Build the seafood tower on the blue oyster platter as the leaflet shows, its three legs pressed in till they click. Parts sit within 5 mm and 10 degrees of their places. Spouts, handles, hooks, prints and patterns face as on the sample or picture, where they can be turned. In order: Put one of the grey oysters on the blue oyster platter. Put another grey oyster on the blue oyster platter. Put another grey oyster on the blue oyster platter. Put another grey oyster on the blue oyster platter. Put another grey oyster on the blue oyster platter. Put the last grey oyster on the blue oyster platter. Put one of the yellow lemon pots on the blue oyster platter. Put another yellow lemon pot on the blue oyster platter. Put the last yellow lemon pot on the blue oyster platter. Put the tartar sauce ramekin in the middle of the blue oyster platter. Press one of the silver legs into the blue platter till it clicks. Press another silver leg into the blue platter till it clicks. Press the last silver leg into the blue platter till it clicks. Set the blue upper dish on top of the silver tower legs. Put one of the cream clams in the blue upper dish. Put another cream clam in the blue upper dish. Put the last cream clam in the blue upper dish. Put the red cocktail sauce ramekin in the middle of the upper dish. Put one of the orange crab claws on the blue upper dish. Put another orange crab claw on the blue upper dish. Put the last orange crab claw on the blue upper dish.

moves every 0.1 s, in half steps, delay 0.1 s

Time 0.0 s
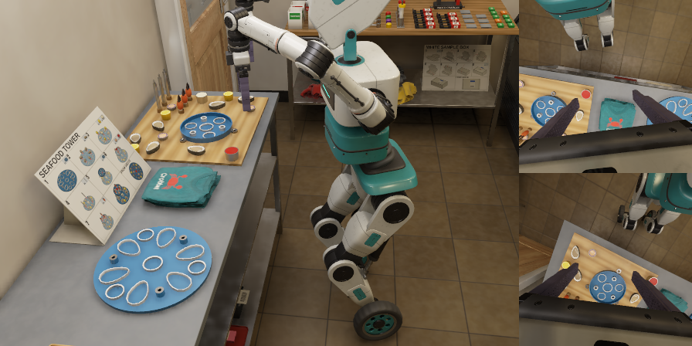C535 R473697731500600500513500401128e537644768 L472694629500600500512500401128e525641577

hold
R500494500 L500494500
R500482500e500482500 L500482500e500482500
R500466500e500464500 L500466500e500464500
R500452500e500456500 L500452500e500456500
R500450500e500456497 L500448500e500456503
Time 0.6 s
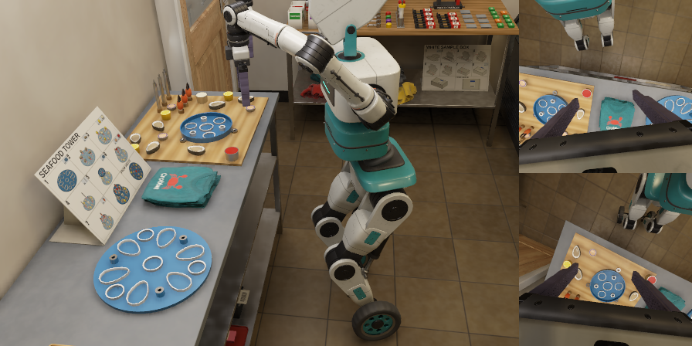C535 R473689731500600500512500401128e537638768 L472687629500600500513500401128e525635578

R500454500e500458497 L500454500e500458503
R500460500e500460500 L500460500e500460500
R500462500e500460500 L500462500e498460499
R500470500e500462503 L500470500e498460496
R500484500e499474504 L500486500e499472494
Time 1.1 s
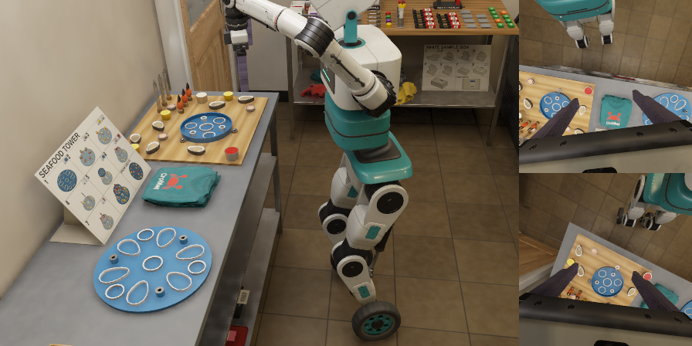C535 R473678731500600500513500401128e537627768 L472676629500600500512500401128e525624578

hold
hold
hold
hold
hold
R500498503 L500498500
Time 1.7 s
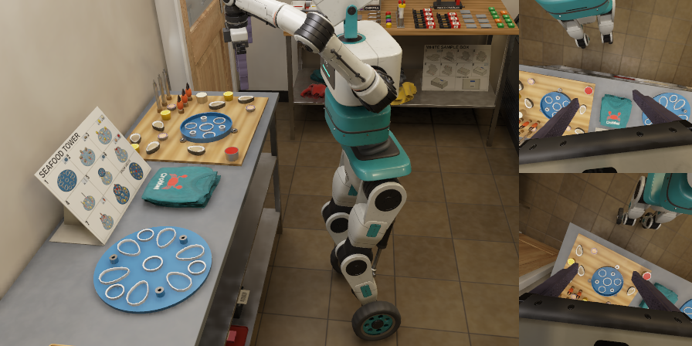C535 R473678731500600500513500401128e537626768 L472676629500600500513500401128e525622577

R500500510499504502500
R502500521499510502500
R503500532499516504500
R503502542498522506500
R504506551496528505500
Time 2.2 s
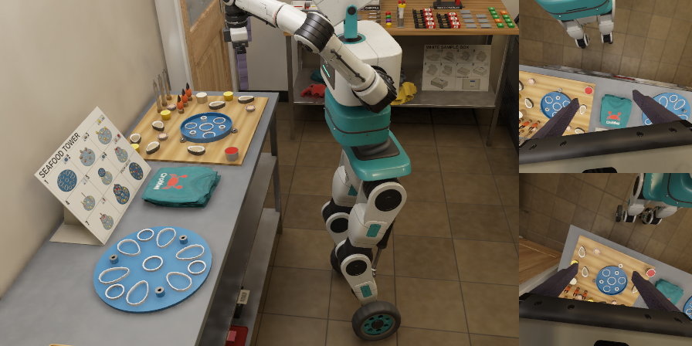C535 R474678736497600499503499400128e539627771 L472675629500600500512500401128e525622577

R506510559496532505500
R509514564495536506500e536532535
R512522567494538505500e538540536
R511530566492540504500
R509540562490542503500
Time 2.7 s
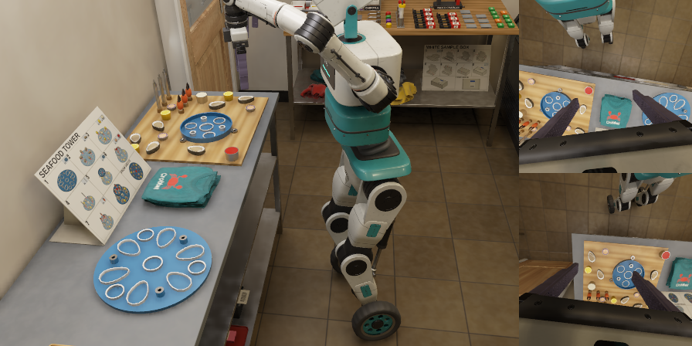C535 R476683755491599494467492406128e550639783 L472675629500600500513500401128e525623577

R508548553489542502500
R506556542487540500500
R498562529486538499500e506580532
R492566514487536498500e492584527
R486568499488530496500e483582520
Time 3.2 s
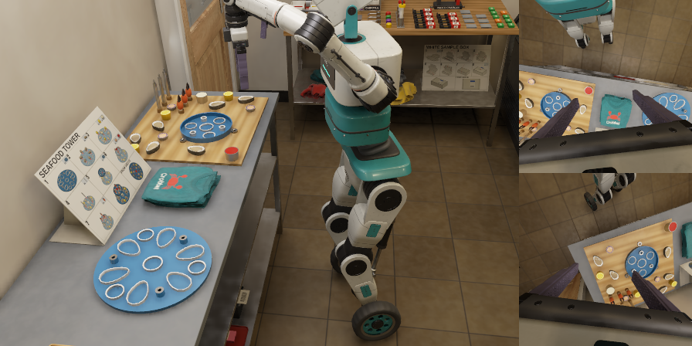C535 R476699765487598485435480426128e553661792 L472675629500600500513500401128e525622577

R479564484490524497500e473576512
R475560474492518497500e464572508
R474554465495510496500e458560503
R471548458495502496500e454550495
R470544450498498496500e449542492 Le500500500
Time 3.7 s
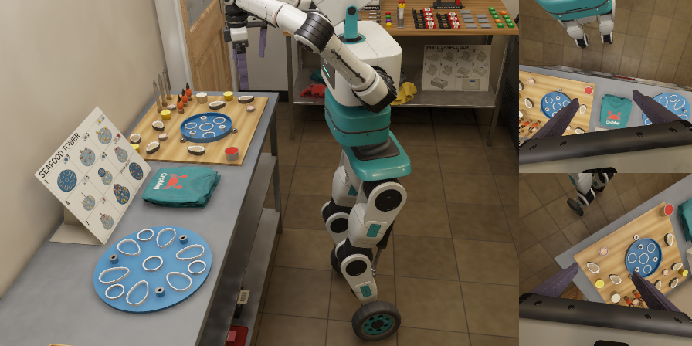C535 R470713758487597480425478438128e546676794 L472675629500600500513500401128e525622577

R473542442502496494500e444534488
R477536438503494492500e439522484
R483534440503494492500e446514482
R486528445505494494500e447508480
R490524447508492493500e448498479
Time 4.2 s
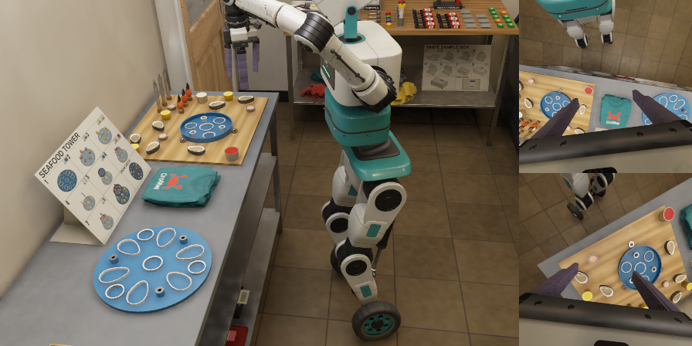C535 R464725741495598483427485433128e528685789 L472675629500600500513500401128e525623577

R489518454509492494500e453492480
R492514461511492496500e458490479
R492510467511494498500e463492480
R494506471511494498500e469484484
R495506476510496500500e474484485
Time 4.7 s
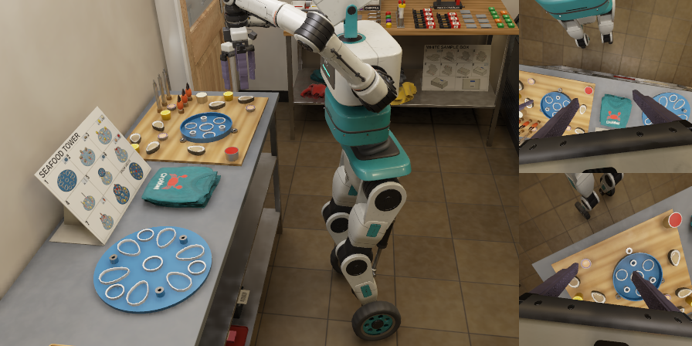C535 R462728731500600493431495428128e516682783 L472675629500600500513500401128e525622577

R495502484510498500500e477488488
R496502489507498500500e483492490
R498502493506498499500e488492493
R498500496503498500500e494492495 Le500498497
R500500497
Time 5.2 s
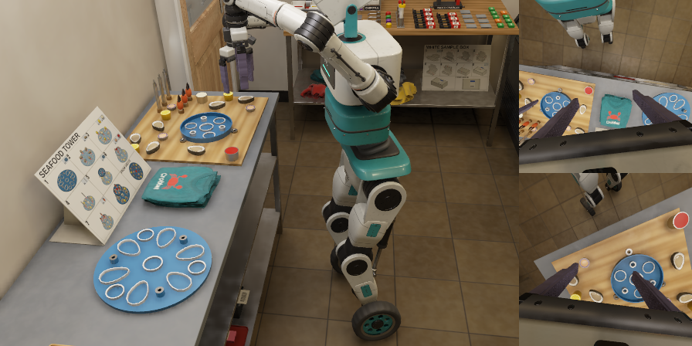C535 R460729728500600500433500426128e512679780 L472675629500600500513500401128e525622577

hold
hold
hold
B502500504
B507500515
B514500531
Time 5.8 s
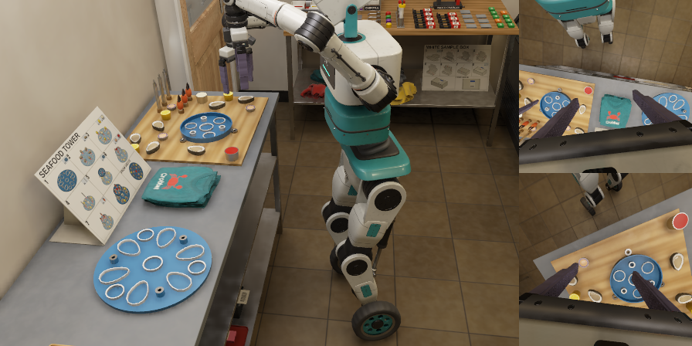C535 R459729726500600499434499425128e509679779 L472675627500600500514500401128e525622576

R495502496 B520501547
L496502495 B525502559
R498500496 B528502566
B530502568
R500500500502500501500 B529501566
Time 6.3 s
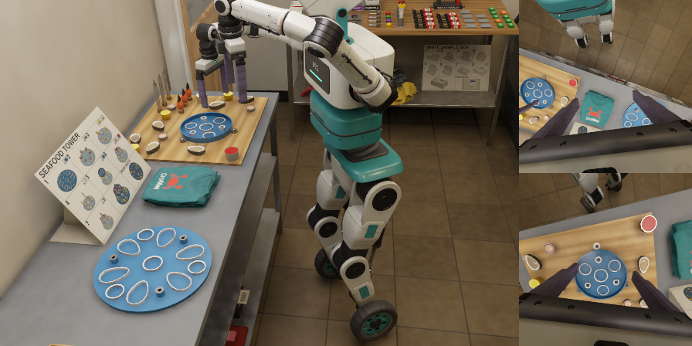C535 R433729694500600500452500412128e471679757 L468675600500600500536500407128e531622563

B526501559
B521501549
B515501535
B508500519
R502498504 L502498504
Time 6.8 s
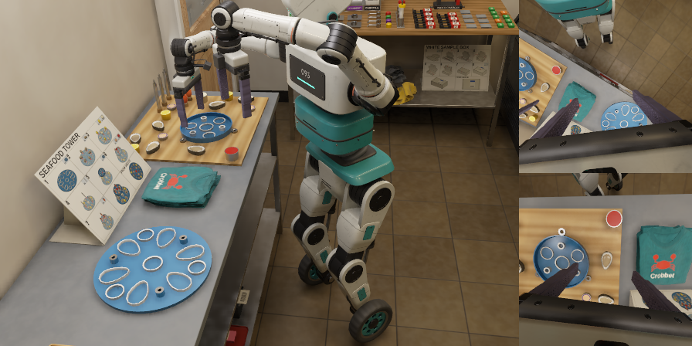C535 R419729668500600501467501406128e446679736 L468676581500600500550500414128e537622555

R502498507 L501498506
hold
hold
hold
hold
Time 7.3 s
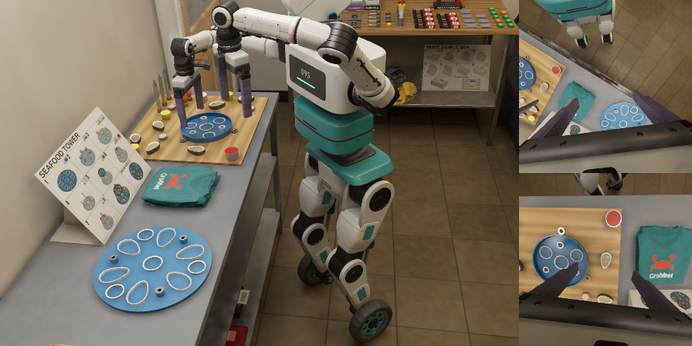C535 R419729669500600500467500406128e447679737 L468675582500600500550500413128e537622555

R500500500
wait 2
R500514500500500500460
R500532500500500500460
R500554500500500500460
R500568500
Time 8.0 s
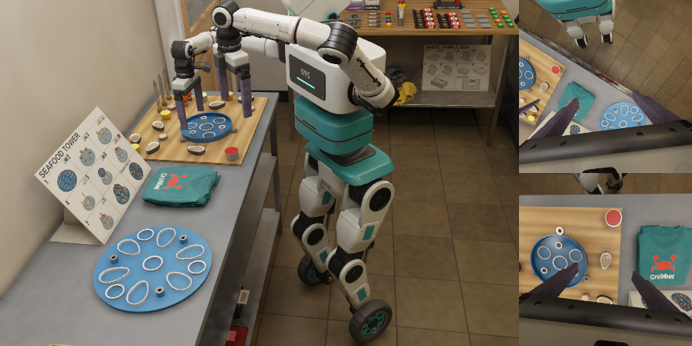C535 R419733669500600500467500406120e447681738 L468675582500600500550500414128e537622555

R500578500500502500460
R498582499500502500473
R498580499
R498570499
R499552502
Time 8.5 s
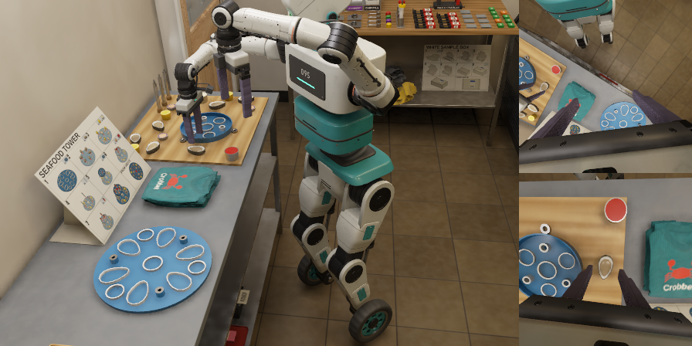C535 R419754669500600501466501406061e448687738 L468675582500600500550500414128e537622555

R500534500
R500516500
hold
hold
hold
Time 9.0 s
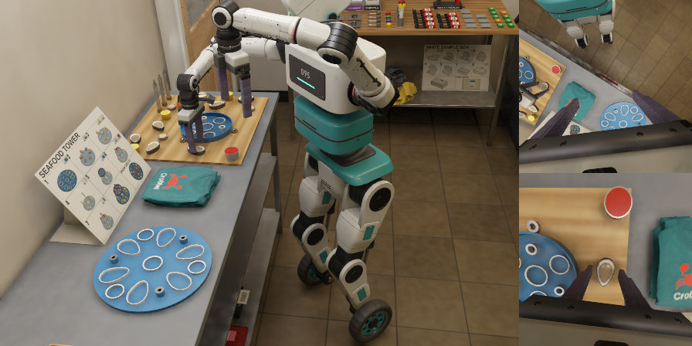C535 R419761669500600500466500406061e448689738 L468675582500600500550500414128e537622555

hold
R500510500
R500518500498502499500
R500520500
R500518500
hold
R500504500
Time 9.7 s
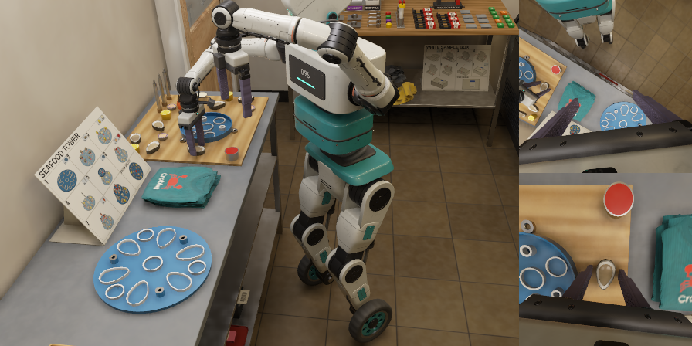C535 R419765669501600500465500406061e448690738 L468675582500600500550500414128e537622555

hold
R500500500500500500479
hold
hold
hold
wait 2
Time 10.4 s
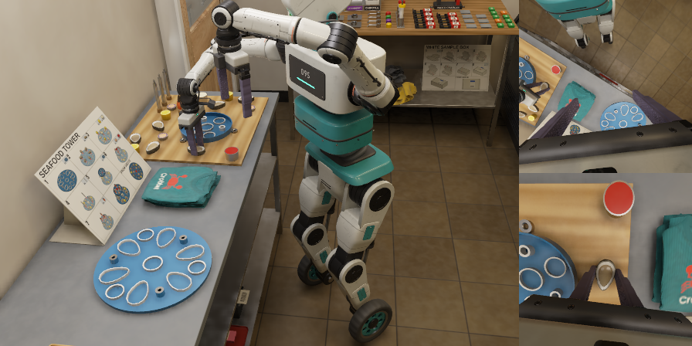C535 R419765669500600500465500406045e448690738 L468675582500600500550500414128e537622555

hold
R500500500500500500495
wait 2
R497484500
R490466497
R464456488500502500500
R438454479500506500500
R422452474500508500500e472482451
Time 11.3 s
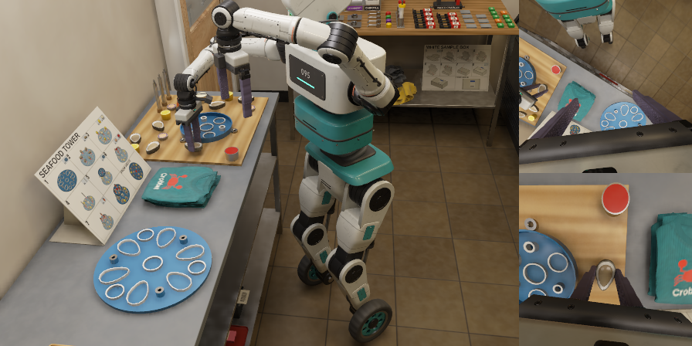C535 R416759668500600499465500406044e447689736 L469675582500600500550500414128e537622555

R415452474500506503500
R413450472500506503500
R415452474500508503500
R419454474500508503500
R428460476500506503500
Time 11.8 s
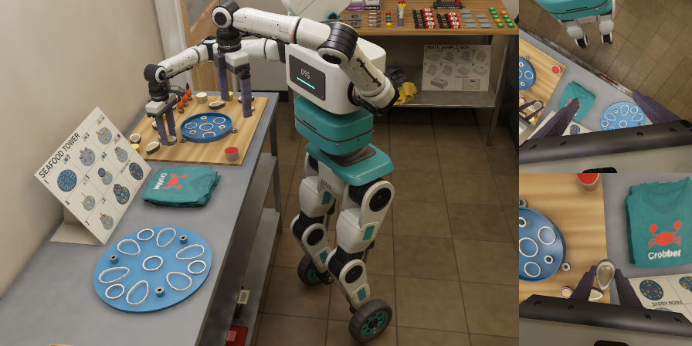C535 R393746660501600499459500409044e439684720 L468675582500600500550500414128e537622555

R446470482
R463480490502502501500
R482490497
R496498499
R500502500499500502500
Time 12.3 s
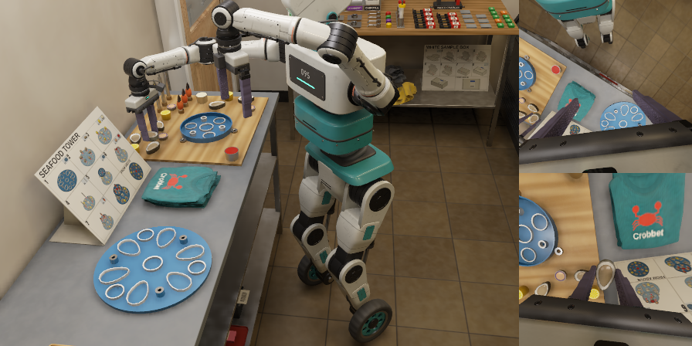C535 R381739656501600500456500410044e436680706 L468675582500600500550500414128e537622555

hold
hold
R500500500
B500500506
B500500516
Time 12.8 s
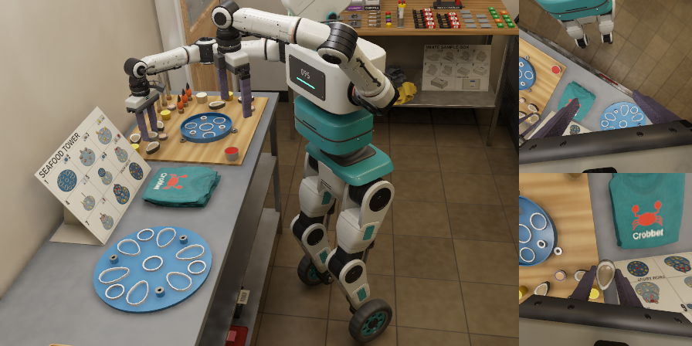C535 R381739656500600499456499410044e436680706 L468675582500600500550500414128e538622555

B500500528
B500500538
R501498496 L501500498 B500500548
L501500498 B500500557
B500500565
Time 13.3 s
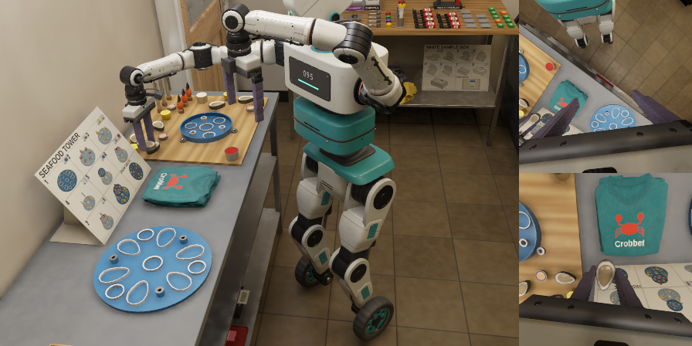C535 R381739636500600499466499406044e430680692 L477675572500600500560500420128e549622554

B500500570
L503500500 B500500574
R500500500 B500500577
R501500498 B500500578
B500500577
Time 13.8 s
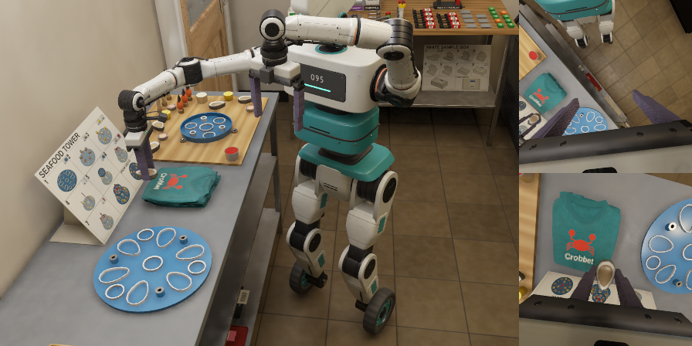C535 R393739585500600500496500400044e424680650 L504675553500600500581500441128e581622557

B500500575
B500500570
B500500564
B500500557
R499500502 B500500548
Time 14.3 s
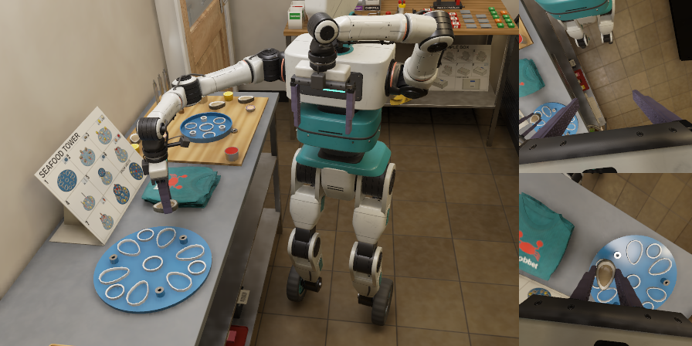C535 R417739545500600500522500402044e429680616 L532675543500600500594500465128e604622567

B500500538
R496500502 L497500500 B500500527
B500500516
R496500502 L497500500
hold
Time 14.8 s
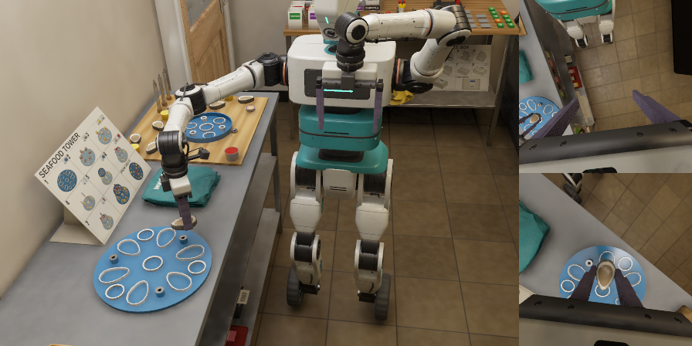C535 R429739531500600500533500405044e432680606 L544675541500600500597500475128e611622572

hold
hold
hold
R500512500
R500528500
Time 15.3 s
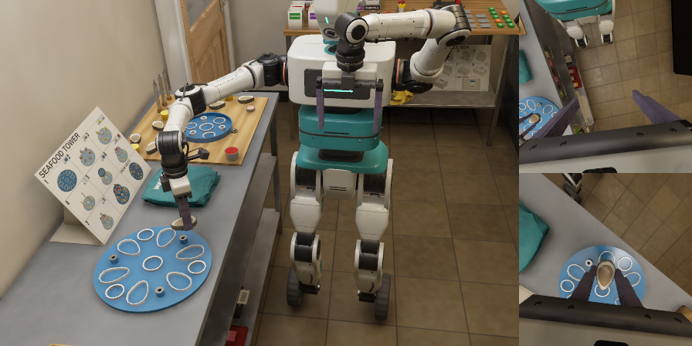C535 R429739531500600500533499405044e432681606 L543675541500600500597500475128e611622572

R500550497
R501562496
R502568497
R502564497
R501548498
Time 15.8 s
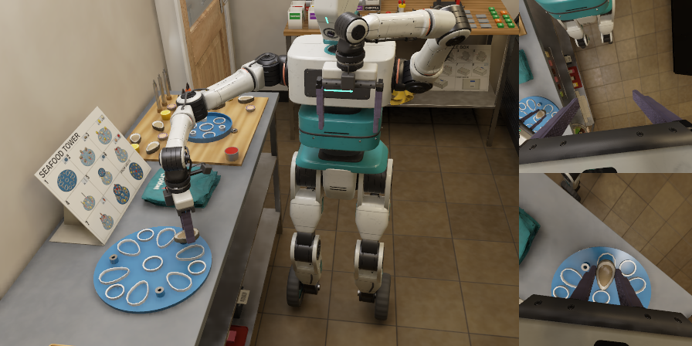C535 R429754530500600500533500405044e433688605 L543675541500600500597500475128e611622572

R501530498
R500514500
R500504500
hold
hold
hold
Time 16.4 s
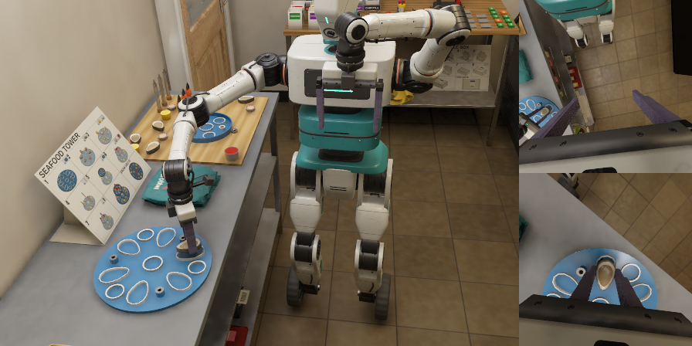C535 R429760530500600500533499405044e433690605 L543675541500600500597500475128e611622572

R500506497
R500512497501502498500
R500516500
R500514500
R500514500
R500512500500500500510
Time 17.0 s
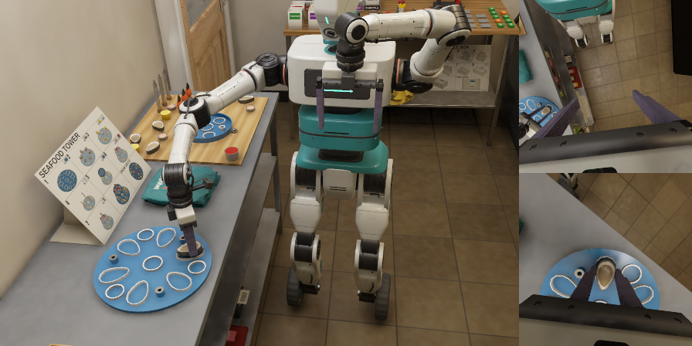C535 R429764530501600500532500405044e434691604 L543675541500600500597500475128e611622572

R500508500
hold
hold
hold
hold
R500482500
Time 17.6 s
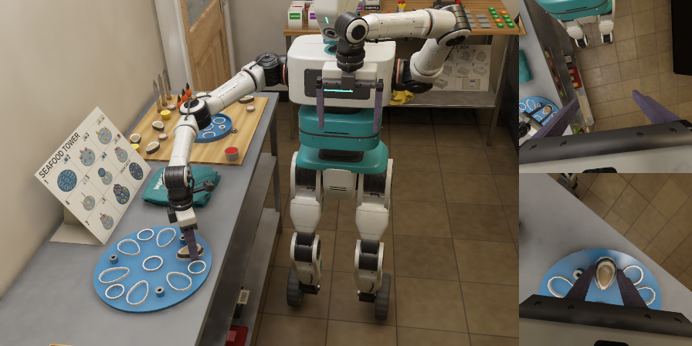C535 R429765530501600500532500405054e434692604 L543675541500600500597500475128e611622572

R499460502500500500506
R498438506500502500500
R495426514500506500500
R489426532500514500500
R480436553500524500500
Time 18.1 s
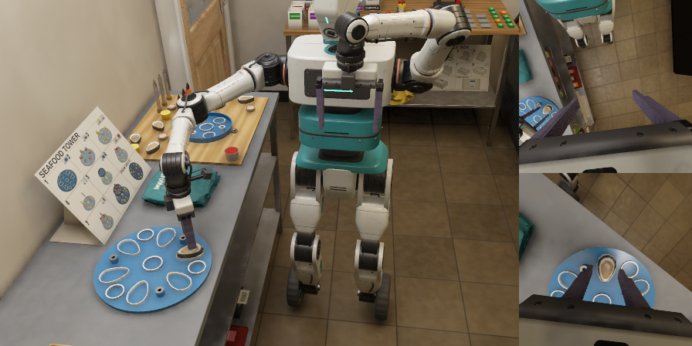C535 R428753531501600500530500405060e432686606 L543675541500600500597500475128e611622572

R473460572500530500500
R470482583501534498500
R471496586503538500500
R469500584503538500500
R469500584501536498500
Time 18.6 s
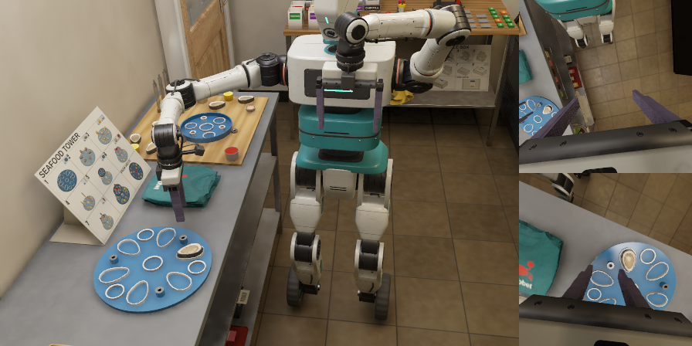C535 R421743550500600500501500400060e421683625 L543675541500600500597500475128e611622572

R468500586501536498500
R469500584501536498500
R469500584500536500500
R471500586502538501500
R471500586503538500500
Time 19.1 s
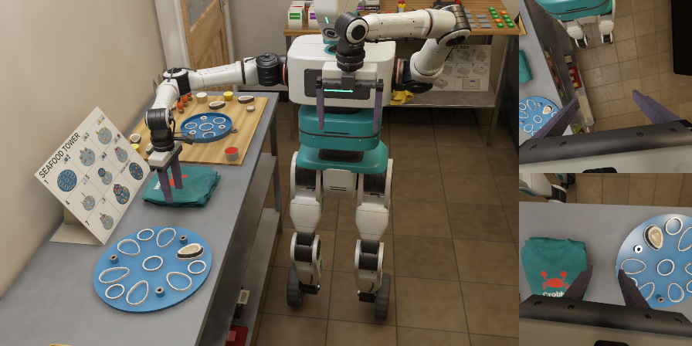C535 R412743576500600499464499407060e415682653 L543675541500600500597500475128e611622572

R469500584501536498500
R468500586501536498500
R468500586500536500500
R469500584500536500500
R469500584501536498500
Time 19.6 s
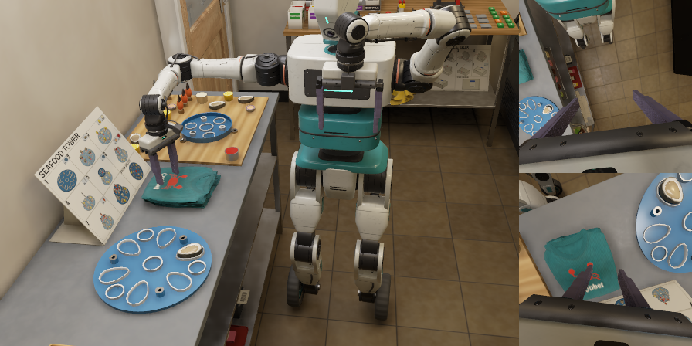C535 R403743599500600499434499425060e418678676 L543675541500600500597500475128e611622572

R469500584501536498500e522490564
R469500584502536501500e526496565
R469500584502538501500e530490563
R469500584500538500500e531486556
R469500584500536500500e534490555
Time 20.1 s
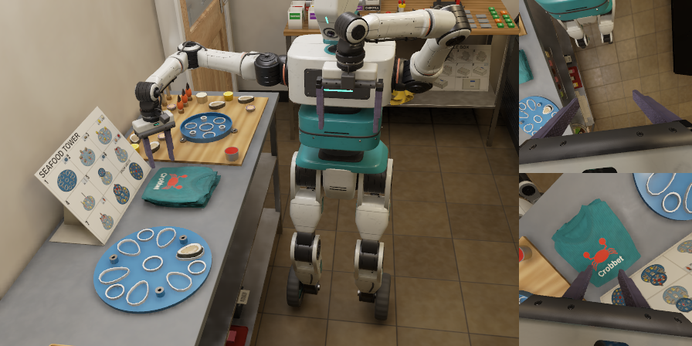C535 R396743620500600500414500449060e424676690 L543675541500600500597500475128e611622572

R471500586501536498500e533494550
R468500586503536500500
R468500586502536501500
R469500584502536501500
R469500584500538500500
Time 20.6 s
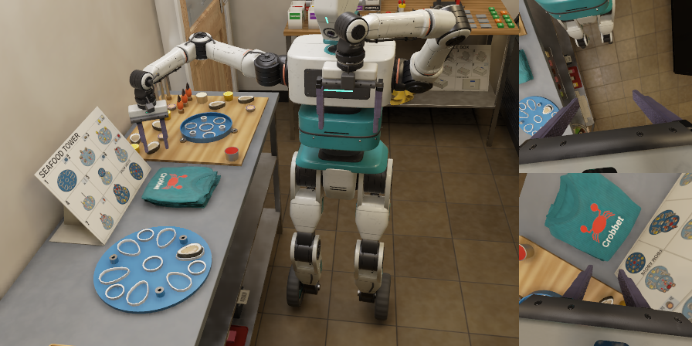C535 R386743646500600500401500485060e435672705 L543675541500600500597500475128e611622572

R469500584500538500500e524498525
R468500586500536500500e524506525
R468502586502536501500
R469508584502536501500
R471518578502534501500
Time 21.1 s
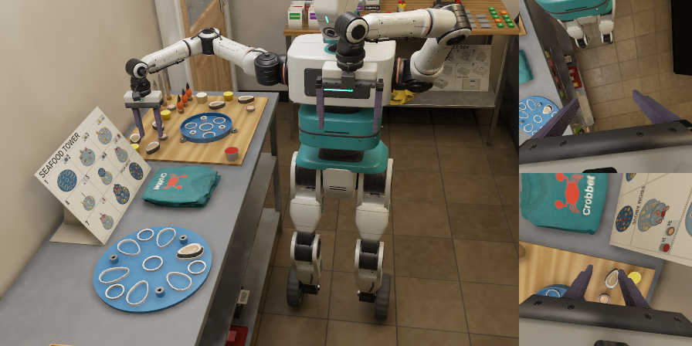C535 R378744669500600500402500520060e440672711 L543675541500600500597500475128e611622572

R480542557501526498500
R488562533500514500500e496522499
R495558514502506501500
R499540504
R500520500
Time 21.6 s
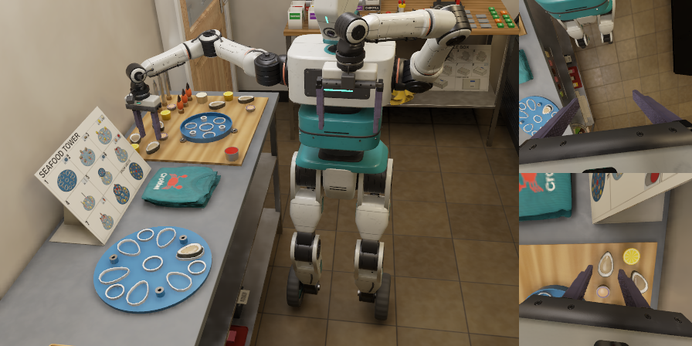C535 R374755680501600500407501537060e441675711 L543675541500600500597500475128e611622572

hold
hold
hold
hold
R500508500
R500516500499500502500
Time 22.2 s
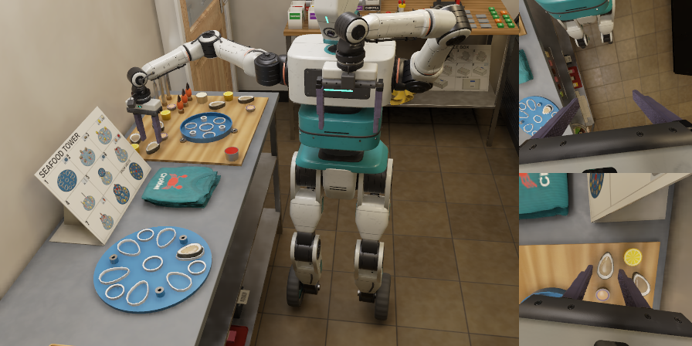C535 R374757680500600500407500537060e440676711 L543675541500600500597500475128e611622572

R500524500
R500526500
R500526500
R500522500
R500514500
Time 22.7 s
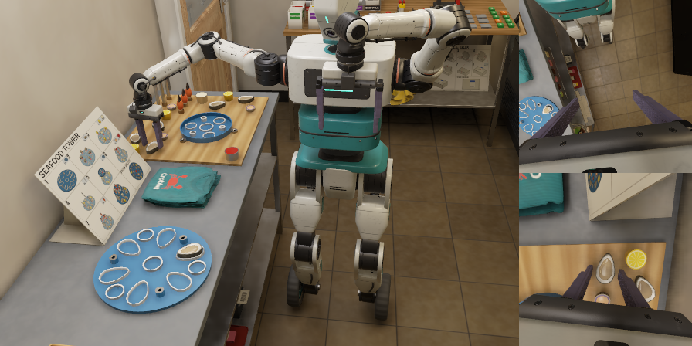C535 R374765680500600500407500537060e440677711 L543675541500600500597500475128e611622572

hold
hold
R500500500500500500480
hold
hold
hold
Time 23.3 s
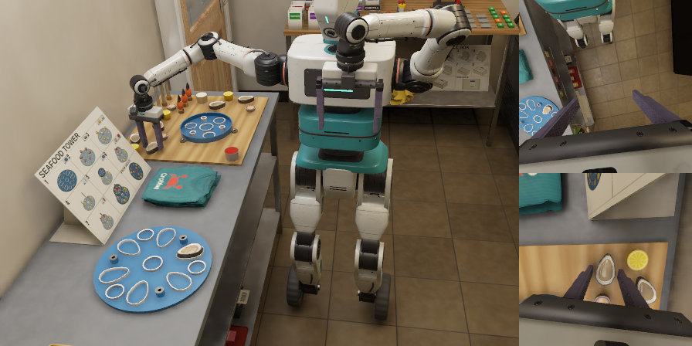C535 R374765680500600500407500537048e440678711 L543675541500600500597500475128e611622572

hold
hold
R500480500500500500495
R501458498e508490506
R503436492e508486506
R504422481e502484501
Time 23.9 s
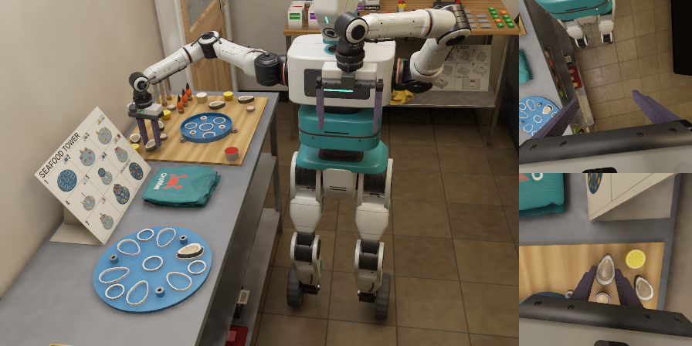C535 R374761680499600500407500537044e440676711 L543675541500600500597500475128e611622572

R510424460
R517436438501498498500
R521456416500496500500
R523476400498494499500e473498472
R526490392498494499500e465504464
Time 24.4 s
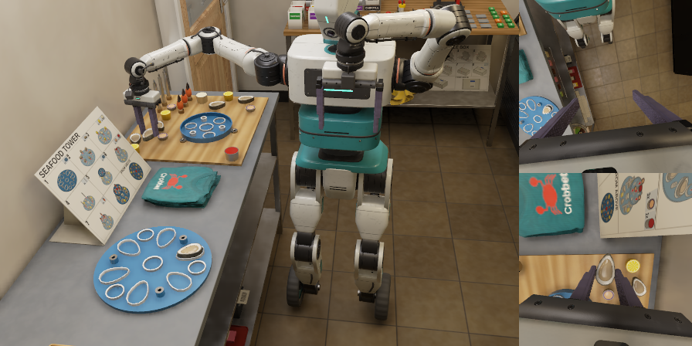C535 R377743667499600500406499535044e439671710 L543675541500600500597500475128e611622572

R526498392500496500500e461508458
R526500392500496500500e462508457
R527500390498494499500e458510446
R527500390e459512442
R526500392500496500500
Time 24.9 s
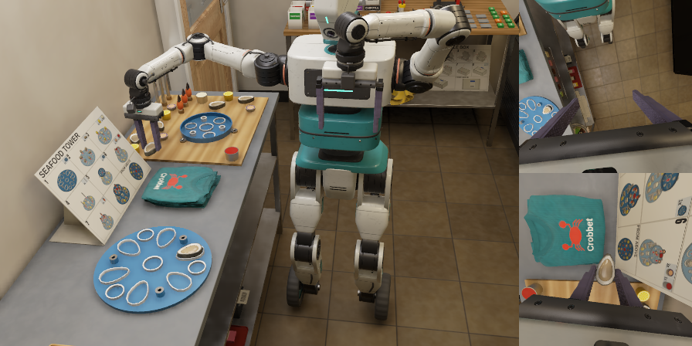C535 R385742634500600500405500530044e427674694 L543675541500600500597500475128e611622572

R526500392499494502500
R526500392
R526500392498496499500
R526500392498494499500
R526500392
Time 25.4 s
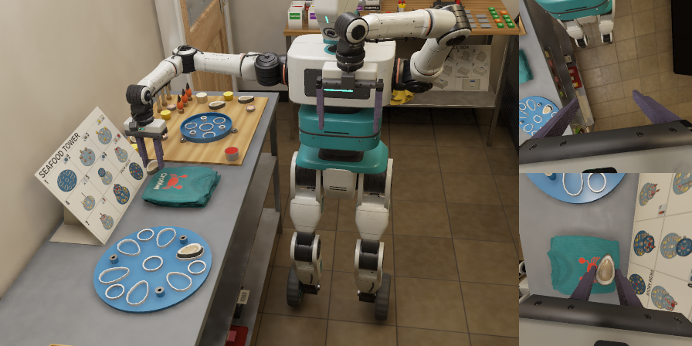C535 R392742608500600500404500527044e419677678 L543675541500600500597500475128e611622572

R526500392499496502500
R526500392500494500500
R526498392
R527498390499496502500
R526500392499494502500
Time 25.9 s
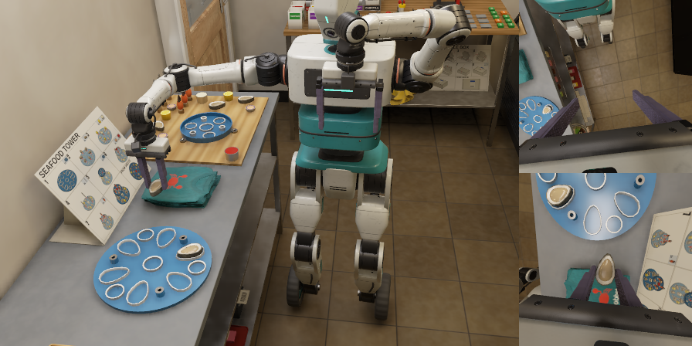C535 R400742575501600500402501522044e416683645 L543675541500600500597500475128e611622572

R525506394499494502500e520502400
R524518401
R518540426499498502500
R510564457499498502500
R503562482
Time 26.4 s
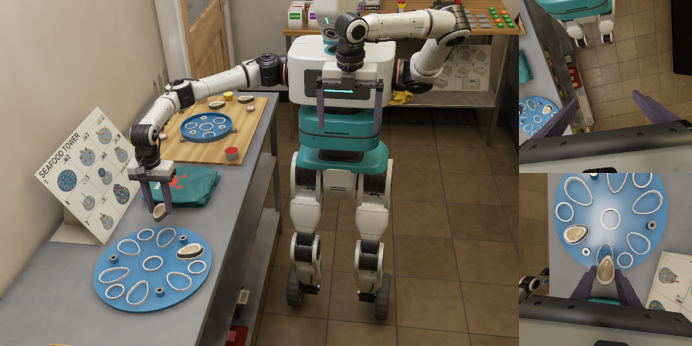C535 R406746552500600501402500519044e421685625 L543675541500600500597500475128e611622572

R500546497
R499522502
R499506502
hold
hold
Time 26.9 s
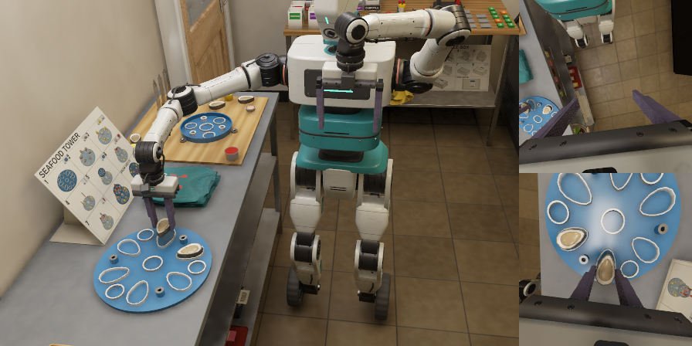C535 R406756549500600500402500518044e422689623 L543675541500600500597500475128e611622572

hold
R500500500
R500502500
R500512500
R498524499
R498530499
R500530500
R500526500
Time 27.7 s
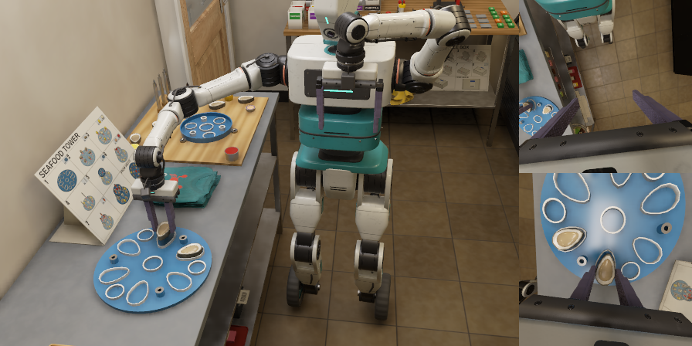C535 R406761549500600500402500518044e422690622 L543675541500600500597500475128e611622572

R500520500498498499510
R500512500
R500502500500500500500
hold
hold
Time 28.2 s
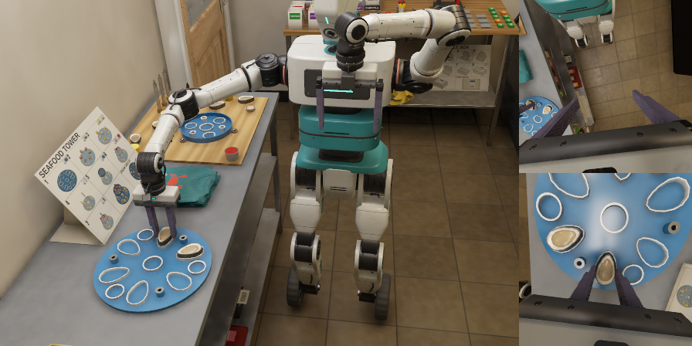C535 R406765549500600500402500517054e423692623 L543675541500600500597500475128e611622572

hold
hold
R500500500
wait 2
R500482500
R500462500500500500506
R500438500
R499422502500502500500
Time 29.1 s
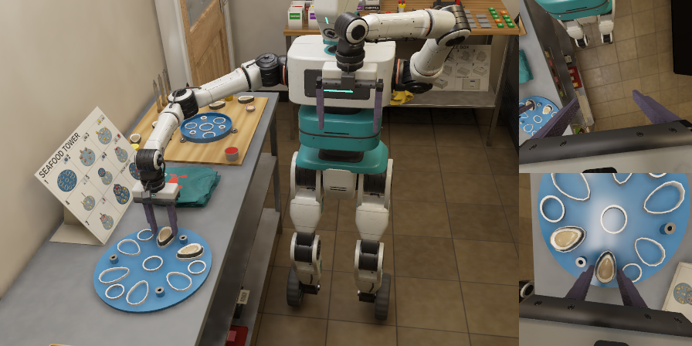C535 R406760549500600500402500517054e422689623 L543675541500600500597500475128e611622572

R498412506500504500500
R496414512500506500500
R493416520500510500500
R490418527497514500500
R484424541497522500500
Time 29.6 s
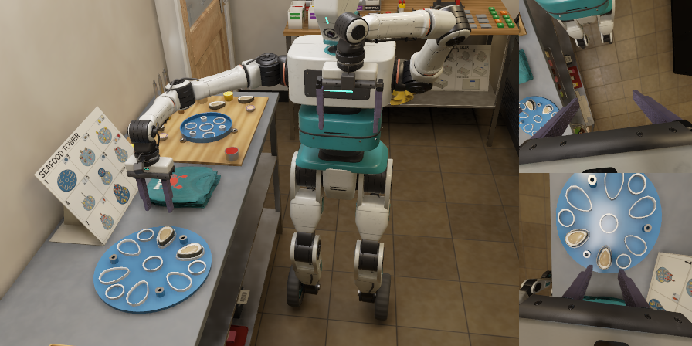C535 R405736552500600499403500524060e420681627 L543675541500600500597500475128e611622572

R480432553497530500500
R476448562496534502500
R475466566496536502500
R474480568496536502500
R474490568496536502500
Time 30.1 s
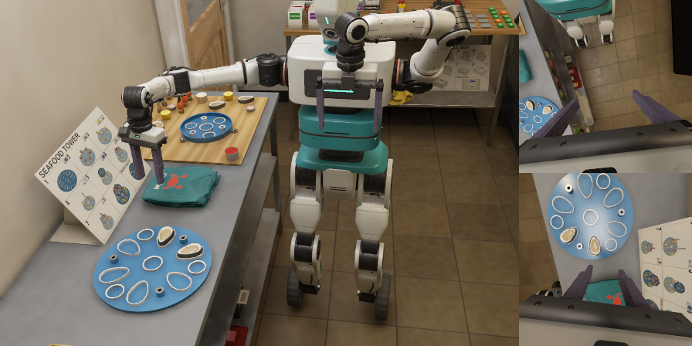C535 R399722568497600495414500551060e416678643 L543675541500600500597500475128e611622572

R474496568496536502500
R474498568498536503500
R474500568498538503500
R474502568498538503500
R473500570498536503500
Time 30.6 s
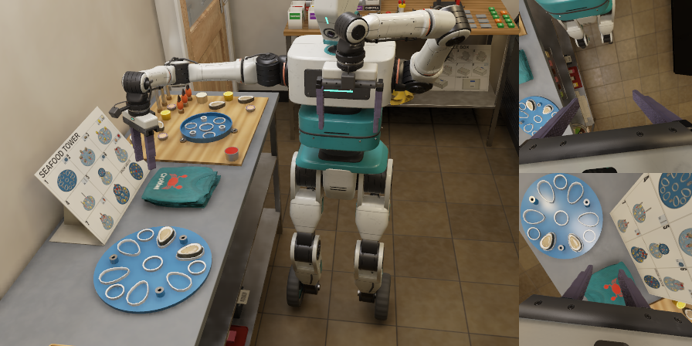C535 R392721587491599493437500578060e415679662 L543675541500600500597500475128e611622572

R473500570498536503500
R473500570499536504500
R473500570499536504500
R473500570499536504500
R473500570499536504500
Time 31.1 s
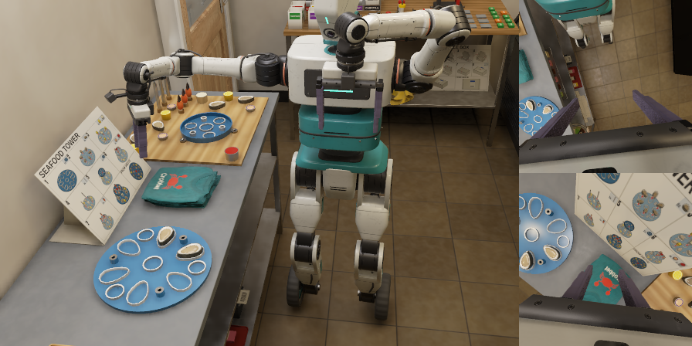C535 R385721604486599494464500593060e418678675 L543675541500600500597500475128e611622572

R473500570499538504500
R473500570501538506500e516504542
R474500571501536506500e517506540
R474500571501536506500e518504539
R473500572501536506500
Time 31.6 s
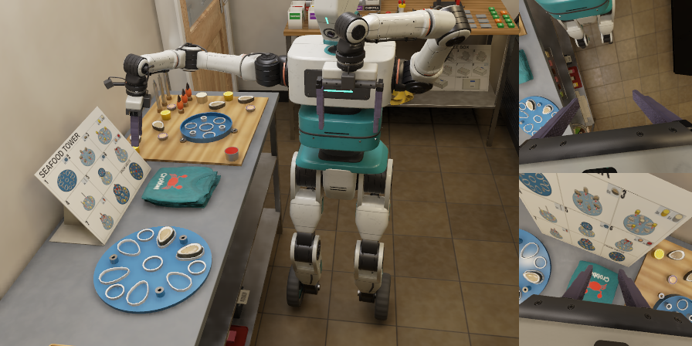C535 R377721625479598500502500600060e424678690 L543675541500600500597500475128e611622572

R474498571501536506500
R473498572501538506500
R473500572502538504500
R474500571504536505500
R474500571504536505500e518482523
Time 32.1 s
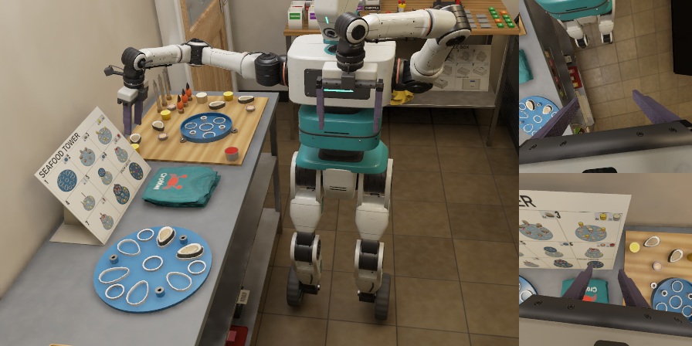C535 R369721645476597509536500593060e428677697 L543675541500600500597500475128e611622572

R476500572504536505500e516476519
R478498573504536505500e514472515
R476498572504536505500
R476500572504538505500
R476500572505538504500
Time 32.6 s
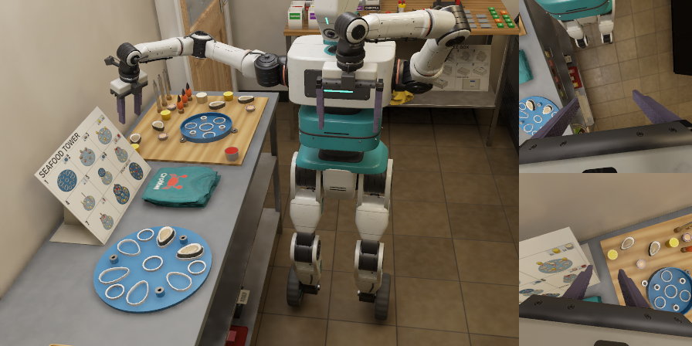C535 R363720664477595520566500575060e432671702 L543675541500600500597500475128e611622572

R476500572505536504500
R478500573505536504500
R478500573505536504500
R479498572505536504500e492502491
R478502569506536502500
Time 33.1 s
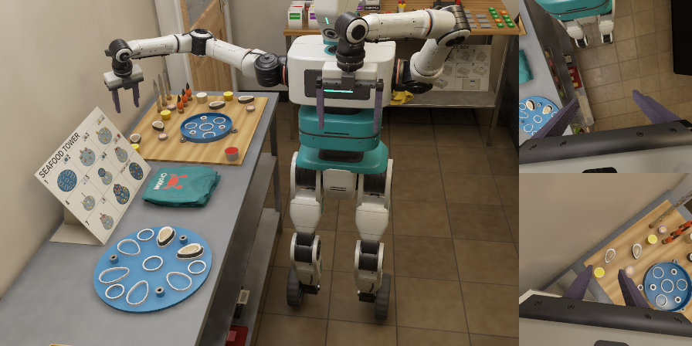C535 R357720682483594530586500551060e432670701 L543675541500600500597500475128e611622572

R480516567506534502500
R482532561506532502500
R487556540503520502500
R492570517503508502500
R496548505502504501500
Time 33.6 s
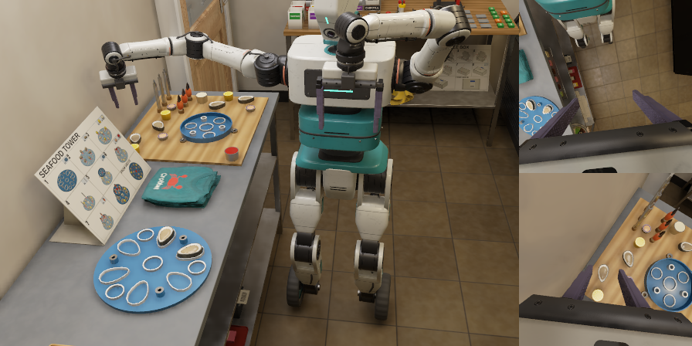C535 R352728699491592537597499524060e429671697 L543675541500600500597500475128e611622572

R500516500
hold
hold
R500536500
R498574499e500518500
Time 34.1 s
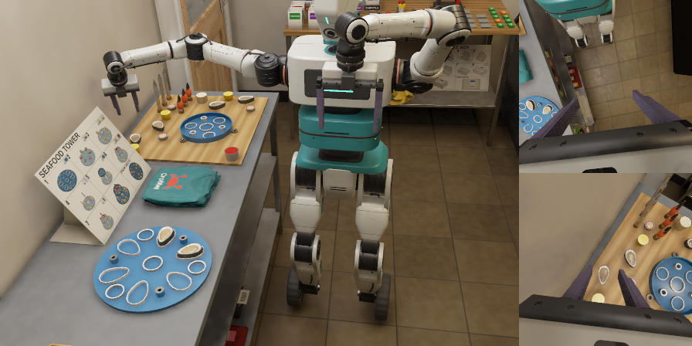C535 R352734699492592538598500522060e429672697 L543675541500600500597500475128e611622572

R498588499e497526498
R500582500
R501562498
R500542500
R500520500
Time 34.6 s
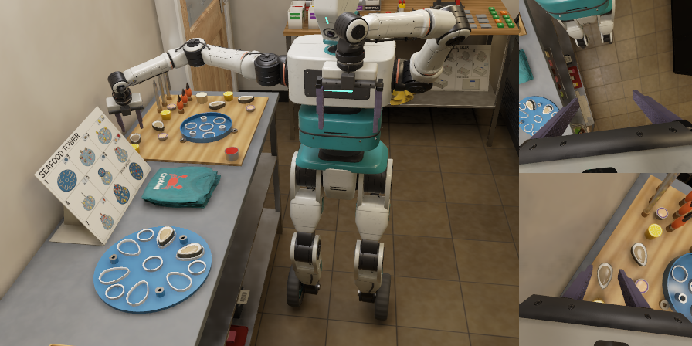C535 R352755699492592539598500522060e427677696 L543675541500600500597500475128e611622572

R500506500
hold
hold
hold
R501508498500498500500
R504516498
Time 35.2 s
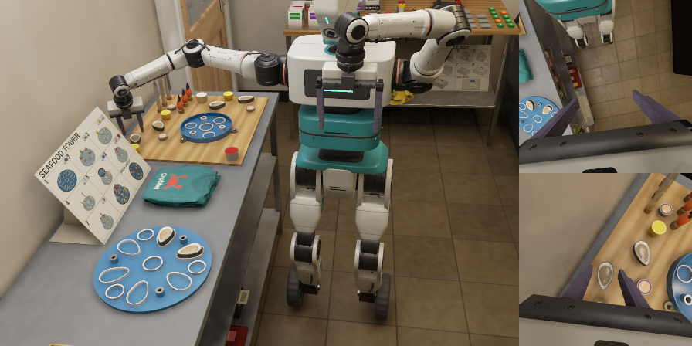C535 R352757699491592538597500523060e427678696 L543675541500600500597500475128e611622572

R503522500
R500524500
R500526500
R500522500
R500512500
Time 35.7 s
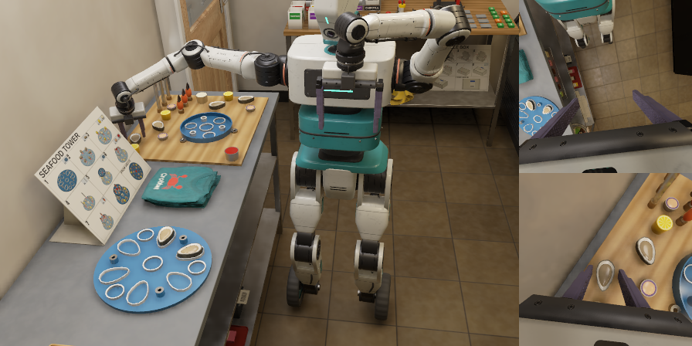C535 R352764699491592538597500523060e427679695 L543675541500600500597500475128e611622572

hold
hold
R500500500500498500480
hold
hold
hold
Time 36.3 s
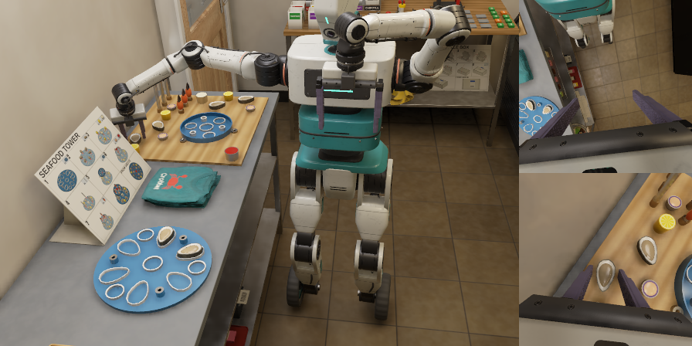C535 R352764699491592538597500524045e427679695 L543675541500600500597500475128e611622572

hold
hold
R500500500500500500495
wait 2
R500482500
R500460500
R502436501e512490517
R500420500e509492514
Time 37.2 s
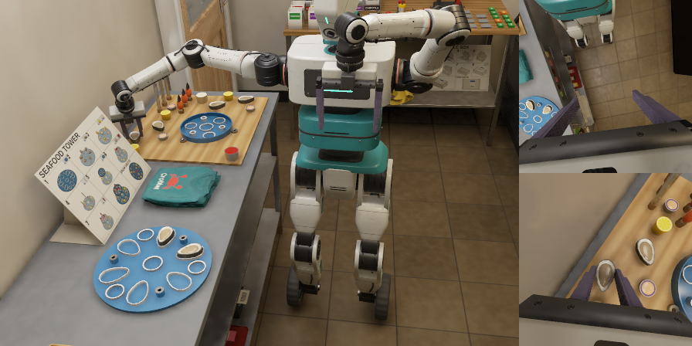C535 R352758699491592538597500524044e428677697 L543675541500600500597500475128e611622572

R501414498
R501412496
R501410496500500500500
R502412494
R504414488
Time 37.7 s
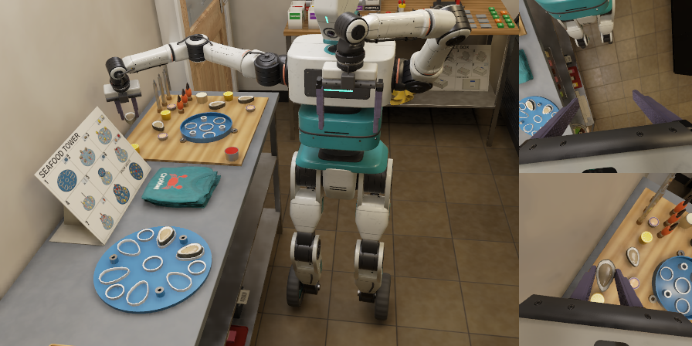C535 R352737698490592538597500524044e429673699 L543675541500600500597500475128e611622572

R503414482500498500500e494490491
R505414476501496498500e494482485
R507416470501496498500e496460482
R511418456502494501500e502440481
R516422439500492500500e504438478
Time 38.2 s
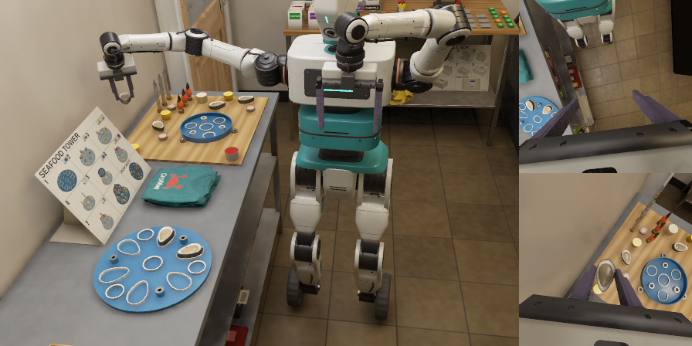C535 R354711692490592537596500527044e429663695 L543675541500600500597500475128e611622572

R521440418500488500500e504442475
R524464405500486500500e502448474
R524484398500486500500e504446468
R526498395498486499500e503448462
R527512398498488499500e503454460
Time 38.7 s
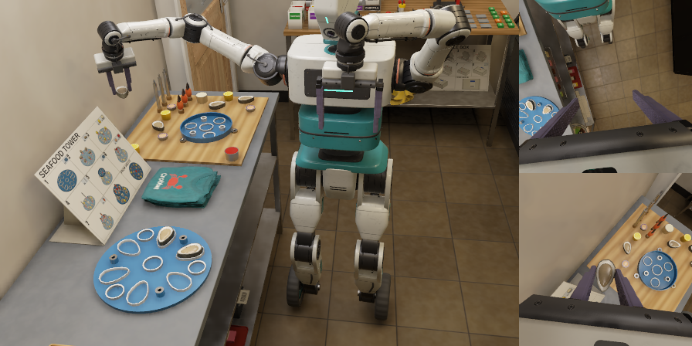C535 R359699671485592537593500537044e430651689 L543675541500600500597500475128e611622572

R524528408497488500500e499468464
R515552436497492500500
R507570468498496499500
R501564488498498499500
R500544497
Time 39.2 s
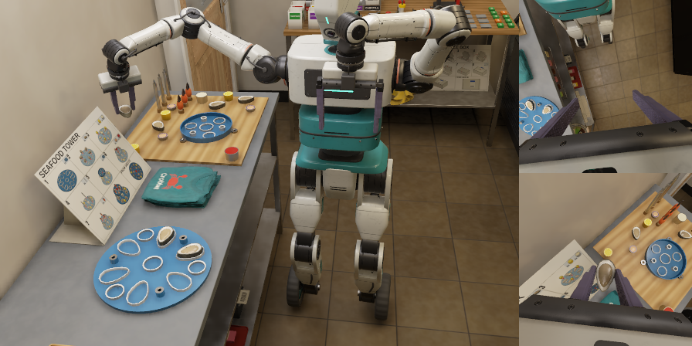C535 R365711651483592535589499545044e428647682 L543675541500600500597500475128e611622572

R500522500
hold
hold
hold
R502498501
B501500501
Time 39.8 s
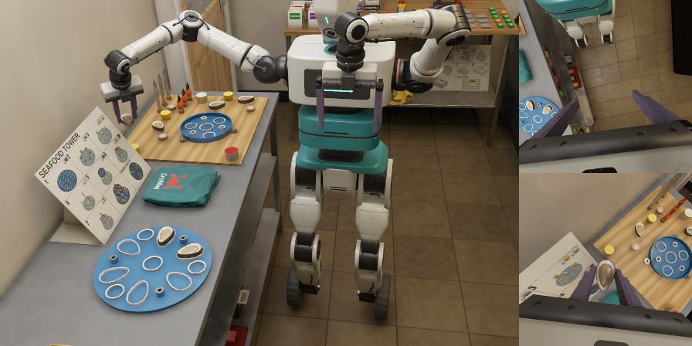C535 R365715651482592535589500545044e428647682 L543675541500600500597500475128e611622572

B506500508
B515500523
R499500494 B525501539
R500500490 B534502553
L504502495 B541502562
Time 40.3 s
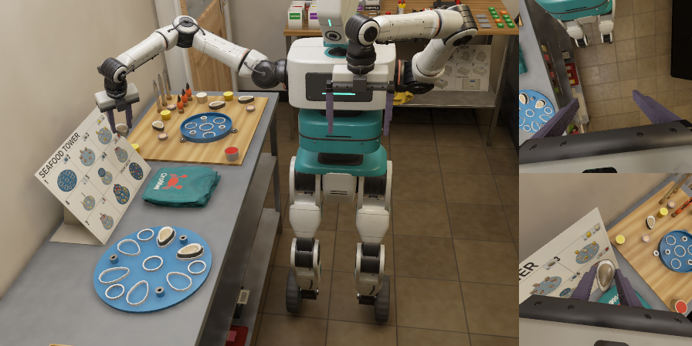C535 R364715620479592532584500554044e423648658 L553675531500600500599500486128e617622569

B544502567
R501500498 B544503568
B541503564
B535502556
B528501544
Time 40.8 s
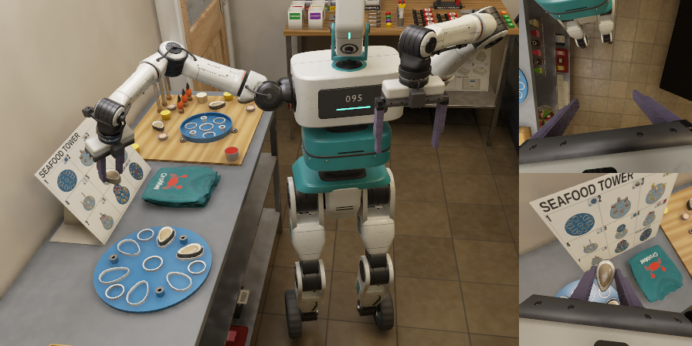C535 R373715557472592528570500572044e421648612 L577676513500600500600500508128e630622564

B518501529
R498498506 L498498503 B508500512
R497498508 L498498503
hold
L497500500
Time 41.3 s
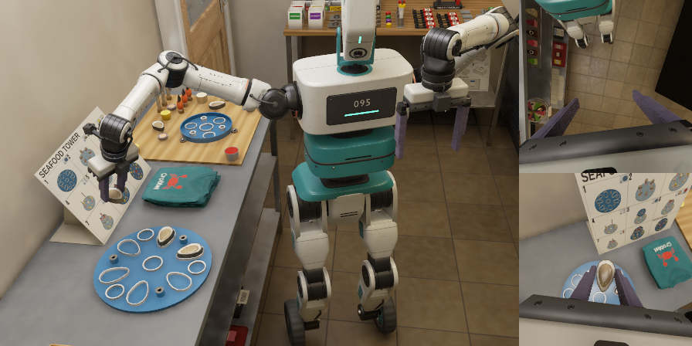C535 R378715539470592525564500576044e424647592 L585675509500600500599500515128e636622563

hold
hold
hold
hold
hold
R500514500
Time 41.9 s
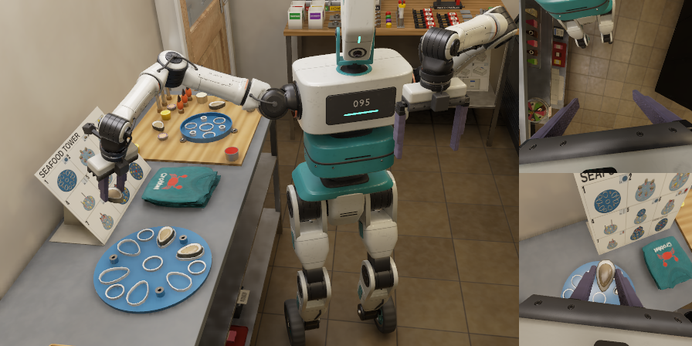C535 R378715539470592525564500576044e424647593 L585675509500600500599500515128e635622563

R500534500
R499556502
R499572502
R500584500500502500500
R499586502
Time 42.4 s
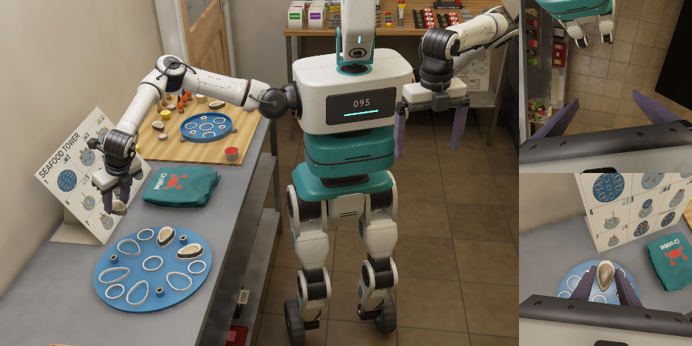C535 R378731539470592526565500576044e422652591 L585675509500600500599500515128e635622563

R499588502
R499586502
R499582502
R499574502
R500556500
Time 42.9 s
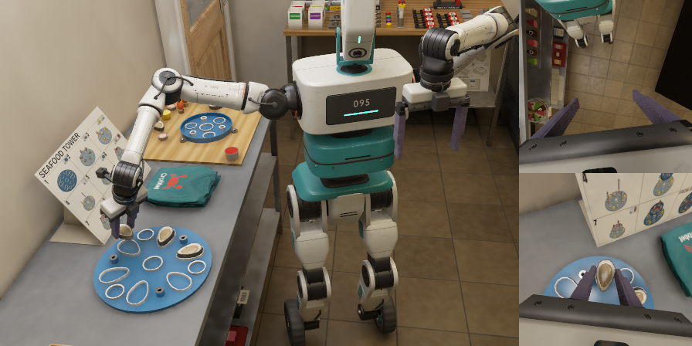C535 R378754540471592526565500576044e420660587 L585675509500600500599500515128e635622563

R500536500
R500516500500502500500
hold
R500500500500500500500
hold
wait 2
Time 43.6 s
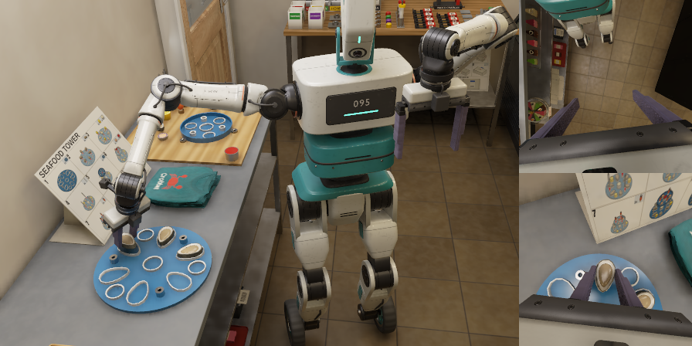C535 R378759540471592526566500575044e419662585 L585675509500600500599500515128e635622563

R501508498
R501518498
R501522498
R500520500500500500510
hold
hold
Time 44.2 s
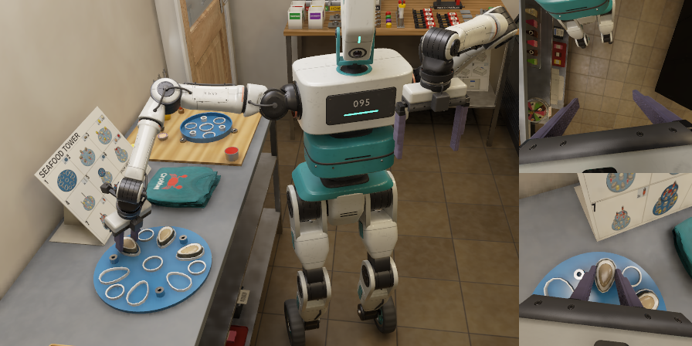C535 R378764540471592526566500575044e419665584 L585675509500600500599500515128e635622563

R500500500
hold
hold
hold
R500484500
R499464502500500500506
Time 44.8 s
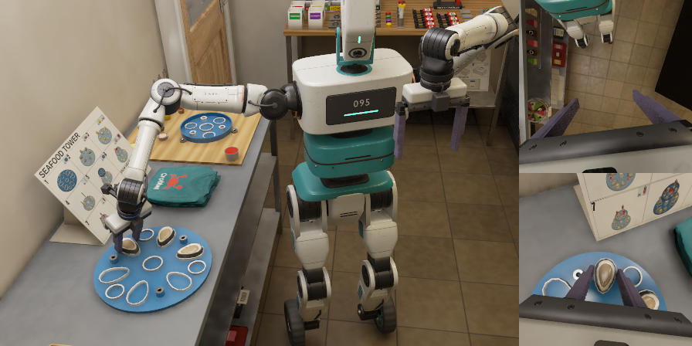C535 R378763540471592526566500575054e419664584 L585675509500600500599500515128e635622563

R493444512497498498500
R488430529495494494500e513444542
R482422541493492490500e518442556
R480422547491492488500e520448563
R476422549490490487500
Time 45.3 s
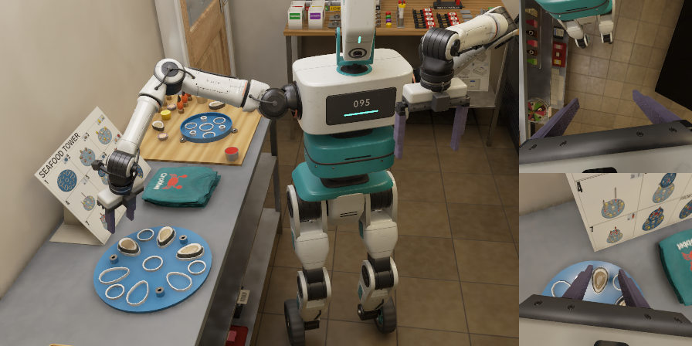C535 R374744548475595519562500579060e423650596 L585675509500600500599500515128e635622563

R476420549491490486500
R477420550492492487500
R477420550492490487500
R477420550492490487500
R477420550492490487500
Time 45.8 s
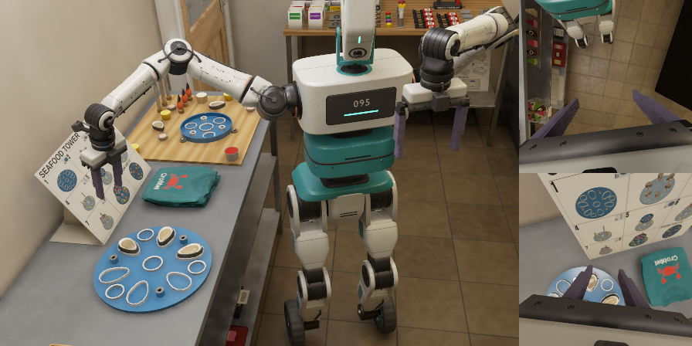C535 R368724560485598510555500584060e427645608 L585675509500600500599500515128e635622563

R477420550492490487500
R477422550492492487500
R480426547494492488500
R482434541496492489500
R486452529498494493500
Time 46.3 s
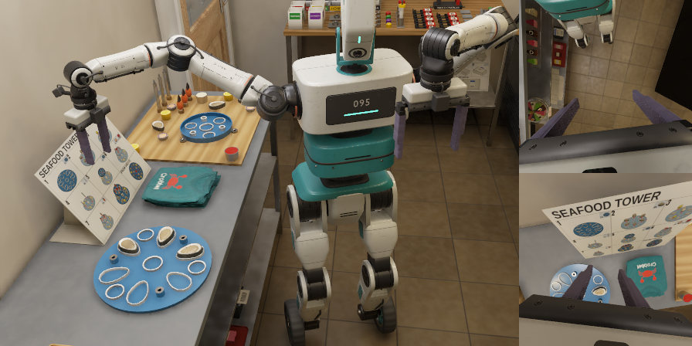C535 R362701574498600501547500588060e428644611 L585675509500600500599500515128e635622563

R491470518498496496500
R496486509
hold
hold
B499500499
B494500492
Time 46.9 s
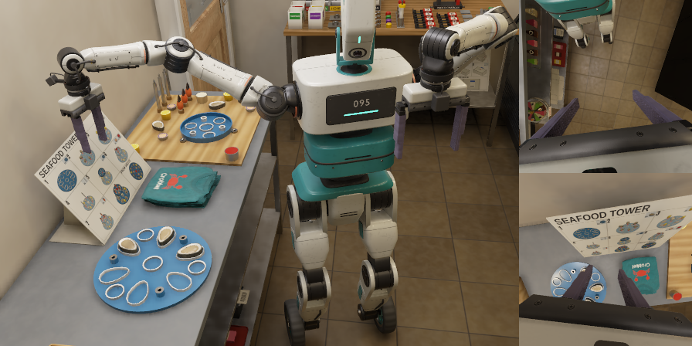C535 R361697577499600500545500589060e428644609 L585675509500600500599500515128e635622563

B485500479
R498500506 L498498503 B475501464
R497500510498500499500 B466502451
L496498505 B458502440
B453502433
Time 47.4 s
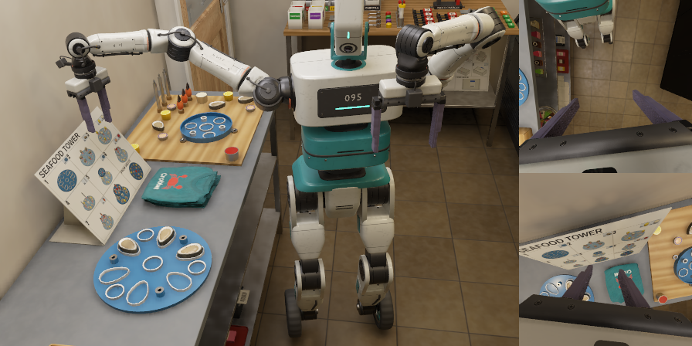C535 R356697621500600500558500582060e427644642 L568676519500600500600500500128e625622566

R500500503 B451503429
R500500503 B450504428
B452504431
B457503438
B464502447
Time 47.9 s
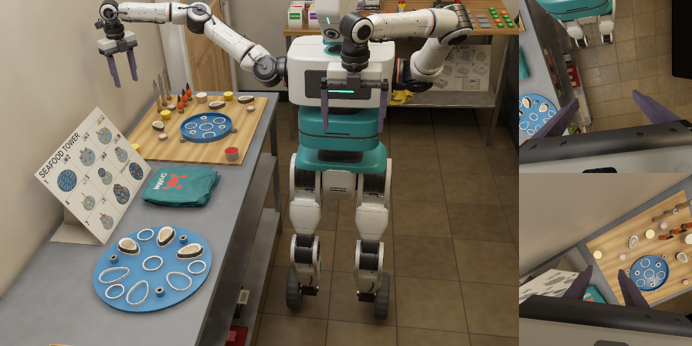C535 R364697698500600500577501564060e438644700 L542675545500600500597500474128e610622575

B472501458
R499498494 L501502496 B481500472
R499498494 B491500487
R499500492 L502502494
hold
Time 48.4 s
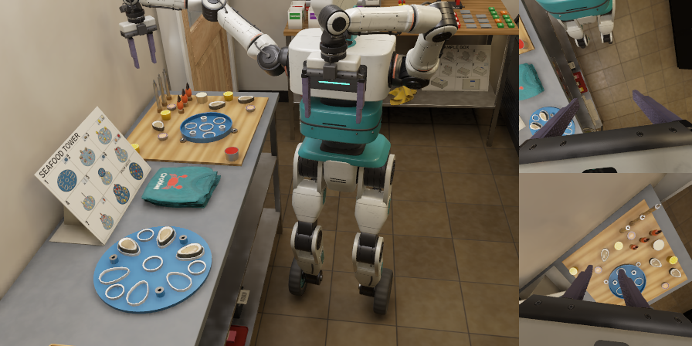C535 R372697723500600500583500556060e446644719 L535675555500600500594500466128e605622579

hold
hold
hold
hold
L500500500
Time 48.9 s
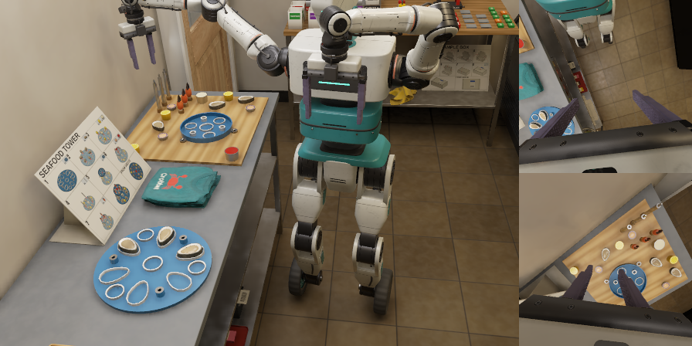C535 R371697723500600500582500557060e445644718 L535675555500600500594500466128e606622578

hold
hold
R500520500
R500542500
R500568500
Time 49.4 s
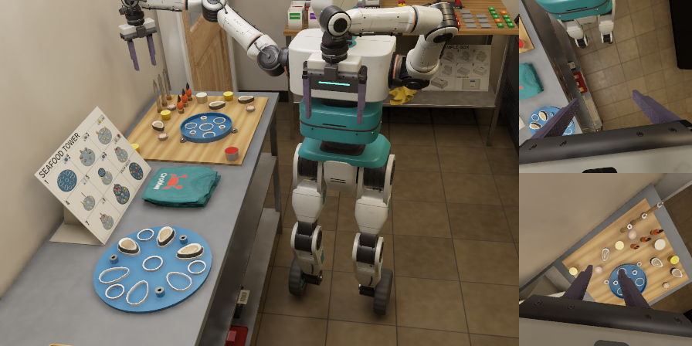C535 R372702723500600500582500557060e446645720 L536675555500600500594500466128e606622578

R500588500
R500598500
R499600502
R499600502
R500600500
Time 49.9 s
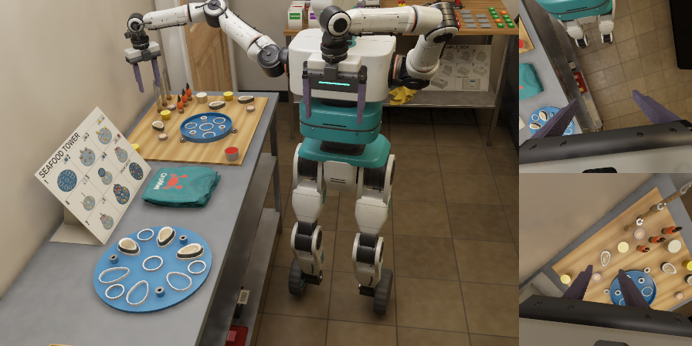C535 R371725723500600500582500557060e447651725 L536675555500600500594500466128e606622578

R500598500
R500598500e488540506
R500596500
R500590500
R499570502
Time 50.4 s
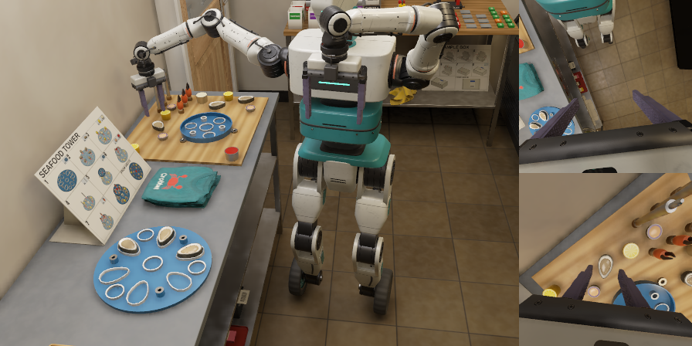C535 R372754723500600500582500557060e443663726 L535675555500600500594500466128e606622578

R500546500
R502522501
hold
hold
hold
hold
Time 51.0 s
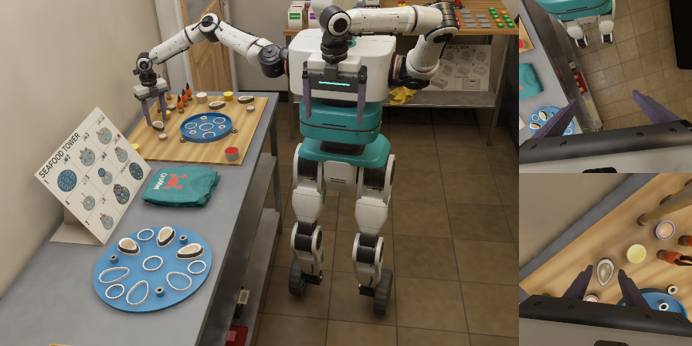C535 R372761723500600500582500557060e441665725 L536675555500600500594500466128e606622578

R498504499500498500500
R498510499
R498514499
R500514500
R500514500
R500514500
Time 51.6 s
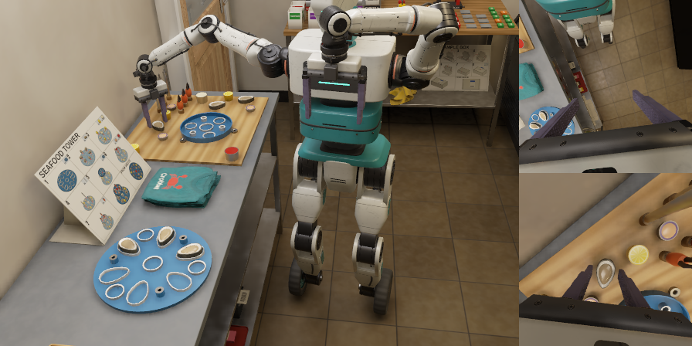C535 R371764723500600500582500557060e440666724 L535675555500600500594500466128e605622578

hold
hold
hold
R500500500500500500480
hold
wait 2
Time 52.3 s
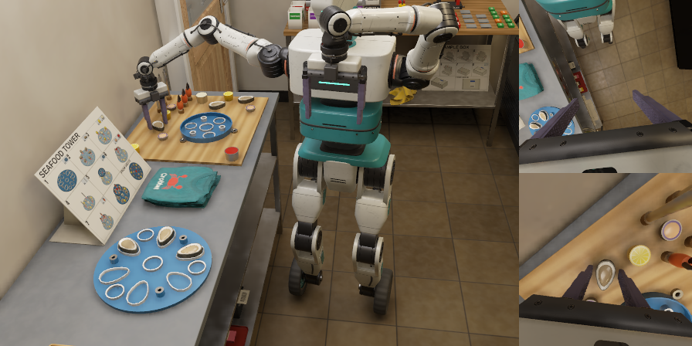C535 R371765723500600500582500557060e440667724 L535675555500600500594500466128e606622578

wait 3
R500500500500500500495
hold
hold
R500482497500498500500
R499462494500496500500
R502440481500486500500e511480508
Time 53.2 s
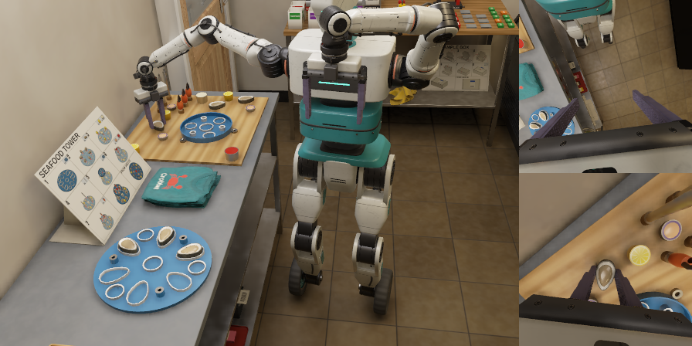C535 R371762723500600500581500558044e441665725 L535675555500600500594500466128e605622578

R499422464500476500500
R499412454500470500500
R499410452498466499500
R498408449498466499500
R498408449500466500500e500480493
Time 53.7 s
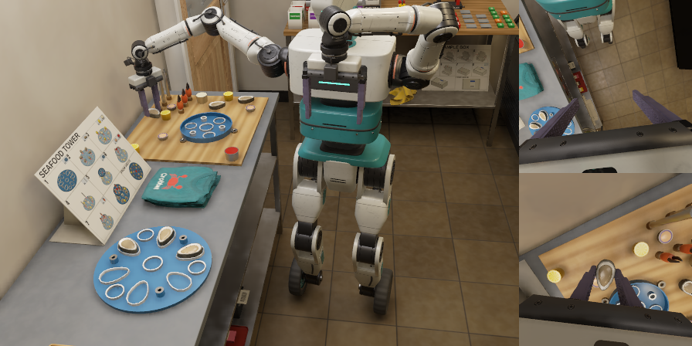C535 R371740712500600500564500577044e444657725 L536675555500600500594500466128e605622578

R500408450500466500500
R500408450498466499500
R498408449498466499500
R498410449500466500500
R499416452500468500500
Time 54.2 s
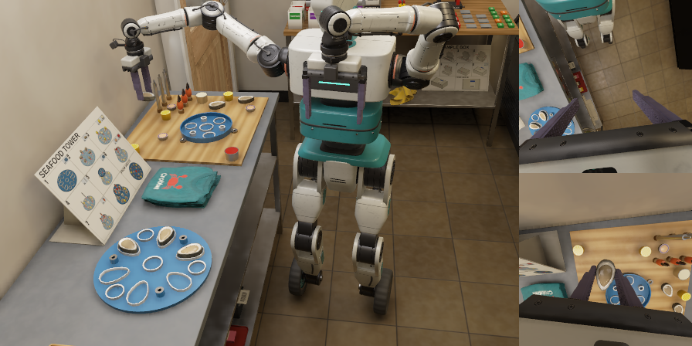C535 R371715698500600500536500593044e442651720 L535675555500600500594500466128e605622578

R498424456498472499500
R498442469498478499500
R498464479500486500500
R498484489500494500500
R500496497
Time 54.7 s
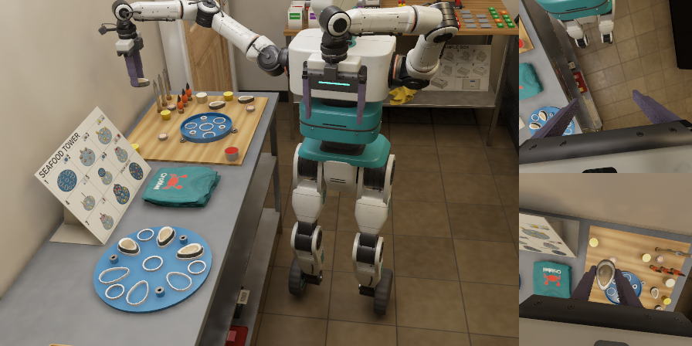C535 R371699689500600500516500599044e439647714 L535675555500600500594500466128e606622578

hold
hold
B503500502
B510500508
B520500517
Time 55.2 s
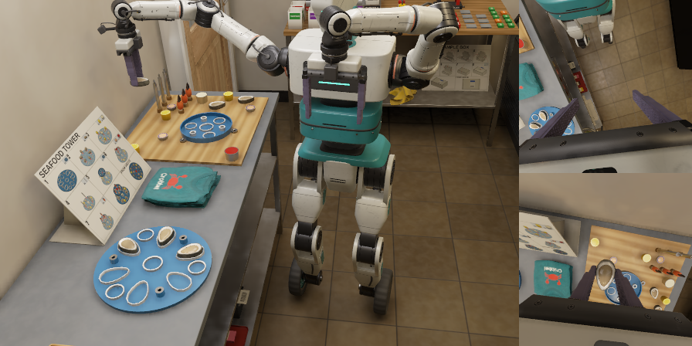C535 R370699689500600500516500599044e439647713 L536675555500600500594500466128e606622578

B531501525
R500500493 B541501533
L501502496 B550502540
B556502546
R498500496 L502502497 B561503549
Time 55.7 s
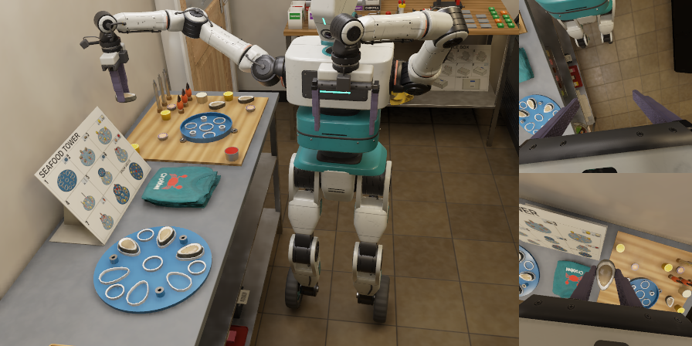C535 R363699645500600500504500600044e426647673 L543675533500600500597500478128e610622562

R500498497 B565503552
R501498498 B567503554
B566503554
B564504553
B561503550
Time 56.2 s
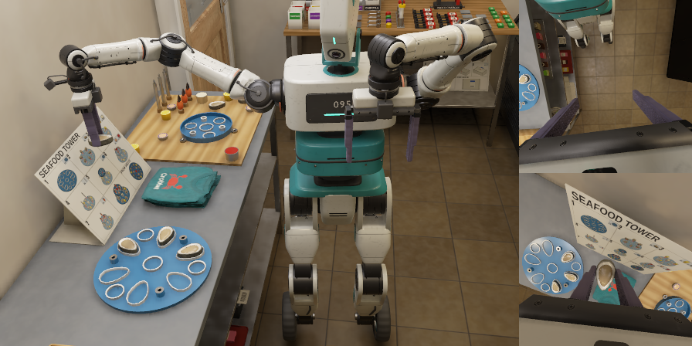C535 R361699579500600500486500599044e419647623 L558676501500600500600500495128e618622544

B555502545
B548502539
B540502533
R499498504 B531501525
R499498504 B520500517
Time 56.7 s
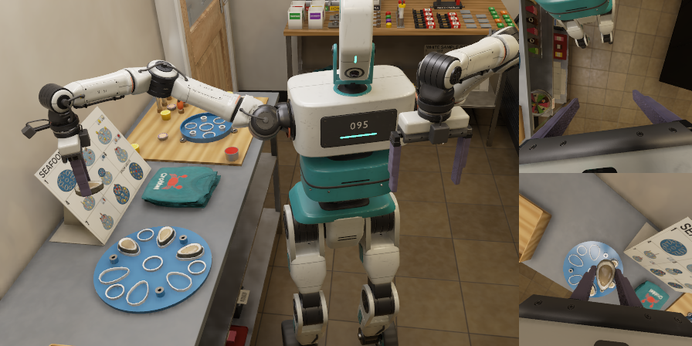C535 R370699520500600501470499595044e420647574 L577676475500600500599500512128e629622528

R497500508 L496498502 B510500508
hold
hold
hold
hold
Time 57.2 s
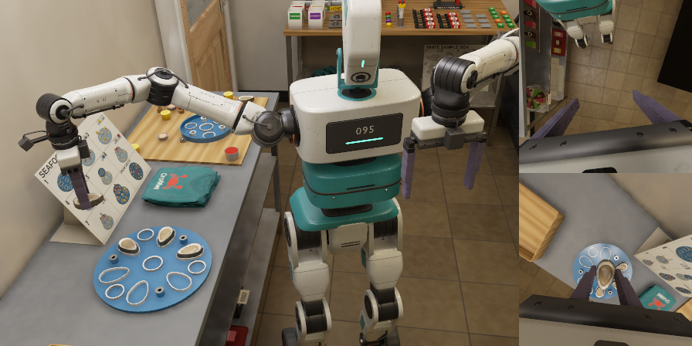C535 R372699510500600500467500594044e421647565 L581675471500600500599500515128e631622525

R501518498
R500540500
R499566502
R500584500
R502594501
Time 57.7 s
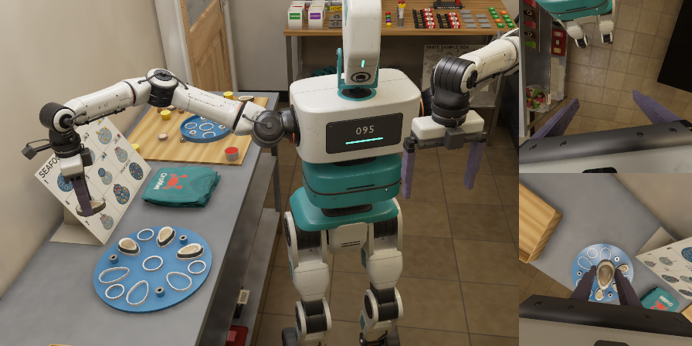C535 R372709510500600500467500594044e419651568 L581675471500600500599500515128e631622525

R502598501
R502598501
R500598500
R500596500
R500596500
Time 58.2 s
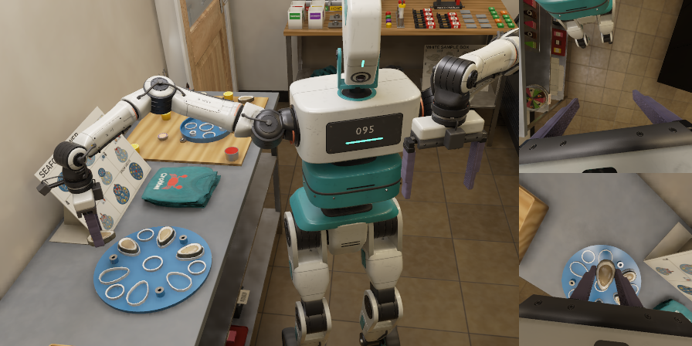C535 R372736510500600500467500594044e417657568 L581675471500600500599500515128e631622525

R500594500e492528491
R502586501499498502500e490528490
R500566500
R499544502
R500520500
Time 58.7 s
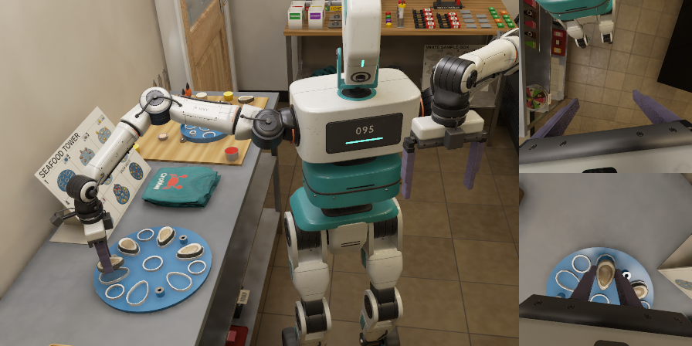C535 R372758510500600500466500594044e416663565 L581675471500600500599500515128e631622525

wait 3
R500500500
hold
hold
R500506500
R501512498501502498500
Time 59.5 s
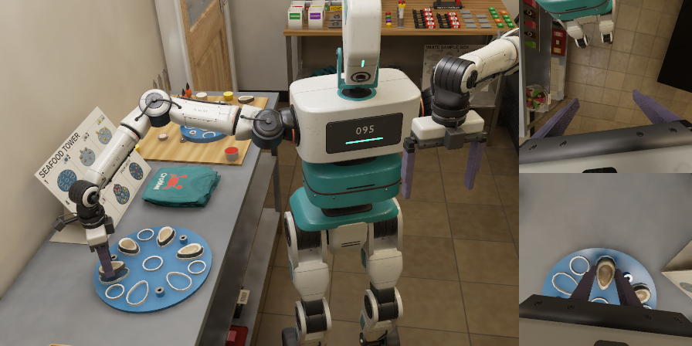C535 R372761510500600500466500594044e415663565 L581675471500600500599500515128e631622525

R501516498
R500516500
R499514502
R500510500499500502510
R500506500
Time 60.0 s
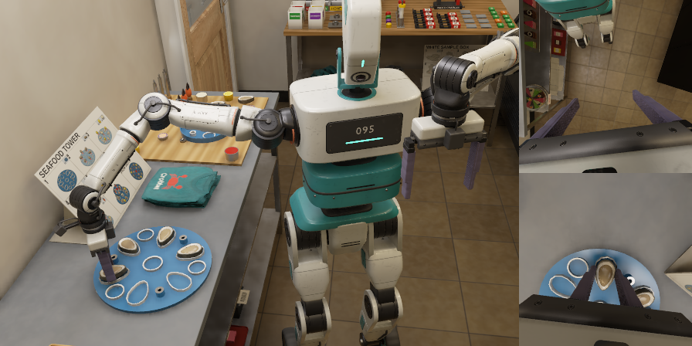C535 R372764510500600500467500594044e415665563 L581675471500600500599500515128e631622525

hold
hold
hold
hold
R500482500
R499462502500502500536
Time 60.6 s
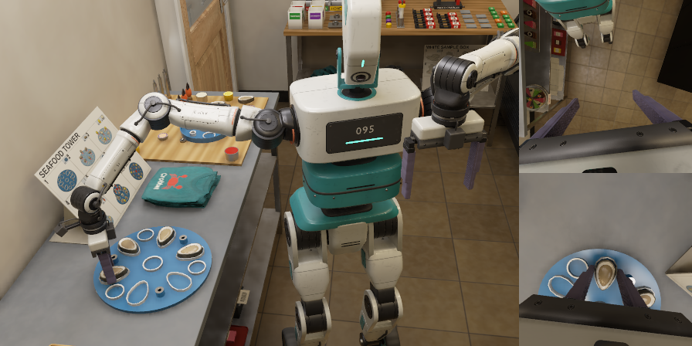C535 R372765510500600500467500594054e415665563 L581675471500600500599500515128e631622525

R494438515500510500500
R488420526501518498500
R482410537501524498500e513474532
R479408542500528500500e515474534
R478406543500530500500e515470526
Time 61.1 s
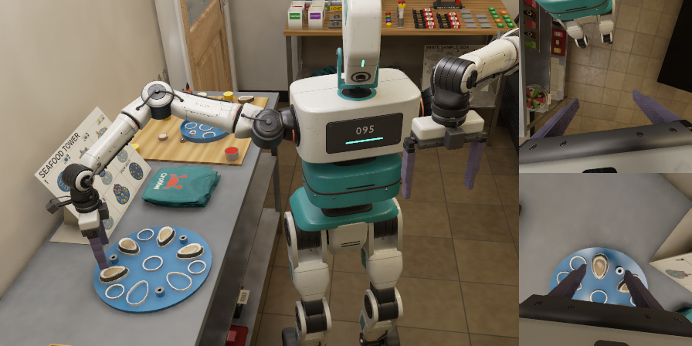C535 R369745516500600500481500598090e418657571 L581676471500600500599500515128e631622525

R478406543501530498500e514472518
R478408543501530498500
R478408543500532500500
R478408543500532500500
R478408543500530500500
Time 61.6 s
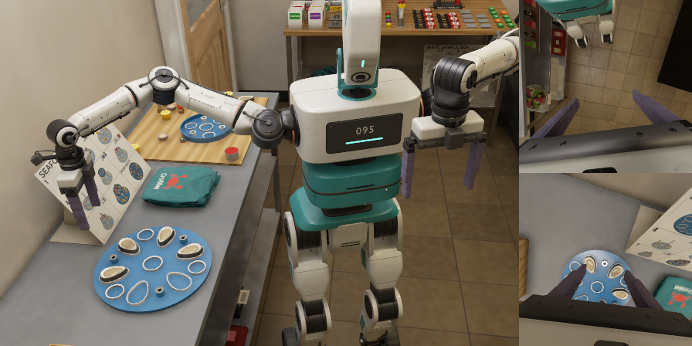C535 R363719528500600500511500599090e422649575 L581675471500600500599500515128e631622525

R479412542500528500500
R481422536500524500500
R485442526501518498500
R491464518501512498500
R496484509502506501500
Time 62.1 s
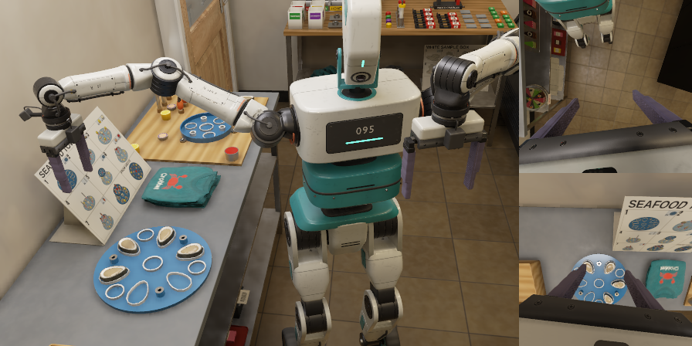C535 R358699537501600500533500595090e424644571 L581675471500600500599500515128e631622525

hold
hold
hold
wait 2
R499500502
hold
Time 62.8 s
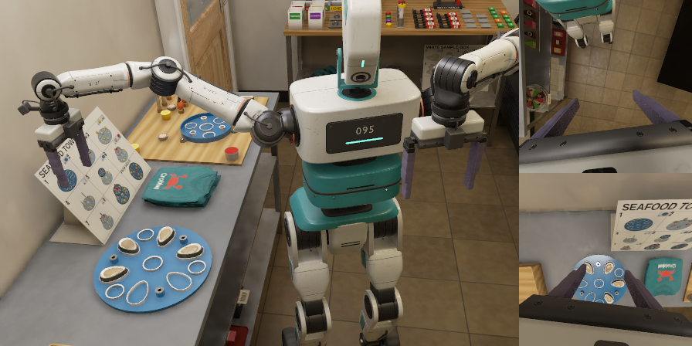C535 R358697538500600500534500594090e424643571 L581675471500600500599500515128e631622525

hold
hold
B499500498
B496500491
B493500482
B490500472
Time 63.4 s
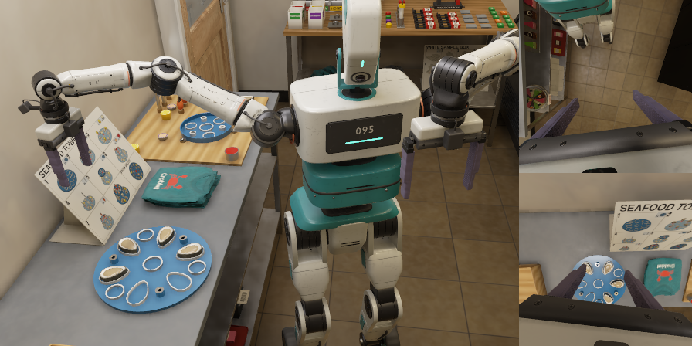C535 R357697543500600501536499593090e424643576 L579676471500600500599500513128e630622524

R499500504 B487501462
R499500504 L497500500 B484501454
B482501446
B479501439
R499500502500502500500 B477501433
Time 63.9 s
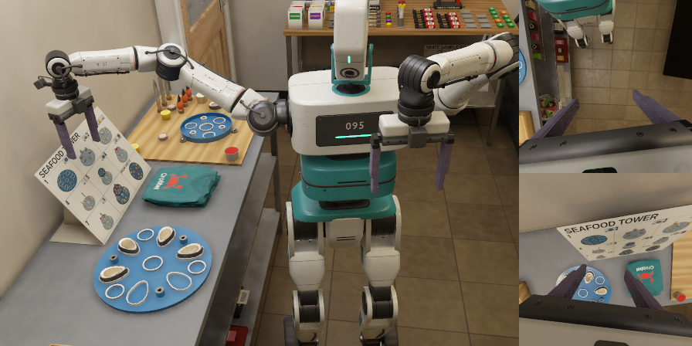C535 R354697578500600500549500587090e424643600 L563675475500600500600500499128e621622520

B475501429
R500500503 B474502425
L500500500 B473502421
R502498501 B472502420
B472502420
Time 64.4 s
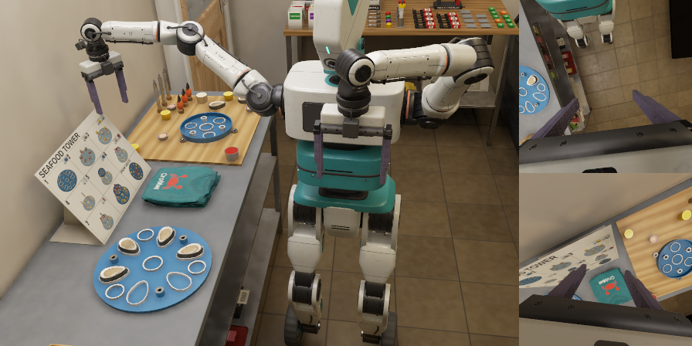C535 R363697653500600500574500568090e439643656 L531676490500600500595500468128e598622516

B473502420
B473502422
B474502426
B476502430
B478502435
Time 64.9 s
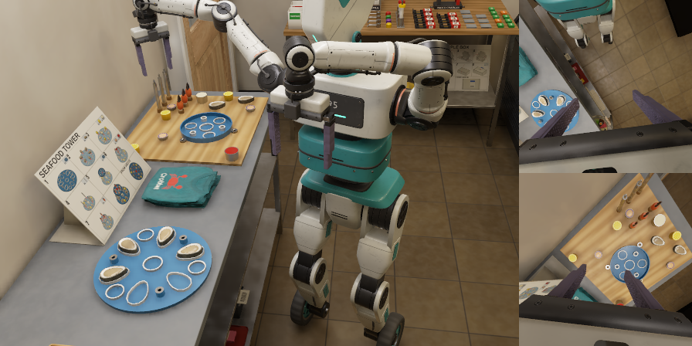C535 R394697718500600500590500544090e467643699 L507675514500600500582500442128e579622519

B480501441
R500500497 B482501449
B485501457
L501500498 B488500466
R497498498 B492500475
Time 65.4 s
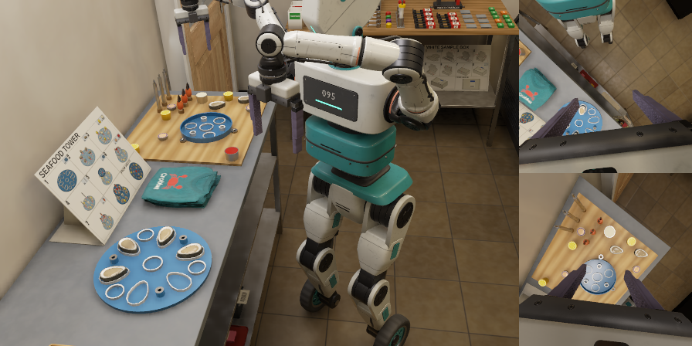C535 R425697756500600500597500525090e490643721 L495675533500600500569500427128e568622523

R497500498 B495500484
R496500495 L500500497
R500500497500498500500
R498500499
hold
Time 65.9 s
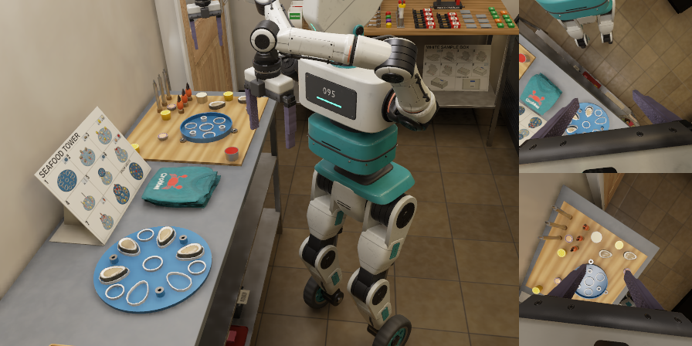C535 R431697761500600500598500522090e494643723 L494675537500600500566500425128e566622524

hold
hold
hold
R500520500
R500542500
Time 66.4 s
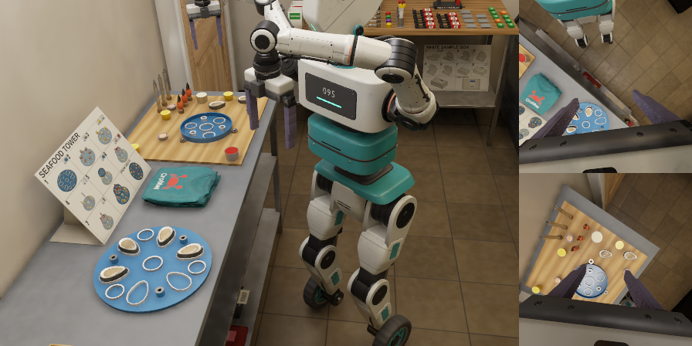C535 R431699761500600500598500522090e494644724 L494675537500600500566500425128e566622524

R500568500
R503586500
R501598498
R501600498
R501600498
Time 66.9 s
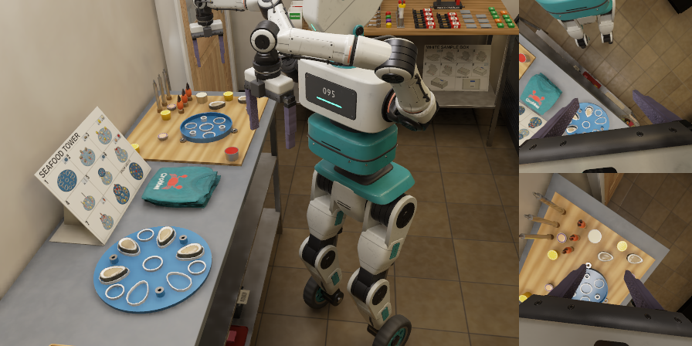C535 R431722761500600500598500522090e498651728 L494675537500600500566500425128e566622524

R503600500
R503600500
R500598500e494538511
R501596498
R500590500
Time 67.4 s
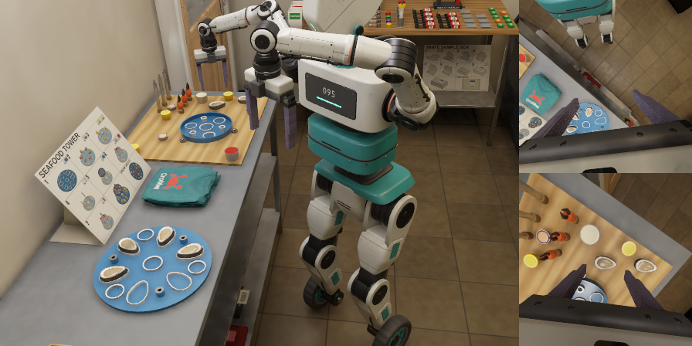C535 R431747761500600500598500522090e497658731 L494675537500600500566500425128e566622523

R502570501
R500544500
R502520501
R500506500
hold
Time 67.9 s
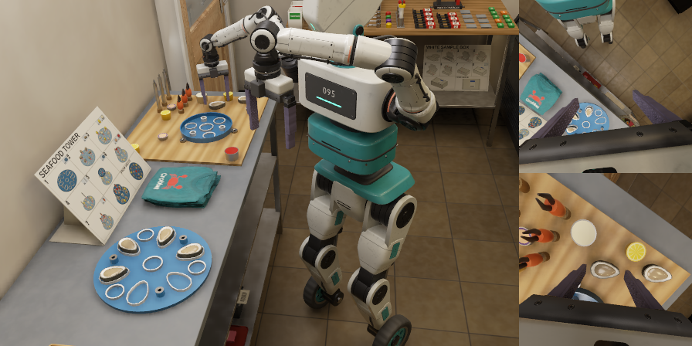C535 R432761761500600500598500522090e494664731 L494675537500600500566500425128e566622523

hold
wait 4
R500500497
hold
hold
hold
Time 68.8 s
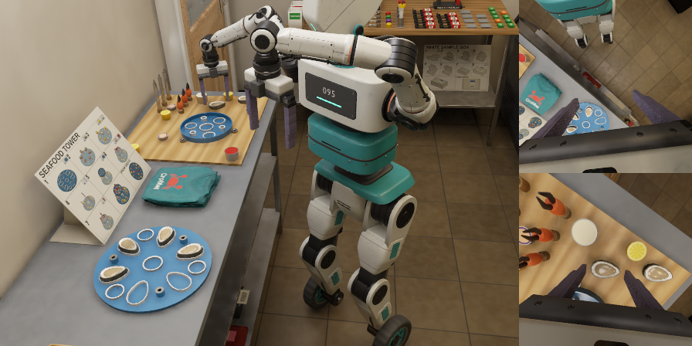C535 R431761761500600500598500522090e494664731 L494675537500600500566500425128e566622523

R500508500
R501518498
R500522497
R498518499
R500510500
hold
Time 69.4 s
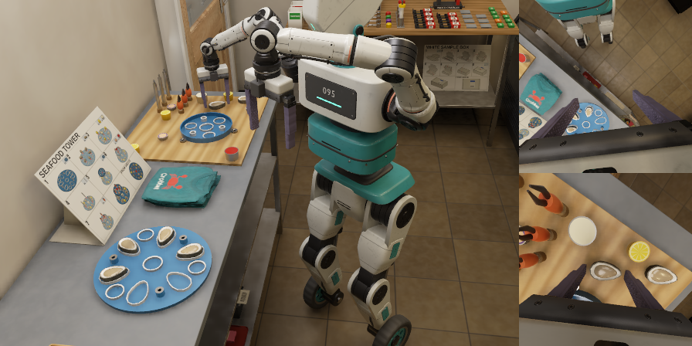C535 R431765761500600500598500522090e493665731 L494675537500600500566500425128e566622523

hold
R500500500500498500480
hold
hold
hold
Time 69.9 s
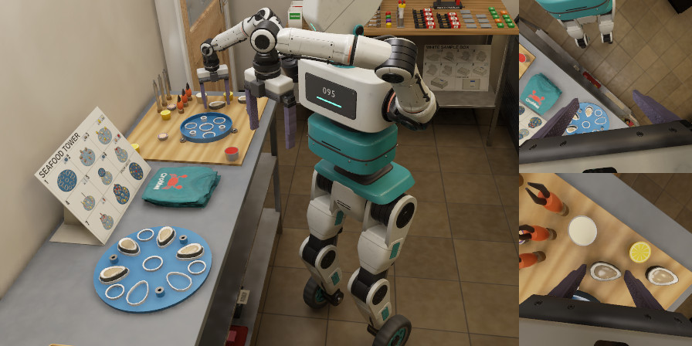C535 R431765760500600500597500523078e493665731 L494675537500600500566500425128e566622523

hold
hold
R500500500500502500494
hold
hold
R498482499500498500500
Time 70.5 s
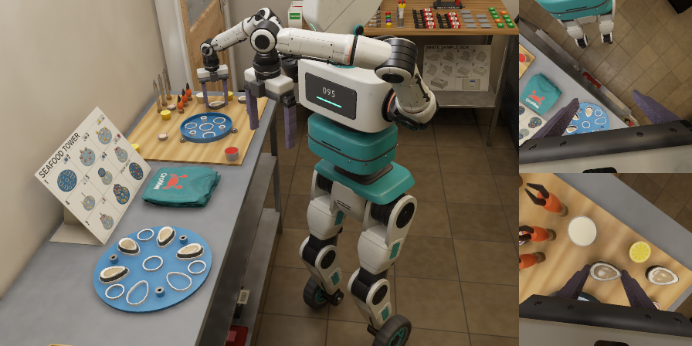C535 R431765760500600500598500522075e493665731 L494675537500600500566500425128e566622523

R499464492500496500500
R492456467500488500500e520480500
R484460435500476500500
R476472412500468500500
R474484401500466500500
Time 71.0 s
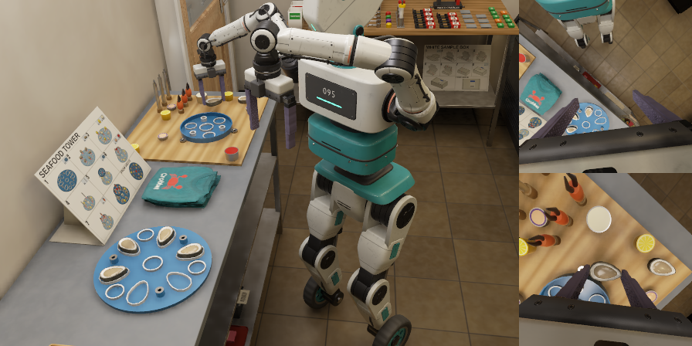C535 R428756748500600501593500538075e496660731 L494675537500600500566500425128e566622524

R472490397499464502500
R472490397497462500500e485500496
R472490397498462499500e482508497
R474492395498464499500
R472492397500464500500
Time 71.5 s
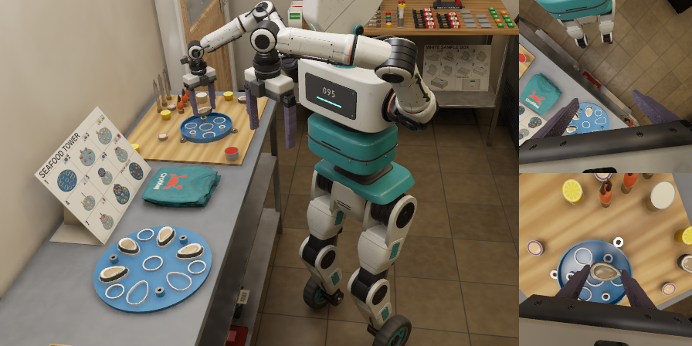C535 R421753720500600500574500567075e491659729 L494675537500600500566500425128e566622524

R472490397500462500500
R472490397497462500500
R475492396497464500500
R474492398500464500500
R472490397500464500500
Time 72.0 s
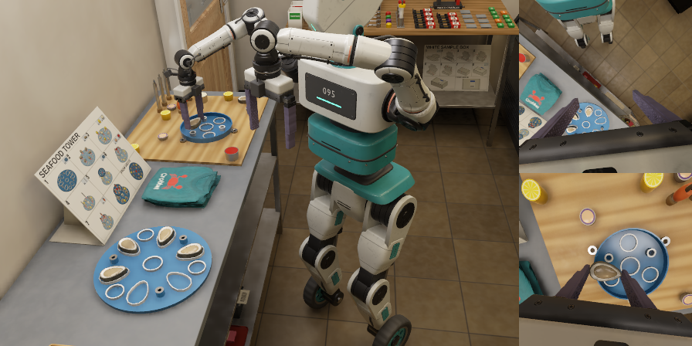C535 R414750691500600500546500589075e479664725 L494675537500600500566500425128e566622524

R472490397500464500500
R474490398498462499500
R474490398497462500500
R472490397499464502500
R474492401500466500500
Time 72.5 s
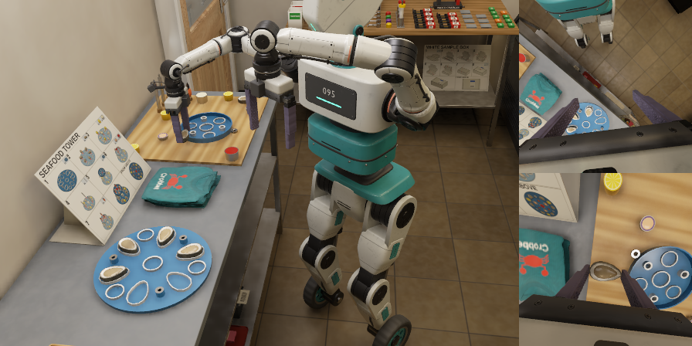C535 R407748663500600500513500599075e462679714 L494675537500600500566500425128e566622524

R476492412500468500500
R484494435499476502500
R490496457499486502500e479512472
R496498479
R498498493500498500500
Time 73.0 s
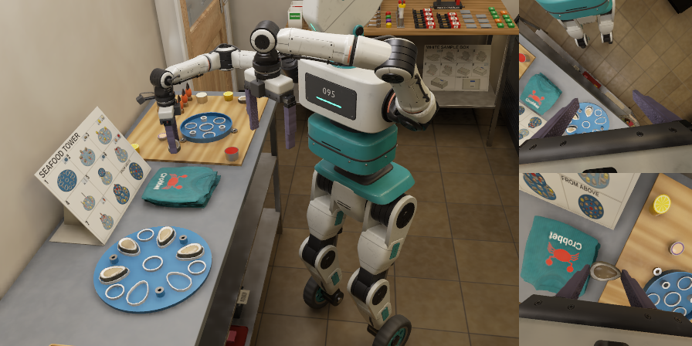C535 R403746648500600500494500600075e453687703 L494675537500600500566500425128e566622524

hold
hold
B500500501
B501500506
B504500515
B506500527
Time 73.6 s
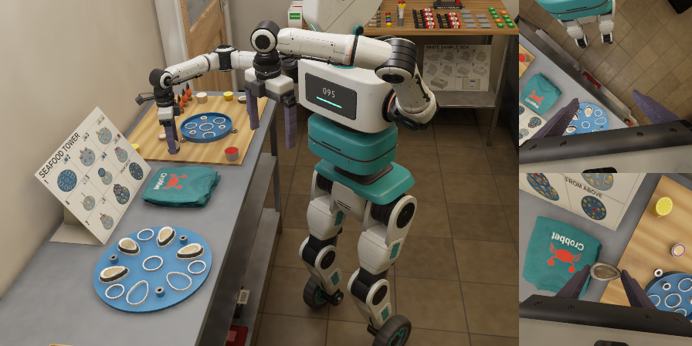C535 R402746646500600500492500600075e451687700 L494675536500600500567500425128e568622523

R500500497 B509500539
R501500496 L502500497 B511501549
B512501557
B514501564
B515501570
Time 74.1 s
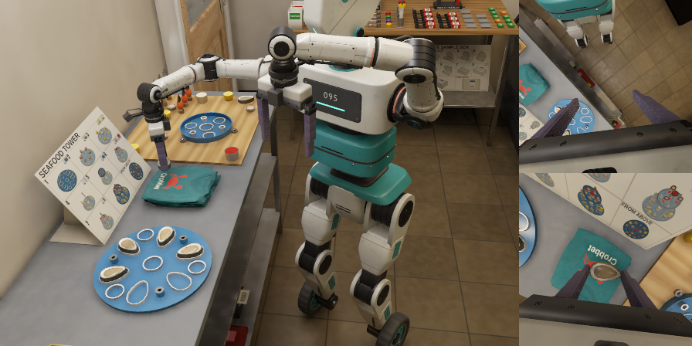C535 R396746612500600500475500597075e433687672 L507675520500600500579500438128e583622521

R498500499 B516501574
B517501577
R501498498499498502500 B517501578
B517501577
B516501574
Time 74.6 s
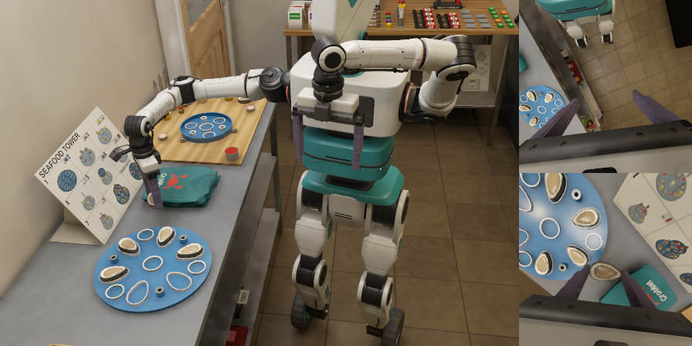C535 R400746558500600500448500585075e418687625 L532675501500600500593500463128e605622523

B515501570
R499500502 B514501564
B513501557
B511501549
B508500539
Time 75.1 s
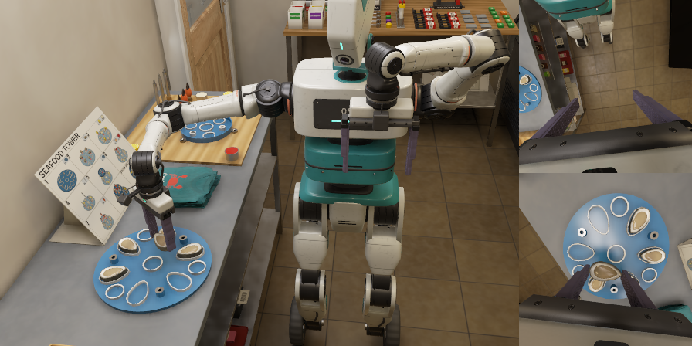C535 R415746514500600500429500570075e416687586 L557675491500600500599500487128e621622530

R500500503 B506500529
R498500503 B504500517
R498500503498502499500 L497500500 B501500507
hold
hold
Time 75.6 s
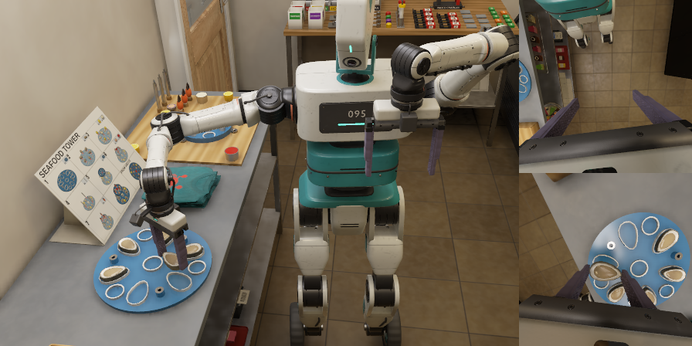C535 R422746501500600499424500565075e417687577 L565675489500600500600500494128e625622532

hold
hold
R500514500
R500530503
R500548503
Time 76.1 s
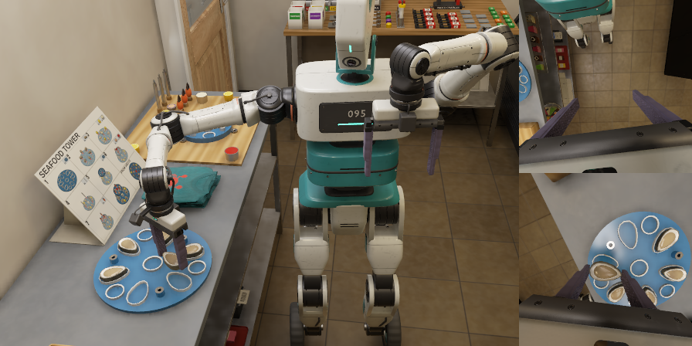C535 R422748502500600499424501565075e417687577 L565675489500600500600500494128e625622532

R502556501502502501500
R502548501
R502532501
R500516503
hold
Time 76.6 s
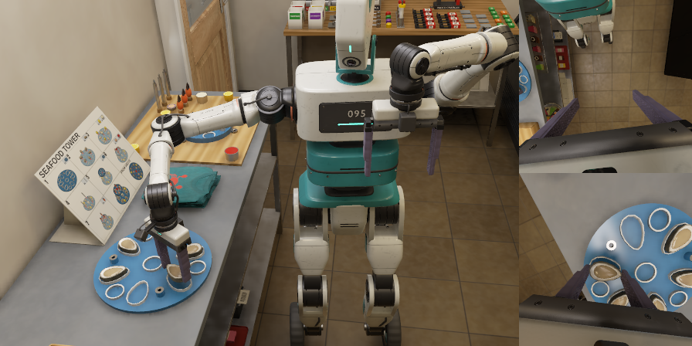C535 R422759502500600500425500566075e417689577 L565675489500600500600500494128e625622532

hold
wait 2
R500508497
R500518497
R501524498
R500520500500500500510
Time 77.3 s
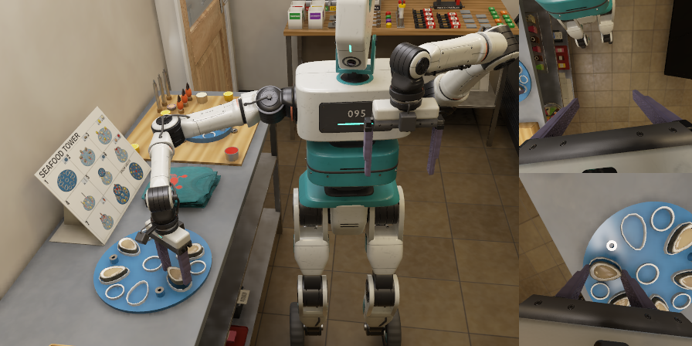C535 R422763502500600500425500566075e417690577 L565675489500600500600500494128e625622532

R500512500
hold
hold
hold
hold
R500480500
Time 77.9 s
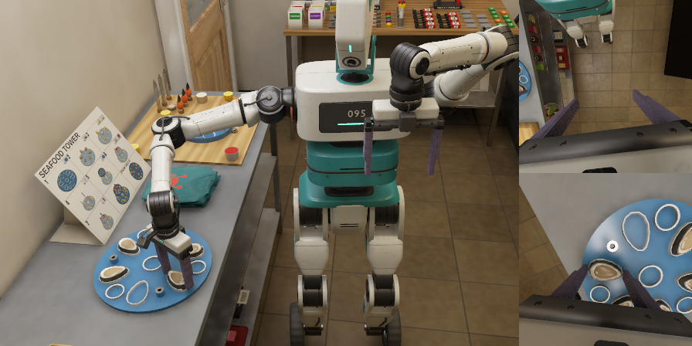C535 R422765502500600500425500566085e417690577 L565675489500600500600500494128e625622532

R498464506500500500476
R484462535500498500500
R468470566501494498500
R458478586501492498500
R454484595500492500500
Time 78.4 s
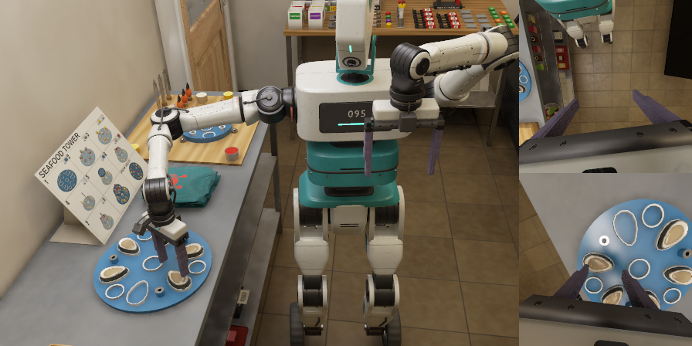C535 R419758509500600500423500564068e416684584 L565675489500600500600500494128e625622532

R452486597500492500500
R452486597501492498500
R452488597501492498500e520444573
R454488598500492500500
R452488597500490500500
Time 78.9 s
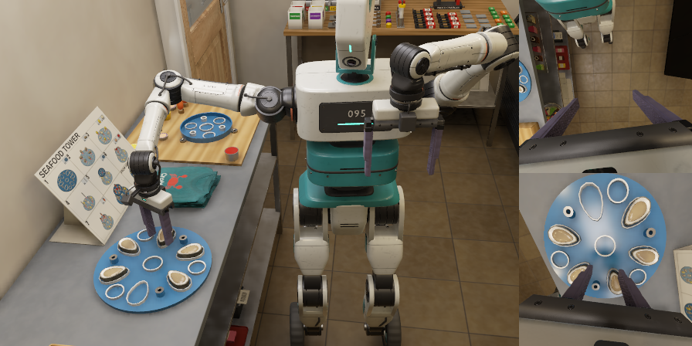C535 R404753538500600500418500557061e420663611 L565675489500600500600500494128e625622532

R452488597503490500500
R454488591503492500500
R460488583500494500500e527482548
R470490563500494500500
R480494540
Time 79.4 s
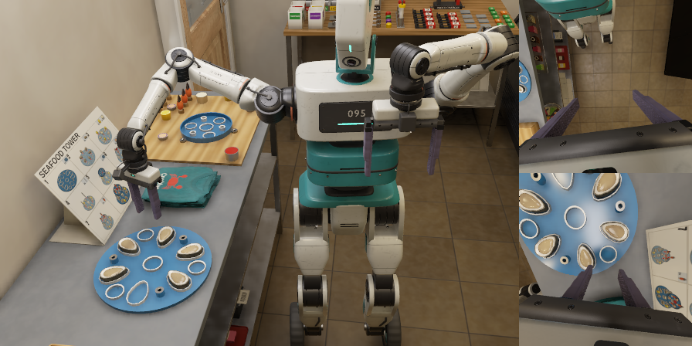C535 R393750560500600500414500551061e427656622 L565675489500600500600500494128e625622532

R490498520
hold
hold
hold
B498500497
B494500490
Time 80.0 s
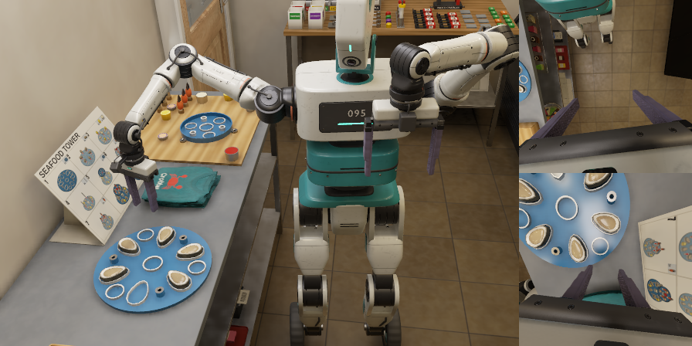C535 R391749566500600500413500550061e428655626 L565675489500600500600500494128e625622532

B489500480
R499500504 L498498503 B482500470
B476501460
B471502451
R500500503 B467502443
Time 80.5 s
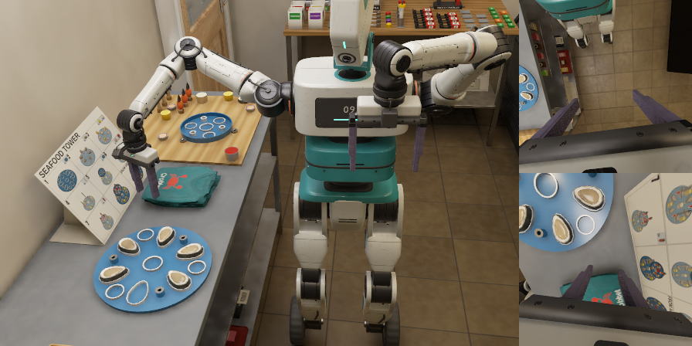C535 R389750588500600500418500557061e432655644 L555675496500600500599500486128e619622533

L500500500 B463502436
L499500502 B459502430
B456503426
R500498503 B455503423
B454504421
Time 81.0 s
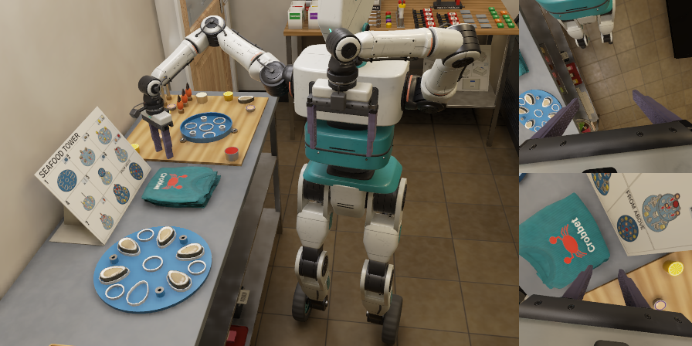C535 R397750657500600500437500578061e457655704 L531675523500600500591500459128e601622542

B454504421
L500500500 B455503422
B456503425
B458503429
B461502434
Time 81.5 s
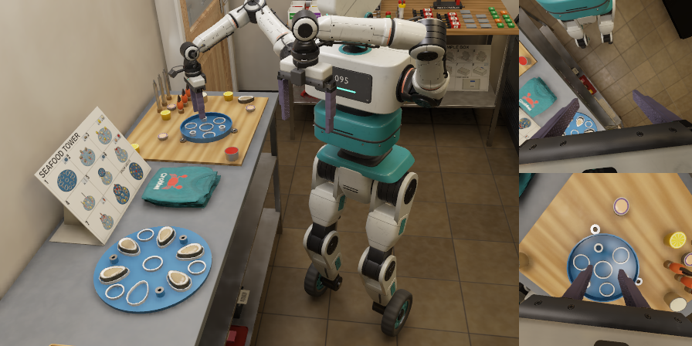C535 R426750725500600500462501593061e496655752 L515675557500600500575500434128e588622555

B466502440
B470502448
R498500496 B475501456
L501500496 B480500466
B486500476
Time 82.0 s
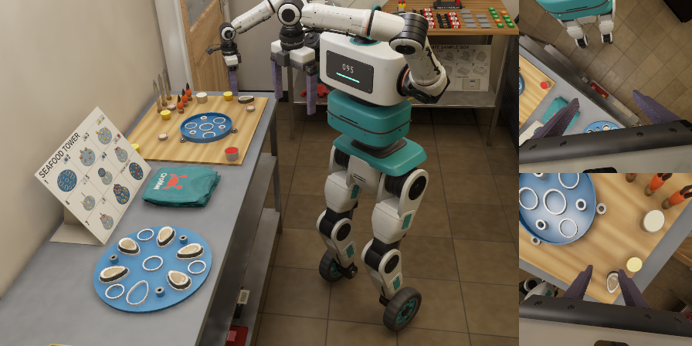C535 R456749765500600500482500598061e528655775 L510675583500600500560500420128e581622565

L500502497 B492500486
R498500496
hold
hold
hold
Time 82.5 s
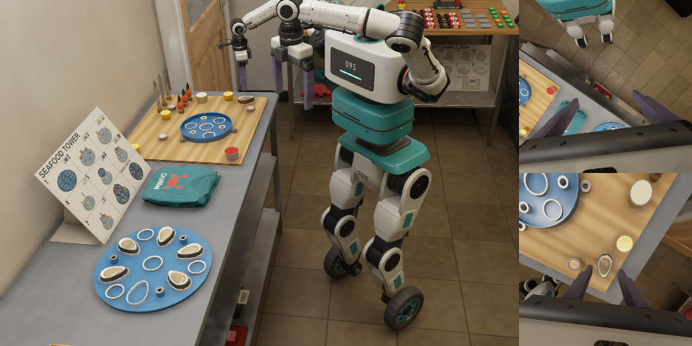C535 R462750770500600500485500599061e532655778 L510675587500600500558500418128e581622566

hold
R500512500
R500524497
R498538496
R498544496500498500500
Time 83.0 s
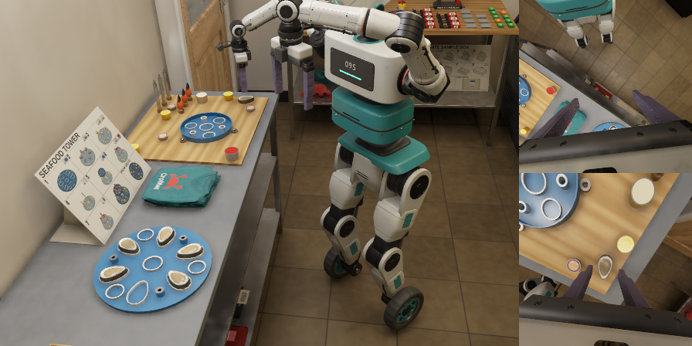C535 R462752770500600500485500599061e531656778 L510675587500600500558500418128e581622566

R498538499
R498526499
R500512500
hold
hold
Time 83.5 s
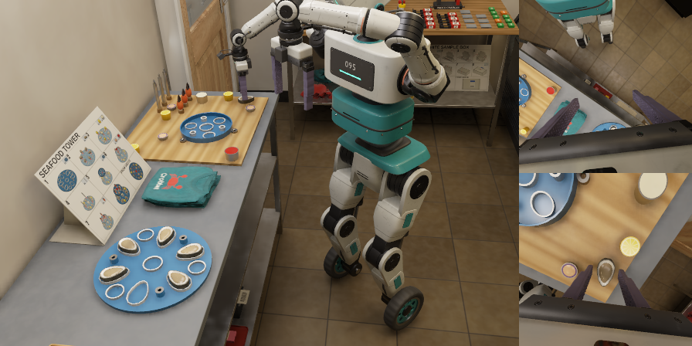C535 R461760770500600500485500599061e527658778 L510675587500600500558500418128e581622566

hold
hold
R502510501
R502520501502500501500
R502524501
R500520500
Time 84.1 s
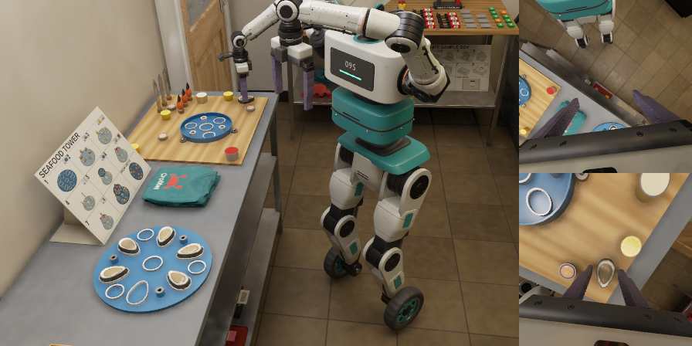C535 R462764770500600500484499599061e526658778 L510675587500600500558500418128e581622566

R500510500
hold
hold
R500500500500500500480
hold
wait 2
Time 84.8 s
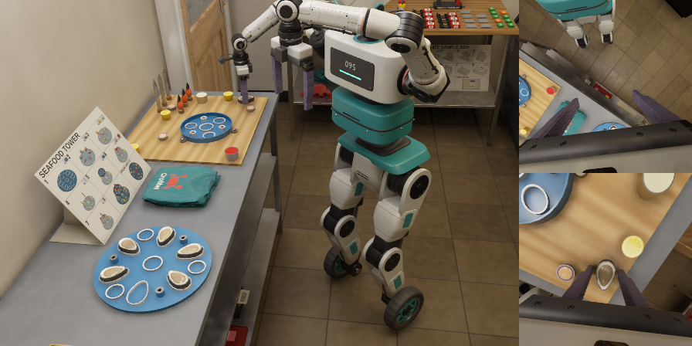C535 R462765770500600501484499599060e526659778 L510675587500600500558500418128e581622566

hold
hold
hold
R500500500499500502495
hold
R500500500500500500500
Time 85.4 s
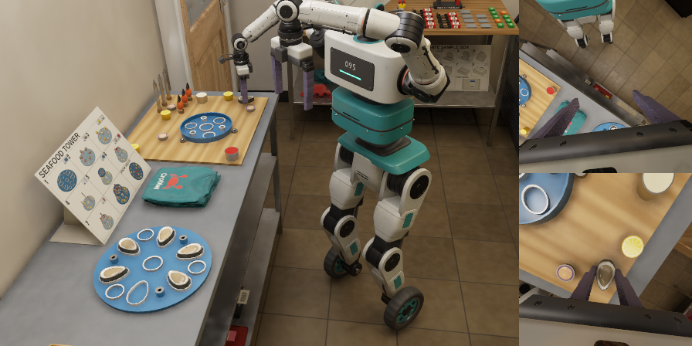C535 R462765770499600500484500599044e526659778 L510675587500600500558500418128e581622566

hold
R500498500
R498484499
R496470492500498500500
R483462472500492500500
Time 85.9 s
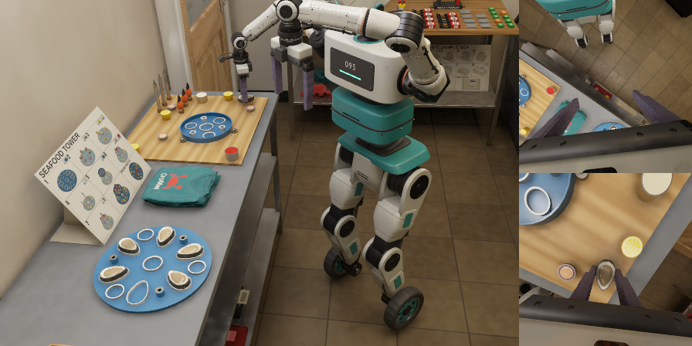C535 R462763770499600500484500599044e526658778 L510675587500600500558500418128e581622566

R470458450500486500500e486510499
R459456434500482500500
R454456428500482500500
R457460430498482499500
R461466438498484499500
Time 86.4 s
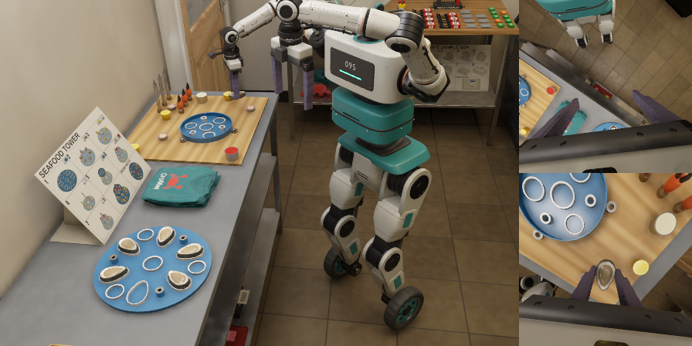C535 R452751754499600500470499596044e522660777 L510675587500600500558500418128e581622566

R471474456500488500500
R482484471500492500500
R492492487
hold
R500500500499500502500
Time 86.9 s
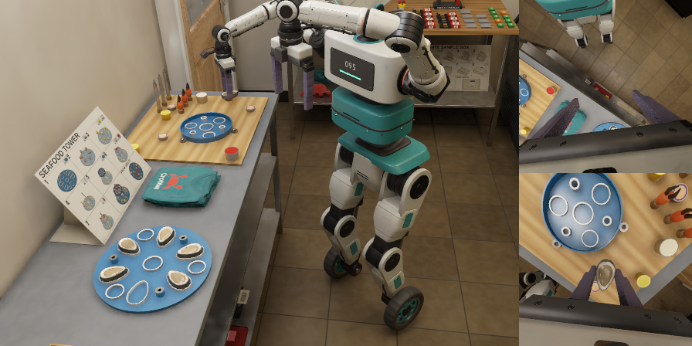C535 R447746746500600500463500593044e514664775 L510675587500600500558500418128e581622566

hold
R500500500
hold
B504500505
B511500514
B519500524
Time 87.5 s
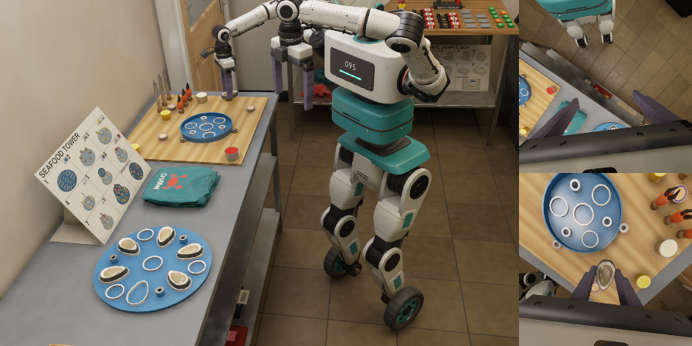C535 R446746745499600499462500593044e514664775 L510675586500600500558500419128e581622566

B526501533
R498500496 L500502497 B533502542
B540502550
R498500496 L501500496 B545502557
B550503563
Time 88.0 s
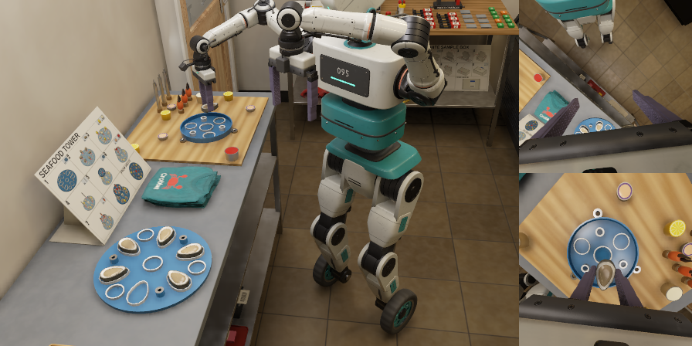C535 R424746715499600499450500587044e487664753 L510675567500600500569500427128e583622556

B554503569
R501498498502498501500 B558504574
B560504578
B562505579
B563505580
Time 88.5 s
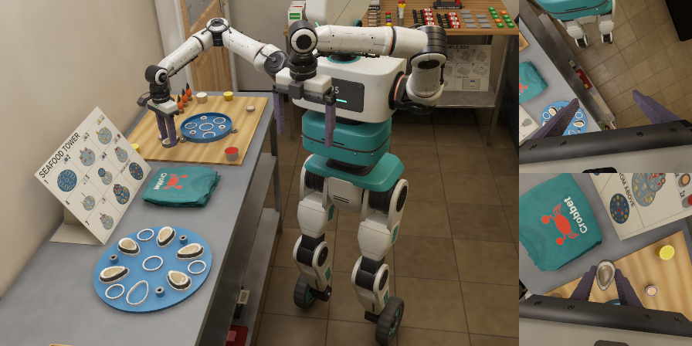C535 R394747648500600500428500570044e445664703 L516675528500600500585500448128e589622537

B563505580
B562504579
B560504576
B556504573
B552504568
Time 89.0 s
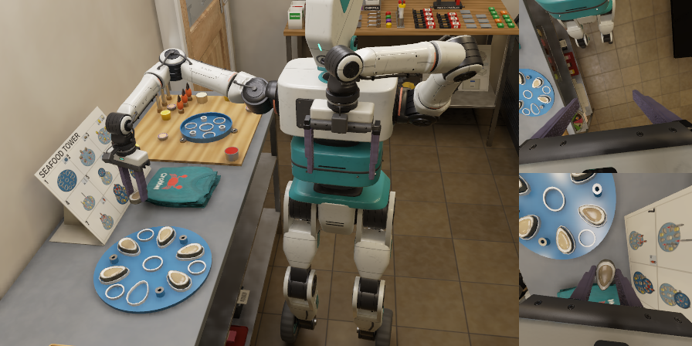C535 R383747567500600500411500545044e415664634 L535675488500600500597500476128e602622519

B548503562
B543502555
R499500502 B537501547
B530501538
B523501530
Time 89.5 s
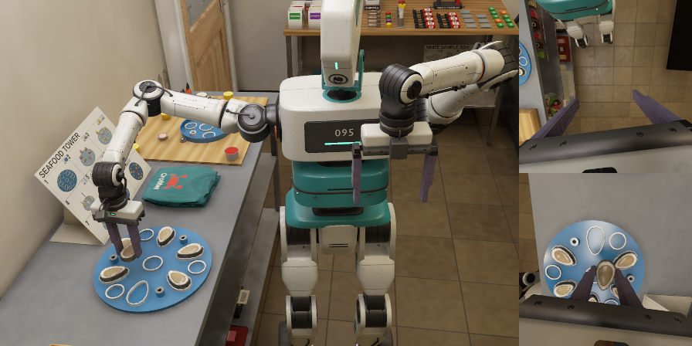C535 R392747502499600500403499522044e407664572 L558675462500600500600500500128e617622508

B516501521
R499498504 L499500502 B509500511
R498500506498502499500 L496500502
R498500503
L499498502
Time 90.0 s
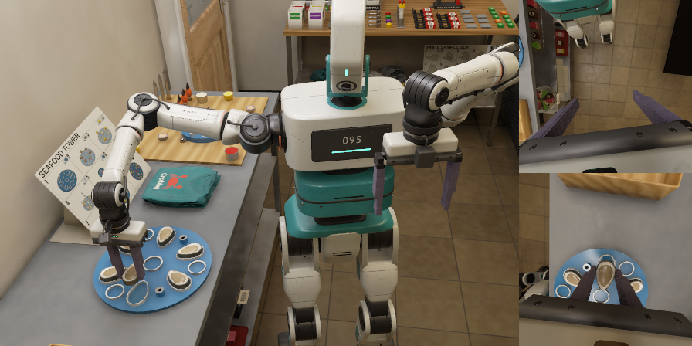C535 R396747489500600499402500518044e407664563 L564676457500600500600500505128e619622506

hold
hold
hold
hold
R499514502
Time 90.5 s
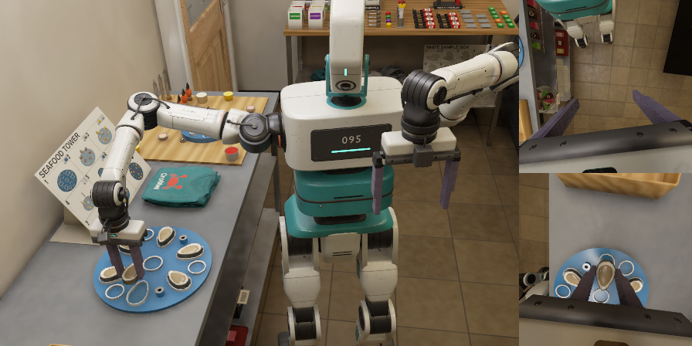C535 R396746489500600499402500518044e407664563 L564675458500600500600500505128e619622506

R499530502
R499546504
R499556504
R499548504
R499532502
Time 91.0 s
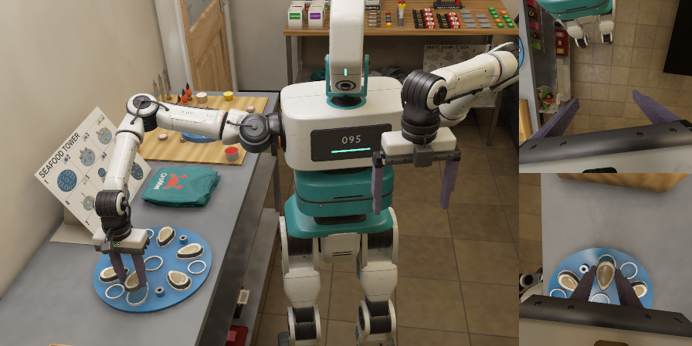C535 R395757490500600499402500518044e407665561 L564675457500600500600500505128e619622506

R500516500
R500504500
hold
hold
hold
R500506500500498500500
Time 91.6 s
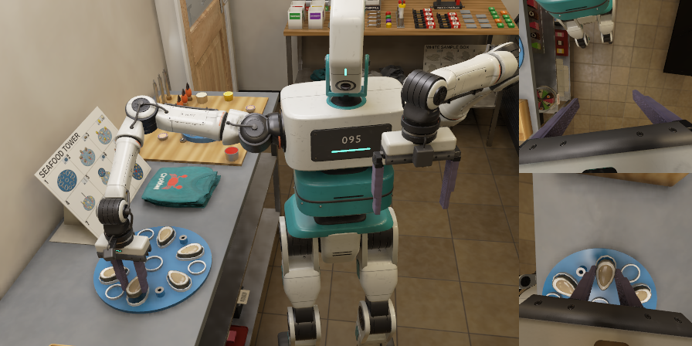C535 R395760490500600499402500518044e406665560 L564675457500600500600500505128e619622506

R499512502
R499516502
R499516502
R500514500
R500512500499500502510
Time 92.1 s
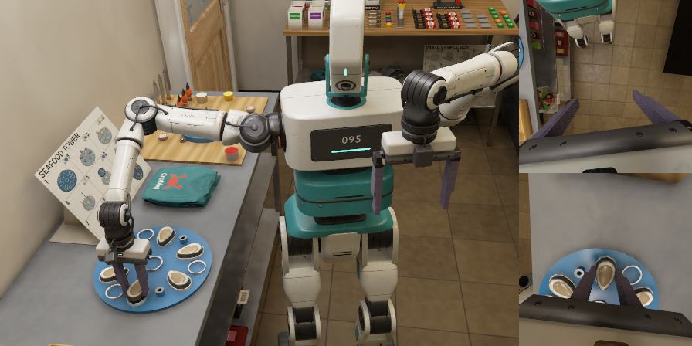C535 R395764491500600499402500517044e406666559 L564675457500600500600500505128e619622506

hold
hold
hold
hold
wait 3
R500482500
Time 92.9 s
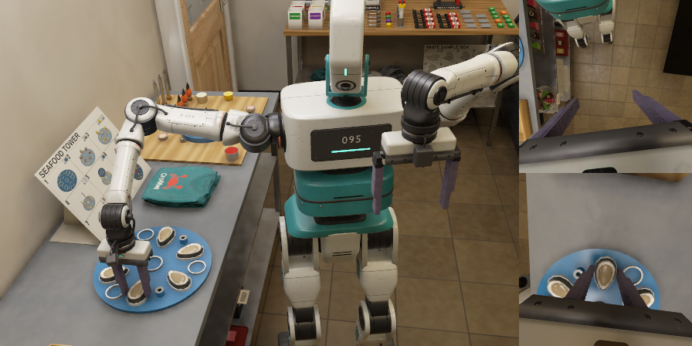C535 R395765491499600499402499517054e406666559 L564675457500600500600500505128e619622506

R498462503500500500503
R481444516497498500500
R463434530494498501500
R449430542493496500500e518474556
R442430547492496501500e521478558
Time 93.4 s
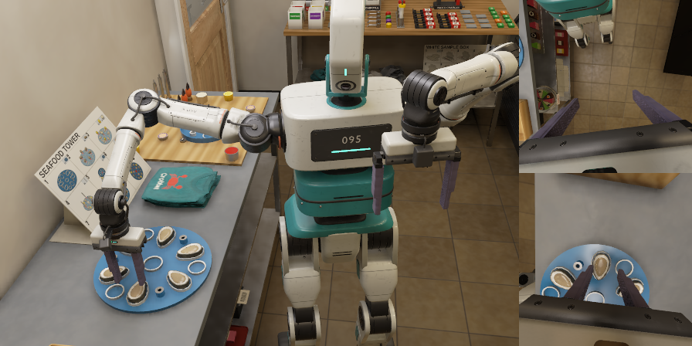C535 R391754494499600497401499516057e408661565 L564675457500600500600500505128e619622506

R440430550492496501500e522480554
R440430550492496501500e521484546
R440430550492496501500e520490543
R440430550492496501500
R440430550492496501500
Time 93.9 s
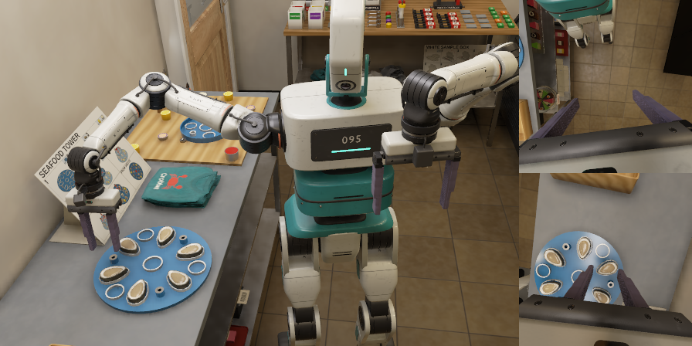C535 R373732509498599487401500512057e415656581 L564675457500600500600500505128e619622506

R440430550492496501500
R438430549492496501500
R438430549492496501500
R440430547492496501500
R441432548492496501500
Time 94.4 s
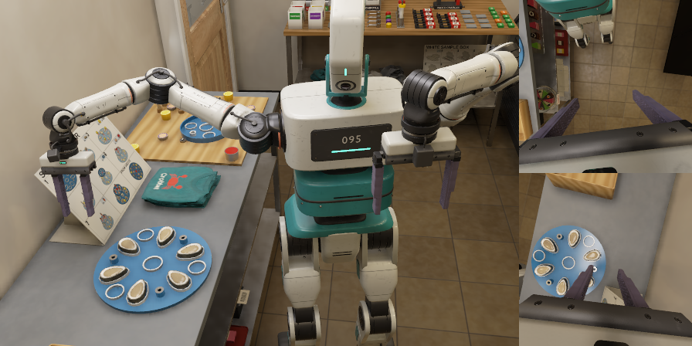C535 R356713522498598478400500508057e416655583 L564675457500600500600500505128e619622506

R442436547492496501500
R449440542492496501500
R462456531
R474472521497500500500
R486486509499500502500
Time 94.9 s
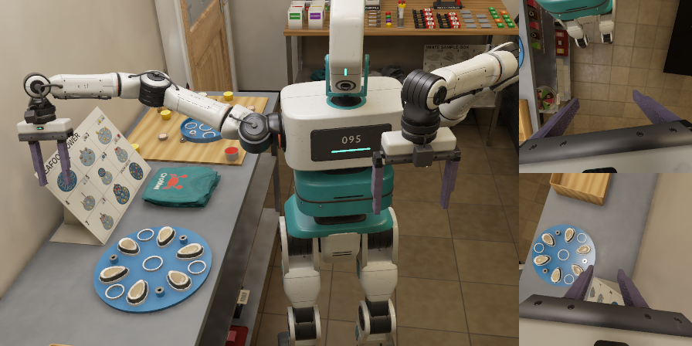C535 R344698533499596471400501505057e413654574 L564675457500600500600500505128e619622506

hold
hold
hold
B497500497
B488500489
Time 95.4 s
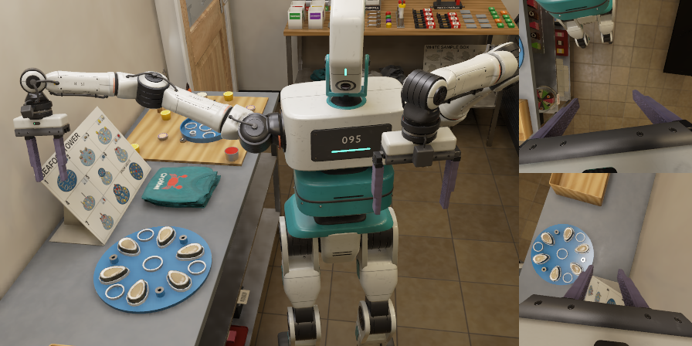C535 R343697534498596471400500505057e413654574 L564675457500600500600500505128e619622506

B475501478
R498500509 B462501466
L497496508 B452502456
R500500507 B444502450
B440503445
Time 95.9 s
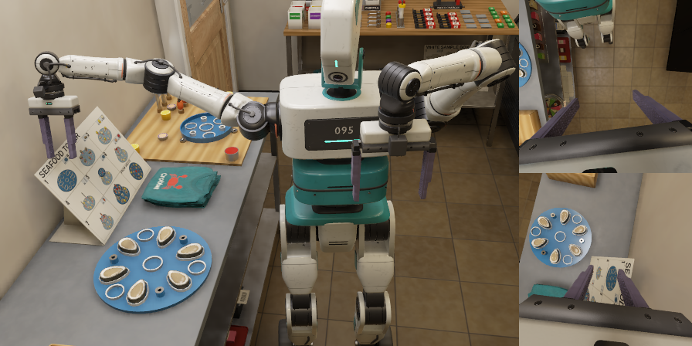C535 R340697569496596472401500515057e414654601 L553675471500600500600500495128e613622514

B438503443
R502498501 B439503444
B442503448
B449503453
B458502461
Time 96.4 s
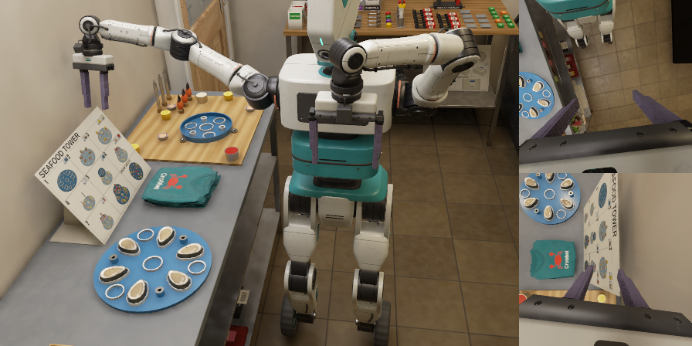C535 R349697651489596473407500536057e429654670 L533675507500600500596500473128e601622537

B469501471
R499500494 B482500483
R499500492 L502502494
hold
hold
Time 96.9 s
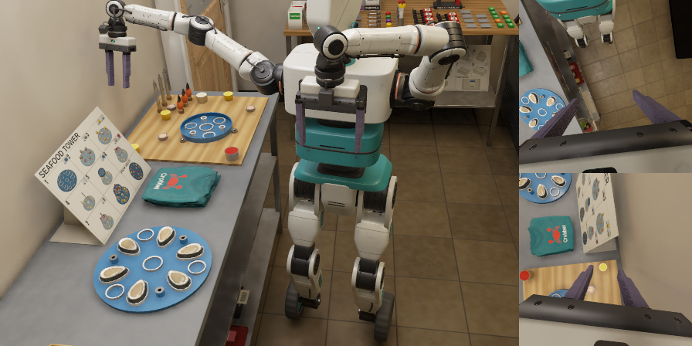C535 R355697676487596473410500543057e435654685 L529675520500600500594500466128e599622542

L499500502
hold
hold
hold
hold
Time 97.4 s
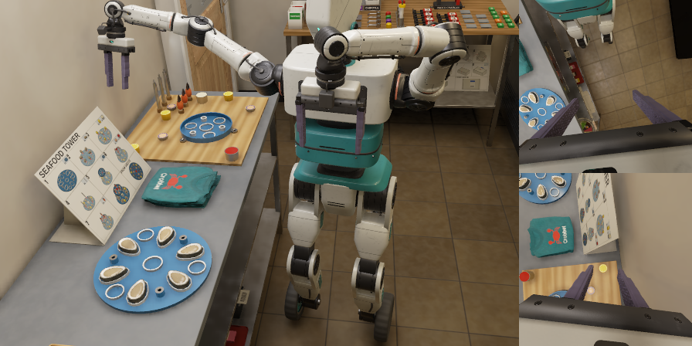C535 R355697675487596474410500543057e435654685 L529675519500600500594500466128e599622542

hold
R500518500
R500540500
R500564500
R500584500
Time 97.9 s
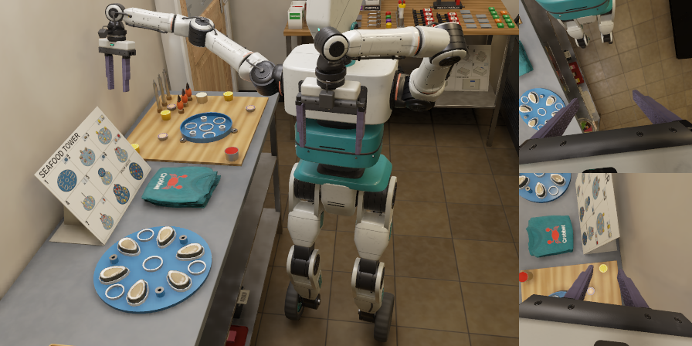C535 R355702675487596474410500543057e437657688 L529675519500600500594500466128e599622542

R500594500
R500596500
R500596500
R500596500
R502596501
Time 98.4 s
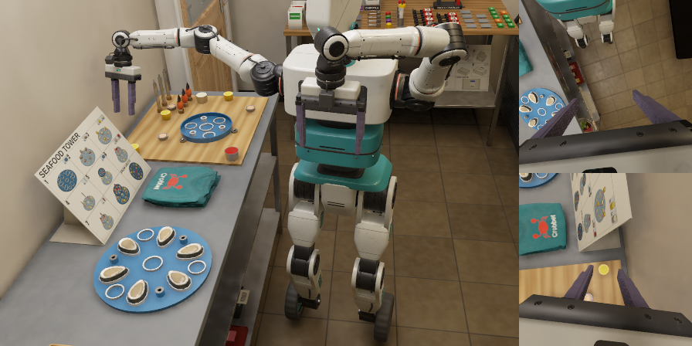C535 R355726675487596474410500543057e439665693 L529675519500600500594500466128e599622542

R501596498
R501592498
R500586500e496536499
R502566501499500502500e496534502
R499542502
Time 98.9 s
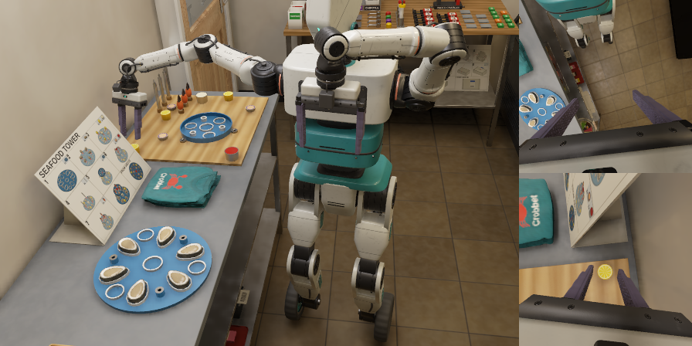C535 R356753675487596473410500543057e438676694 L529675519500600500594500466128e599622542

R500520503500500500500
hold
hold
hold
hold
R499512502
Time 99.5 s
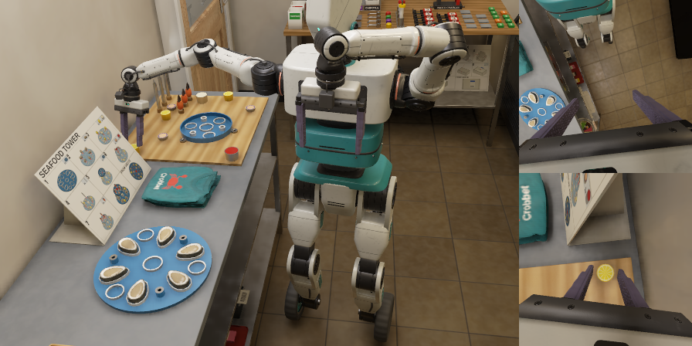C535 R356757675487595473410500543057e438677694 L529675519500600500594500466128e599622542

R499526502
R498530499
R500524500
R500514500
R500504500502500501500
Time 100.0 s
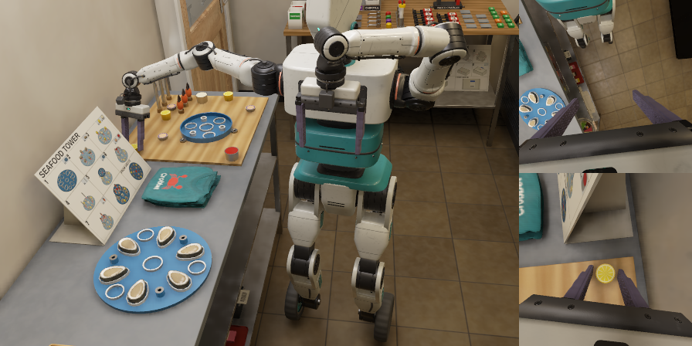C535 R355763675487595473410500543057e437680693 L529675519500600500594500466128e599622542

hold
R502500501500500500481
R500500500
hold
hold
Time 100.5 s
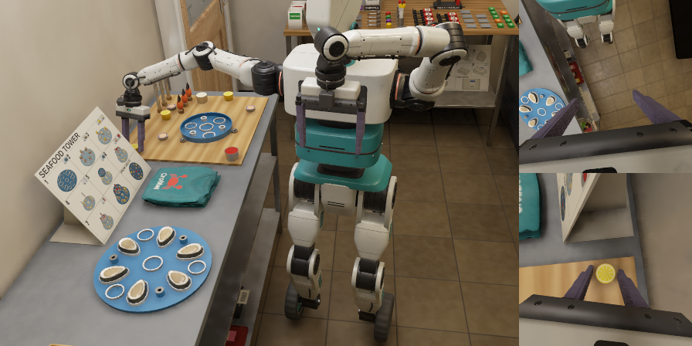C535 R355763675487595473410500543057e437680693 L529675519500600500594500466128e599622542

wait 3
R500500500500500500495
hold
hold
R500480500
R500458500
R500434500
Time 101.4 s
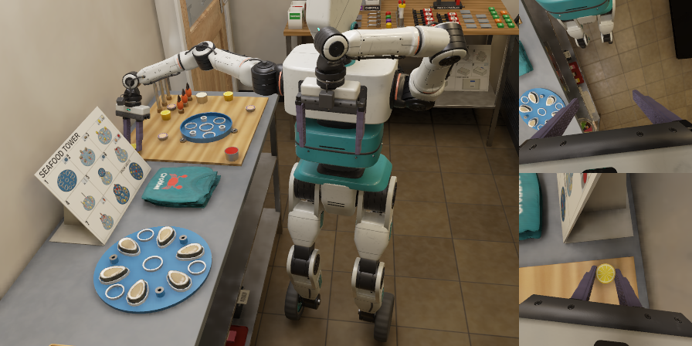C535 R355761675487595473410500543042e438678693 L529675519500600500594500466128e599622542

R501418498
R500410500
R501410498e502472501
R501410496500498500500e501474498
R500410493500496500500
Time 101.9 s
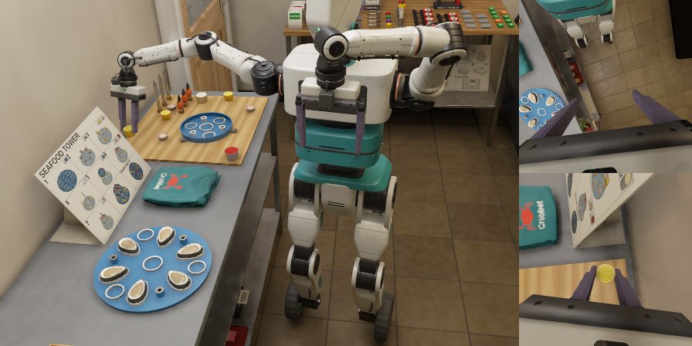C535 R355740675487596474410500543042e439670694 L529675519500600500594500466128e599622542

R503410490500494500500
R504410485498492499500
R503412482498490499500
R505414474500486500500
R509414462500480500500
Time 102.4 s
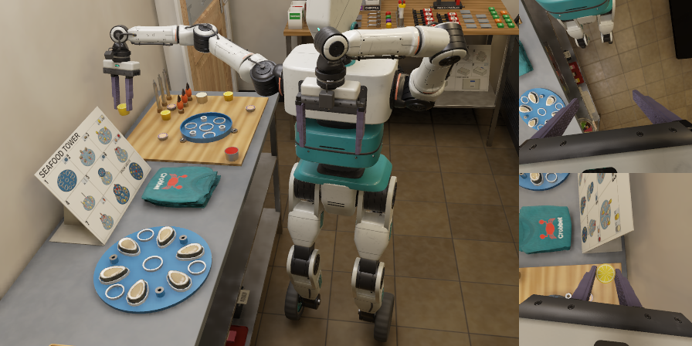C535 R356713671489596473407500536042e437660690 L529675519500600500594500466128e599622542

R513416450500474500500
R514434438500468500500
R514456431498462499500
R516478429497460500500
R514492431497462500500
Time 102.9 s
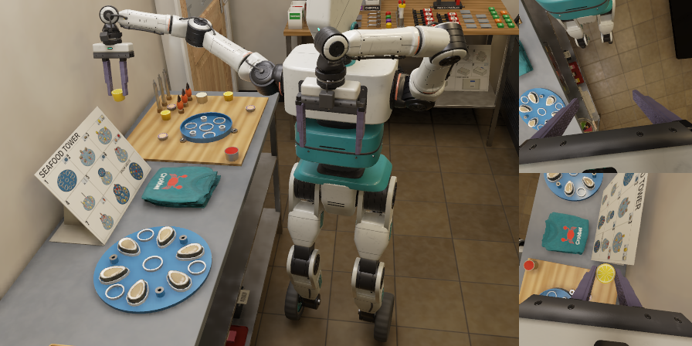C535 R360695656498596471400500508042e433654681 L529675519500600500594500466128e599622542

R517498430500462500500
R516502432500462500500
R516514432500462500500
R514528438498466499500
R508554459498478499500
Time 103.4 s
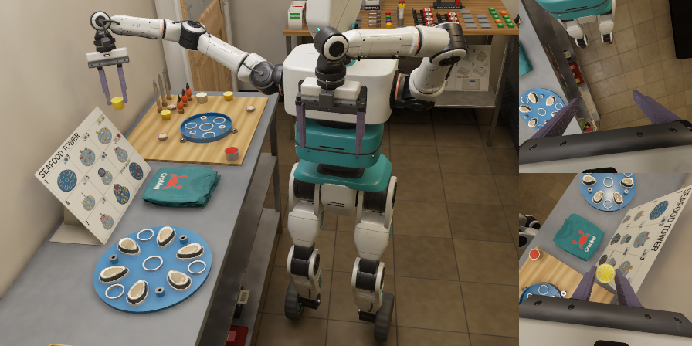C535 R364696639507596472403500475042e429654676 L529675519500600500594500466128e599622542

R504572481497490500500
R502564494499496502500
R500544500
R500522500
hold
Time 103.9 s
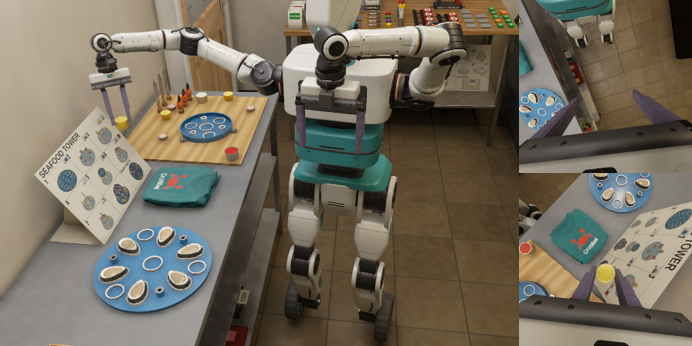C535 R365712633510596472407499464042e428660678 L529675519500600500594500466128e599622542

hold
hold
B503500503
B510500514
B519500528
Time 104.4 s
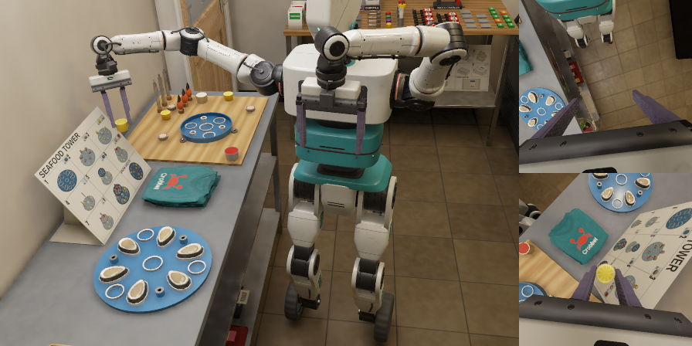C535 R365712631510596472407499464042e428660678 L530675519500600500594500466128e599622542

R500500493 B529501543
L502502494 B538502554
R502500494 B544503563
R501500496 B548503569
B550503572
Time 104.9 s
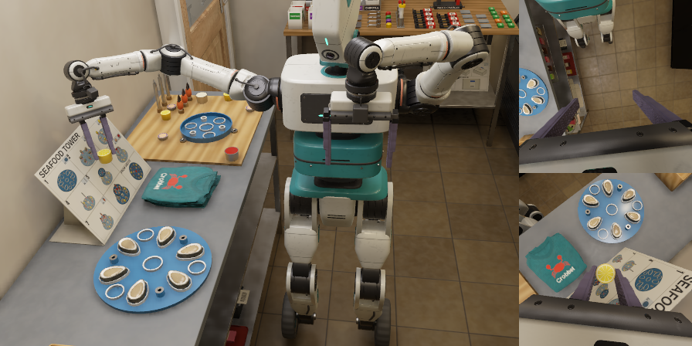C535 R364712569516596475417500444042e414660627 L549675495500600500599500488128e612622534

R500500500500500500500 B549503571
B545503566
B540503559
B534502549
B526501537
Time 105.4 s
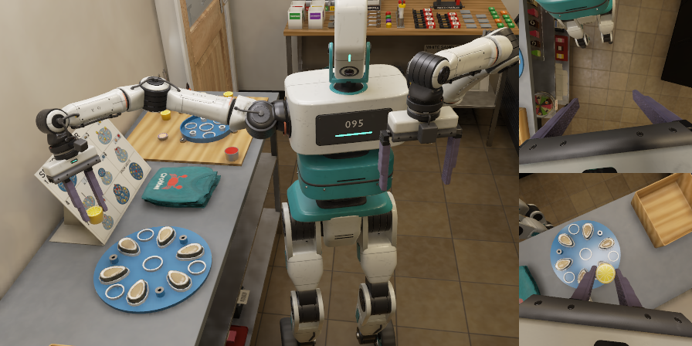C535 R376712507521596480431500427042e412660580 L573675476500600500600500510128e625622528

R498498503 B515500523
R498498506
R497498508 L496498505
hold
R500500500
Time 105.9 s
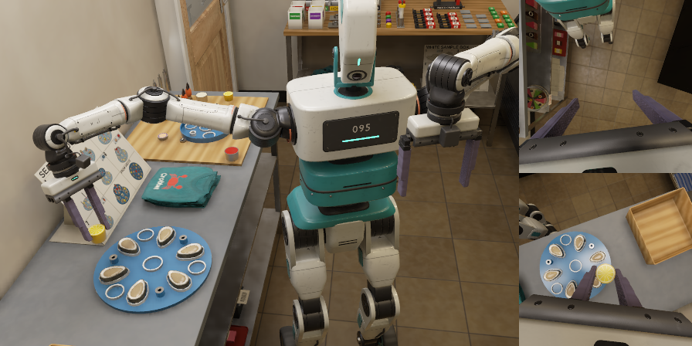C535 R381712494522596481435499424042e414660563 L579675473500600500599500515128e630622527

hold
hold
hold
hold
L500500500
hold
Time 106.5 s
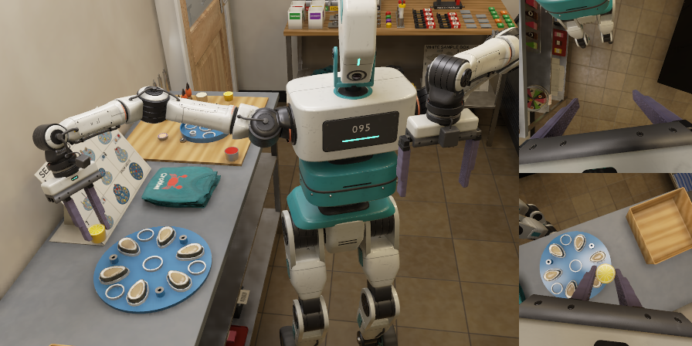C535 R381712493522596481436500424042e414660563 L579675473500600500599500515128e629622527

R500504500
R500518500
R500536500
R497560500
R496578502
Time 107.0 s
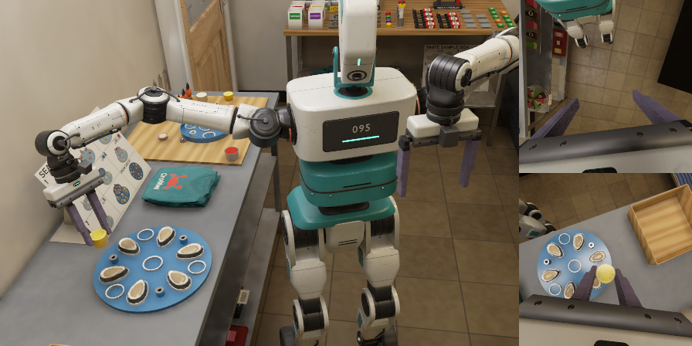C535 R380720493522596481436500424042e413661564 L579675473500600500599500515128e629622527

R497586500
R497590500
R497590500
R496590502
R496586502
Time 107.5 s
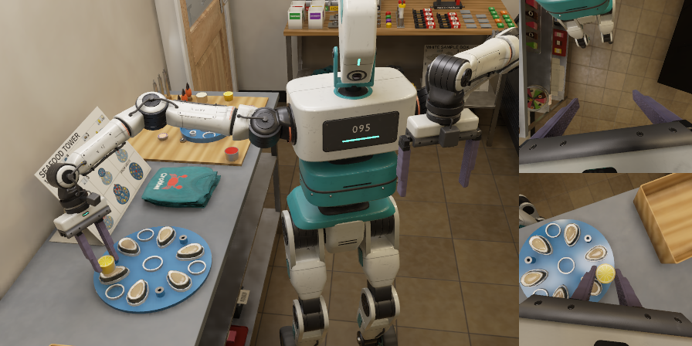C535 R380745494523596481436500423042e412666563 L579675473500600500599500515128e629622527

R497576500
R500558500
R499536502
R499516502
hold
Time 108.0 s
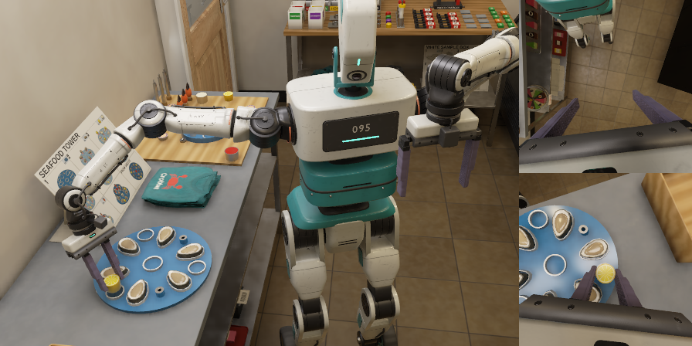C535 R379758494522596481436500424042e412669560 L579675473500600500599500515128e629622527

hold
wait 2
R500510500
R500520500
R500522500498500499500
R500520500498500499510
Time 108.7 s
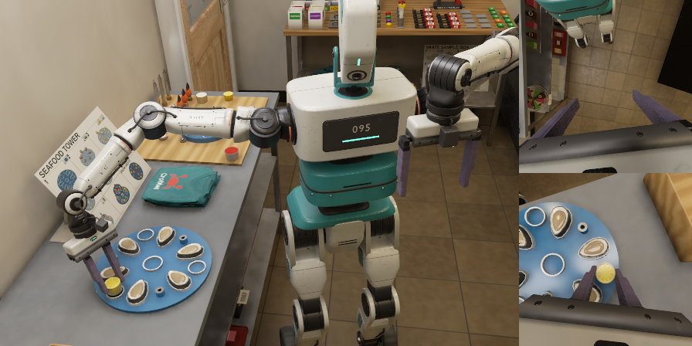C535 R379762494523595480436500424042e411670559 L579675473500600500599500515128e629622527

R500512500
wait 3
R500500500
hold
hold
R500484500
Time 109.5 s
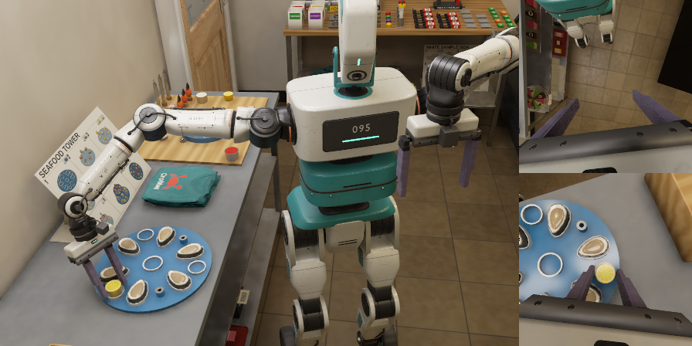C535 R379763494523595480435499424052e411670558 L579675473500600500599500515128e629622527

R499464502502500501500
R491446516503502502500
R482434531505502506505e504478531
R470430550509504512500 L500500500
R463430562512506514500
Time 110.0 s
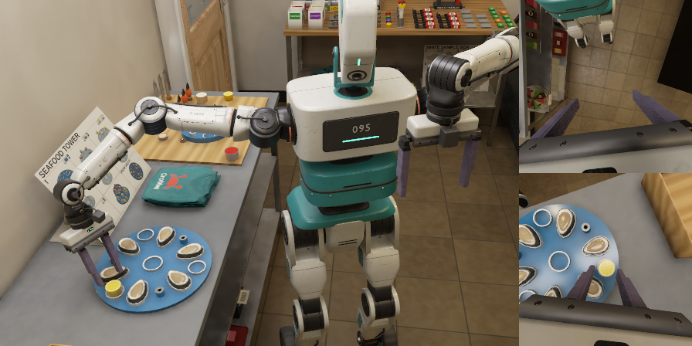C535 R376750498519597483435499424052e413665565 L579675473500600500599500515128e629622527

R461432568515508514500
R461432568515508514500
R458432569516506515500
R458432569516506515500
R460432570515506514500
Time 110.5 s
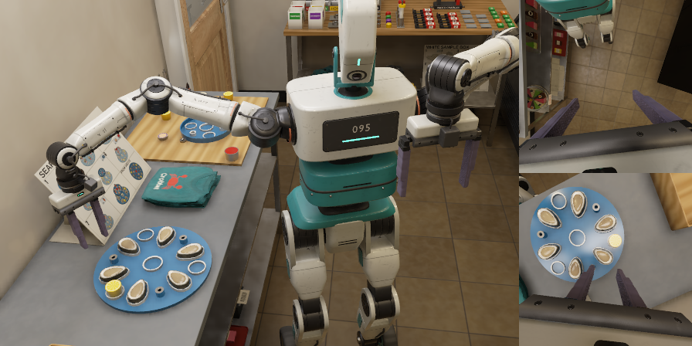C535 R366733515505600494430500428056e416656571 L579675473500600500599500515128e629622527

R460432570515506514500
R459432572516506515500
R460430570516506515500
R458430569515508514500
R461432568516508512500
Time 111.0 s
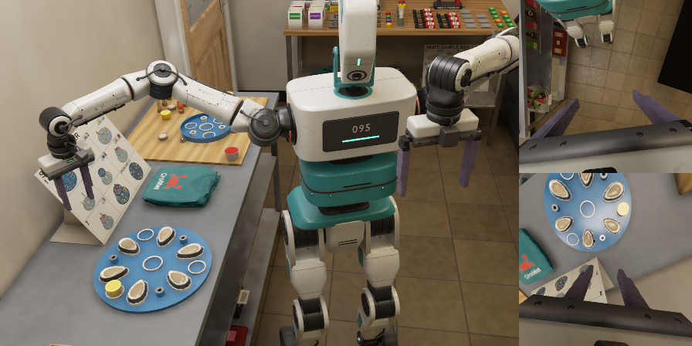C535 R355714534492599508426500433057e421646574 L579675473500600500599500515128e629622527

R464436565516506512500
R467442558514504511500
R475456544511504508500
R482472527508504506500
R492488514
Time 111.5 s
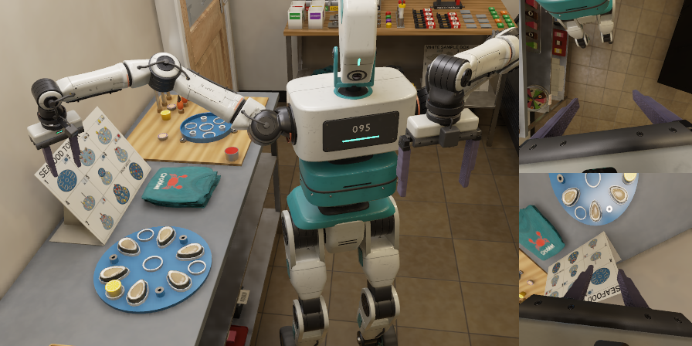C535 R346697551482596522422500437057e423640572 L579675473500600500599500515128e629622527

hold
R499500502
hold
hold
B499500499
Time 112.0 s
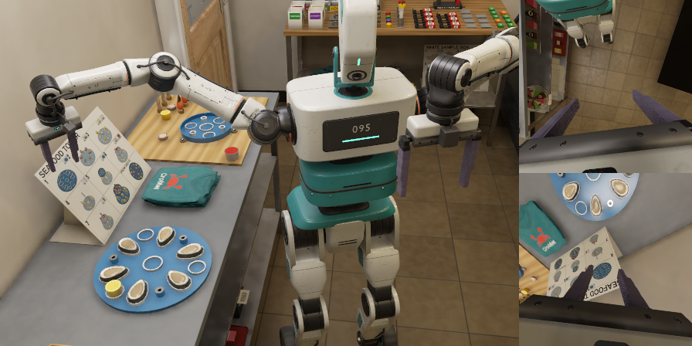C535 R345696552482596523422500438057e423640572 L579675473500600500599500515128e629622527

B494500493
B484500481
R499500504 B471501467
B460502455
R498500509 L498496506 B451502445
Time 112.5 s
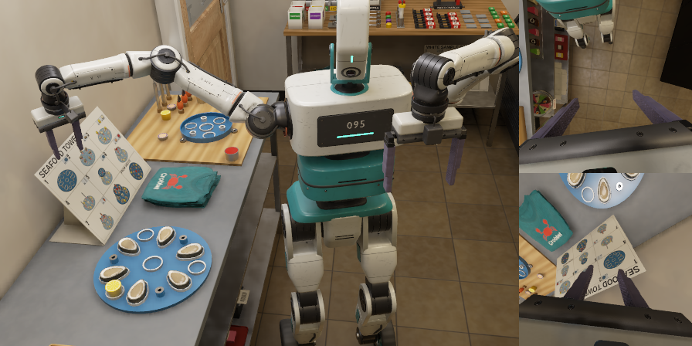C535 R342697582484595525416501445057e422640594 L568676481500600500600500506128e623622531

R501500506 L499498502 B444503436
L497500500 B438504430
B435504427
R502498504 B435504426
B438505428
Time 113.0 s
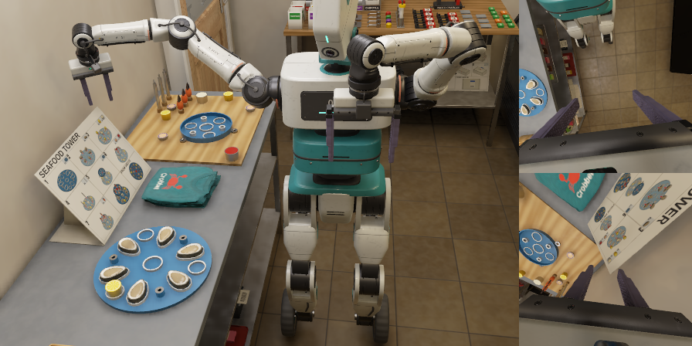C535 R350697669491596528405500469057e430640660 L541675513500600500598500480128e607622546

B442505432
B448503439
R500498497 B455502449
R498500496 B465501460
L501502496 B476501473
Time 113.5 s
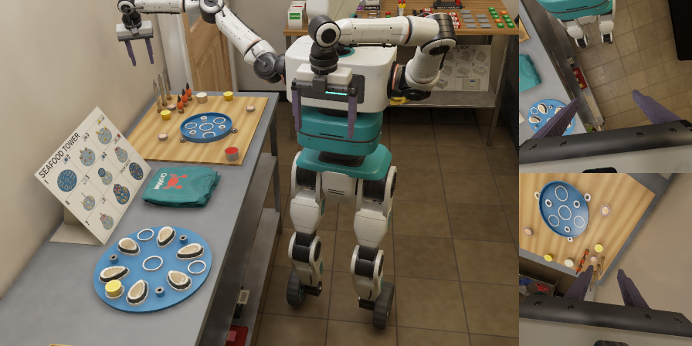C535 R373697737497596529401500490057e449640710 L526675543500600499591500459128e597622560

R499498492 L502502494 B488500486
R497498490 L502502494
hold
hold
hold
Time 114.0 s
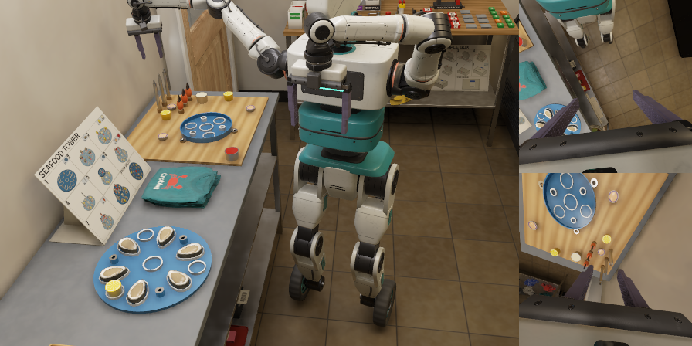C535 R376697742498596530400501492057e451640715 L525675545500600500590500457128e597622562

hold
hold
hold
R500518500
R502540501
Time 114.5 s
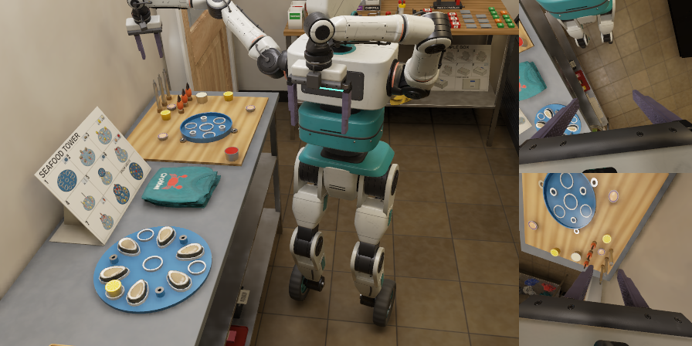C535 R376698742498595530400500492057e452640715 L525675545500600500590500457128e597622562

R502566501
R502584501
R502594501
R503596502
R502596501
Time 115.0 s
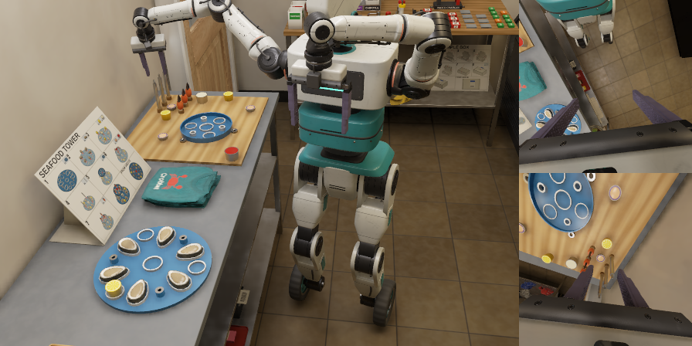C535 R376718743498596530400501492057e452645719 L525675545500600500590500457128e597622562

R502596501
R502598501
R503596502
R503594502499500502500
R503586502
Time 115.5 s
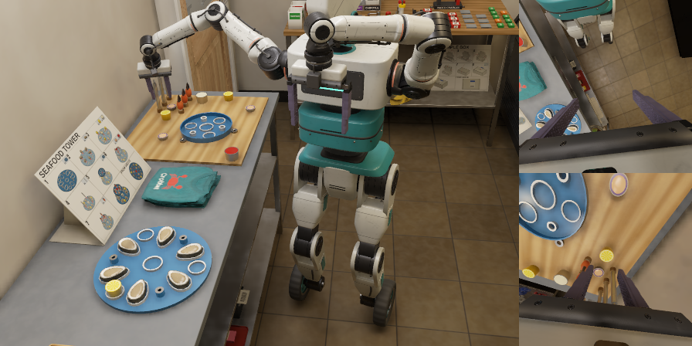C535 R377744744498596529400501492057e449653721 L525675545500600500590500457128e597622562

R502566501e486532502
R500542500
R499520502
hold
hold
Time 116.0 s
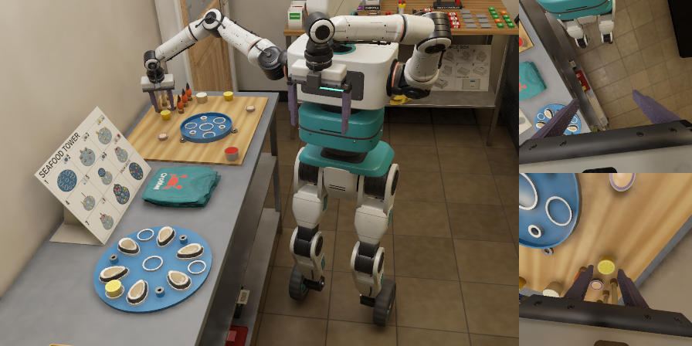C535 R377757744498596529400500492057e446660721 L525675545500600500590500457128e597622562

hold
hold
R501512498
R500524497
R500530497
R500526500
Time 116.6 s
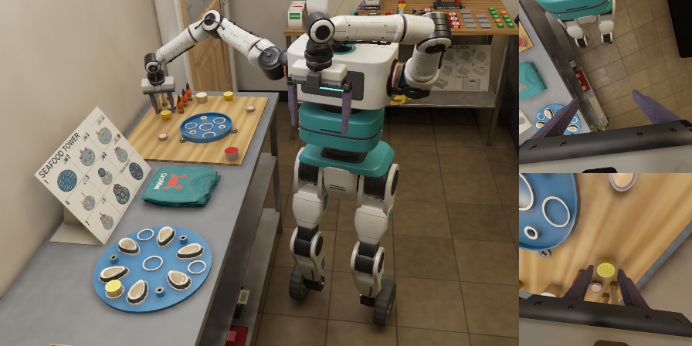C535 R377762744498596529400500492057e445661720 L525675545500600500590500457128e597622562

R500514500
hold
hold
R500500500502500501481
hold
hold
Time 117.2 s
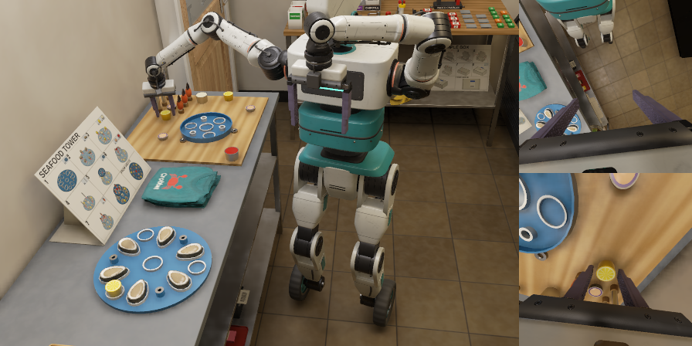C535 R377763744497596530400500492057e444662720 L525675545500600500590500457128e597622562

hold
hold
hold
R500480497500500500495
R500462490500502500500
R509456462500510500500
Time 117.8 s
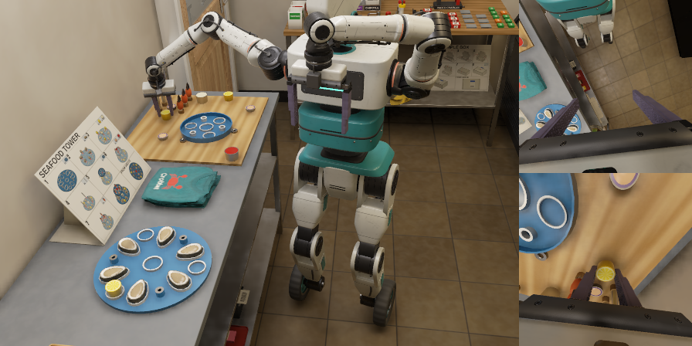C535 R377762743497595530400499492042e445661720 L525675545500600500590500457128e597622562

R512462427498516499500
R516474405500522497500
R518488393501524498500e488492483
R518494389500524500500
R518492389498524499500
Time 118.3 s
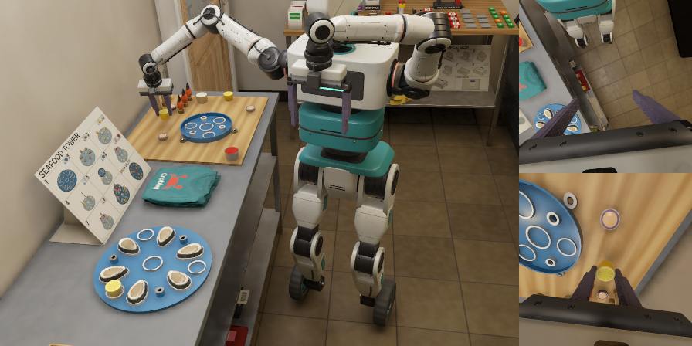C535 R381753720503595530400500510042e444655717 L525675545500600500590500457128e597622562

R520490390498524499500
R518492389500524500500
R518492389500526500500
R518492389498526499500
R518492389497524500500e468538473
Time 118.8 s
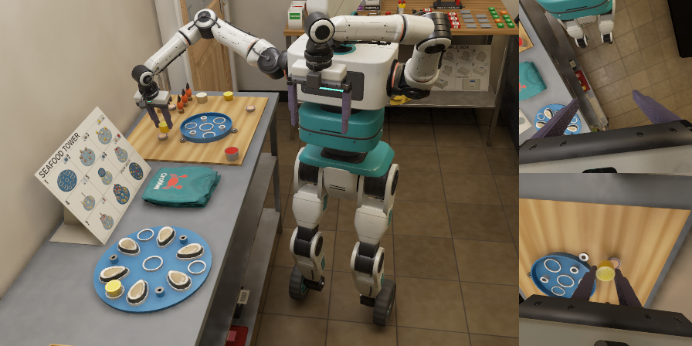C535 R386751693509595529405500530042e438657711 L525675545500600500590500457128e597622562

R518492389500524500500e467548470
R518492389500524500500e465554464
R517492390500524500500
R516492389499524502500
R518492389500526500500
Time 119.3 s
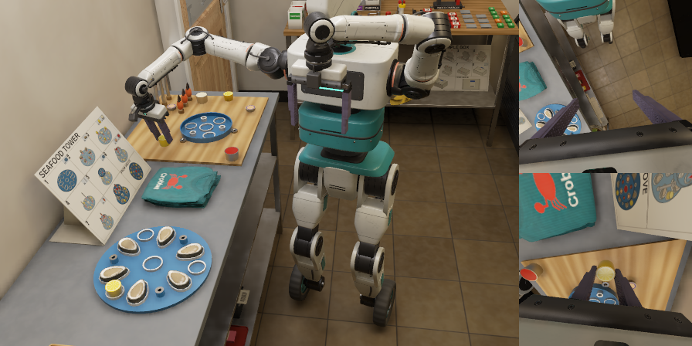C535 R391748660516595526415500553042e427674699 L525675545500600500590500457128e597622562

R518492389500526500500
R518492389500524500500
R518492389500524500500
R518492389499524502500e488536413
R518492393499522502500e491514416
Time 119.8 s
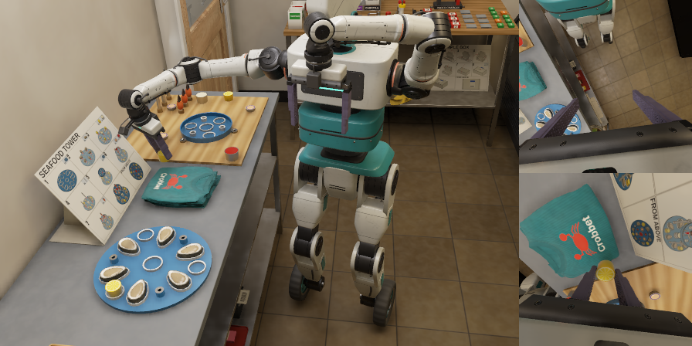C535 R396746629522595521430500572042e421692676 L525675545500600500590500457128e597622562

R515492404499520502500e493498422
R511496426498516499500e497494440
R506496452498510499500e500498460
R504498478e500498483
R502500494499502502500
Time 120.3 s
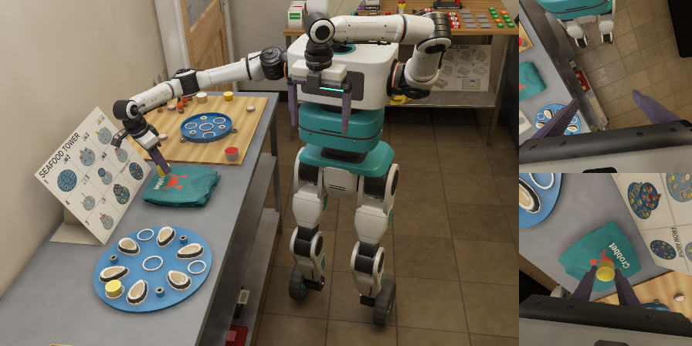C535 R399745610525595518441500581042e420692662 L525675545500600500590500457128e597622562

hold
R499500502
B501500501
B503500508
B507500521
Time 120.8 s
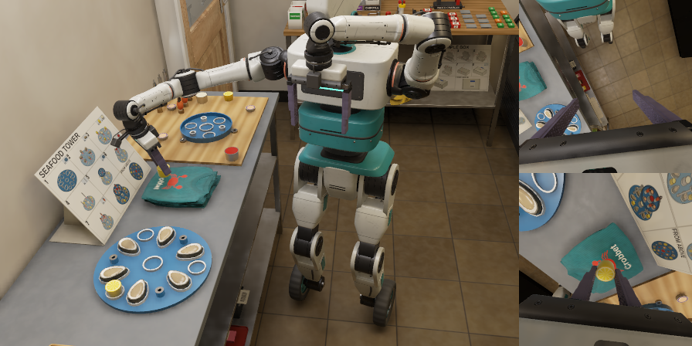C535 R400745609524596517442500581042e420691662 L525675545500600500590500457128e597622562

R501500498 B512500536
R502500494 L502500497 B517501549
B521501560
R501500498502498501500 B524502567
R501500498 L503502500 B525502571
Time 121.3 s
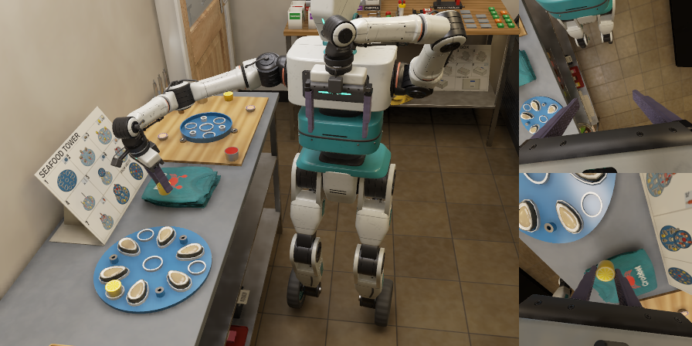C535 R406745574521595521428500570042e418691625 L541675533500600500596500474128e611622562

B525502572
B524501569
B521501563
R499498502 B518501553
L499498502 B514501541
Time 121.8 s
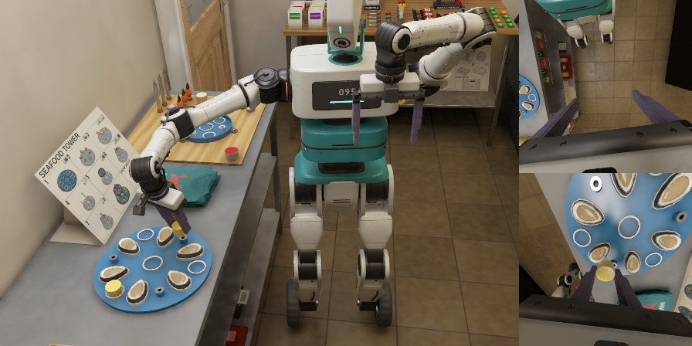C535 R427745526514595526413499549042e425691579 L568676521500600500600500499128e627622567

R499498502 B510500528
R498500503 B504500513
R496500505498502499500 L496500502
hold
hold
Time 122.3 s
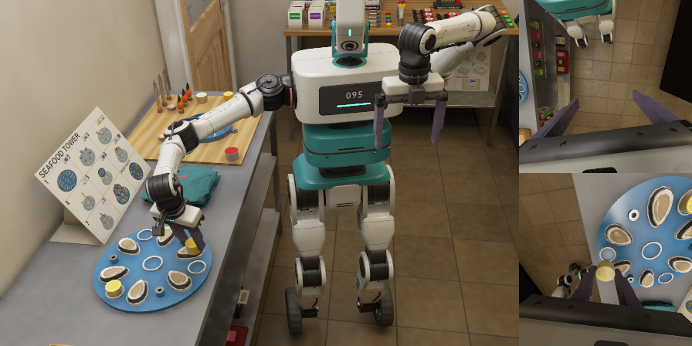C535 R434745515513596527410500543042e427691571 L575675519500600500600500506128e630622568

hold
hold
hold
R500514500
R501530498e499500502
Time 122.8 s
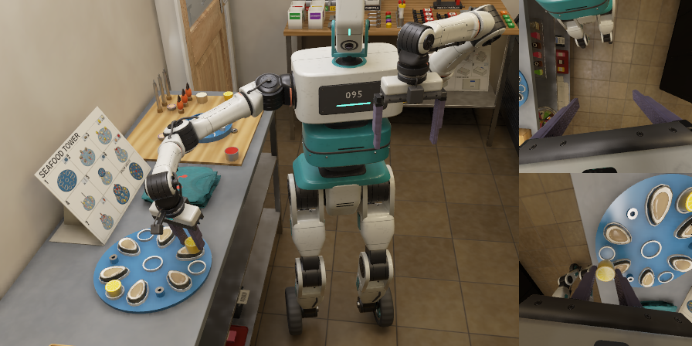C535 R434745515513596527410500543042e427691571 L575675519500600500600500506128e630622568

R500548497e500504500
R498554496500500500500e503510500
R498548499
R500534500
R500518500
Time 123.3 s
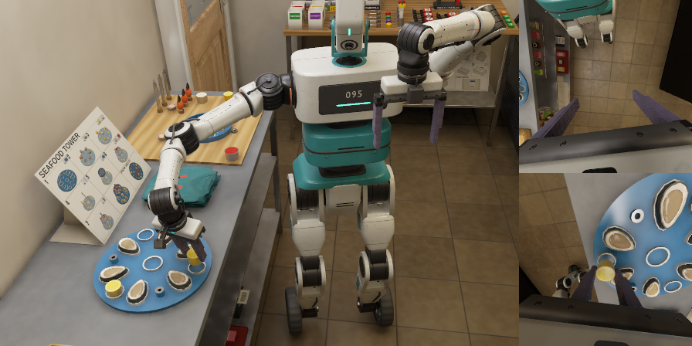C535 R434756514513595527410500543042e427693571 L575675519500600500600500506128e630622568

hold
hold
hold
hold
R500508503
R500518503502500501500
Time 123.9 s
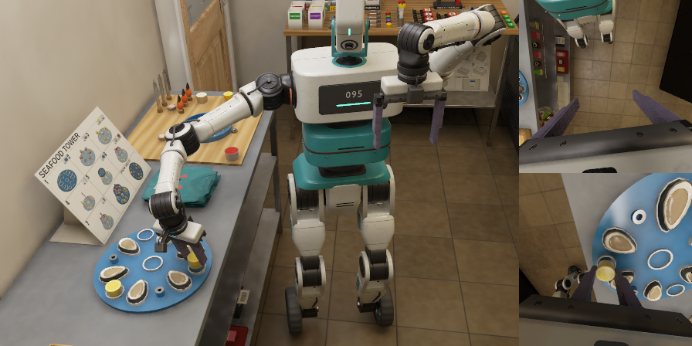C535 R434759514513596527410500543042e427694571 L575675519500600500600500506128e630622568

R499522502
R500520500500500500511
R501512498
hold
hold
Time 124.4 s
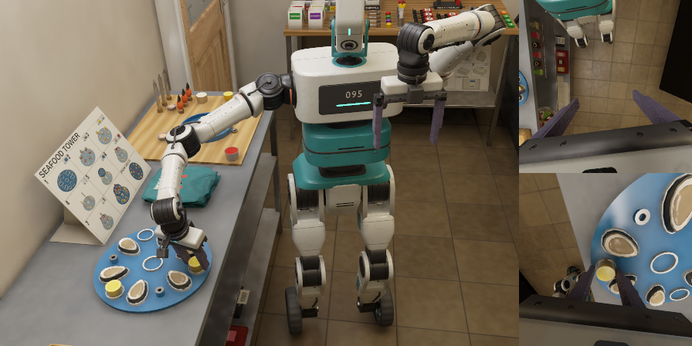C535 R434763514512595527410499543053e428696571 L575675519500600500600500506128e630622568

hold
hold
R500480500
R498462506
R487458528496504502500
R474464555492508504505
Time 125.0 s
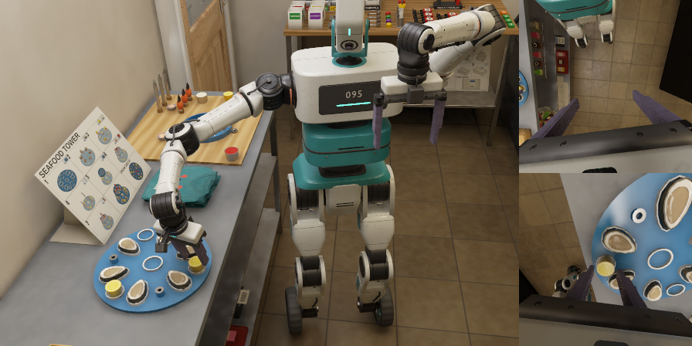C535 R433757517512596526410499544053e425693575 L575676519500600500600500506128e630622568

R463474580489512504500
R459484592486512505500
R458490599487512508500
R458490599487514508500
R457492598487514508500e500414620
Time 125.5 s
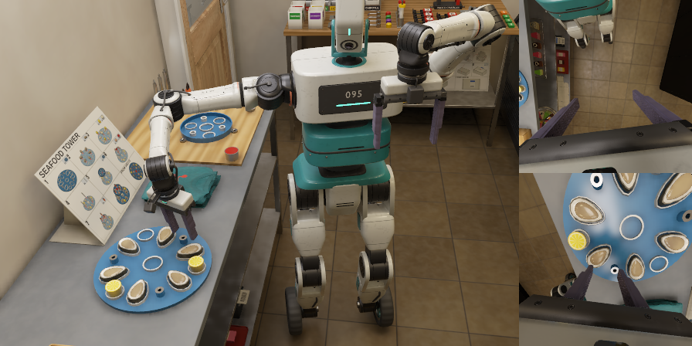C535 R422752541507599512416499554058e415675607 L575675519500600500600500506128e630622568

R457490598487514508500e515420616
R458490593487512508500e525432606
R461492586490512507500
R470494563494508505500
R480496540496506505500
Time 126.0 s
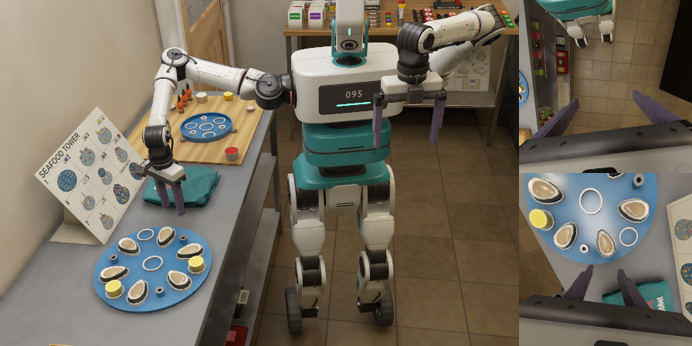C535 R412750564501600501422500563058e421658634 L575675519500600500600500506128e630622568

R490498520
hold
hold
hold
B498500497
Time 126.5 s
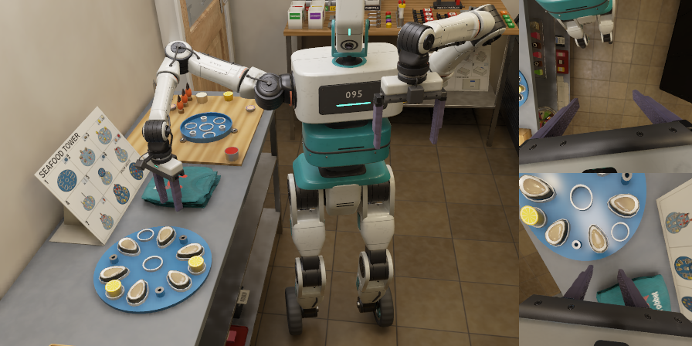C535 R411750567500600500423500564058e423657636 L575675519500600500600500506128e630622568

B491500490
B481500479
R498500506 B471501467
L496498505 B462502457
B454502448
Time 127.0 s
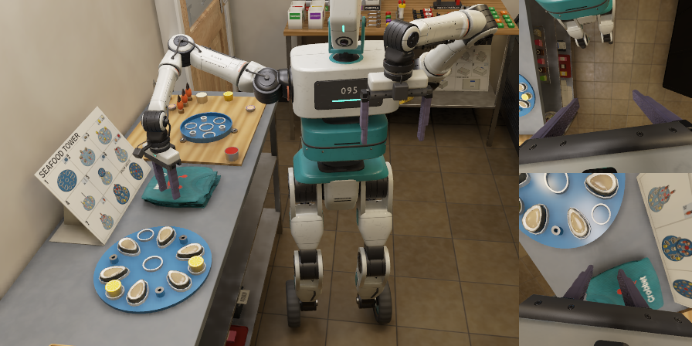C535 R405750592500600501430499571058e424657660 L564676529500600500600500496128e624622573

B447503440
B442503433
R499498504 L500498503 B437504428
B434505425
B432505423
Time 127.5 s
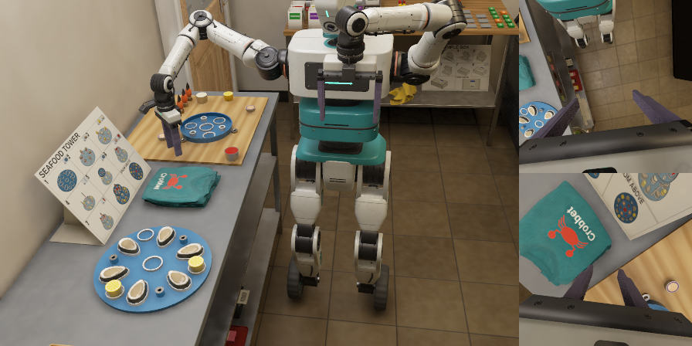C535 R403750655500600500448500585058e434657710 L543676557500600500597500474128e612622584

L502500501 B432505422
L500500500 B434505424
B437505427
R501500498500500500500 B441504432
B446503438
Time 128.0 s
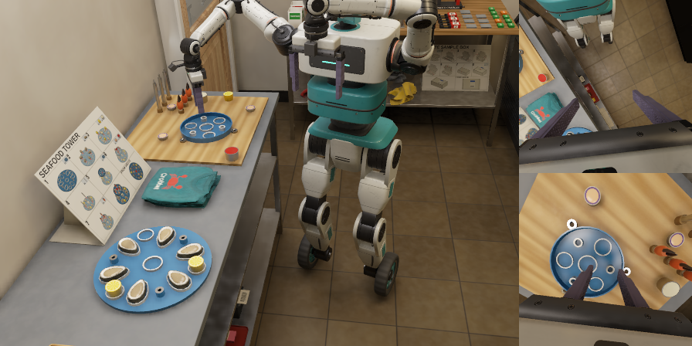C535 R420750733500600500474500597058e466657777 L527675599500600500585500447128e601622605

R500500497 B453502446
B461502454
L501502496 B469501464
R498500496 B478500475
R498500496 B488500487
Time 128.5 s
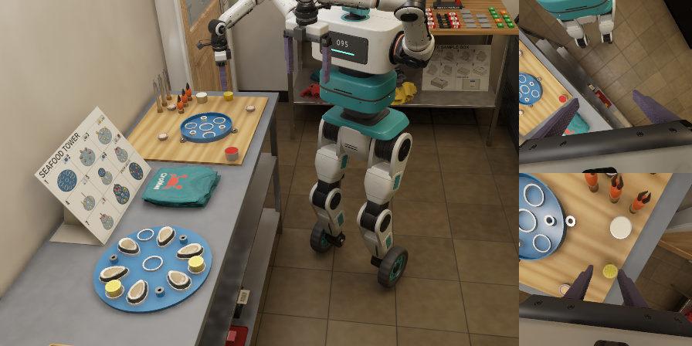C535 R443750778500600499492501600058e501657818 L523675627500600500574500433128e597622622

R498500496 L500502497
L499502494
hold
hold
hold
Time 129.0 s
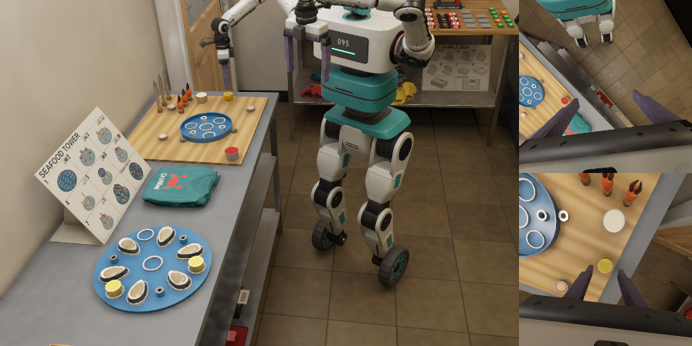C535 R443750779500600500493500600058e502657819 L523675628500600500574500432128e597622622

hold
hold
R500518500
R501534498
R500538497
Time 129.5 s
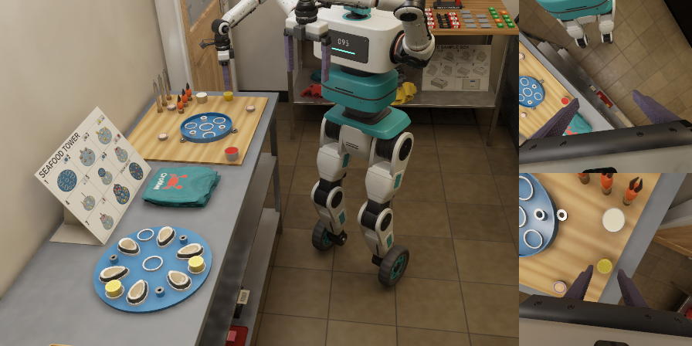C535 R444752779500600500493500600058e501657819 L523675628500600500574500432128e597622622

R500534497
R500520500
R500506500
hold
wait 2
R498512499
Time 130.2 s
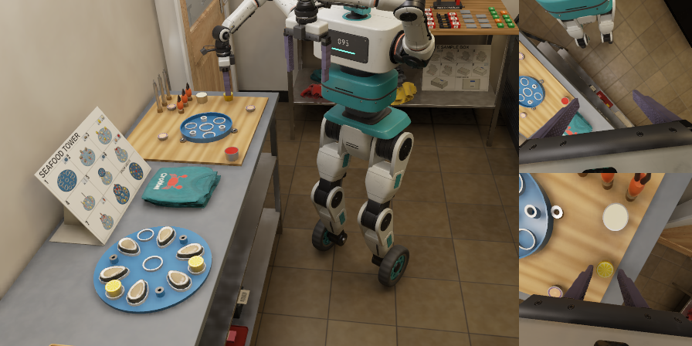C535 R444758779500600500493500600058e499658818 L523675628500600500574500432128e597622622

R500526497
R500530497
R500526500
R499514502
hold
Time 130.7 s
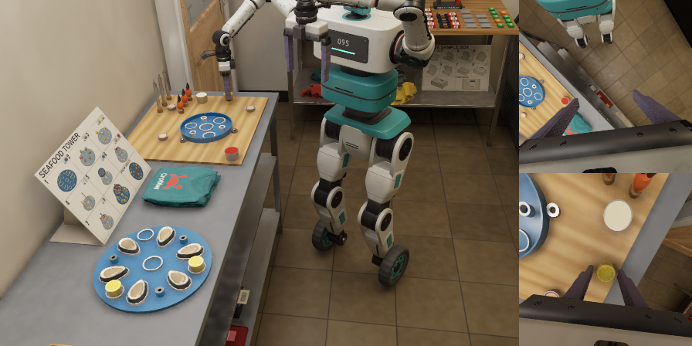C535 R443764778500600500493500600058e496660817 L523675628500600500574500432128e597622622

R500500500
R501500498499498502480
hold
R500500500500500500500
hold
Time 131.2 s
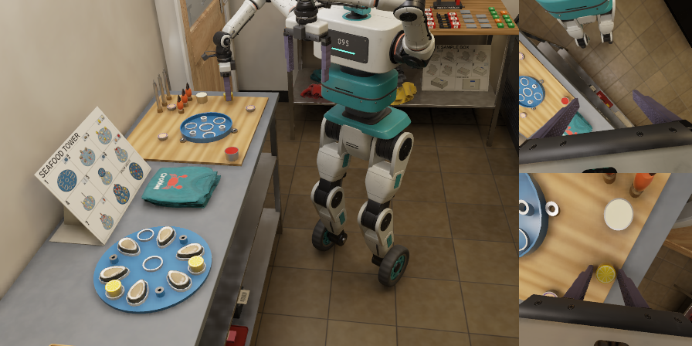C535 R443764778499600500492500600058e496659817 L523675628500600500574500432128e597622622

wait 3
R500500500500500500495
hold
hold
R497484500
R492466501500502500500
R470450507500510500500
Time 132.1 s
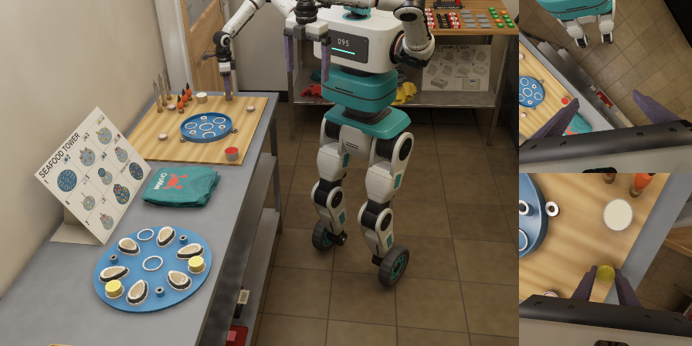C535 R443762778500600500492500600042e497659817 L523675628500600500574500432128e597622622

R446442512500518500500e491512498
R430438513500522500500
R424436515502522501500
R428440516502522501500
R436446512500520500500
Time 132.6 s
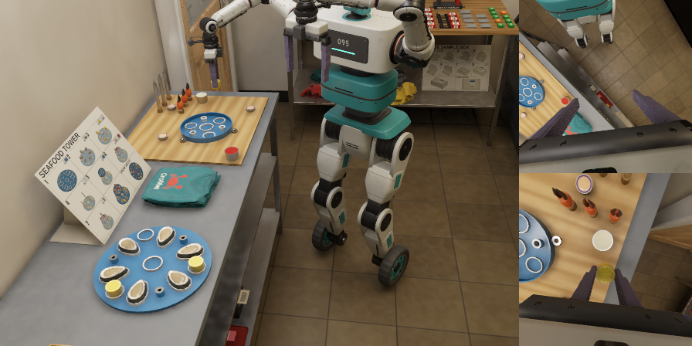C535 R427746782500600500510500600042e491662815 L523675628500600500574500432128e597622622

R451460508500514500500
R468476506502508501500
R485488504502504501500
hold
hold
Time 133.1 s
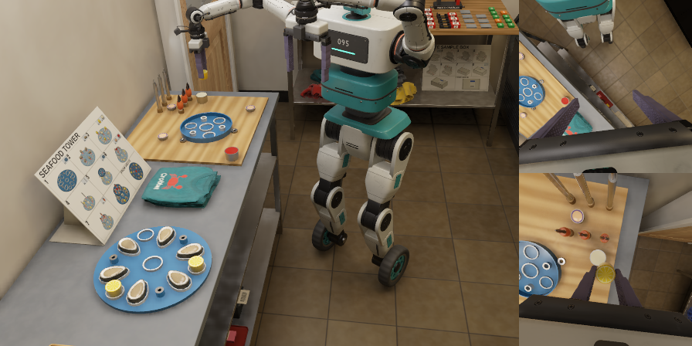C535 R417738783500600500520500598042e487665812 L523675628500600500574500432128e597622622

hold
B503500503
B509500510
B519500521
B529501533
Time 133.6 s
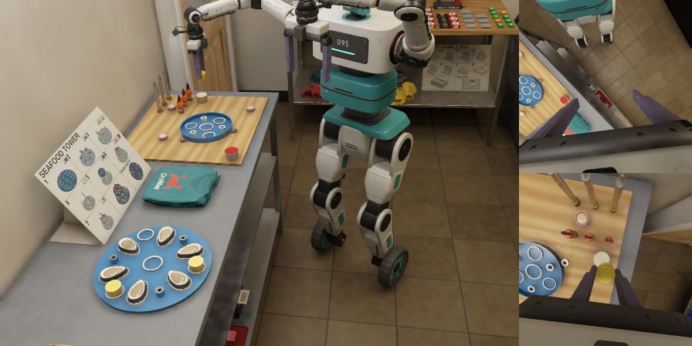C535 R415738779499600500518500598042e485665810 L524675625500600500575500434128e597622621

R496502495 L499502494 B538502543
B546502552
R500500497 B553503560
R500500497 B559503567
R501498496 B564504572
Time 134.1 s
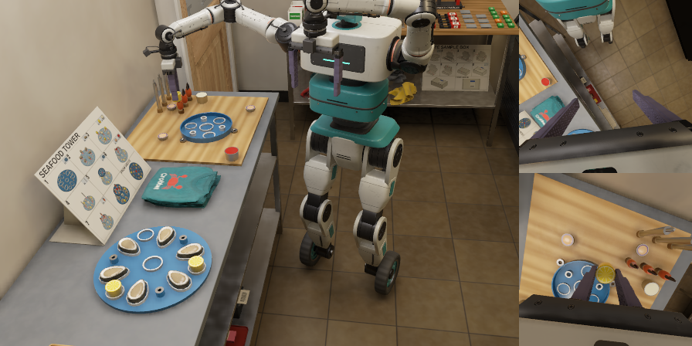C535 R389738718500600500496500600042e450665762 L529675592500600500587500451128e602622604

L502502497 B566505575
B567505577
R501498498 B567505577
B566505575
B564504572
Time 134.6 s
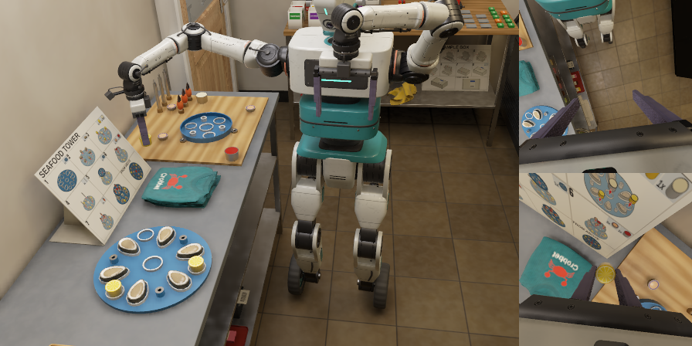C535 R377738640500600500470500595042e426665706 L545676554500600500597500476128e611622587

R502498501499500502500 B559504567
R500498503 B553503561
L500498503 B546502553
B538501543
B529501533
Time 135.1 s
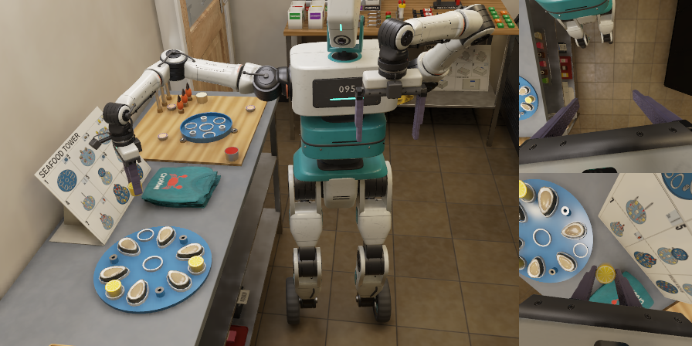C535 R385738565499600500448499585042e416665634 L569676524500600500600500500128e627622570

R499498504 B520501523
L499498504 B510500512
R498498506 L498498503
hold
hold
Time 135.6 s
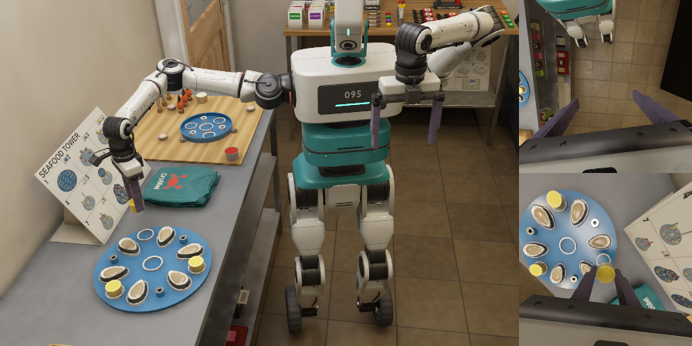C535 R388738554499600500444500583042e416665623 L573675519500600500600500505128e629622568

R501500498
hold
hold
hold
hold
R501512498
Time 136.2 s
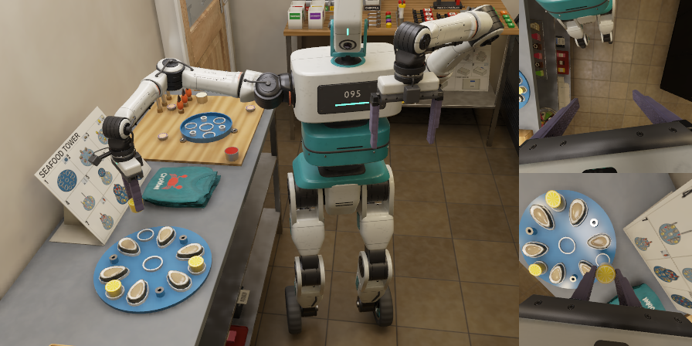C535 R388738554499600500444500583042e416665623 L573675520500600500600500505128e629622568

R502528497
R504550495
R505564494
R505568494
R504562495
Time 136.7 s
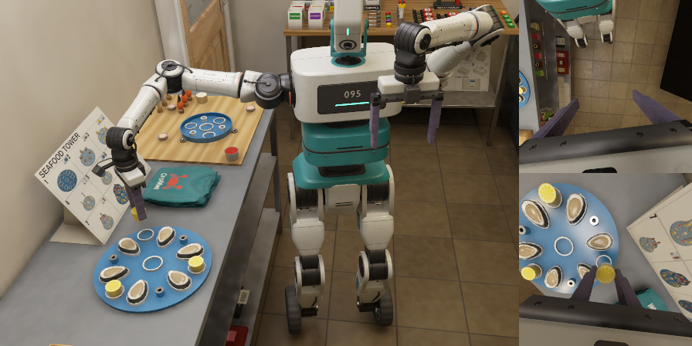C535 R389750553500600500444500583042e416667621 L573675519500600500600500505128e629622568

R502548497
R501532498
R501514498
hold
hold
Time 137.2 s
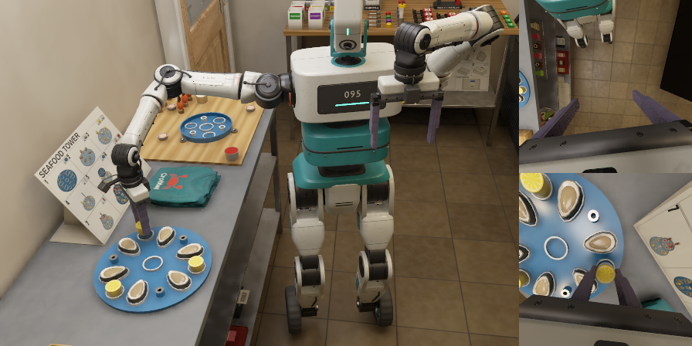C535 R389760552499600500444500583042e415668619 L573675519500600500600500505128e629622568

hold
hold
R500510500
R500520500500500497500
R500522500
R499518502500500500510
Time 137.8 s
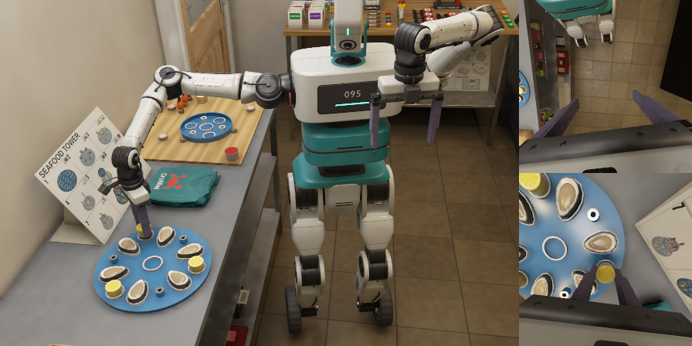C535 R389763552501600500444501583042e415669618 L573675519500600500600500505128e629622568

R502512501
R502504501
R500500500
hold
hold
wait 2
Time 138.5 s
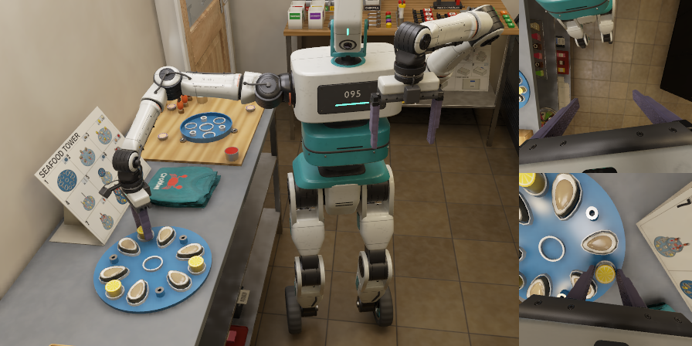C535 R389764552500600500444500583052e415669617 L573675519500600500600500505128e629622568

R500482500
R500462500
R496438505
R492420507500500500515
R490408510e505488524
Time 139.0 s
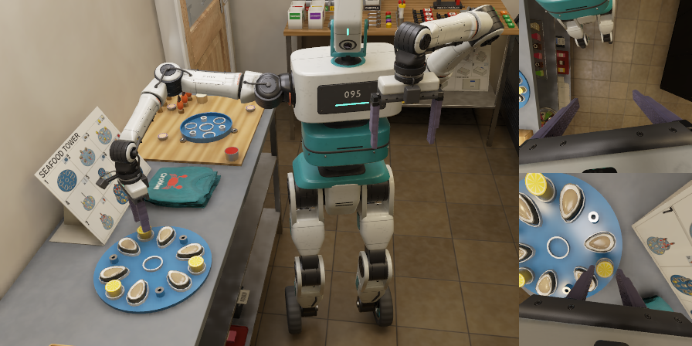C535 R389752553500600499444500583052e416666621 L573675519500600500600500505128e629622568

R488404513500498500500e504490521
R486406515e504492515
R488416513
R490438510503498500500
R495460506
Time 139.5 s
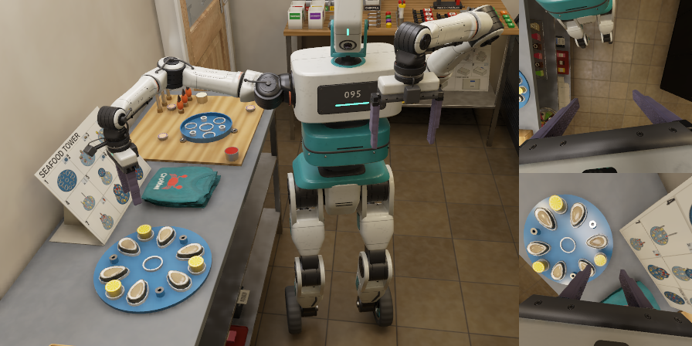C535 R386730556500600499443501582067e417664625 L573675520500600500600500505128e629623568

R499482502
hold
hold
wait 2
B498500497
B492500490
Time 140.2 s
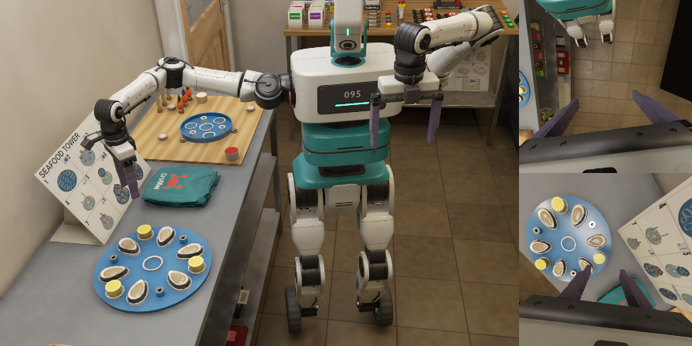C535 R385726557500600501443500582067e417664625 L573676520500600500600500504128e629623568

R499500502 B483500479
R496500505 B474501467
R497498508 L496498505 B467501456
B460502447
B454503440
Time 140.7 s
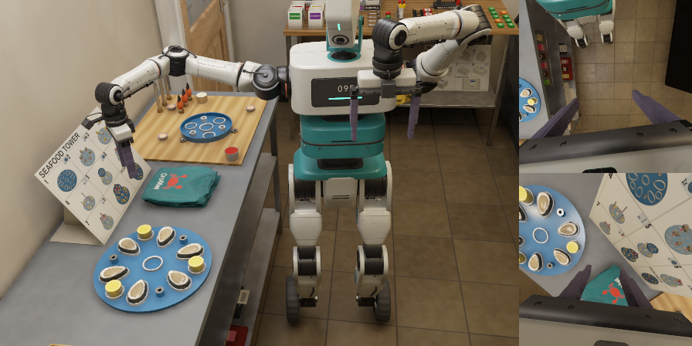C535 R378726589500600501452499588067e417664647 L560676530500600500600500493128e623623571

R500500503 B448503433
L500498503 B444503428
B442504424
R500500503500502500500 B441505422
R502498501 B441505422
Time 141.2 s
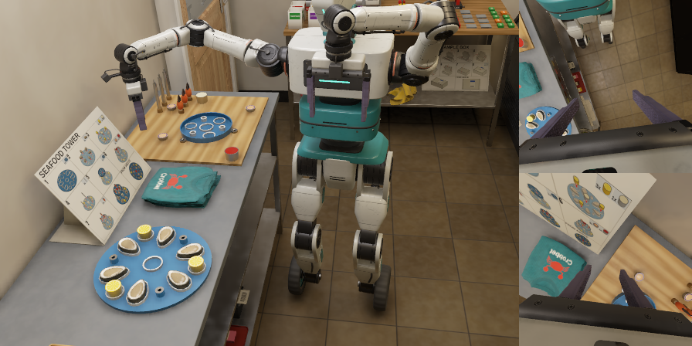C535 R377726675500600500481500598067e434664724 L534675565500600500593500464128e605623587

B442504424
B444504427
B448503432
B453503438
R501500496 B459502446
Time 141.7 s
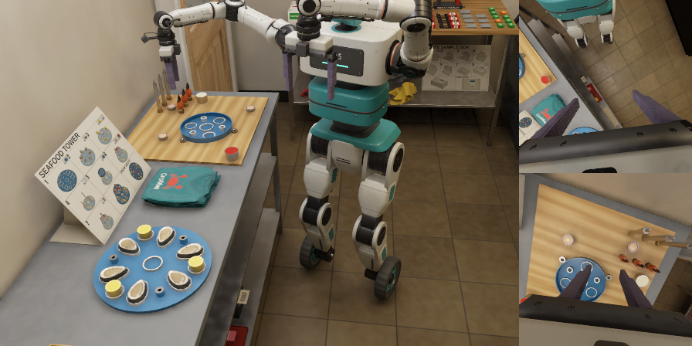C535 R399726749500600500508500600067e467664781 L521675601500600500580500440128e595623603

B466502455
R498500496 B474501465
L501502496 B482500476
R498500496500498500500 B491500488
R498500496
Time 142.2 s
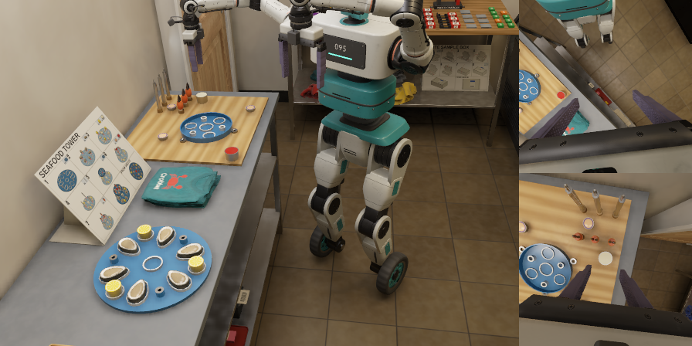C535 R415726779500600499519501598067e486664803 L519675618500600500573500431128e592623611

R498500496
L500500497
hold
hold
hold
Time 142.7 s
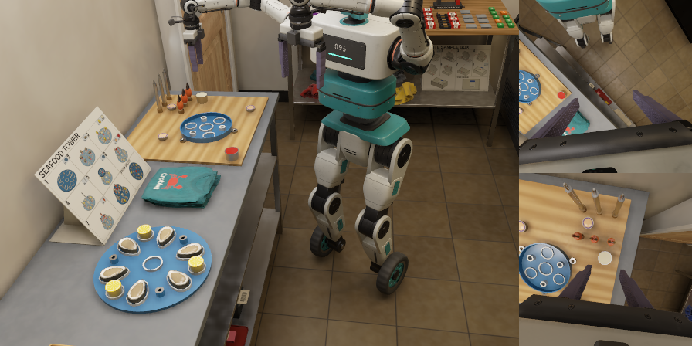C535 R414726778500600500519500598067e485664803 L519675617500600500573500431128e592623611

hold
R500514500
R500530500
R498550499
R497564498
R497576498
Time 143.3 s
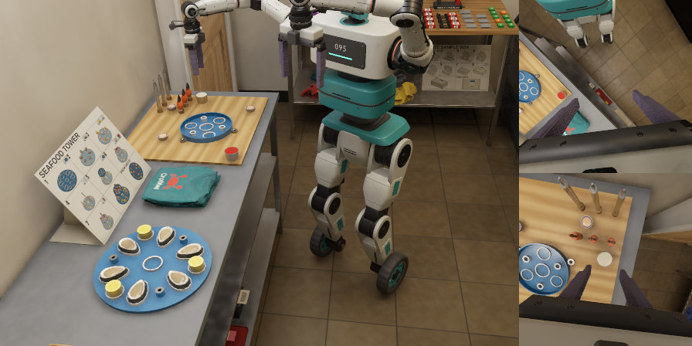C535 R414732778500600500519500598067e485664803 L519675617500600500573500431128e592623611

R498580499
R498576499
R498566499
R497548500
R499532502
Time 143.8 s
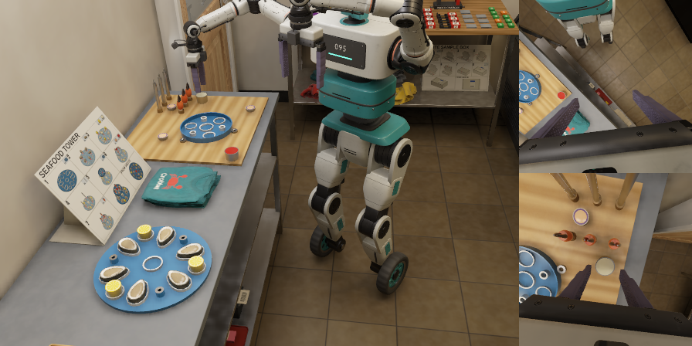C535 R414754778500600500519500598067e482667801 L519675617500600500573500431128e592623611

R500516500
hold
hold
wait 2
R500504497502498501500
R501510496
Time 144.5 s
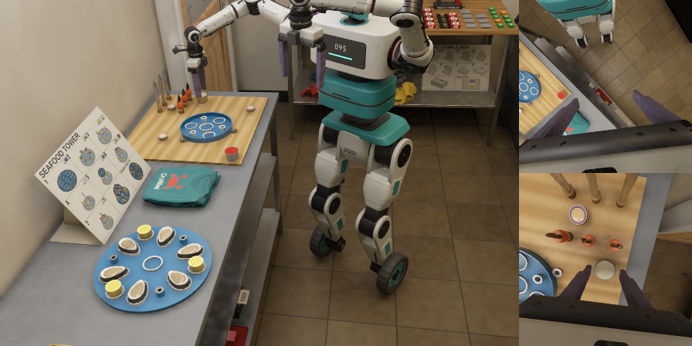C535 R413757778500600500519500598067e481667801 L519675617500600500573500431128e592623611

R501518496
R498524499
R499524502
R502522501
hold
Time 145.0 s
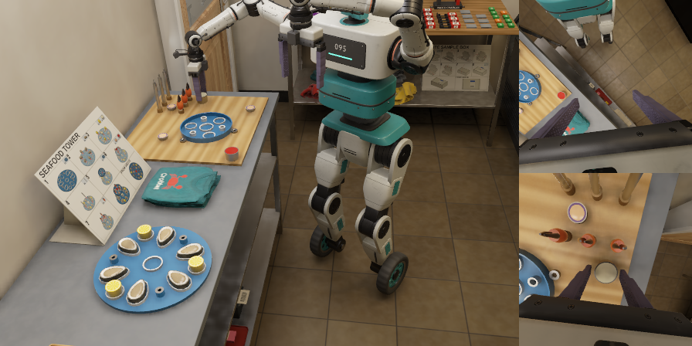C535 R413762777500600500518500598067e480669800 L518675617500600500573500431128e592623611

R500504500
hold
R500500500500500500481
hold
hold
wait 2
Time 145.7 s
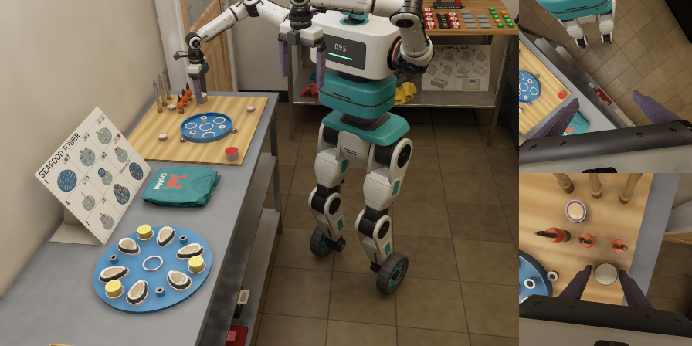C535 R413763777500600500518500598066e480669800 L519675617500600500573500431128e592623611

hold
hold
R500500500500500500495
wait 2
R500484500
R498464499
R494442495500496500500
R486428489500492500500e503502502
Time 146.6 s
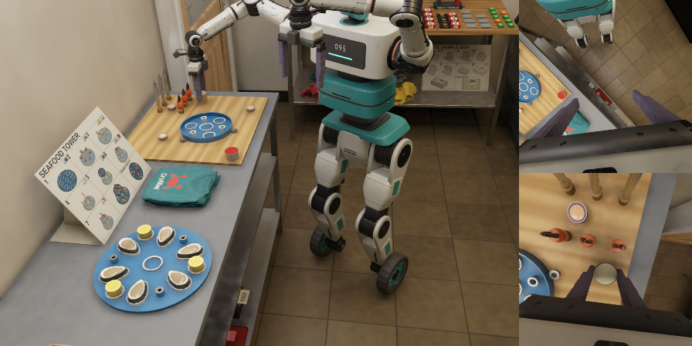C535 R413758777500600500518500598052e481667800 L519675617500600500573500431128e592623611

R474420478500486500500e488514493
R462418467500482500500e473526482
R453420462501478498500
R450422460500474500500
R448424459500474500500
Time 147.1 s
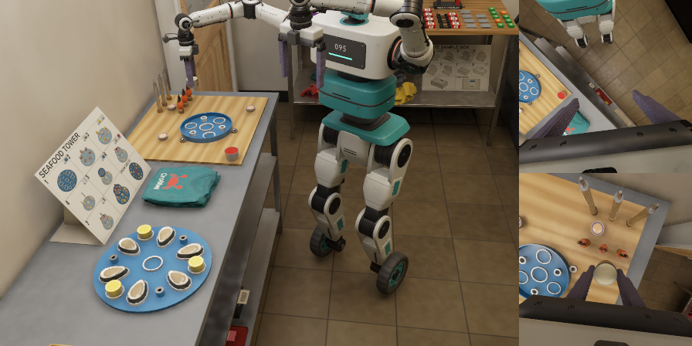C535 R404736769500600500501500600052e473675794 L519675617500600500573500431128e592623611

R450426460502476501500
R458438466502480501500
R466448472502484501500
R472456477500486500500e469482444 Le500500500
R477464480500488500500e480468460 Le500500500
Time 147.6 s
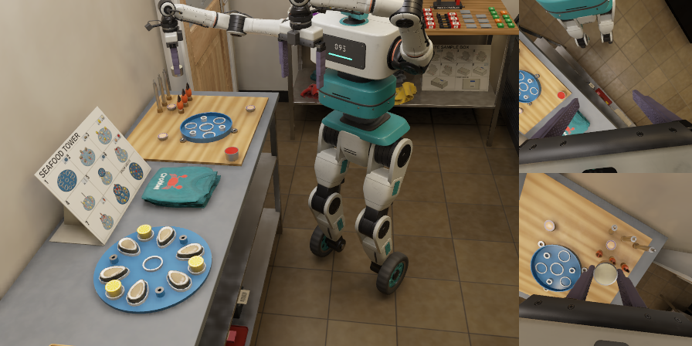C535 R393719760500600500482500598052e459681774 L518675617500600500573500431128e592623611

R482474487502492501500e492474474
R490488493
hold
hold
hold
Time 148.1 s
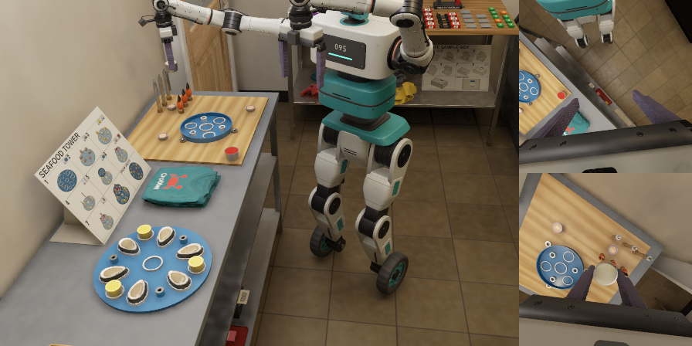C535 R390715758500600501477499597052e457677771 L519675617500600500573500431128e592623611

B501500501
R500498500 B504500507
B510500517
R500500497500498500500 B516500527
R499500494 B522501537
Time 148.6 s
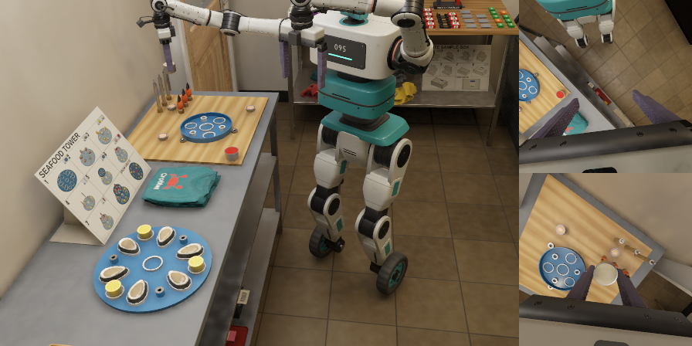C535 R386714749500600500474500597052e452677762 L520675614500600500575500434128e594623609

R498500496 L501502496 B527501547
L502500497 B532502555
R501500496 B536502562
R501500496 B540502568
B542503573
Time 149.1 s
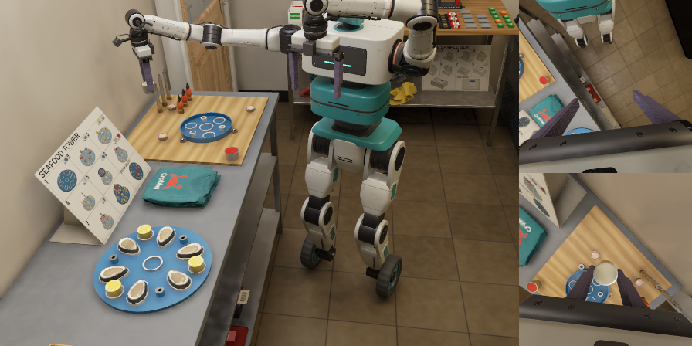C535 R372715696500600500454500589052e433677719 L530675589500600500587500450128e604623599

B544503577
B545504579
L503500500 B546504579
R501498498 B546503578
B544503577
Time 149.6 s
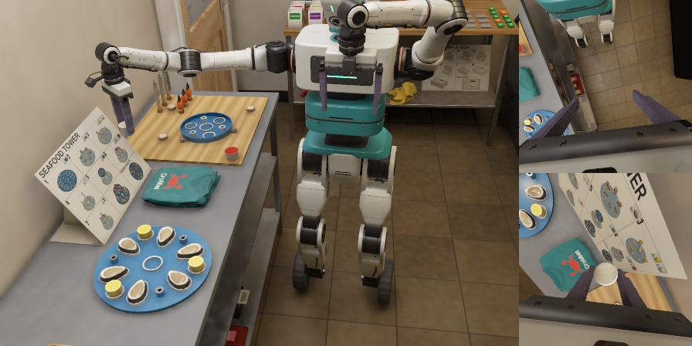C535 R371715615500600500430500572052e422677654 L553675559500600500597500478128e621623591

B542503573
R500498503499500502500 B539503568
B536502562
B531501555
B526501546
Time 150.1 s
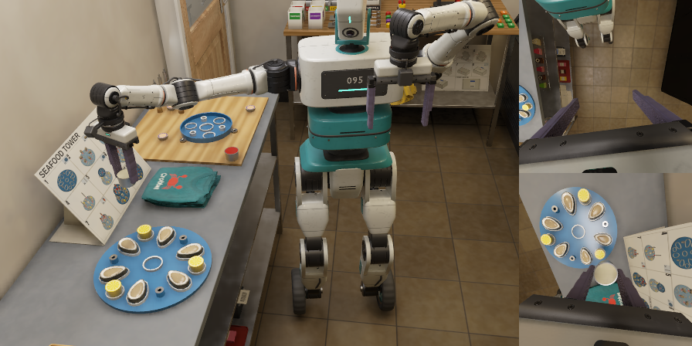C535 R387715551499600500415499553052e426677608 L578675541500600500600500502128e635623588

R498498503 B521501537
L499500502 B516501527
R498498503 B510500517
R496500505 L496498502
hold
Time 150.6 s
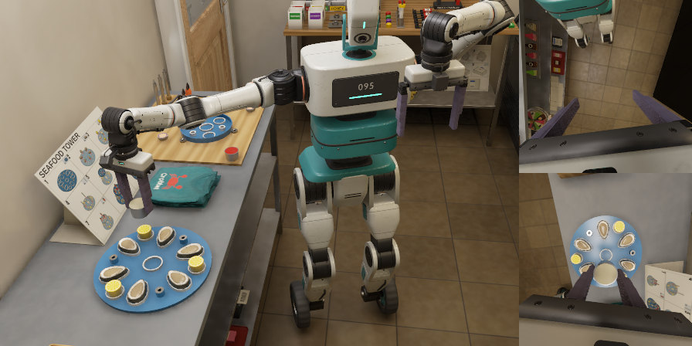C535 R402715519499600500409499542052e434677581 L592676533500600500599500514128e643623587

L498498503
hold
hold
hold
hold
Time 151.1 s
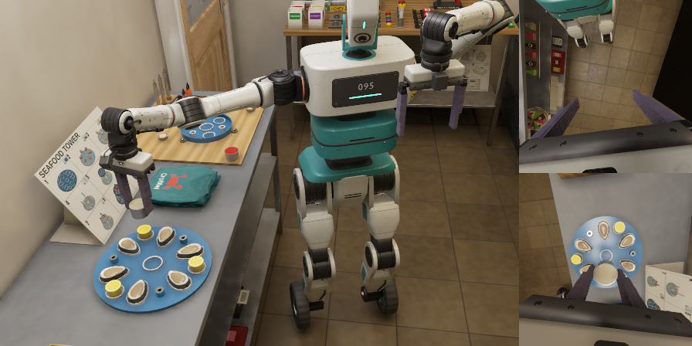C535 R402715520499600500409500542052e433677581 L592675533500600500599500514128e642623587

R500514500
R500534500
R497556500
R499570502
R499580502
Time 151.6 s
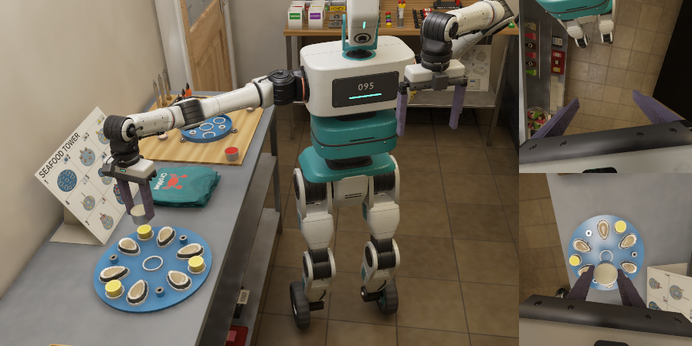C535 R401724520499600500409499542052e431681585 L592675533500600500599500514128e642623587

R498584499
R498586499
R497586500
R498580503
R499574502
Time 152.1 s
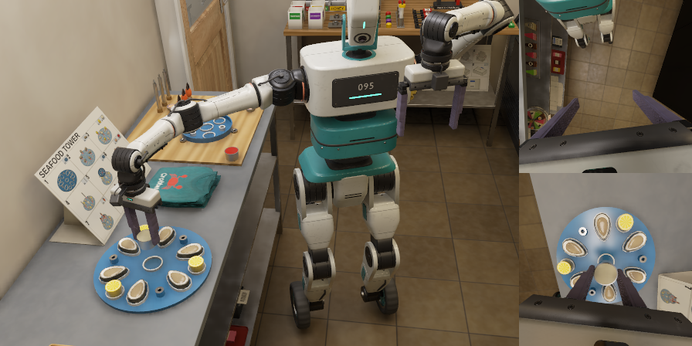C535 R401745520499600500409499542052e430685589 L592675533500600500599500514128e642623587

R500556500
R500536500
R500516500
hold
hold
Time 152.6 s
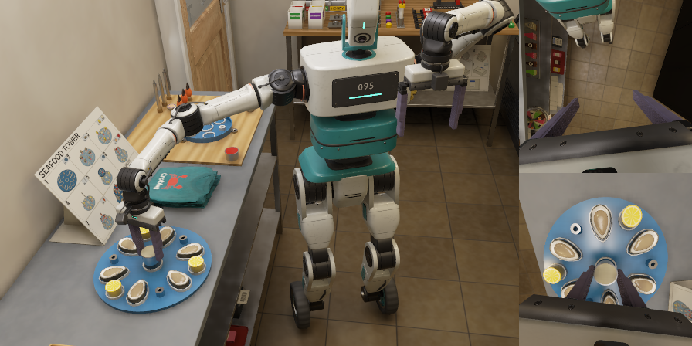C535 R401758520499600500409500542052e430688590 L592675533500600500599500514128e642623587

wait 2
R497508500
R497518500
R498522499
R498518499500500500510
R500512500
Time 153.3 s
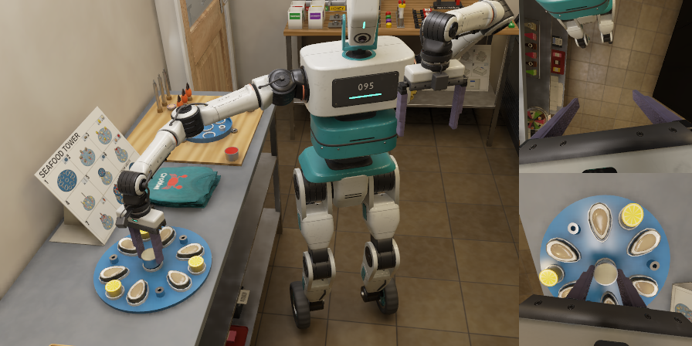C535 R400762520499600500409500542052e430689589 L592675533500600500599500514128e642623587

hold
hold
hold
hold
hold
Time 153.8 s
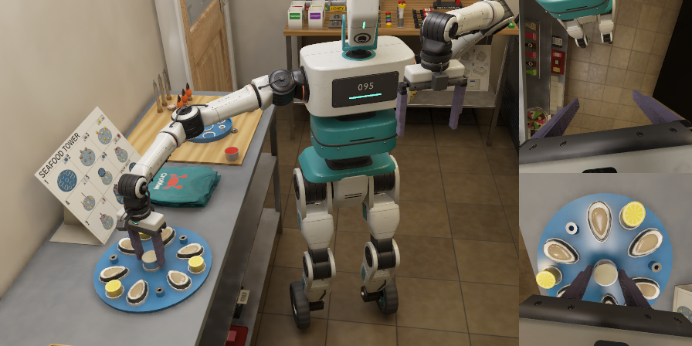C535 R400763520499600500409500542062e430689589 L592675533500600500599500514128e642623587

hold
R500480500
R499458502500498500500
R493446512500488500500
R486444525500478500469
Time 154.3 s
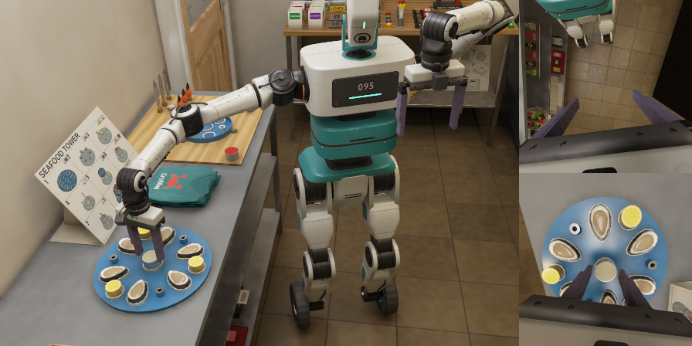C535 R400756521499600499408500538062e430687590 L592675533500600500599500514128e642623587

R479450534500470500500
R476458539501464498500
R475462544501462498500
R475462544500462500500
R475462544500462500500
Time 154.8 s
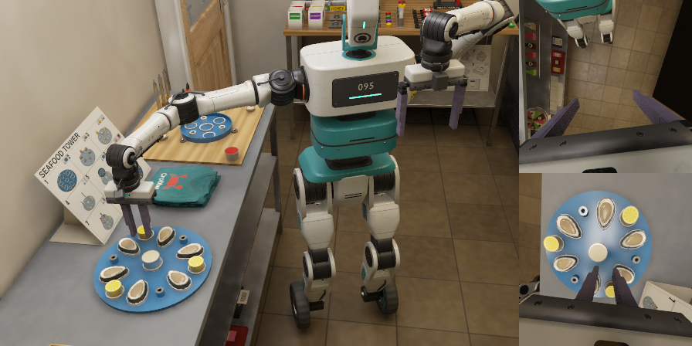C535 R393744531500600499400500506031e426681599 L592675533500600500599500514128e642623587

R476462542501462498500
R476462542500462500500
R476464542502460501500
R475462544502460501500
R474462541500462500500
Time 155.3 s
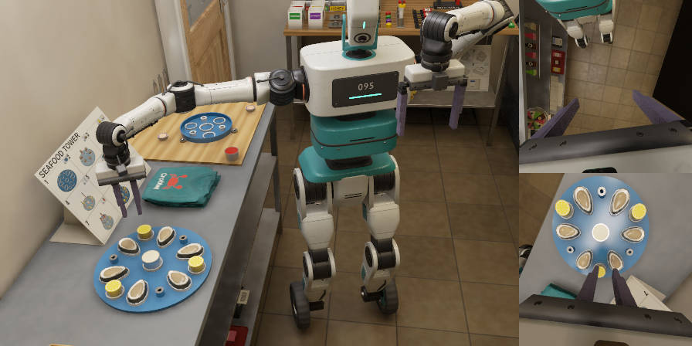C535 R387733543500600500405499470031e425676607 L592675533500600500599500514128e642623587

R474462541501462498500
R476464542501462498500
R475464544500462500500
R475462544500462500500
R476462542502462501500e498500509
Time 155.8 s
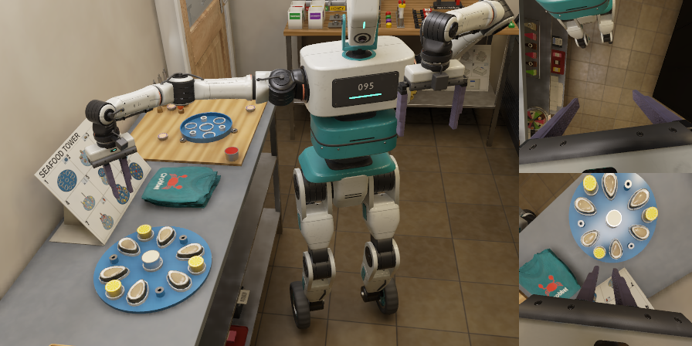C535 R380724553500600499419500441031e425673612 L592675533500600500599500514128e642623587

R476462539502462501500
R474464541500460500500
R475464544500460500500
R475462544502462501500e500484500
R476462542502462501500e502478501
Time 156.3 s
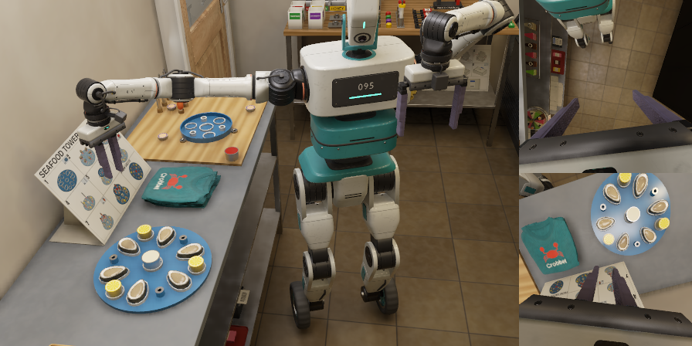C535 R373712566500600499449500414031e425671614 L592675533500600500599500514128e642623587

R476464542502462501500e502470501
R476462542500460500500e506460502
R474462541500460500500e508452496
R474462541500462500500e513448492
R476464539502464501500e515452484
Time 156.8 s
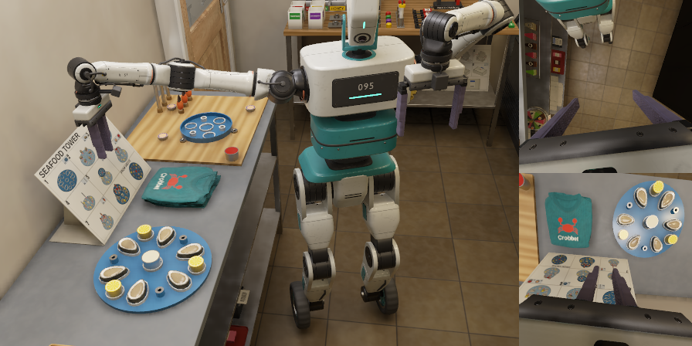C535 R366702577501600500483500401031e427660614 L592675533500600500599500514128e642623587

R475466536500466503500e512462471
R482474527500474500500
R490484517500482500500
R494492508
R498498503502498501500
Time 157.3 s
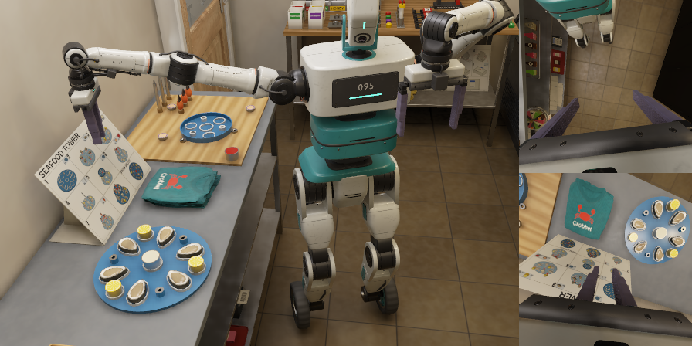C535 R362696584500600499504499400031e429654607 L592675533500600500599500514128e642623587

hold
hold
hold
hold
B497500497
B489500490
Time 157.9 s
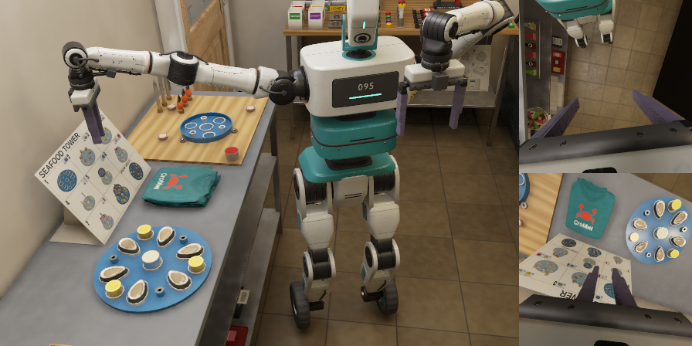C535 R362696584500600500504500400031e429654607 L592675533500600500599500514128e642623587

B478500479
R497500508 B466501468
B455502458
L498498503 B447502451
B441503445
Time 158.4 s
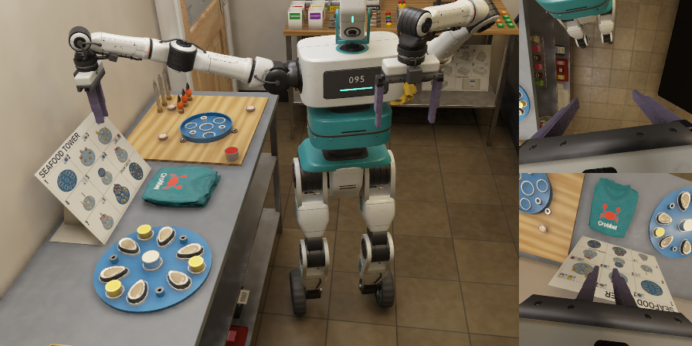C535 R355696630500600500491500400031e425654643 L576675550500600500600500501128e633623597

R500500503 B437504441
B435504439
R502498504 B436504439
L500500500 B439503441
B443503446
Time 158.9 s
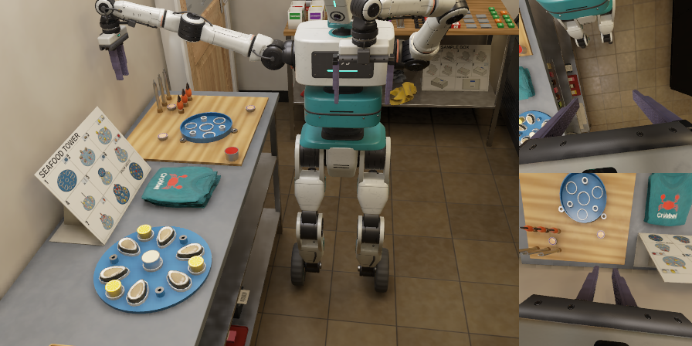C535 R357696713500600500468500405031e428654709 L554675584500600500598500479128e620623616

B450502453
R501498496 B459502461
B469501470
R498500493 L502502494 B480501480
B491500491
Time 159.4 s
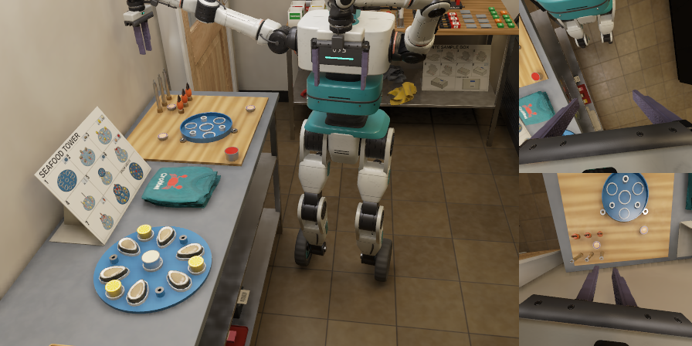C535 R367696758500600500456500410031e436654743 L545675605500600500594500466128e615623627

R499500494 L501502496
hold
R500500497
hold
hold
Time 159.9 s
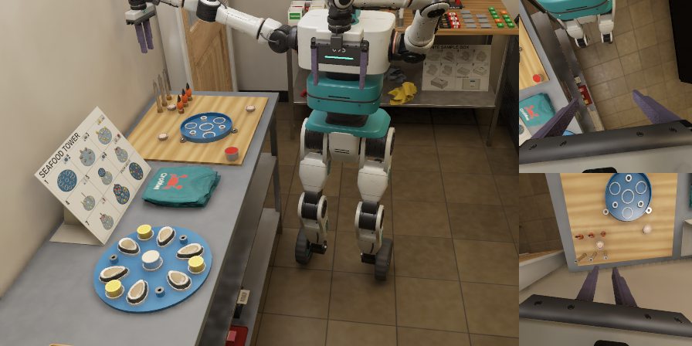C535 R368696760500600500456500410031e437654747 L545675606500600500594500465128e615623628

hold
hold
R500514500
R500528500
R500544500
R500554500e511532548
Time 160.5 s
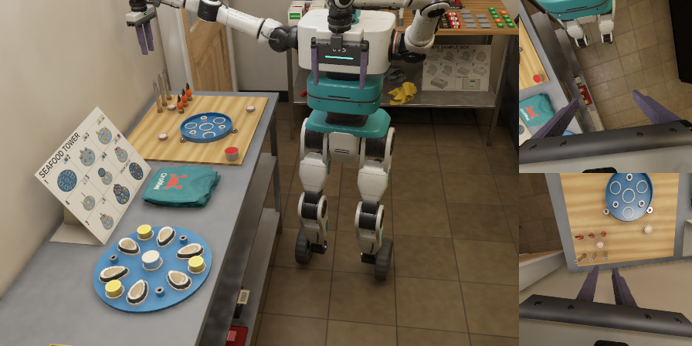C535 R368699760500600500456500410031e438656751 L545675606500600500594500465128e615623629

R498564499e513528540
R500572500e512528537
R501576498
R501574498
R502560501
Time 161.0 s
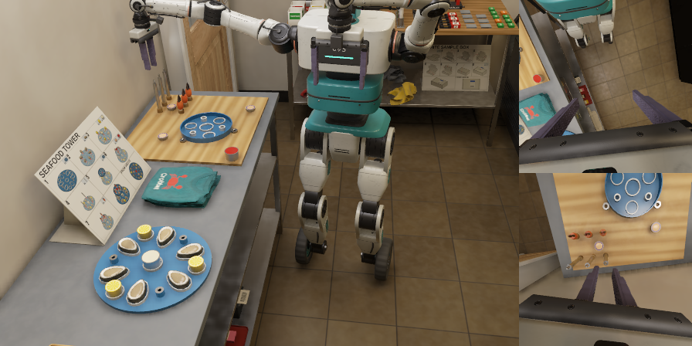C535 R368717760500600500456500410031e441664762 L545675606500600500594500465128e615623628

R502542501
R502522501
R502508501
hold
hold
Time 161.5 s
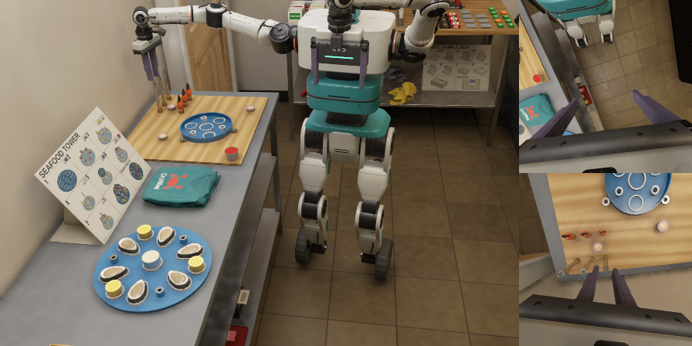C535 R368727759500600500456500410031e442667765 L545675606500600500594500465128e615623628

hold
hold
R497514500
R496532499
R496554499
R498570499
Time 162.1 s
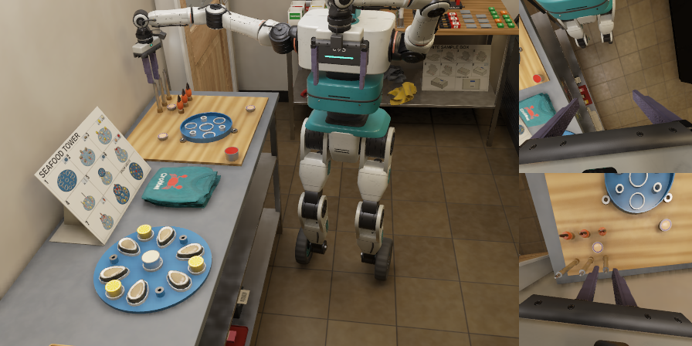C535 R367734760500600500456500410031e442668765 L545675606500600500594500465128e615623629

R500578500
R500578500
R500576500
R500570500
R500554500
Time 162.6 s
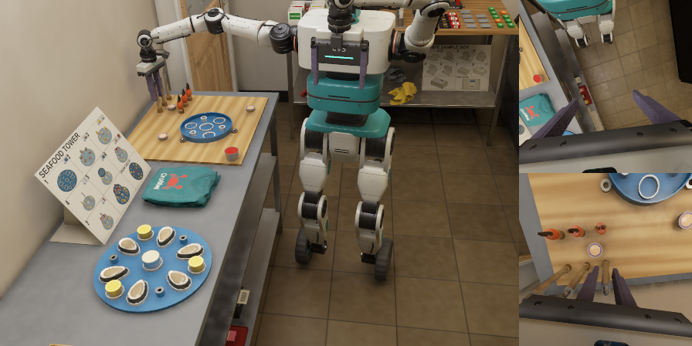C535 R367755759500600500456500410031e441673764 L545675606500600500594500465128e615623628

R500536500
R500516500
R500504500
hold
R500500500500500500468
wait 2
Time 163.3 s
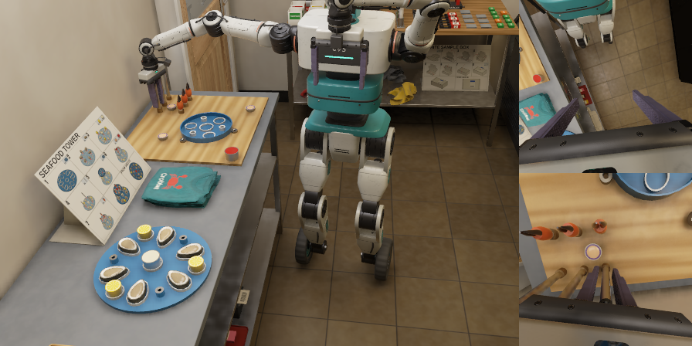C535 R367759759500600500456500410031e440674763 L545675606500600500594500465128e615623628

hold
hold
hold
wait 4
Re499488494
hold
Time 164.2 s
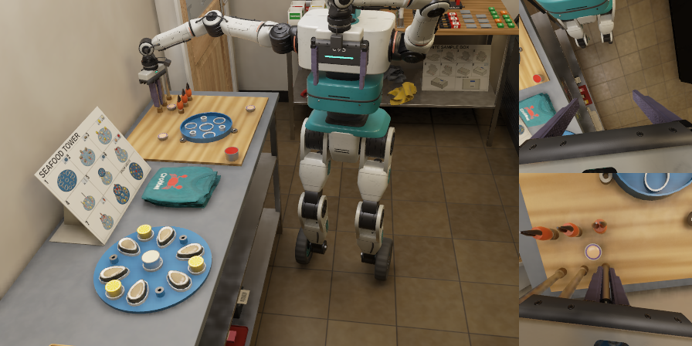C535 R367759759500600500455500410015e440674763 L545675606500600500594500465128e615623628

Re496484489
Re495480486
hold
Re496488489
Re494484485
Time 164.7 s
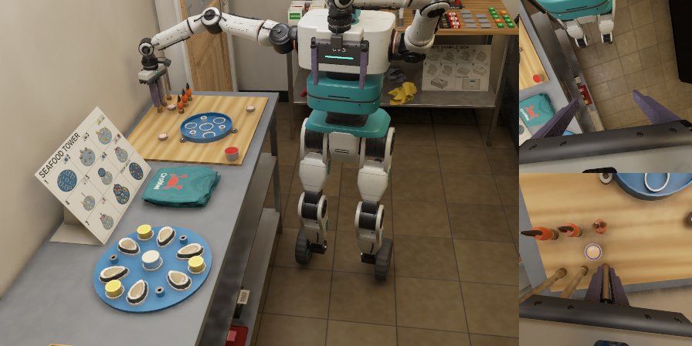C535 R367759759500600500456500410015e439670761 L545675606500600500594500465128e615623629

R499494502
R500478500
R501460496e506476502
R501440478
R501426458498498499500
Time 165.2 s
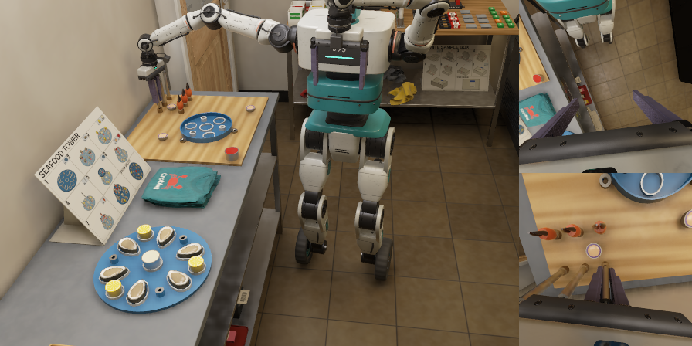C535 R367751757500600500456500410015e440664759 L545675606500600500594500465128e615623629

R502420441498494499500
R501422428500494500500
R500424423500494500500
R500422423
R502422424497494500500
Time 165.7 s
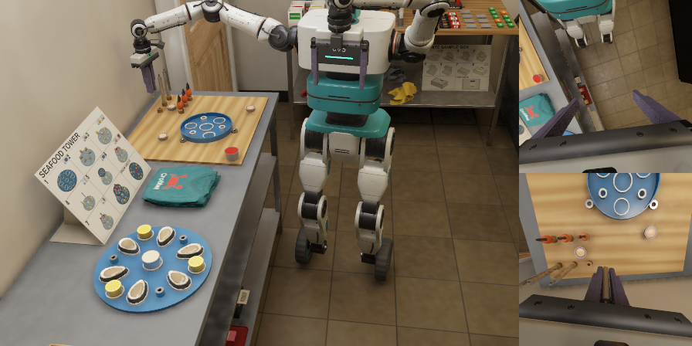C535 R368732741500600501460501408015e441657757 L545675606500600500594500465128e615623629

R502424424497494500500
R501428428498494499500
R501438436
R500454450497496500500
R498468469
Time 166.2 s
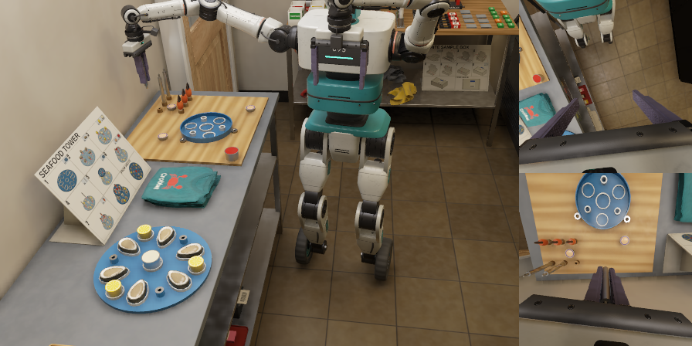C535 R368713722501600500464501407015e438652748 L545675606500600500594500465128e615623629

R499484484
R499496494500500500500
hold
hold
B501500501
B506500506
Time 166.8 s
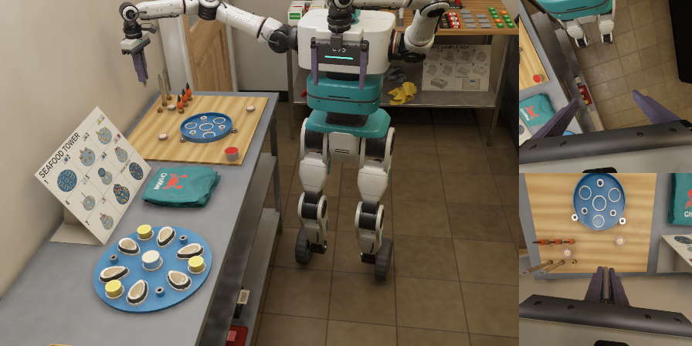C535 R368710719500600500465500406015e438651745 L545675606500600500594500465128e615623628

B515500514
B525501524
R500500493 B534501533
B543501542
L502500497 B550502549
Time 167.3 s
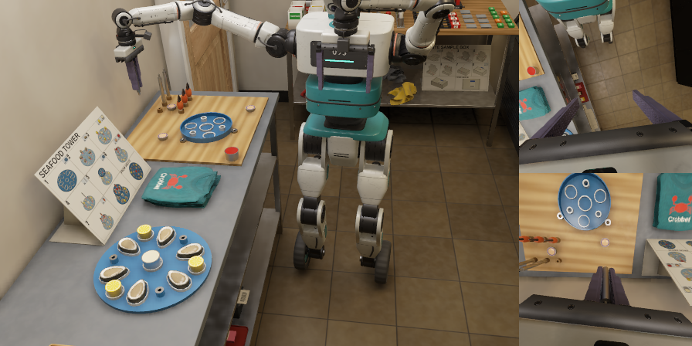C535 R365711697500600499471500404015e433651727 L549675595500600500596500472128e618623623

R498500496 B556503555
L502502497 B561504560
B565504564
R501500498 B567504566
B568504567
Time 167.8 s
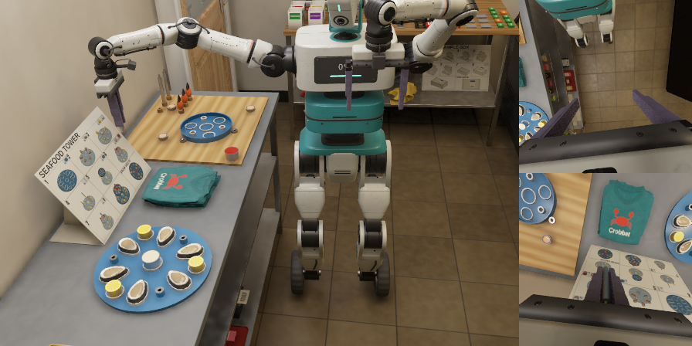C535 R366710623501600500492500400015e426651667 L567675564500600500600500493128e629623605

L502500501 B567504567
B565504565
B561504561
B557503556
B551502550
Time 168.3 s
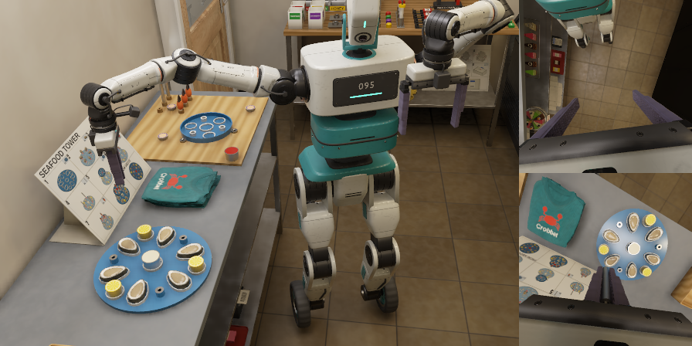C535 R386711541500600501517500401015e433651599 L596675533500600500598500518128e645623589

B543502543
B535502534
R499498504 B526501526
R498498506 L498498503 B516500517
L494498501 B507500507
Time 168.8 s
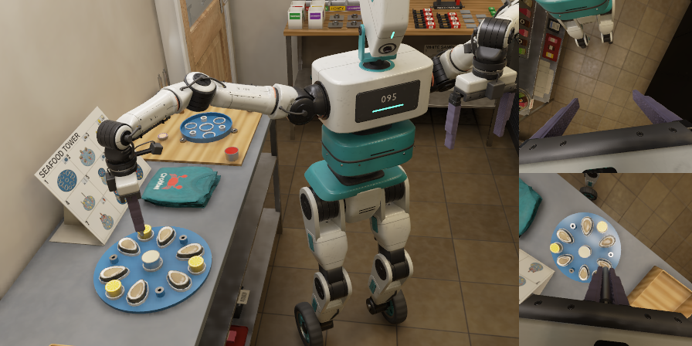C535 R410711492500600500532500405015e447651556 L619676517500600500594500533128e658623580

R496498505
hold
L502500501
hold
hold
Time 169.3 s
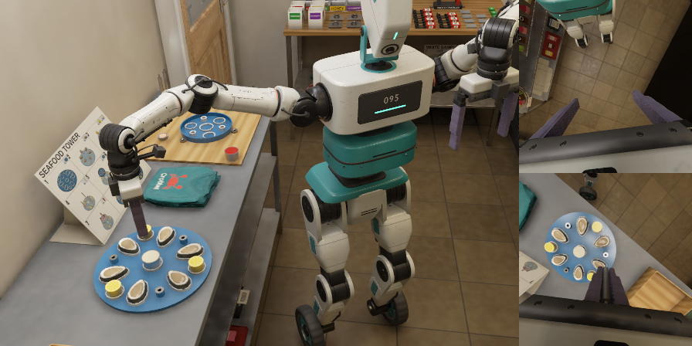C535 R410710491500600500533500406015e447651556 L619675517500600500594500533128e658623580

hold
R500514500
R500534500
R500556500
R503572500
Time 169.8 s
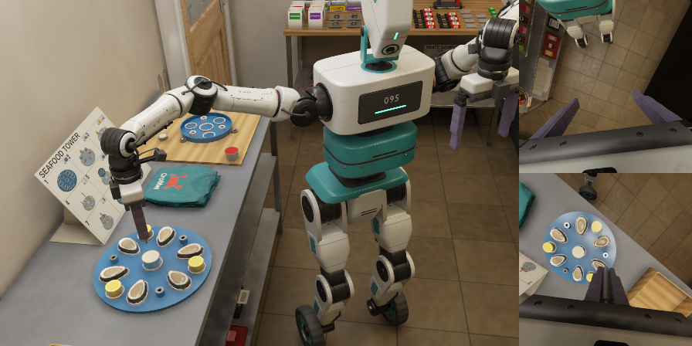C535 R410715491500600500533500405015e446654557 L619675517500600500594500533128e658623580

R503582500
R502586501
R502588501
R501586498
R501580498
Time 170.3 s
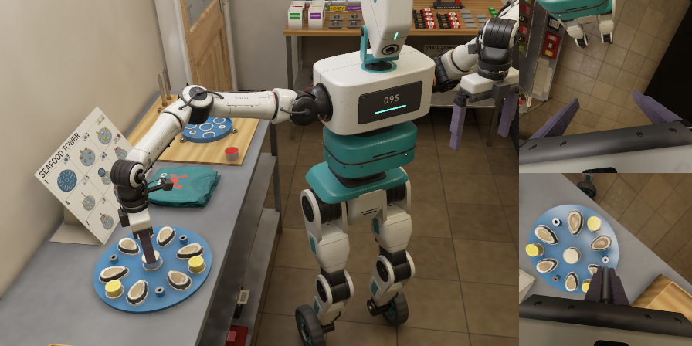C535 R411739491501600500533500406015e443662558 L619675517500600500594500533128e658623580

R500574500
R502556501
R500536500
R500516500
R500504500
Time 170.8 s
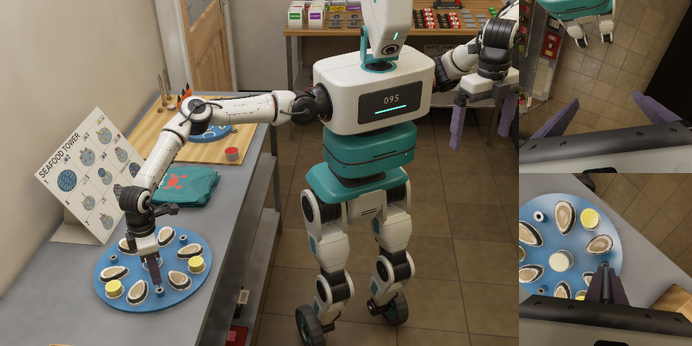C535 R411754491500600500533500406015e442667557 L619675517500600500594500533128e658623580

hold
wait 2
R500502500502500501500
R499506502
R499514502
R500518500
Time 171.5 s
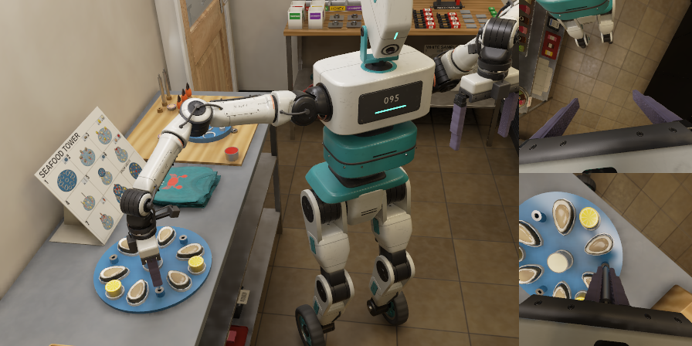C535 R411755491500600501533501406015e442668556 L619675517500600500594500533128e658623580

R500512500
hold
hold
hold
hold
R500506500
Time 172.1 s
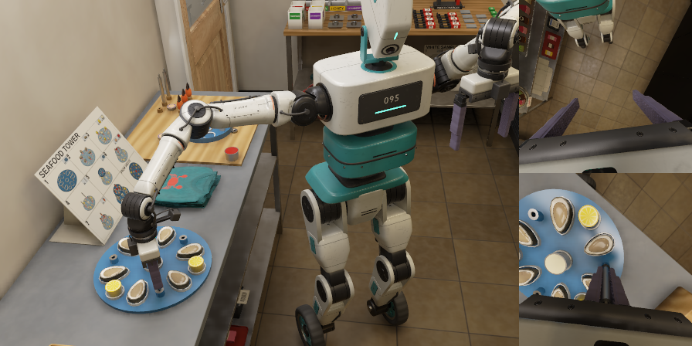C535 R411757491500600501533501406015e442669556 L619675517500600500594500533128e658623580

R500512500
R500514500
R500514500
R500516500
R500520500
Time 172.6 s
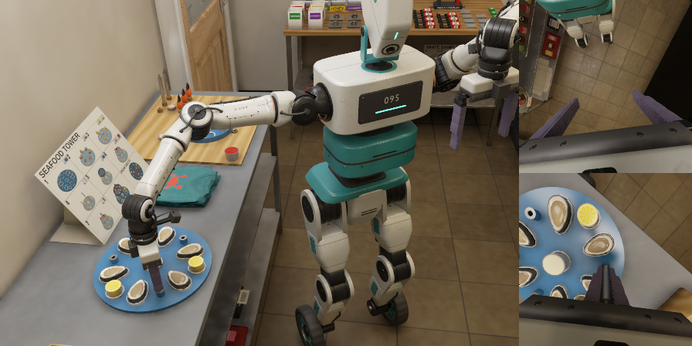C535 R411759491500600500533500405015e442670556 L619675517500600500594500533128e658623580

R500522500
hold
hold
R500526500
R500530500
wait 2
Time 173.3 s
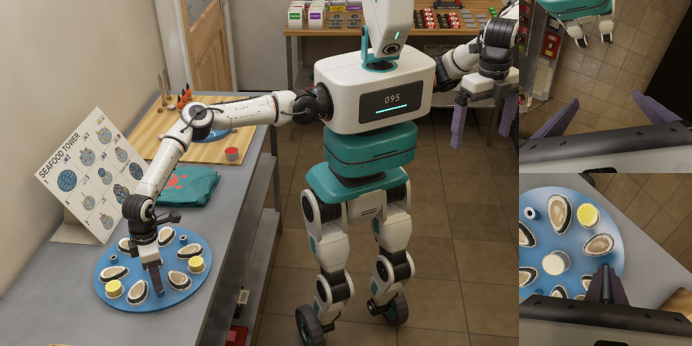C535 R411759491500600500532500405015e442671555 L620675518500600500594500533128e658623580

R500534500
R501536498
hold
R500538500
hold
hold
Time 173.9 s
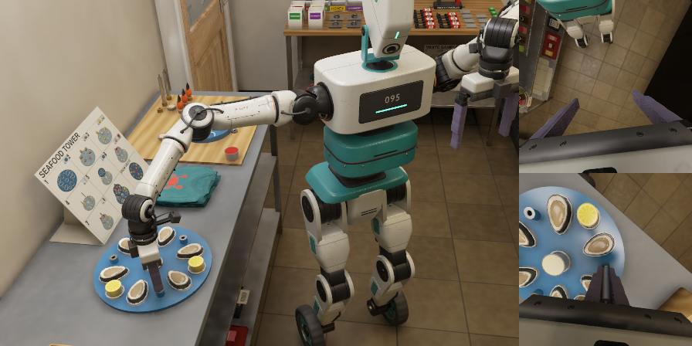C535 R411760491500600500532500405015e442672555 L620675518500600500594501533128e658623580

R501526498
R501516498
R501504498
R500496500
R500494500
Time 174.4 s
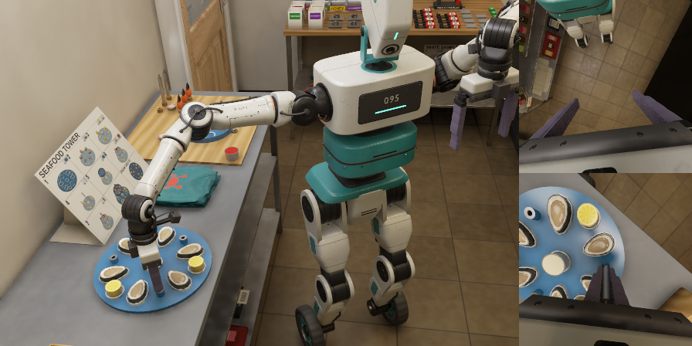C535 R411760491500600500533500405015e442670556 L619675517500600500594500533128e658623580

hold
hold
R501496498500500500510
R501498498
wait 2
R502500501502500501500
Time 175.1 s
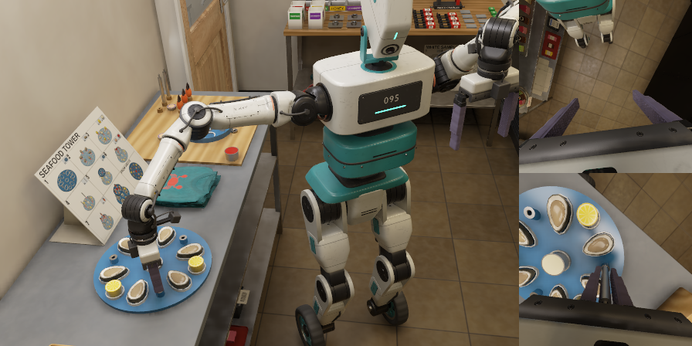C535 R411759491500600500533500406025e442670556 L619675517500600500594500533128e658623580

hold
hold
R500502500
hold
hold
hold
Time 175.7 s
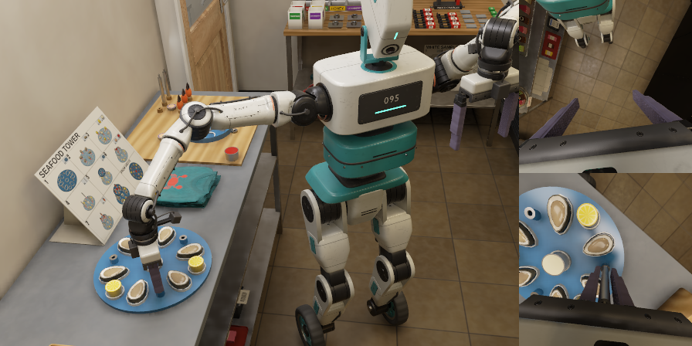C535 R411759491499600501533501406025e442670556 L619675517500600500594500533128e658623580

hold
R500482500
R500460500
R500434500
R500420500
R500412500
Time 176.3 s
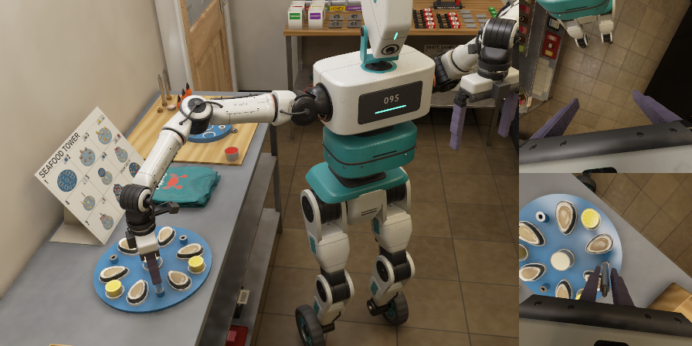C535 R411749491499600500533501406025e442666557 L619675517500600500594500533128e658623580

R499412502
R499410502
R495412504500502500507
R475414514499508504500
R454416525497516508500
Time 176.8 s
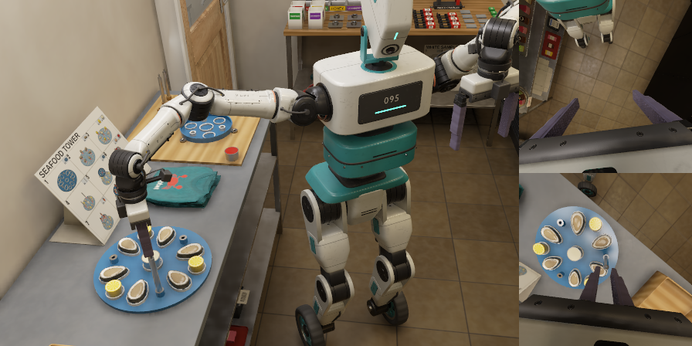C535 R408722492498600500530501405025e444655559 L619675517500600500594500533128e658623580

R440416533497520510500
R436418535497520510500
R438422533497520510500
R444430531499518512500
R458446523500514510500
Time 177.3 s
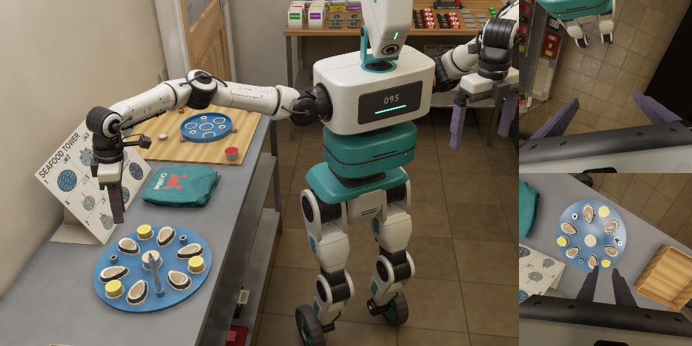C535 R392701501488599498512500401032e447648559 L619675517500600500594500533128e658623580

R472464514500510507500
R487484508
R496496502
hold
hold
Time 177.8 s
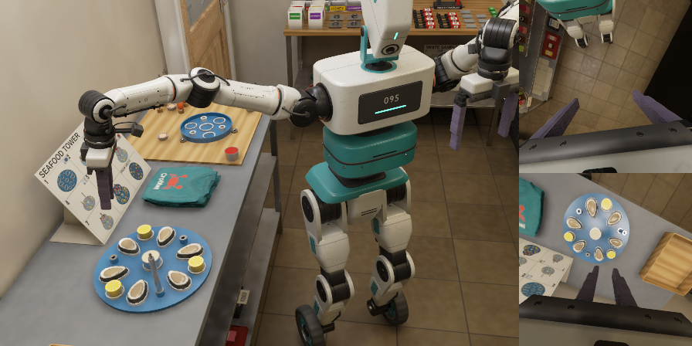C535 R389696503485599499508500400032e449647557 L619675517500600500594500533128e658623580

B499500499
B495500495
B487500487
B478500478
R495500506 L496498505 B469501468
B460502460
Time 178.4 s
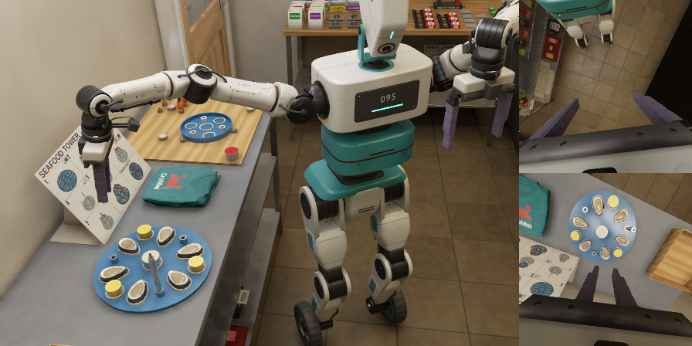C535 R383696514485599500504500400032e445647566 L614676520500600500595500530128e655623581

R499500504 B453502452
R499498504 L499498502 B447502446
B442503440
R500500503 L499500502 B437504436
B433504432
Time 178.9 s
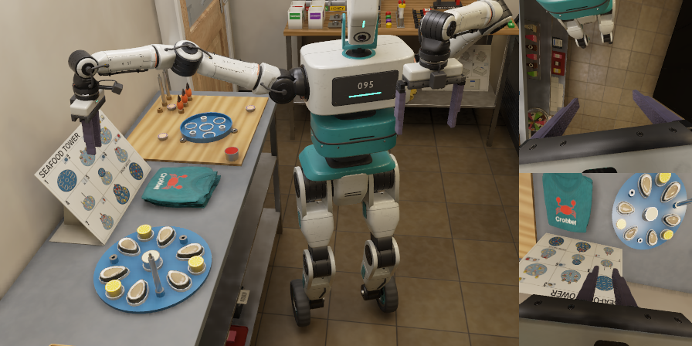C535 R358696585485599503483500401032e430647630 L585675541500600500600500509128e637623594

R500498503 B431505430
B431505429
B432505430
L501500498 B434504431
B437504434
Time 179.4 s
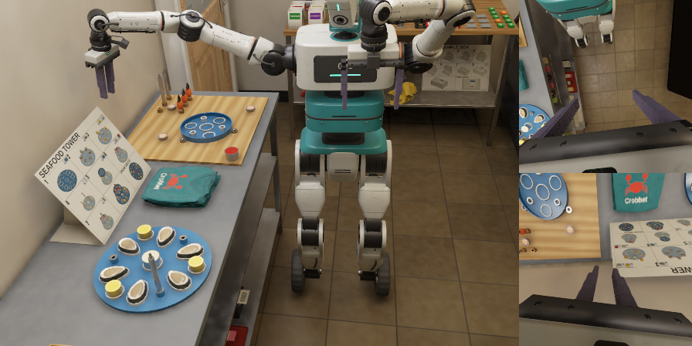C535 R351696678487599506458500409032e431647702 L558675576500600500598500482128e621623612

B440503439
B445503445
B452502451
R501498496 B459502457
L501502496 B467501466
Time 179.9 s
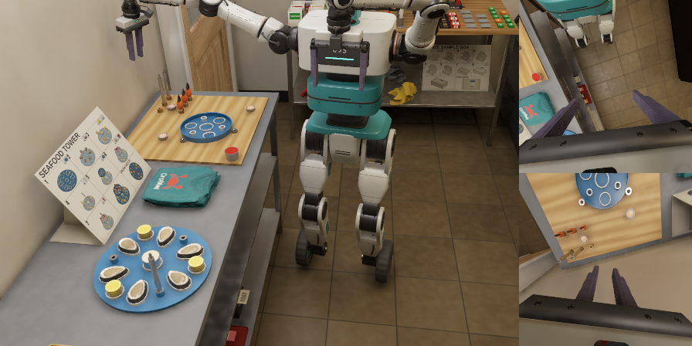C535 R361696747488599508441499419032e442647748 L544675606500600500593500463128e614623627

B476501475
R501500496 B485500484
R499500492 L501502496 B493500493
hold
hold
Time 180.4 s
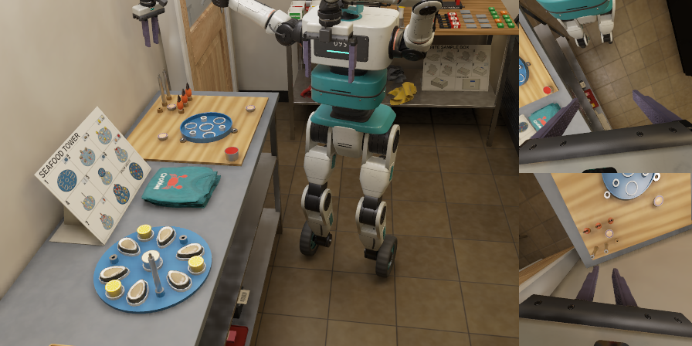C535 R369696774489599509434499425032e450647769 L540675619500600500590500456128e612623634

hold
R500500503
hold
hold
hold
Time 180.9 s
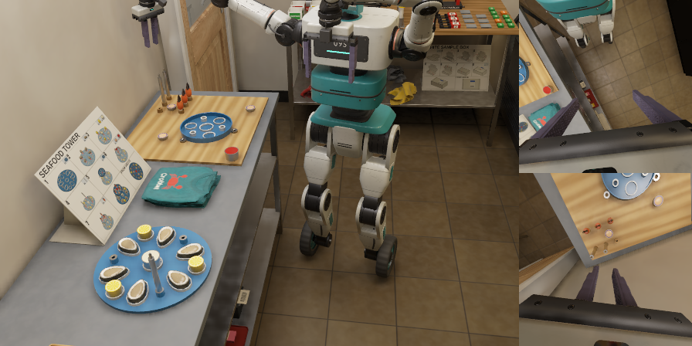C535 R369696774489599510434500425032e450647768 L540675618500600500590500456128e612623634

R500514500
R502530501
R500550503
R500564503
R500576503
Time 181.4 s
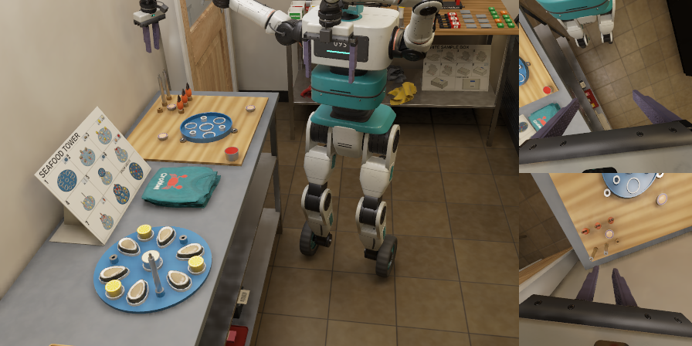C535 R369706775489599510434500425032e451650774 L540675618500600500590500456128e612623634

R503580502
R503576502
R500568503
R500550503
R502532501
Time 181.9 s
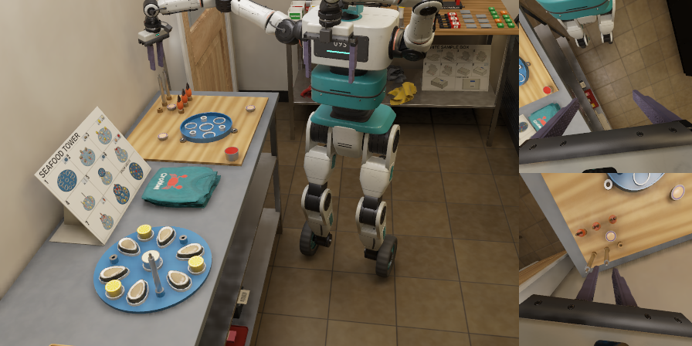C535 R370725775489599510434500425032e452656779 L540675618500600500590500456128e612623634

R500514500
hold
R500500500
hold
hold
R500514500
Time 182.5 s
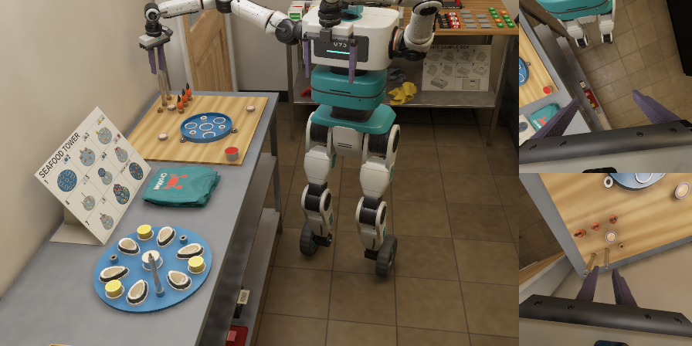C535 R370727775489599510434500425032e452656780 L540675618500600500590500456128e612623634

R500532497
R500554497
R498568499
R500576500
R500580500
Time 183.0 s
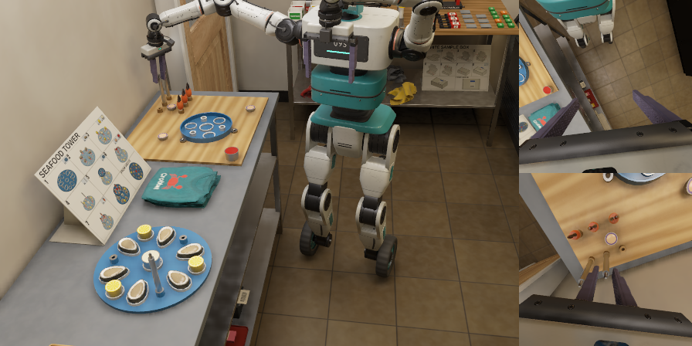C535 R370739775489599510434500425032e451659780 L540675618500600500590500456128e612623634

R500576500
R500572500
R500554500
R500536500
R500518500
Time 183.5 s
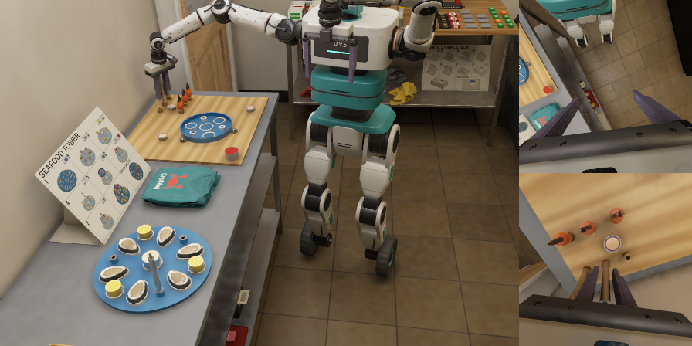C535 R370758775489599510434500425032e448667778 L540675618500600500590500456128e612623634

hold
hold
R500498500500502500468
hold
R500500500500500500500
R500500500
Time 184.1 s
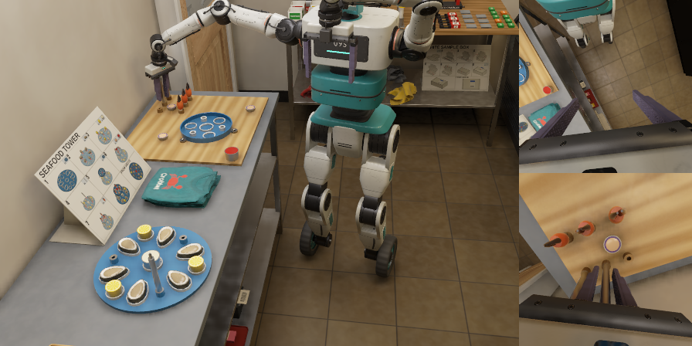C535 R370759775489599510433500425015e448667778 L540675618500600500590500456128e612623634

hold
hold
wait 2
R500482500
R500462500
R500438503
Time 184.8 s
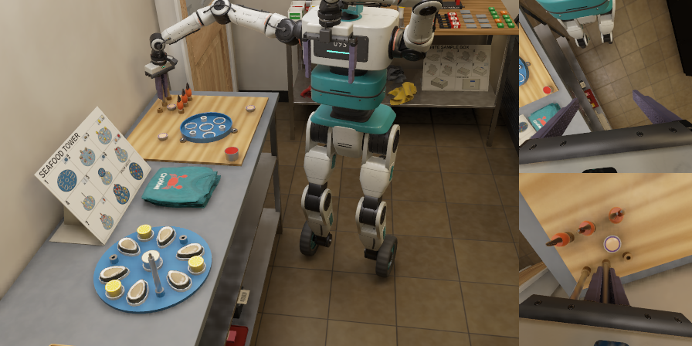C535 R370755775489599510434500425015e448665778 L540675618500600500590500456128e612623634

R502420504500498500500
R501406506500496500500
R501400506500496500500
R501398508500496500500
R501400508500496497500
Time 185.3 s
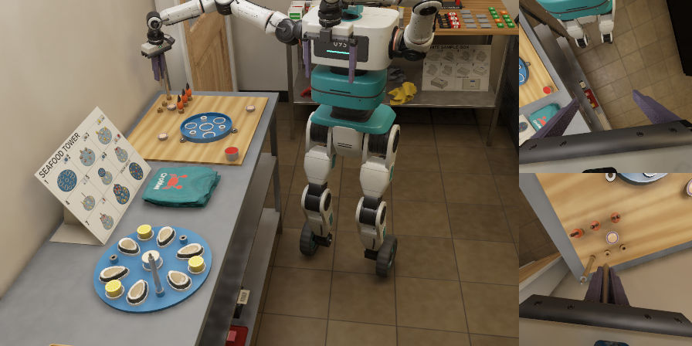C535 R370730776488599510436500423015e452656780 L540675618500600500590500456128e612623634

R500400507500494497500
R500400507500494500500
R501398508
R501398508500496500500
R500404507500496500500
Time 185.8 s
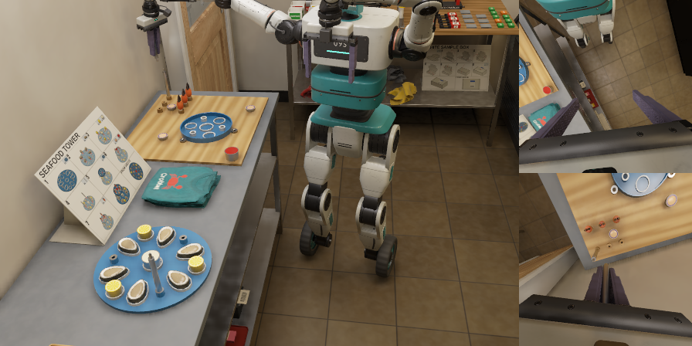C535 R370702779488599509439500420015e452649775 L540675619500600500590500456128e612623634

R498418506500496500500
R499438504
R500460503
R499482502
hold
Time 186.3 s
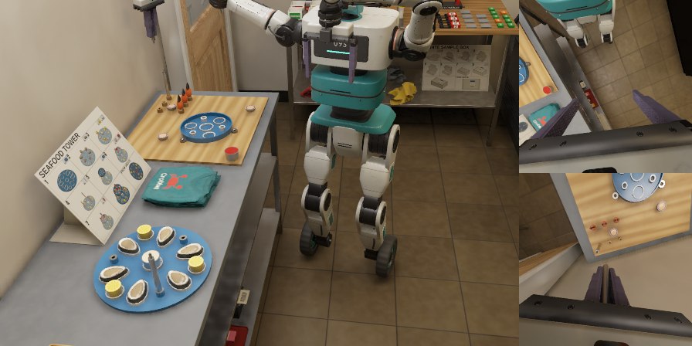C535 R370687779488599508441500419015e448646763 L540675618500600500590500456128e612623634

hold
R502500501
hold
hold
B501500501
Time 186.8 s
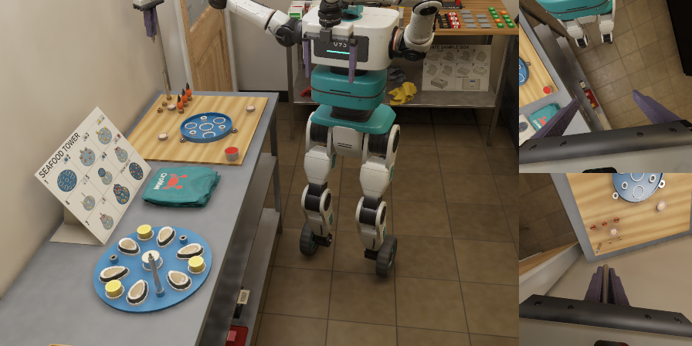C535 R370687780488599508441500419015e448646763 L540675618500600500590500456128e612623634

B505500504
B513500511
B522500520
R498500493503498500500 L499502494 B531501528
B539501535
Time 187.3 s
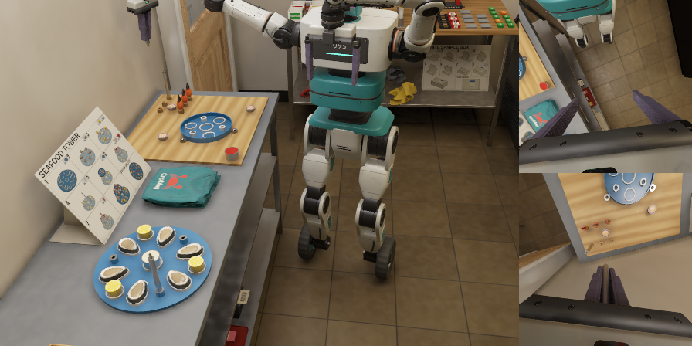C535 R363687760488599508446500416015e442646748 L542675609500600500592500461128e613623628

B547502542
R500498497 B553502548
R499498494 L502502497 B558503553
B563503557
B566504560
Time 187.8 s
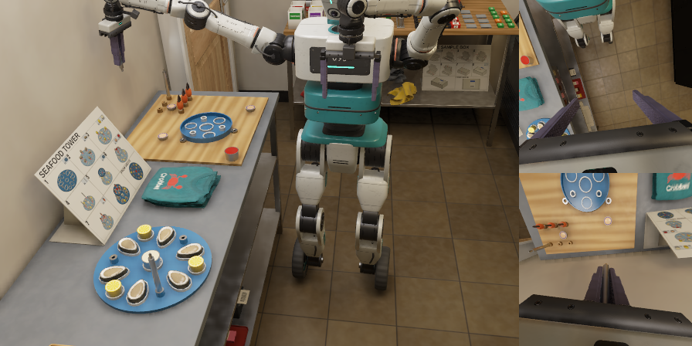C535 R349687693486599506463500407015e429646695 L553675577500600500598500479128e620623610

B568504562
R501500498 B569504562
B569504562
R500498500497500500500 B567504561
B564504558
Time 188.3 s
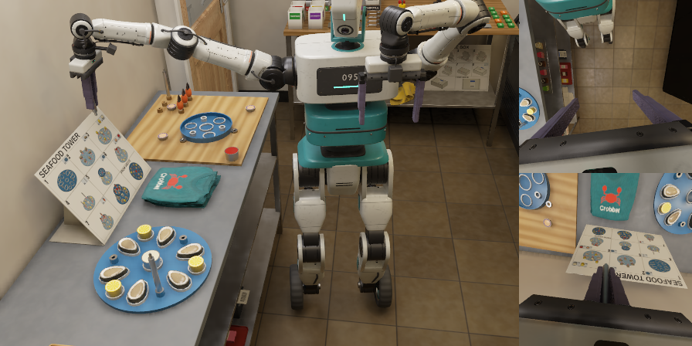C535 R351688605485599502486500401015e427646627 L576675541500600500600500502128e633623588

B560503554
B554503550
B548502544
R499498504 B542501538
B534501531
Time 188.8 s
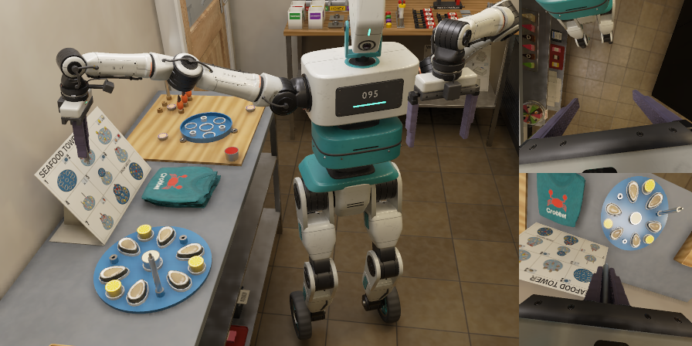C535 R365687540485599499504500400015e437646575 L599676518500600500598500520128e646623574

B525501523
R499500504 L498498503 B516500515
R498498509 B507500507
L496498502
hold
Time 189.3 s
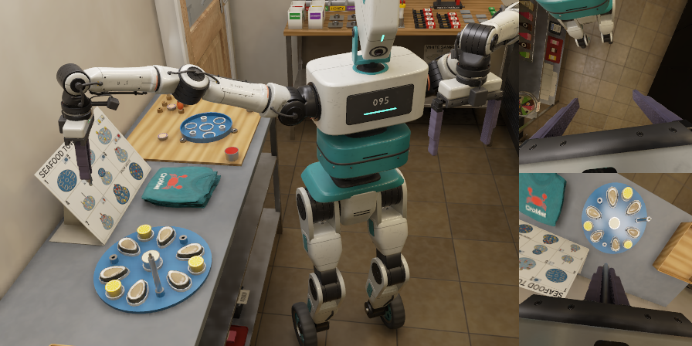C535 R371687524485599498509500400015e441646563 L605675512500600500597500525128e650623571

hold
hold
hold
R500500500
hold
hold
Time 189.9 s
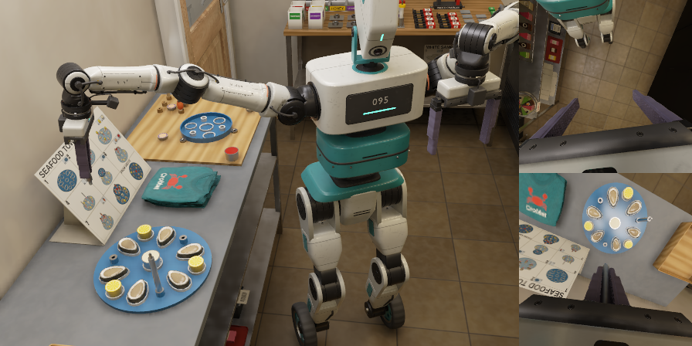C535 R371687524485599498509499400015e441646563 L605675512500600500597500525128e650623571

R500516500
R499536502
R498558503
R498576503
R499588502
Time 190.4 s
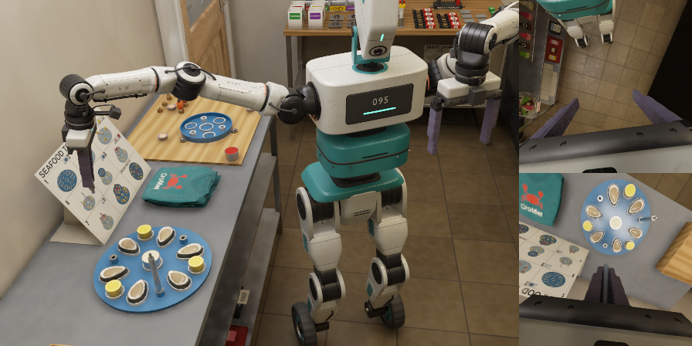C535 R371699524485599498509500400015e437649573 L605675512500600500597500525128e650623571

R499590502
R498590503
R498590503
R499590502
R498590503
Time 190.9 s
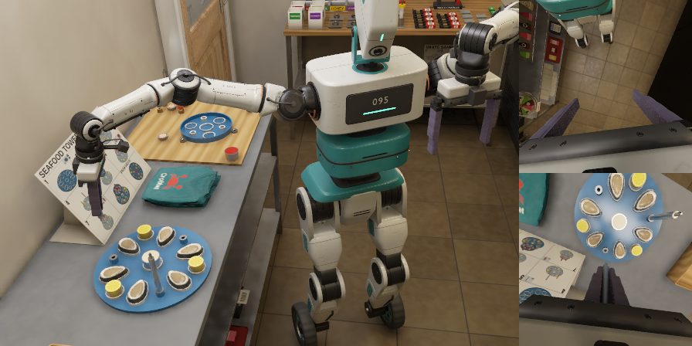C535 R370722525485599498509499400015e433656579 L605675512500600500597500525128e650623571

R498590503
R496588502
R498584503
R499578502502500501500
R499560502
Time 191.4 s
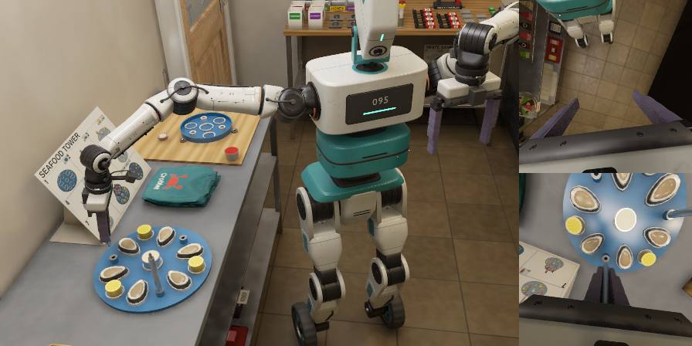C535 R370748525485599499509500400015e431664578 L605675512500600500597500525128e650623571

R499538502
R499516502
R500504500
hold
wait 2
R500504500
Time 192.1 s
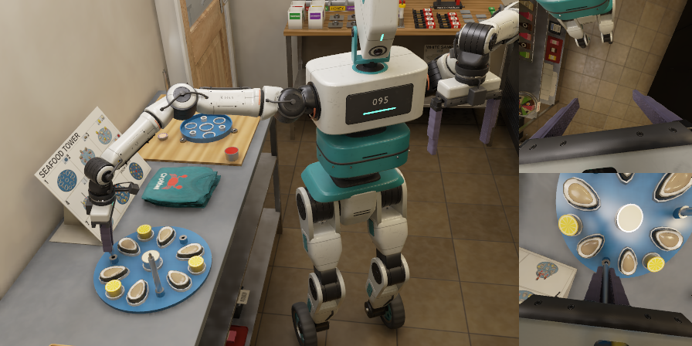C535 R369754526485599499509500400015e431666577 L605675512500600500597500525128e650623571

R500508500
R500514500
R500516500
R500510500
hold
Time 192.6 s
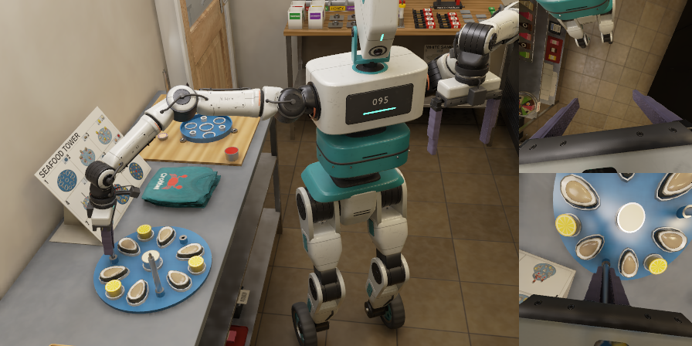C535 R369757526485599499509500400015e431667576 L605675512500600500597500525128e650623571

R500500500
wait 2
R500506500
R500512500
R500516500
R500516500
R500520500
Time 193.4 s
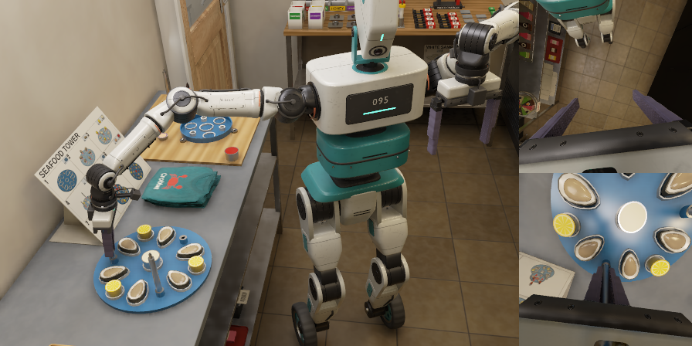C535 R369759526485599499509500400015e431668576 L605675512500600500597500525128e650623571

R500526500
R500532500
R500538500
hold
hold
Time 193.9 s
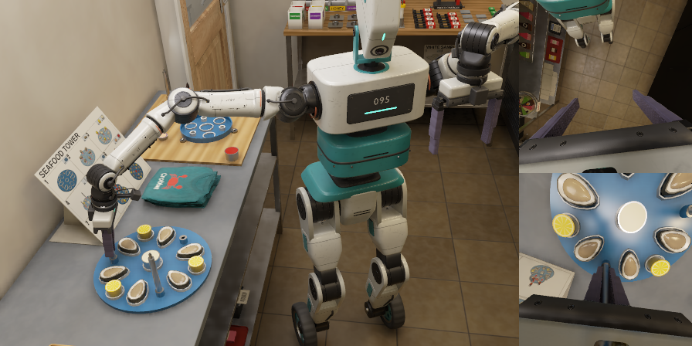C535 R370759526485599499508500400015e431669575 L606675513499600500597501525128e650623571

hold
R500526500
R500516500
R500504500
R500496500
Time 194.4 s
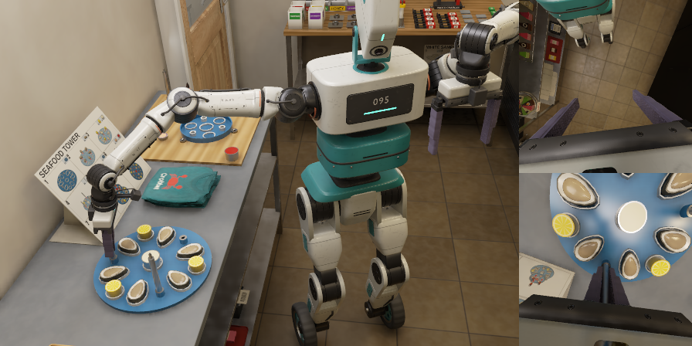C535 R369759526485599499508500400015e431668576 L605675513500600500597500525128e650623571

R500494500
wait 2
R500496500500500500510
R500498500
R500500500
hold
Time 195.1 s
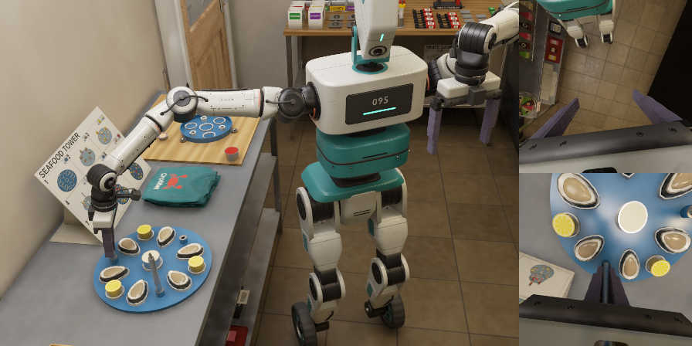C535 R369759526484599499509500400025e431667576 L605675512500600500597500525128e650623571

hold
hold
hold
hold
R500484500
R500464500
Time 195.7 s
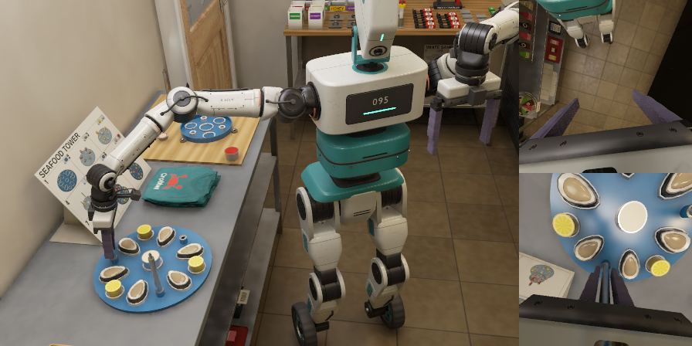C535 R369758525485599499509500400025e431667576 L605675512500600500597500525128e650623571

R499442502
R499428502
R500420500
R500418500
R500418500
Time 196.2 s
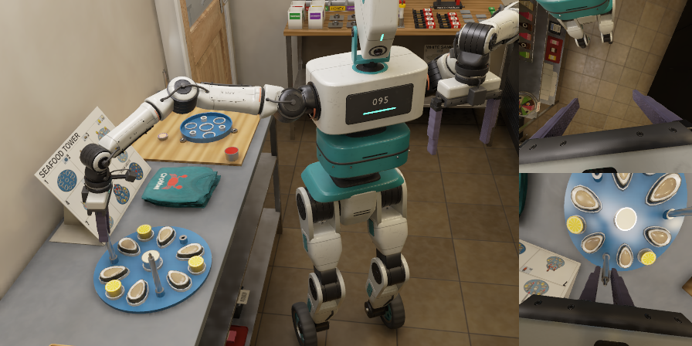C535 R369741525485599499509500400025e431662579 L605675512500600500597500525128e650623571

R500418500
R498416509500496497500
R495414516500492497507
R492410524500490500500
R491408528500488500500
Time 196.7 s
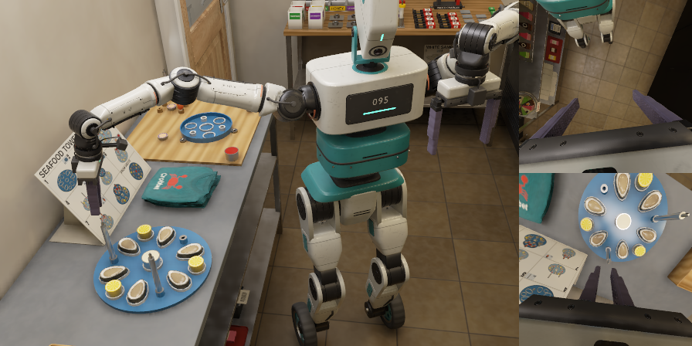C535 R369717528486599498513500401025e433655580 L605675512500600500597500525128e650623571

R493414530500486500500
R494424525500486500500
R494442518500490500500
R496464512
R498484506501498498500
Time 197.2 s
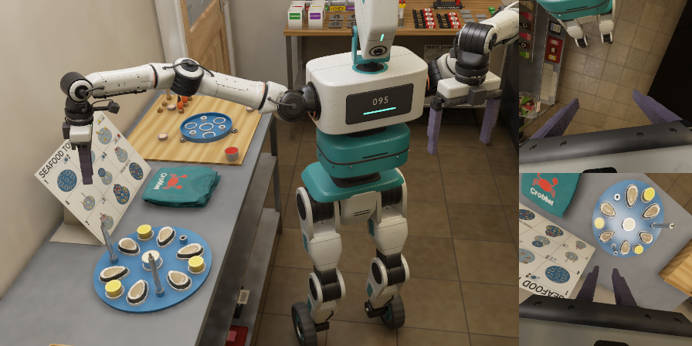C535 R367696535486599496523500403032e436648579 L605675512500600500597500525128e650623571

hold
hold
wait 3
R499502502
hold
hold
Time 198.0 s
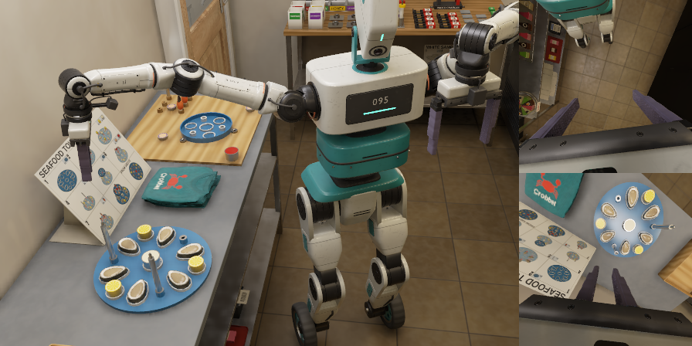C535 R367696535486599497524500403032e436648578 L605675512500600500597500525128e650623571

hold
B498500498
B492500493
B482500485
B473501476
R497498508 B464501468
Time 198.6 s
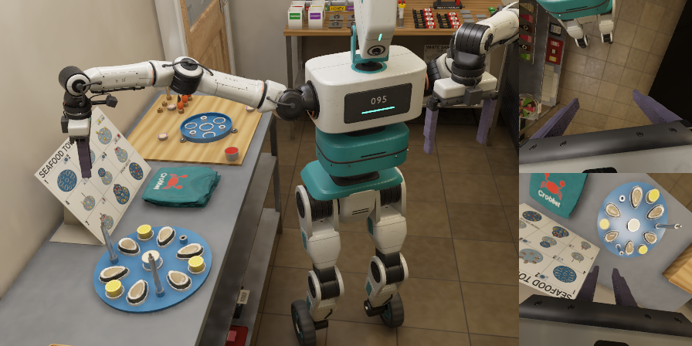C535 R363696546486599497521500402032e433648590 L601676515500600500598500522128e646623574

L498498503 B457501462
B450502456
R498500503 B444503451
R499500504 B439503446
B435503443
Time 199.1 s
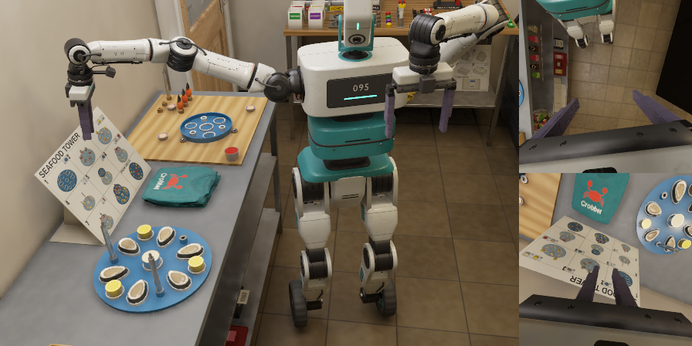C535 R351696598486599499507500400032e427648628 L582675534500600500600500508128e636623584

L500500500 B432504440
L500500500 B431504439
B431504439
B432504440
B435504442
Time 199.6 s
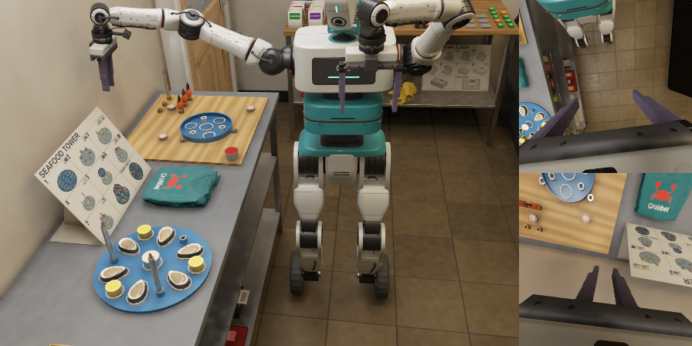C535 R348696683486599502484500401032e429648695 L558675568500600500599500485128e622623605

B438503445
B443503449
B449502454
B455502460
B463501467
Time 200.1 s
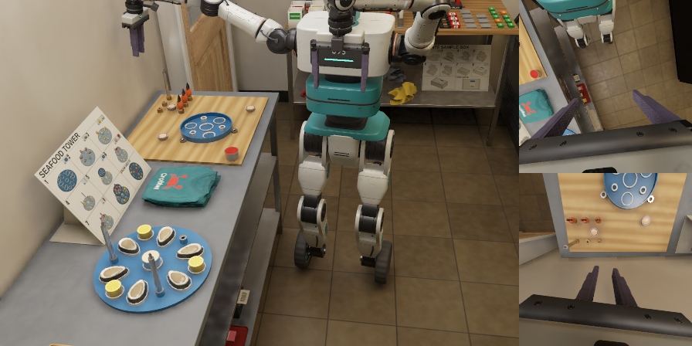C535 R363696763487599505463499407032e446648760 L543675605500600500593500464128e613623628

B471501474
R499500494 B480500482
R499500492 L501502496 B489500490
hold
hold
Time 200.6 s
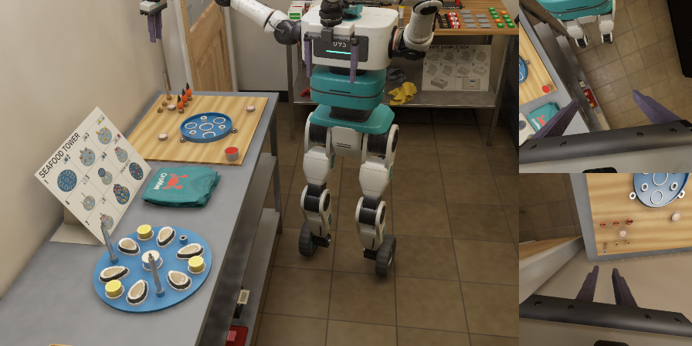C535 R372696789487599506456499410032e453648776 L541675619500600500590500457128e612623635

hold
hold
hold
R502520501
R502542501
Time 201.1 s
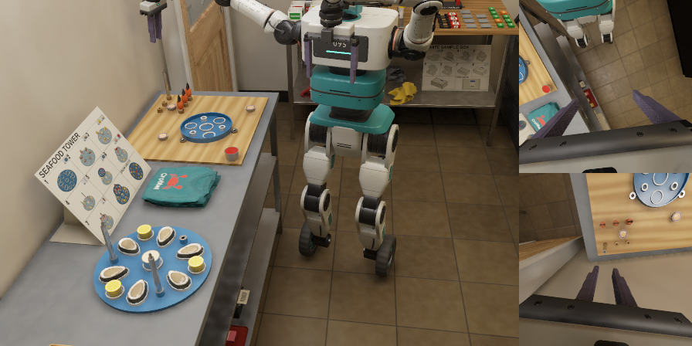C535 R372696788487599506456500410032e452648776 L541675618500600500590500457128e612623634

R500570503
R502588504
R503596502
R502592504502502501500
R500572503
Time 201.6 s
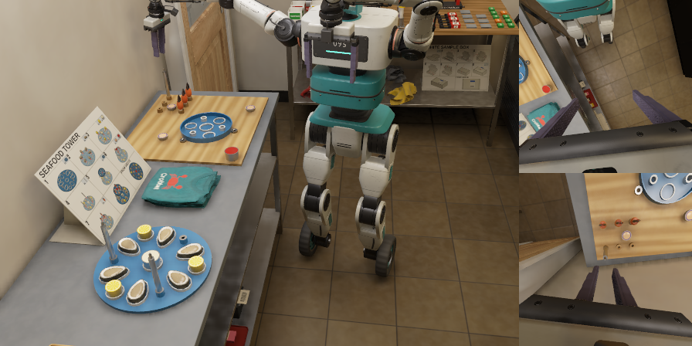C535 R372718789487599506456500410032e456655786 L540675618500600500590500457128e612623634

R502546501
R502522501
hold
hold
hold
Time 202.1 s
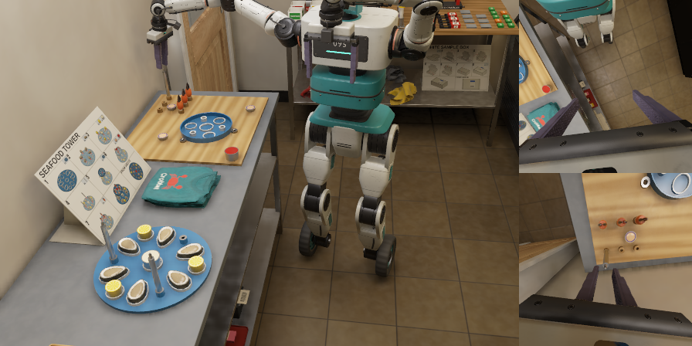C535 R372727789487599507455500410032e456657787 L541675618500600500590500457128e612623634

hold
hold
hold
R500498497
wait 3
R499516502499498502500
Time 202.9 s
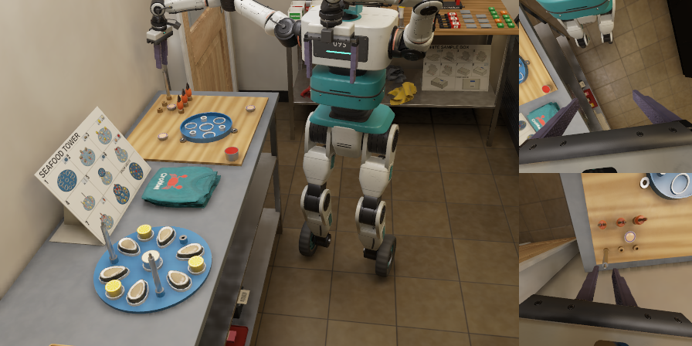C535 R372726789487599507455500410032e456657787 L541675618500600500590500457128e612623634

R500534503
R502554501
R500568500
R498578499
R498580499
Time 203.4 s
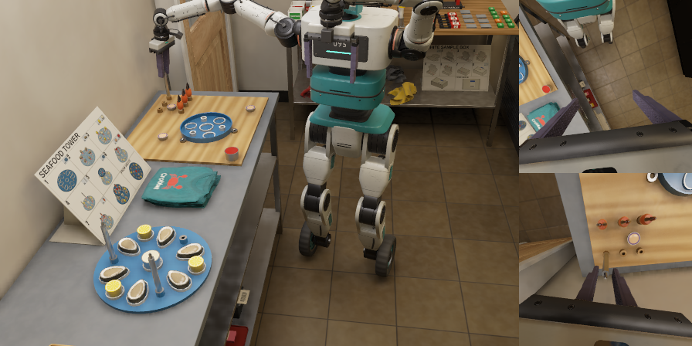C535 R372742789486599506456499410032e455661787 L541675618500600500590500457128e612623634

R500576500
R500570500
R500554500
R500536500
R502518501
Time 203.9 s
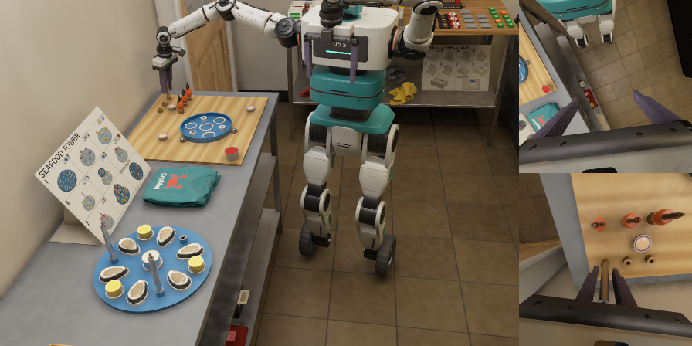C535 R372758789486599506456499410032e452667786 L540675618500600500590500457128e612623634

hold
hold
R500498500500500500468
hold
hold
hold
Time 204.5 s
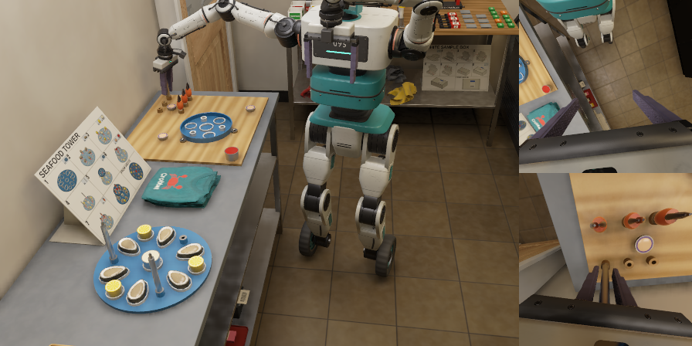C535 R372759789486599506456499410024e452667786 L541675618500600500590500457128e612623634

hold
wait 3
R498480499
R499462494500502500500
R505456466500510500500
R511460436500520500500
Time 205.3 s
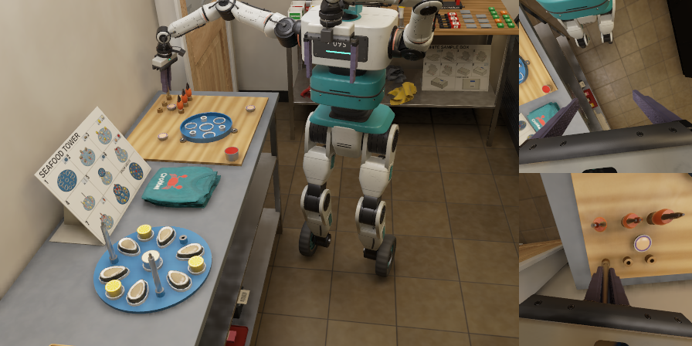C535 R372754788486599507455500411015e453664786 L540675618500600500590500457128e612623634

R514470411500526500500
R517480398498530499500e496492489
R519486392497532500500
R517486390499532502500
R519486392500532500500
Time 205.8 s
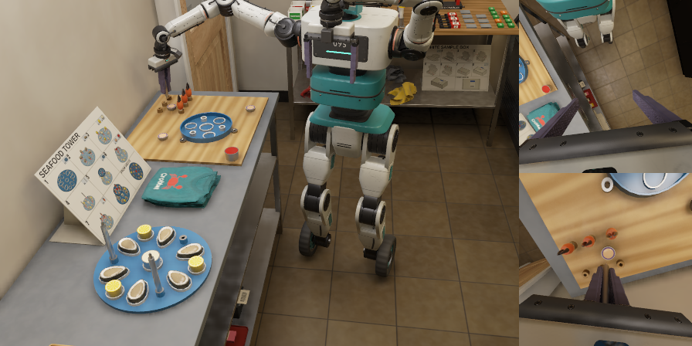C535 R377747762488599510433499426015e451661782 L540675618500600500590500457128e612623634

R519486392498534499500
R519488392498534499500
R519488392500532500500
R517486390500532500500
R517486390499532502500
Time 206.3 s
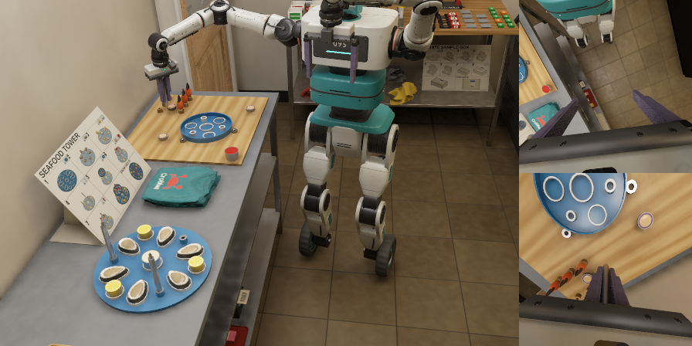C535 R382743732492599513414500449015e442673771 L541675618500600500590500457128e612623634

R518486396499532502500
R515486406500528500500e477572420
R511490428500520500500e483542430
R508494453500514500500e492524454
R504498478
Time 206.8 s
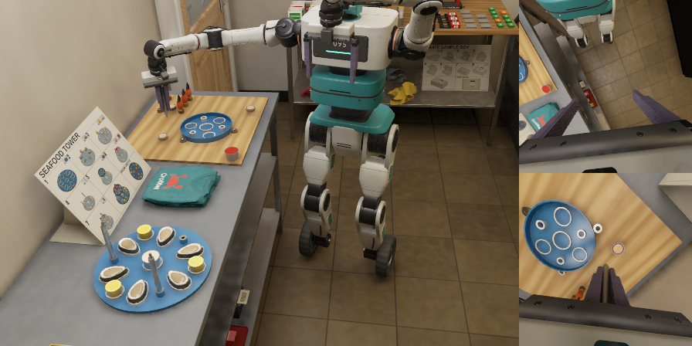C535 R386740708495599515404500472015e437690753 L540675618500600500590500457128e612623634

hold
hold
hold
B503500503
B510500513
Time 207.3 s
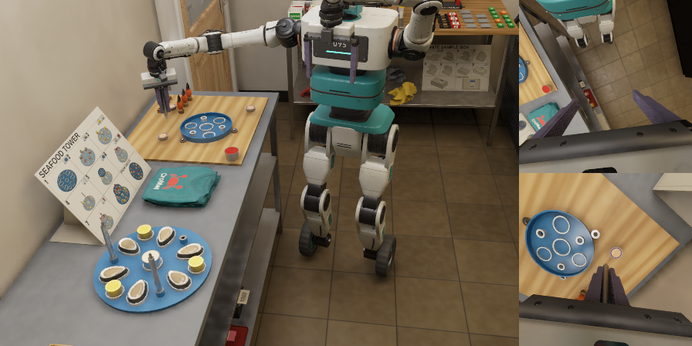C535 R386740706496599514404500473015e437690752 L541675618500600500591500458128e612623634

B519501526
R500502493 B529501539
L502502494 B537502551
R501500496 B544502561
R502498497 B550503568
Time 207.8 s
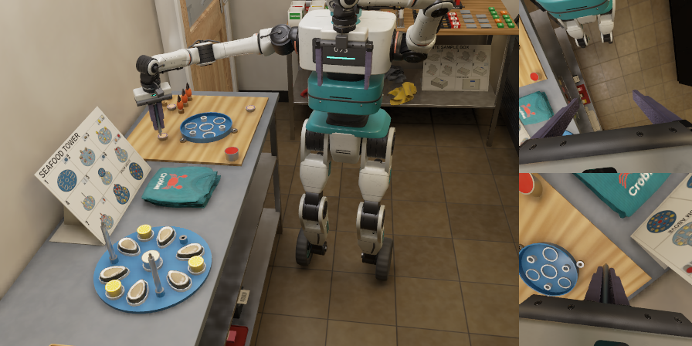C535 R385740668494599514408500461015e430690725 L550675601500600500595500470128e618623629

B553503572
L502502497 B554504574
B554504574
R500498500499500502500 B551504571
B547503565
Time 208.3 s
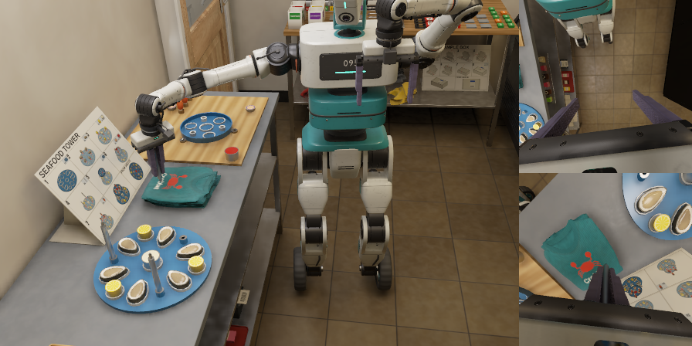C535 R402740583490599512424500435015e428690646 L579676569500600500600500500128e637623615

B541502556
R499498504 L499498504 B533501546
B524501534
B515501521
R498498503 L498498503
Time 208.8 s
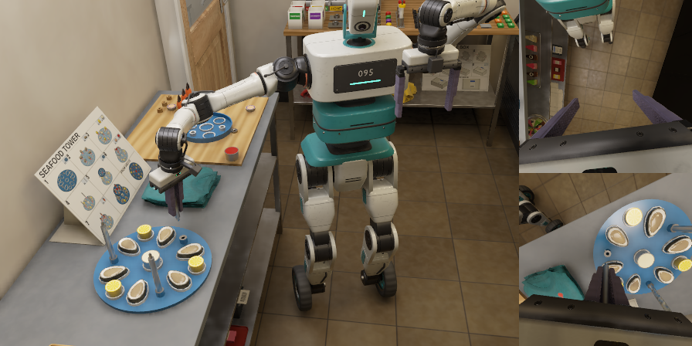C535 R420740543488599510435500424015e436690610 L598676557500600500599500516128e647623611

R496500505 L496498502
hold
hold
hold
hold
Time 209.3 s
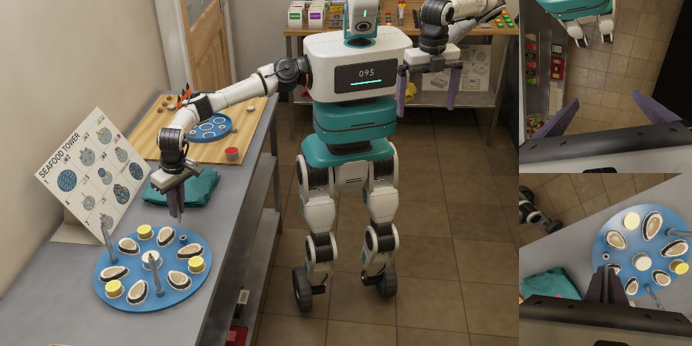C535 R420740544488599509435499424015e435690610 L597675557500600500599500516128e647623611

hold
hold
R500508500
R500516500
R502524501
R502528501
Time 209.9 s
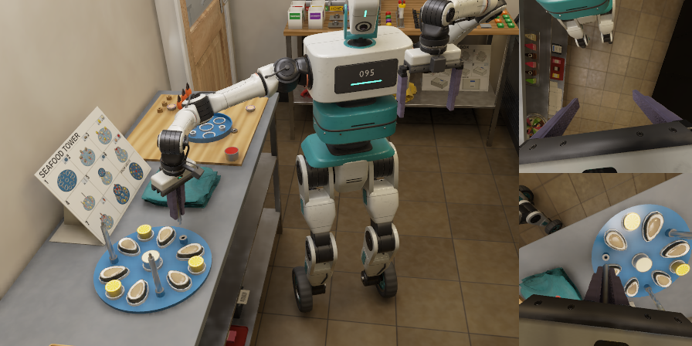C535 R420742544488599509435499424015e435690611 L597675557500600500599500516128e647623611

R500530500
R500530500
R500528500
R500524500
R500518500
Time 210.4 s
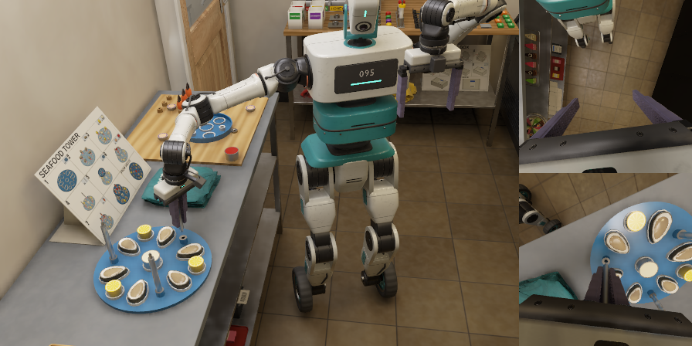C535 R420750544488599509435499424015e435692612 L597675557500600500599500516128e647623611

R500514500
R500510500
R500506500
R500502500
hold
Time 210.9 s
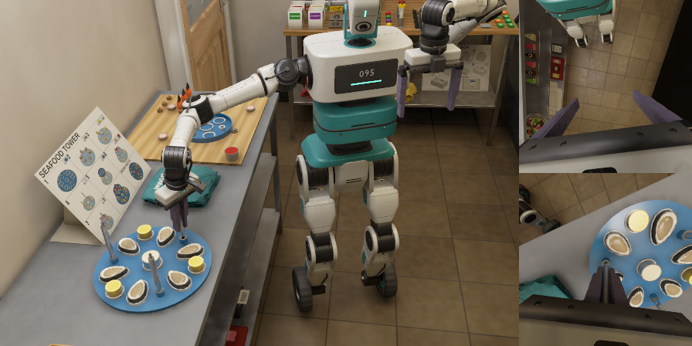C535 R420754544488599509435499424015e435692612 L597675557500600500599500516128e647623611

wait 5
R499500502
hold
hold
hold
R500502500
R499506502
R500514503
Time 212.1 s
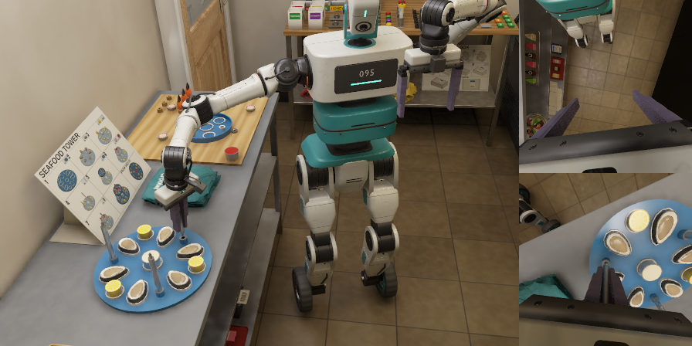C535 R420754544488599509435499424015e435692612 L597675557500600500599500516128e647623611

R499516502
R500512500
hold
hold
hold
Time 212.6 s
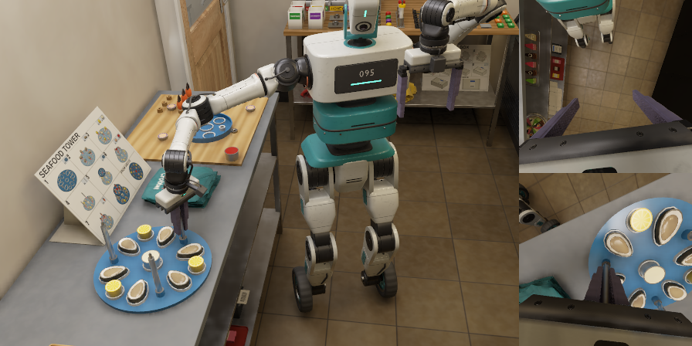C535 R420757544488599509435499424015e435693613 L597675557500600500599500516128e647623611

R500506500
R500512500
R500516500
R500516500
R500518500
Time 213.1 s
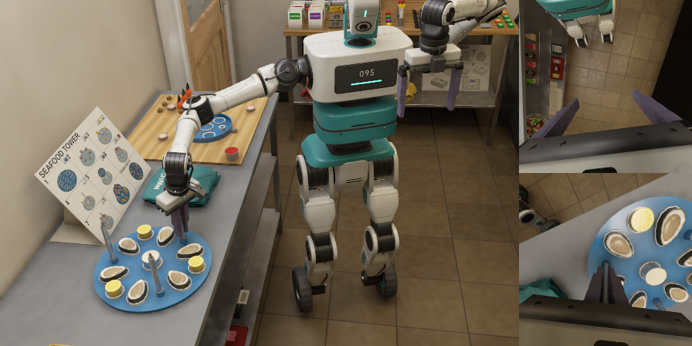C535 R420759544488599509435499424015e435693613 L597675557500600500599500516128e647623611

R500526500
R500532500
R500536503
R500536503500500500500
hold
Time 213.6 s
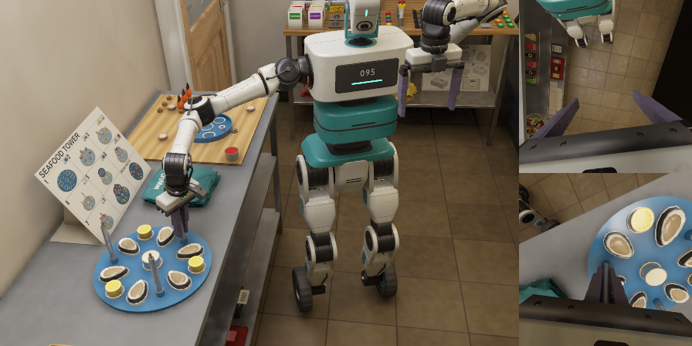C535 R420759544488599510435500424015e436694612 L598675558500600500599500516128e647623611

hold
R500526503
R500516503
R500504503
R500496503
R500494503
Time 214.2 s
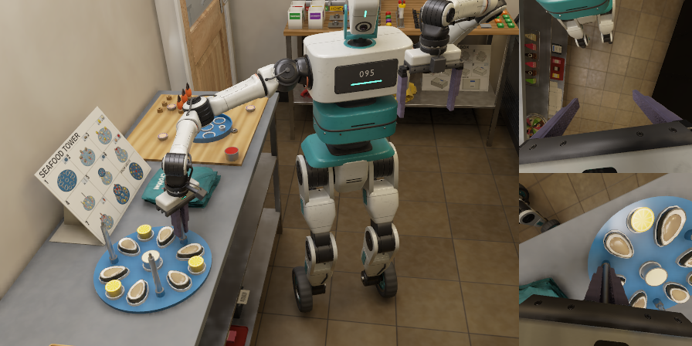C535 R420759544488599510435500424015e435694612 L597675557500600500599500516128e647623611

hold
hold
R500496503500500500510
R500498503
R500500503
hold
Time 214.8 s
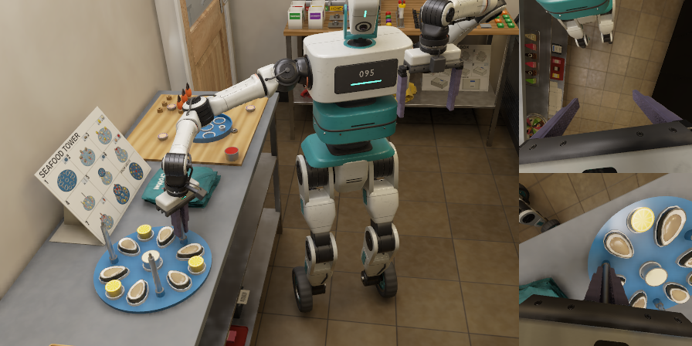C535 R420759544488599510435500424015e435693612 L597675557500600500599500516128e647623611

hold
hold
hold
hold
R500480500
R500458500
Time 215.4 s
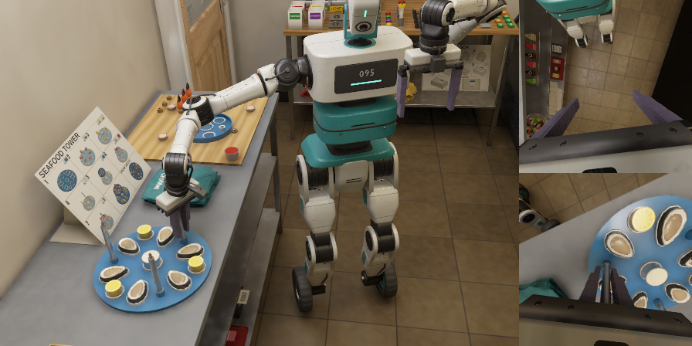C535 R420759544488599510435500424025e435693612 L597675557500600500599500516128e647623611

R500436500
R500420500
R498412499
R500414500500500500500
R500426503
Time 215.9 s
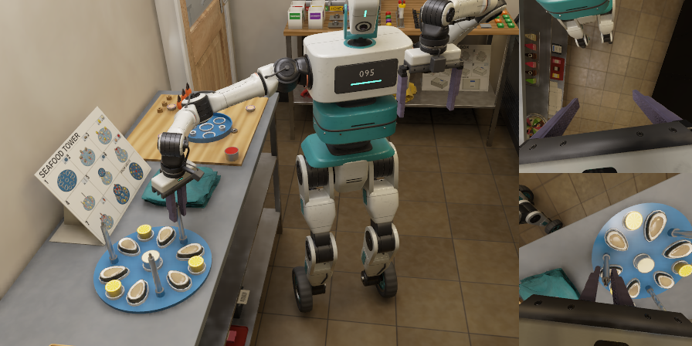C535 R420739544488599509435500424025e435689610 L597675557500600500599500516128e647623611

R500438503e503482490
R499446504500500500493e496462499
R492464537497506498500e479458542
R483484580495512494500
R479496604495514494500
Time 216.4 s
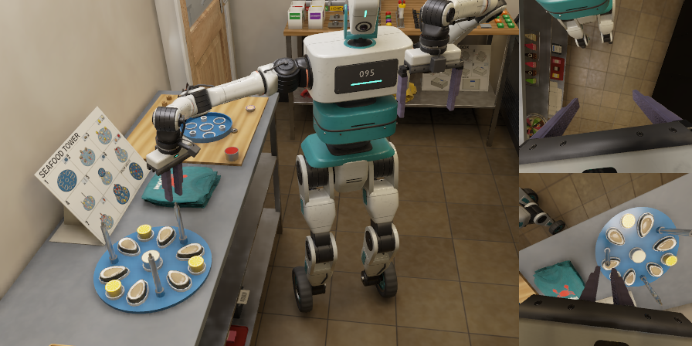C535 R419725550489599508433499426021e432680619 L597675557500600500599500516128e647623611

R481498608493514492500
R482498607494514491500e493446630
R482500607494514491500
R480508603493514492500
R481518598493514492500
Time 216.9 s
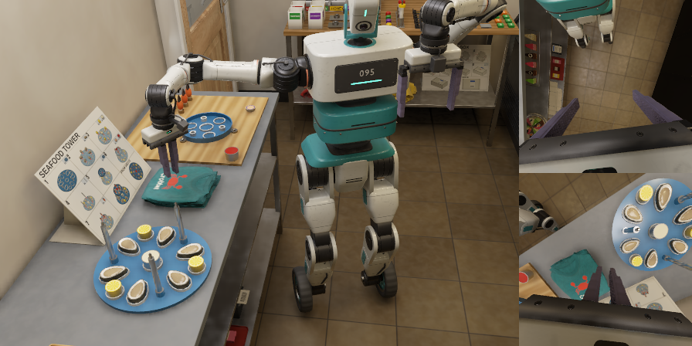C535 R414724576496600503425499434018e429669647 L597675557500600500599500516128e647623611

R486542572495510494500
R492568541
R496582515500502500500e504510515
R499584504e499512502
R500568500500500500500e496510495
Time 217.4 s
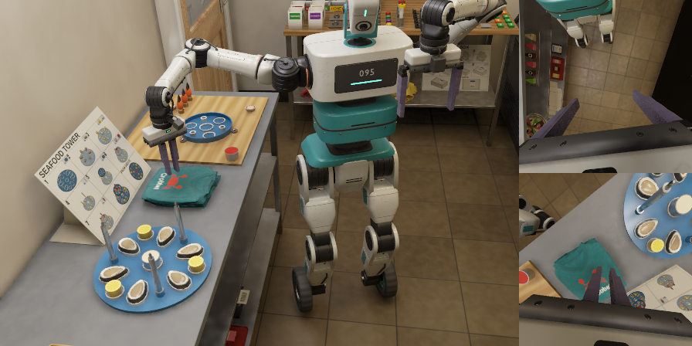C535 R411740592500600499420499440018e433666664 L597675557500600500599500516128e647623611

R500548500e496508492
R500526500
hold
hold
hold
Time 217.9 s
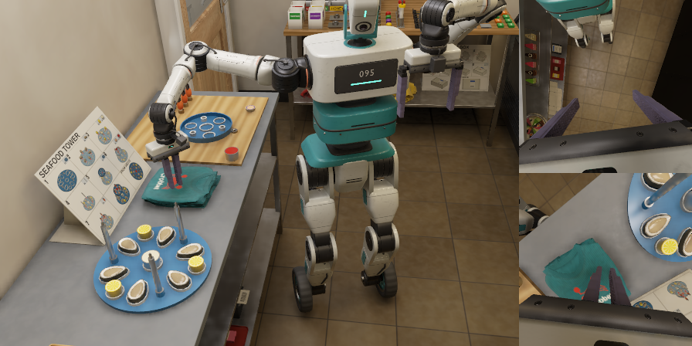C535 R411749592500600500420500440018e433667663 L597675557500600500599500516128e647623611

B494500493
B482500480
R498500506 B468501464
L496496509 B456502450
R498500506 L496498505 B448503439
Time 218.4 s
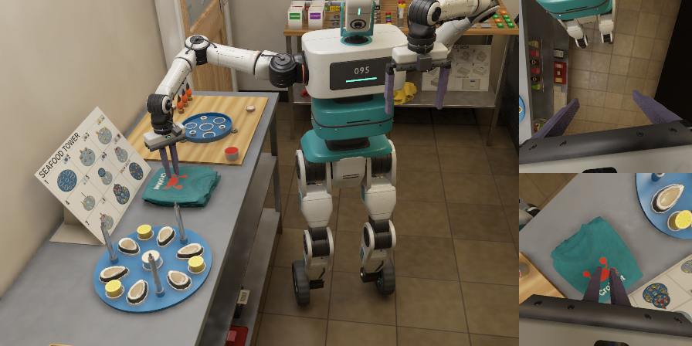C535 R403749620500600500414500448018e432667688 L585675566500600500600500506128e640623615

B443504433
R499498502 L500500500 B441504432
B444503435
B451503442
B461502453
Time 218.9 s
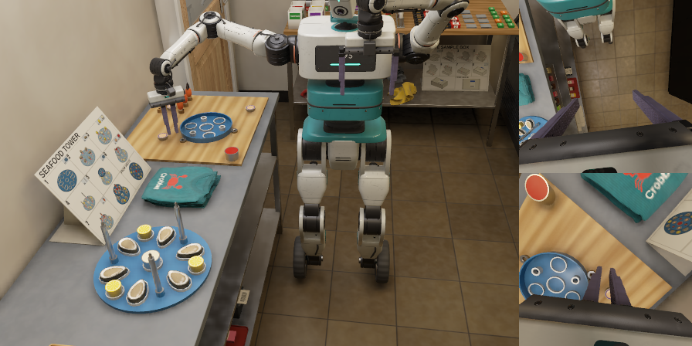C535 R396749692500600499404499471018e442667750 L560675595500600500598500481128e625623629

R502500494 B473501468
B487500485
R500502493 L502502494
hold
R500500497
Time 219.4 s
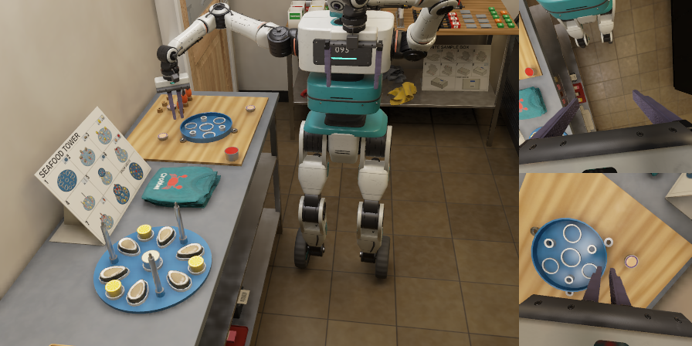C535 R398749708500600499403499477018e446667765 L555675602500600500597500475128e622623632

hold
hold
L500500500
hold
hold
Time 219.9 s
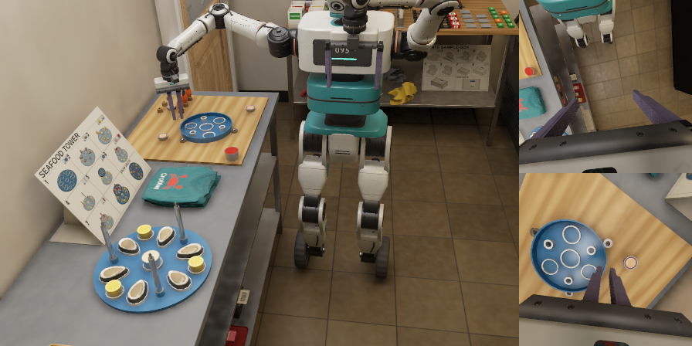C535 R397749708500600500403499477018e446667764 L555675602500600500597500476128e622623632

R500506500
R501514498
R501520498
R501522498
R501524498
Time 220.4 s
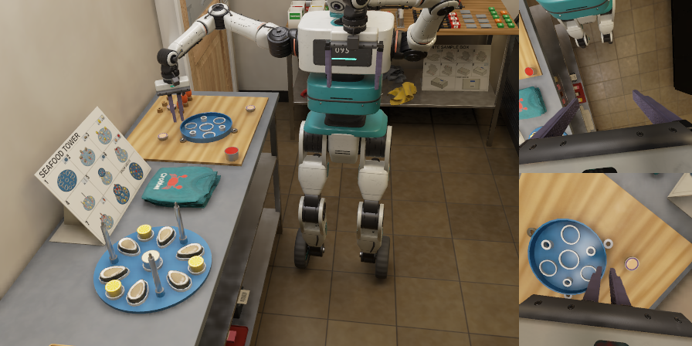C535 R398753708500600500403500477018e445668764 L555675602500600500597500476128e622623632

R500524500
R500522500
R500520500
R500516500
R500510500
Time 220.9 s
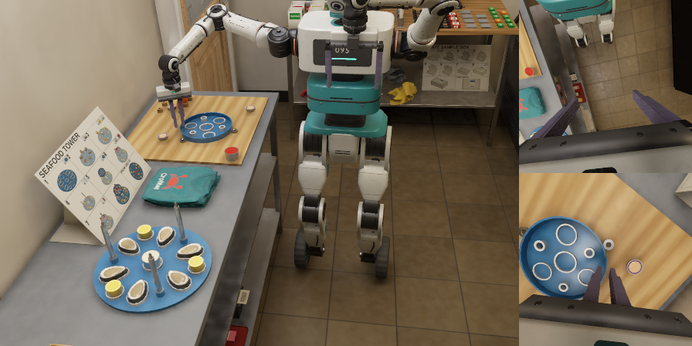C535 R398759708500600500403500477018e444668763 L555675602500600500597500476128e622623632

R498508499
R498506499
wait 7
R501500498
hold
hold
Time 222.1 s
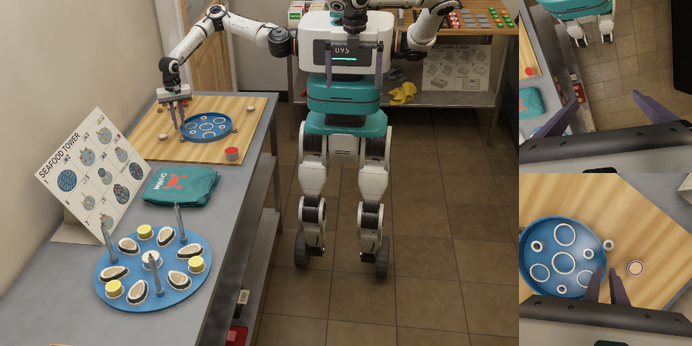C535 R398760707500600500403499477018e444668762 L555675602500600500597500476128e622623632

hold
R500506500501498498500
R500512500
R501516498
R500516500
R500516500
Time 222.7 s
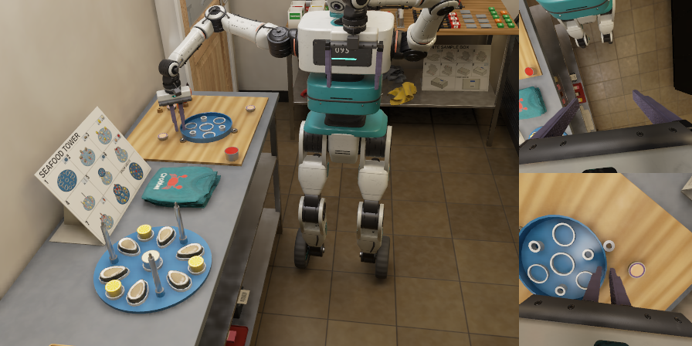C535 R398763707500600500403500476018e443669761 L555675602500600500597500476128e622623632

R500516500
R500510500
hold
hold
R500500500500500500482
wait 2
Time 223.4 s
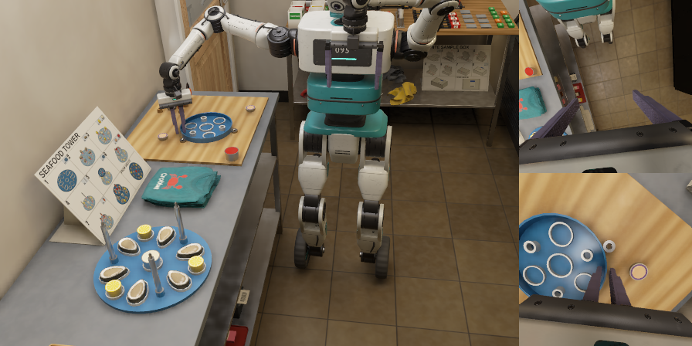C535 R398765707500600500403500476018e442669760 L555675602500600500597500476128e622623632

hold
hold
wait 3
R500482497500502500500
R498464493500506500500e504502505
R494452478500516497500e495504494
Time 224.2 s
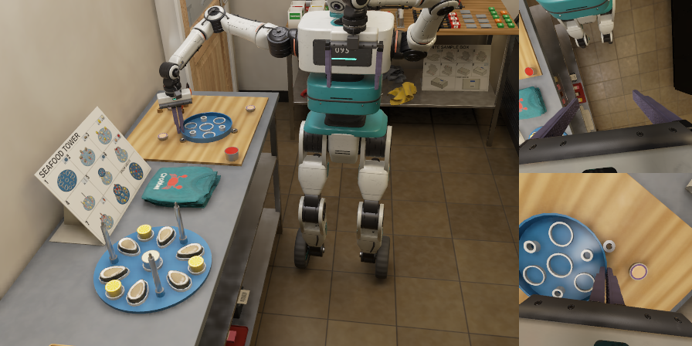C535 R397763707499600500403499477004e443669761 L555675602500600500597500476128e622623632

R487446460500526497500e484508481
R483446450501534498500
R481448446501536498500
R481450448500536497500
R481450448500536497500
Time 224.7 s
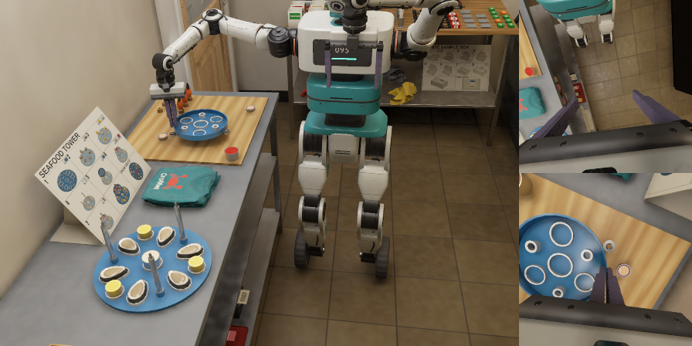C535 R394751697499600500400499501004e439670756 L555675602500600500597500476128e622623632

R482450447500536497500
R481448446500536497500
R481448446498536499500
R482448447498536499500
R482448447498536499500
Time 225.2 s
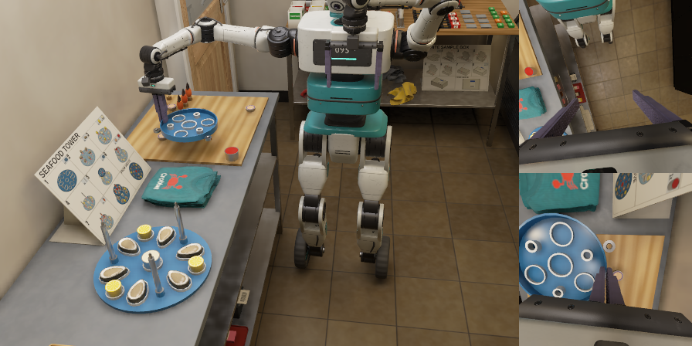C535 R388736681499600500408499539004e431675740 L555675602500600500597500476128e622623632

R481448446498536499500
R481450446498536499500
R481450446498534499500
R483452450498534499500
R485456454498530499500
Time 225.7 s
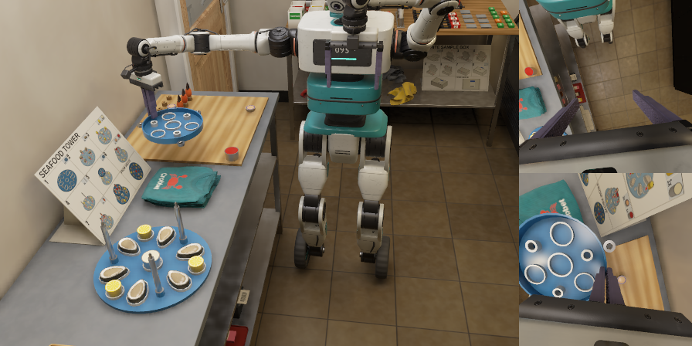C535 R383724668499600501424499565004e427679724 L555675602500600500597500476128e622623632

R488466466498522499500
R494476478498514499500
R497488490
R500494497496502499500
hold
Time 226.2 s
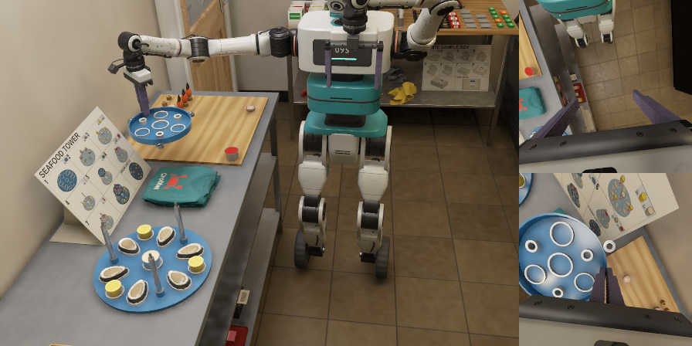C535 R380717660499600501438499578004e427679710 L555675602500600500597500476128e622623632

hold
B501500500
R501498498497500498500 B506500502
B515500505
R502498497498500496500 B526500509
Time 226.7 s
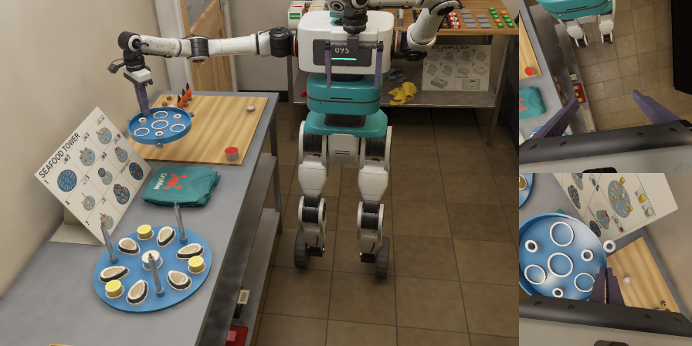C535 R379717658499600500438500578004e426679707 L555675601500600500597500476128e622623630

B537500512
R501498496 B546501514
B553501517
B559501519
B563501521
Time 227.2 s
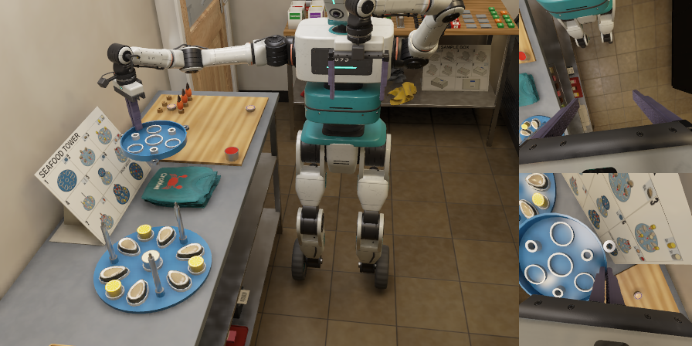C535 R377717625500600500434500575004e421679673 L556675577500600500598500481128e621623608

R502498497497500498500 B565501521
R502496497 B566501521
B566502521
B563502521
B558501519
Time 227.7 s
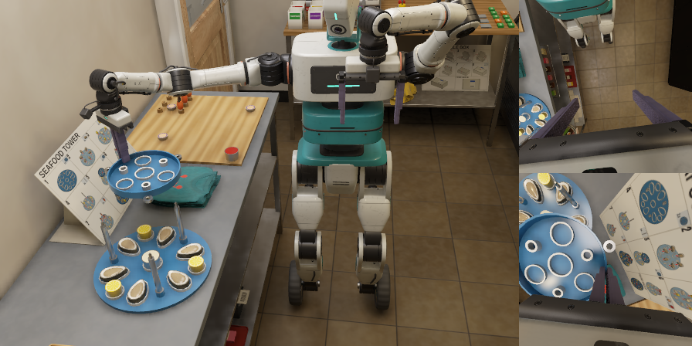C535 R378717574501600500428500569004e418679626 L559675541500600500599500489128e622623578

R502496504 B551500516
B543500514
B534501511
B525501508
B514500505
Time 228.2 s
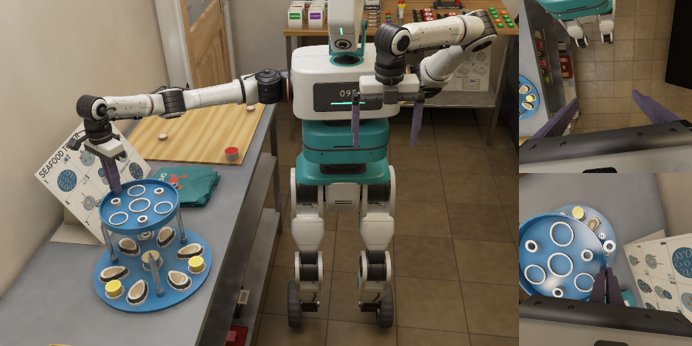C535 R380717543501600500425500566004e417679601 L563675519500600500600500494128e624623561

hold
hold
hold
hold
hold
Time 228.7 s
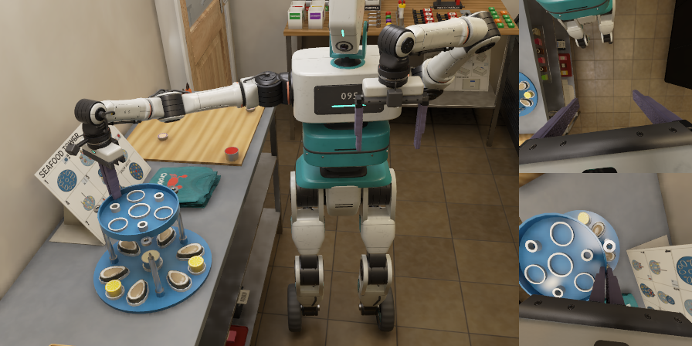C535 R381717538501600500424501565004e417679597 L564675516500600500600500495128e624623559

hold
hold
R500500500
R500506497
R500512497495498496500
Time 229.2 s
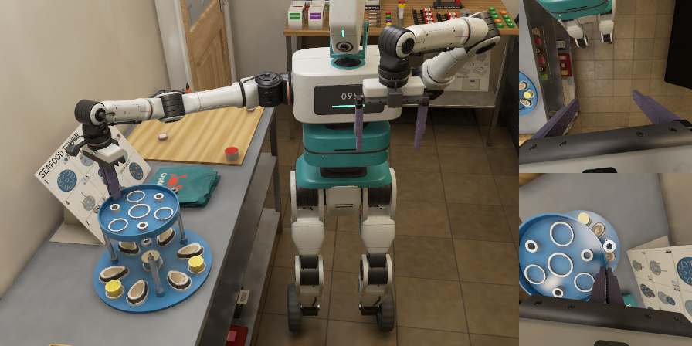C535 R380718538500600500424500565004e417680597 L564675516500600500600500495128e624623559

R500514497
R498514499496500495500
R501514498496500495500
R501512498
R500510500
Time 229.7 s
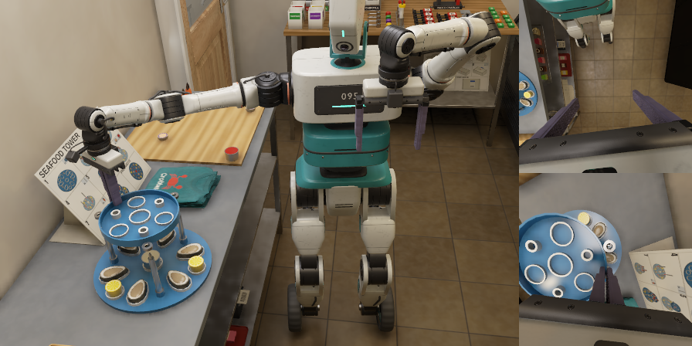C535 R380723537502600498423503564004e417681598 L564675516500600500600500495128e624623559

R500508500
R501506498
hold
R502500501
hold
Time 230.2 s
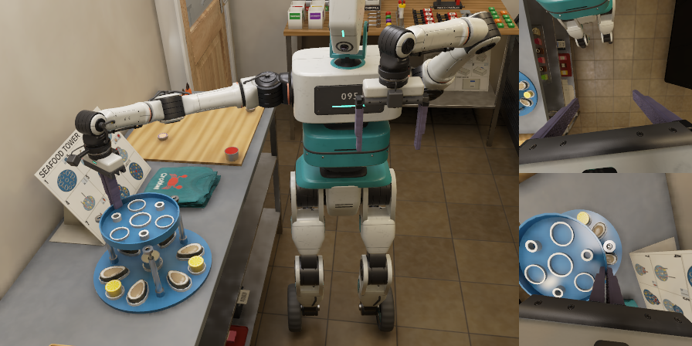C535 R380725537502600498423503564004e416681599 L564675516500600500600500495128e624623559

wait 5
R503496500
hold
R504496501
hold
hold
hold
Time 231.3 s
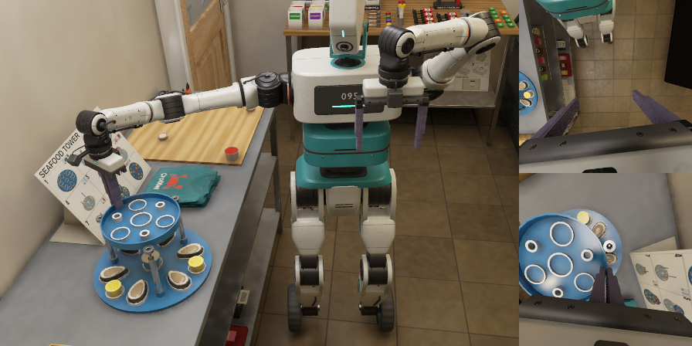C535 R380725537502600498423503564004e416681599 L564675516500600500600500495128e624623559

R500500500
R503506500
R502514501
R500518500
R500518500
R503514500
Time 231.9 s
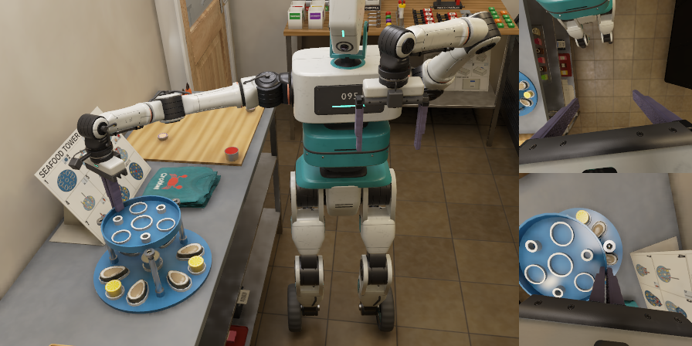C535 R380729537502600498423503564004e416682601 L564675516500600500600500495128e624623559

R502508501
R502502501
R501500498
hold
hold
R501500498500500500512
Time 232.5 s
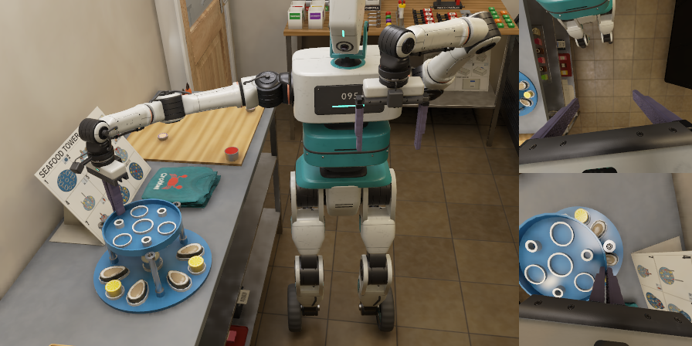C535 R380731537502600498423503564004e416682601 L564675516500600500600500495128e624623559

hold
hold
hold
hold
hold
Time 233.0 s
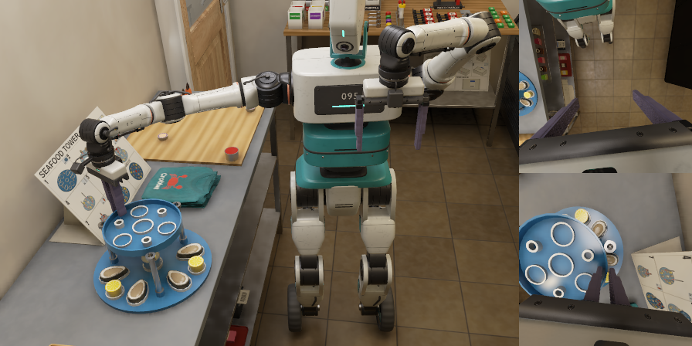C535 R381731537502600498423503564016e416682601 L564675516500600500600500495128e624623559

hold
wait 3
R499502502
hold
hold
hold
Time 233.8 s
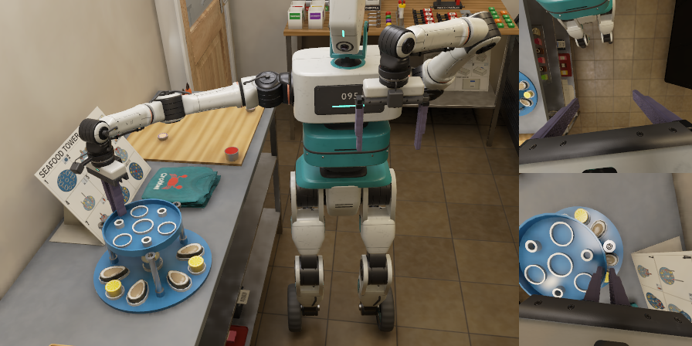C535 R380731537502600498423503564016e416682601 L564675516500600500600500495128e624623559

R500482500
R499464504500498500540
R494456531500490500500
R488456563502482501500
R483464582502476504500
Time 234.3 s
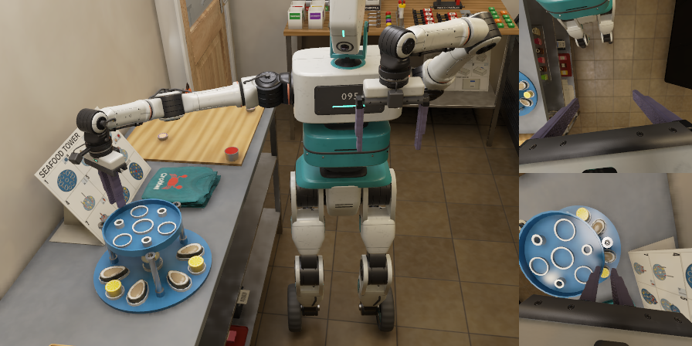C535 R379724542502600498420503560035e416681602 L564675516500600500600500495128e624623559

R484474585502474504500
R488484566502480501500
R493490542503488500500
R497496520503494500500
R498498506500498500500
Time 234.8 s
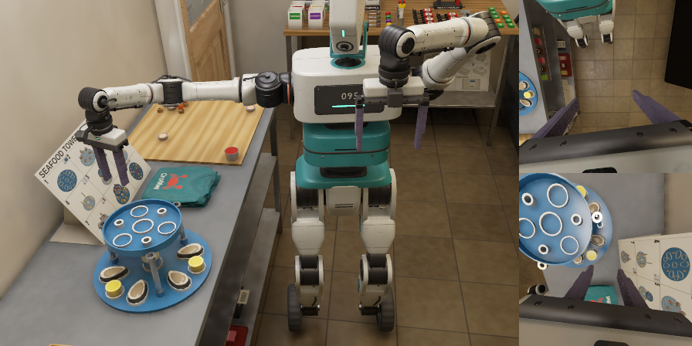C535 R376718559500600500411500545056e414677618 L564675516500600500600500495128e624623559

hold
hold
B499500499
B494500492
B485500479
R499500504 B475501464
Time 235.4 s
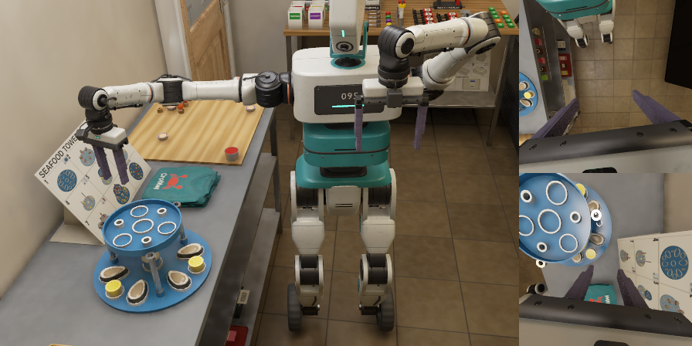C535 R375718563500600500411500546056e414677625 L562676517500600500600500493128e622623559

R498500509 B466502451
L496498505 B458502441
R499498504 B453502433
B450503429
B450504429
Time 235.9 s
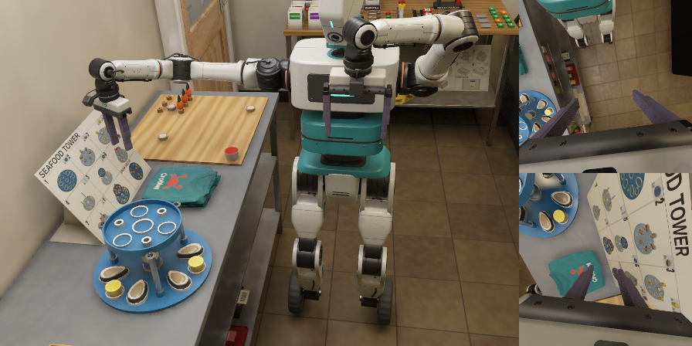C535 R369718624500600500423500564056e422677680 L542675539500600500596500473128e609623568

R503498500 B452503432
B457503438
B464502447
B472501458
R499500494 L501502496 B481501472
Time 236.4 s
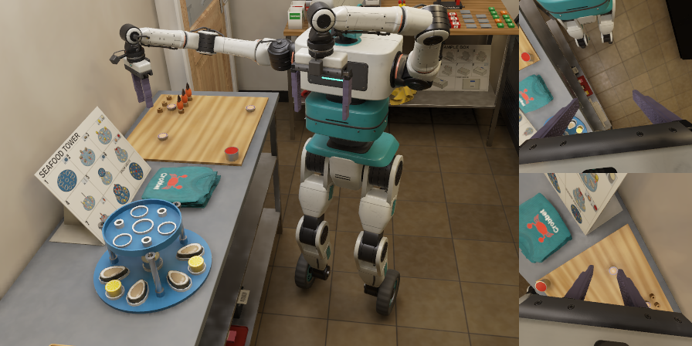C535 R377718686500600499439500579056e437677723 L527675565500600500588500452128e599623577

L501502496 B491500488
R499500492 L502502494
hold
hold
hold
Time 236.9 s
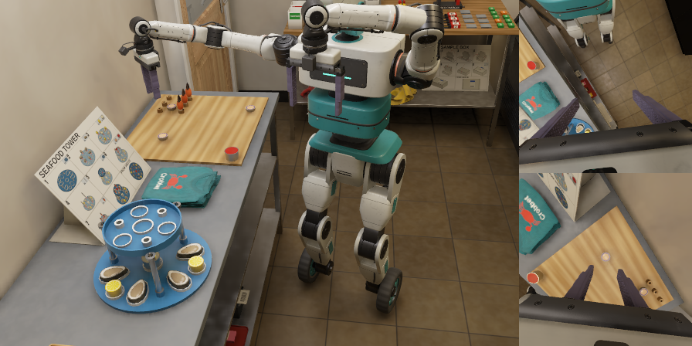C535 R380718699500600500443500582056e442677733 L525676571500600500585500448128e598623580

hold
hold
hold
hold
R500516500
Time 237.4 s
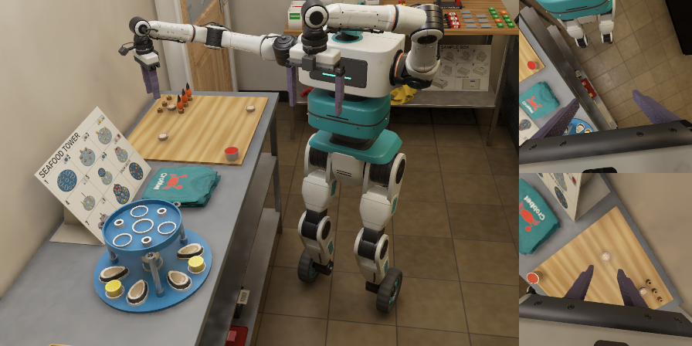C535 R380718699500600500443500582056e442677733 L525675571500600500585500448128e598623580

R500534500
R500554500
R502570501
R502582501
R499586502
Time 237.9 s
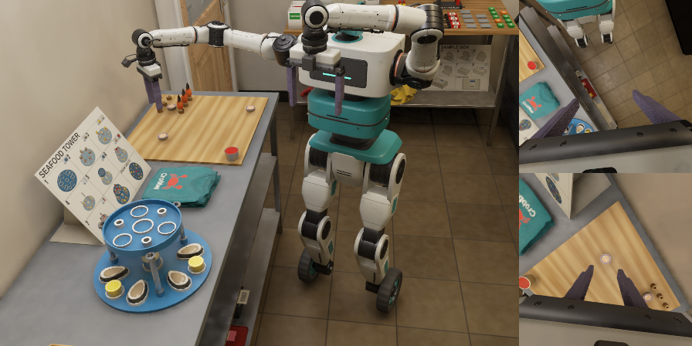C535 R380734699500600500443500582056e445676737 L525675571500600500585500448128e598623580

R499586502
R502584501
R502580501
R500574500
R500556500
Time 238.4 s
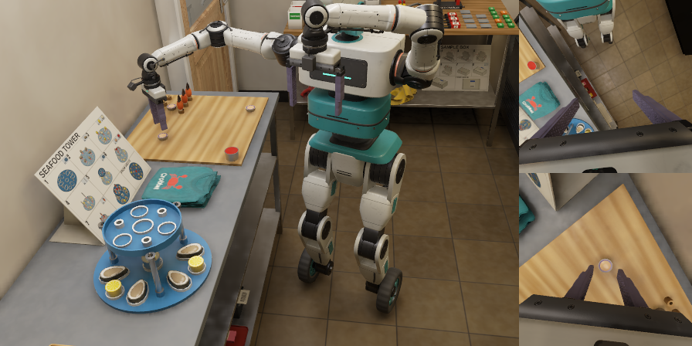C535 R380755700500600500443500582056e445676737 L525675571500600500585500448128e598623580

R500536500500502500500
R500516500
hold
hold
hold
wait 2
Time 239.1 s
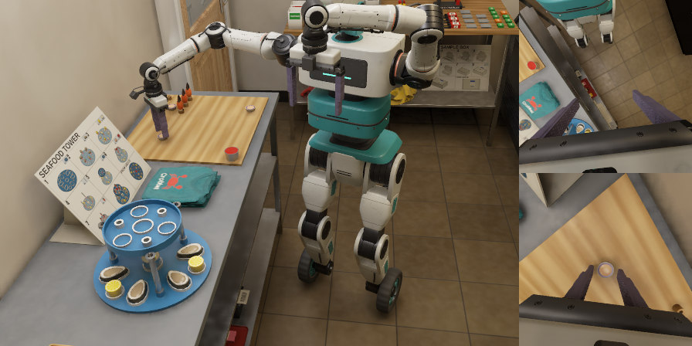C535 R380761699500600500444500583056e444677736 L525675571500600500585500448128e598623580

hold
R498500499
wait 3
R501508498
R501516498500498500500
R500520500
R500518500
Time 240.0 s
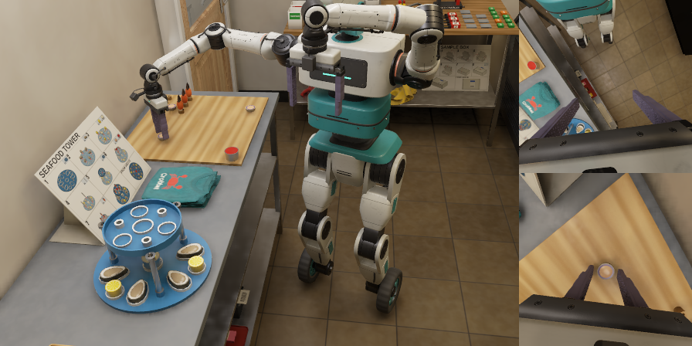C535 R380764699500600500443500582056e444677735 L525675571500600500585500448128e598623580

R500510500
hold
hold
R500500500500500500480
hold
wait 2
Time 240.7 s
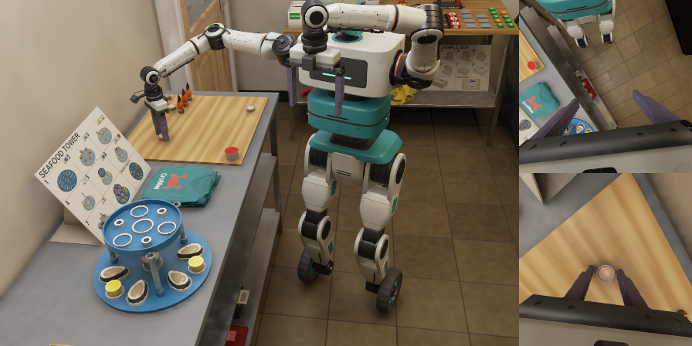C535 R380765699500600500443500582042e443678735 L525675571500600500585500448128e598623580

hold
hold
R500500500500500500495
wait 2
R500482497
R499464492500502500500
R496446469500506500500
R495438444500508500500
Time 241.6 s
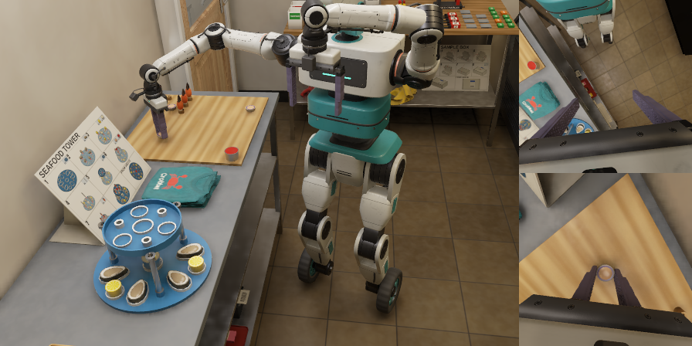C535 R380760698500600500444500583041e443678735 L525675571500600500585500448128e598623580

R491432428500510500500
R490430423500512500500
R490428423500514500500
R490430423502512501500
R492430421500512500500e473504430
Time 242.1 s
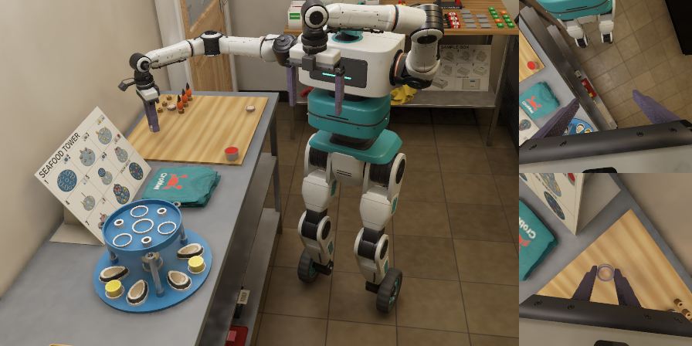C535 R378741678500600500453500589041e437683721 L525675571500600500585500448128e598623580

R492430421500512500500
R491432426500512500500
R492442434502510501500
R494456451502506501500
R496472469500504500500
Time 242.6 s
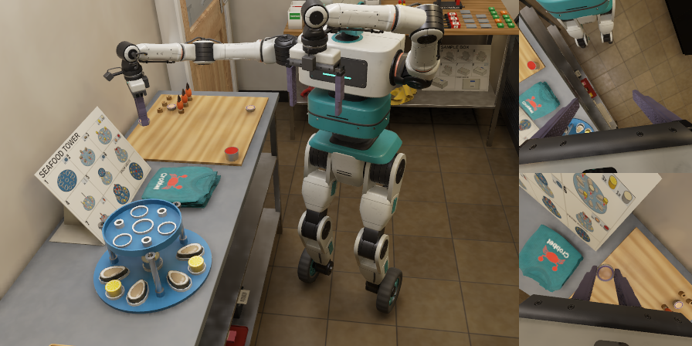C535 R376725660500600500462500593041e432680704 L525675571500600500585500448128e598623580

R498486486
hold
hold
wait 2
B501500501
B507500508
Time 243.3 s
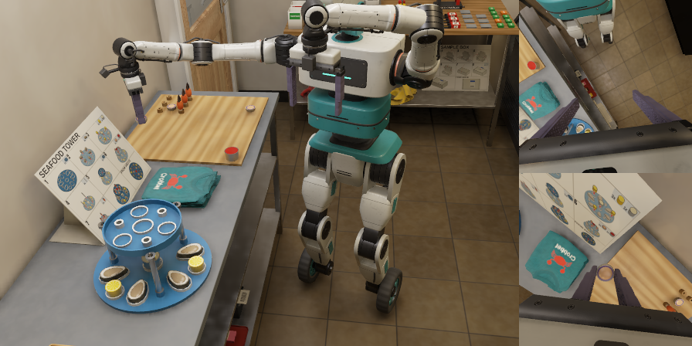C535 R375721656500600500464500593041e432679698 L525675571500600500585500448128e598623580

B518500521
R499502494 B531501536
L499504492 B543502549
R499502492 B552503559
R500500493502500501500 L502502497 B558503566
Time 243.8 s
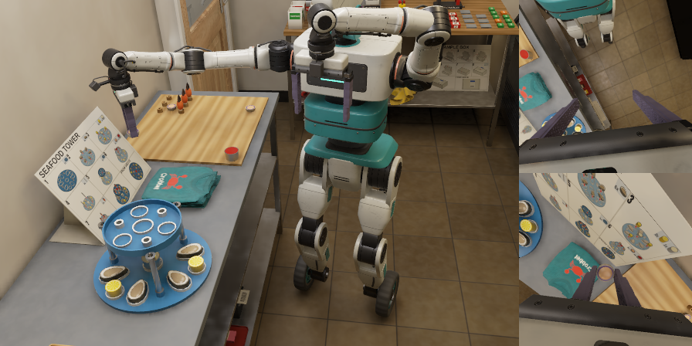C535 R372721626500600500455500589041e424679674 L529675557500600500590500457128e601623573

B561504570
B562504571
B560504569
B554503563
B546503554
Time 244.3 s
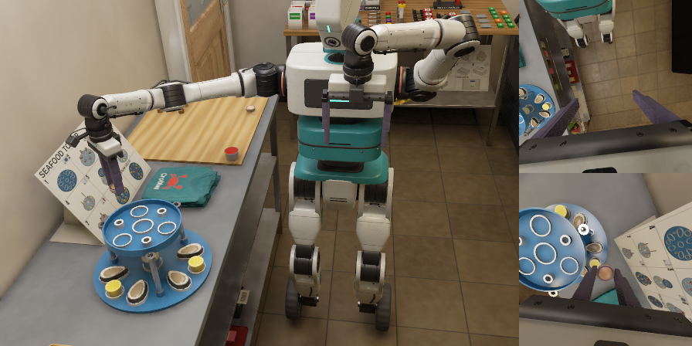C535 R380721539500600501431499573041e416679594 L550676517500600500599500484128e616623552

R499496504 B536502543
B525501529
R498498506 B512500514
R496500509 L496496505
hold
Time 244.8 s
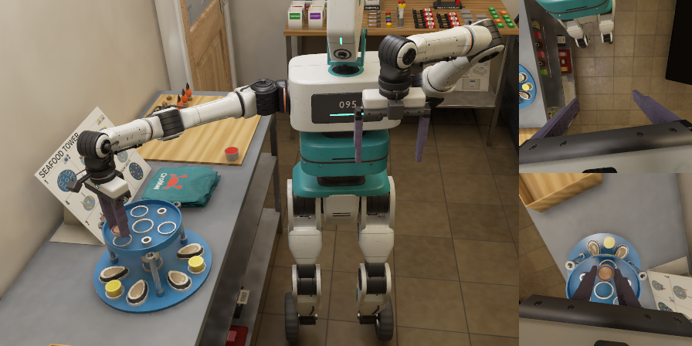C535 R390721505499600501423499564041e419679570 L562676503500600500600500496128e621623547

hold
R502500497
hold
hold
hold
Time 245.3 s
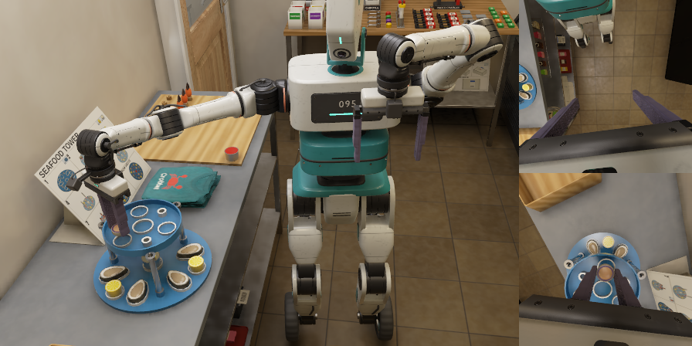C535 R390721506500600500423500564041e418679571 L561675504500600500600500496128e621623547

hold
R499508502
R498516503
R498518503
R499516502
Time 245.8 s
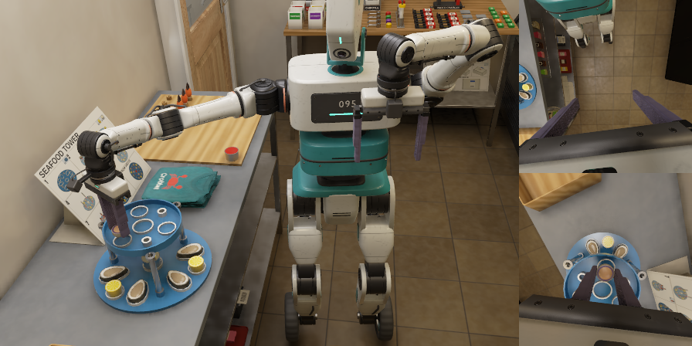C535 R389723507500600500423500564041e418680572 L561675504500600500600500496128e621623547

hold
R500502500
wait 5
R499500502
hold
hold
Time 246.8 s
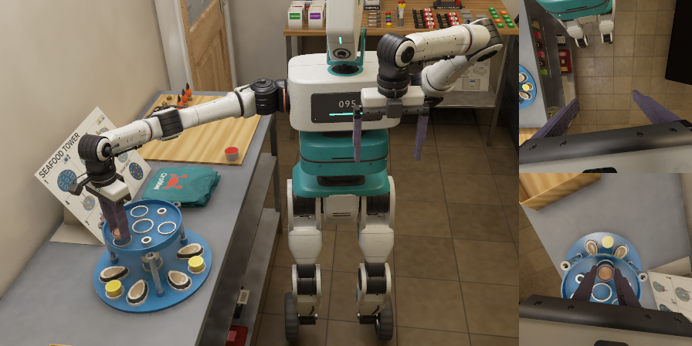C535 R389725507500600500423500564041e418680572 L561675504500600500600500496128e621623547

hold
R502510501498500499500
R502520501
R500524500
R500520500500500500510
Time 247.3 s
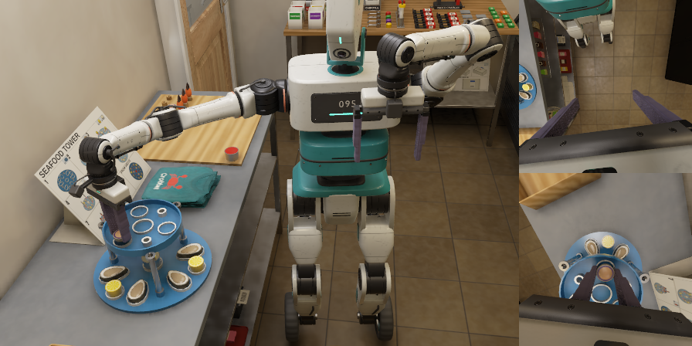C535 R389727507500600499423500564041e417681574 L561675504500600500600500496128e621623547

R500512500
hold
hold
hold
hold
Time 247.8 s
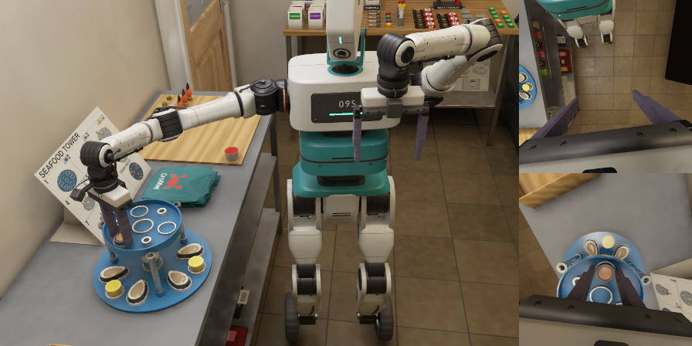C535 R389730507500600499423500564051e417682574 L561675504500600500600500496128e621623547

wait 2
R500480500
R506464505500504500505
R531468526500514500500
R558482553500526500500
R574492568501534498500
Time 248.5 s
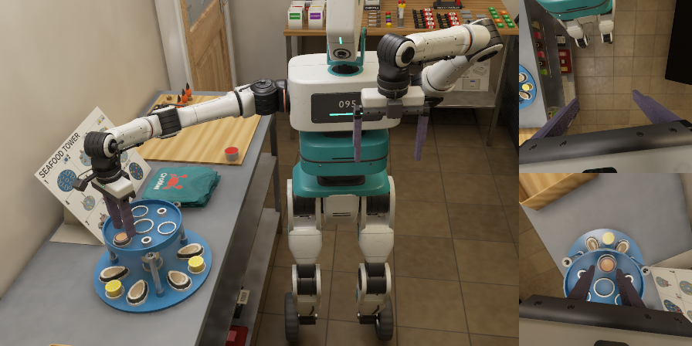C535 R394724511500600499428500570056e416681577 L561675504500600500600500496128e621623547

R582496574501536498500
R585500574501538498500
R586502575502538497500
R585500574501538496500
R583502572501538496500
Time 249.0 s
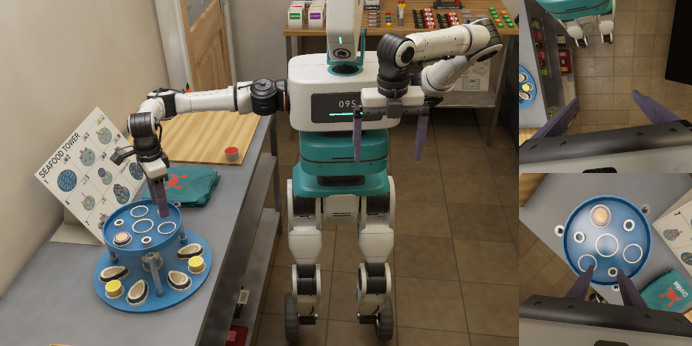C535 R418723532499600499459500591056e411678604 L561675504500600500600500496128e621623547

R578516569501536498500
R570536560502530497500
R546560539502520497500
R521580518
R508588506501502498500e500502513
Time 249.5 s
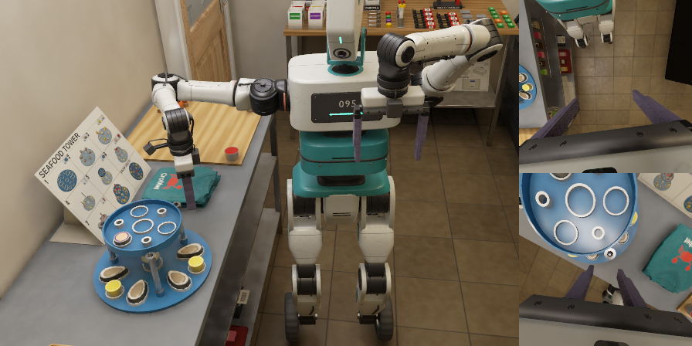C535 R432735545499600500481500598056e412673617 L561675504500600500600500496128e621623547

R502582501
R500564500
R500544500
R500522500
hold
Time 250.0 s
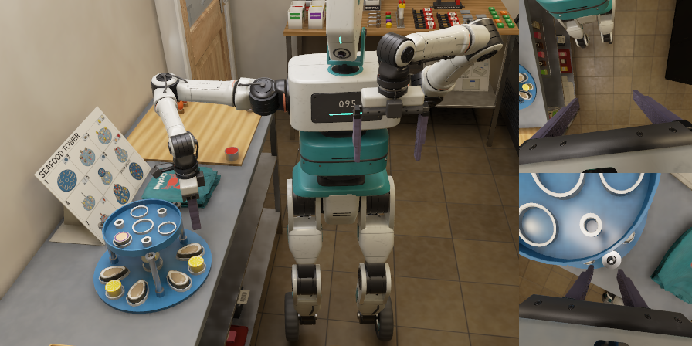C535 R432751545500600500481500598056e412674617 L561675504500600500600500496128e621623547

hold
hold
B498500498
B493500491
B485500480
B476501469
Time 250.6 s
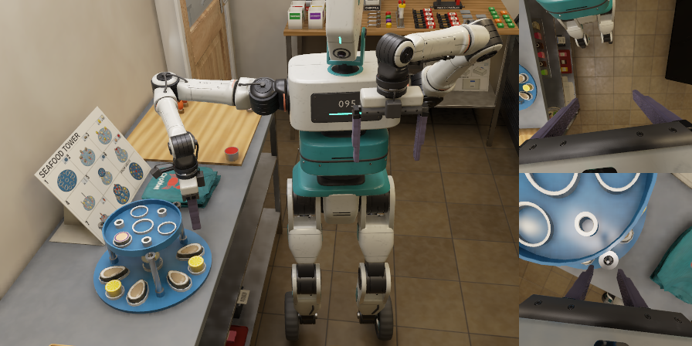C535 R432751548500600501482499598056e412674620 L560675505500600500600500495128e620623547

L496498505 B468501460
R499498504498502499500 B462502451
B456502443
B451503437
R500500503 B446503431
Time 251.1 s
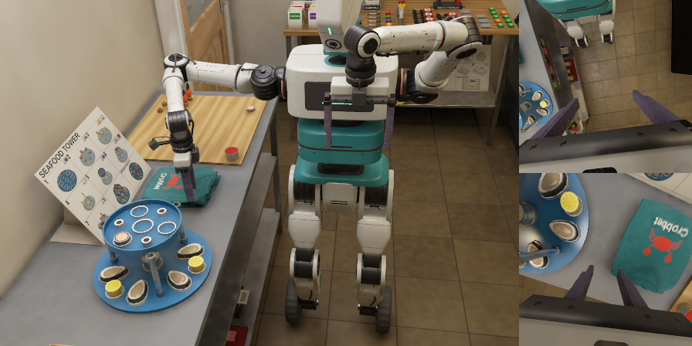C535 R424750586500600500499500600056e417673660 L544675522500600500598500478128e610623555

B443504426
B441504423
L500500500 B439505421
B439505420
B440505421
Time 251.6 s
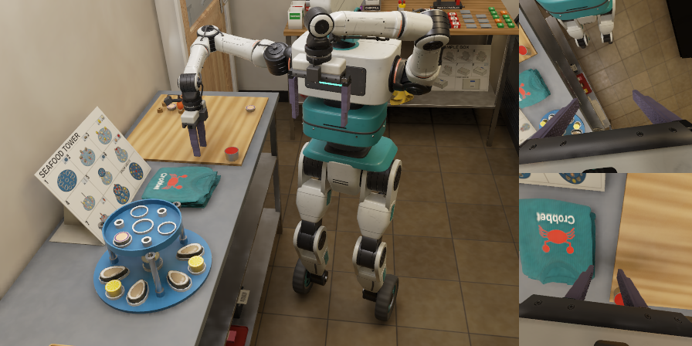C535 R429751660500600500530500595056e449673739 L523675563500600500586500449128e595623575

B442504424
B445503428
B448503433
B453503440
B459502447
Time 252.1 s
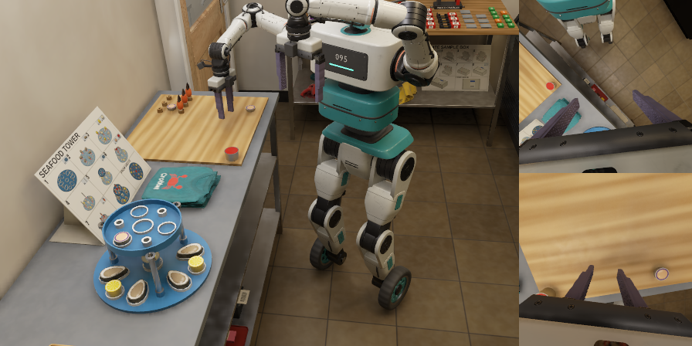C535 R449751716500600499553501585056e483673783 L515675599500600500571500429128e589623590

R500500497 B466502455
B473501464
R498500496 L500500497 B480500474
L501500496 B488500484
hold
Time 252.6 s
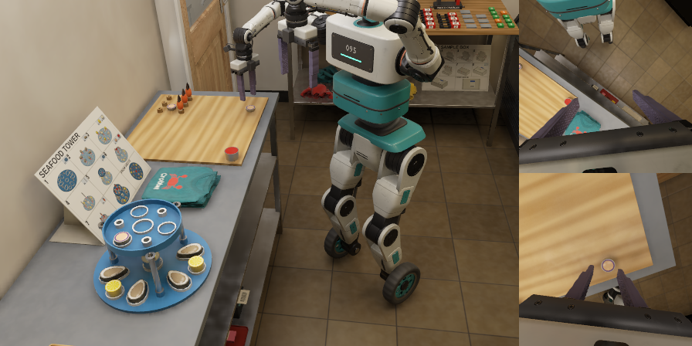C535 R469750749500600499566501575056e514674810 L516675623500600500558500419128e587623602

hold
hold
R500500500
hold
hold
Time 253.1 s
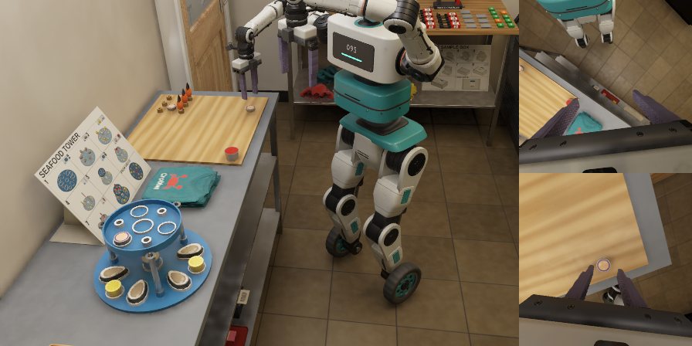C535 R470750749500600500566500575056e514674809 L516675622500600500558500418128e587623602

hold
R498512499
R500524497
R499538494
R498544493
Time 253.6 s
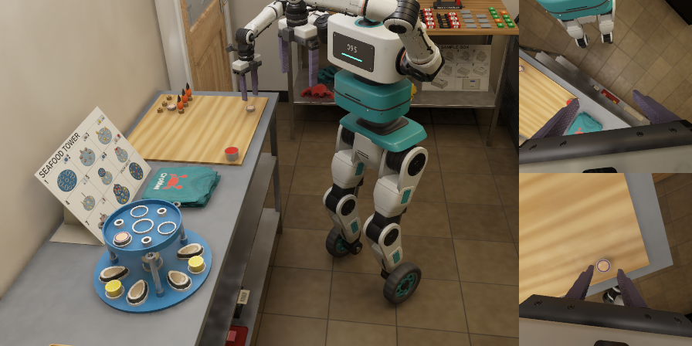C535 R470753749500600500566500575056e513674809 L516675623500600500558500418128e587623602

R496538495502500501500
R497526498
R498512499
R500504500
hold
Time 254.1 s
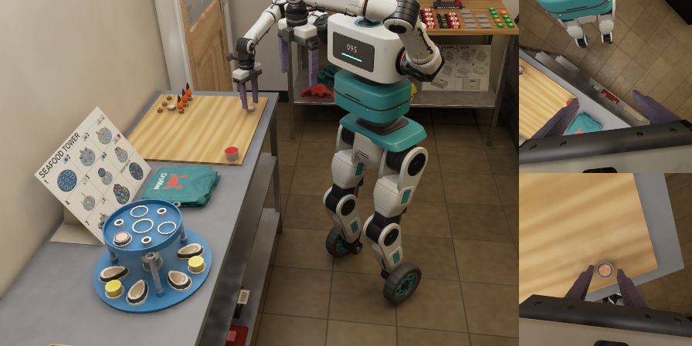C535 R469761748500600500566500575056e511675808 L516675623500600500558500418128e587623602

hold
hold
R500508500
R500516497
R498520499
R500516500
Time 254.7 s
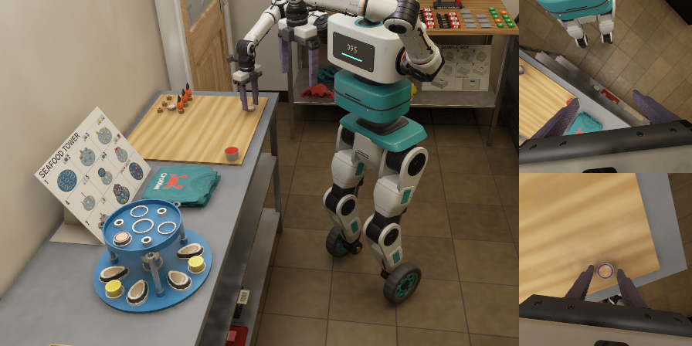C535 R469764748500600500566500575056e510675807 L516675623500600500558500418128e587623602

R500508500
hold
hold
R500500500498500499481
hold
hold
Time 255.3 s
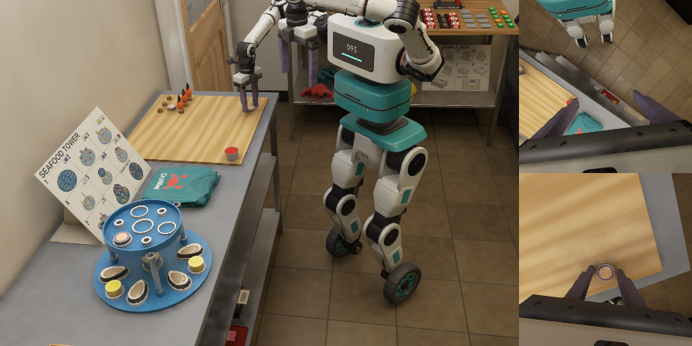C535 R469765748500600500566500575056e510676807 L516675623500600500558500418128e587623602

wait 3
R500500500500500500494
hold
hold
R498484499
R494464495500502500500
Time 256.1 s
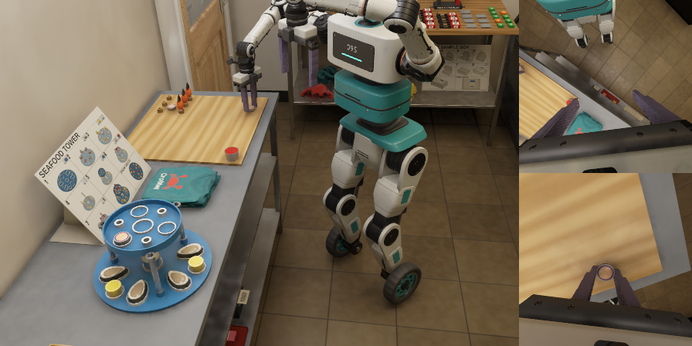C535 R469764748500600500566500575040e510676807 L516675623500600500558500418128e587623602

R475448484502506501500
R457438470500510500500
R444432461500512500500
R440430457500514500500
R437428458500514500500
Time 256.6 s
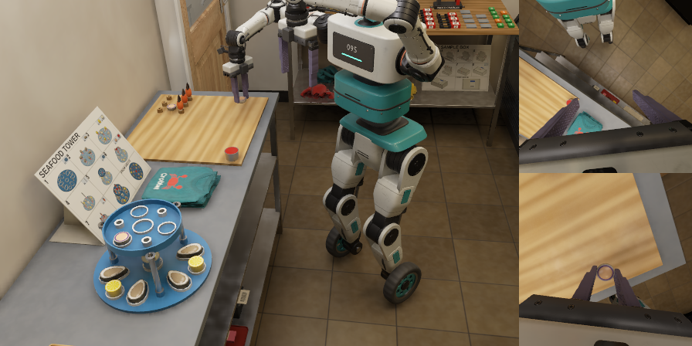C535 R459749741500600500572500569040e504679804 L516675623500600500558500418128e587623602

R437428458500514500500
R437428458502514501500
R438430459502514501500e445500436
R442434461500514503500e452492437
R448440463500512503500
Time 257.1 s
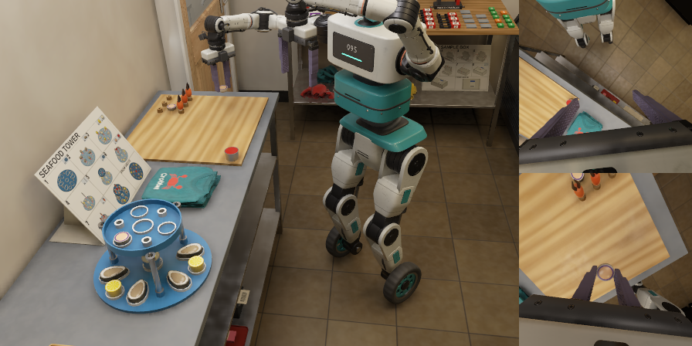C535 R440728729500600500582500558040e486682784 L516675623500600500558500418128e587623602

R460456473500508500500
R475472484500506500500
R488488493
R497496498
hold
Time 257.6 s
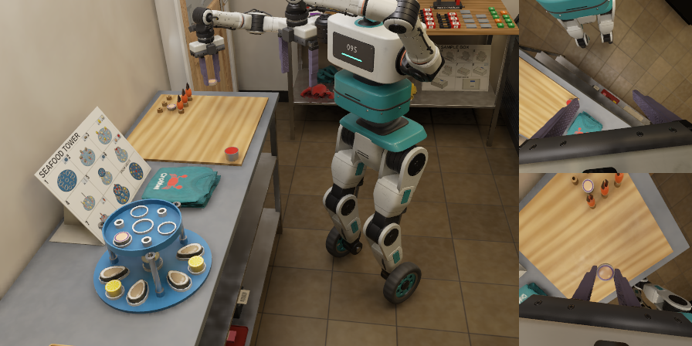C535 R434721724500600500584500554040e481681776 L516675623500600500558500418128e587623602

hold
hold
B505500506
B514500516
B525501527
R496502495 B534501538
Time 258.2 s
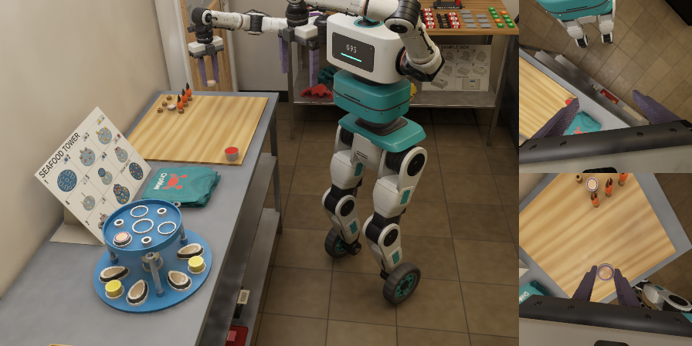C535 R431721717500600499582500557040e474681768 L516675618500600500560500420128e587623598

R496502495 L499502494 B542502548
B550502556
B556503563
R499500494 B561504569
R501500496 B565505573
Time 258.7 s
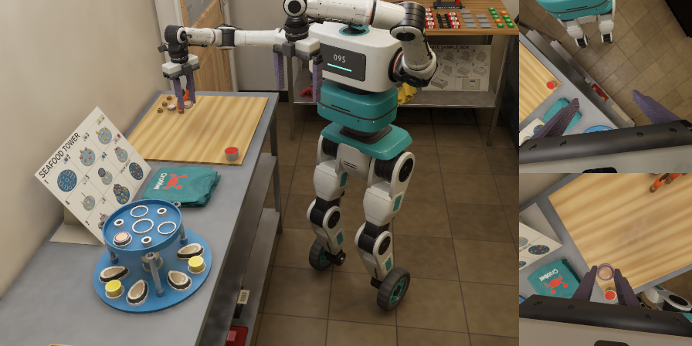C535 R411721666501600500569500572040e441681720 L514675586500600500575500434128e588623580

B567505576
B568505577
R501500498499500502500 L503500500 B567505577
B565504574
R502498501 B561504570
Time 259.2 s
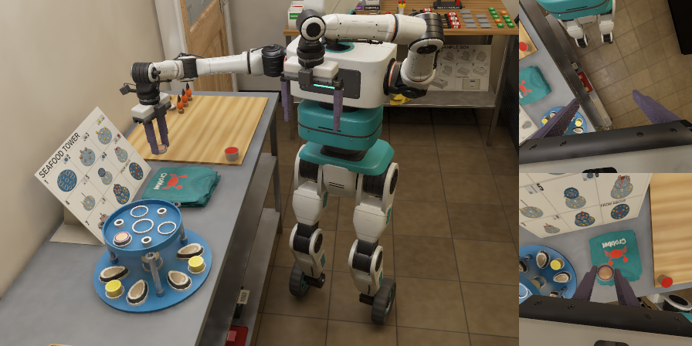C535 R401721596500600500548500588040e418681664 L522675546500600500590500456128e594623562

B556504564
B550503557
B543502549
R499498504 L498498503 B535501539
B526500529
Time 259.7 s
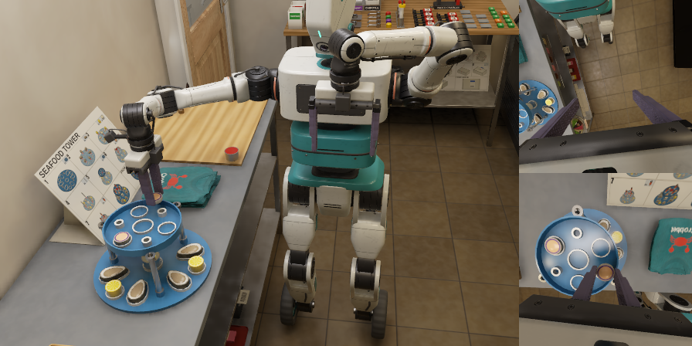C535 R410721530500600500525500597040e409681597 L539675511500600500598500480128e606623543

B516500518
B506500508
R498498506
hold
L497500500
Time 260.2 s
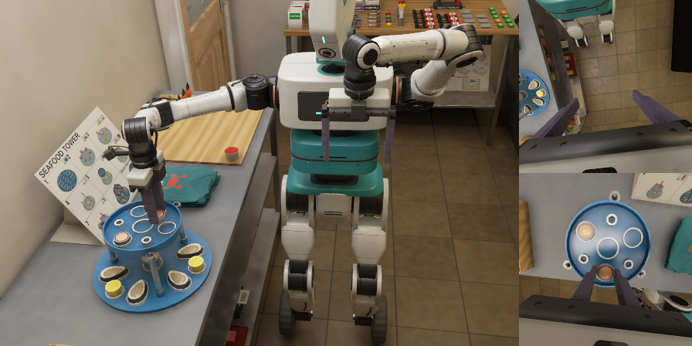C535 R413721519500600499520501598040e409681589 L543675506500600500599500484128e607623542

hold
hold
R500500500
hold
hold
R514506495
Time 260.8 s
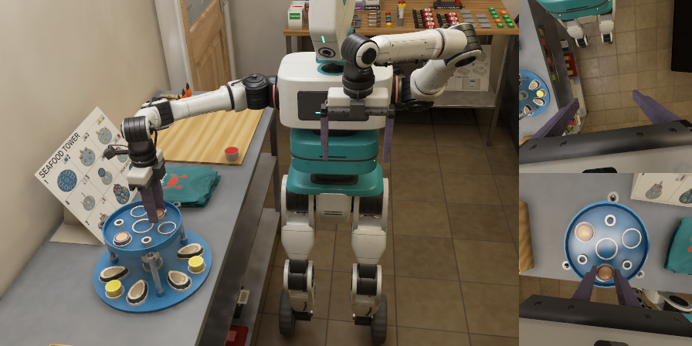C535 R413721519500600499521500598040e409681589 L543675506500600500599500484128e607623541

R524512491
R524516491
R518518493501500498500
R510512497
R503504500
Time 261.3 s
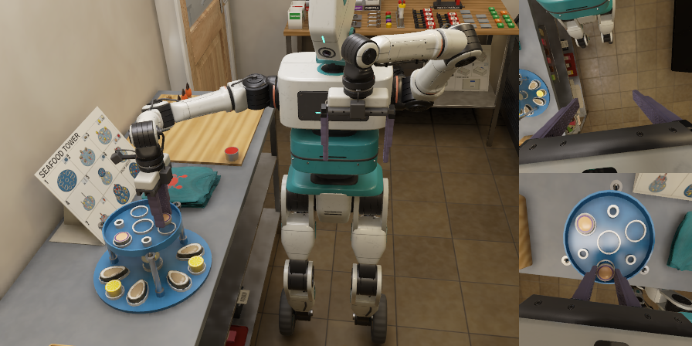C535 R418724517501600500520500598040e409682587 L543675506500600500599500484128e607623541

hold
hold
hold
R500510500
R500520500
R500524500
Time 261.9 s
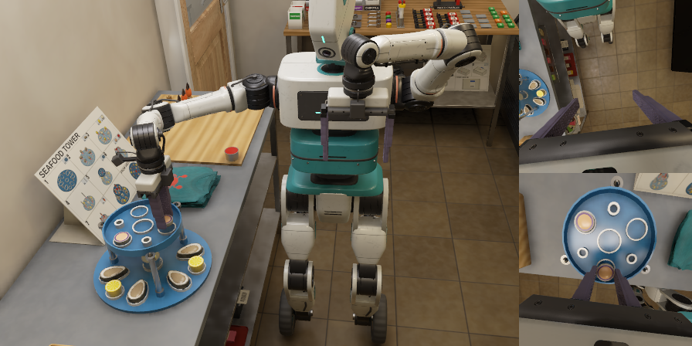C535 R418725517501600500521500598040e409683587 L543675506500600500599500484128e607623541

R500520500499500502510
R500512500
R500504500500500500500
R500500500
hold
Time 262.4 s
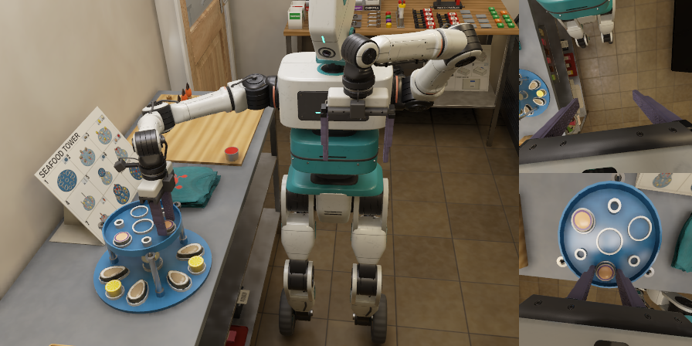C535 R418730517500600500521500598050e409684589 L543675506500600500599500484128e607623541

hold
R499480502
R498462506500496500505
R489462522500484500500
R478474539500472500500
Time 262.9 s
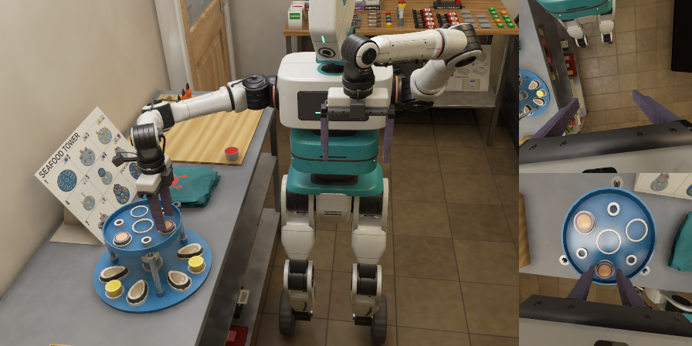C535 R417724519500600500515500599050e409682589 L543675506500600500599500484128e607623541

R471482548500466500500
R470486553500462500500
R472488554500460500500
R472488554500462500500
R470488553503462500500
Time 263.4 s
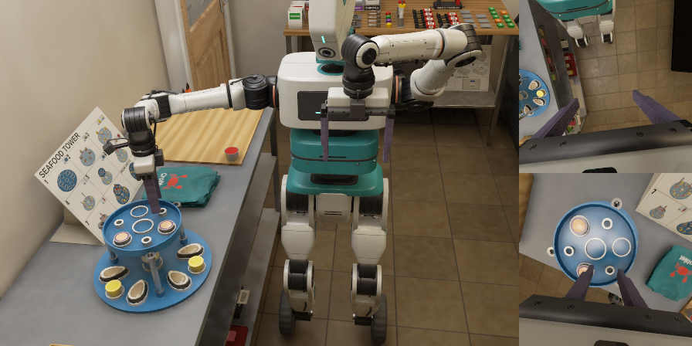C535 R409719533500600499481501598055e405680603 L543675506500600500599500484128e607623541

R469490554503462500500
R470490553500462500500
R470488553500462500500
R470488553500462500500
R472488554500460500500
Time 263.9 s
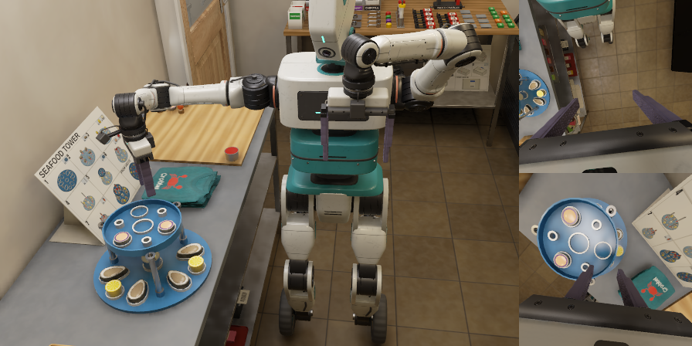C535 R401716548500600500447501585055e405678617 L543675506500600500599500484128e607623541

R472488554500460500500
R470488553502462501500
R470488553502462501500
R470488553500462500500
R470488553500462500500
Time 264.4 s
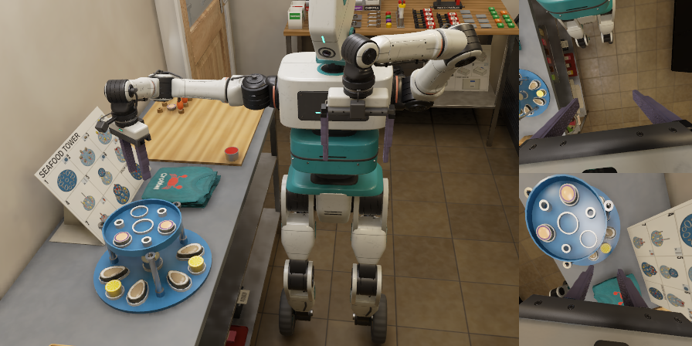C535 R393713562500600500420500560055e407676630 L543675506500600500599500484128e607623541

R470488553500462500500
R470488553502462501500
R470488553502460501500
R470488553500460500500
R469490554501462498500e513486532
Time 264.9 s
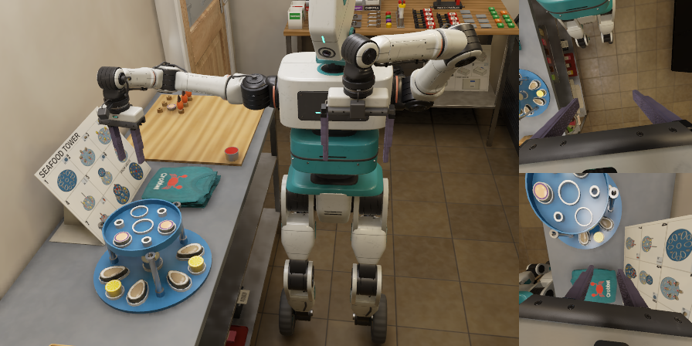C535 R386710575500600500405500530055e409675638 L543675506500600500599500484128e607623541

R469490554500462500500e518476539
R470488553500462500500e520470537
R472486554500462500500e520464533
R470488553502460501500e525458534
R470488553500460503500e524456528
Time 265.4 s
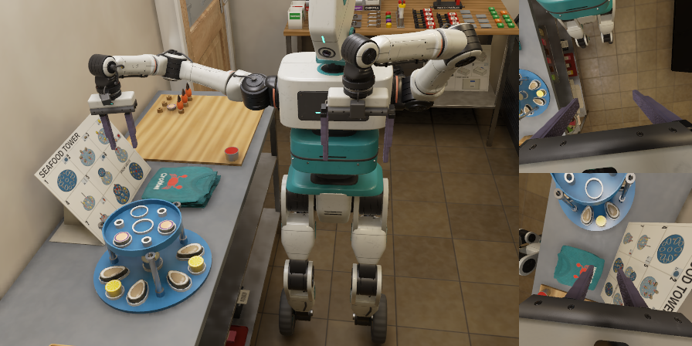C535 R377707590501600500400501495055e414668648 L543675506500600500599500484128e607623541

R472488551500462500500e527460528
R470488553500462500500e524458521
R470488553500460500500e525456516
R472490554500460500500e525460514
R470488553500462500500e521464508
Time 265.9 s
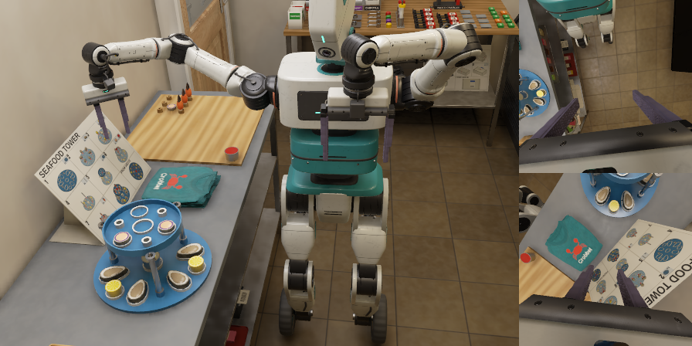C535 R369704604500600500409500459055e421657655 L543675506500600500599500484128e607623541

R470488553500462500500e519464504
R470488553502460501500e513476502
R470488553500460503500e505496504
R469488554500462500500e502502501
R470490553500462500500e502490494
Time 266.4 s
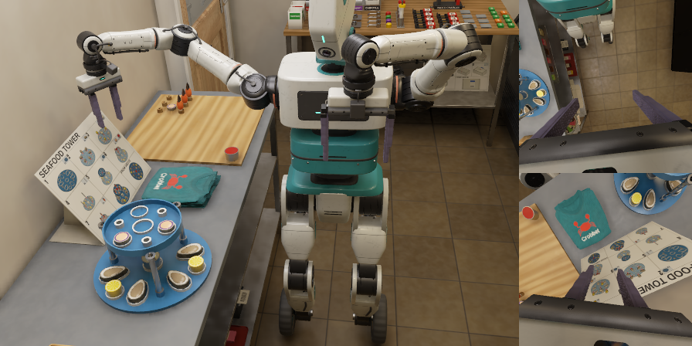C535 R360700620500600499432500427055e424650656 L543675506500600500599500484128e607623541

R470490553502460501500e499490492
R470486553502460501500e497496490
R470488553500462500500
R472490551500464500500
R474490545502466501500
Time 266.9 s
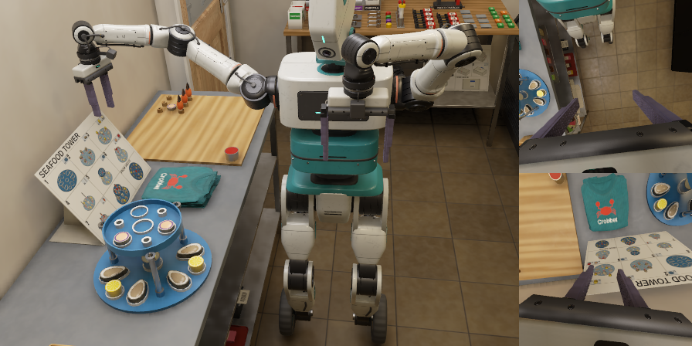C535 R352697635500600499462499408055e422649653 L543675506500600500599500484128e607623541

R482492534502474501500
R488494523502484501500
R494498511502492501500
R498500503
hold
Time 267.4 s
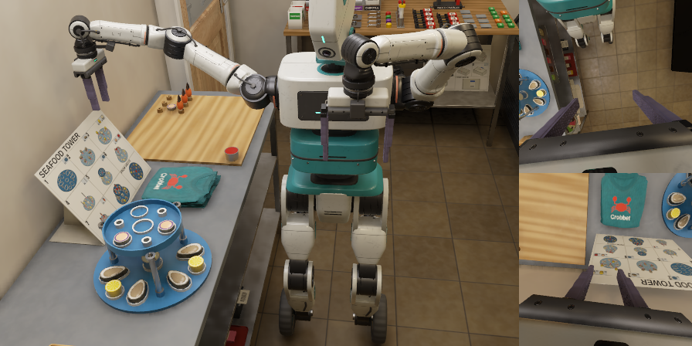C535 R349696640500600500475500403055e421650650 L543675506500600500599500484128e607623541

hold
B499500500
B494500498
B485500495
B474500492
B464500488
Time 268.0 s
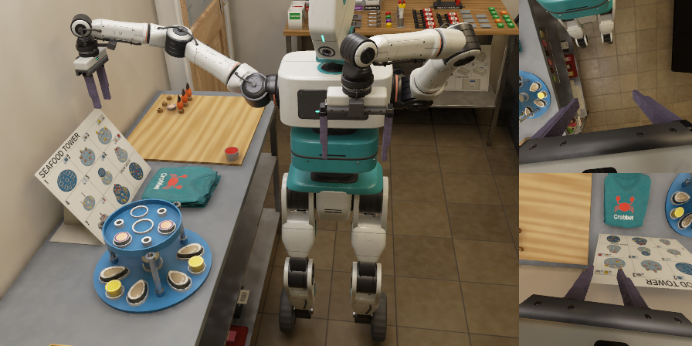C535 R351696648500600500474500403055e422650658 L542675511500600500599500483128e607623546

B454501485
B447501483
B441501481
B437501480
R500500503 L499500502 B434501479
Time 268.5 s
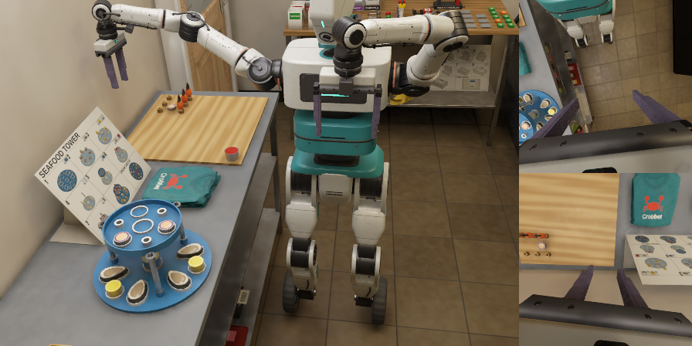C535 R358696685500600500468500405055e429650686 L541675537500600500597500477128e607623565

B433501478
B434502478
B438502480
B443501482
R499500494 B449500483
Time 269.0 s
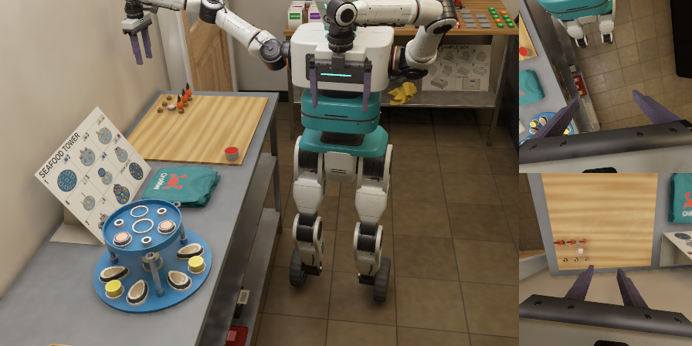C535 R371696735500600500461500408055e442650730 L542675573500600500595500469128e610623596

L500500497 B456500485
B465501489
B475501492
B486500496
hold
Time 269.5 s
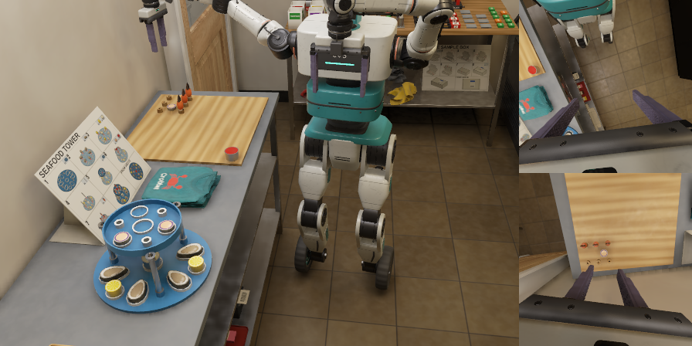C535 R381696763500600500457499410055e452650758 L544675593500600500594500465128e614623615

hold
hold
hold
hold
hold
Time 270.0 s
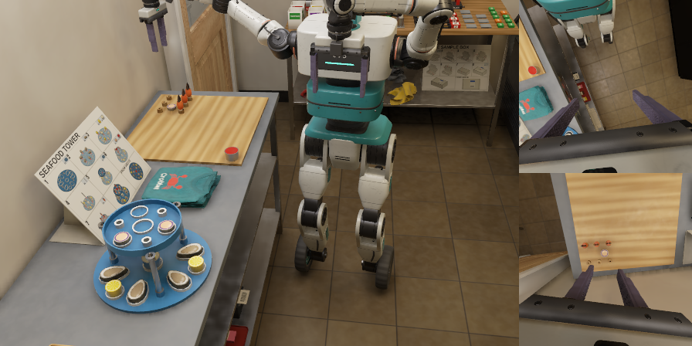C535 R380696762500600500457500410055e452650758 L543675592500600500594500465128e613623615

hold
hold
R500516500
R500536500
R500560500
R500576503
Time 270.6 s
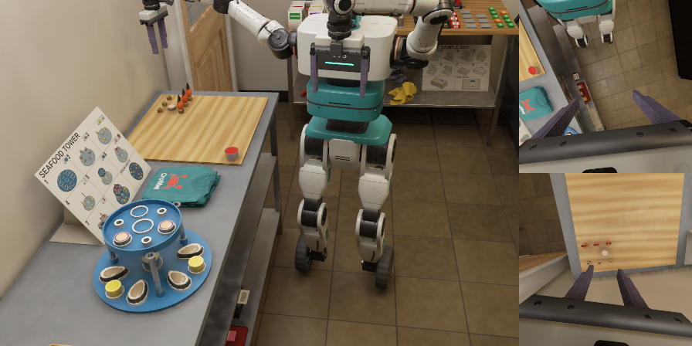C535 R380701762500600500457500410055e453653761 L543675593500600500594500465128e613623615

R500586503
R502588501
R500590500
R502590501
R502590501
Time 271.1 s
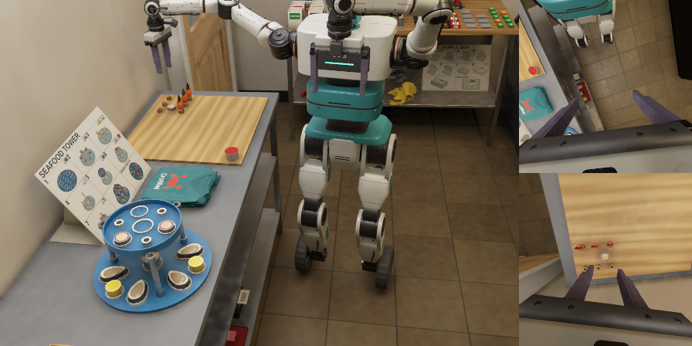C535 R380722763500600500457500410055e455660766 L543675593500600500594500465128e614623615

R499588502
R499588502
R500590500
R502586501e492536501
R500578503
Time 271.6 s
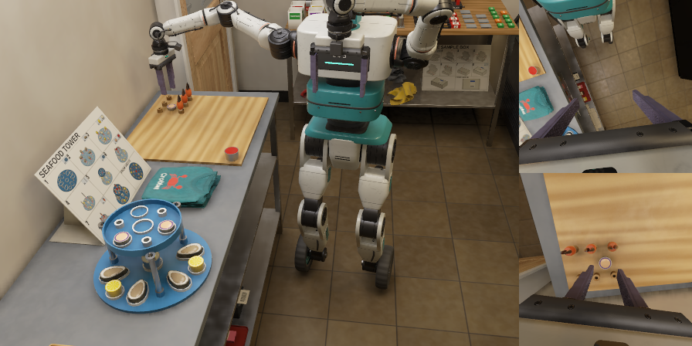C535 R380750763500600500457500410055e454670768 L543675593500600500594500465128e614623615

R499558502
R500538500
R500518500
hold
hold
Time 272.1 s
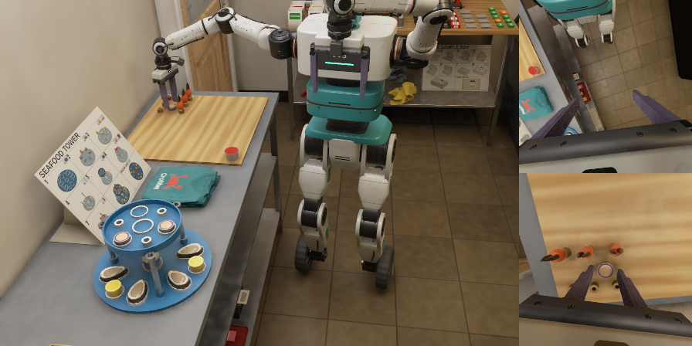C535 R380761763500600500457500410055e453673767 L543675593500600500594500465128e614623615

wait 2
R499508502
R499516502
R500518500
R500516500
hold
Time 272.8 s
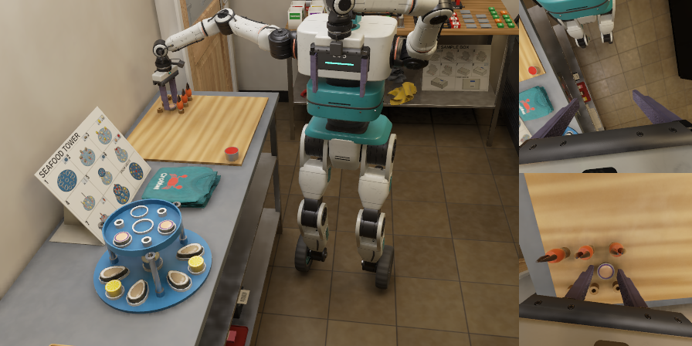C535 R380764763500600500457500410055e452674766 L543675593500600500594500465128e613623615

hold
R500500500
R500500500500500500481
hold
hold
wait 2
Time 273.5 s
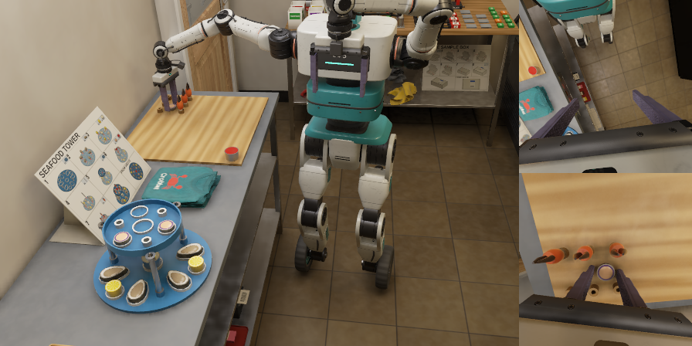C535 R380765763500600500457500410043e452675766 L543675593500600500594500465128e613623615

hold
hold
R500500500500500500495
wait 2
R500482500
R501462498
R502440491500504500500
R500426480500506500500
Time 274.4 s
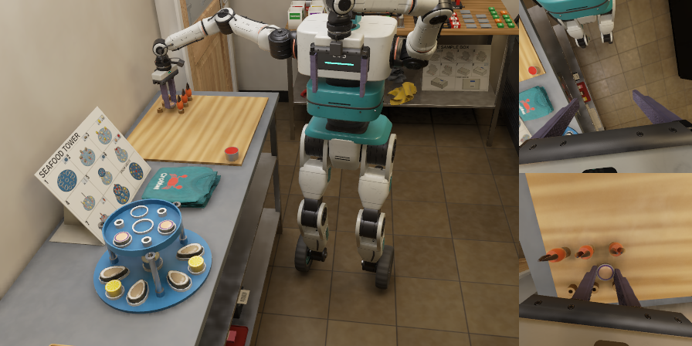C535 R380761763500600500457500410040e453673767 L543675593500600500594500465128e613623615

R503426460500510497500e506474499
R503436440498516499500e500482497
R501450418500522500500
R502464404500526500500
R504474395498528499500
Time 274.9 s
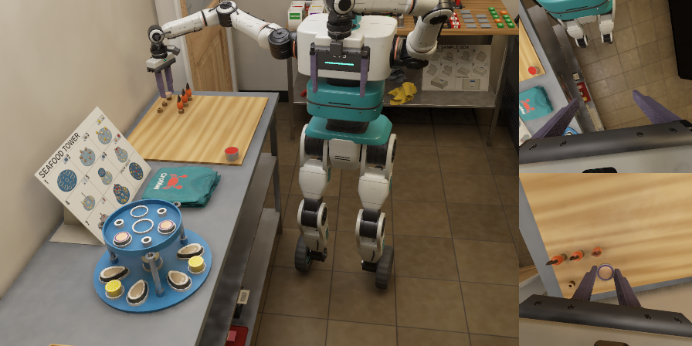C535 R381743750500600500446500416040e454666766 L543675593500600500594500465128e613623615

R504476395498528499500
R505478396498528499500
R504478395500530500500e473506470
R504478395500530500500e468518466
R502478397499528502500
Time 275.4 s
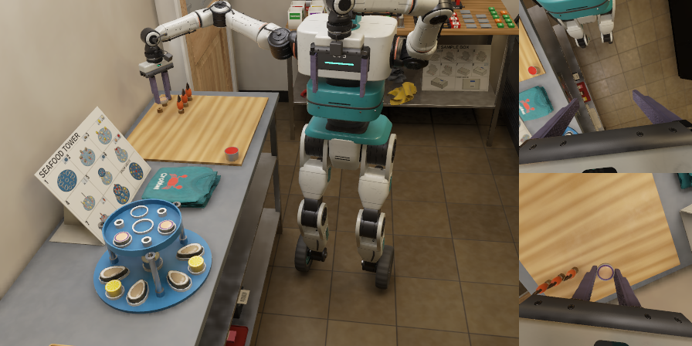C535 R382736719500600501423500436040e445666757 L543675593500600500594500465128e613623615

R502478397497528500500
R504478395498528499500
R504478395500530500500
R502478397500530500500
R502476397500528500500
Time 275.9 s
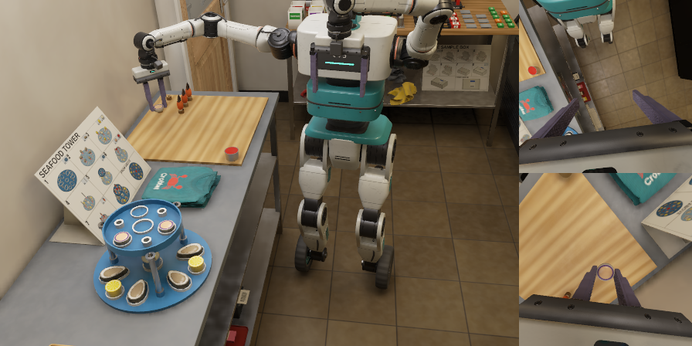C535 R383730690500600500409500459040e434673741 L543675593500600500594500465128e614623615

R502478397499528502500
R504478395499528502500
R504478398500528500500
R503478402502526501500
R502480411500524503500
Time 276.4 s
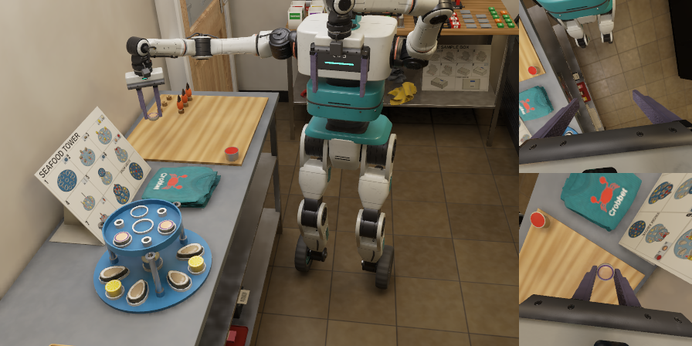C535 R384724662501600500401501484040e428685713 L543675593500600500594500465128e614623615

R502486434499518502500
R501492458499512502500e500490463
R500496480
hold
hold
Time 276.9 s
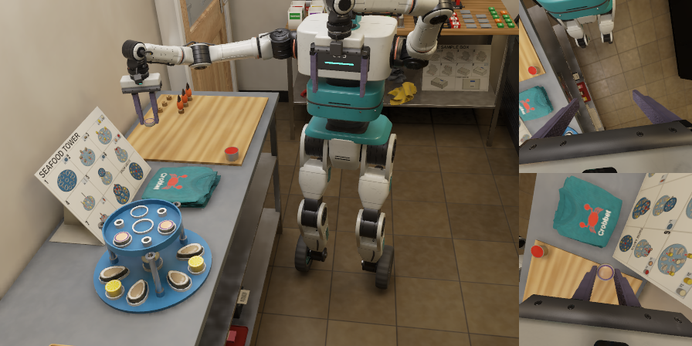C535 R384721650499600500400499496040e428684703 L543675593500600500594500465128e613623615

hold
R500500500 B503500502
B512500508
B525500517
B538501526
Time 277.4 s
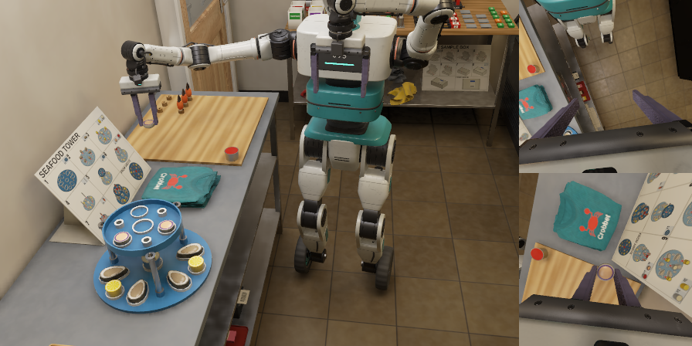C535 R384720641500600499400499494040e426684695 L544675588500600499595500467128e614623611

R500502493 B549502533
B556502538
R501500496 L502500497 B561502541
B562502543
B561502542
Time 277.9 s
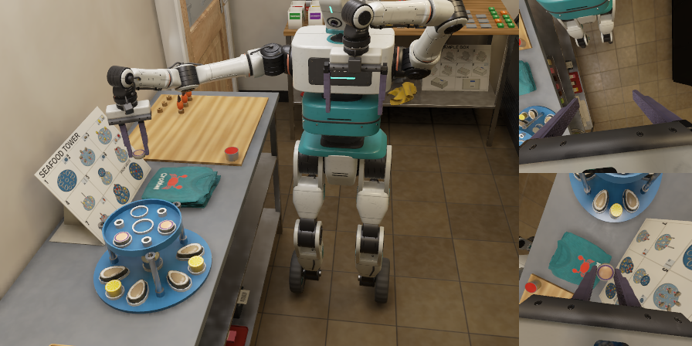C535 R386721585500600500402500479040e420684645 L552675556500600500598500481128e618623590

B557502539
L500500503 B551502535
B541502529
B530501521
R501498506 B517500512
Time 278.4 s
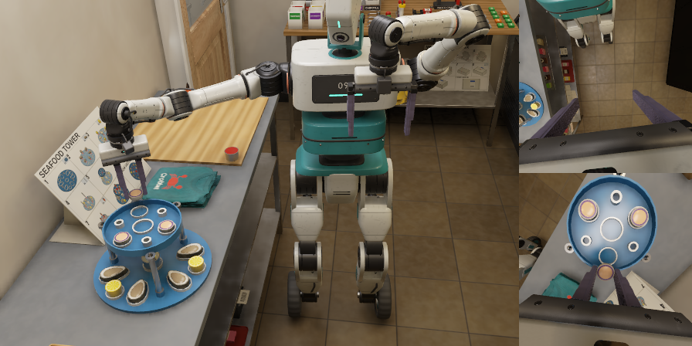C535 R394721539500600500405500467040e421684603 L563675530500600500600500494128e624623573

R497498508
hold
L499498504
hold
hold
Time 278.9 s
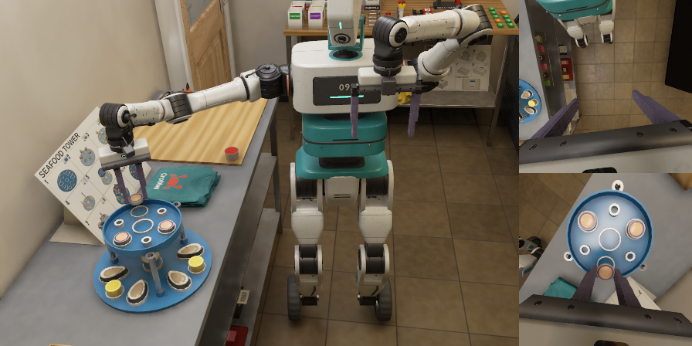C535 R395721538500600499406500467040e421684602 L563675530500600500600500494128e624623572

hold
hold
R501508498
R501516496
R501518496
R500514497
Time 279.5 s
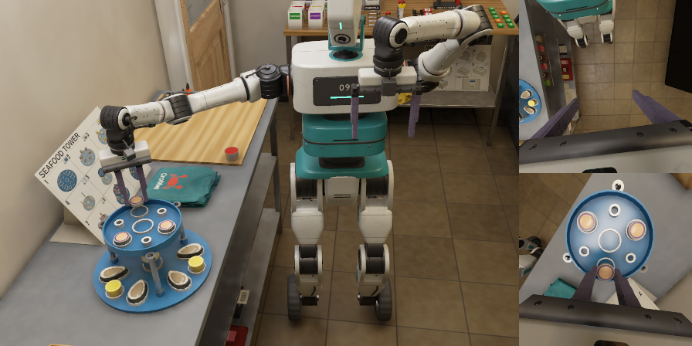C535 R395723537500600500406500467040e421684602 L563675530500600500600500494128e624623572

R501508498
hold
R500500500
hold
hold
R499508502503500500500
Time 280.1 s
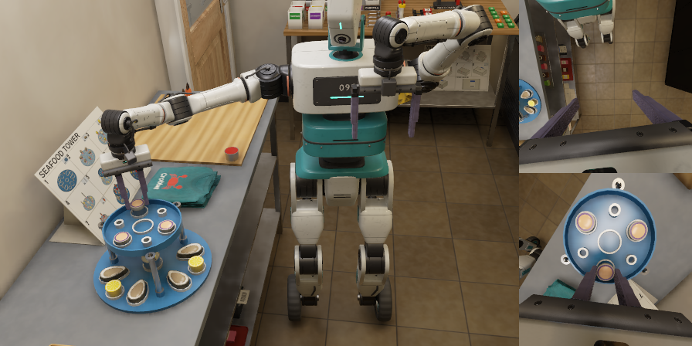C535 R395724537500600499406500467040e421685602 L563675530500600500600500494128e624623572

R499514502
R499516502
R499516502
R500514500
R500512500500500500510
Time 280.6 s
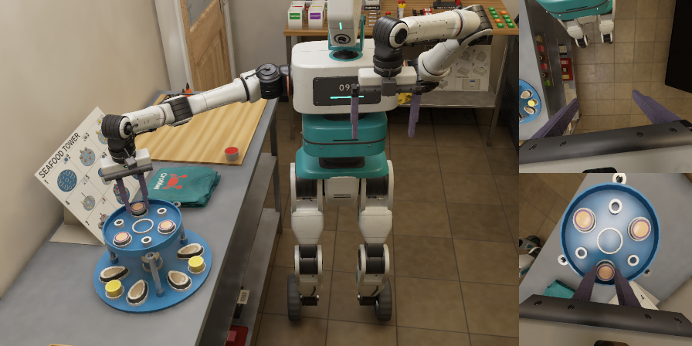C535 R395729537500600501406500467040e420686602 L563675530500600500600500494128e624623572

hold
R500502500
hold
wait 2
R502484501
R508468503500498500517
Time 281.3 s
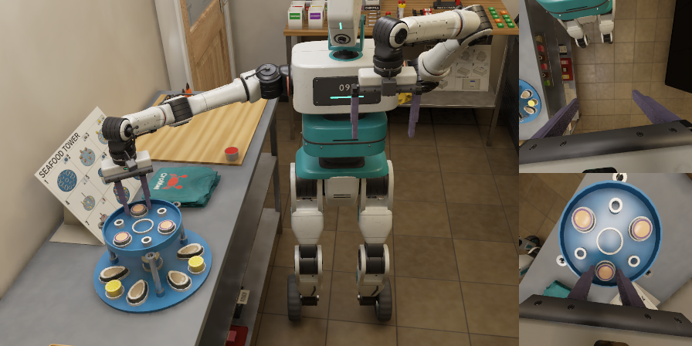C535 R395729537500600501406500467050e420686603 L563675530500600500600500494128e624623572

R533468512506492502500
R562478524511486506500e489482524
R582488534515482506500e485468534
R592496541516480505500e487468530
R596500539516480505500e494468521 Le503496500
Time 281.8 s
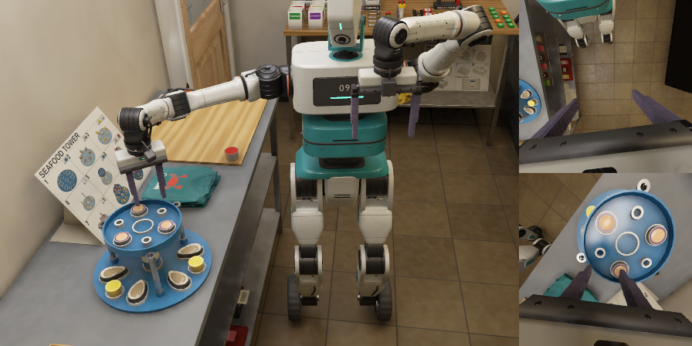C535 R409723543495599509410499456067e418680608 L563675530500600500600500494128e624623572

R596502539517480508500e497466510 Le500502500
R596500539517480508500e503466500
R596498539517478508500e505464494
R596498539516478509500e510462480
R594500538514480508500e514464471
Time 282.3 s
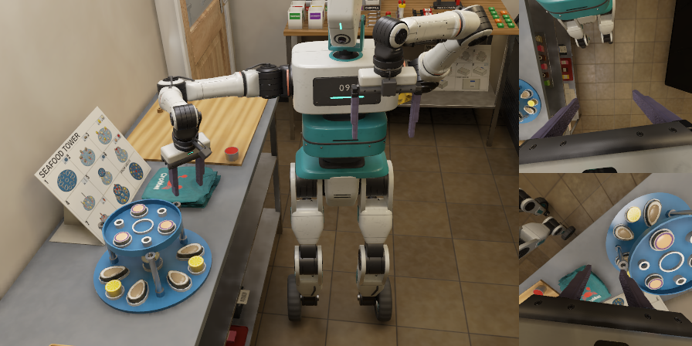C535 R434723553483596521421499439067e419671607 L563675530500600500600500494128e624623572

R586514535514482508500e518462466
R576530529511484508500e521458466
R551552518508490506500e516474472
R526572509504494501500e507504480
R509582504e501518488
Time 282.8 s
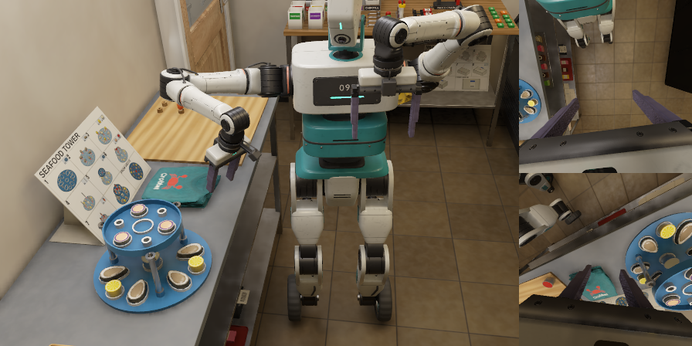C535 R453731561472592527430499429067e423664599 L564675530500600500600500494128e624623572

R502578501
R500558500
R500538500
R501520498
hold
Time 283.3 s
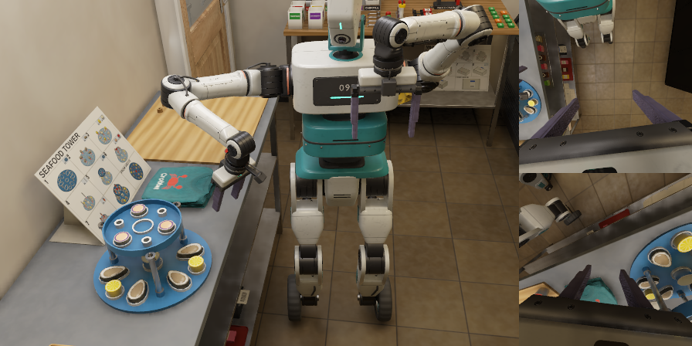C535 R454747561472592527431500428067e423668597 L563675530500600500600500494128e624623572

hold
hold
B497500499
B489500496
B477500491
B465500487
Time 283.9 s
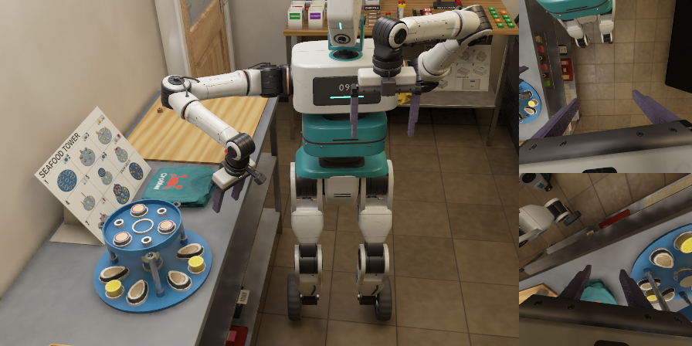C535 R453748565473592527430500429067e423668604 L563675532500600500600500493128e623623576

B455501483
B447501480
R499500502 B440501477
B436501476
B435502475
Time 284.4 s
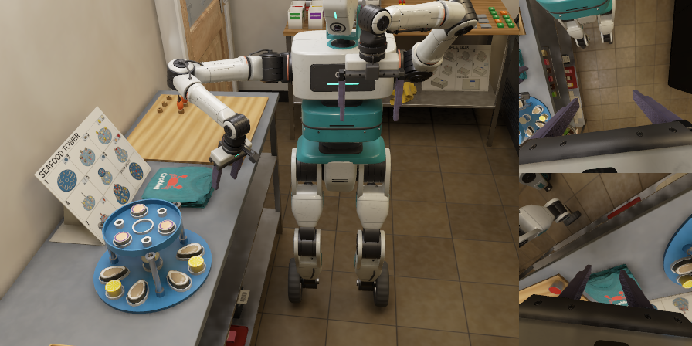C535 R451748595474592529426500433067e423668634 L558675556500600500599500487128e621623594

L500500500 B436502476
B439502477
B445501479
R500500500 B452501481
R501500498 B461500485
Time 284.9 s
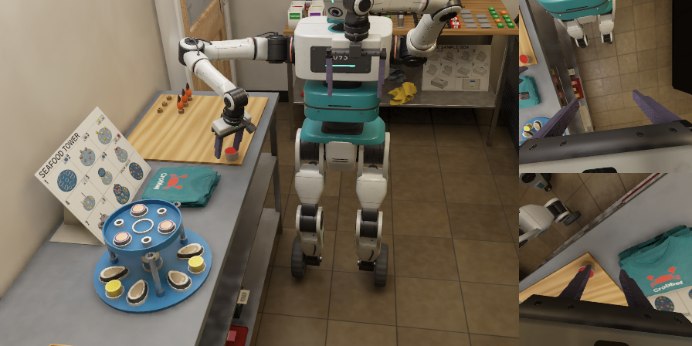C535 R451747642477592531419500441067e427668687 L554675593500600500597500478128e620623626

B471500489
B483500493
hold
L501502496
hold
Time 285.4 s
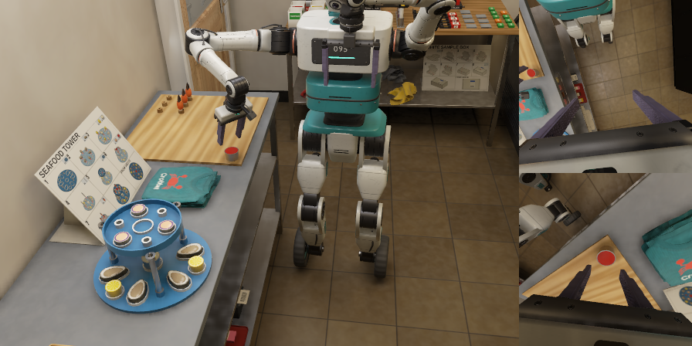C535 R452747657478592531418500443067e429668698 L553675604500600499597500475128e621623633

hold
hold
hold
hold
R502518504
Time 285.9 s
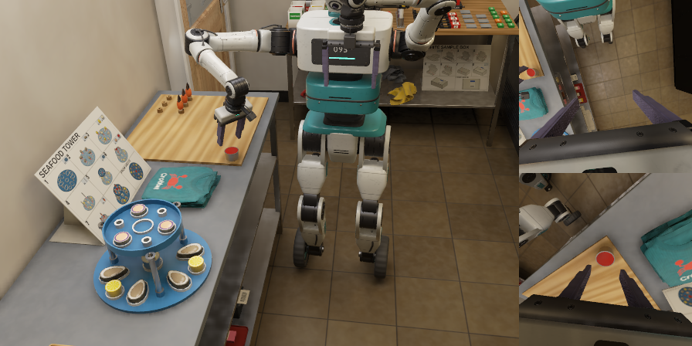C535 R452747656478592532418500443067e429668698 L553675603500600500597500475128e621623633

R502534507500502500500
R502538507
R502534504
R500520503
R500506500
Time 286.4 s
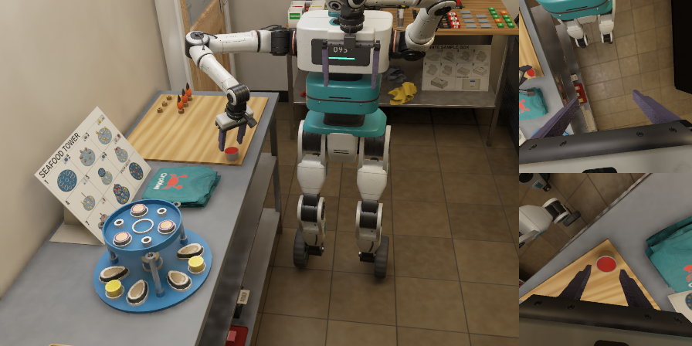C535 R452756657479592532417500444067e429671697 L553675603500600500597500475128e621623633

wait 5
R501500498
hold
hold
hold
R498504499502500501500
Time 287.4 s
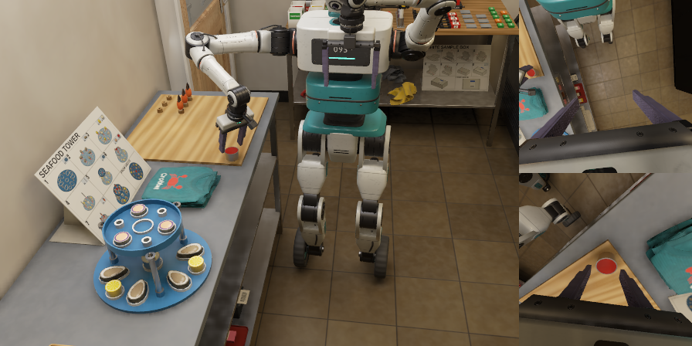C535 R452756657479592532417500444067e429671697 L553675603500600500597500475128e621623633

R500510497
R500518497
R498524499
R500524500
R500522500
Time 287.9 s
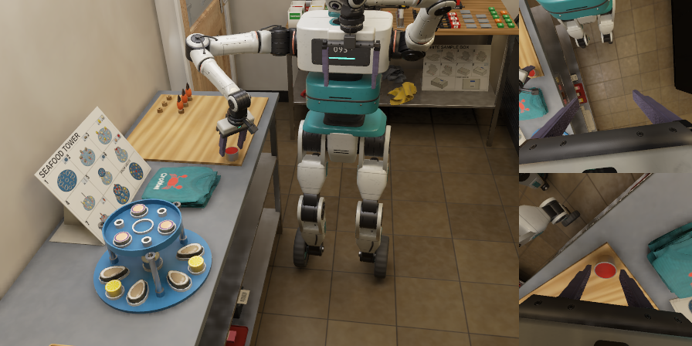C535 R452761657478592533417500444067e429673694 L553675603500600500597500475128e621623633

R500512500
hold
hold
R500500500500500500481
hold
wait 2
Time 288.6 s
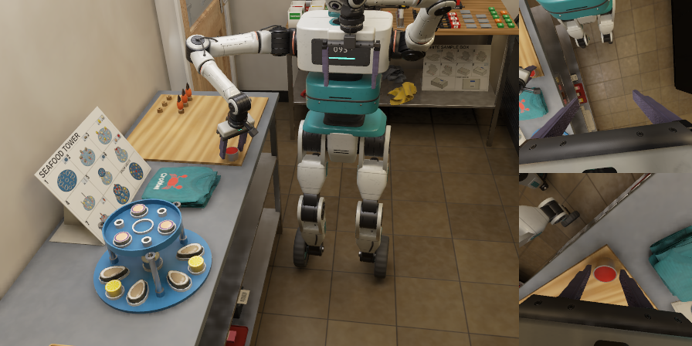C535 R452762657478592533417500444059e429673694 L553675603500600500597500475128e621623633

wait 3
R500500500500500500495
hold
hold
R497482500
R488462499500498500500
R459446494500492500500
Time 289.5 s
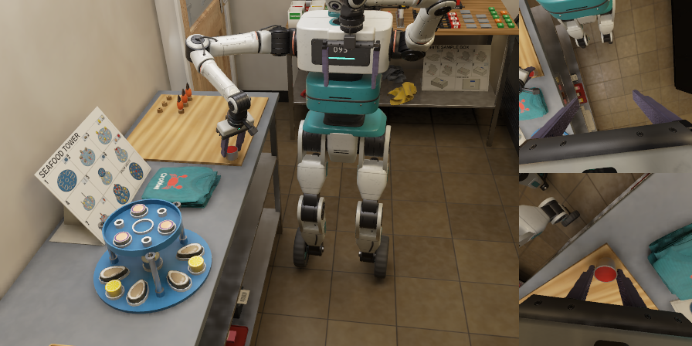C535 R452760657478592533417500444052e429673694 L553675603500600500597500475128e621623633

R432440491500486500500
R414436491500484500500e493484542
R407436490500482503500e494484541
R406436489500482503500
R407436488500482503500
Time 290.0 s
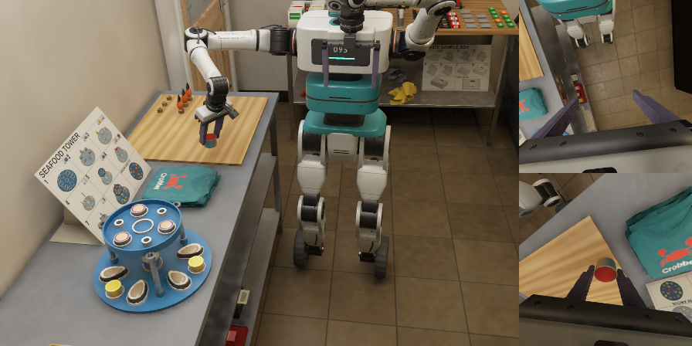C535 R429741654473592528427500432052e427669707 L553675603500600500597500475128e621623633

R407434488502482501500
R407434490502480501500
R408436489499480502500
R408436489499480502500
R407436488500482503500
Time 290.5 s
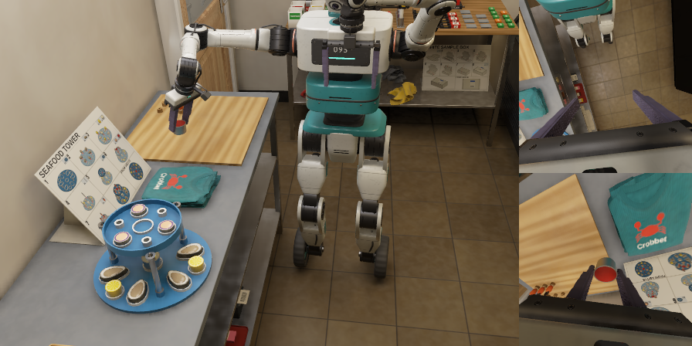C535 R406726651470592524439500421052e427668710 L553675603500600500597500475128e621623633

R407434488500482503500e506476489
R408434489500480503500e508470483
R410434487500480503500
R408436486500480503500
R408436486499480502500
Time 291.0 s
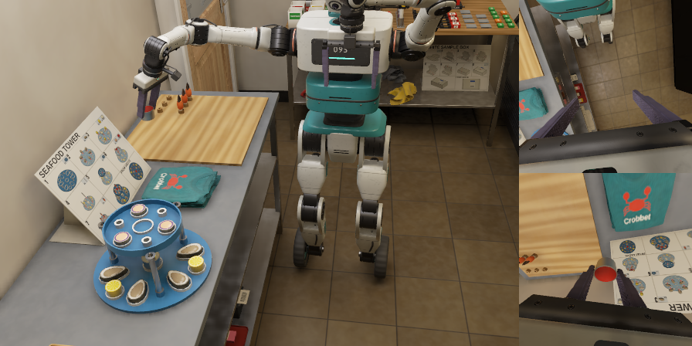C535 R378706648466592518455500411052e429660704 L553675603500600500597500475128e621623633

R417442488500482503500
R427448488500486503500
R441458488500488503500
R456468489500490503500
R473482492
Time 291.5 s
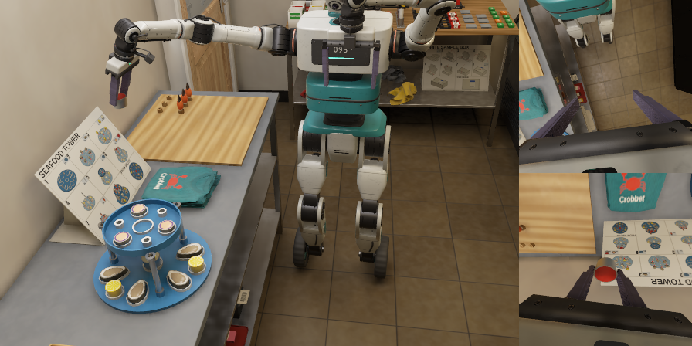C535 R360694646464592513466500406052e437654686 L553675603500600500597500475128e621623633

R489492494
R497498498500498503500
hold
hold
hold
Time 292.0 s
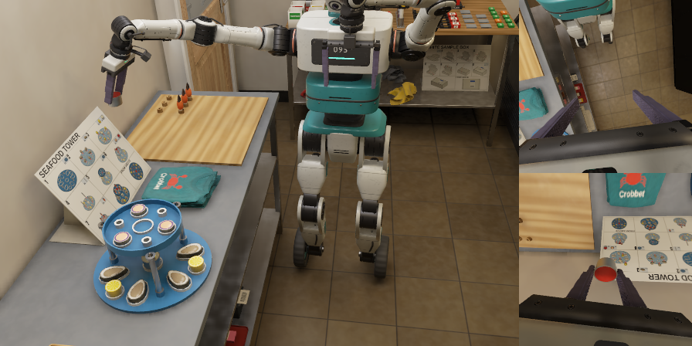C535 R359693645463592513468500405052e438654684 L553675603500600500597500475128e621623633

hold
B502500501
B509500510
B522500525
R502500491 L502502494 B536501541
R502502487 B548503555
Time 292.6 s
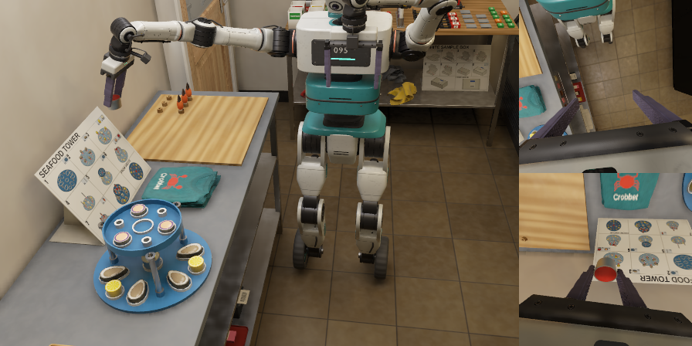C535 R361692630462592510472499404052e438654667 L557675598500600499598500479128e624623628

B556504564
R504498495 L504502498 B560504568
B559503567
B554503563
B546503554
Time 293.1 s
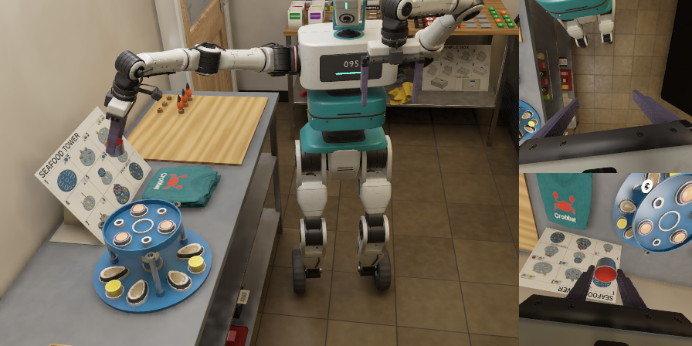C535 R384693551461592502496500400052e450654605 L582675568500600500600500504128e639623615

R499496504 B536502541
R498496506 B522501526
R495498506 L496496505 B508500510
R493498510 L494496505
hold
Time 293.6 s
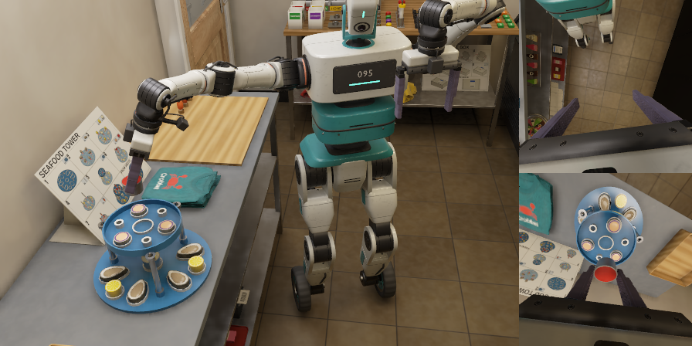C535 R401693518460592498507501400052e458654585 L595676557500600500599500515128e646623611

hold
hold
hold
hold
hold
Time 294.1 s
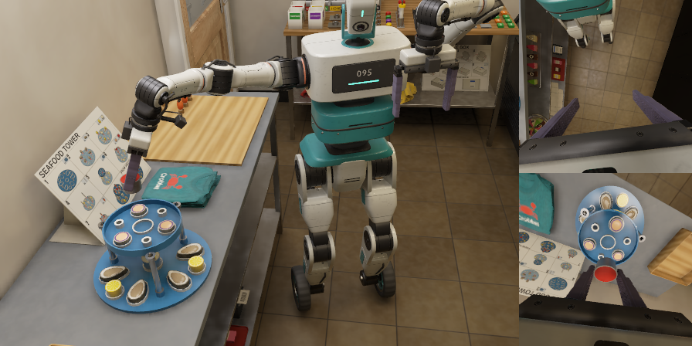C535 R399693520461592497507500400052e457654587 L594675558500600500599500515128e645623611

hold
hold
R500518500
R500540500
R499564502
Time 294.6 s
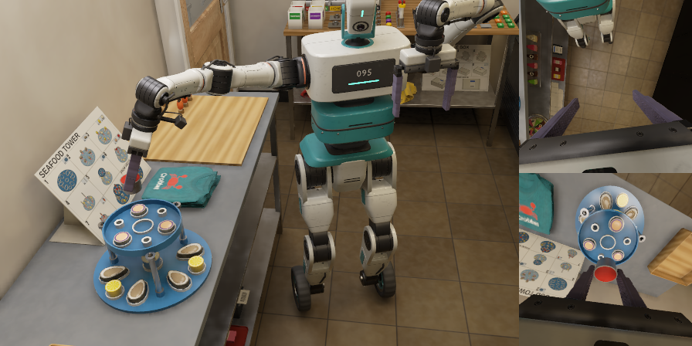C535 R400694520461592497507500400052e455655588 L594675558500600500599500515128e645623611

R500582500
R503590500
R503586500
R502566501
R502544501
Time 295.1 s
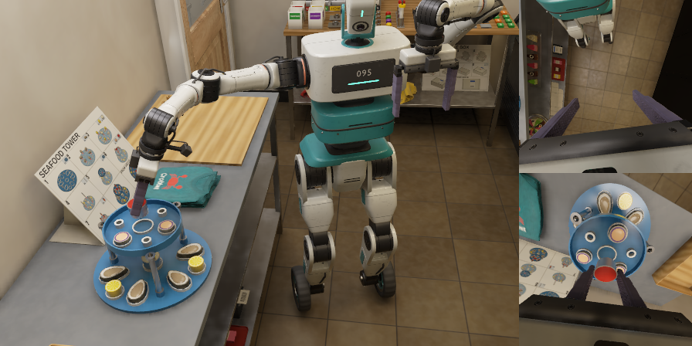C535 R400717520460592497507500400052e445665594 L594675557500600500599500515128e645623611

R502520501
hold
R500498500
hold
hold
R501508498502500501500
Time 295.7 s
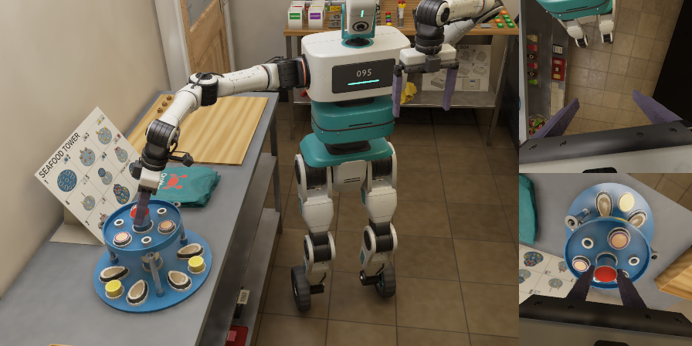C535 R400721520461592497507500400052e444666595 L594675558500600500599500515128e645623611

R501518498
R500522500
R499520502500500500510
R500512500
hold
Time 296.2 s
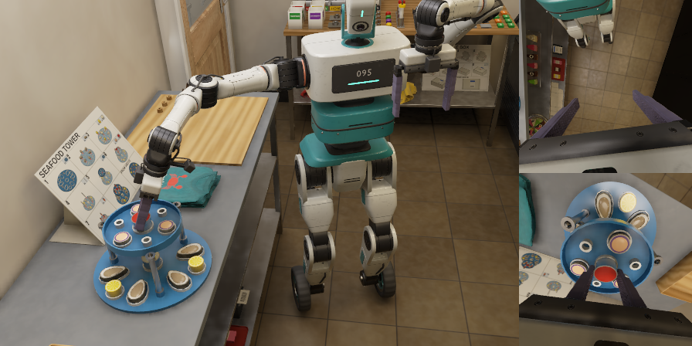C535 R400726520460592498507501400052e444668595 L594675558500600500599500515128e645623611

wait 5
R499500502
hold
hold
hold
R500482500
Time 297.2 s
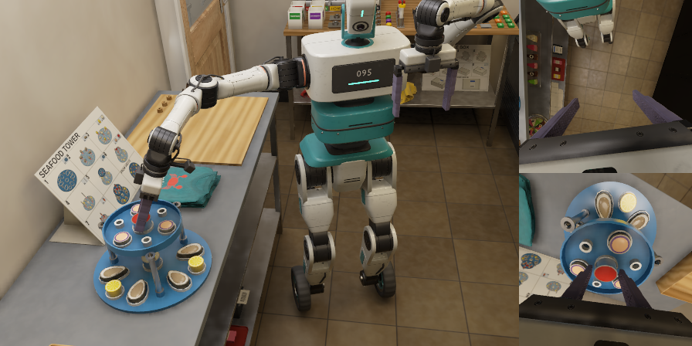C535 R400726520460592498507500400062e444668595 L594675558500600500599500515128e645623611

R499466504
R500462520499508494500
R498472539501516488479
R498490556500522483500
R500508567500528480500
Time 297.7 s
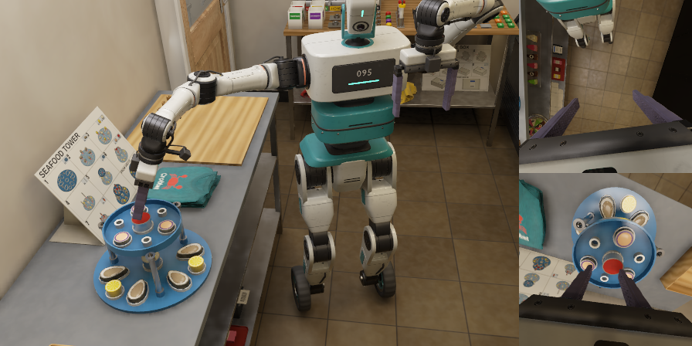C535 R399719528467595501497500400062e442666599 L594675557500600500599500515128e645623611

R498516573498530479500
R499514572497528478500
R499514572496528479500
R498514569496530479500
R498514569496530479500
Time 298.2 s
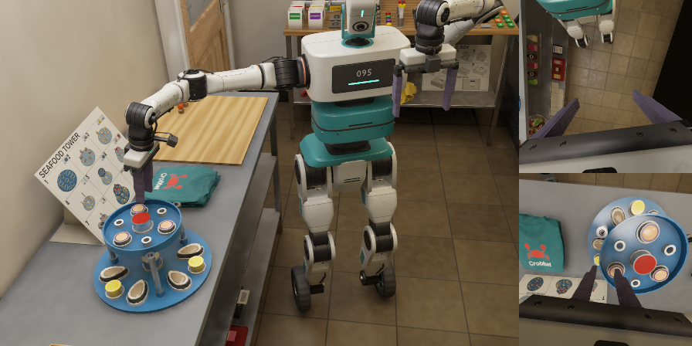C535 R399722545485599504472499404041e434670611 L594675558500600500599500515128e645623611

R500514567493530480500
R498514569492528481500
R497512568492528481500
R498512566490530480500
R498514566489530482500e495554566
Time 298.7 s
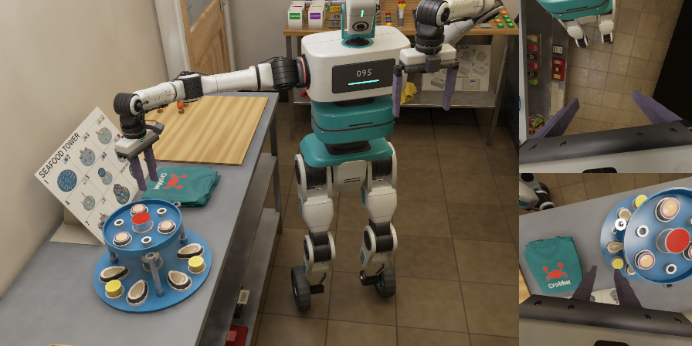C535 R398726564504600497447500415041e428679628 L594675558500600500599500515128e645623611

R496514565488528483500
R496514562488528483500e504546565
R494512561488528486500e506532569
R496508555488524489500e508524566
R497506540490518490500e507512550
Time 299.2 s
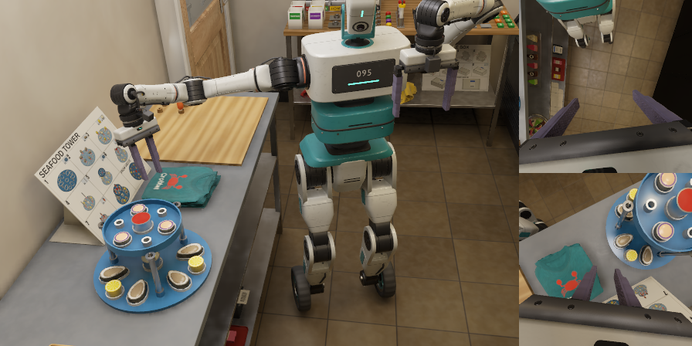C535 R397730582516597480425499434041e428693650 L594675558500600500599500515128e645623611

R498504526493512492500e505504534
hold
R500500503
hold
hold
B499500499
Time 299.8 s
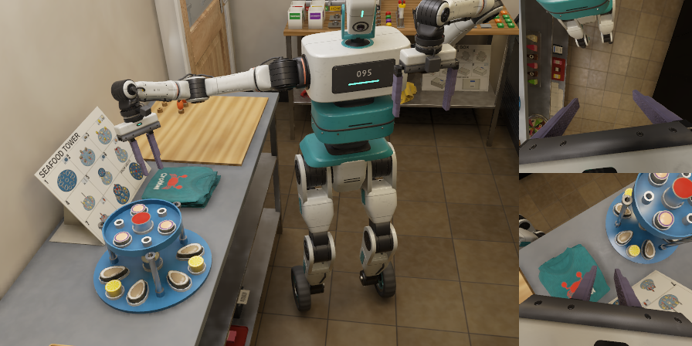C535 R397730586518595477421500438041e429694655 L594675557500600500599500515128e645623611

B495500493
B487500481
R498500503 B476501468
L496498505 B467501455
R498500506 B459502445
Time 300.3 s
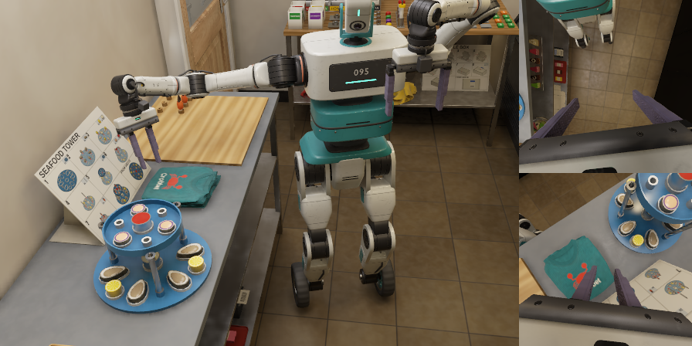C535 R391730604517596476417500444041e428694676 L586675562500600500600500508128e639623613

R499500504 B454503436
L499498502 B449503430
B447503427
R500500503 B446504426
B448504427
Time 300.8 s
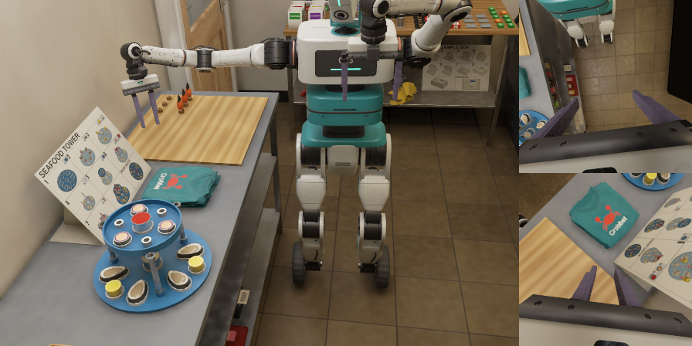C535 R381730669511595472407500464041e432694725 L561675584500600500599500485128e625623620

B451503431
B455503438
R500500497 B462502447
R501498496 B470501458
L501502496 B479501471
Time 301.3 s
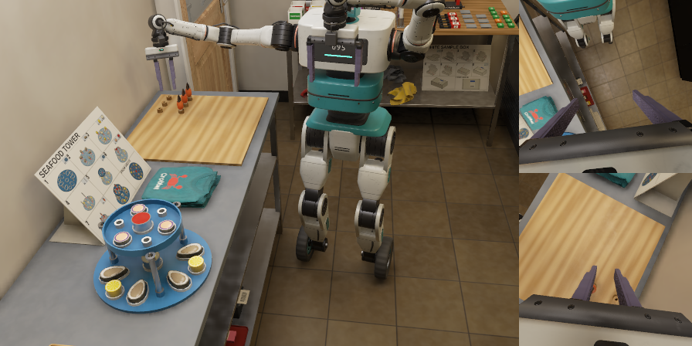C535 R389730744503595470401500490041e454694788 L540675615500600500591500459128e611623633

R498502493 B488501484
R498500493 L504502495
R499500494
hold
hold
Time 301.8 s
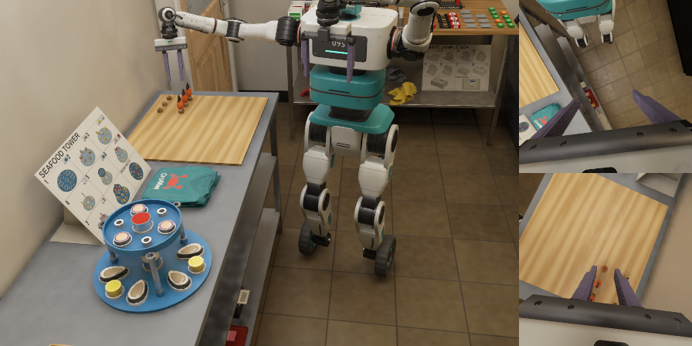C535 R392730754502595470400500494041e457694793 L538675619500600500590500456128e610623634

hold
hold
hold
R501508498
R501516498e507496508
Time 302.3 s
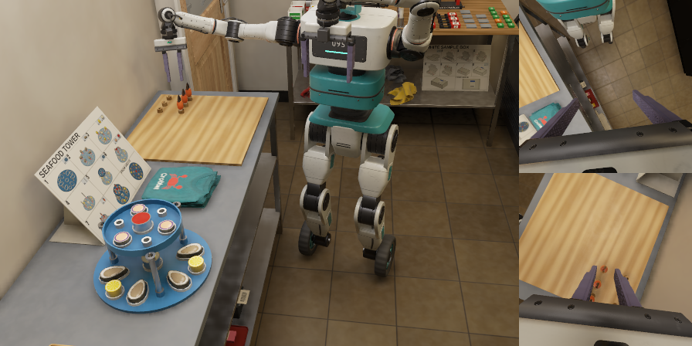C535 R392730754502596470400500494041e457694793 L538675619500600500590500456128e610623634

R501524498e510490513
R501528498e512488514
R501528498e509488512
R500528497
R500528500
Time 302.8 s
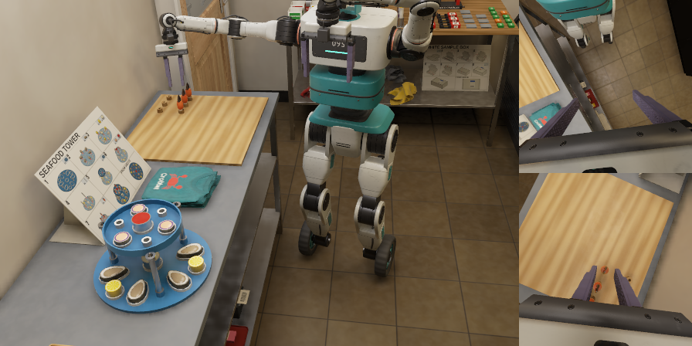C535 R392737754502596471400500494041e460692796 L538675619500600500590500456128e610623634

R500524500
R500518500500502500500
R501514498
R500510500
R500506500
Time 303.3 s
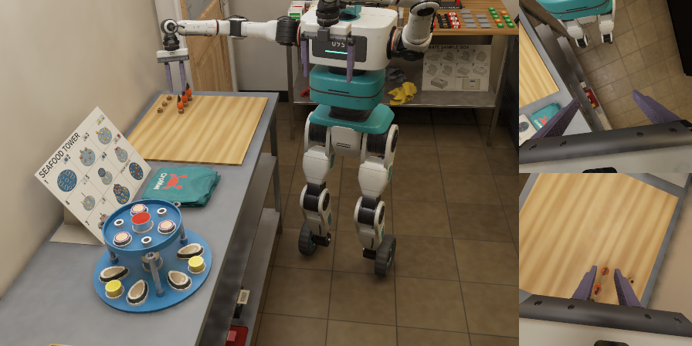C535 R392743754502596471400500494041e461692797 L538675619500600500590500456128e610623634

hold
hold
hold
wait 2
R498514499
R497530498499500502500
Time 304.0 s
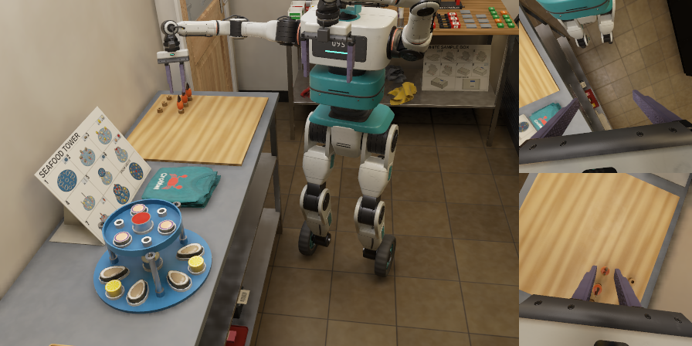C535 R392744754502596471400500494041e461692797 L538675619500600500590500456128e610623634

R498540499
R500544500e504514501
R500548500
R500548500
R500540500
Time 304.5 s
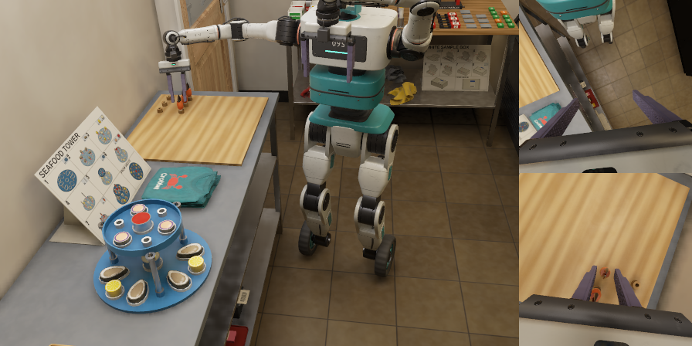C535 R392757754501595470400500494041e462695798 L538675619500600500590500456128e610623634

R500530500
R500516500
hold
hold
R500500500500500500479
R500500500
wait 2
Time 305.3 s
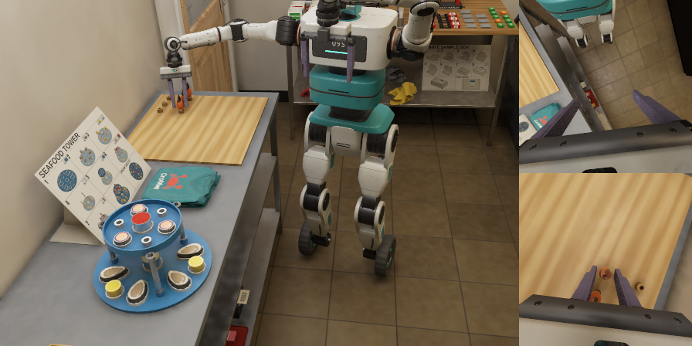C535 R392761754501595470400500494041e462695797 L538675619500600500590500456128e610623634

hold
hold
hold
R500500500500500500494
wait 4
R498500499
hold
hold
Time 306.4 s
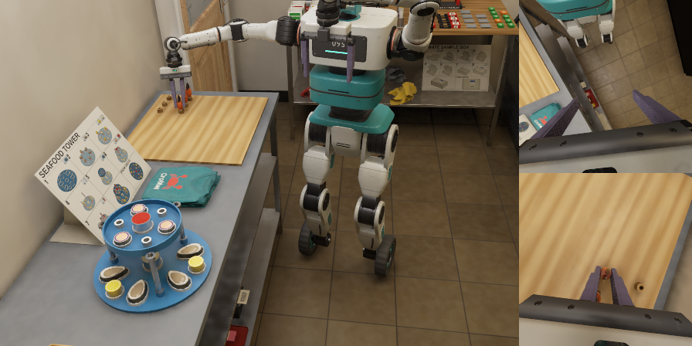C535 R392761753501595470400500494024e462695797 L538675619500600500590500456128e610623634

hold
R500480500
R498458496e498496499
R491442476500506500500e489492492
R482434451500514500500e474486481
R472434431501520498500e461476468
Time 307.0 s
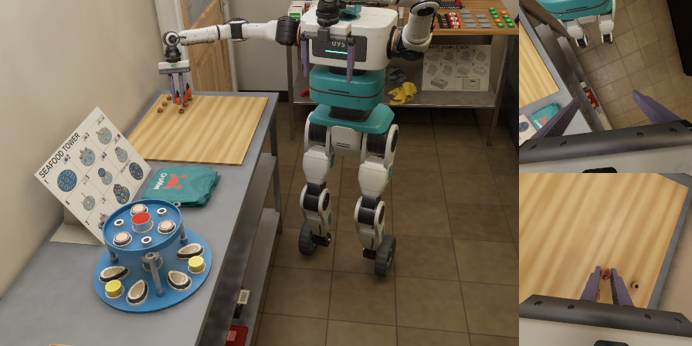C535 R390751750500595470400499498024e460693795 L538675619500600500590500456128e610623634

R466436419500524500500e459476462
R464438415500526500500e456474455
R463438412500526500500
R465438414500526500500
R464438415499528502500
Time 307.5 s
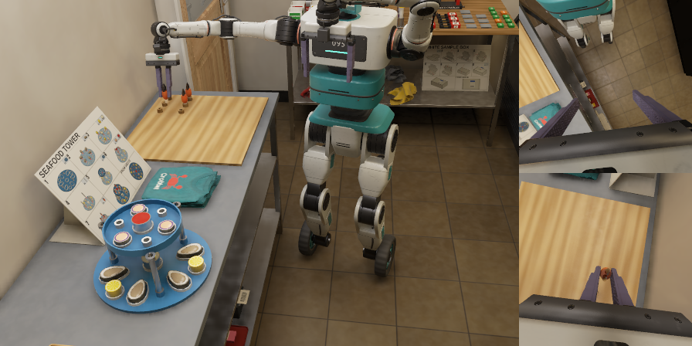C535 R382735730495596471402500518024e450687785 L538675619500600500590500456128e610623634

R464438415499528502500
R464438415500526500500
R466442419502524501500
R470448427500522503500
R476460445499518502500
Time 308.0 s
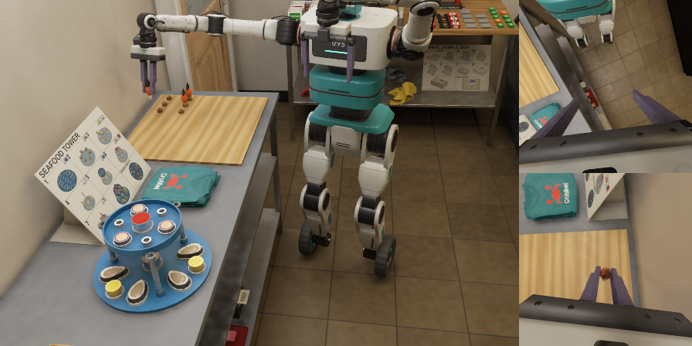C535 R372717705487596474410500544024e438674762 L538675619500600500590500456128e610623634

R484472465499512502500
R492488484
R498496496
hold
hold
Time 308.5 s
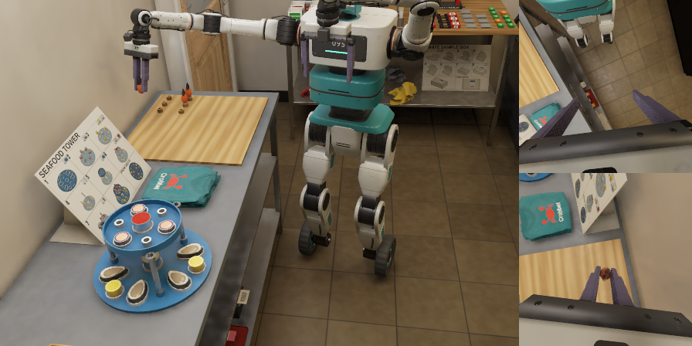C535 R369712698485595475414499550024e437672757 L538675619500600500590500456128e610623634

B503500503
B510500510
B520500519
R498502493 B531501530
R499502492 B542502540
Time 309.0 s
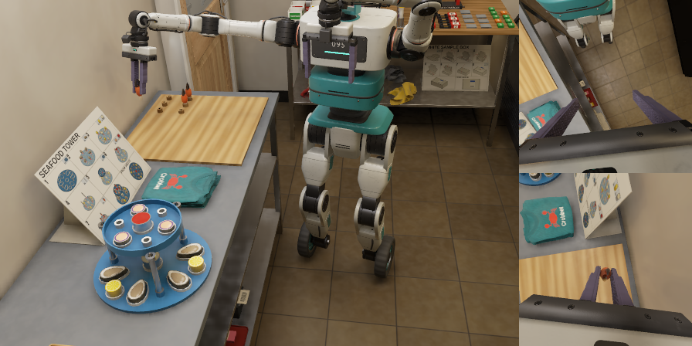C535 R367712685486595473412500547024e432672743 L540675613500600500591500459128e612623629

L502502494 B550502548
B556502554
B561503559
R501500498 B565504562
B566504564
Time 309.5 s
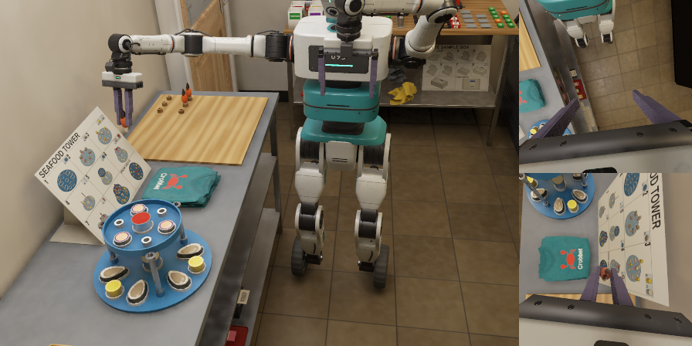C535 R369712617491595471404500528024e421672683 L552675581500600500598500478128e620623610

B566504564
B564504562
B560504558
B554503553
B547502547
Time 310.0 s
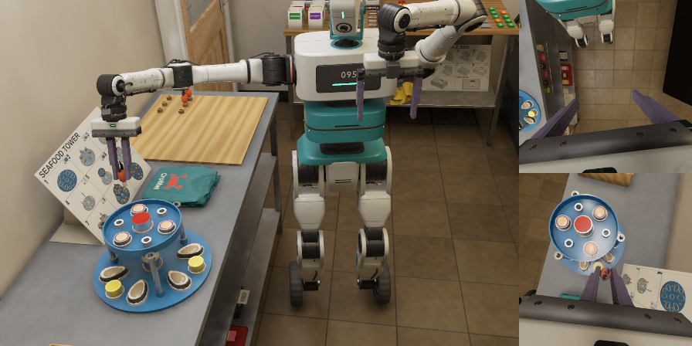C535 R388712540498596471400499505024e423672618 L575675547500600500600500502128e634623592

L499498504 B539501539
R498498503 B530501529
R496498505 B520501519
B509500508
R498498506 L498498503
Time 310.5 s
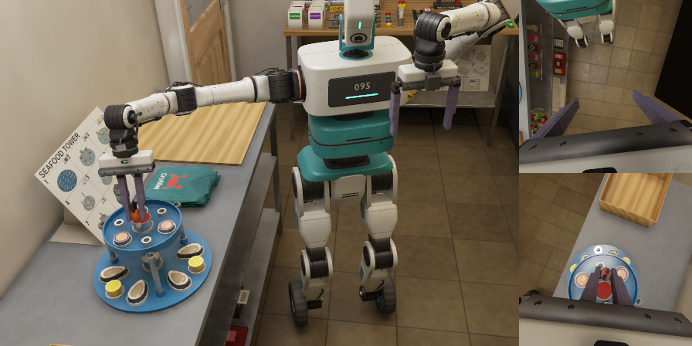C535 R404712504501596471400499494024e428672591 L589675533500600500599500513128e640623586

hold
hold
hold
R504504498
R507510498
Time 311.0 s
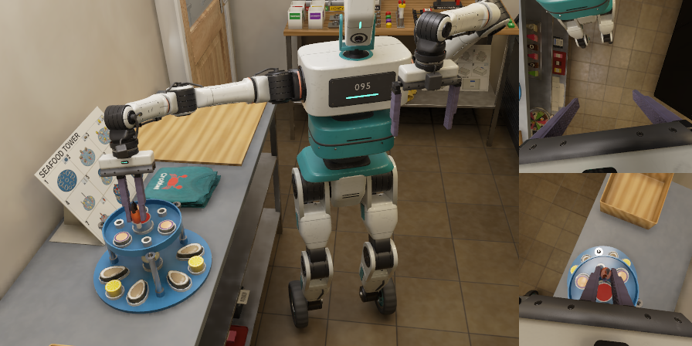C535 R404712505501595470400499494024e427672592 L588675533500600500599500513128e640623586

R508514496
R508516496500498500500 L500500500
R508516496
R505516496
R504516498
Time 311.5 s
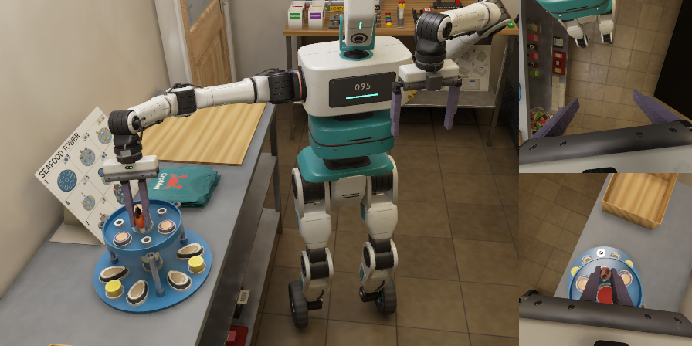C535 R406716504502595470400499493024e427673592 L588675533500600500599500513128e640623586

R503514500
R503510500
R501506498
R500504500
R500504500
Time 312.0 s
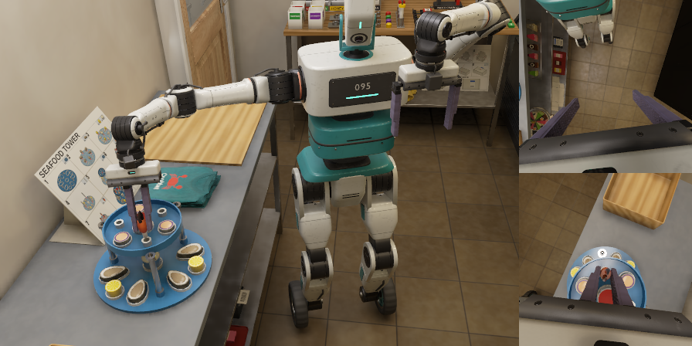C535 R406719503502595470400499493024e427674593 L588675533500600500599500513128e640623586

hold
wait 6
R499500502
hold
hold
hold
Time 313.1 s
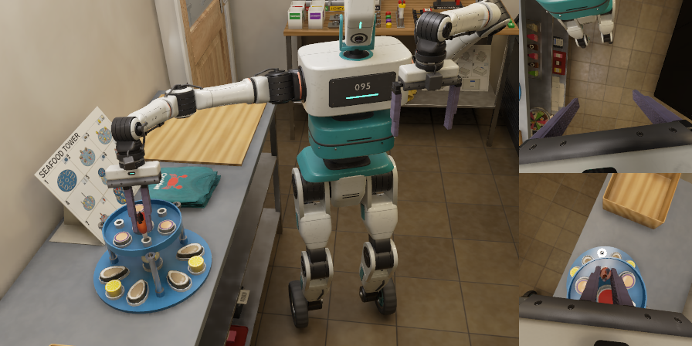C535 R406720504502595470400499493024e427674593 L588675533500600500599500513128e640623586

R501502498
R502508497
R502514497
R501518498
R500518500498500499500
R500514500
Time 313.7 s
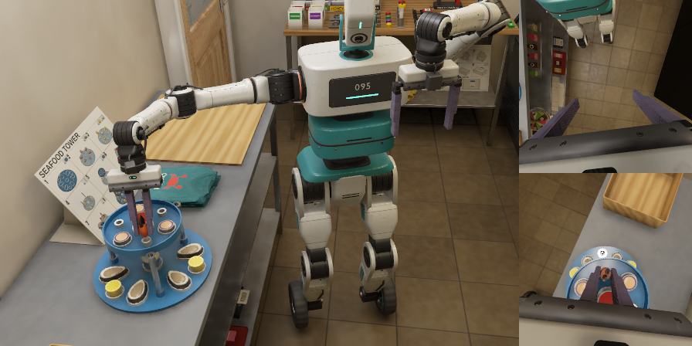C535 R407723503502595470400500493024e426675594 L588675533500600500599500513128e640623586

R499510502
R500506500
hold
hold
R500500500500500500511
hold
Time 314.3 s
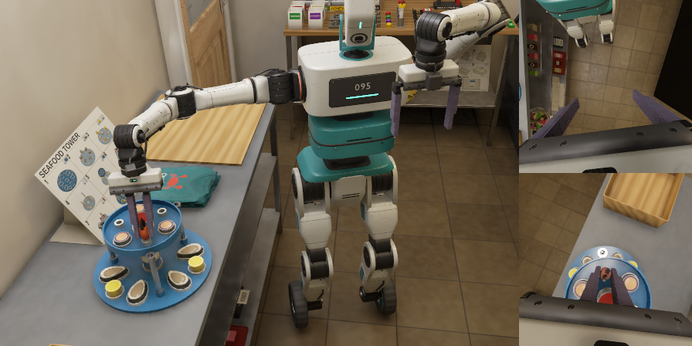C535 R406725503502595470400500493024e426675594 L588675533500600500599500513128e640623586

hold
hold
hold
hold
R500482500
R500462500
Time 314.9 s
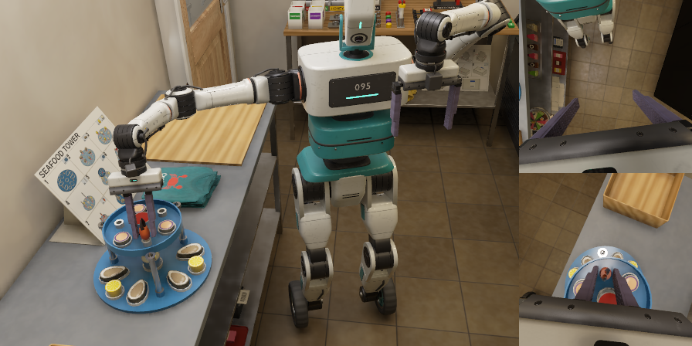C535 R406725503502595470400500493035e426675594 L588675533500600500599500513128e640623586

R500440500
R499426504502498501500
R491430518500494500500
R481448538500490500507
R468474566502482501500
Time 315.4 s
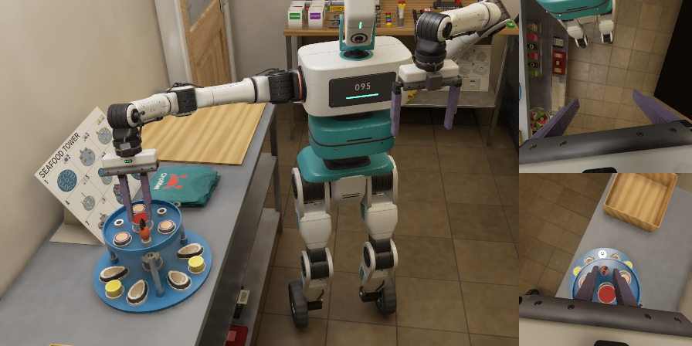C535 R405708506503595469401500490035e427672593 L589675533500600500599500513128e640623586

R460496587502476501500
R455506596501474498500
R455506596501474498500
R458506589502474501500
R463506580502478501500
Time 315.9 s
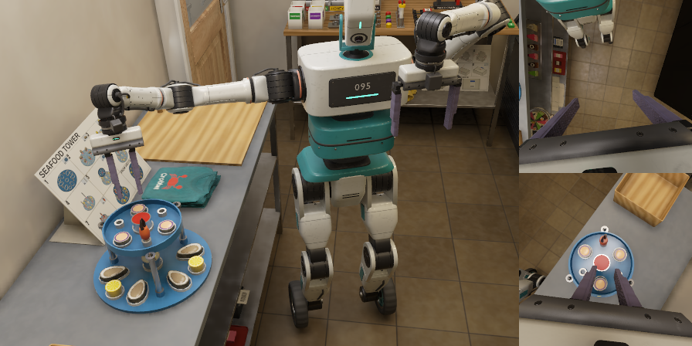C535 R395707527509595471405500470042e424676604 L588675533500600500599500513128e640623586

R473504560502484501500
R481502538503490500500
R491502518503494500500
R499502504500498500500
hold
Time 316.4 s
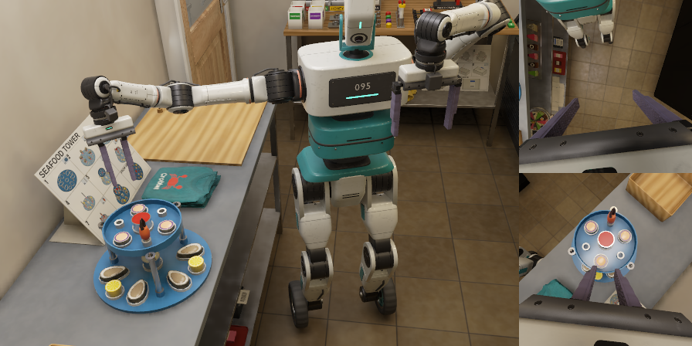C535 R388708541513596473410500457042e423679610 L588675533500600500599500513128e640623586

R500500500
B499500499
B497500494
B493500486
B488500475
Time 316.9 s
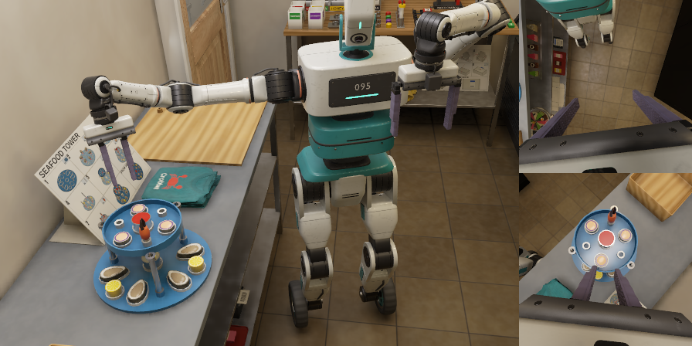C535 R387708544512596473409500458042e422679614 L587675533500600500599500512128e639623586

R498500503 B482501464
R496500505 L496498502 B478501455
B474501447
B471501439
R500500503 B468502433
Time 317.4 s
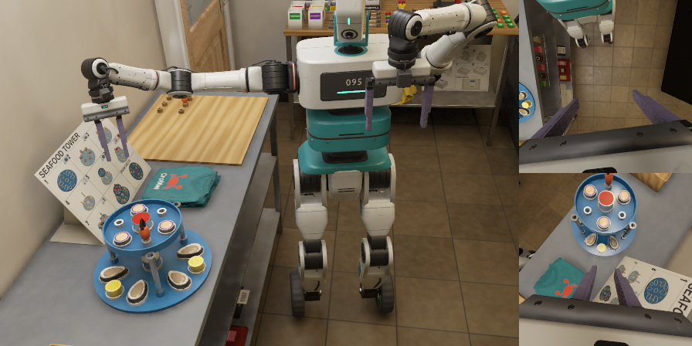C535 R373708585508596472404500474042e419679651 L569675541500600500600500496128e627623584

B465503428
R500498503 B463503424
B462503421
B462503421
B462503421
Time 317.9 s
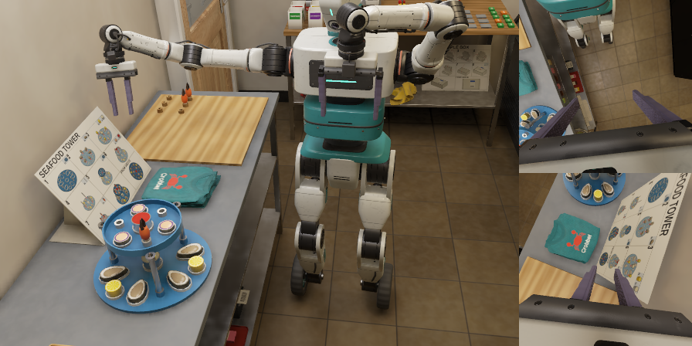C535 R365708659499595470400500502042e429679711 L541675562500600500595500468128e608623587

L500500500 B463502423
B465502426
B467502431
B469502437
B473502444
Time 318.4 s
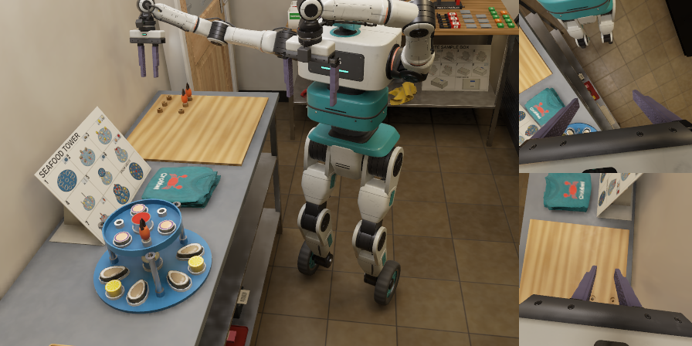C535 R378708731491595471404500529042e453679762 L520675590500600500582500443128e592623594

R500500497 L501500498 B477501452
L501502496 B482501461
B486500471
R500500497 B491500481
R500500497 L501500498 B496500491
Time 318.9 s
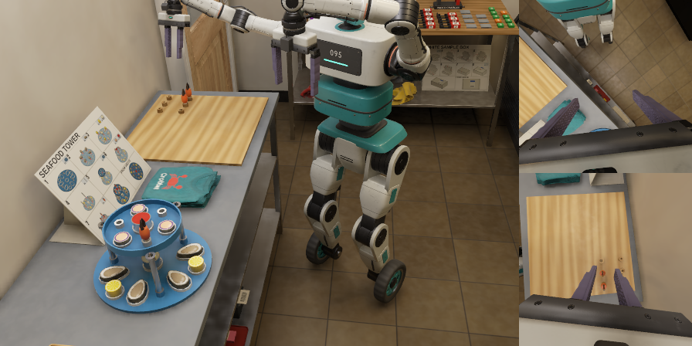C535 R393708766487595473410500543042e468679783 L513675606500600500573500431128e586623599

R499500494
hold
R498500499
L500500500
hold
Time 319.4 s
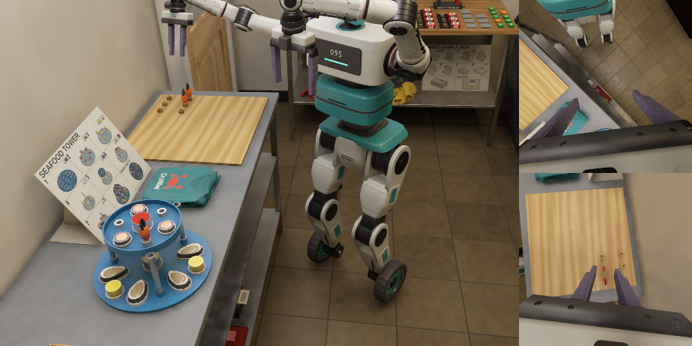C535 R395707769487596474410500544042e470679785 L512675607500600500572500430128e585623599

hold
R500516500
R500536500
R500560500
R498576499
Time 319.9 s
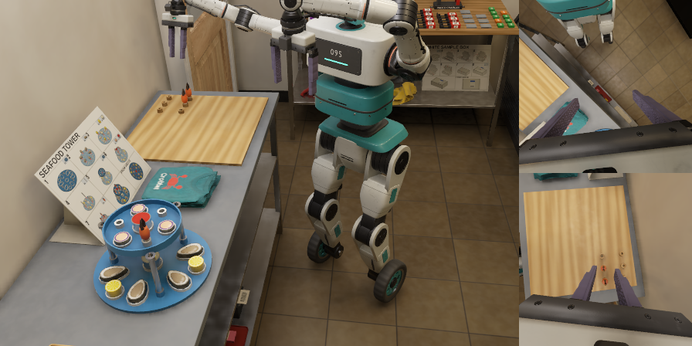C535 R395713769487596474410500544042e472681787 L512675607500600500572500430128e585623599

R498586499
R498588499
R500584500
R501576498e513512510
R500558500e506512505
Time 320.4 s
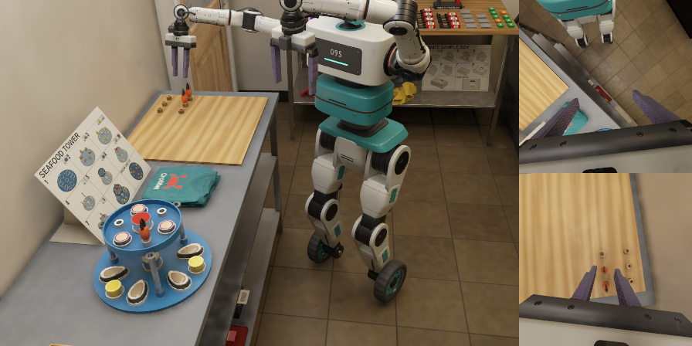C535 R395736769487596474410500544042e478684792 L512675607500600500572500430128e585623599

R498538499e503506502
R500518500e502504501
hold
R500500500
hold
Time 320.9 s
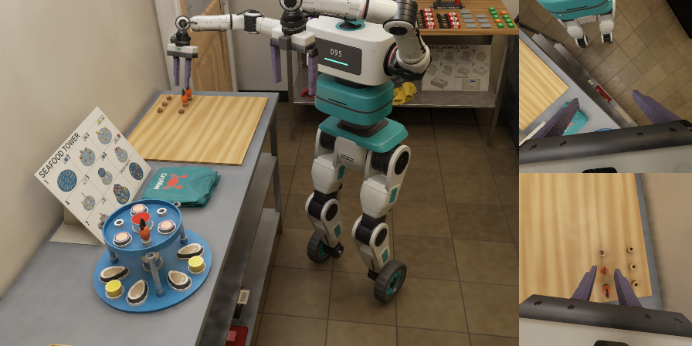C535 R395743769487596474410500544042e478686792 L512675607500600500572500430128e585623599

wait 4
R498500499
hold
hold
hold
R501514498
R501528496
R500540497
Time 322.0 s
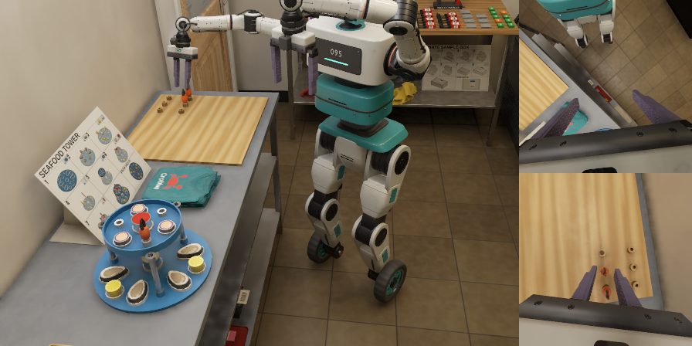C535 R394746768487596474410500544042e478686792 L512675607500600500572500430128e585623599

R500546500
R500546500
R500544500
R500540500
R500530500
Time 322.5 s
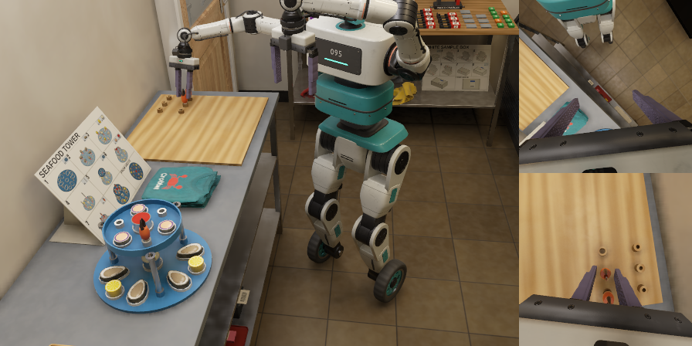C535 R395758768487596474410500544042e478685792 L512675607500600500572500430128e585623599

R500516500
hold
hold
R500500500500500500479
hold
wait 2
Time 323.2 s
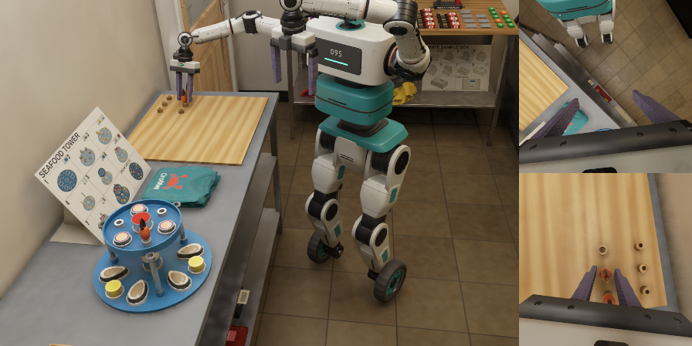C535 R395760768487596474410500544031e478685791 L512675607500600500572500430128e585623599

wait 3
R500500500500500500494
hold
hold
R500482500
R498462496500502500500
R492442484500508500500
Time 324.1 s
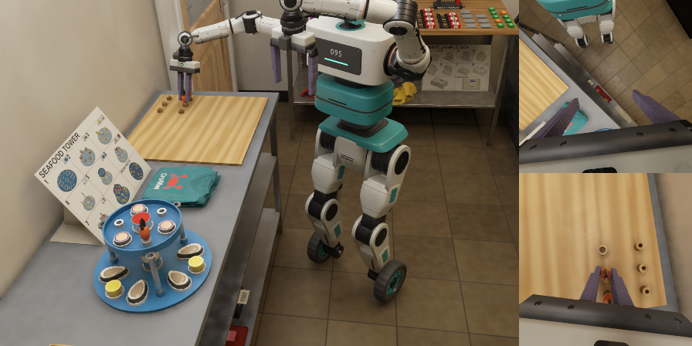C535 R394759768487595473410500544024e478685792 L512675607500600500572500430128e585623599

R484432465500514500500e490498493
R476428445500518500500e475494484
R469426432500524500500e468486476
R468428429500526500500e464482471
R467430428500526500500
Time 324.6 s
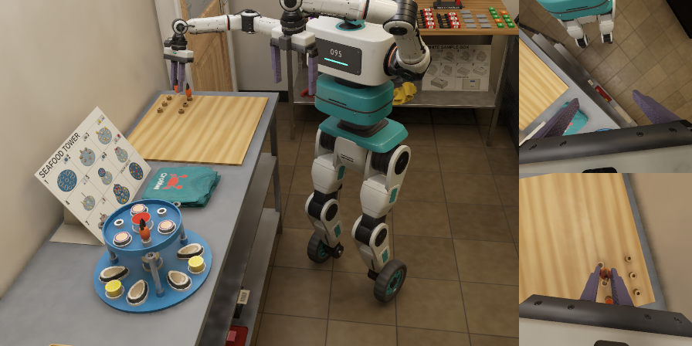C535 R389739755482596476419500559024e472682787 L512675607500600500572500430128e585623599

R468430429500528500500
R468430429500528500500
R468430429500526500500
R467430430500526500500
R467430430499526502500
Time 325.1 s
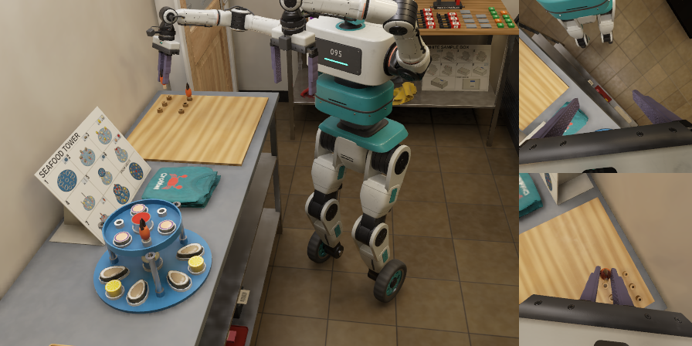C535 R381722737478596481435500576024e463676777 L512675607500600500572500430128e585623599

R468430429499526502500
R470432433500526500500
R473440440500522500500
R479456454500516500500
R486472472502510501500
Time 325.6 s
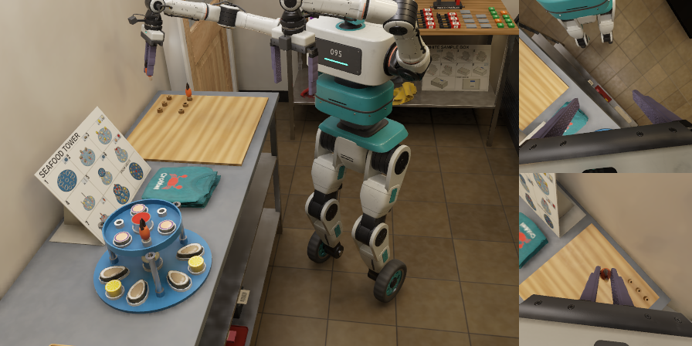C535 R372702718474596487456501590024e453664755 L512675607500600500572500430128e585623599

R494486488500506503500
hold
R499500502
hold
hold
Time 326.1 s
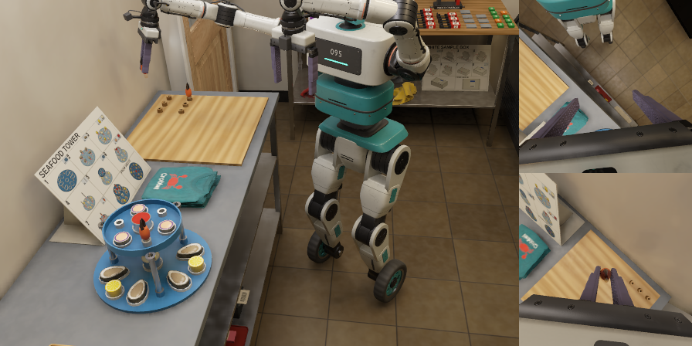C535 R371700715473595488459500591024e453663753 L512675607500600500572500430128e585623599

B501500501
B504500506
B511500517
B519501530
R499502492 L499502494 B526501542
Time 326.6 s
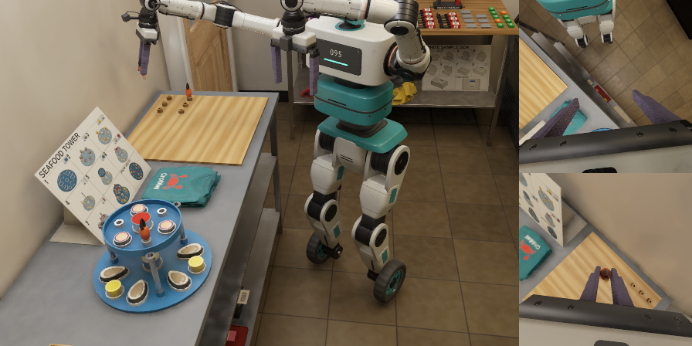C535 R368699707473595486456500590024e447663744 L513675603500600500574500433128e587623596

B533501552
B539502561
R500500497 B543503568
L502502497 B545503572
B547503575
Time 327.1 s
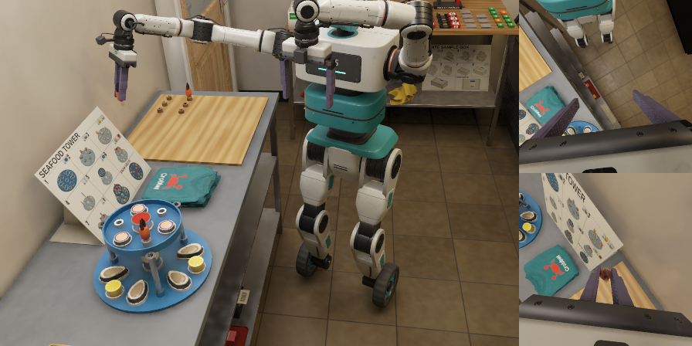C535 R359700643477595481437500578024e427663695 L523675575500600500587500451128e598623585

R500498500 B548503576
B547504575
B544503571
B540503565
L500498503 B536502558
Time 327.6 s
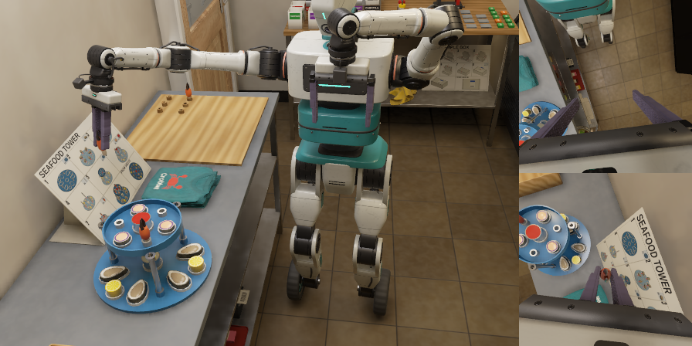C535 R366700571482596476420500559024e419663644 L542675547500600500597500474128e610623576

R499498504 B530502549
B524501538
R499498504 B517500526
R498498506 L498498503 B509500514
R495500506 L495498504
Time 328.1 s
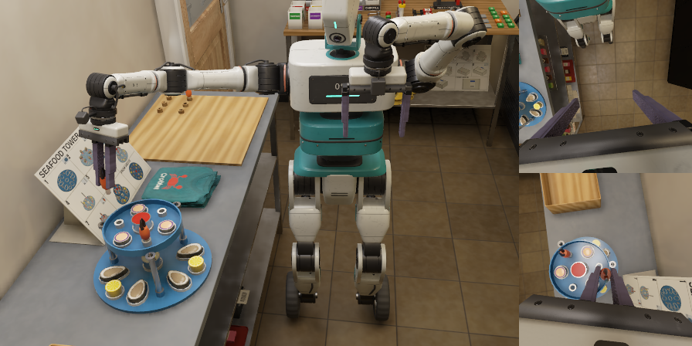C535 R381700524486596474410499545024e420663605 L559675531500600500600500492128e621623571

hold
hold
hold
hold
R501512498
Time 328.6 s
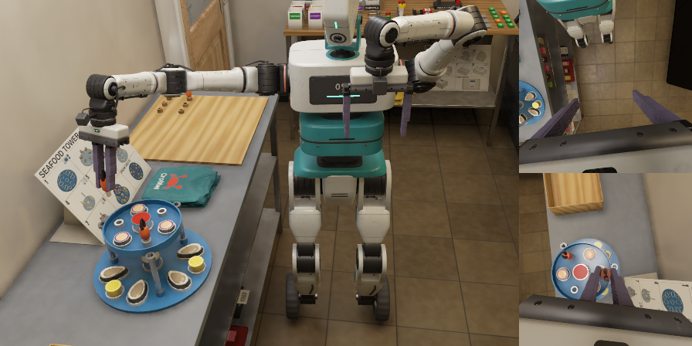C535 R381700524487595473410500544024e420663606 L559675531500600500600500492128e620623571

R504524498
R505536496500498500500
R506542495
R504544495
R504544495501498498500
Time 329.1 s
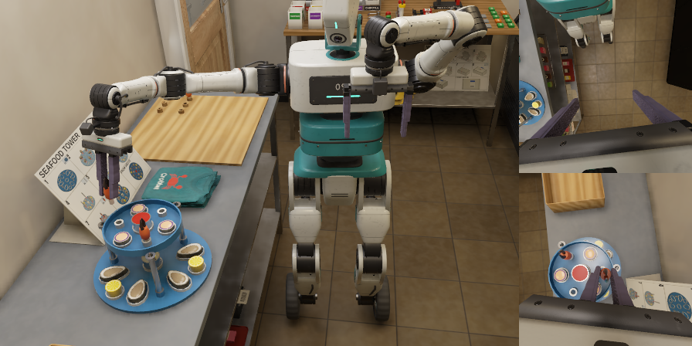C535 R382707524487595473410500544024e419666607 L559675531500600500600500492128e620623571

R502542497
R501536498
R503528500
R503520500
R500514500
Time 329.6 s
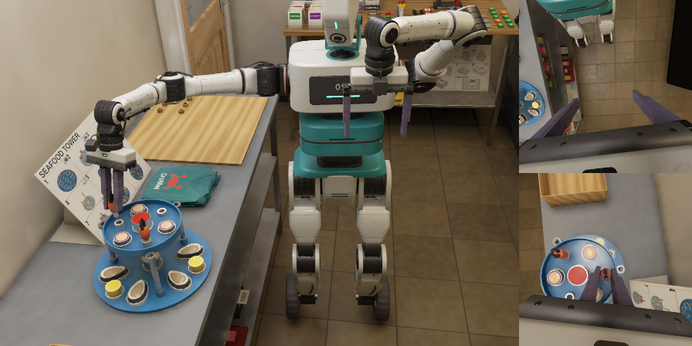C535 R383717523487596474410500543024e418670609 L559675531500600500600500492128e620623571

R499510502
R500506500
hold
hold
hold
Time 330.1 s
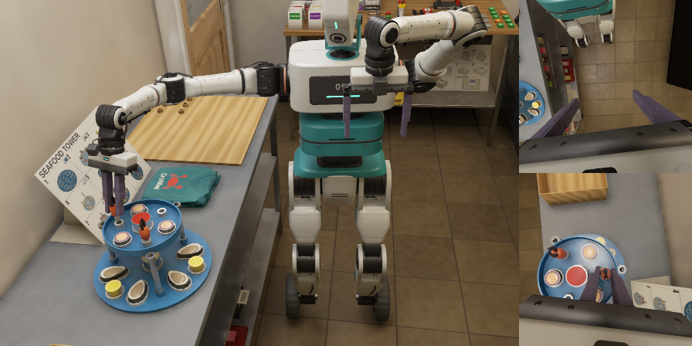C535 R383720523487596474410500543024e417671609 L559675531500600500600500492128e620623571

hold
hold
hold
R500500503
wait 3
R500502497
R500506497499500502500
R501514498
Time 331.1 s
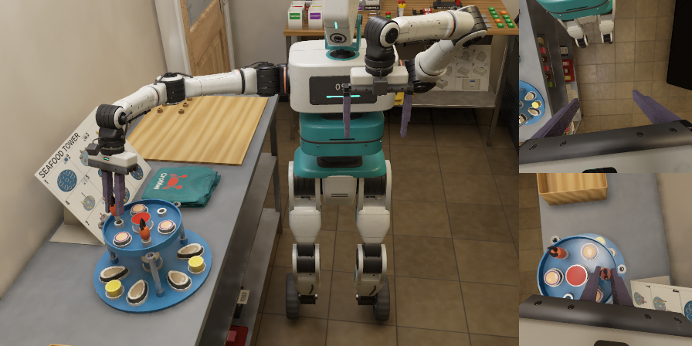C535 R383720523487596473410500543024e417671610 L559675531500600500600500492128e620623571

R500518500
R500518500
R500514500
R500510500
R499506502
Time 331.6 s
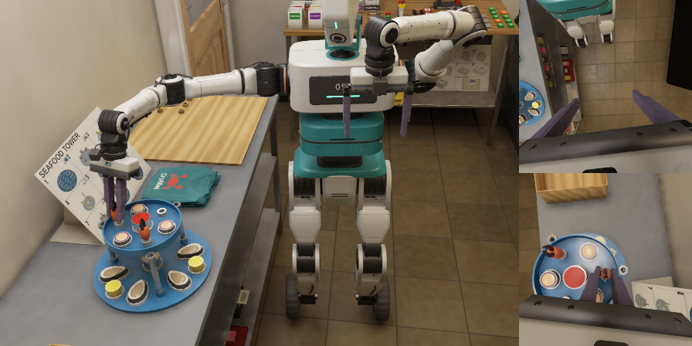C535 R383724523487595473410500543024e417672611 L559675531500600500600500492128e620623571

R499504502
hold
R500500500
hold
R500500500500500500511
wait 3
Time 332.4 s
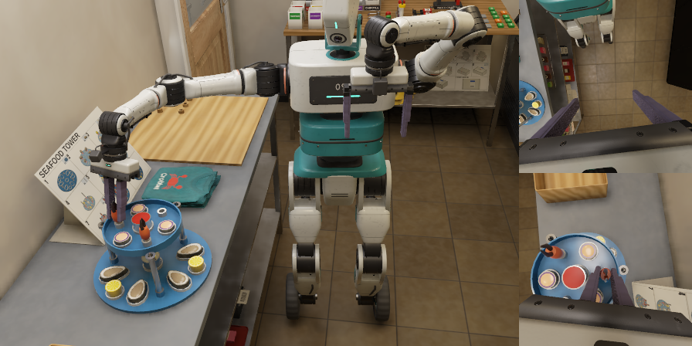C535 R383725523487595473410500543025e417673611 L559675531500600500600500492128e620623571

hold
hold
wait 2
R500482500
R500460500
R502438501
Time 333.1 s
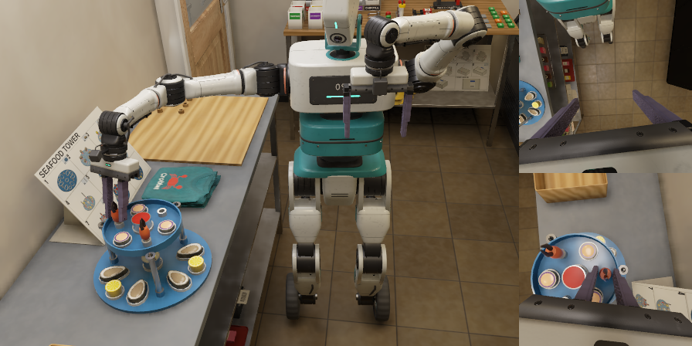C535 R383723523487595473410500543035e417672611 L559675531500600500600500492128e620623571

R500424503
R494428521504498498500
R486442545507494498507
R478464573510490497500
R468482596511486496500
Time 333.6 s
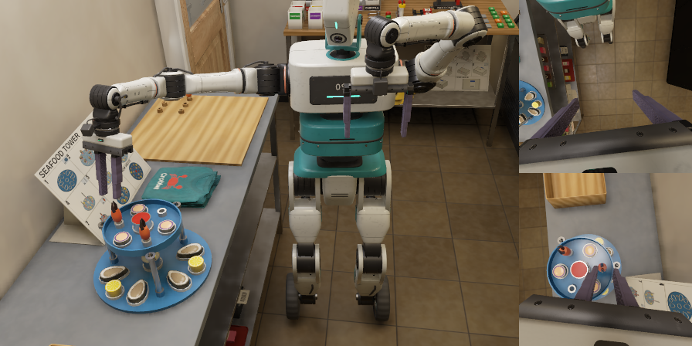C535 R382706527488596475409500541035e418667609 L559675531500600500600500492128e620623571

R466490605514484495500
R468490606515484494500
R468490603514486495500
R469490602515486496500
R472492587514488498500
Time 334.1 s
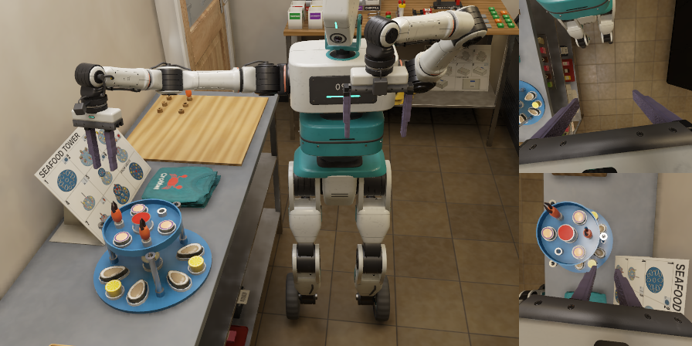C535 R372702558496599486404500526042e415668622 L559675531500600500600500492128e620623571

R478494569511490498500
R480494563508492499500e497490520
R480492560508492499500e501480526
R480492560508492499500e502476524
R481494558508492499500e500474520
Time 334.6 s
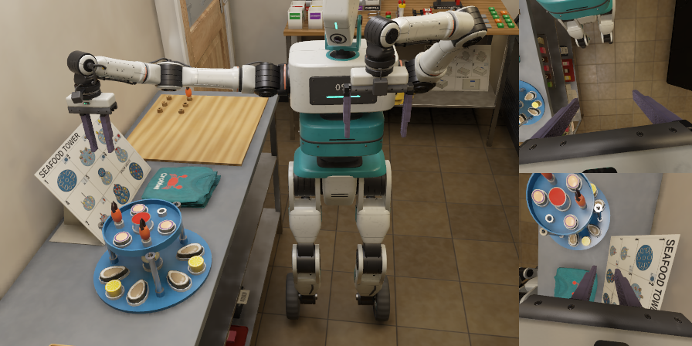C535 R366699577499600494401500517042e414666628 L559675531500600500600500492128e620623571

R483496552508494499500e503480520
R486496545507494500500e501484516
R490496530506496499500
R495498514
hold
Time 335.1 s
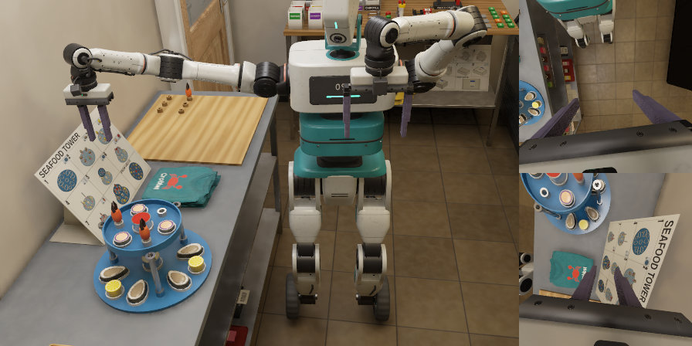C535 R362698588500600499401500512042e415662631 L559675531500600500600500492128e620623571

hold
hold
B497500497
B490500490
B479500480
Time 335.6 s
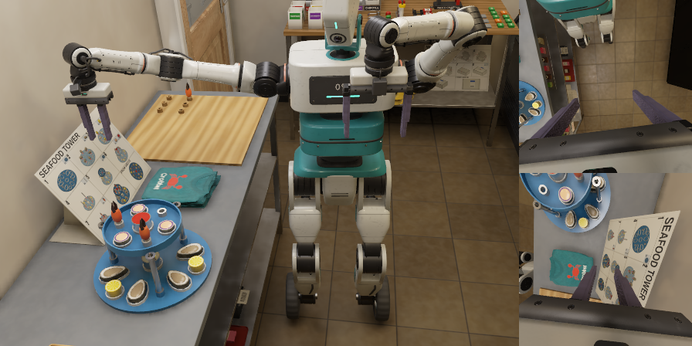C535 R362698591500600501401500513042e415662635 L558675532500600500600500491128e620623572

R500500507 L498498506 B468501469
B458502459
B450502451
R500498503 L500498503 B444503445
R499498504 L499498502 B439503440
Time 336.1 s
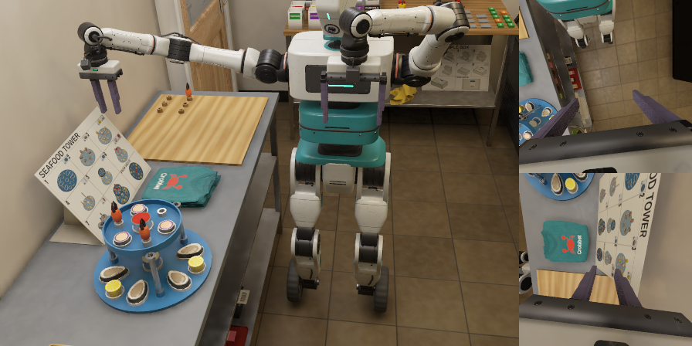C535 R360699646500600500404500529042e419662680 L544675556500600500597500475128e611623585

B435504436
B434504435
B434504435
B436504437
B440504440
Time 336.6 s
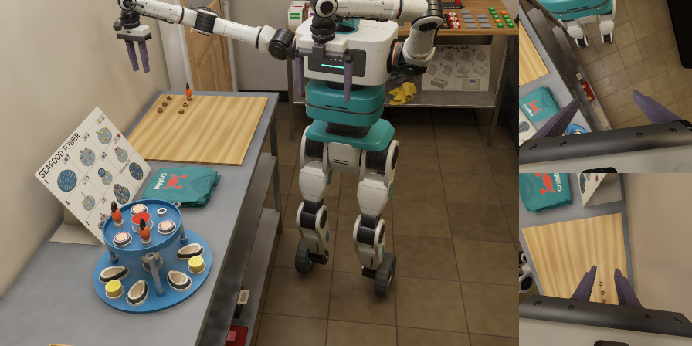C535 R372698721500600500413500549042e435662734 L531675592500600500589500454128e604623603

B446503446
B453502453
B462501462
B471501471
R499500494 L501502496 B482501482
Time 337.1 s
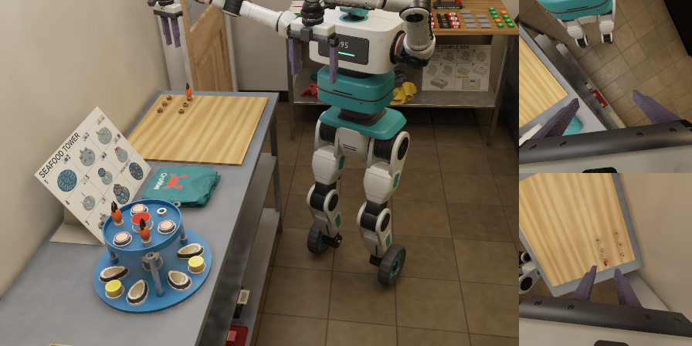C535 R394698778500600499423500564042e460662782 L527675623500600500579500439128e601623621

R498500493 B492500492
L499502494
hold
R500502500
hold
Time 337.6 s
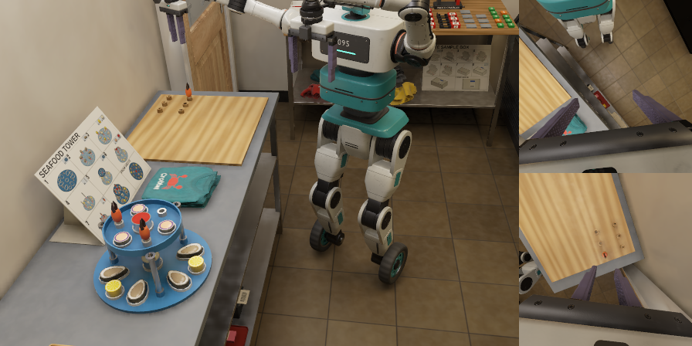C535 R397698784500600500425500566042e465662790 L527675626500600500578500437128e601623624

hold
hold
R500516500
R501536498
R501560498
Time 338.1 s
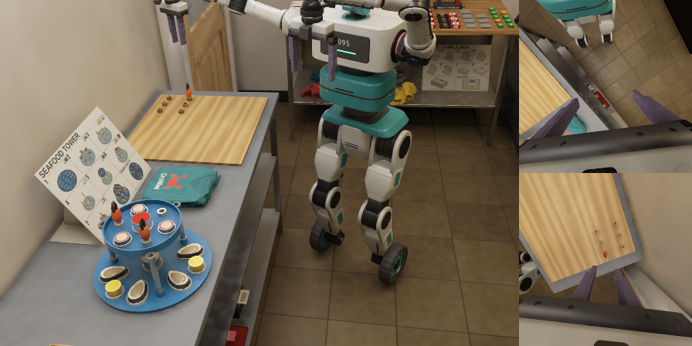C535 R397701784500600500425500566042e465663790 L527675626500600500578500437128e601623624

R501578498
R503588500
R503590500500502500500
R503590500e514552521
R502590501e516530522
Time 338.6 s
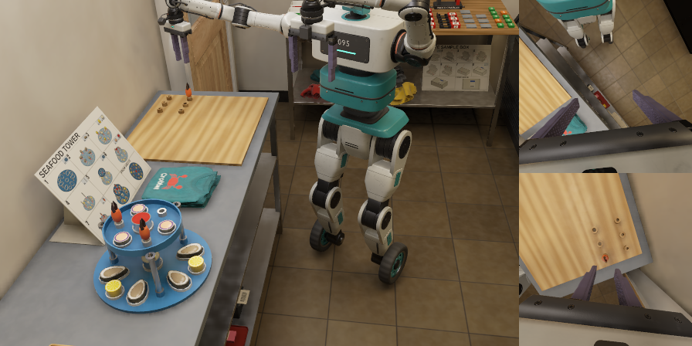C535 R398725783500600500425500567042e467682796 L527675626500600500578500437128e601623624

R502588501e517520520
R503582500499502502500e516518519
R501560498
R502540501
R500518500
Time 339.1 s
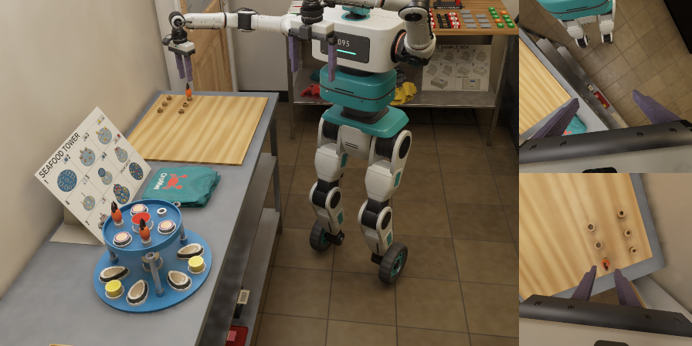C535 R398743784500600500426499567042e471686800 L527675626500600500578500437128e601623624

hold
R500500500
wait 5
R500500497
hold
R498500499
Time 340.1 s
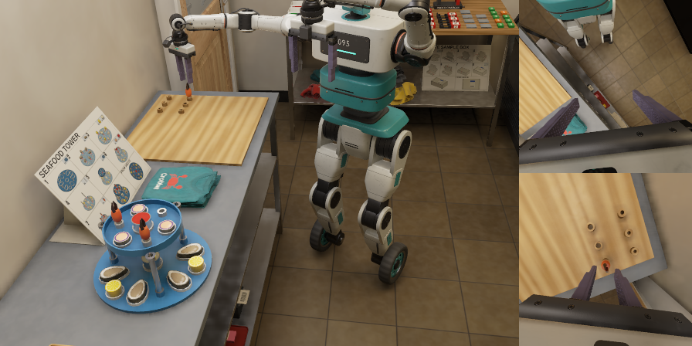C535 R398744783500600500426500567042e471686801 L527675626500600500578500437128e601623624

hold
hold
R500514503
R500528503
R500540503
R500546500
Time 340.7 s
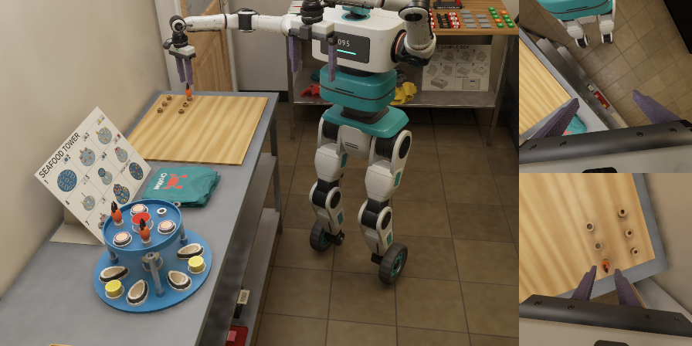C535 R398747784500600500426500567042e471686801 L527675626500600500578500437128e601623624

R500548500498500499500e497488500
R500546500
R500538500500500500500
R498528499
R498516499
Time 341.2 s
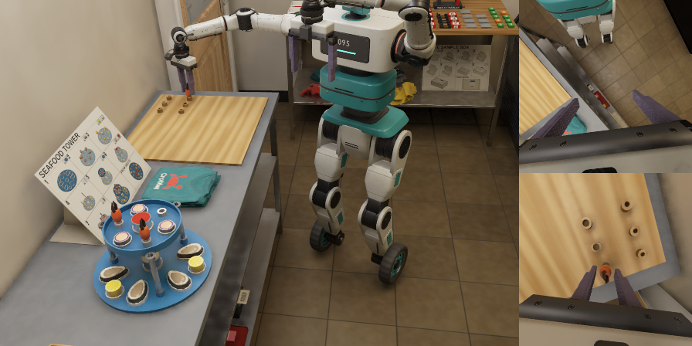C535 R398760784500600500426500567042e470685800 L527675626500600500578500437128e601623624

R500506500
hold
R502500501500500500478
hold
hold
R498498499
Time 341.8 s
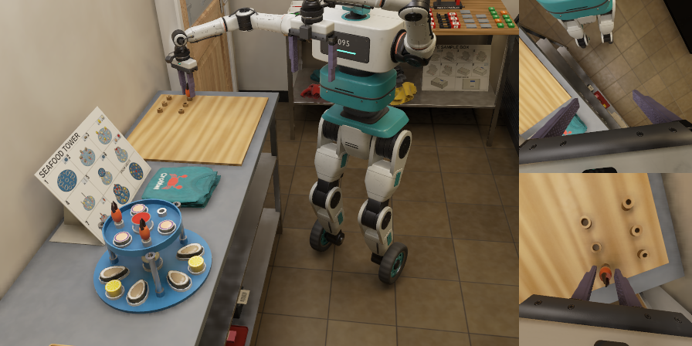C535 R398762784500600500426500567036e471685800 L527675626500600500578500437128e601623624

hold
R500500500
hold
R500500500500500500494
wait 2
R500484500
R500466497
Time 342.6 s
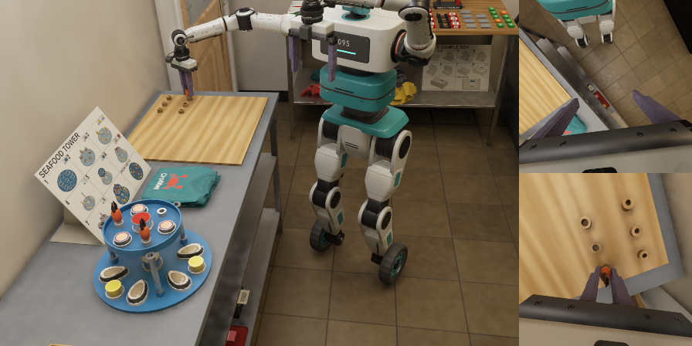C535 R398761784500600500426500567024e470685800 L527675626500600500578500437128e601623624

R500450480500506500500
R498444456500510500500
R497446430500514500500
R496452415500518500500
R494454408500520500500
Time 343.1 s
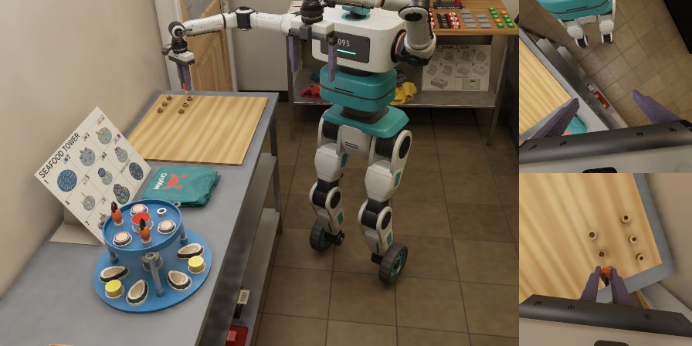C535 R397748772500600500432500573024e468681797 L527675626500600500578500437128e601623624

R495456406500520500500
R497456408498520499500
R496456409498520499500
R496456409500520500500
R497456408500520500500
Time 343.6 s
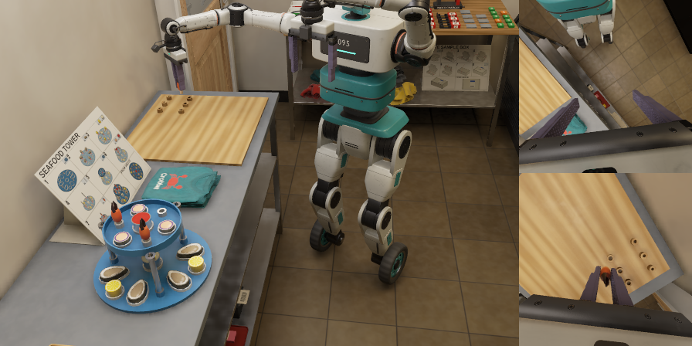C535 R396735747500600500447500585024e460673784 L527675626500600500578500437128e601623624

R496456409500520500500
R496456409500520500500
R494456408499518502500
R494456408499518502500
R496458415500518500500
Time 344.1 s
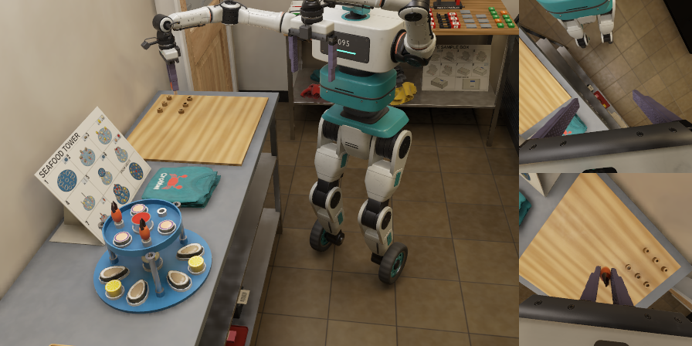C535 R395723722500600500464500593024e454665765 L527675626500600500578500437128e601623624

R496462425500516500500
R496474445500512500500
R498484463499508502500
R499492482499504502500
hold
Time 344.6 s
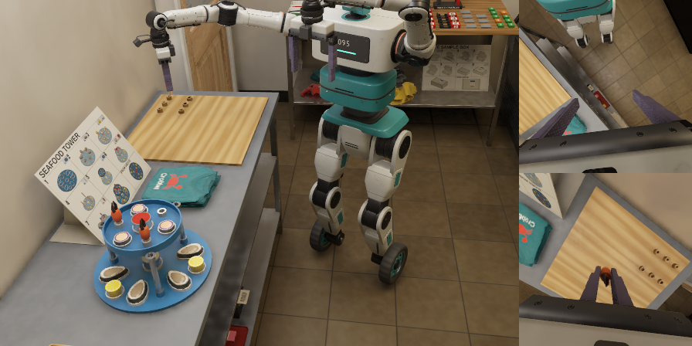C535 R394716706500600500475500597024e454661751 L527675626500600500578500437128e601623624

hold
hold
B503500503
B511500513
B523501526
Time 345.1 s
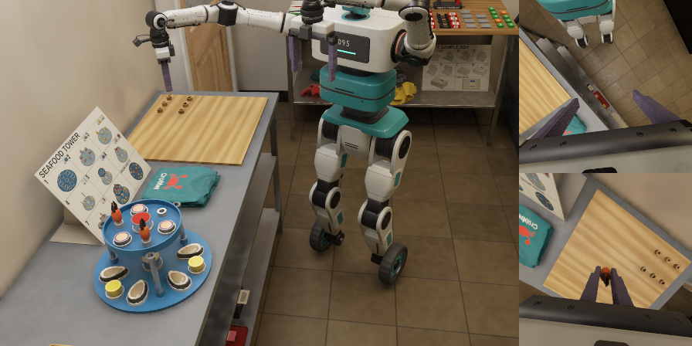C535 R394716705500600499475501597024e453661751 L528675625500600500578500438128e601623624

R498500493501500498500 B535501539
R499502492 L499504492 B545502551
Re502492494 L501502496 B553503560
R501500498 B559504567
R501498496 L502500497 B563504572
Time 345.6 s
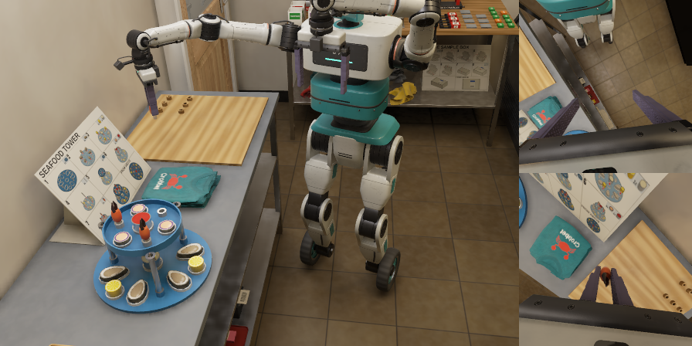C535 R387716652501600500458501591024e439660712 L533675598500600500588500453128e605623612

R501500496 B565504575
B564504574
B561504571
B556504565
R500498503 B550503557
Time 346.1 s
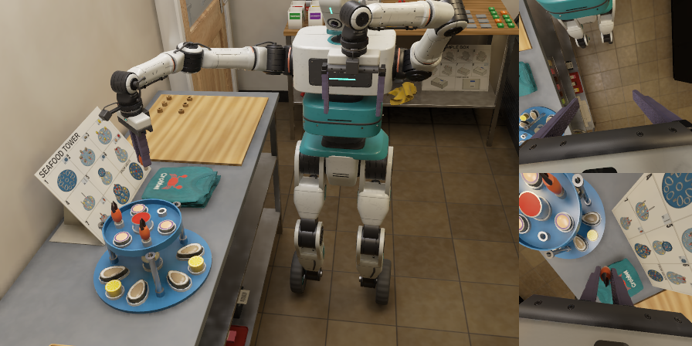C535 R396716570501600500435500576024e430660643 L551675558500600500598500478128e616624592

B541502547
B530501536
R498498506 L498498506 B519501523
hold
R495498506 L496498505
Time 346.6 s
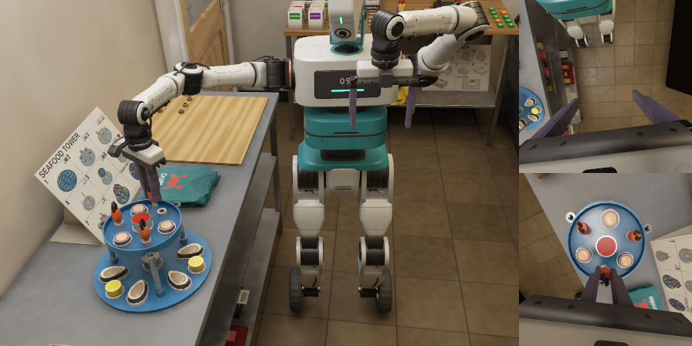C535 R409716531500600500425500566024e433660602 L564675541500600500600500492128e625624582

R496498505
hold
hold
hold
hold
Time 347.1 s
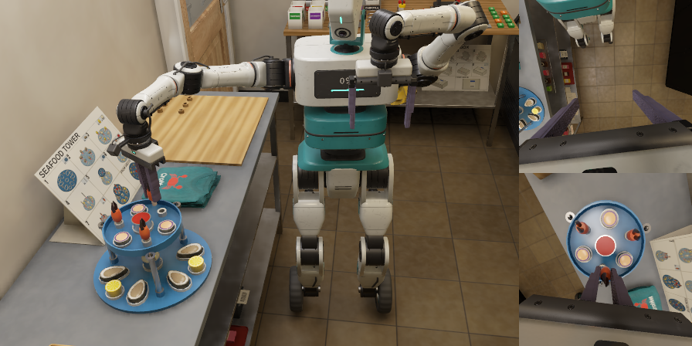C535 R409716532500600500425500566024e432660603 L564675542500600500600500492128e625623582

hold
R504502501
R509506502
R512508504500498500500
R512510504
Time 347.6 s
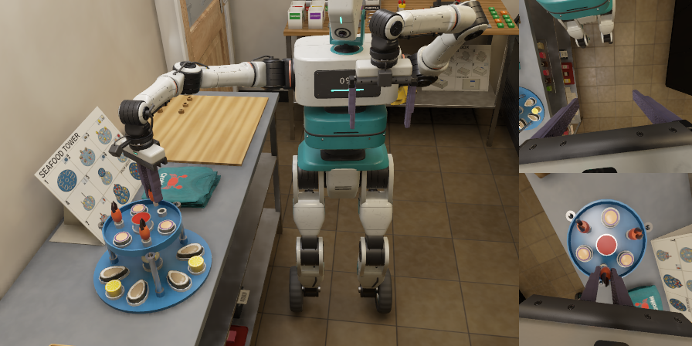C535 R410717533500600500424500565024e431660604 L564675542500600500600500492128e625623582

R510510503
R508510503
R506510502
R504508501
R503506500
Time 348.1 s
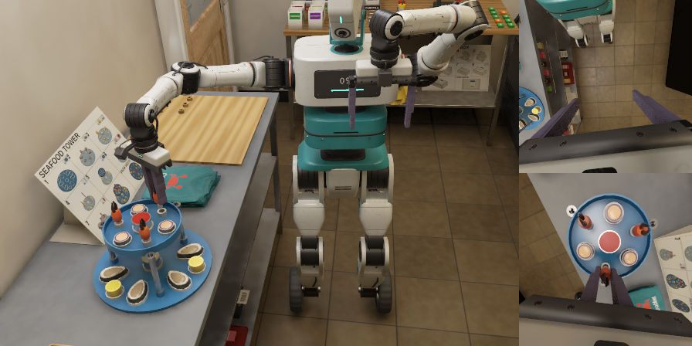C535 R412719533500600500424500565024e430661606 L564675542500600500600500492128e625623582

R500506500500498500500
R500504500
R500502500
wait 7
R502500501
hold
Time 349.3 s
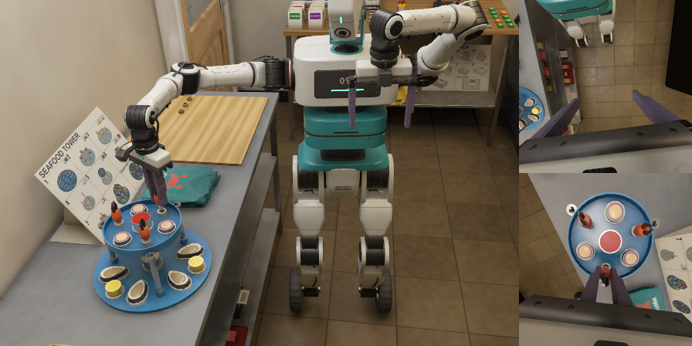C535 R412720533500600500424500565024e430662606 L564675542500600500600500492128e625623582

R499500502
R499500502
hold
hold
R498504499
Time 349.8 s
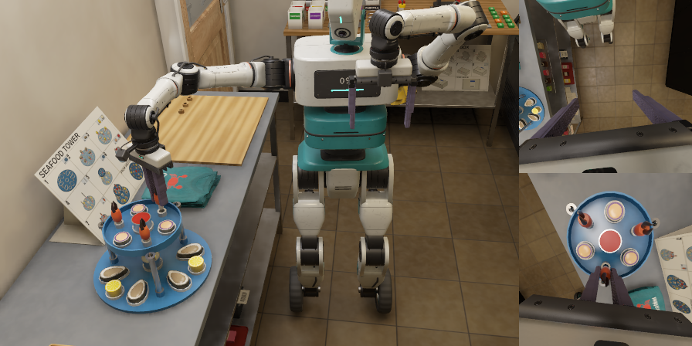C535 R412720534500600500424500565024e430662606 L564675542500600500600500492128e625623582

R497508500
R497514500
R499518502
R500518500
R500514500
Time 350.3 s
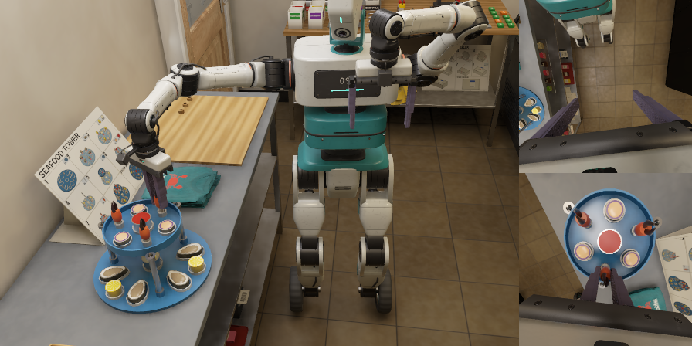C535 R412724534500600500424500565024e429663607 L564675542500600500600500492128e625623582

R500510500
R500508500
hold
hold
R500500500500500500511
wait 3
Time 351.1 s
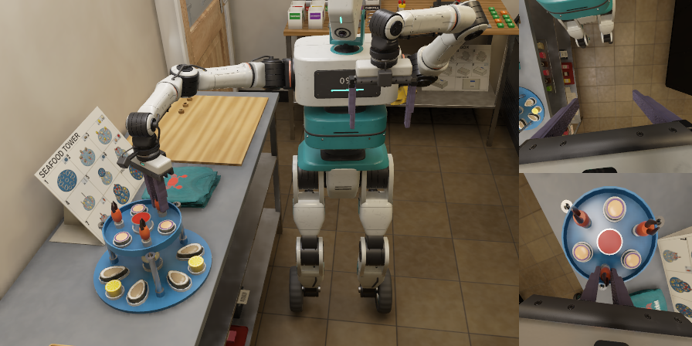C535 R412726534500600500424500565024e429664607 L564675542500600500600500492128e625623582

hold
hold
hold
hold
R500482500
R500462500
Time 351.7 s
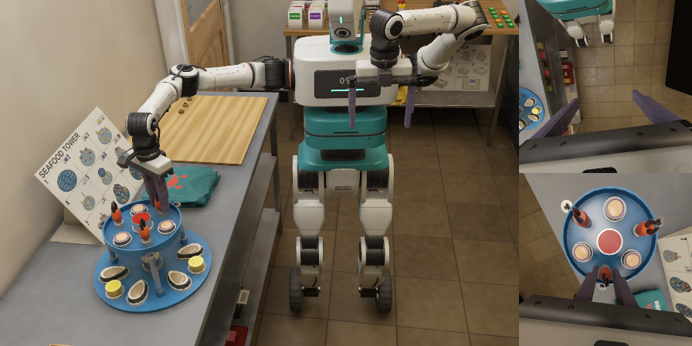C535 R412724534500600500424500565035e429663607 L564675542500600500600500492128e625623582

R501440498
R504426498
R519430492499502502500
R540444480498500503540
R564468465495500506540
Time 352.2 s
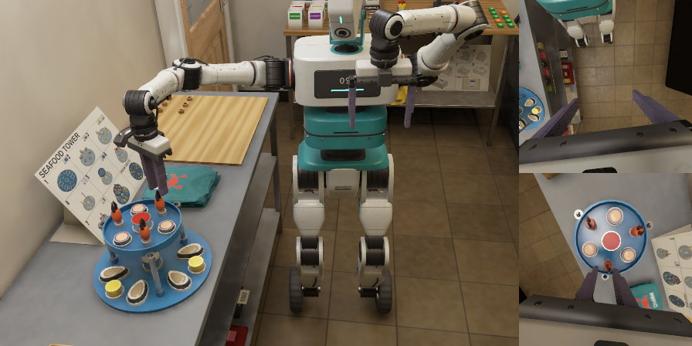C535 R416707532499600498424500565035e433657604 L564675542500600500600500492128e625623582

R584490455492500507540
R592500451492500507540e519484482
R593502450492500507524
R594500451491500506500
R594502451491500506500
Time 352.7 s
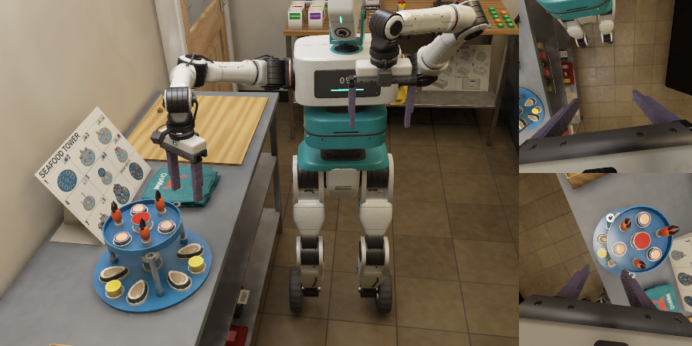C535 R440706519492599491424500565075e438653598 L564675542500600500600500492128e625623582

R592504451492500507500
R588512453492500507500
R568534463494500505500
R542554477
R518556489
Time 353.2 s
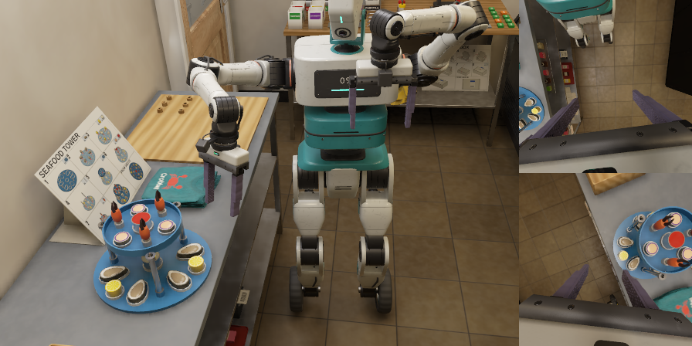C535 R460711509487598486424499565080e446652590 L564675542500600500600500492128e625623582

R505540496498498499500
R500520500
hold
hold
hold
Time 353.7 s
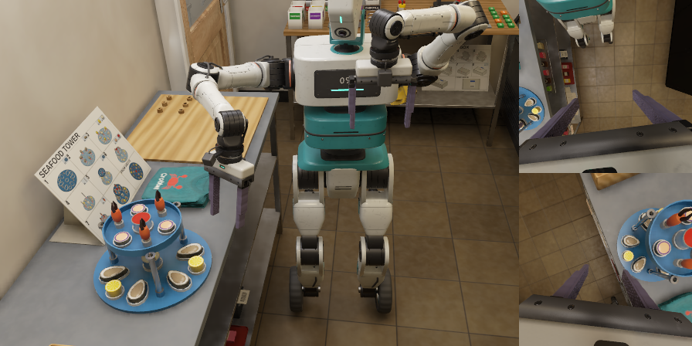C535 R461719508487598485424500565080e446656589 L564675542500600500600500492128e625623582

hold
hold
hold
hold
hold
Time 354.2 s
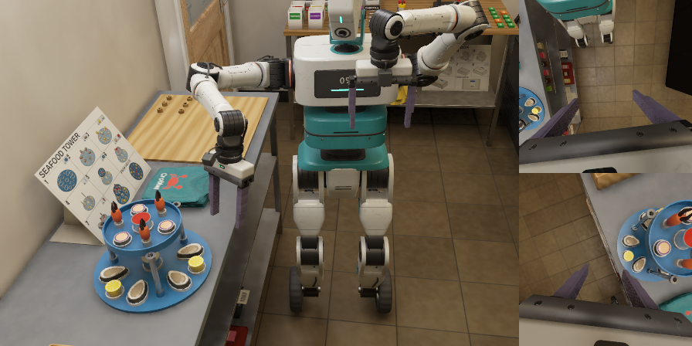C535 R461719508487598485424500565080e446656589 L564675542500600500600500492128e625623582

done
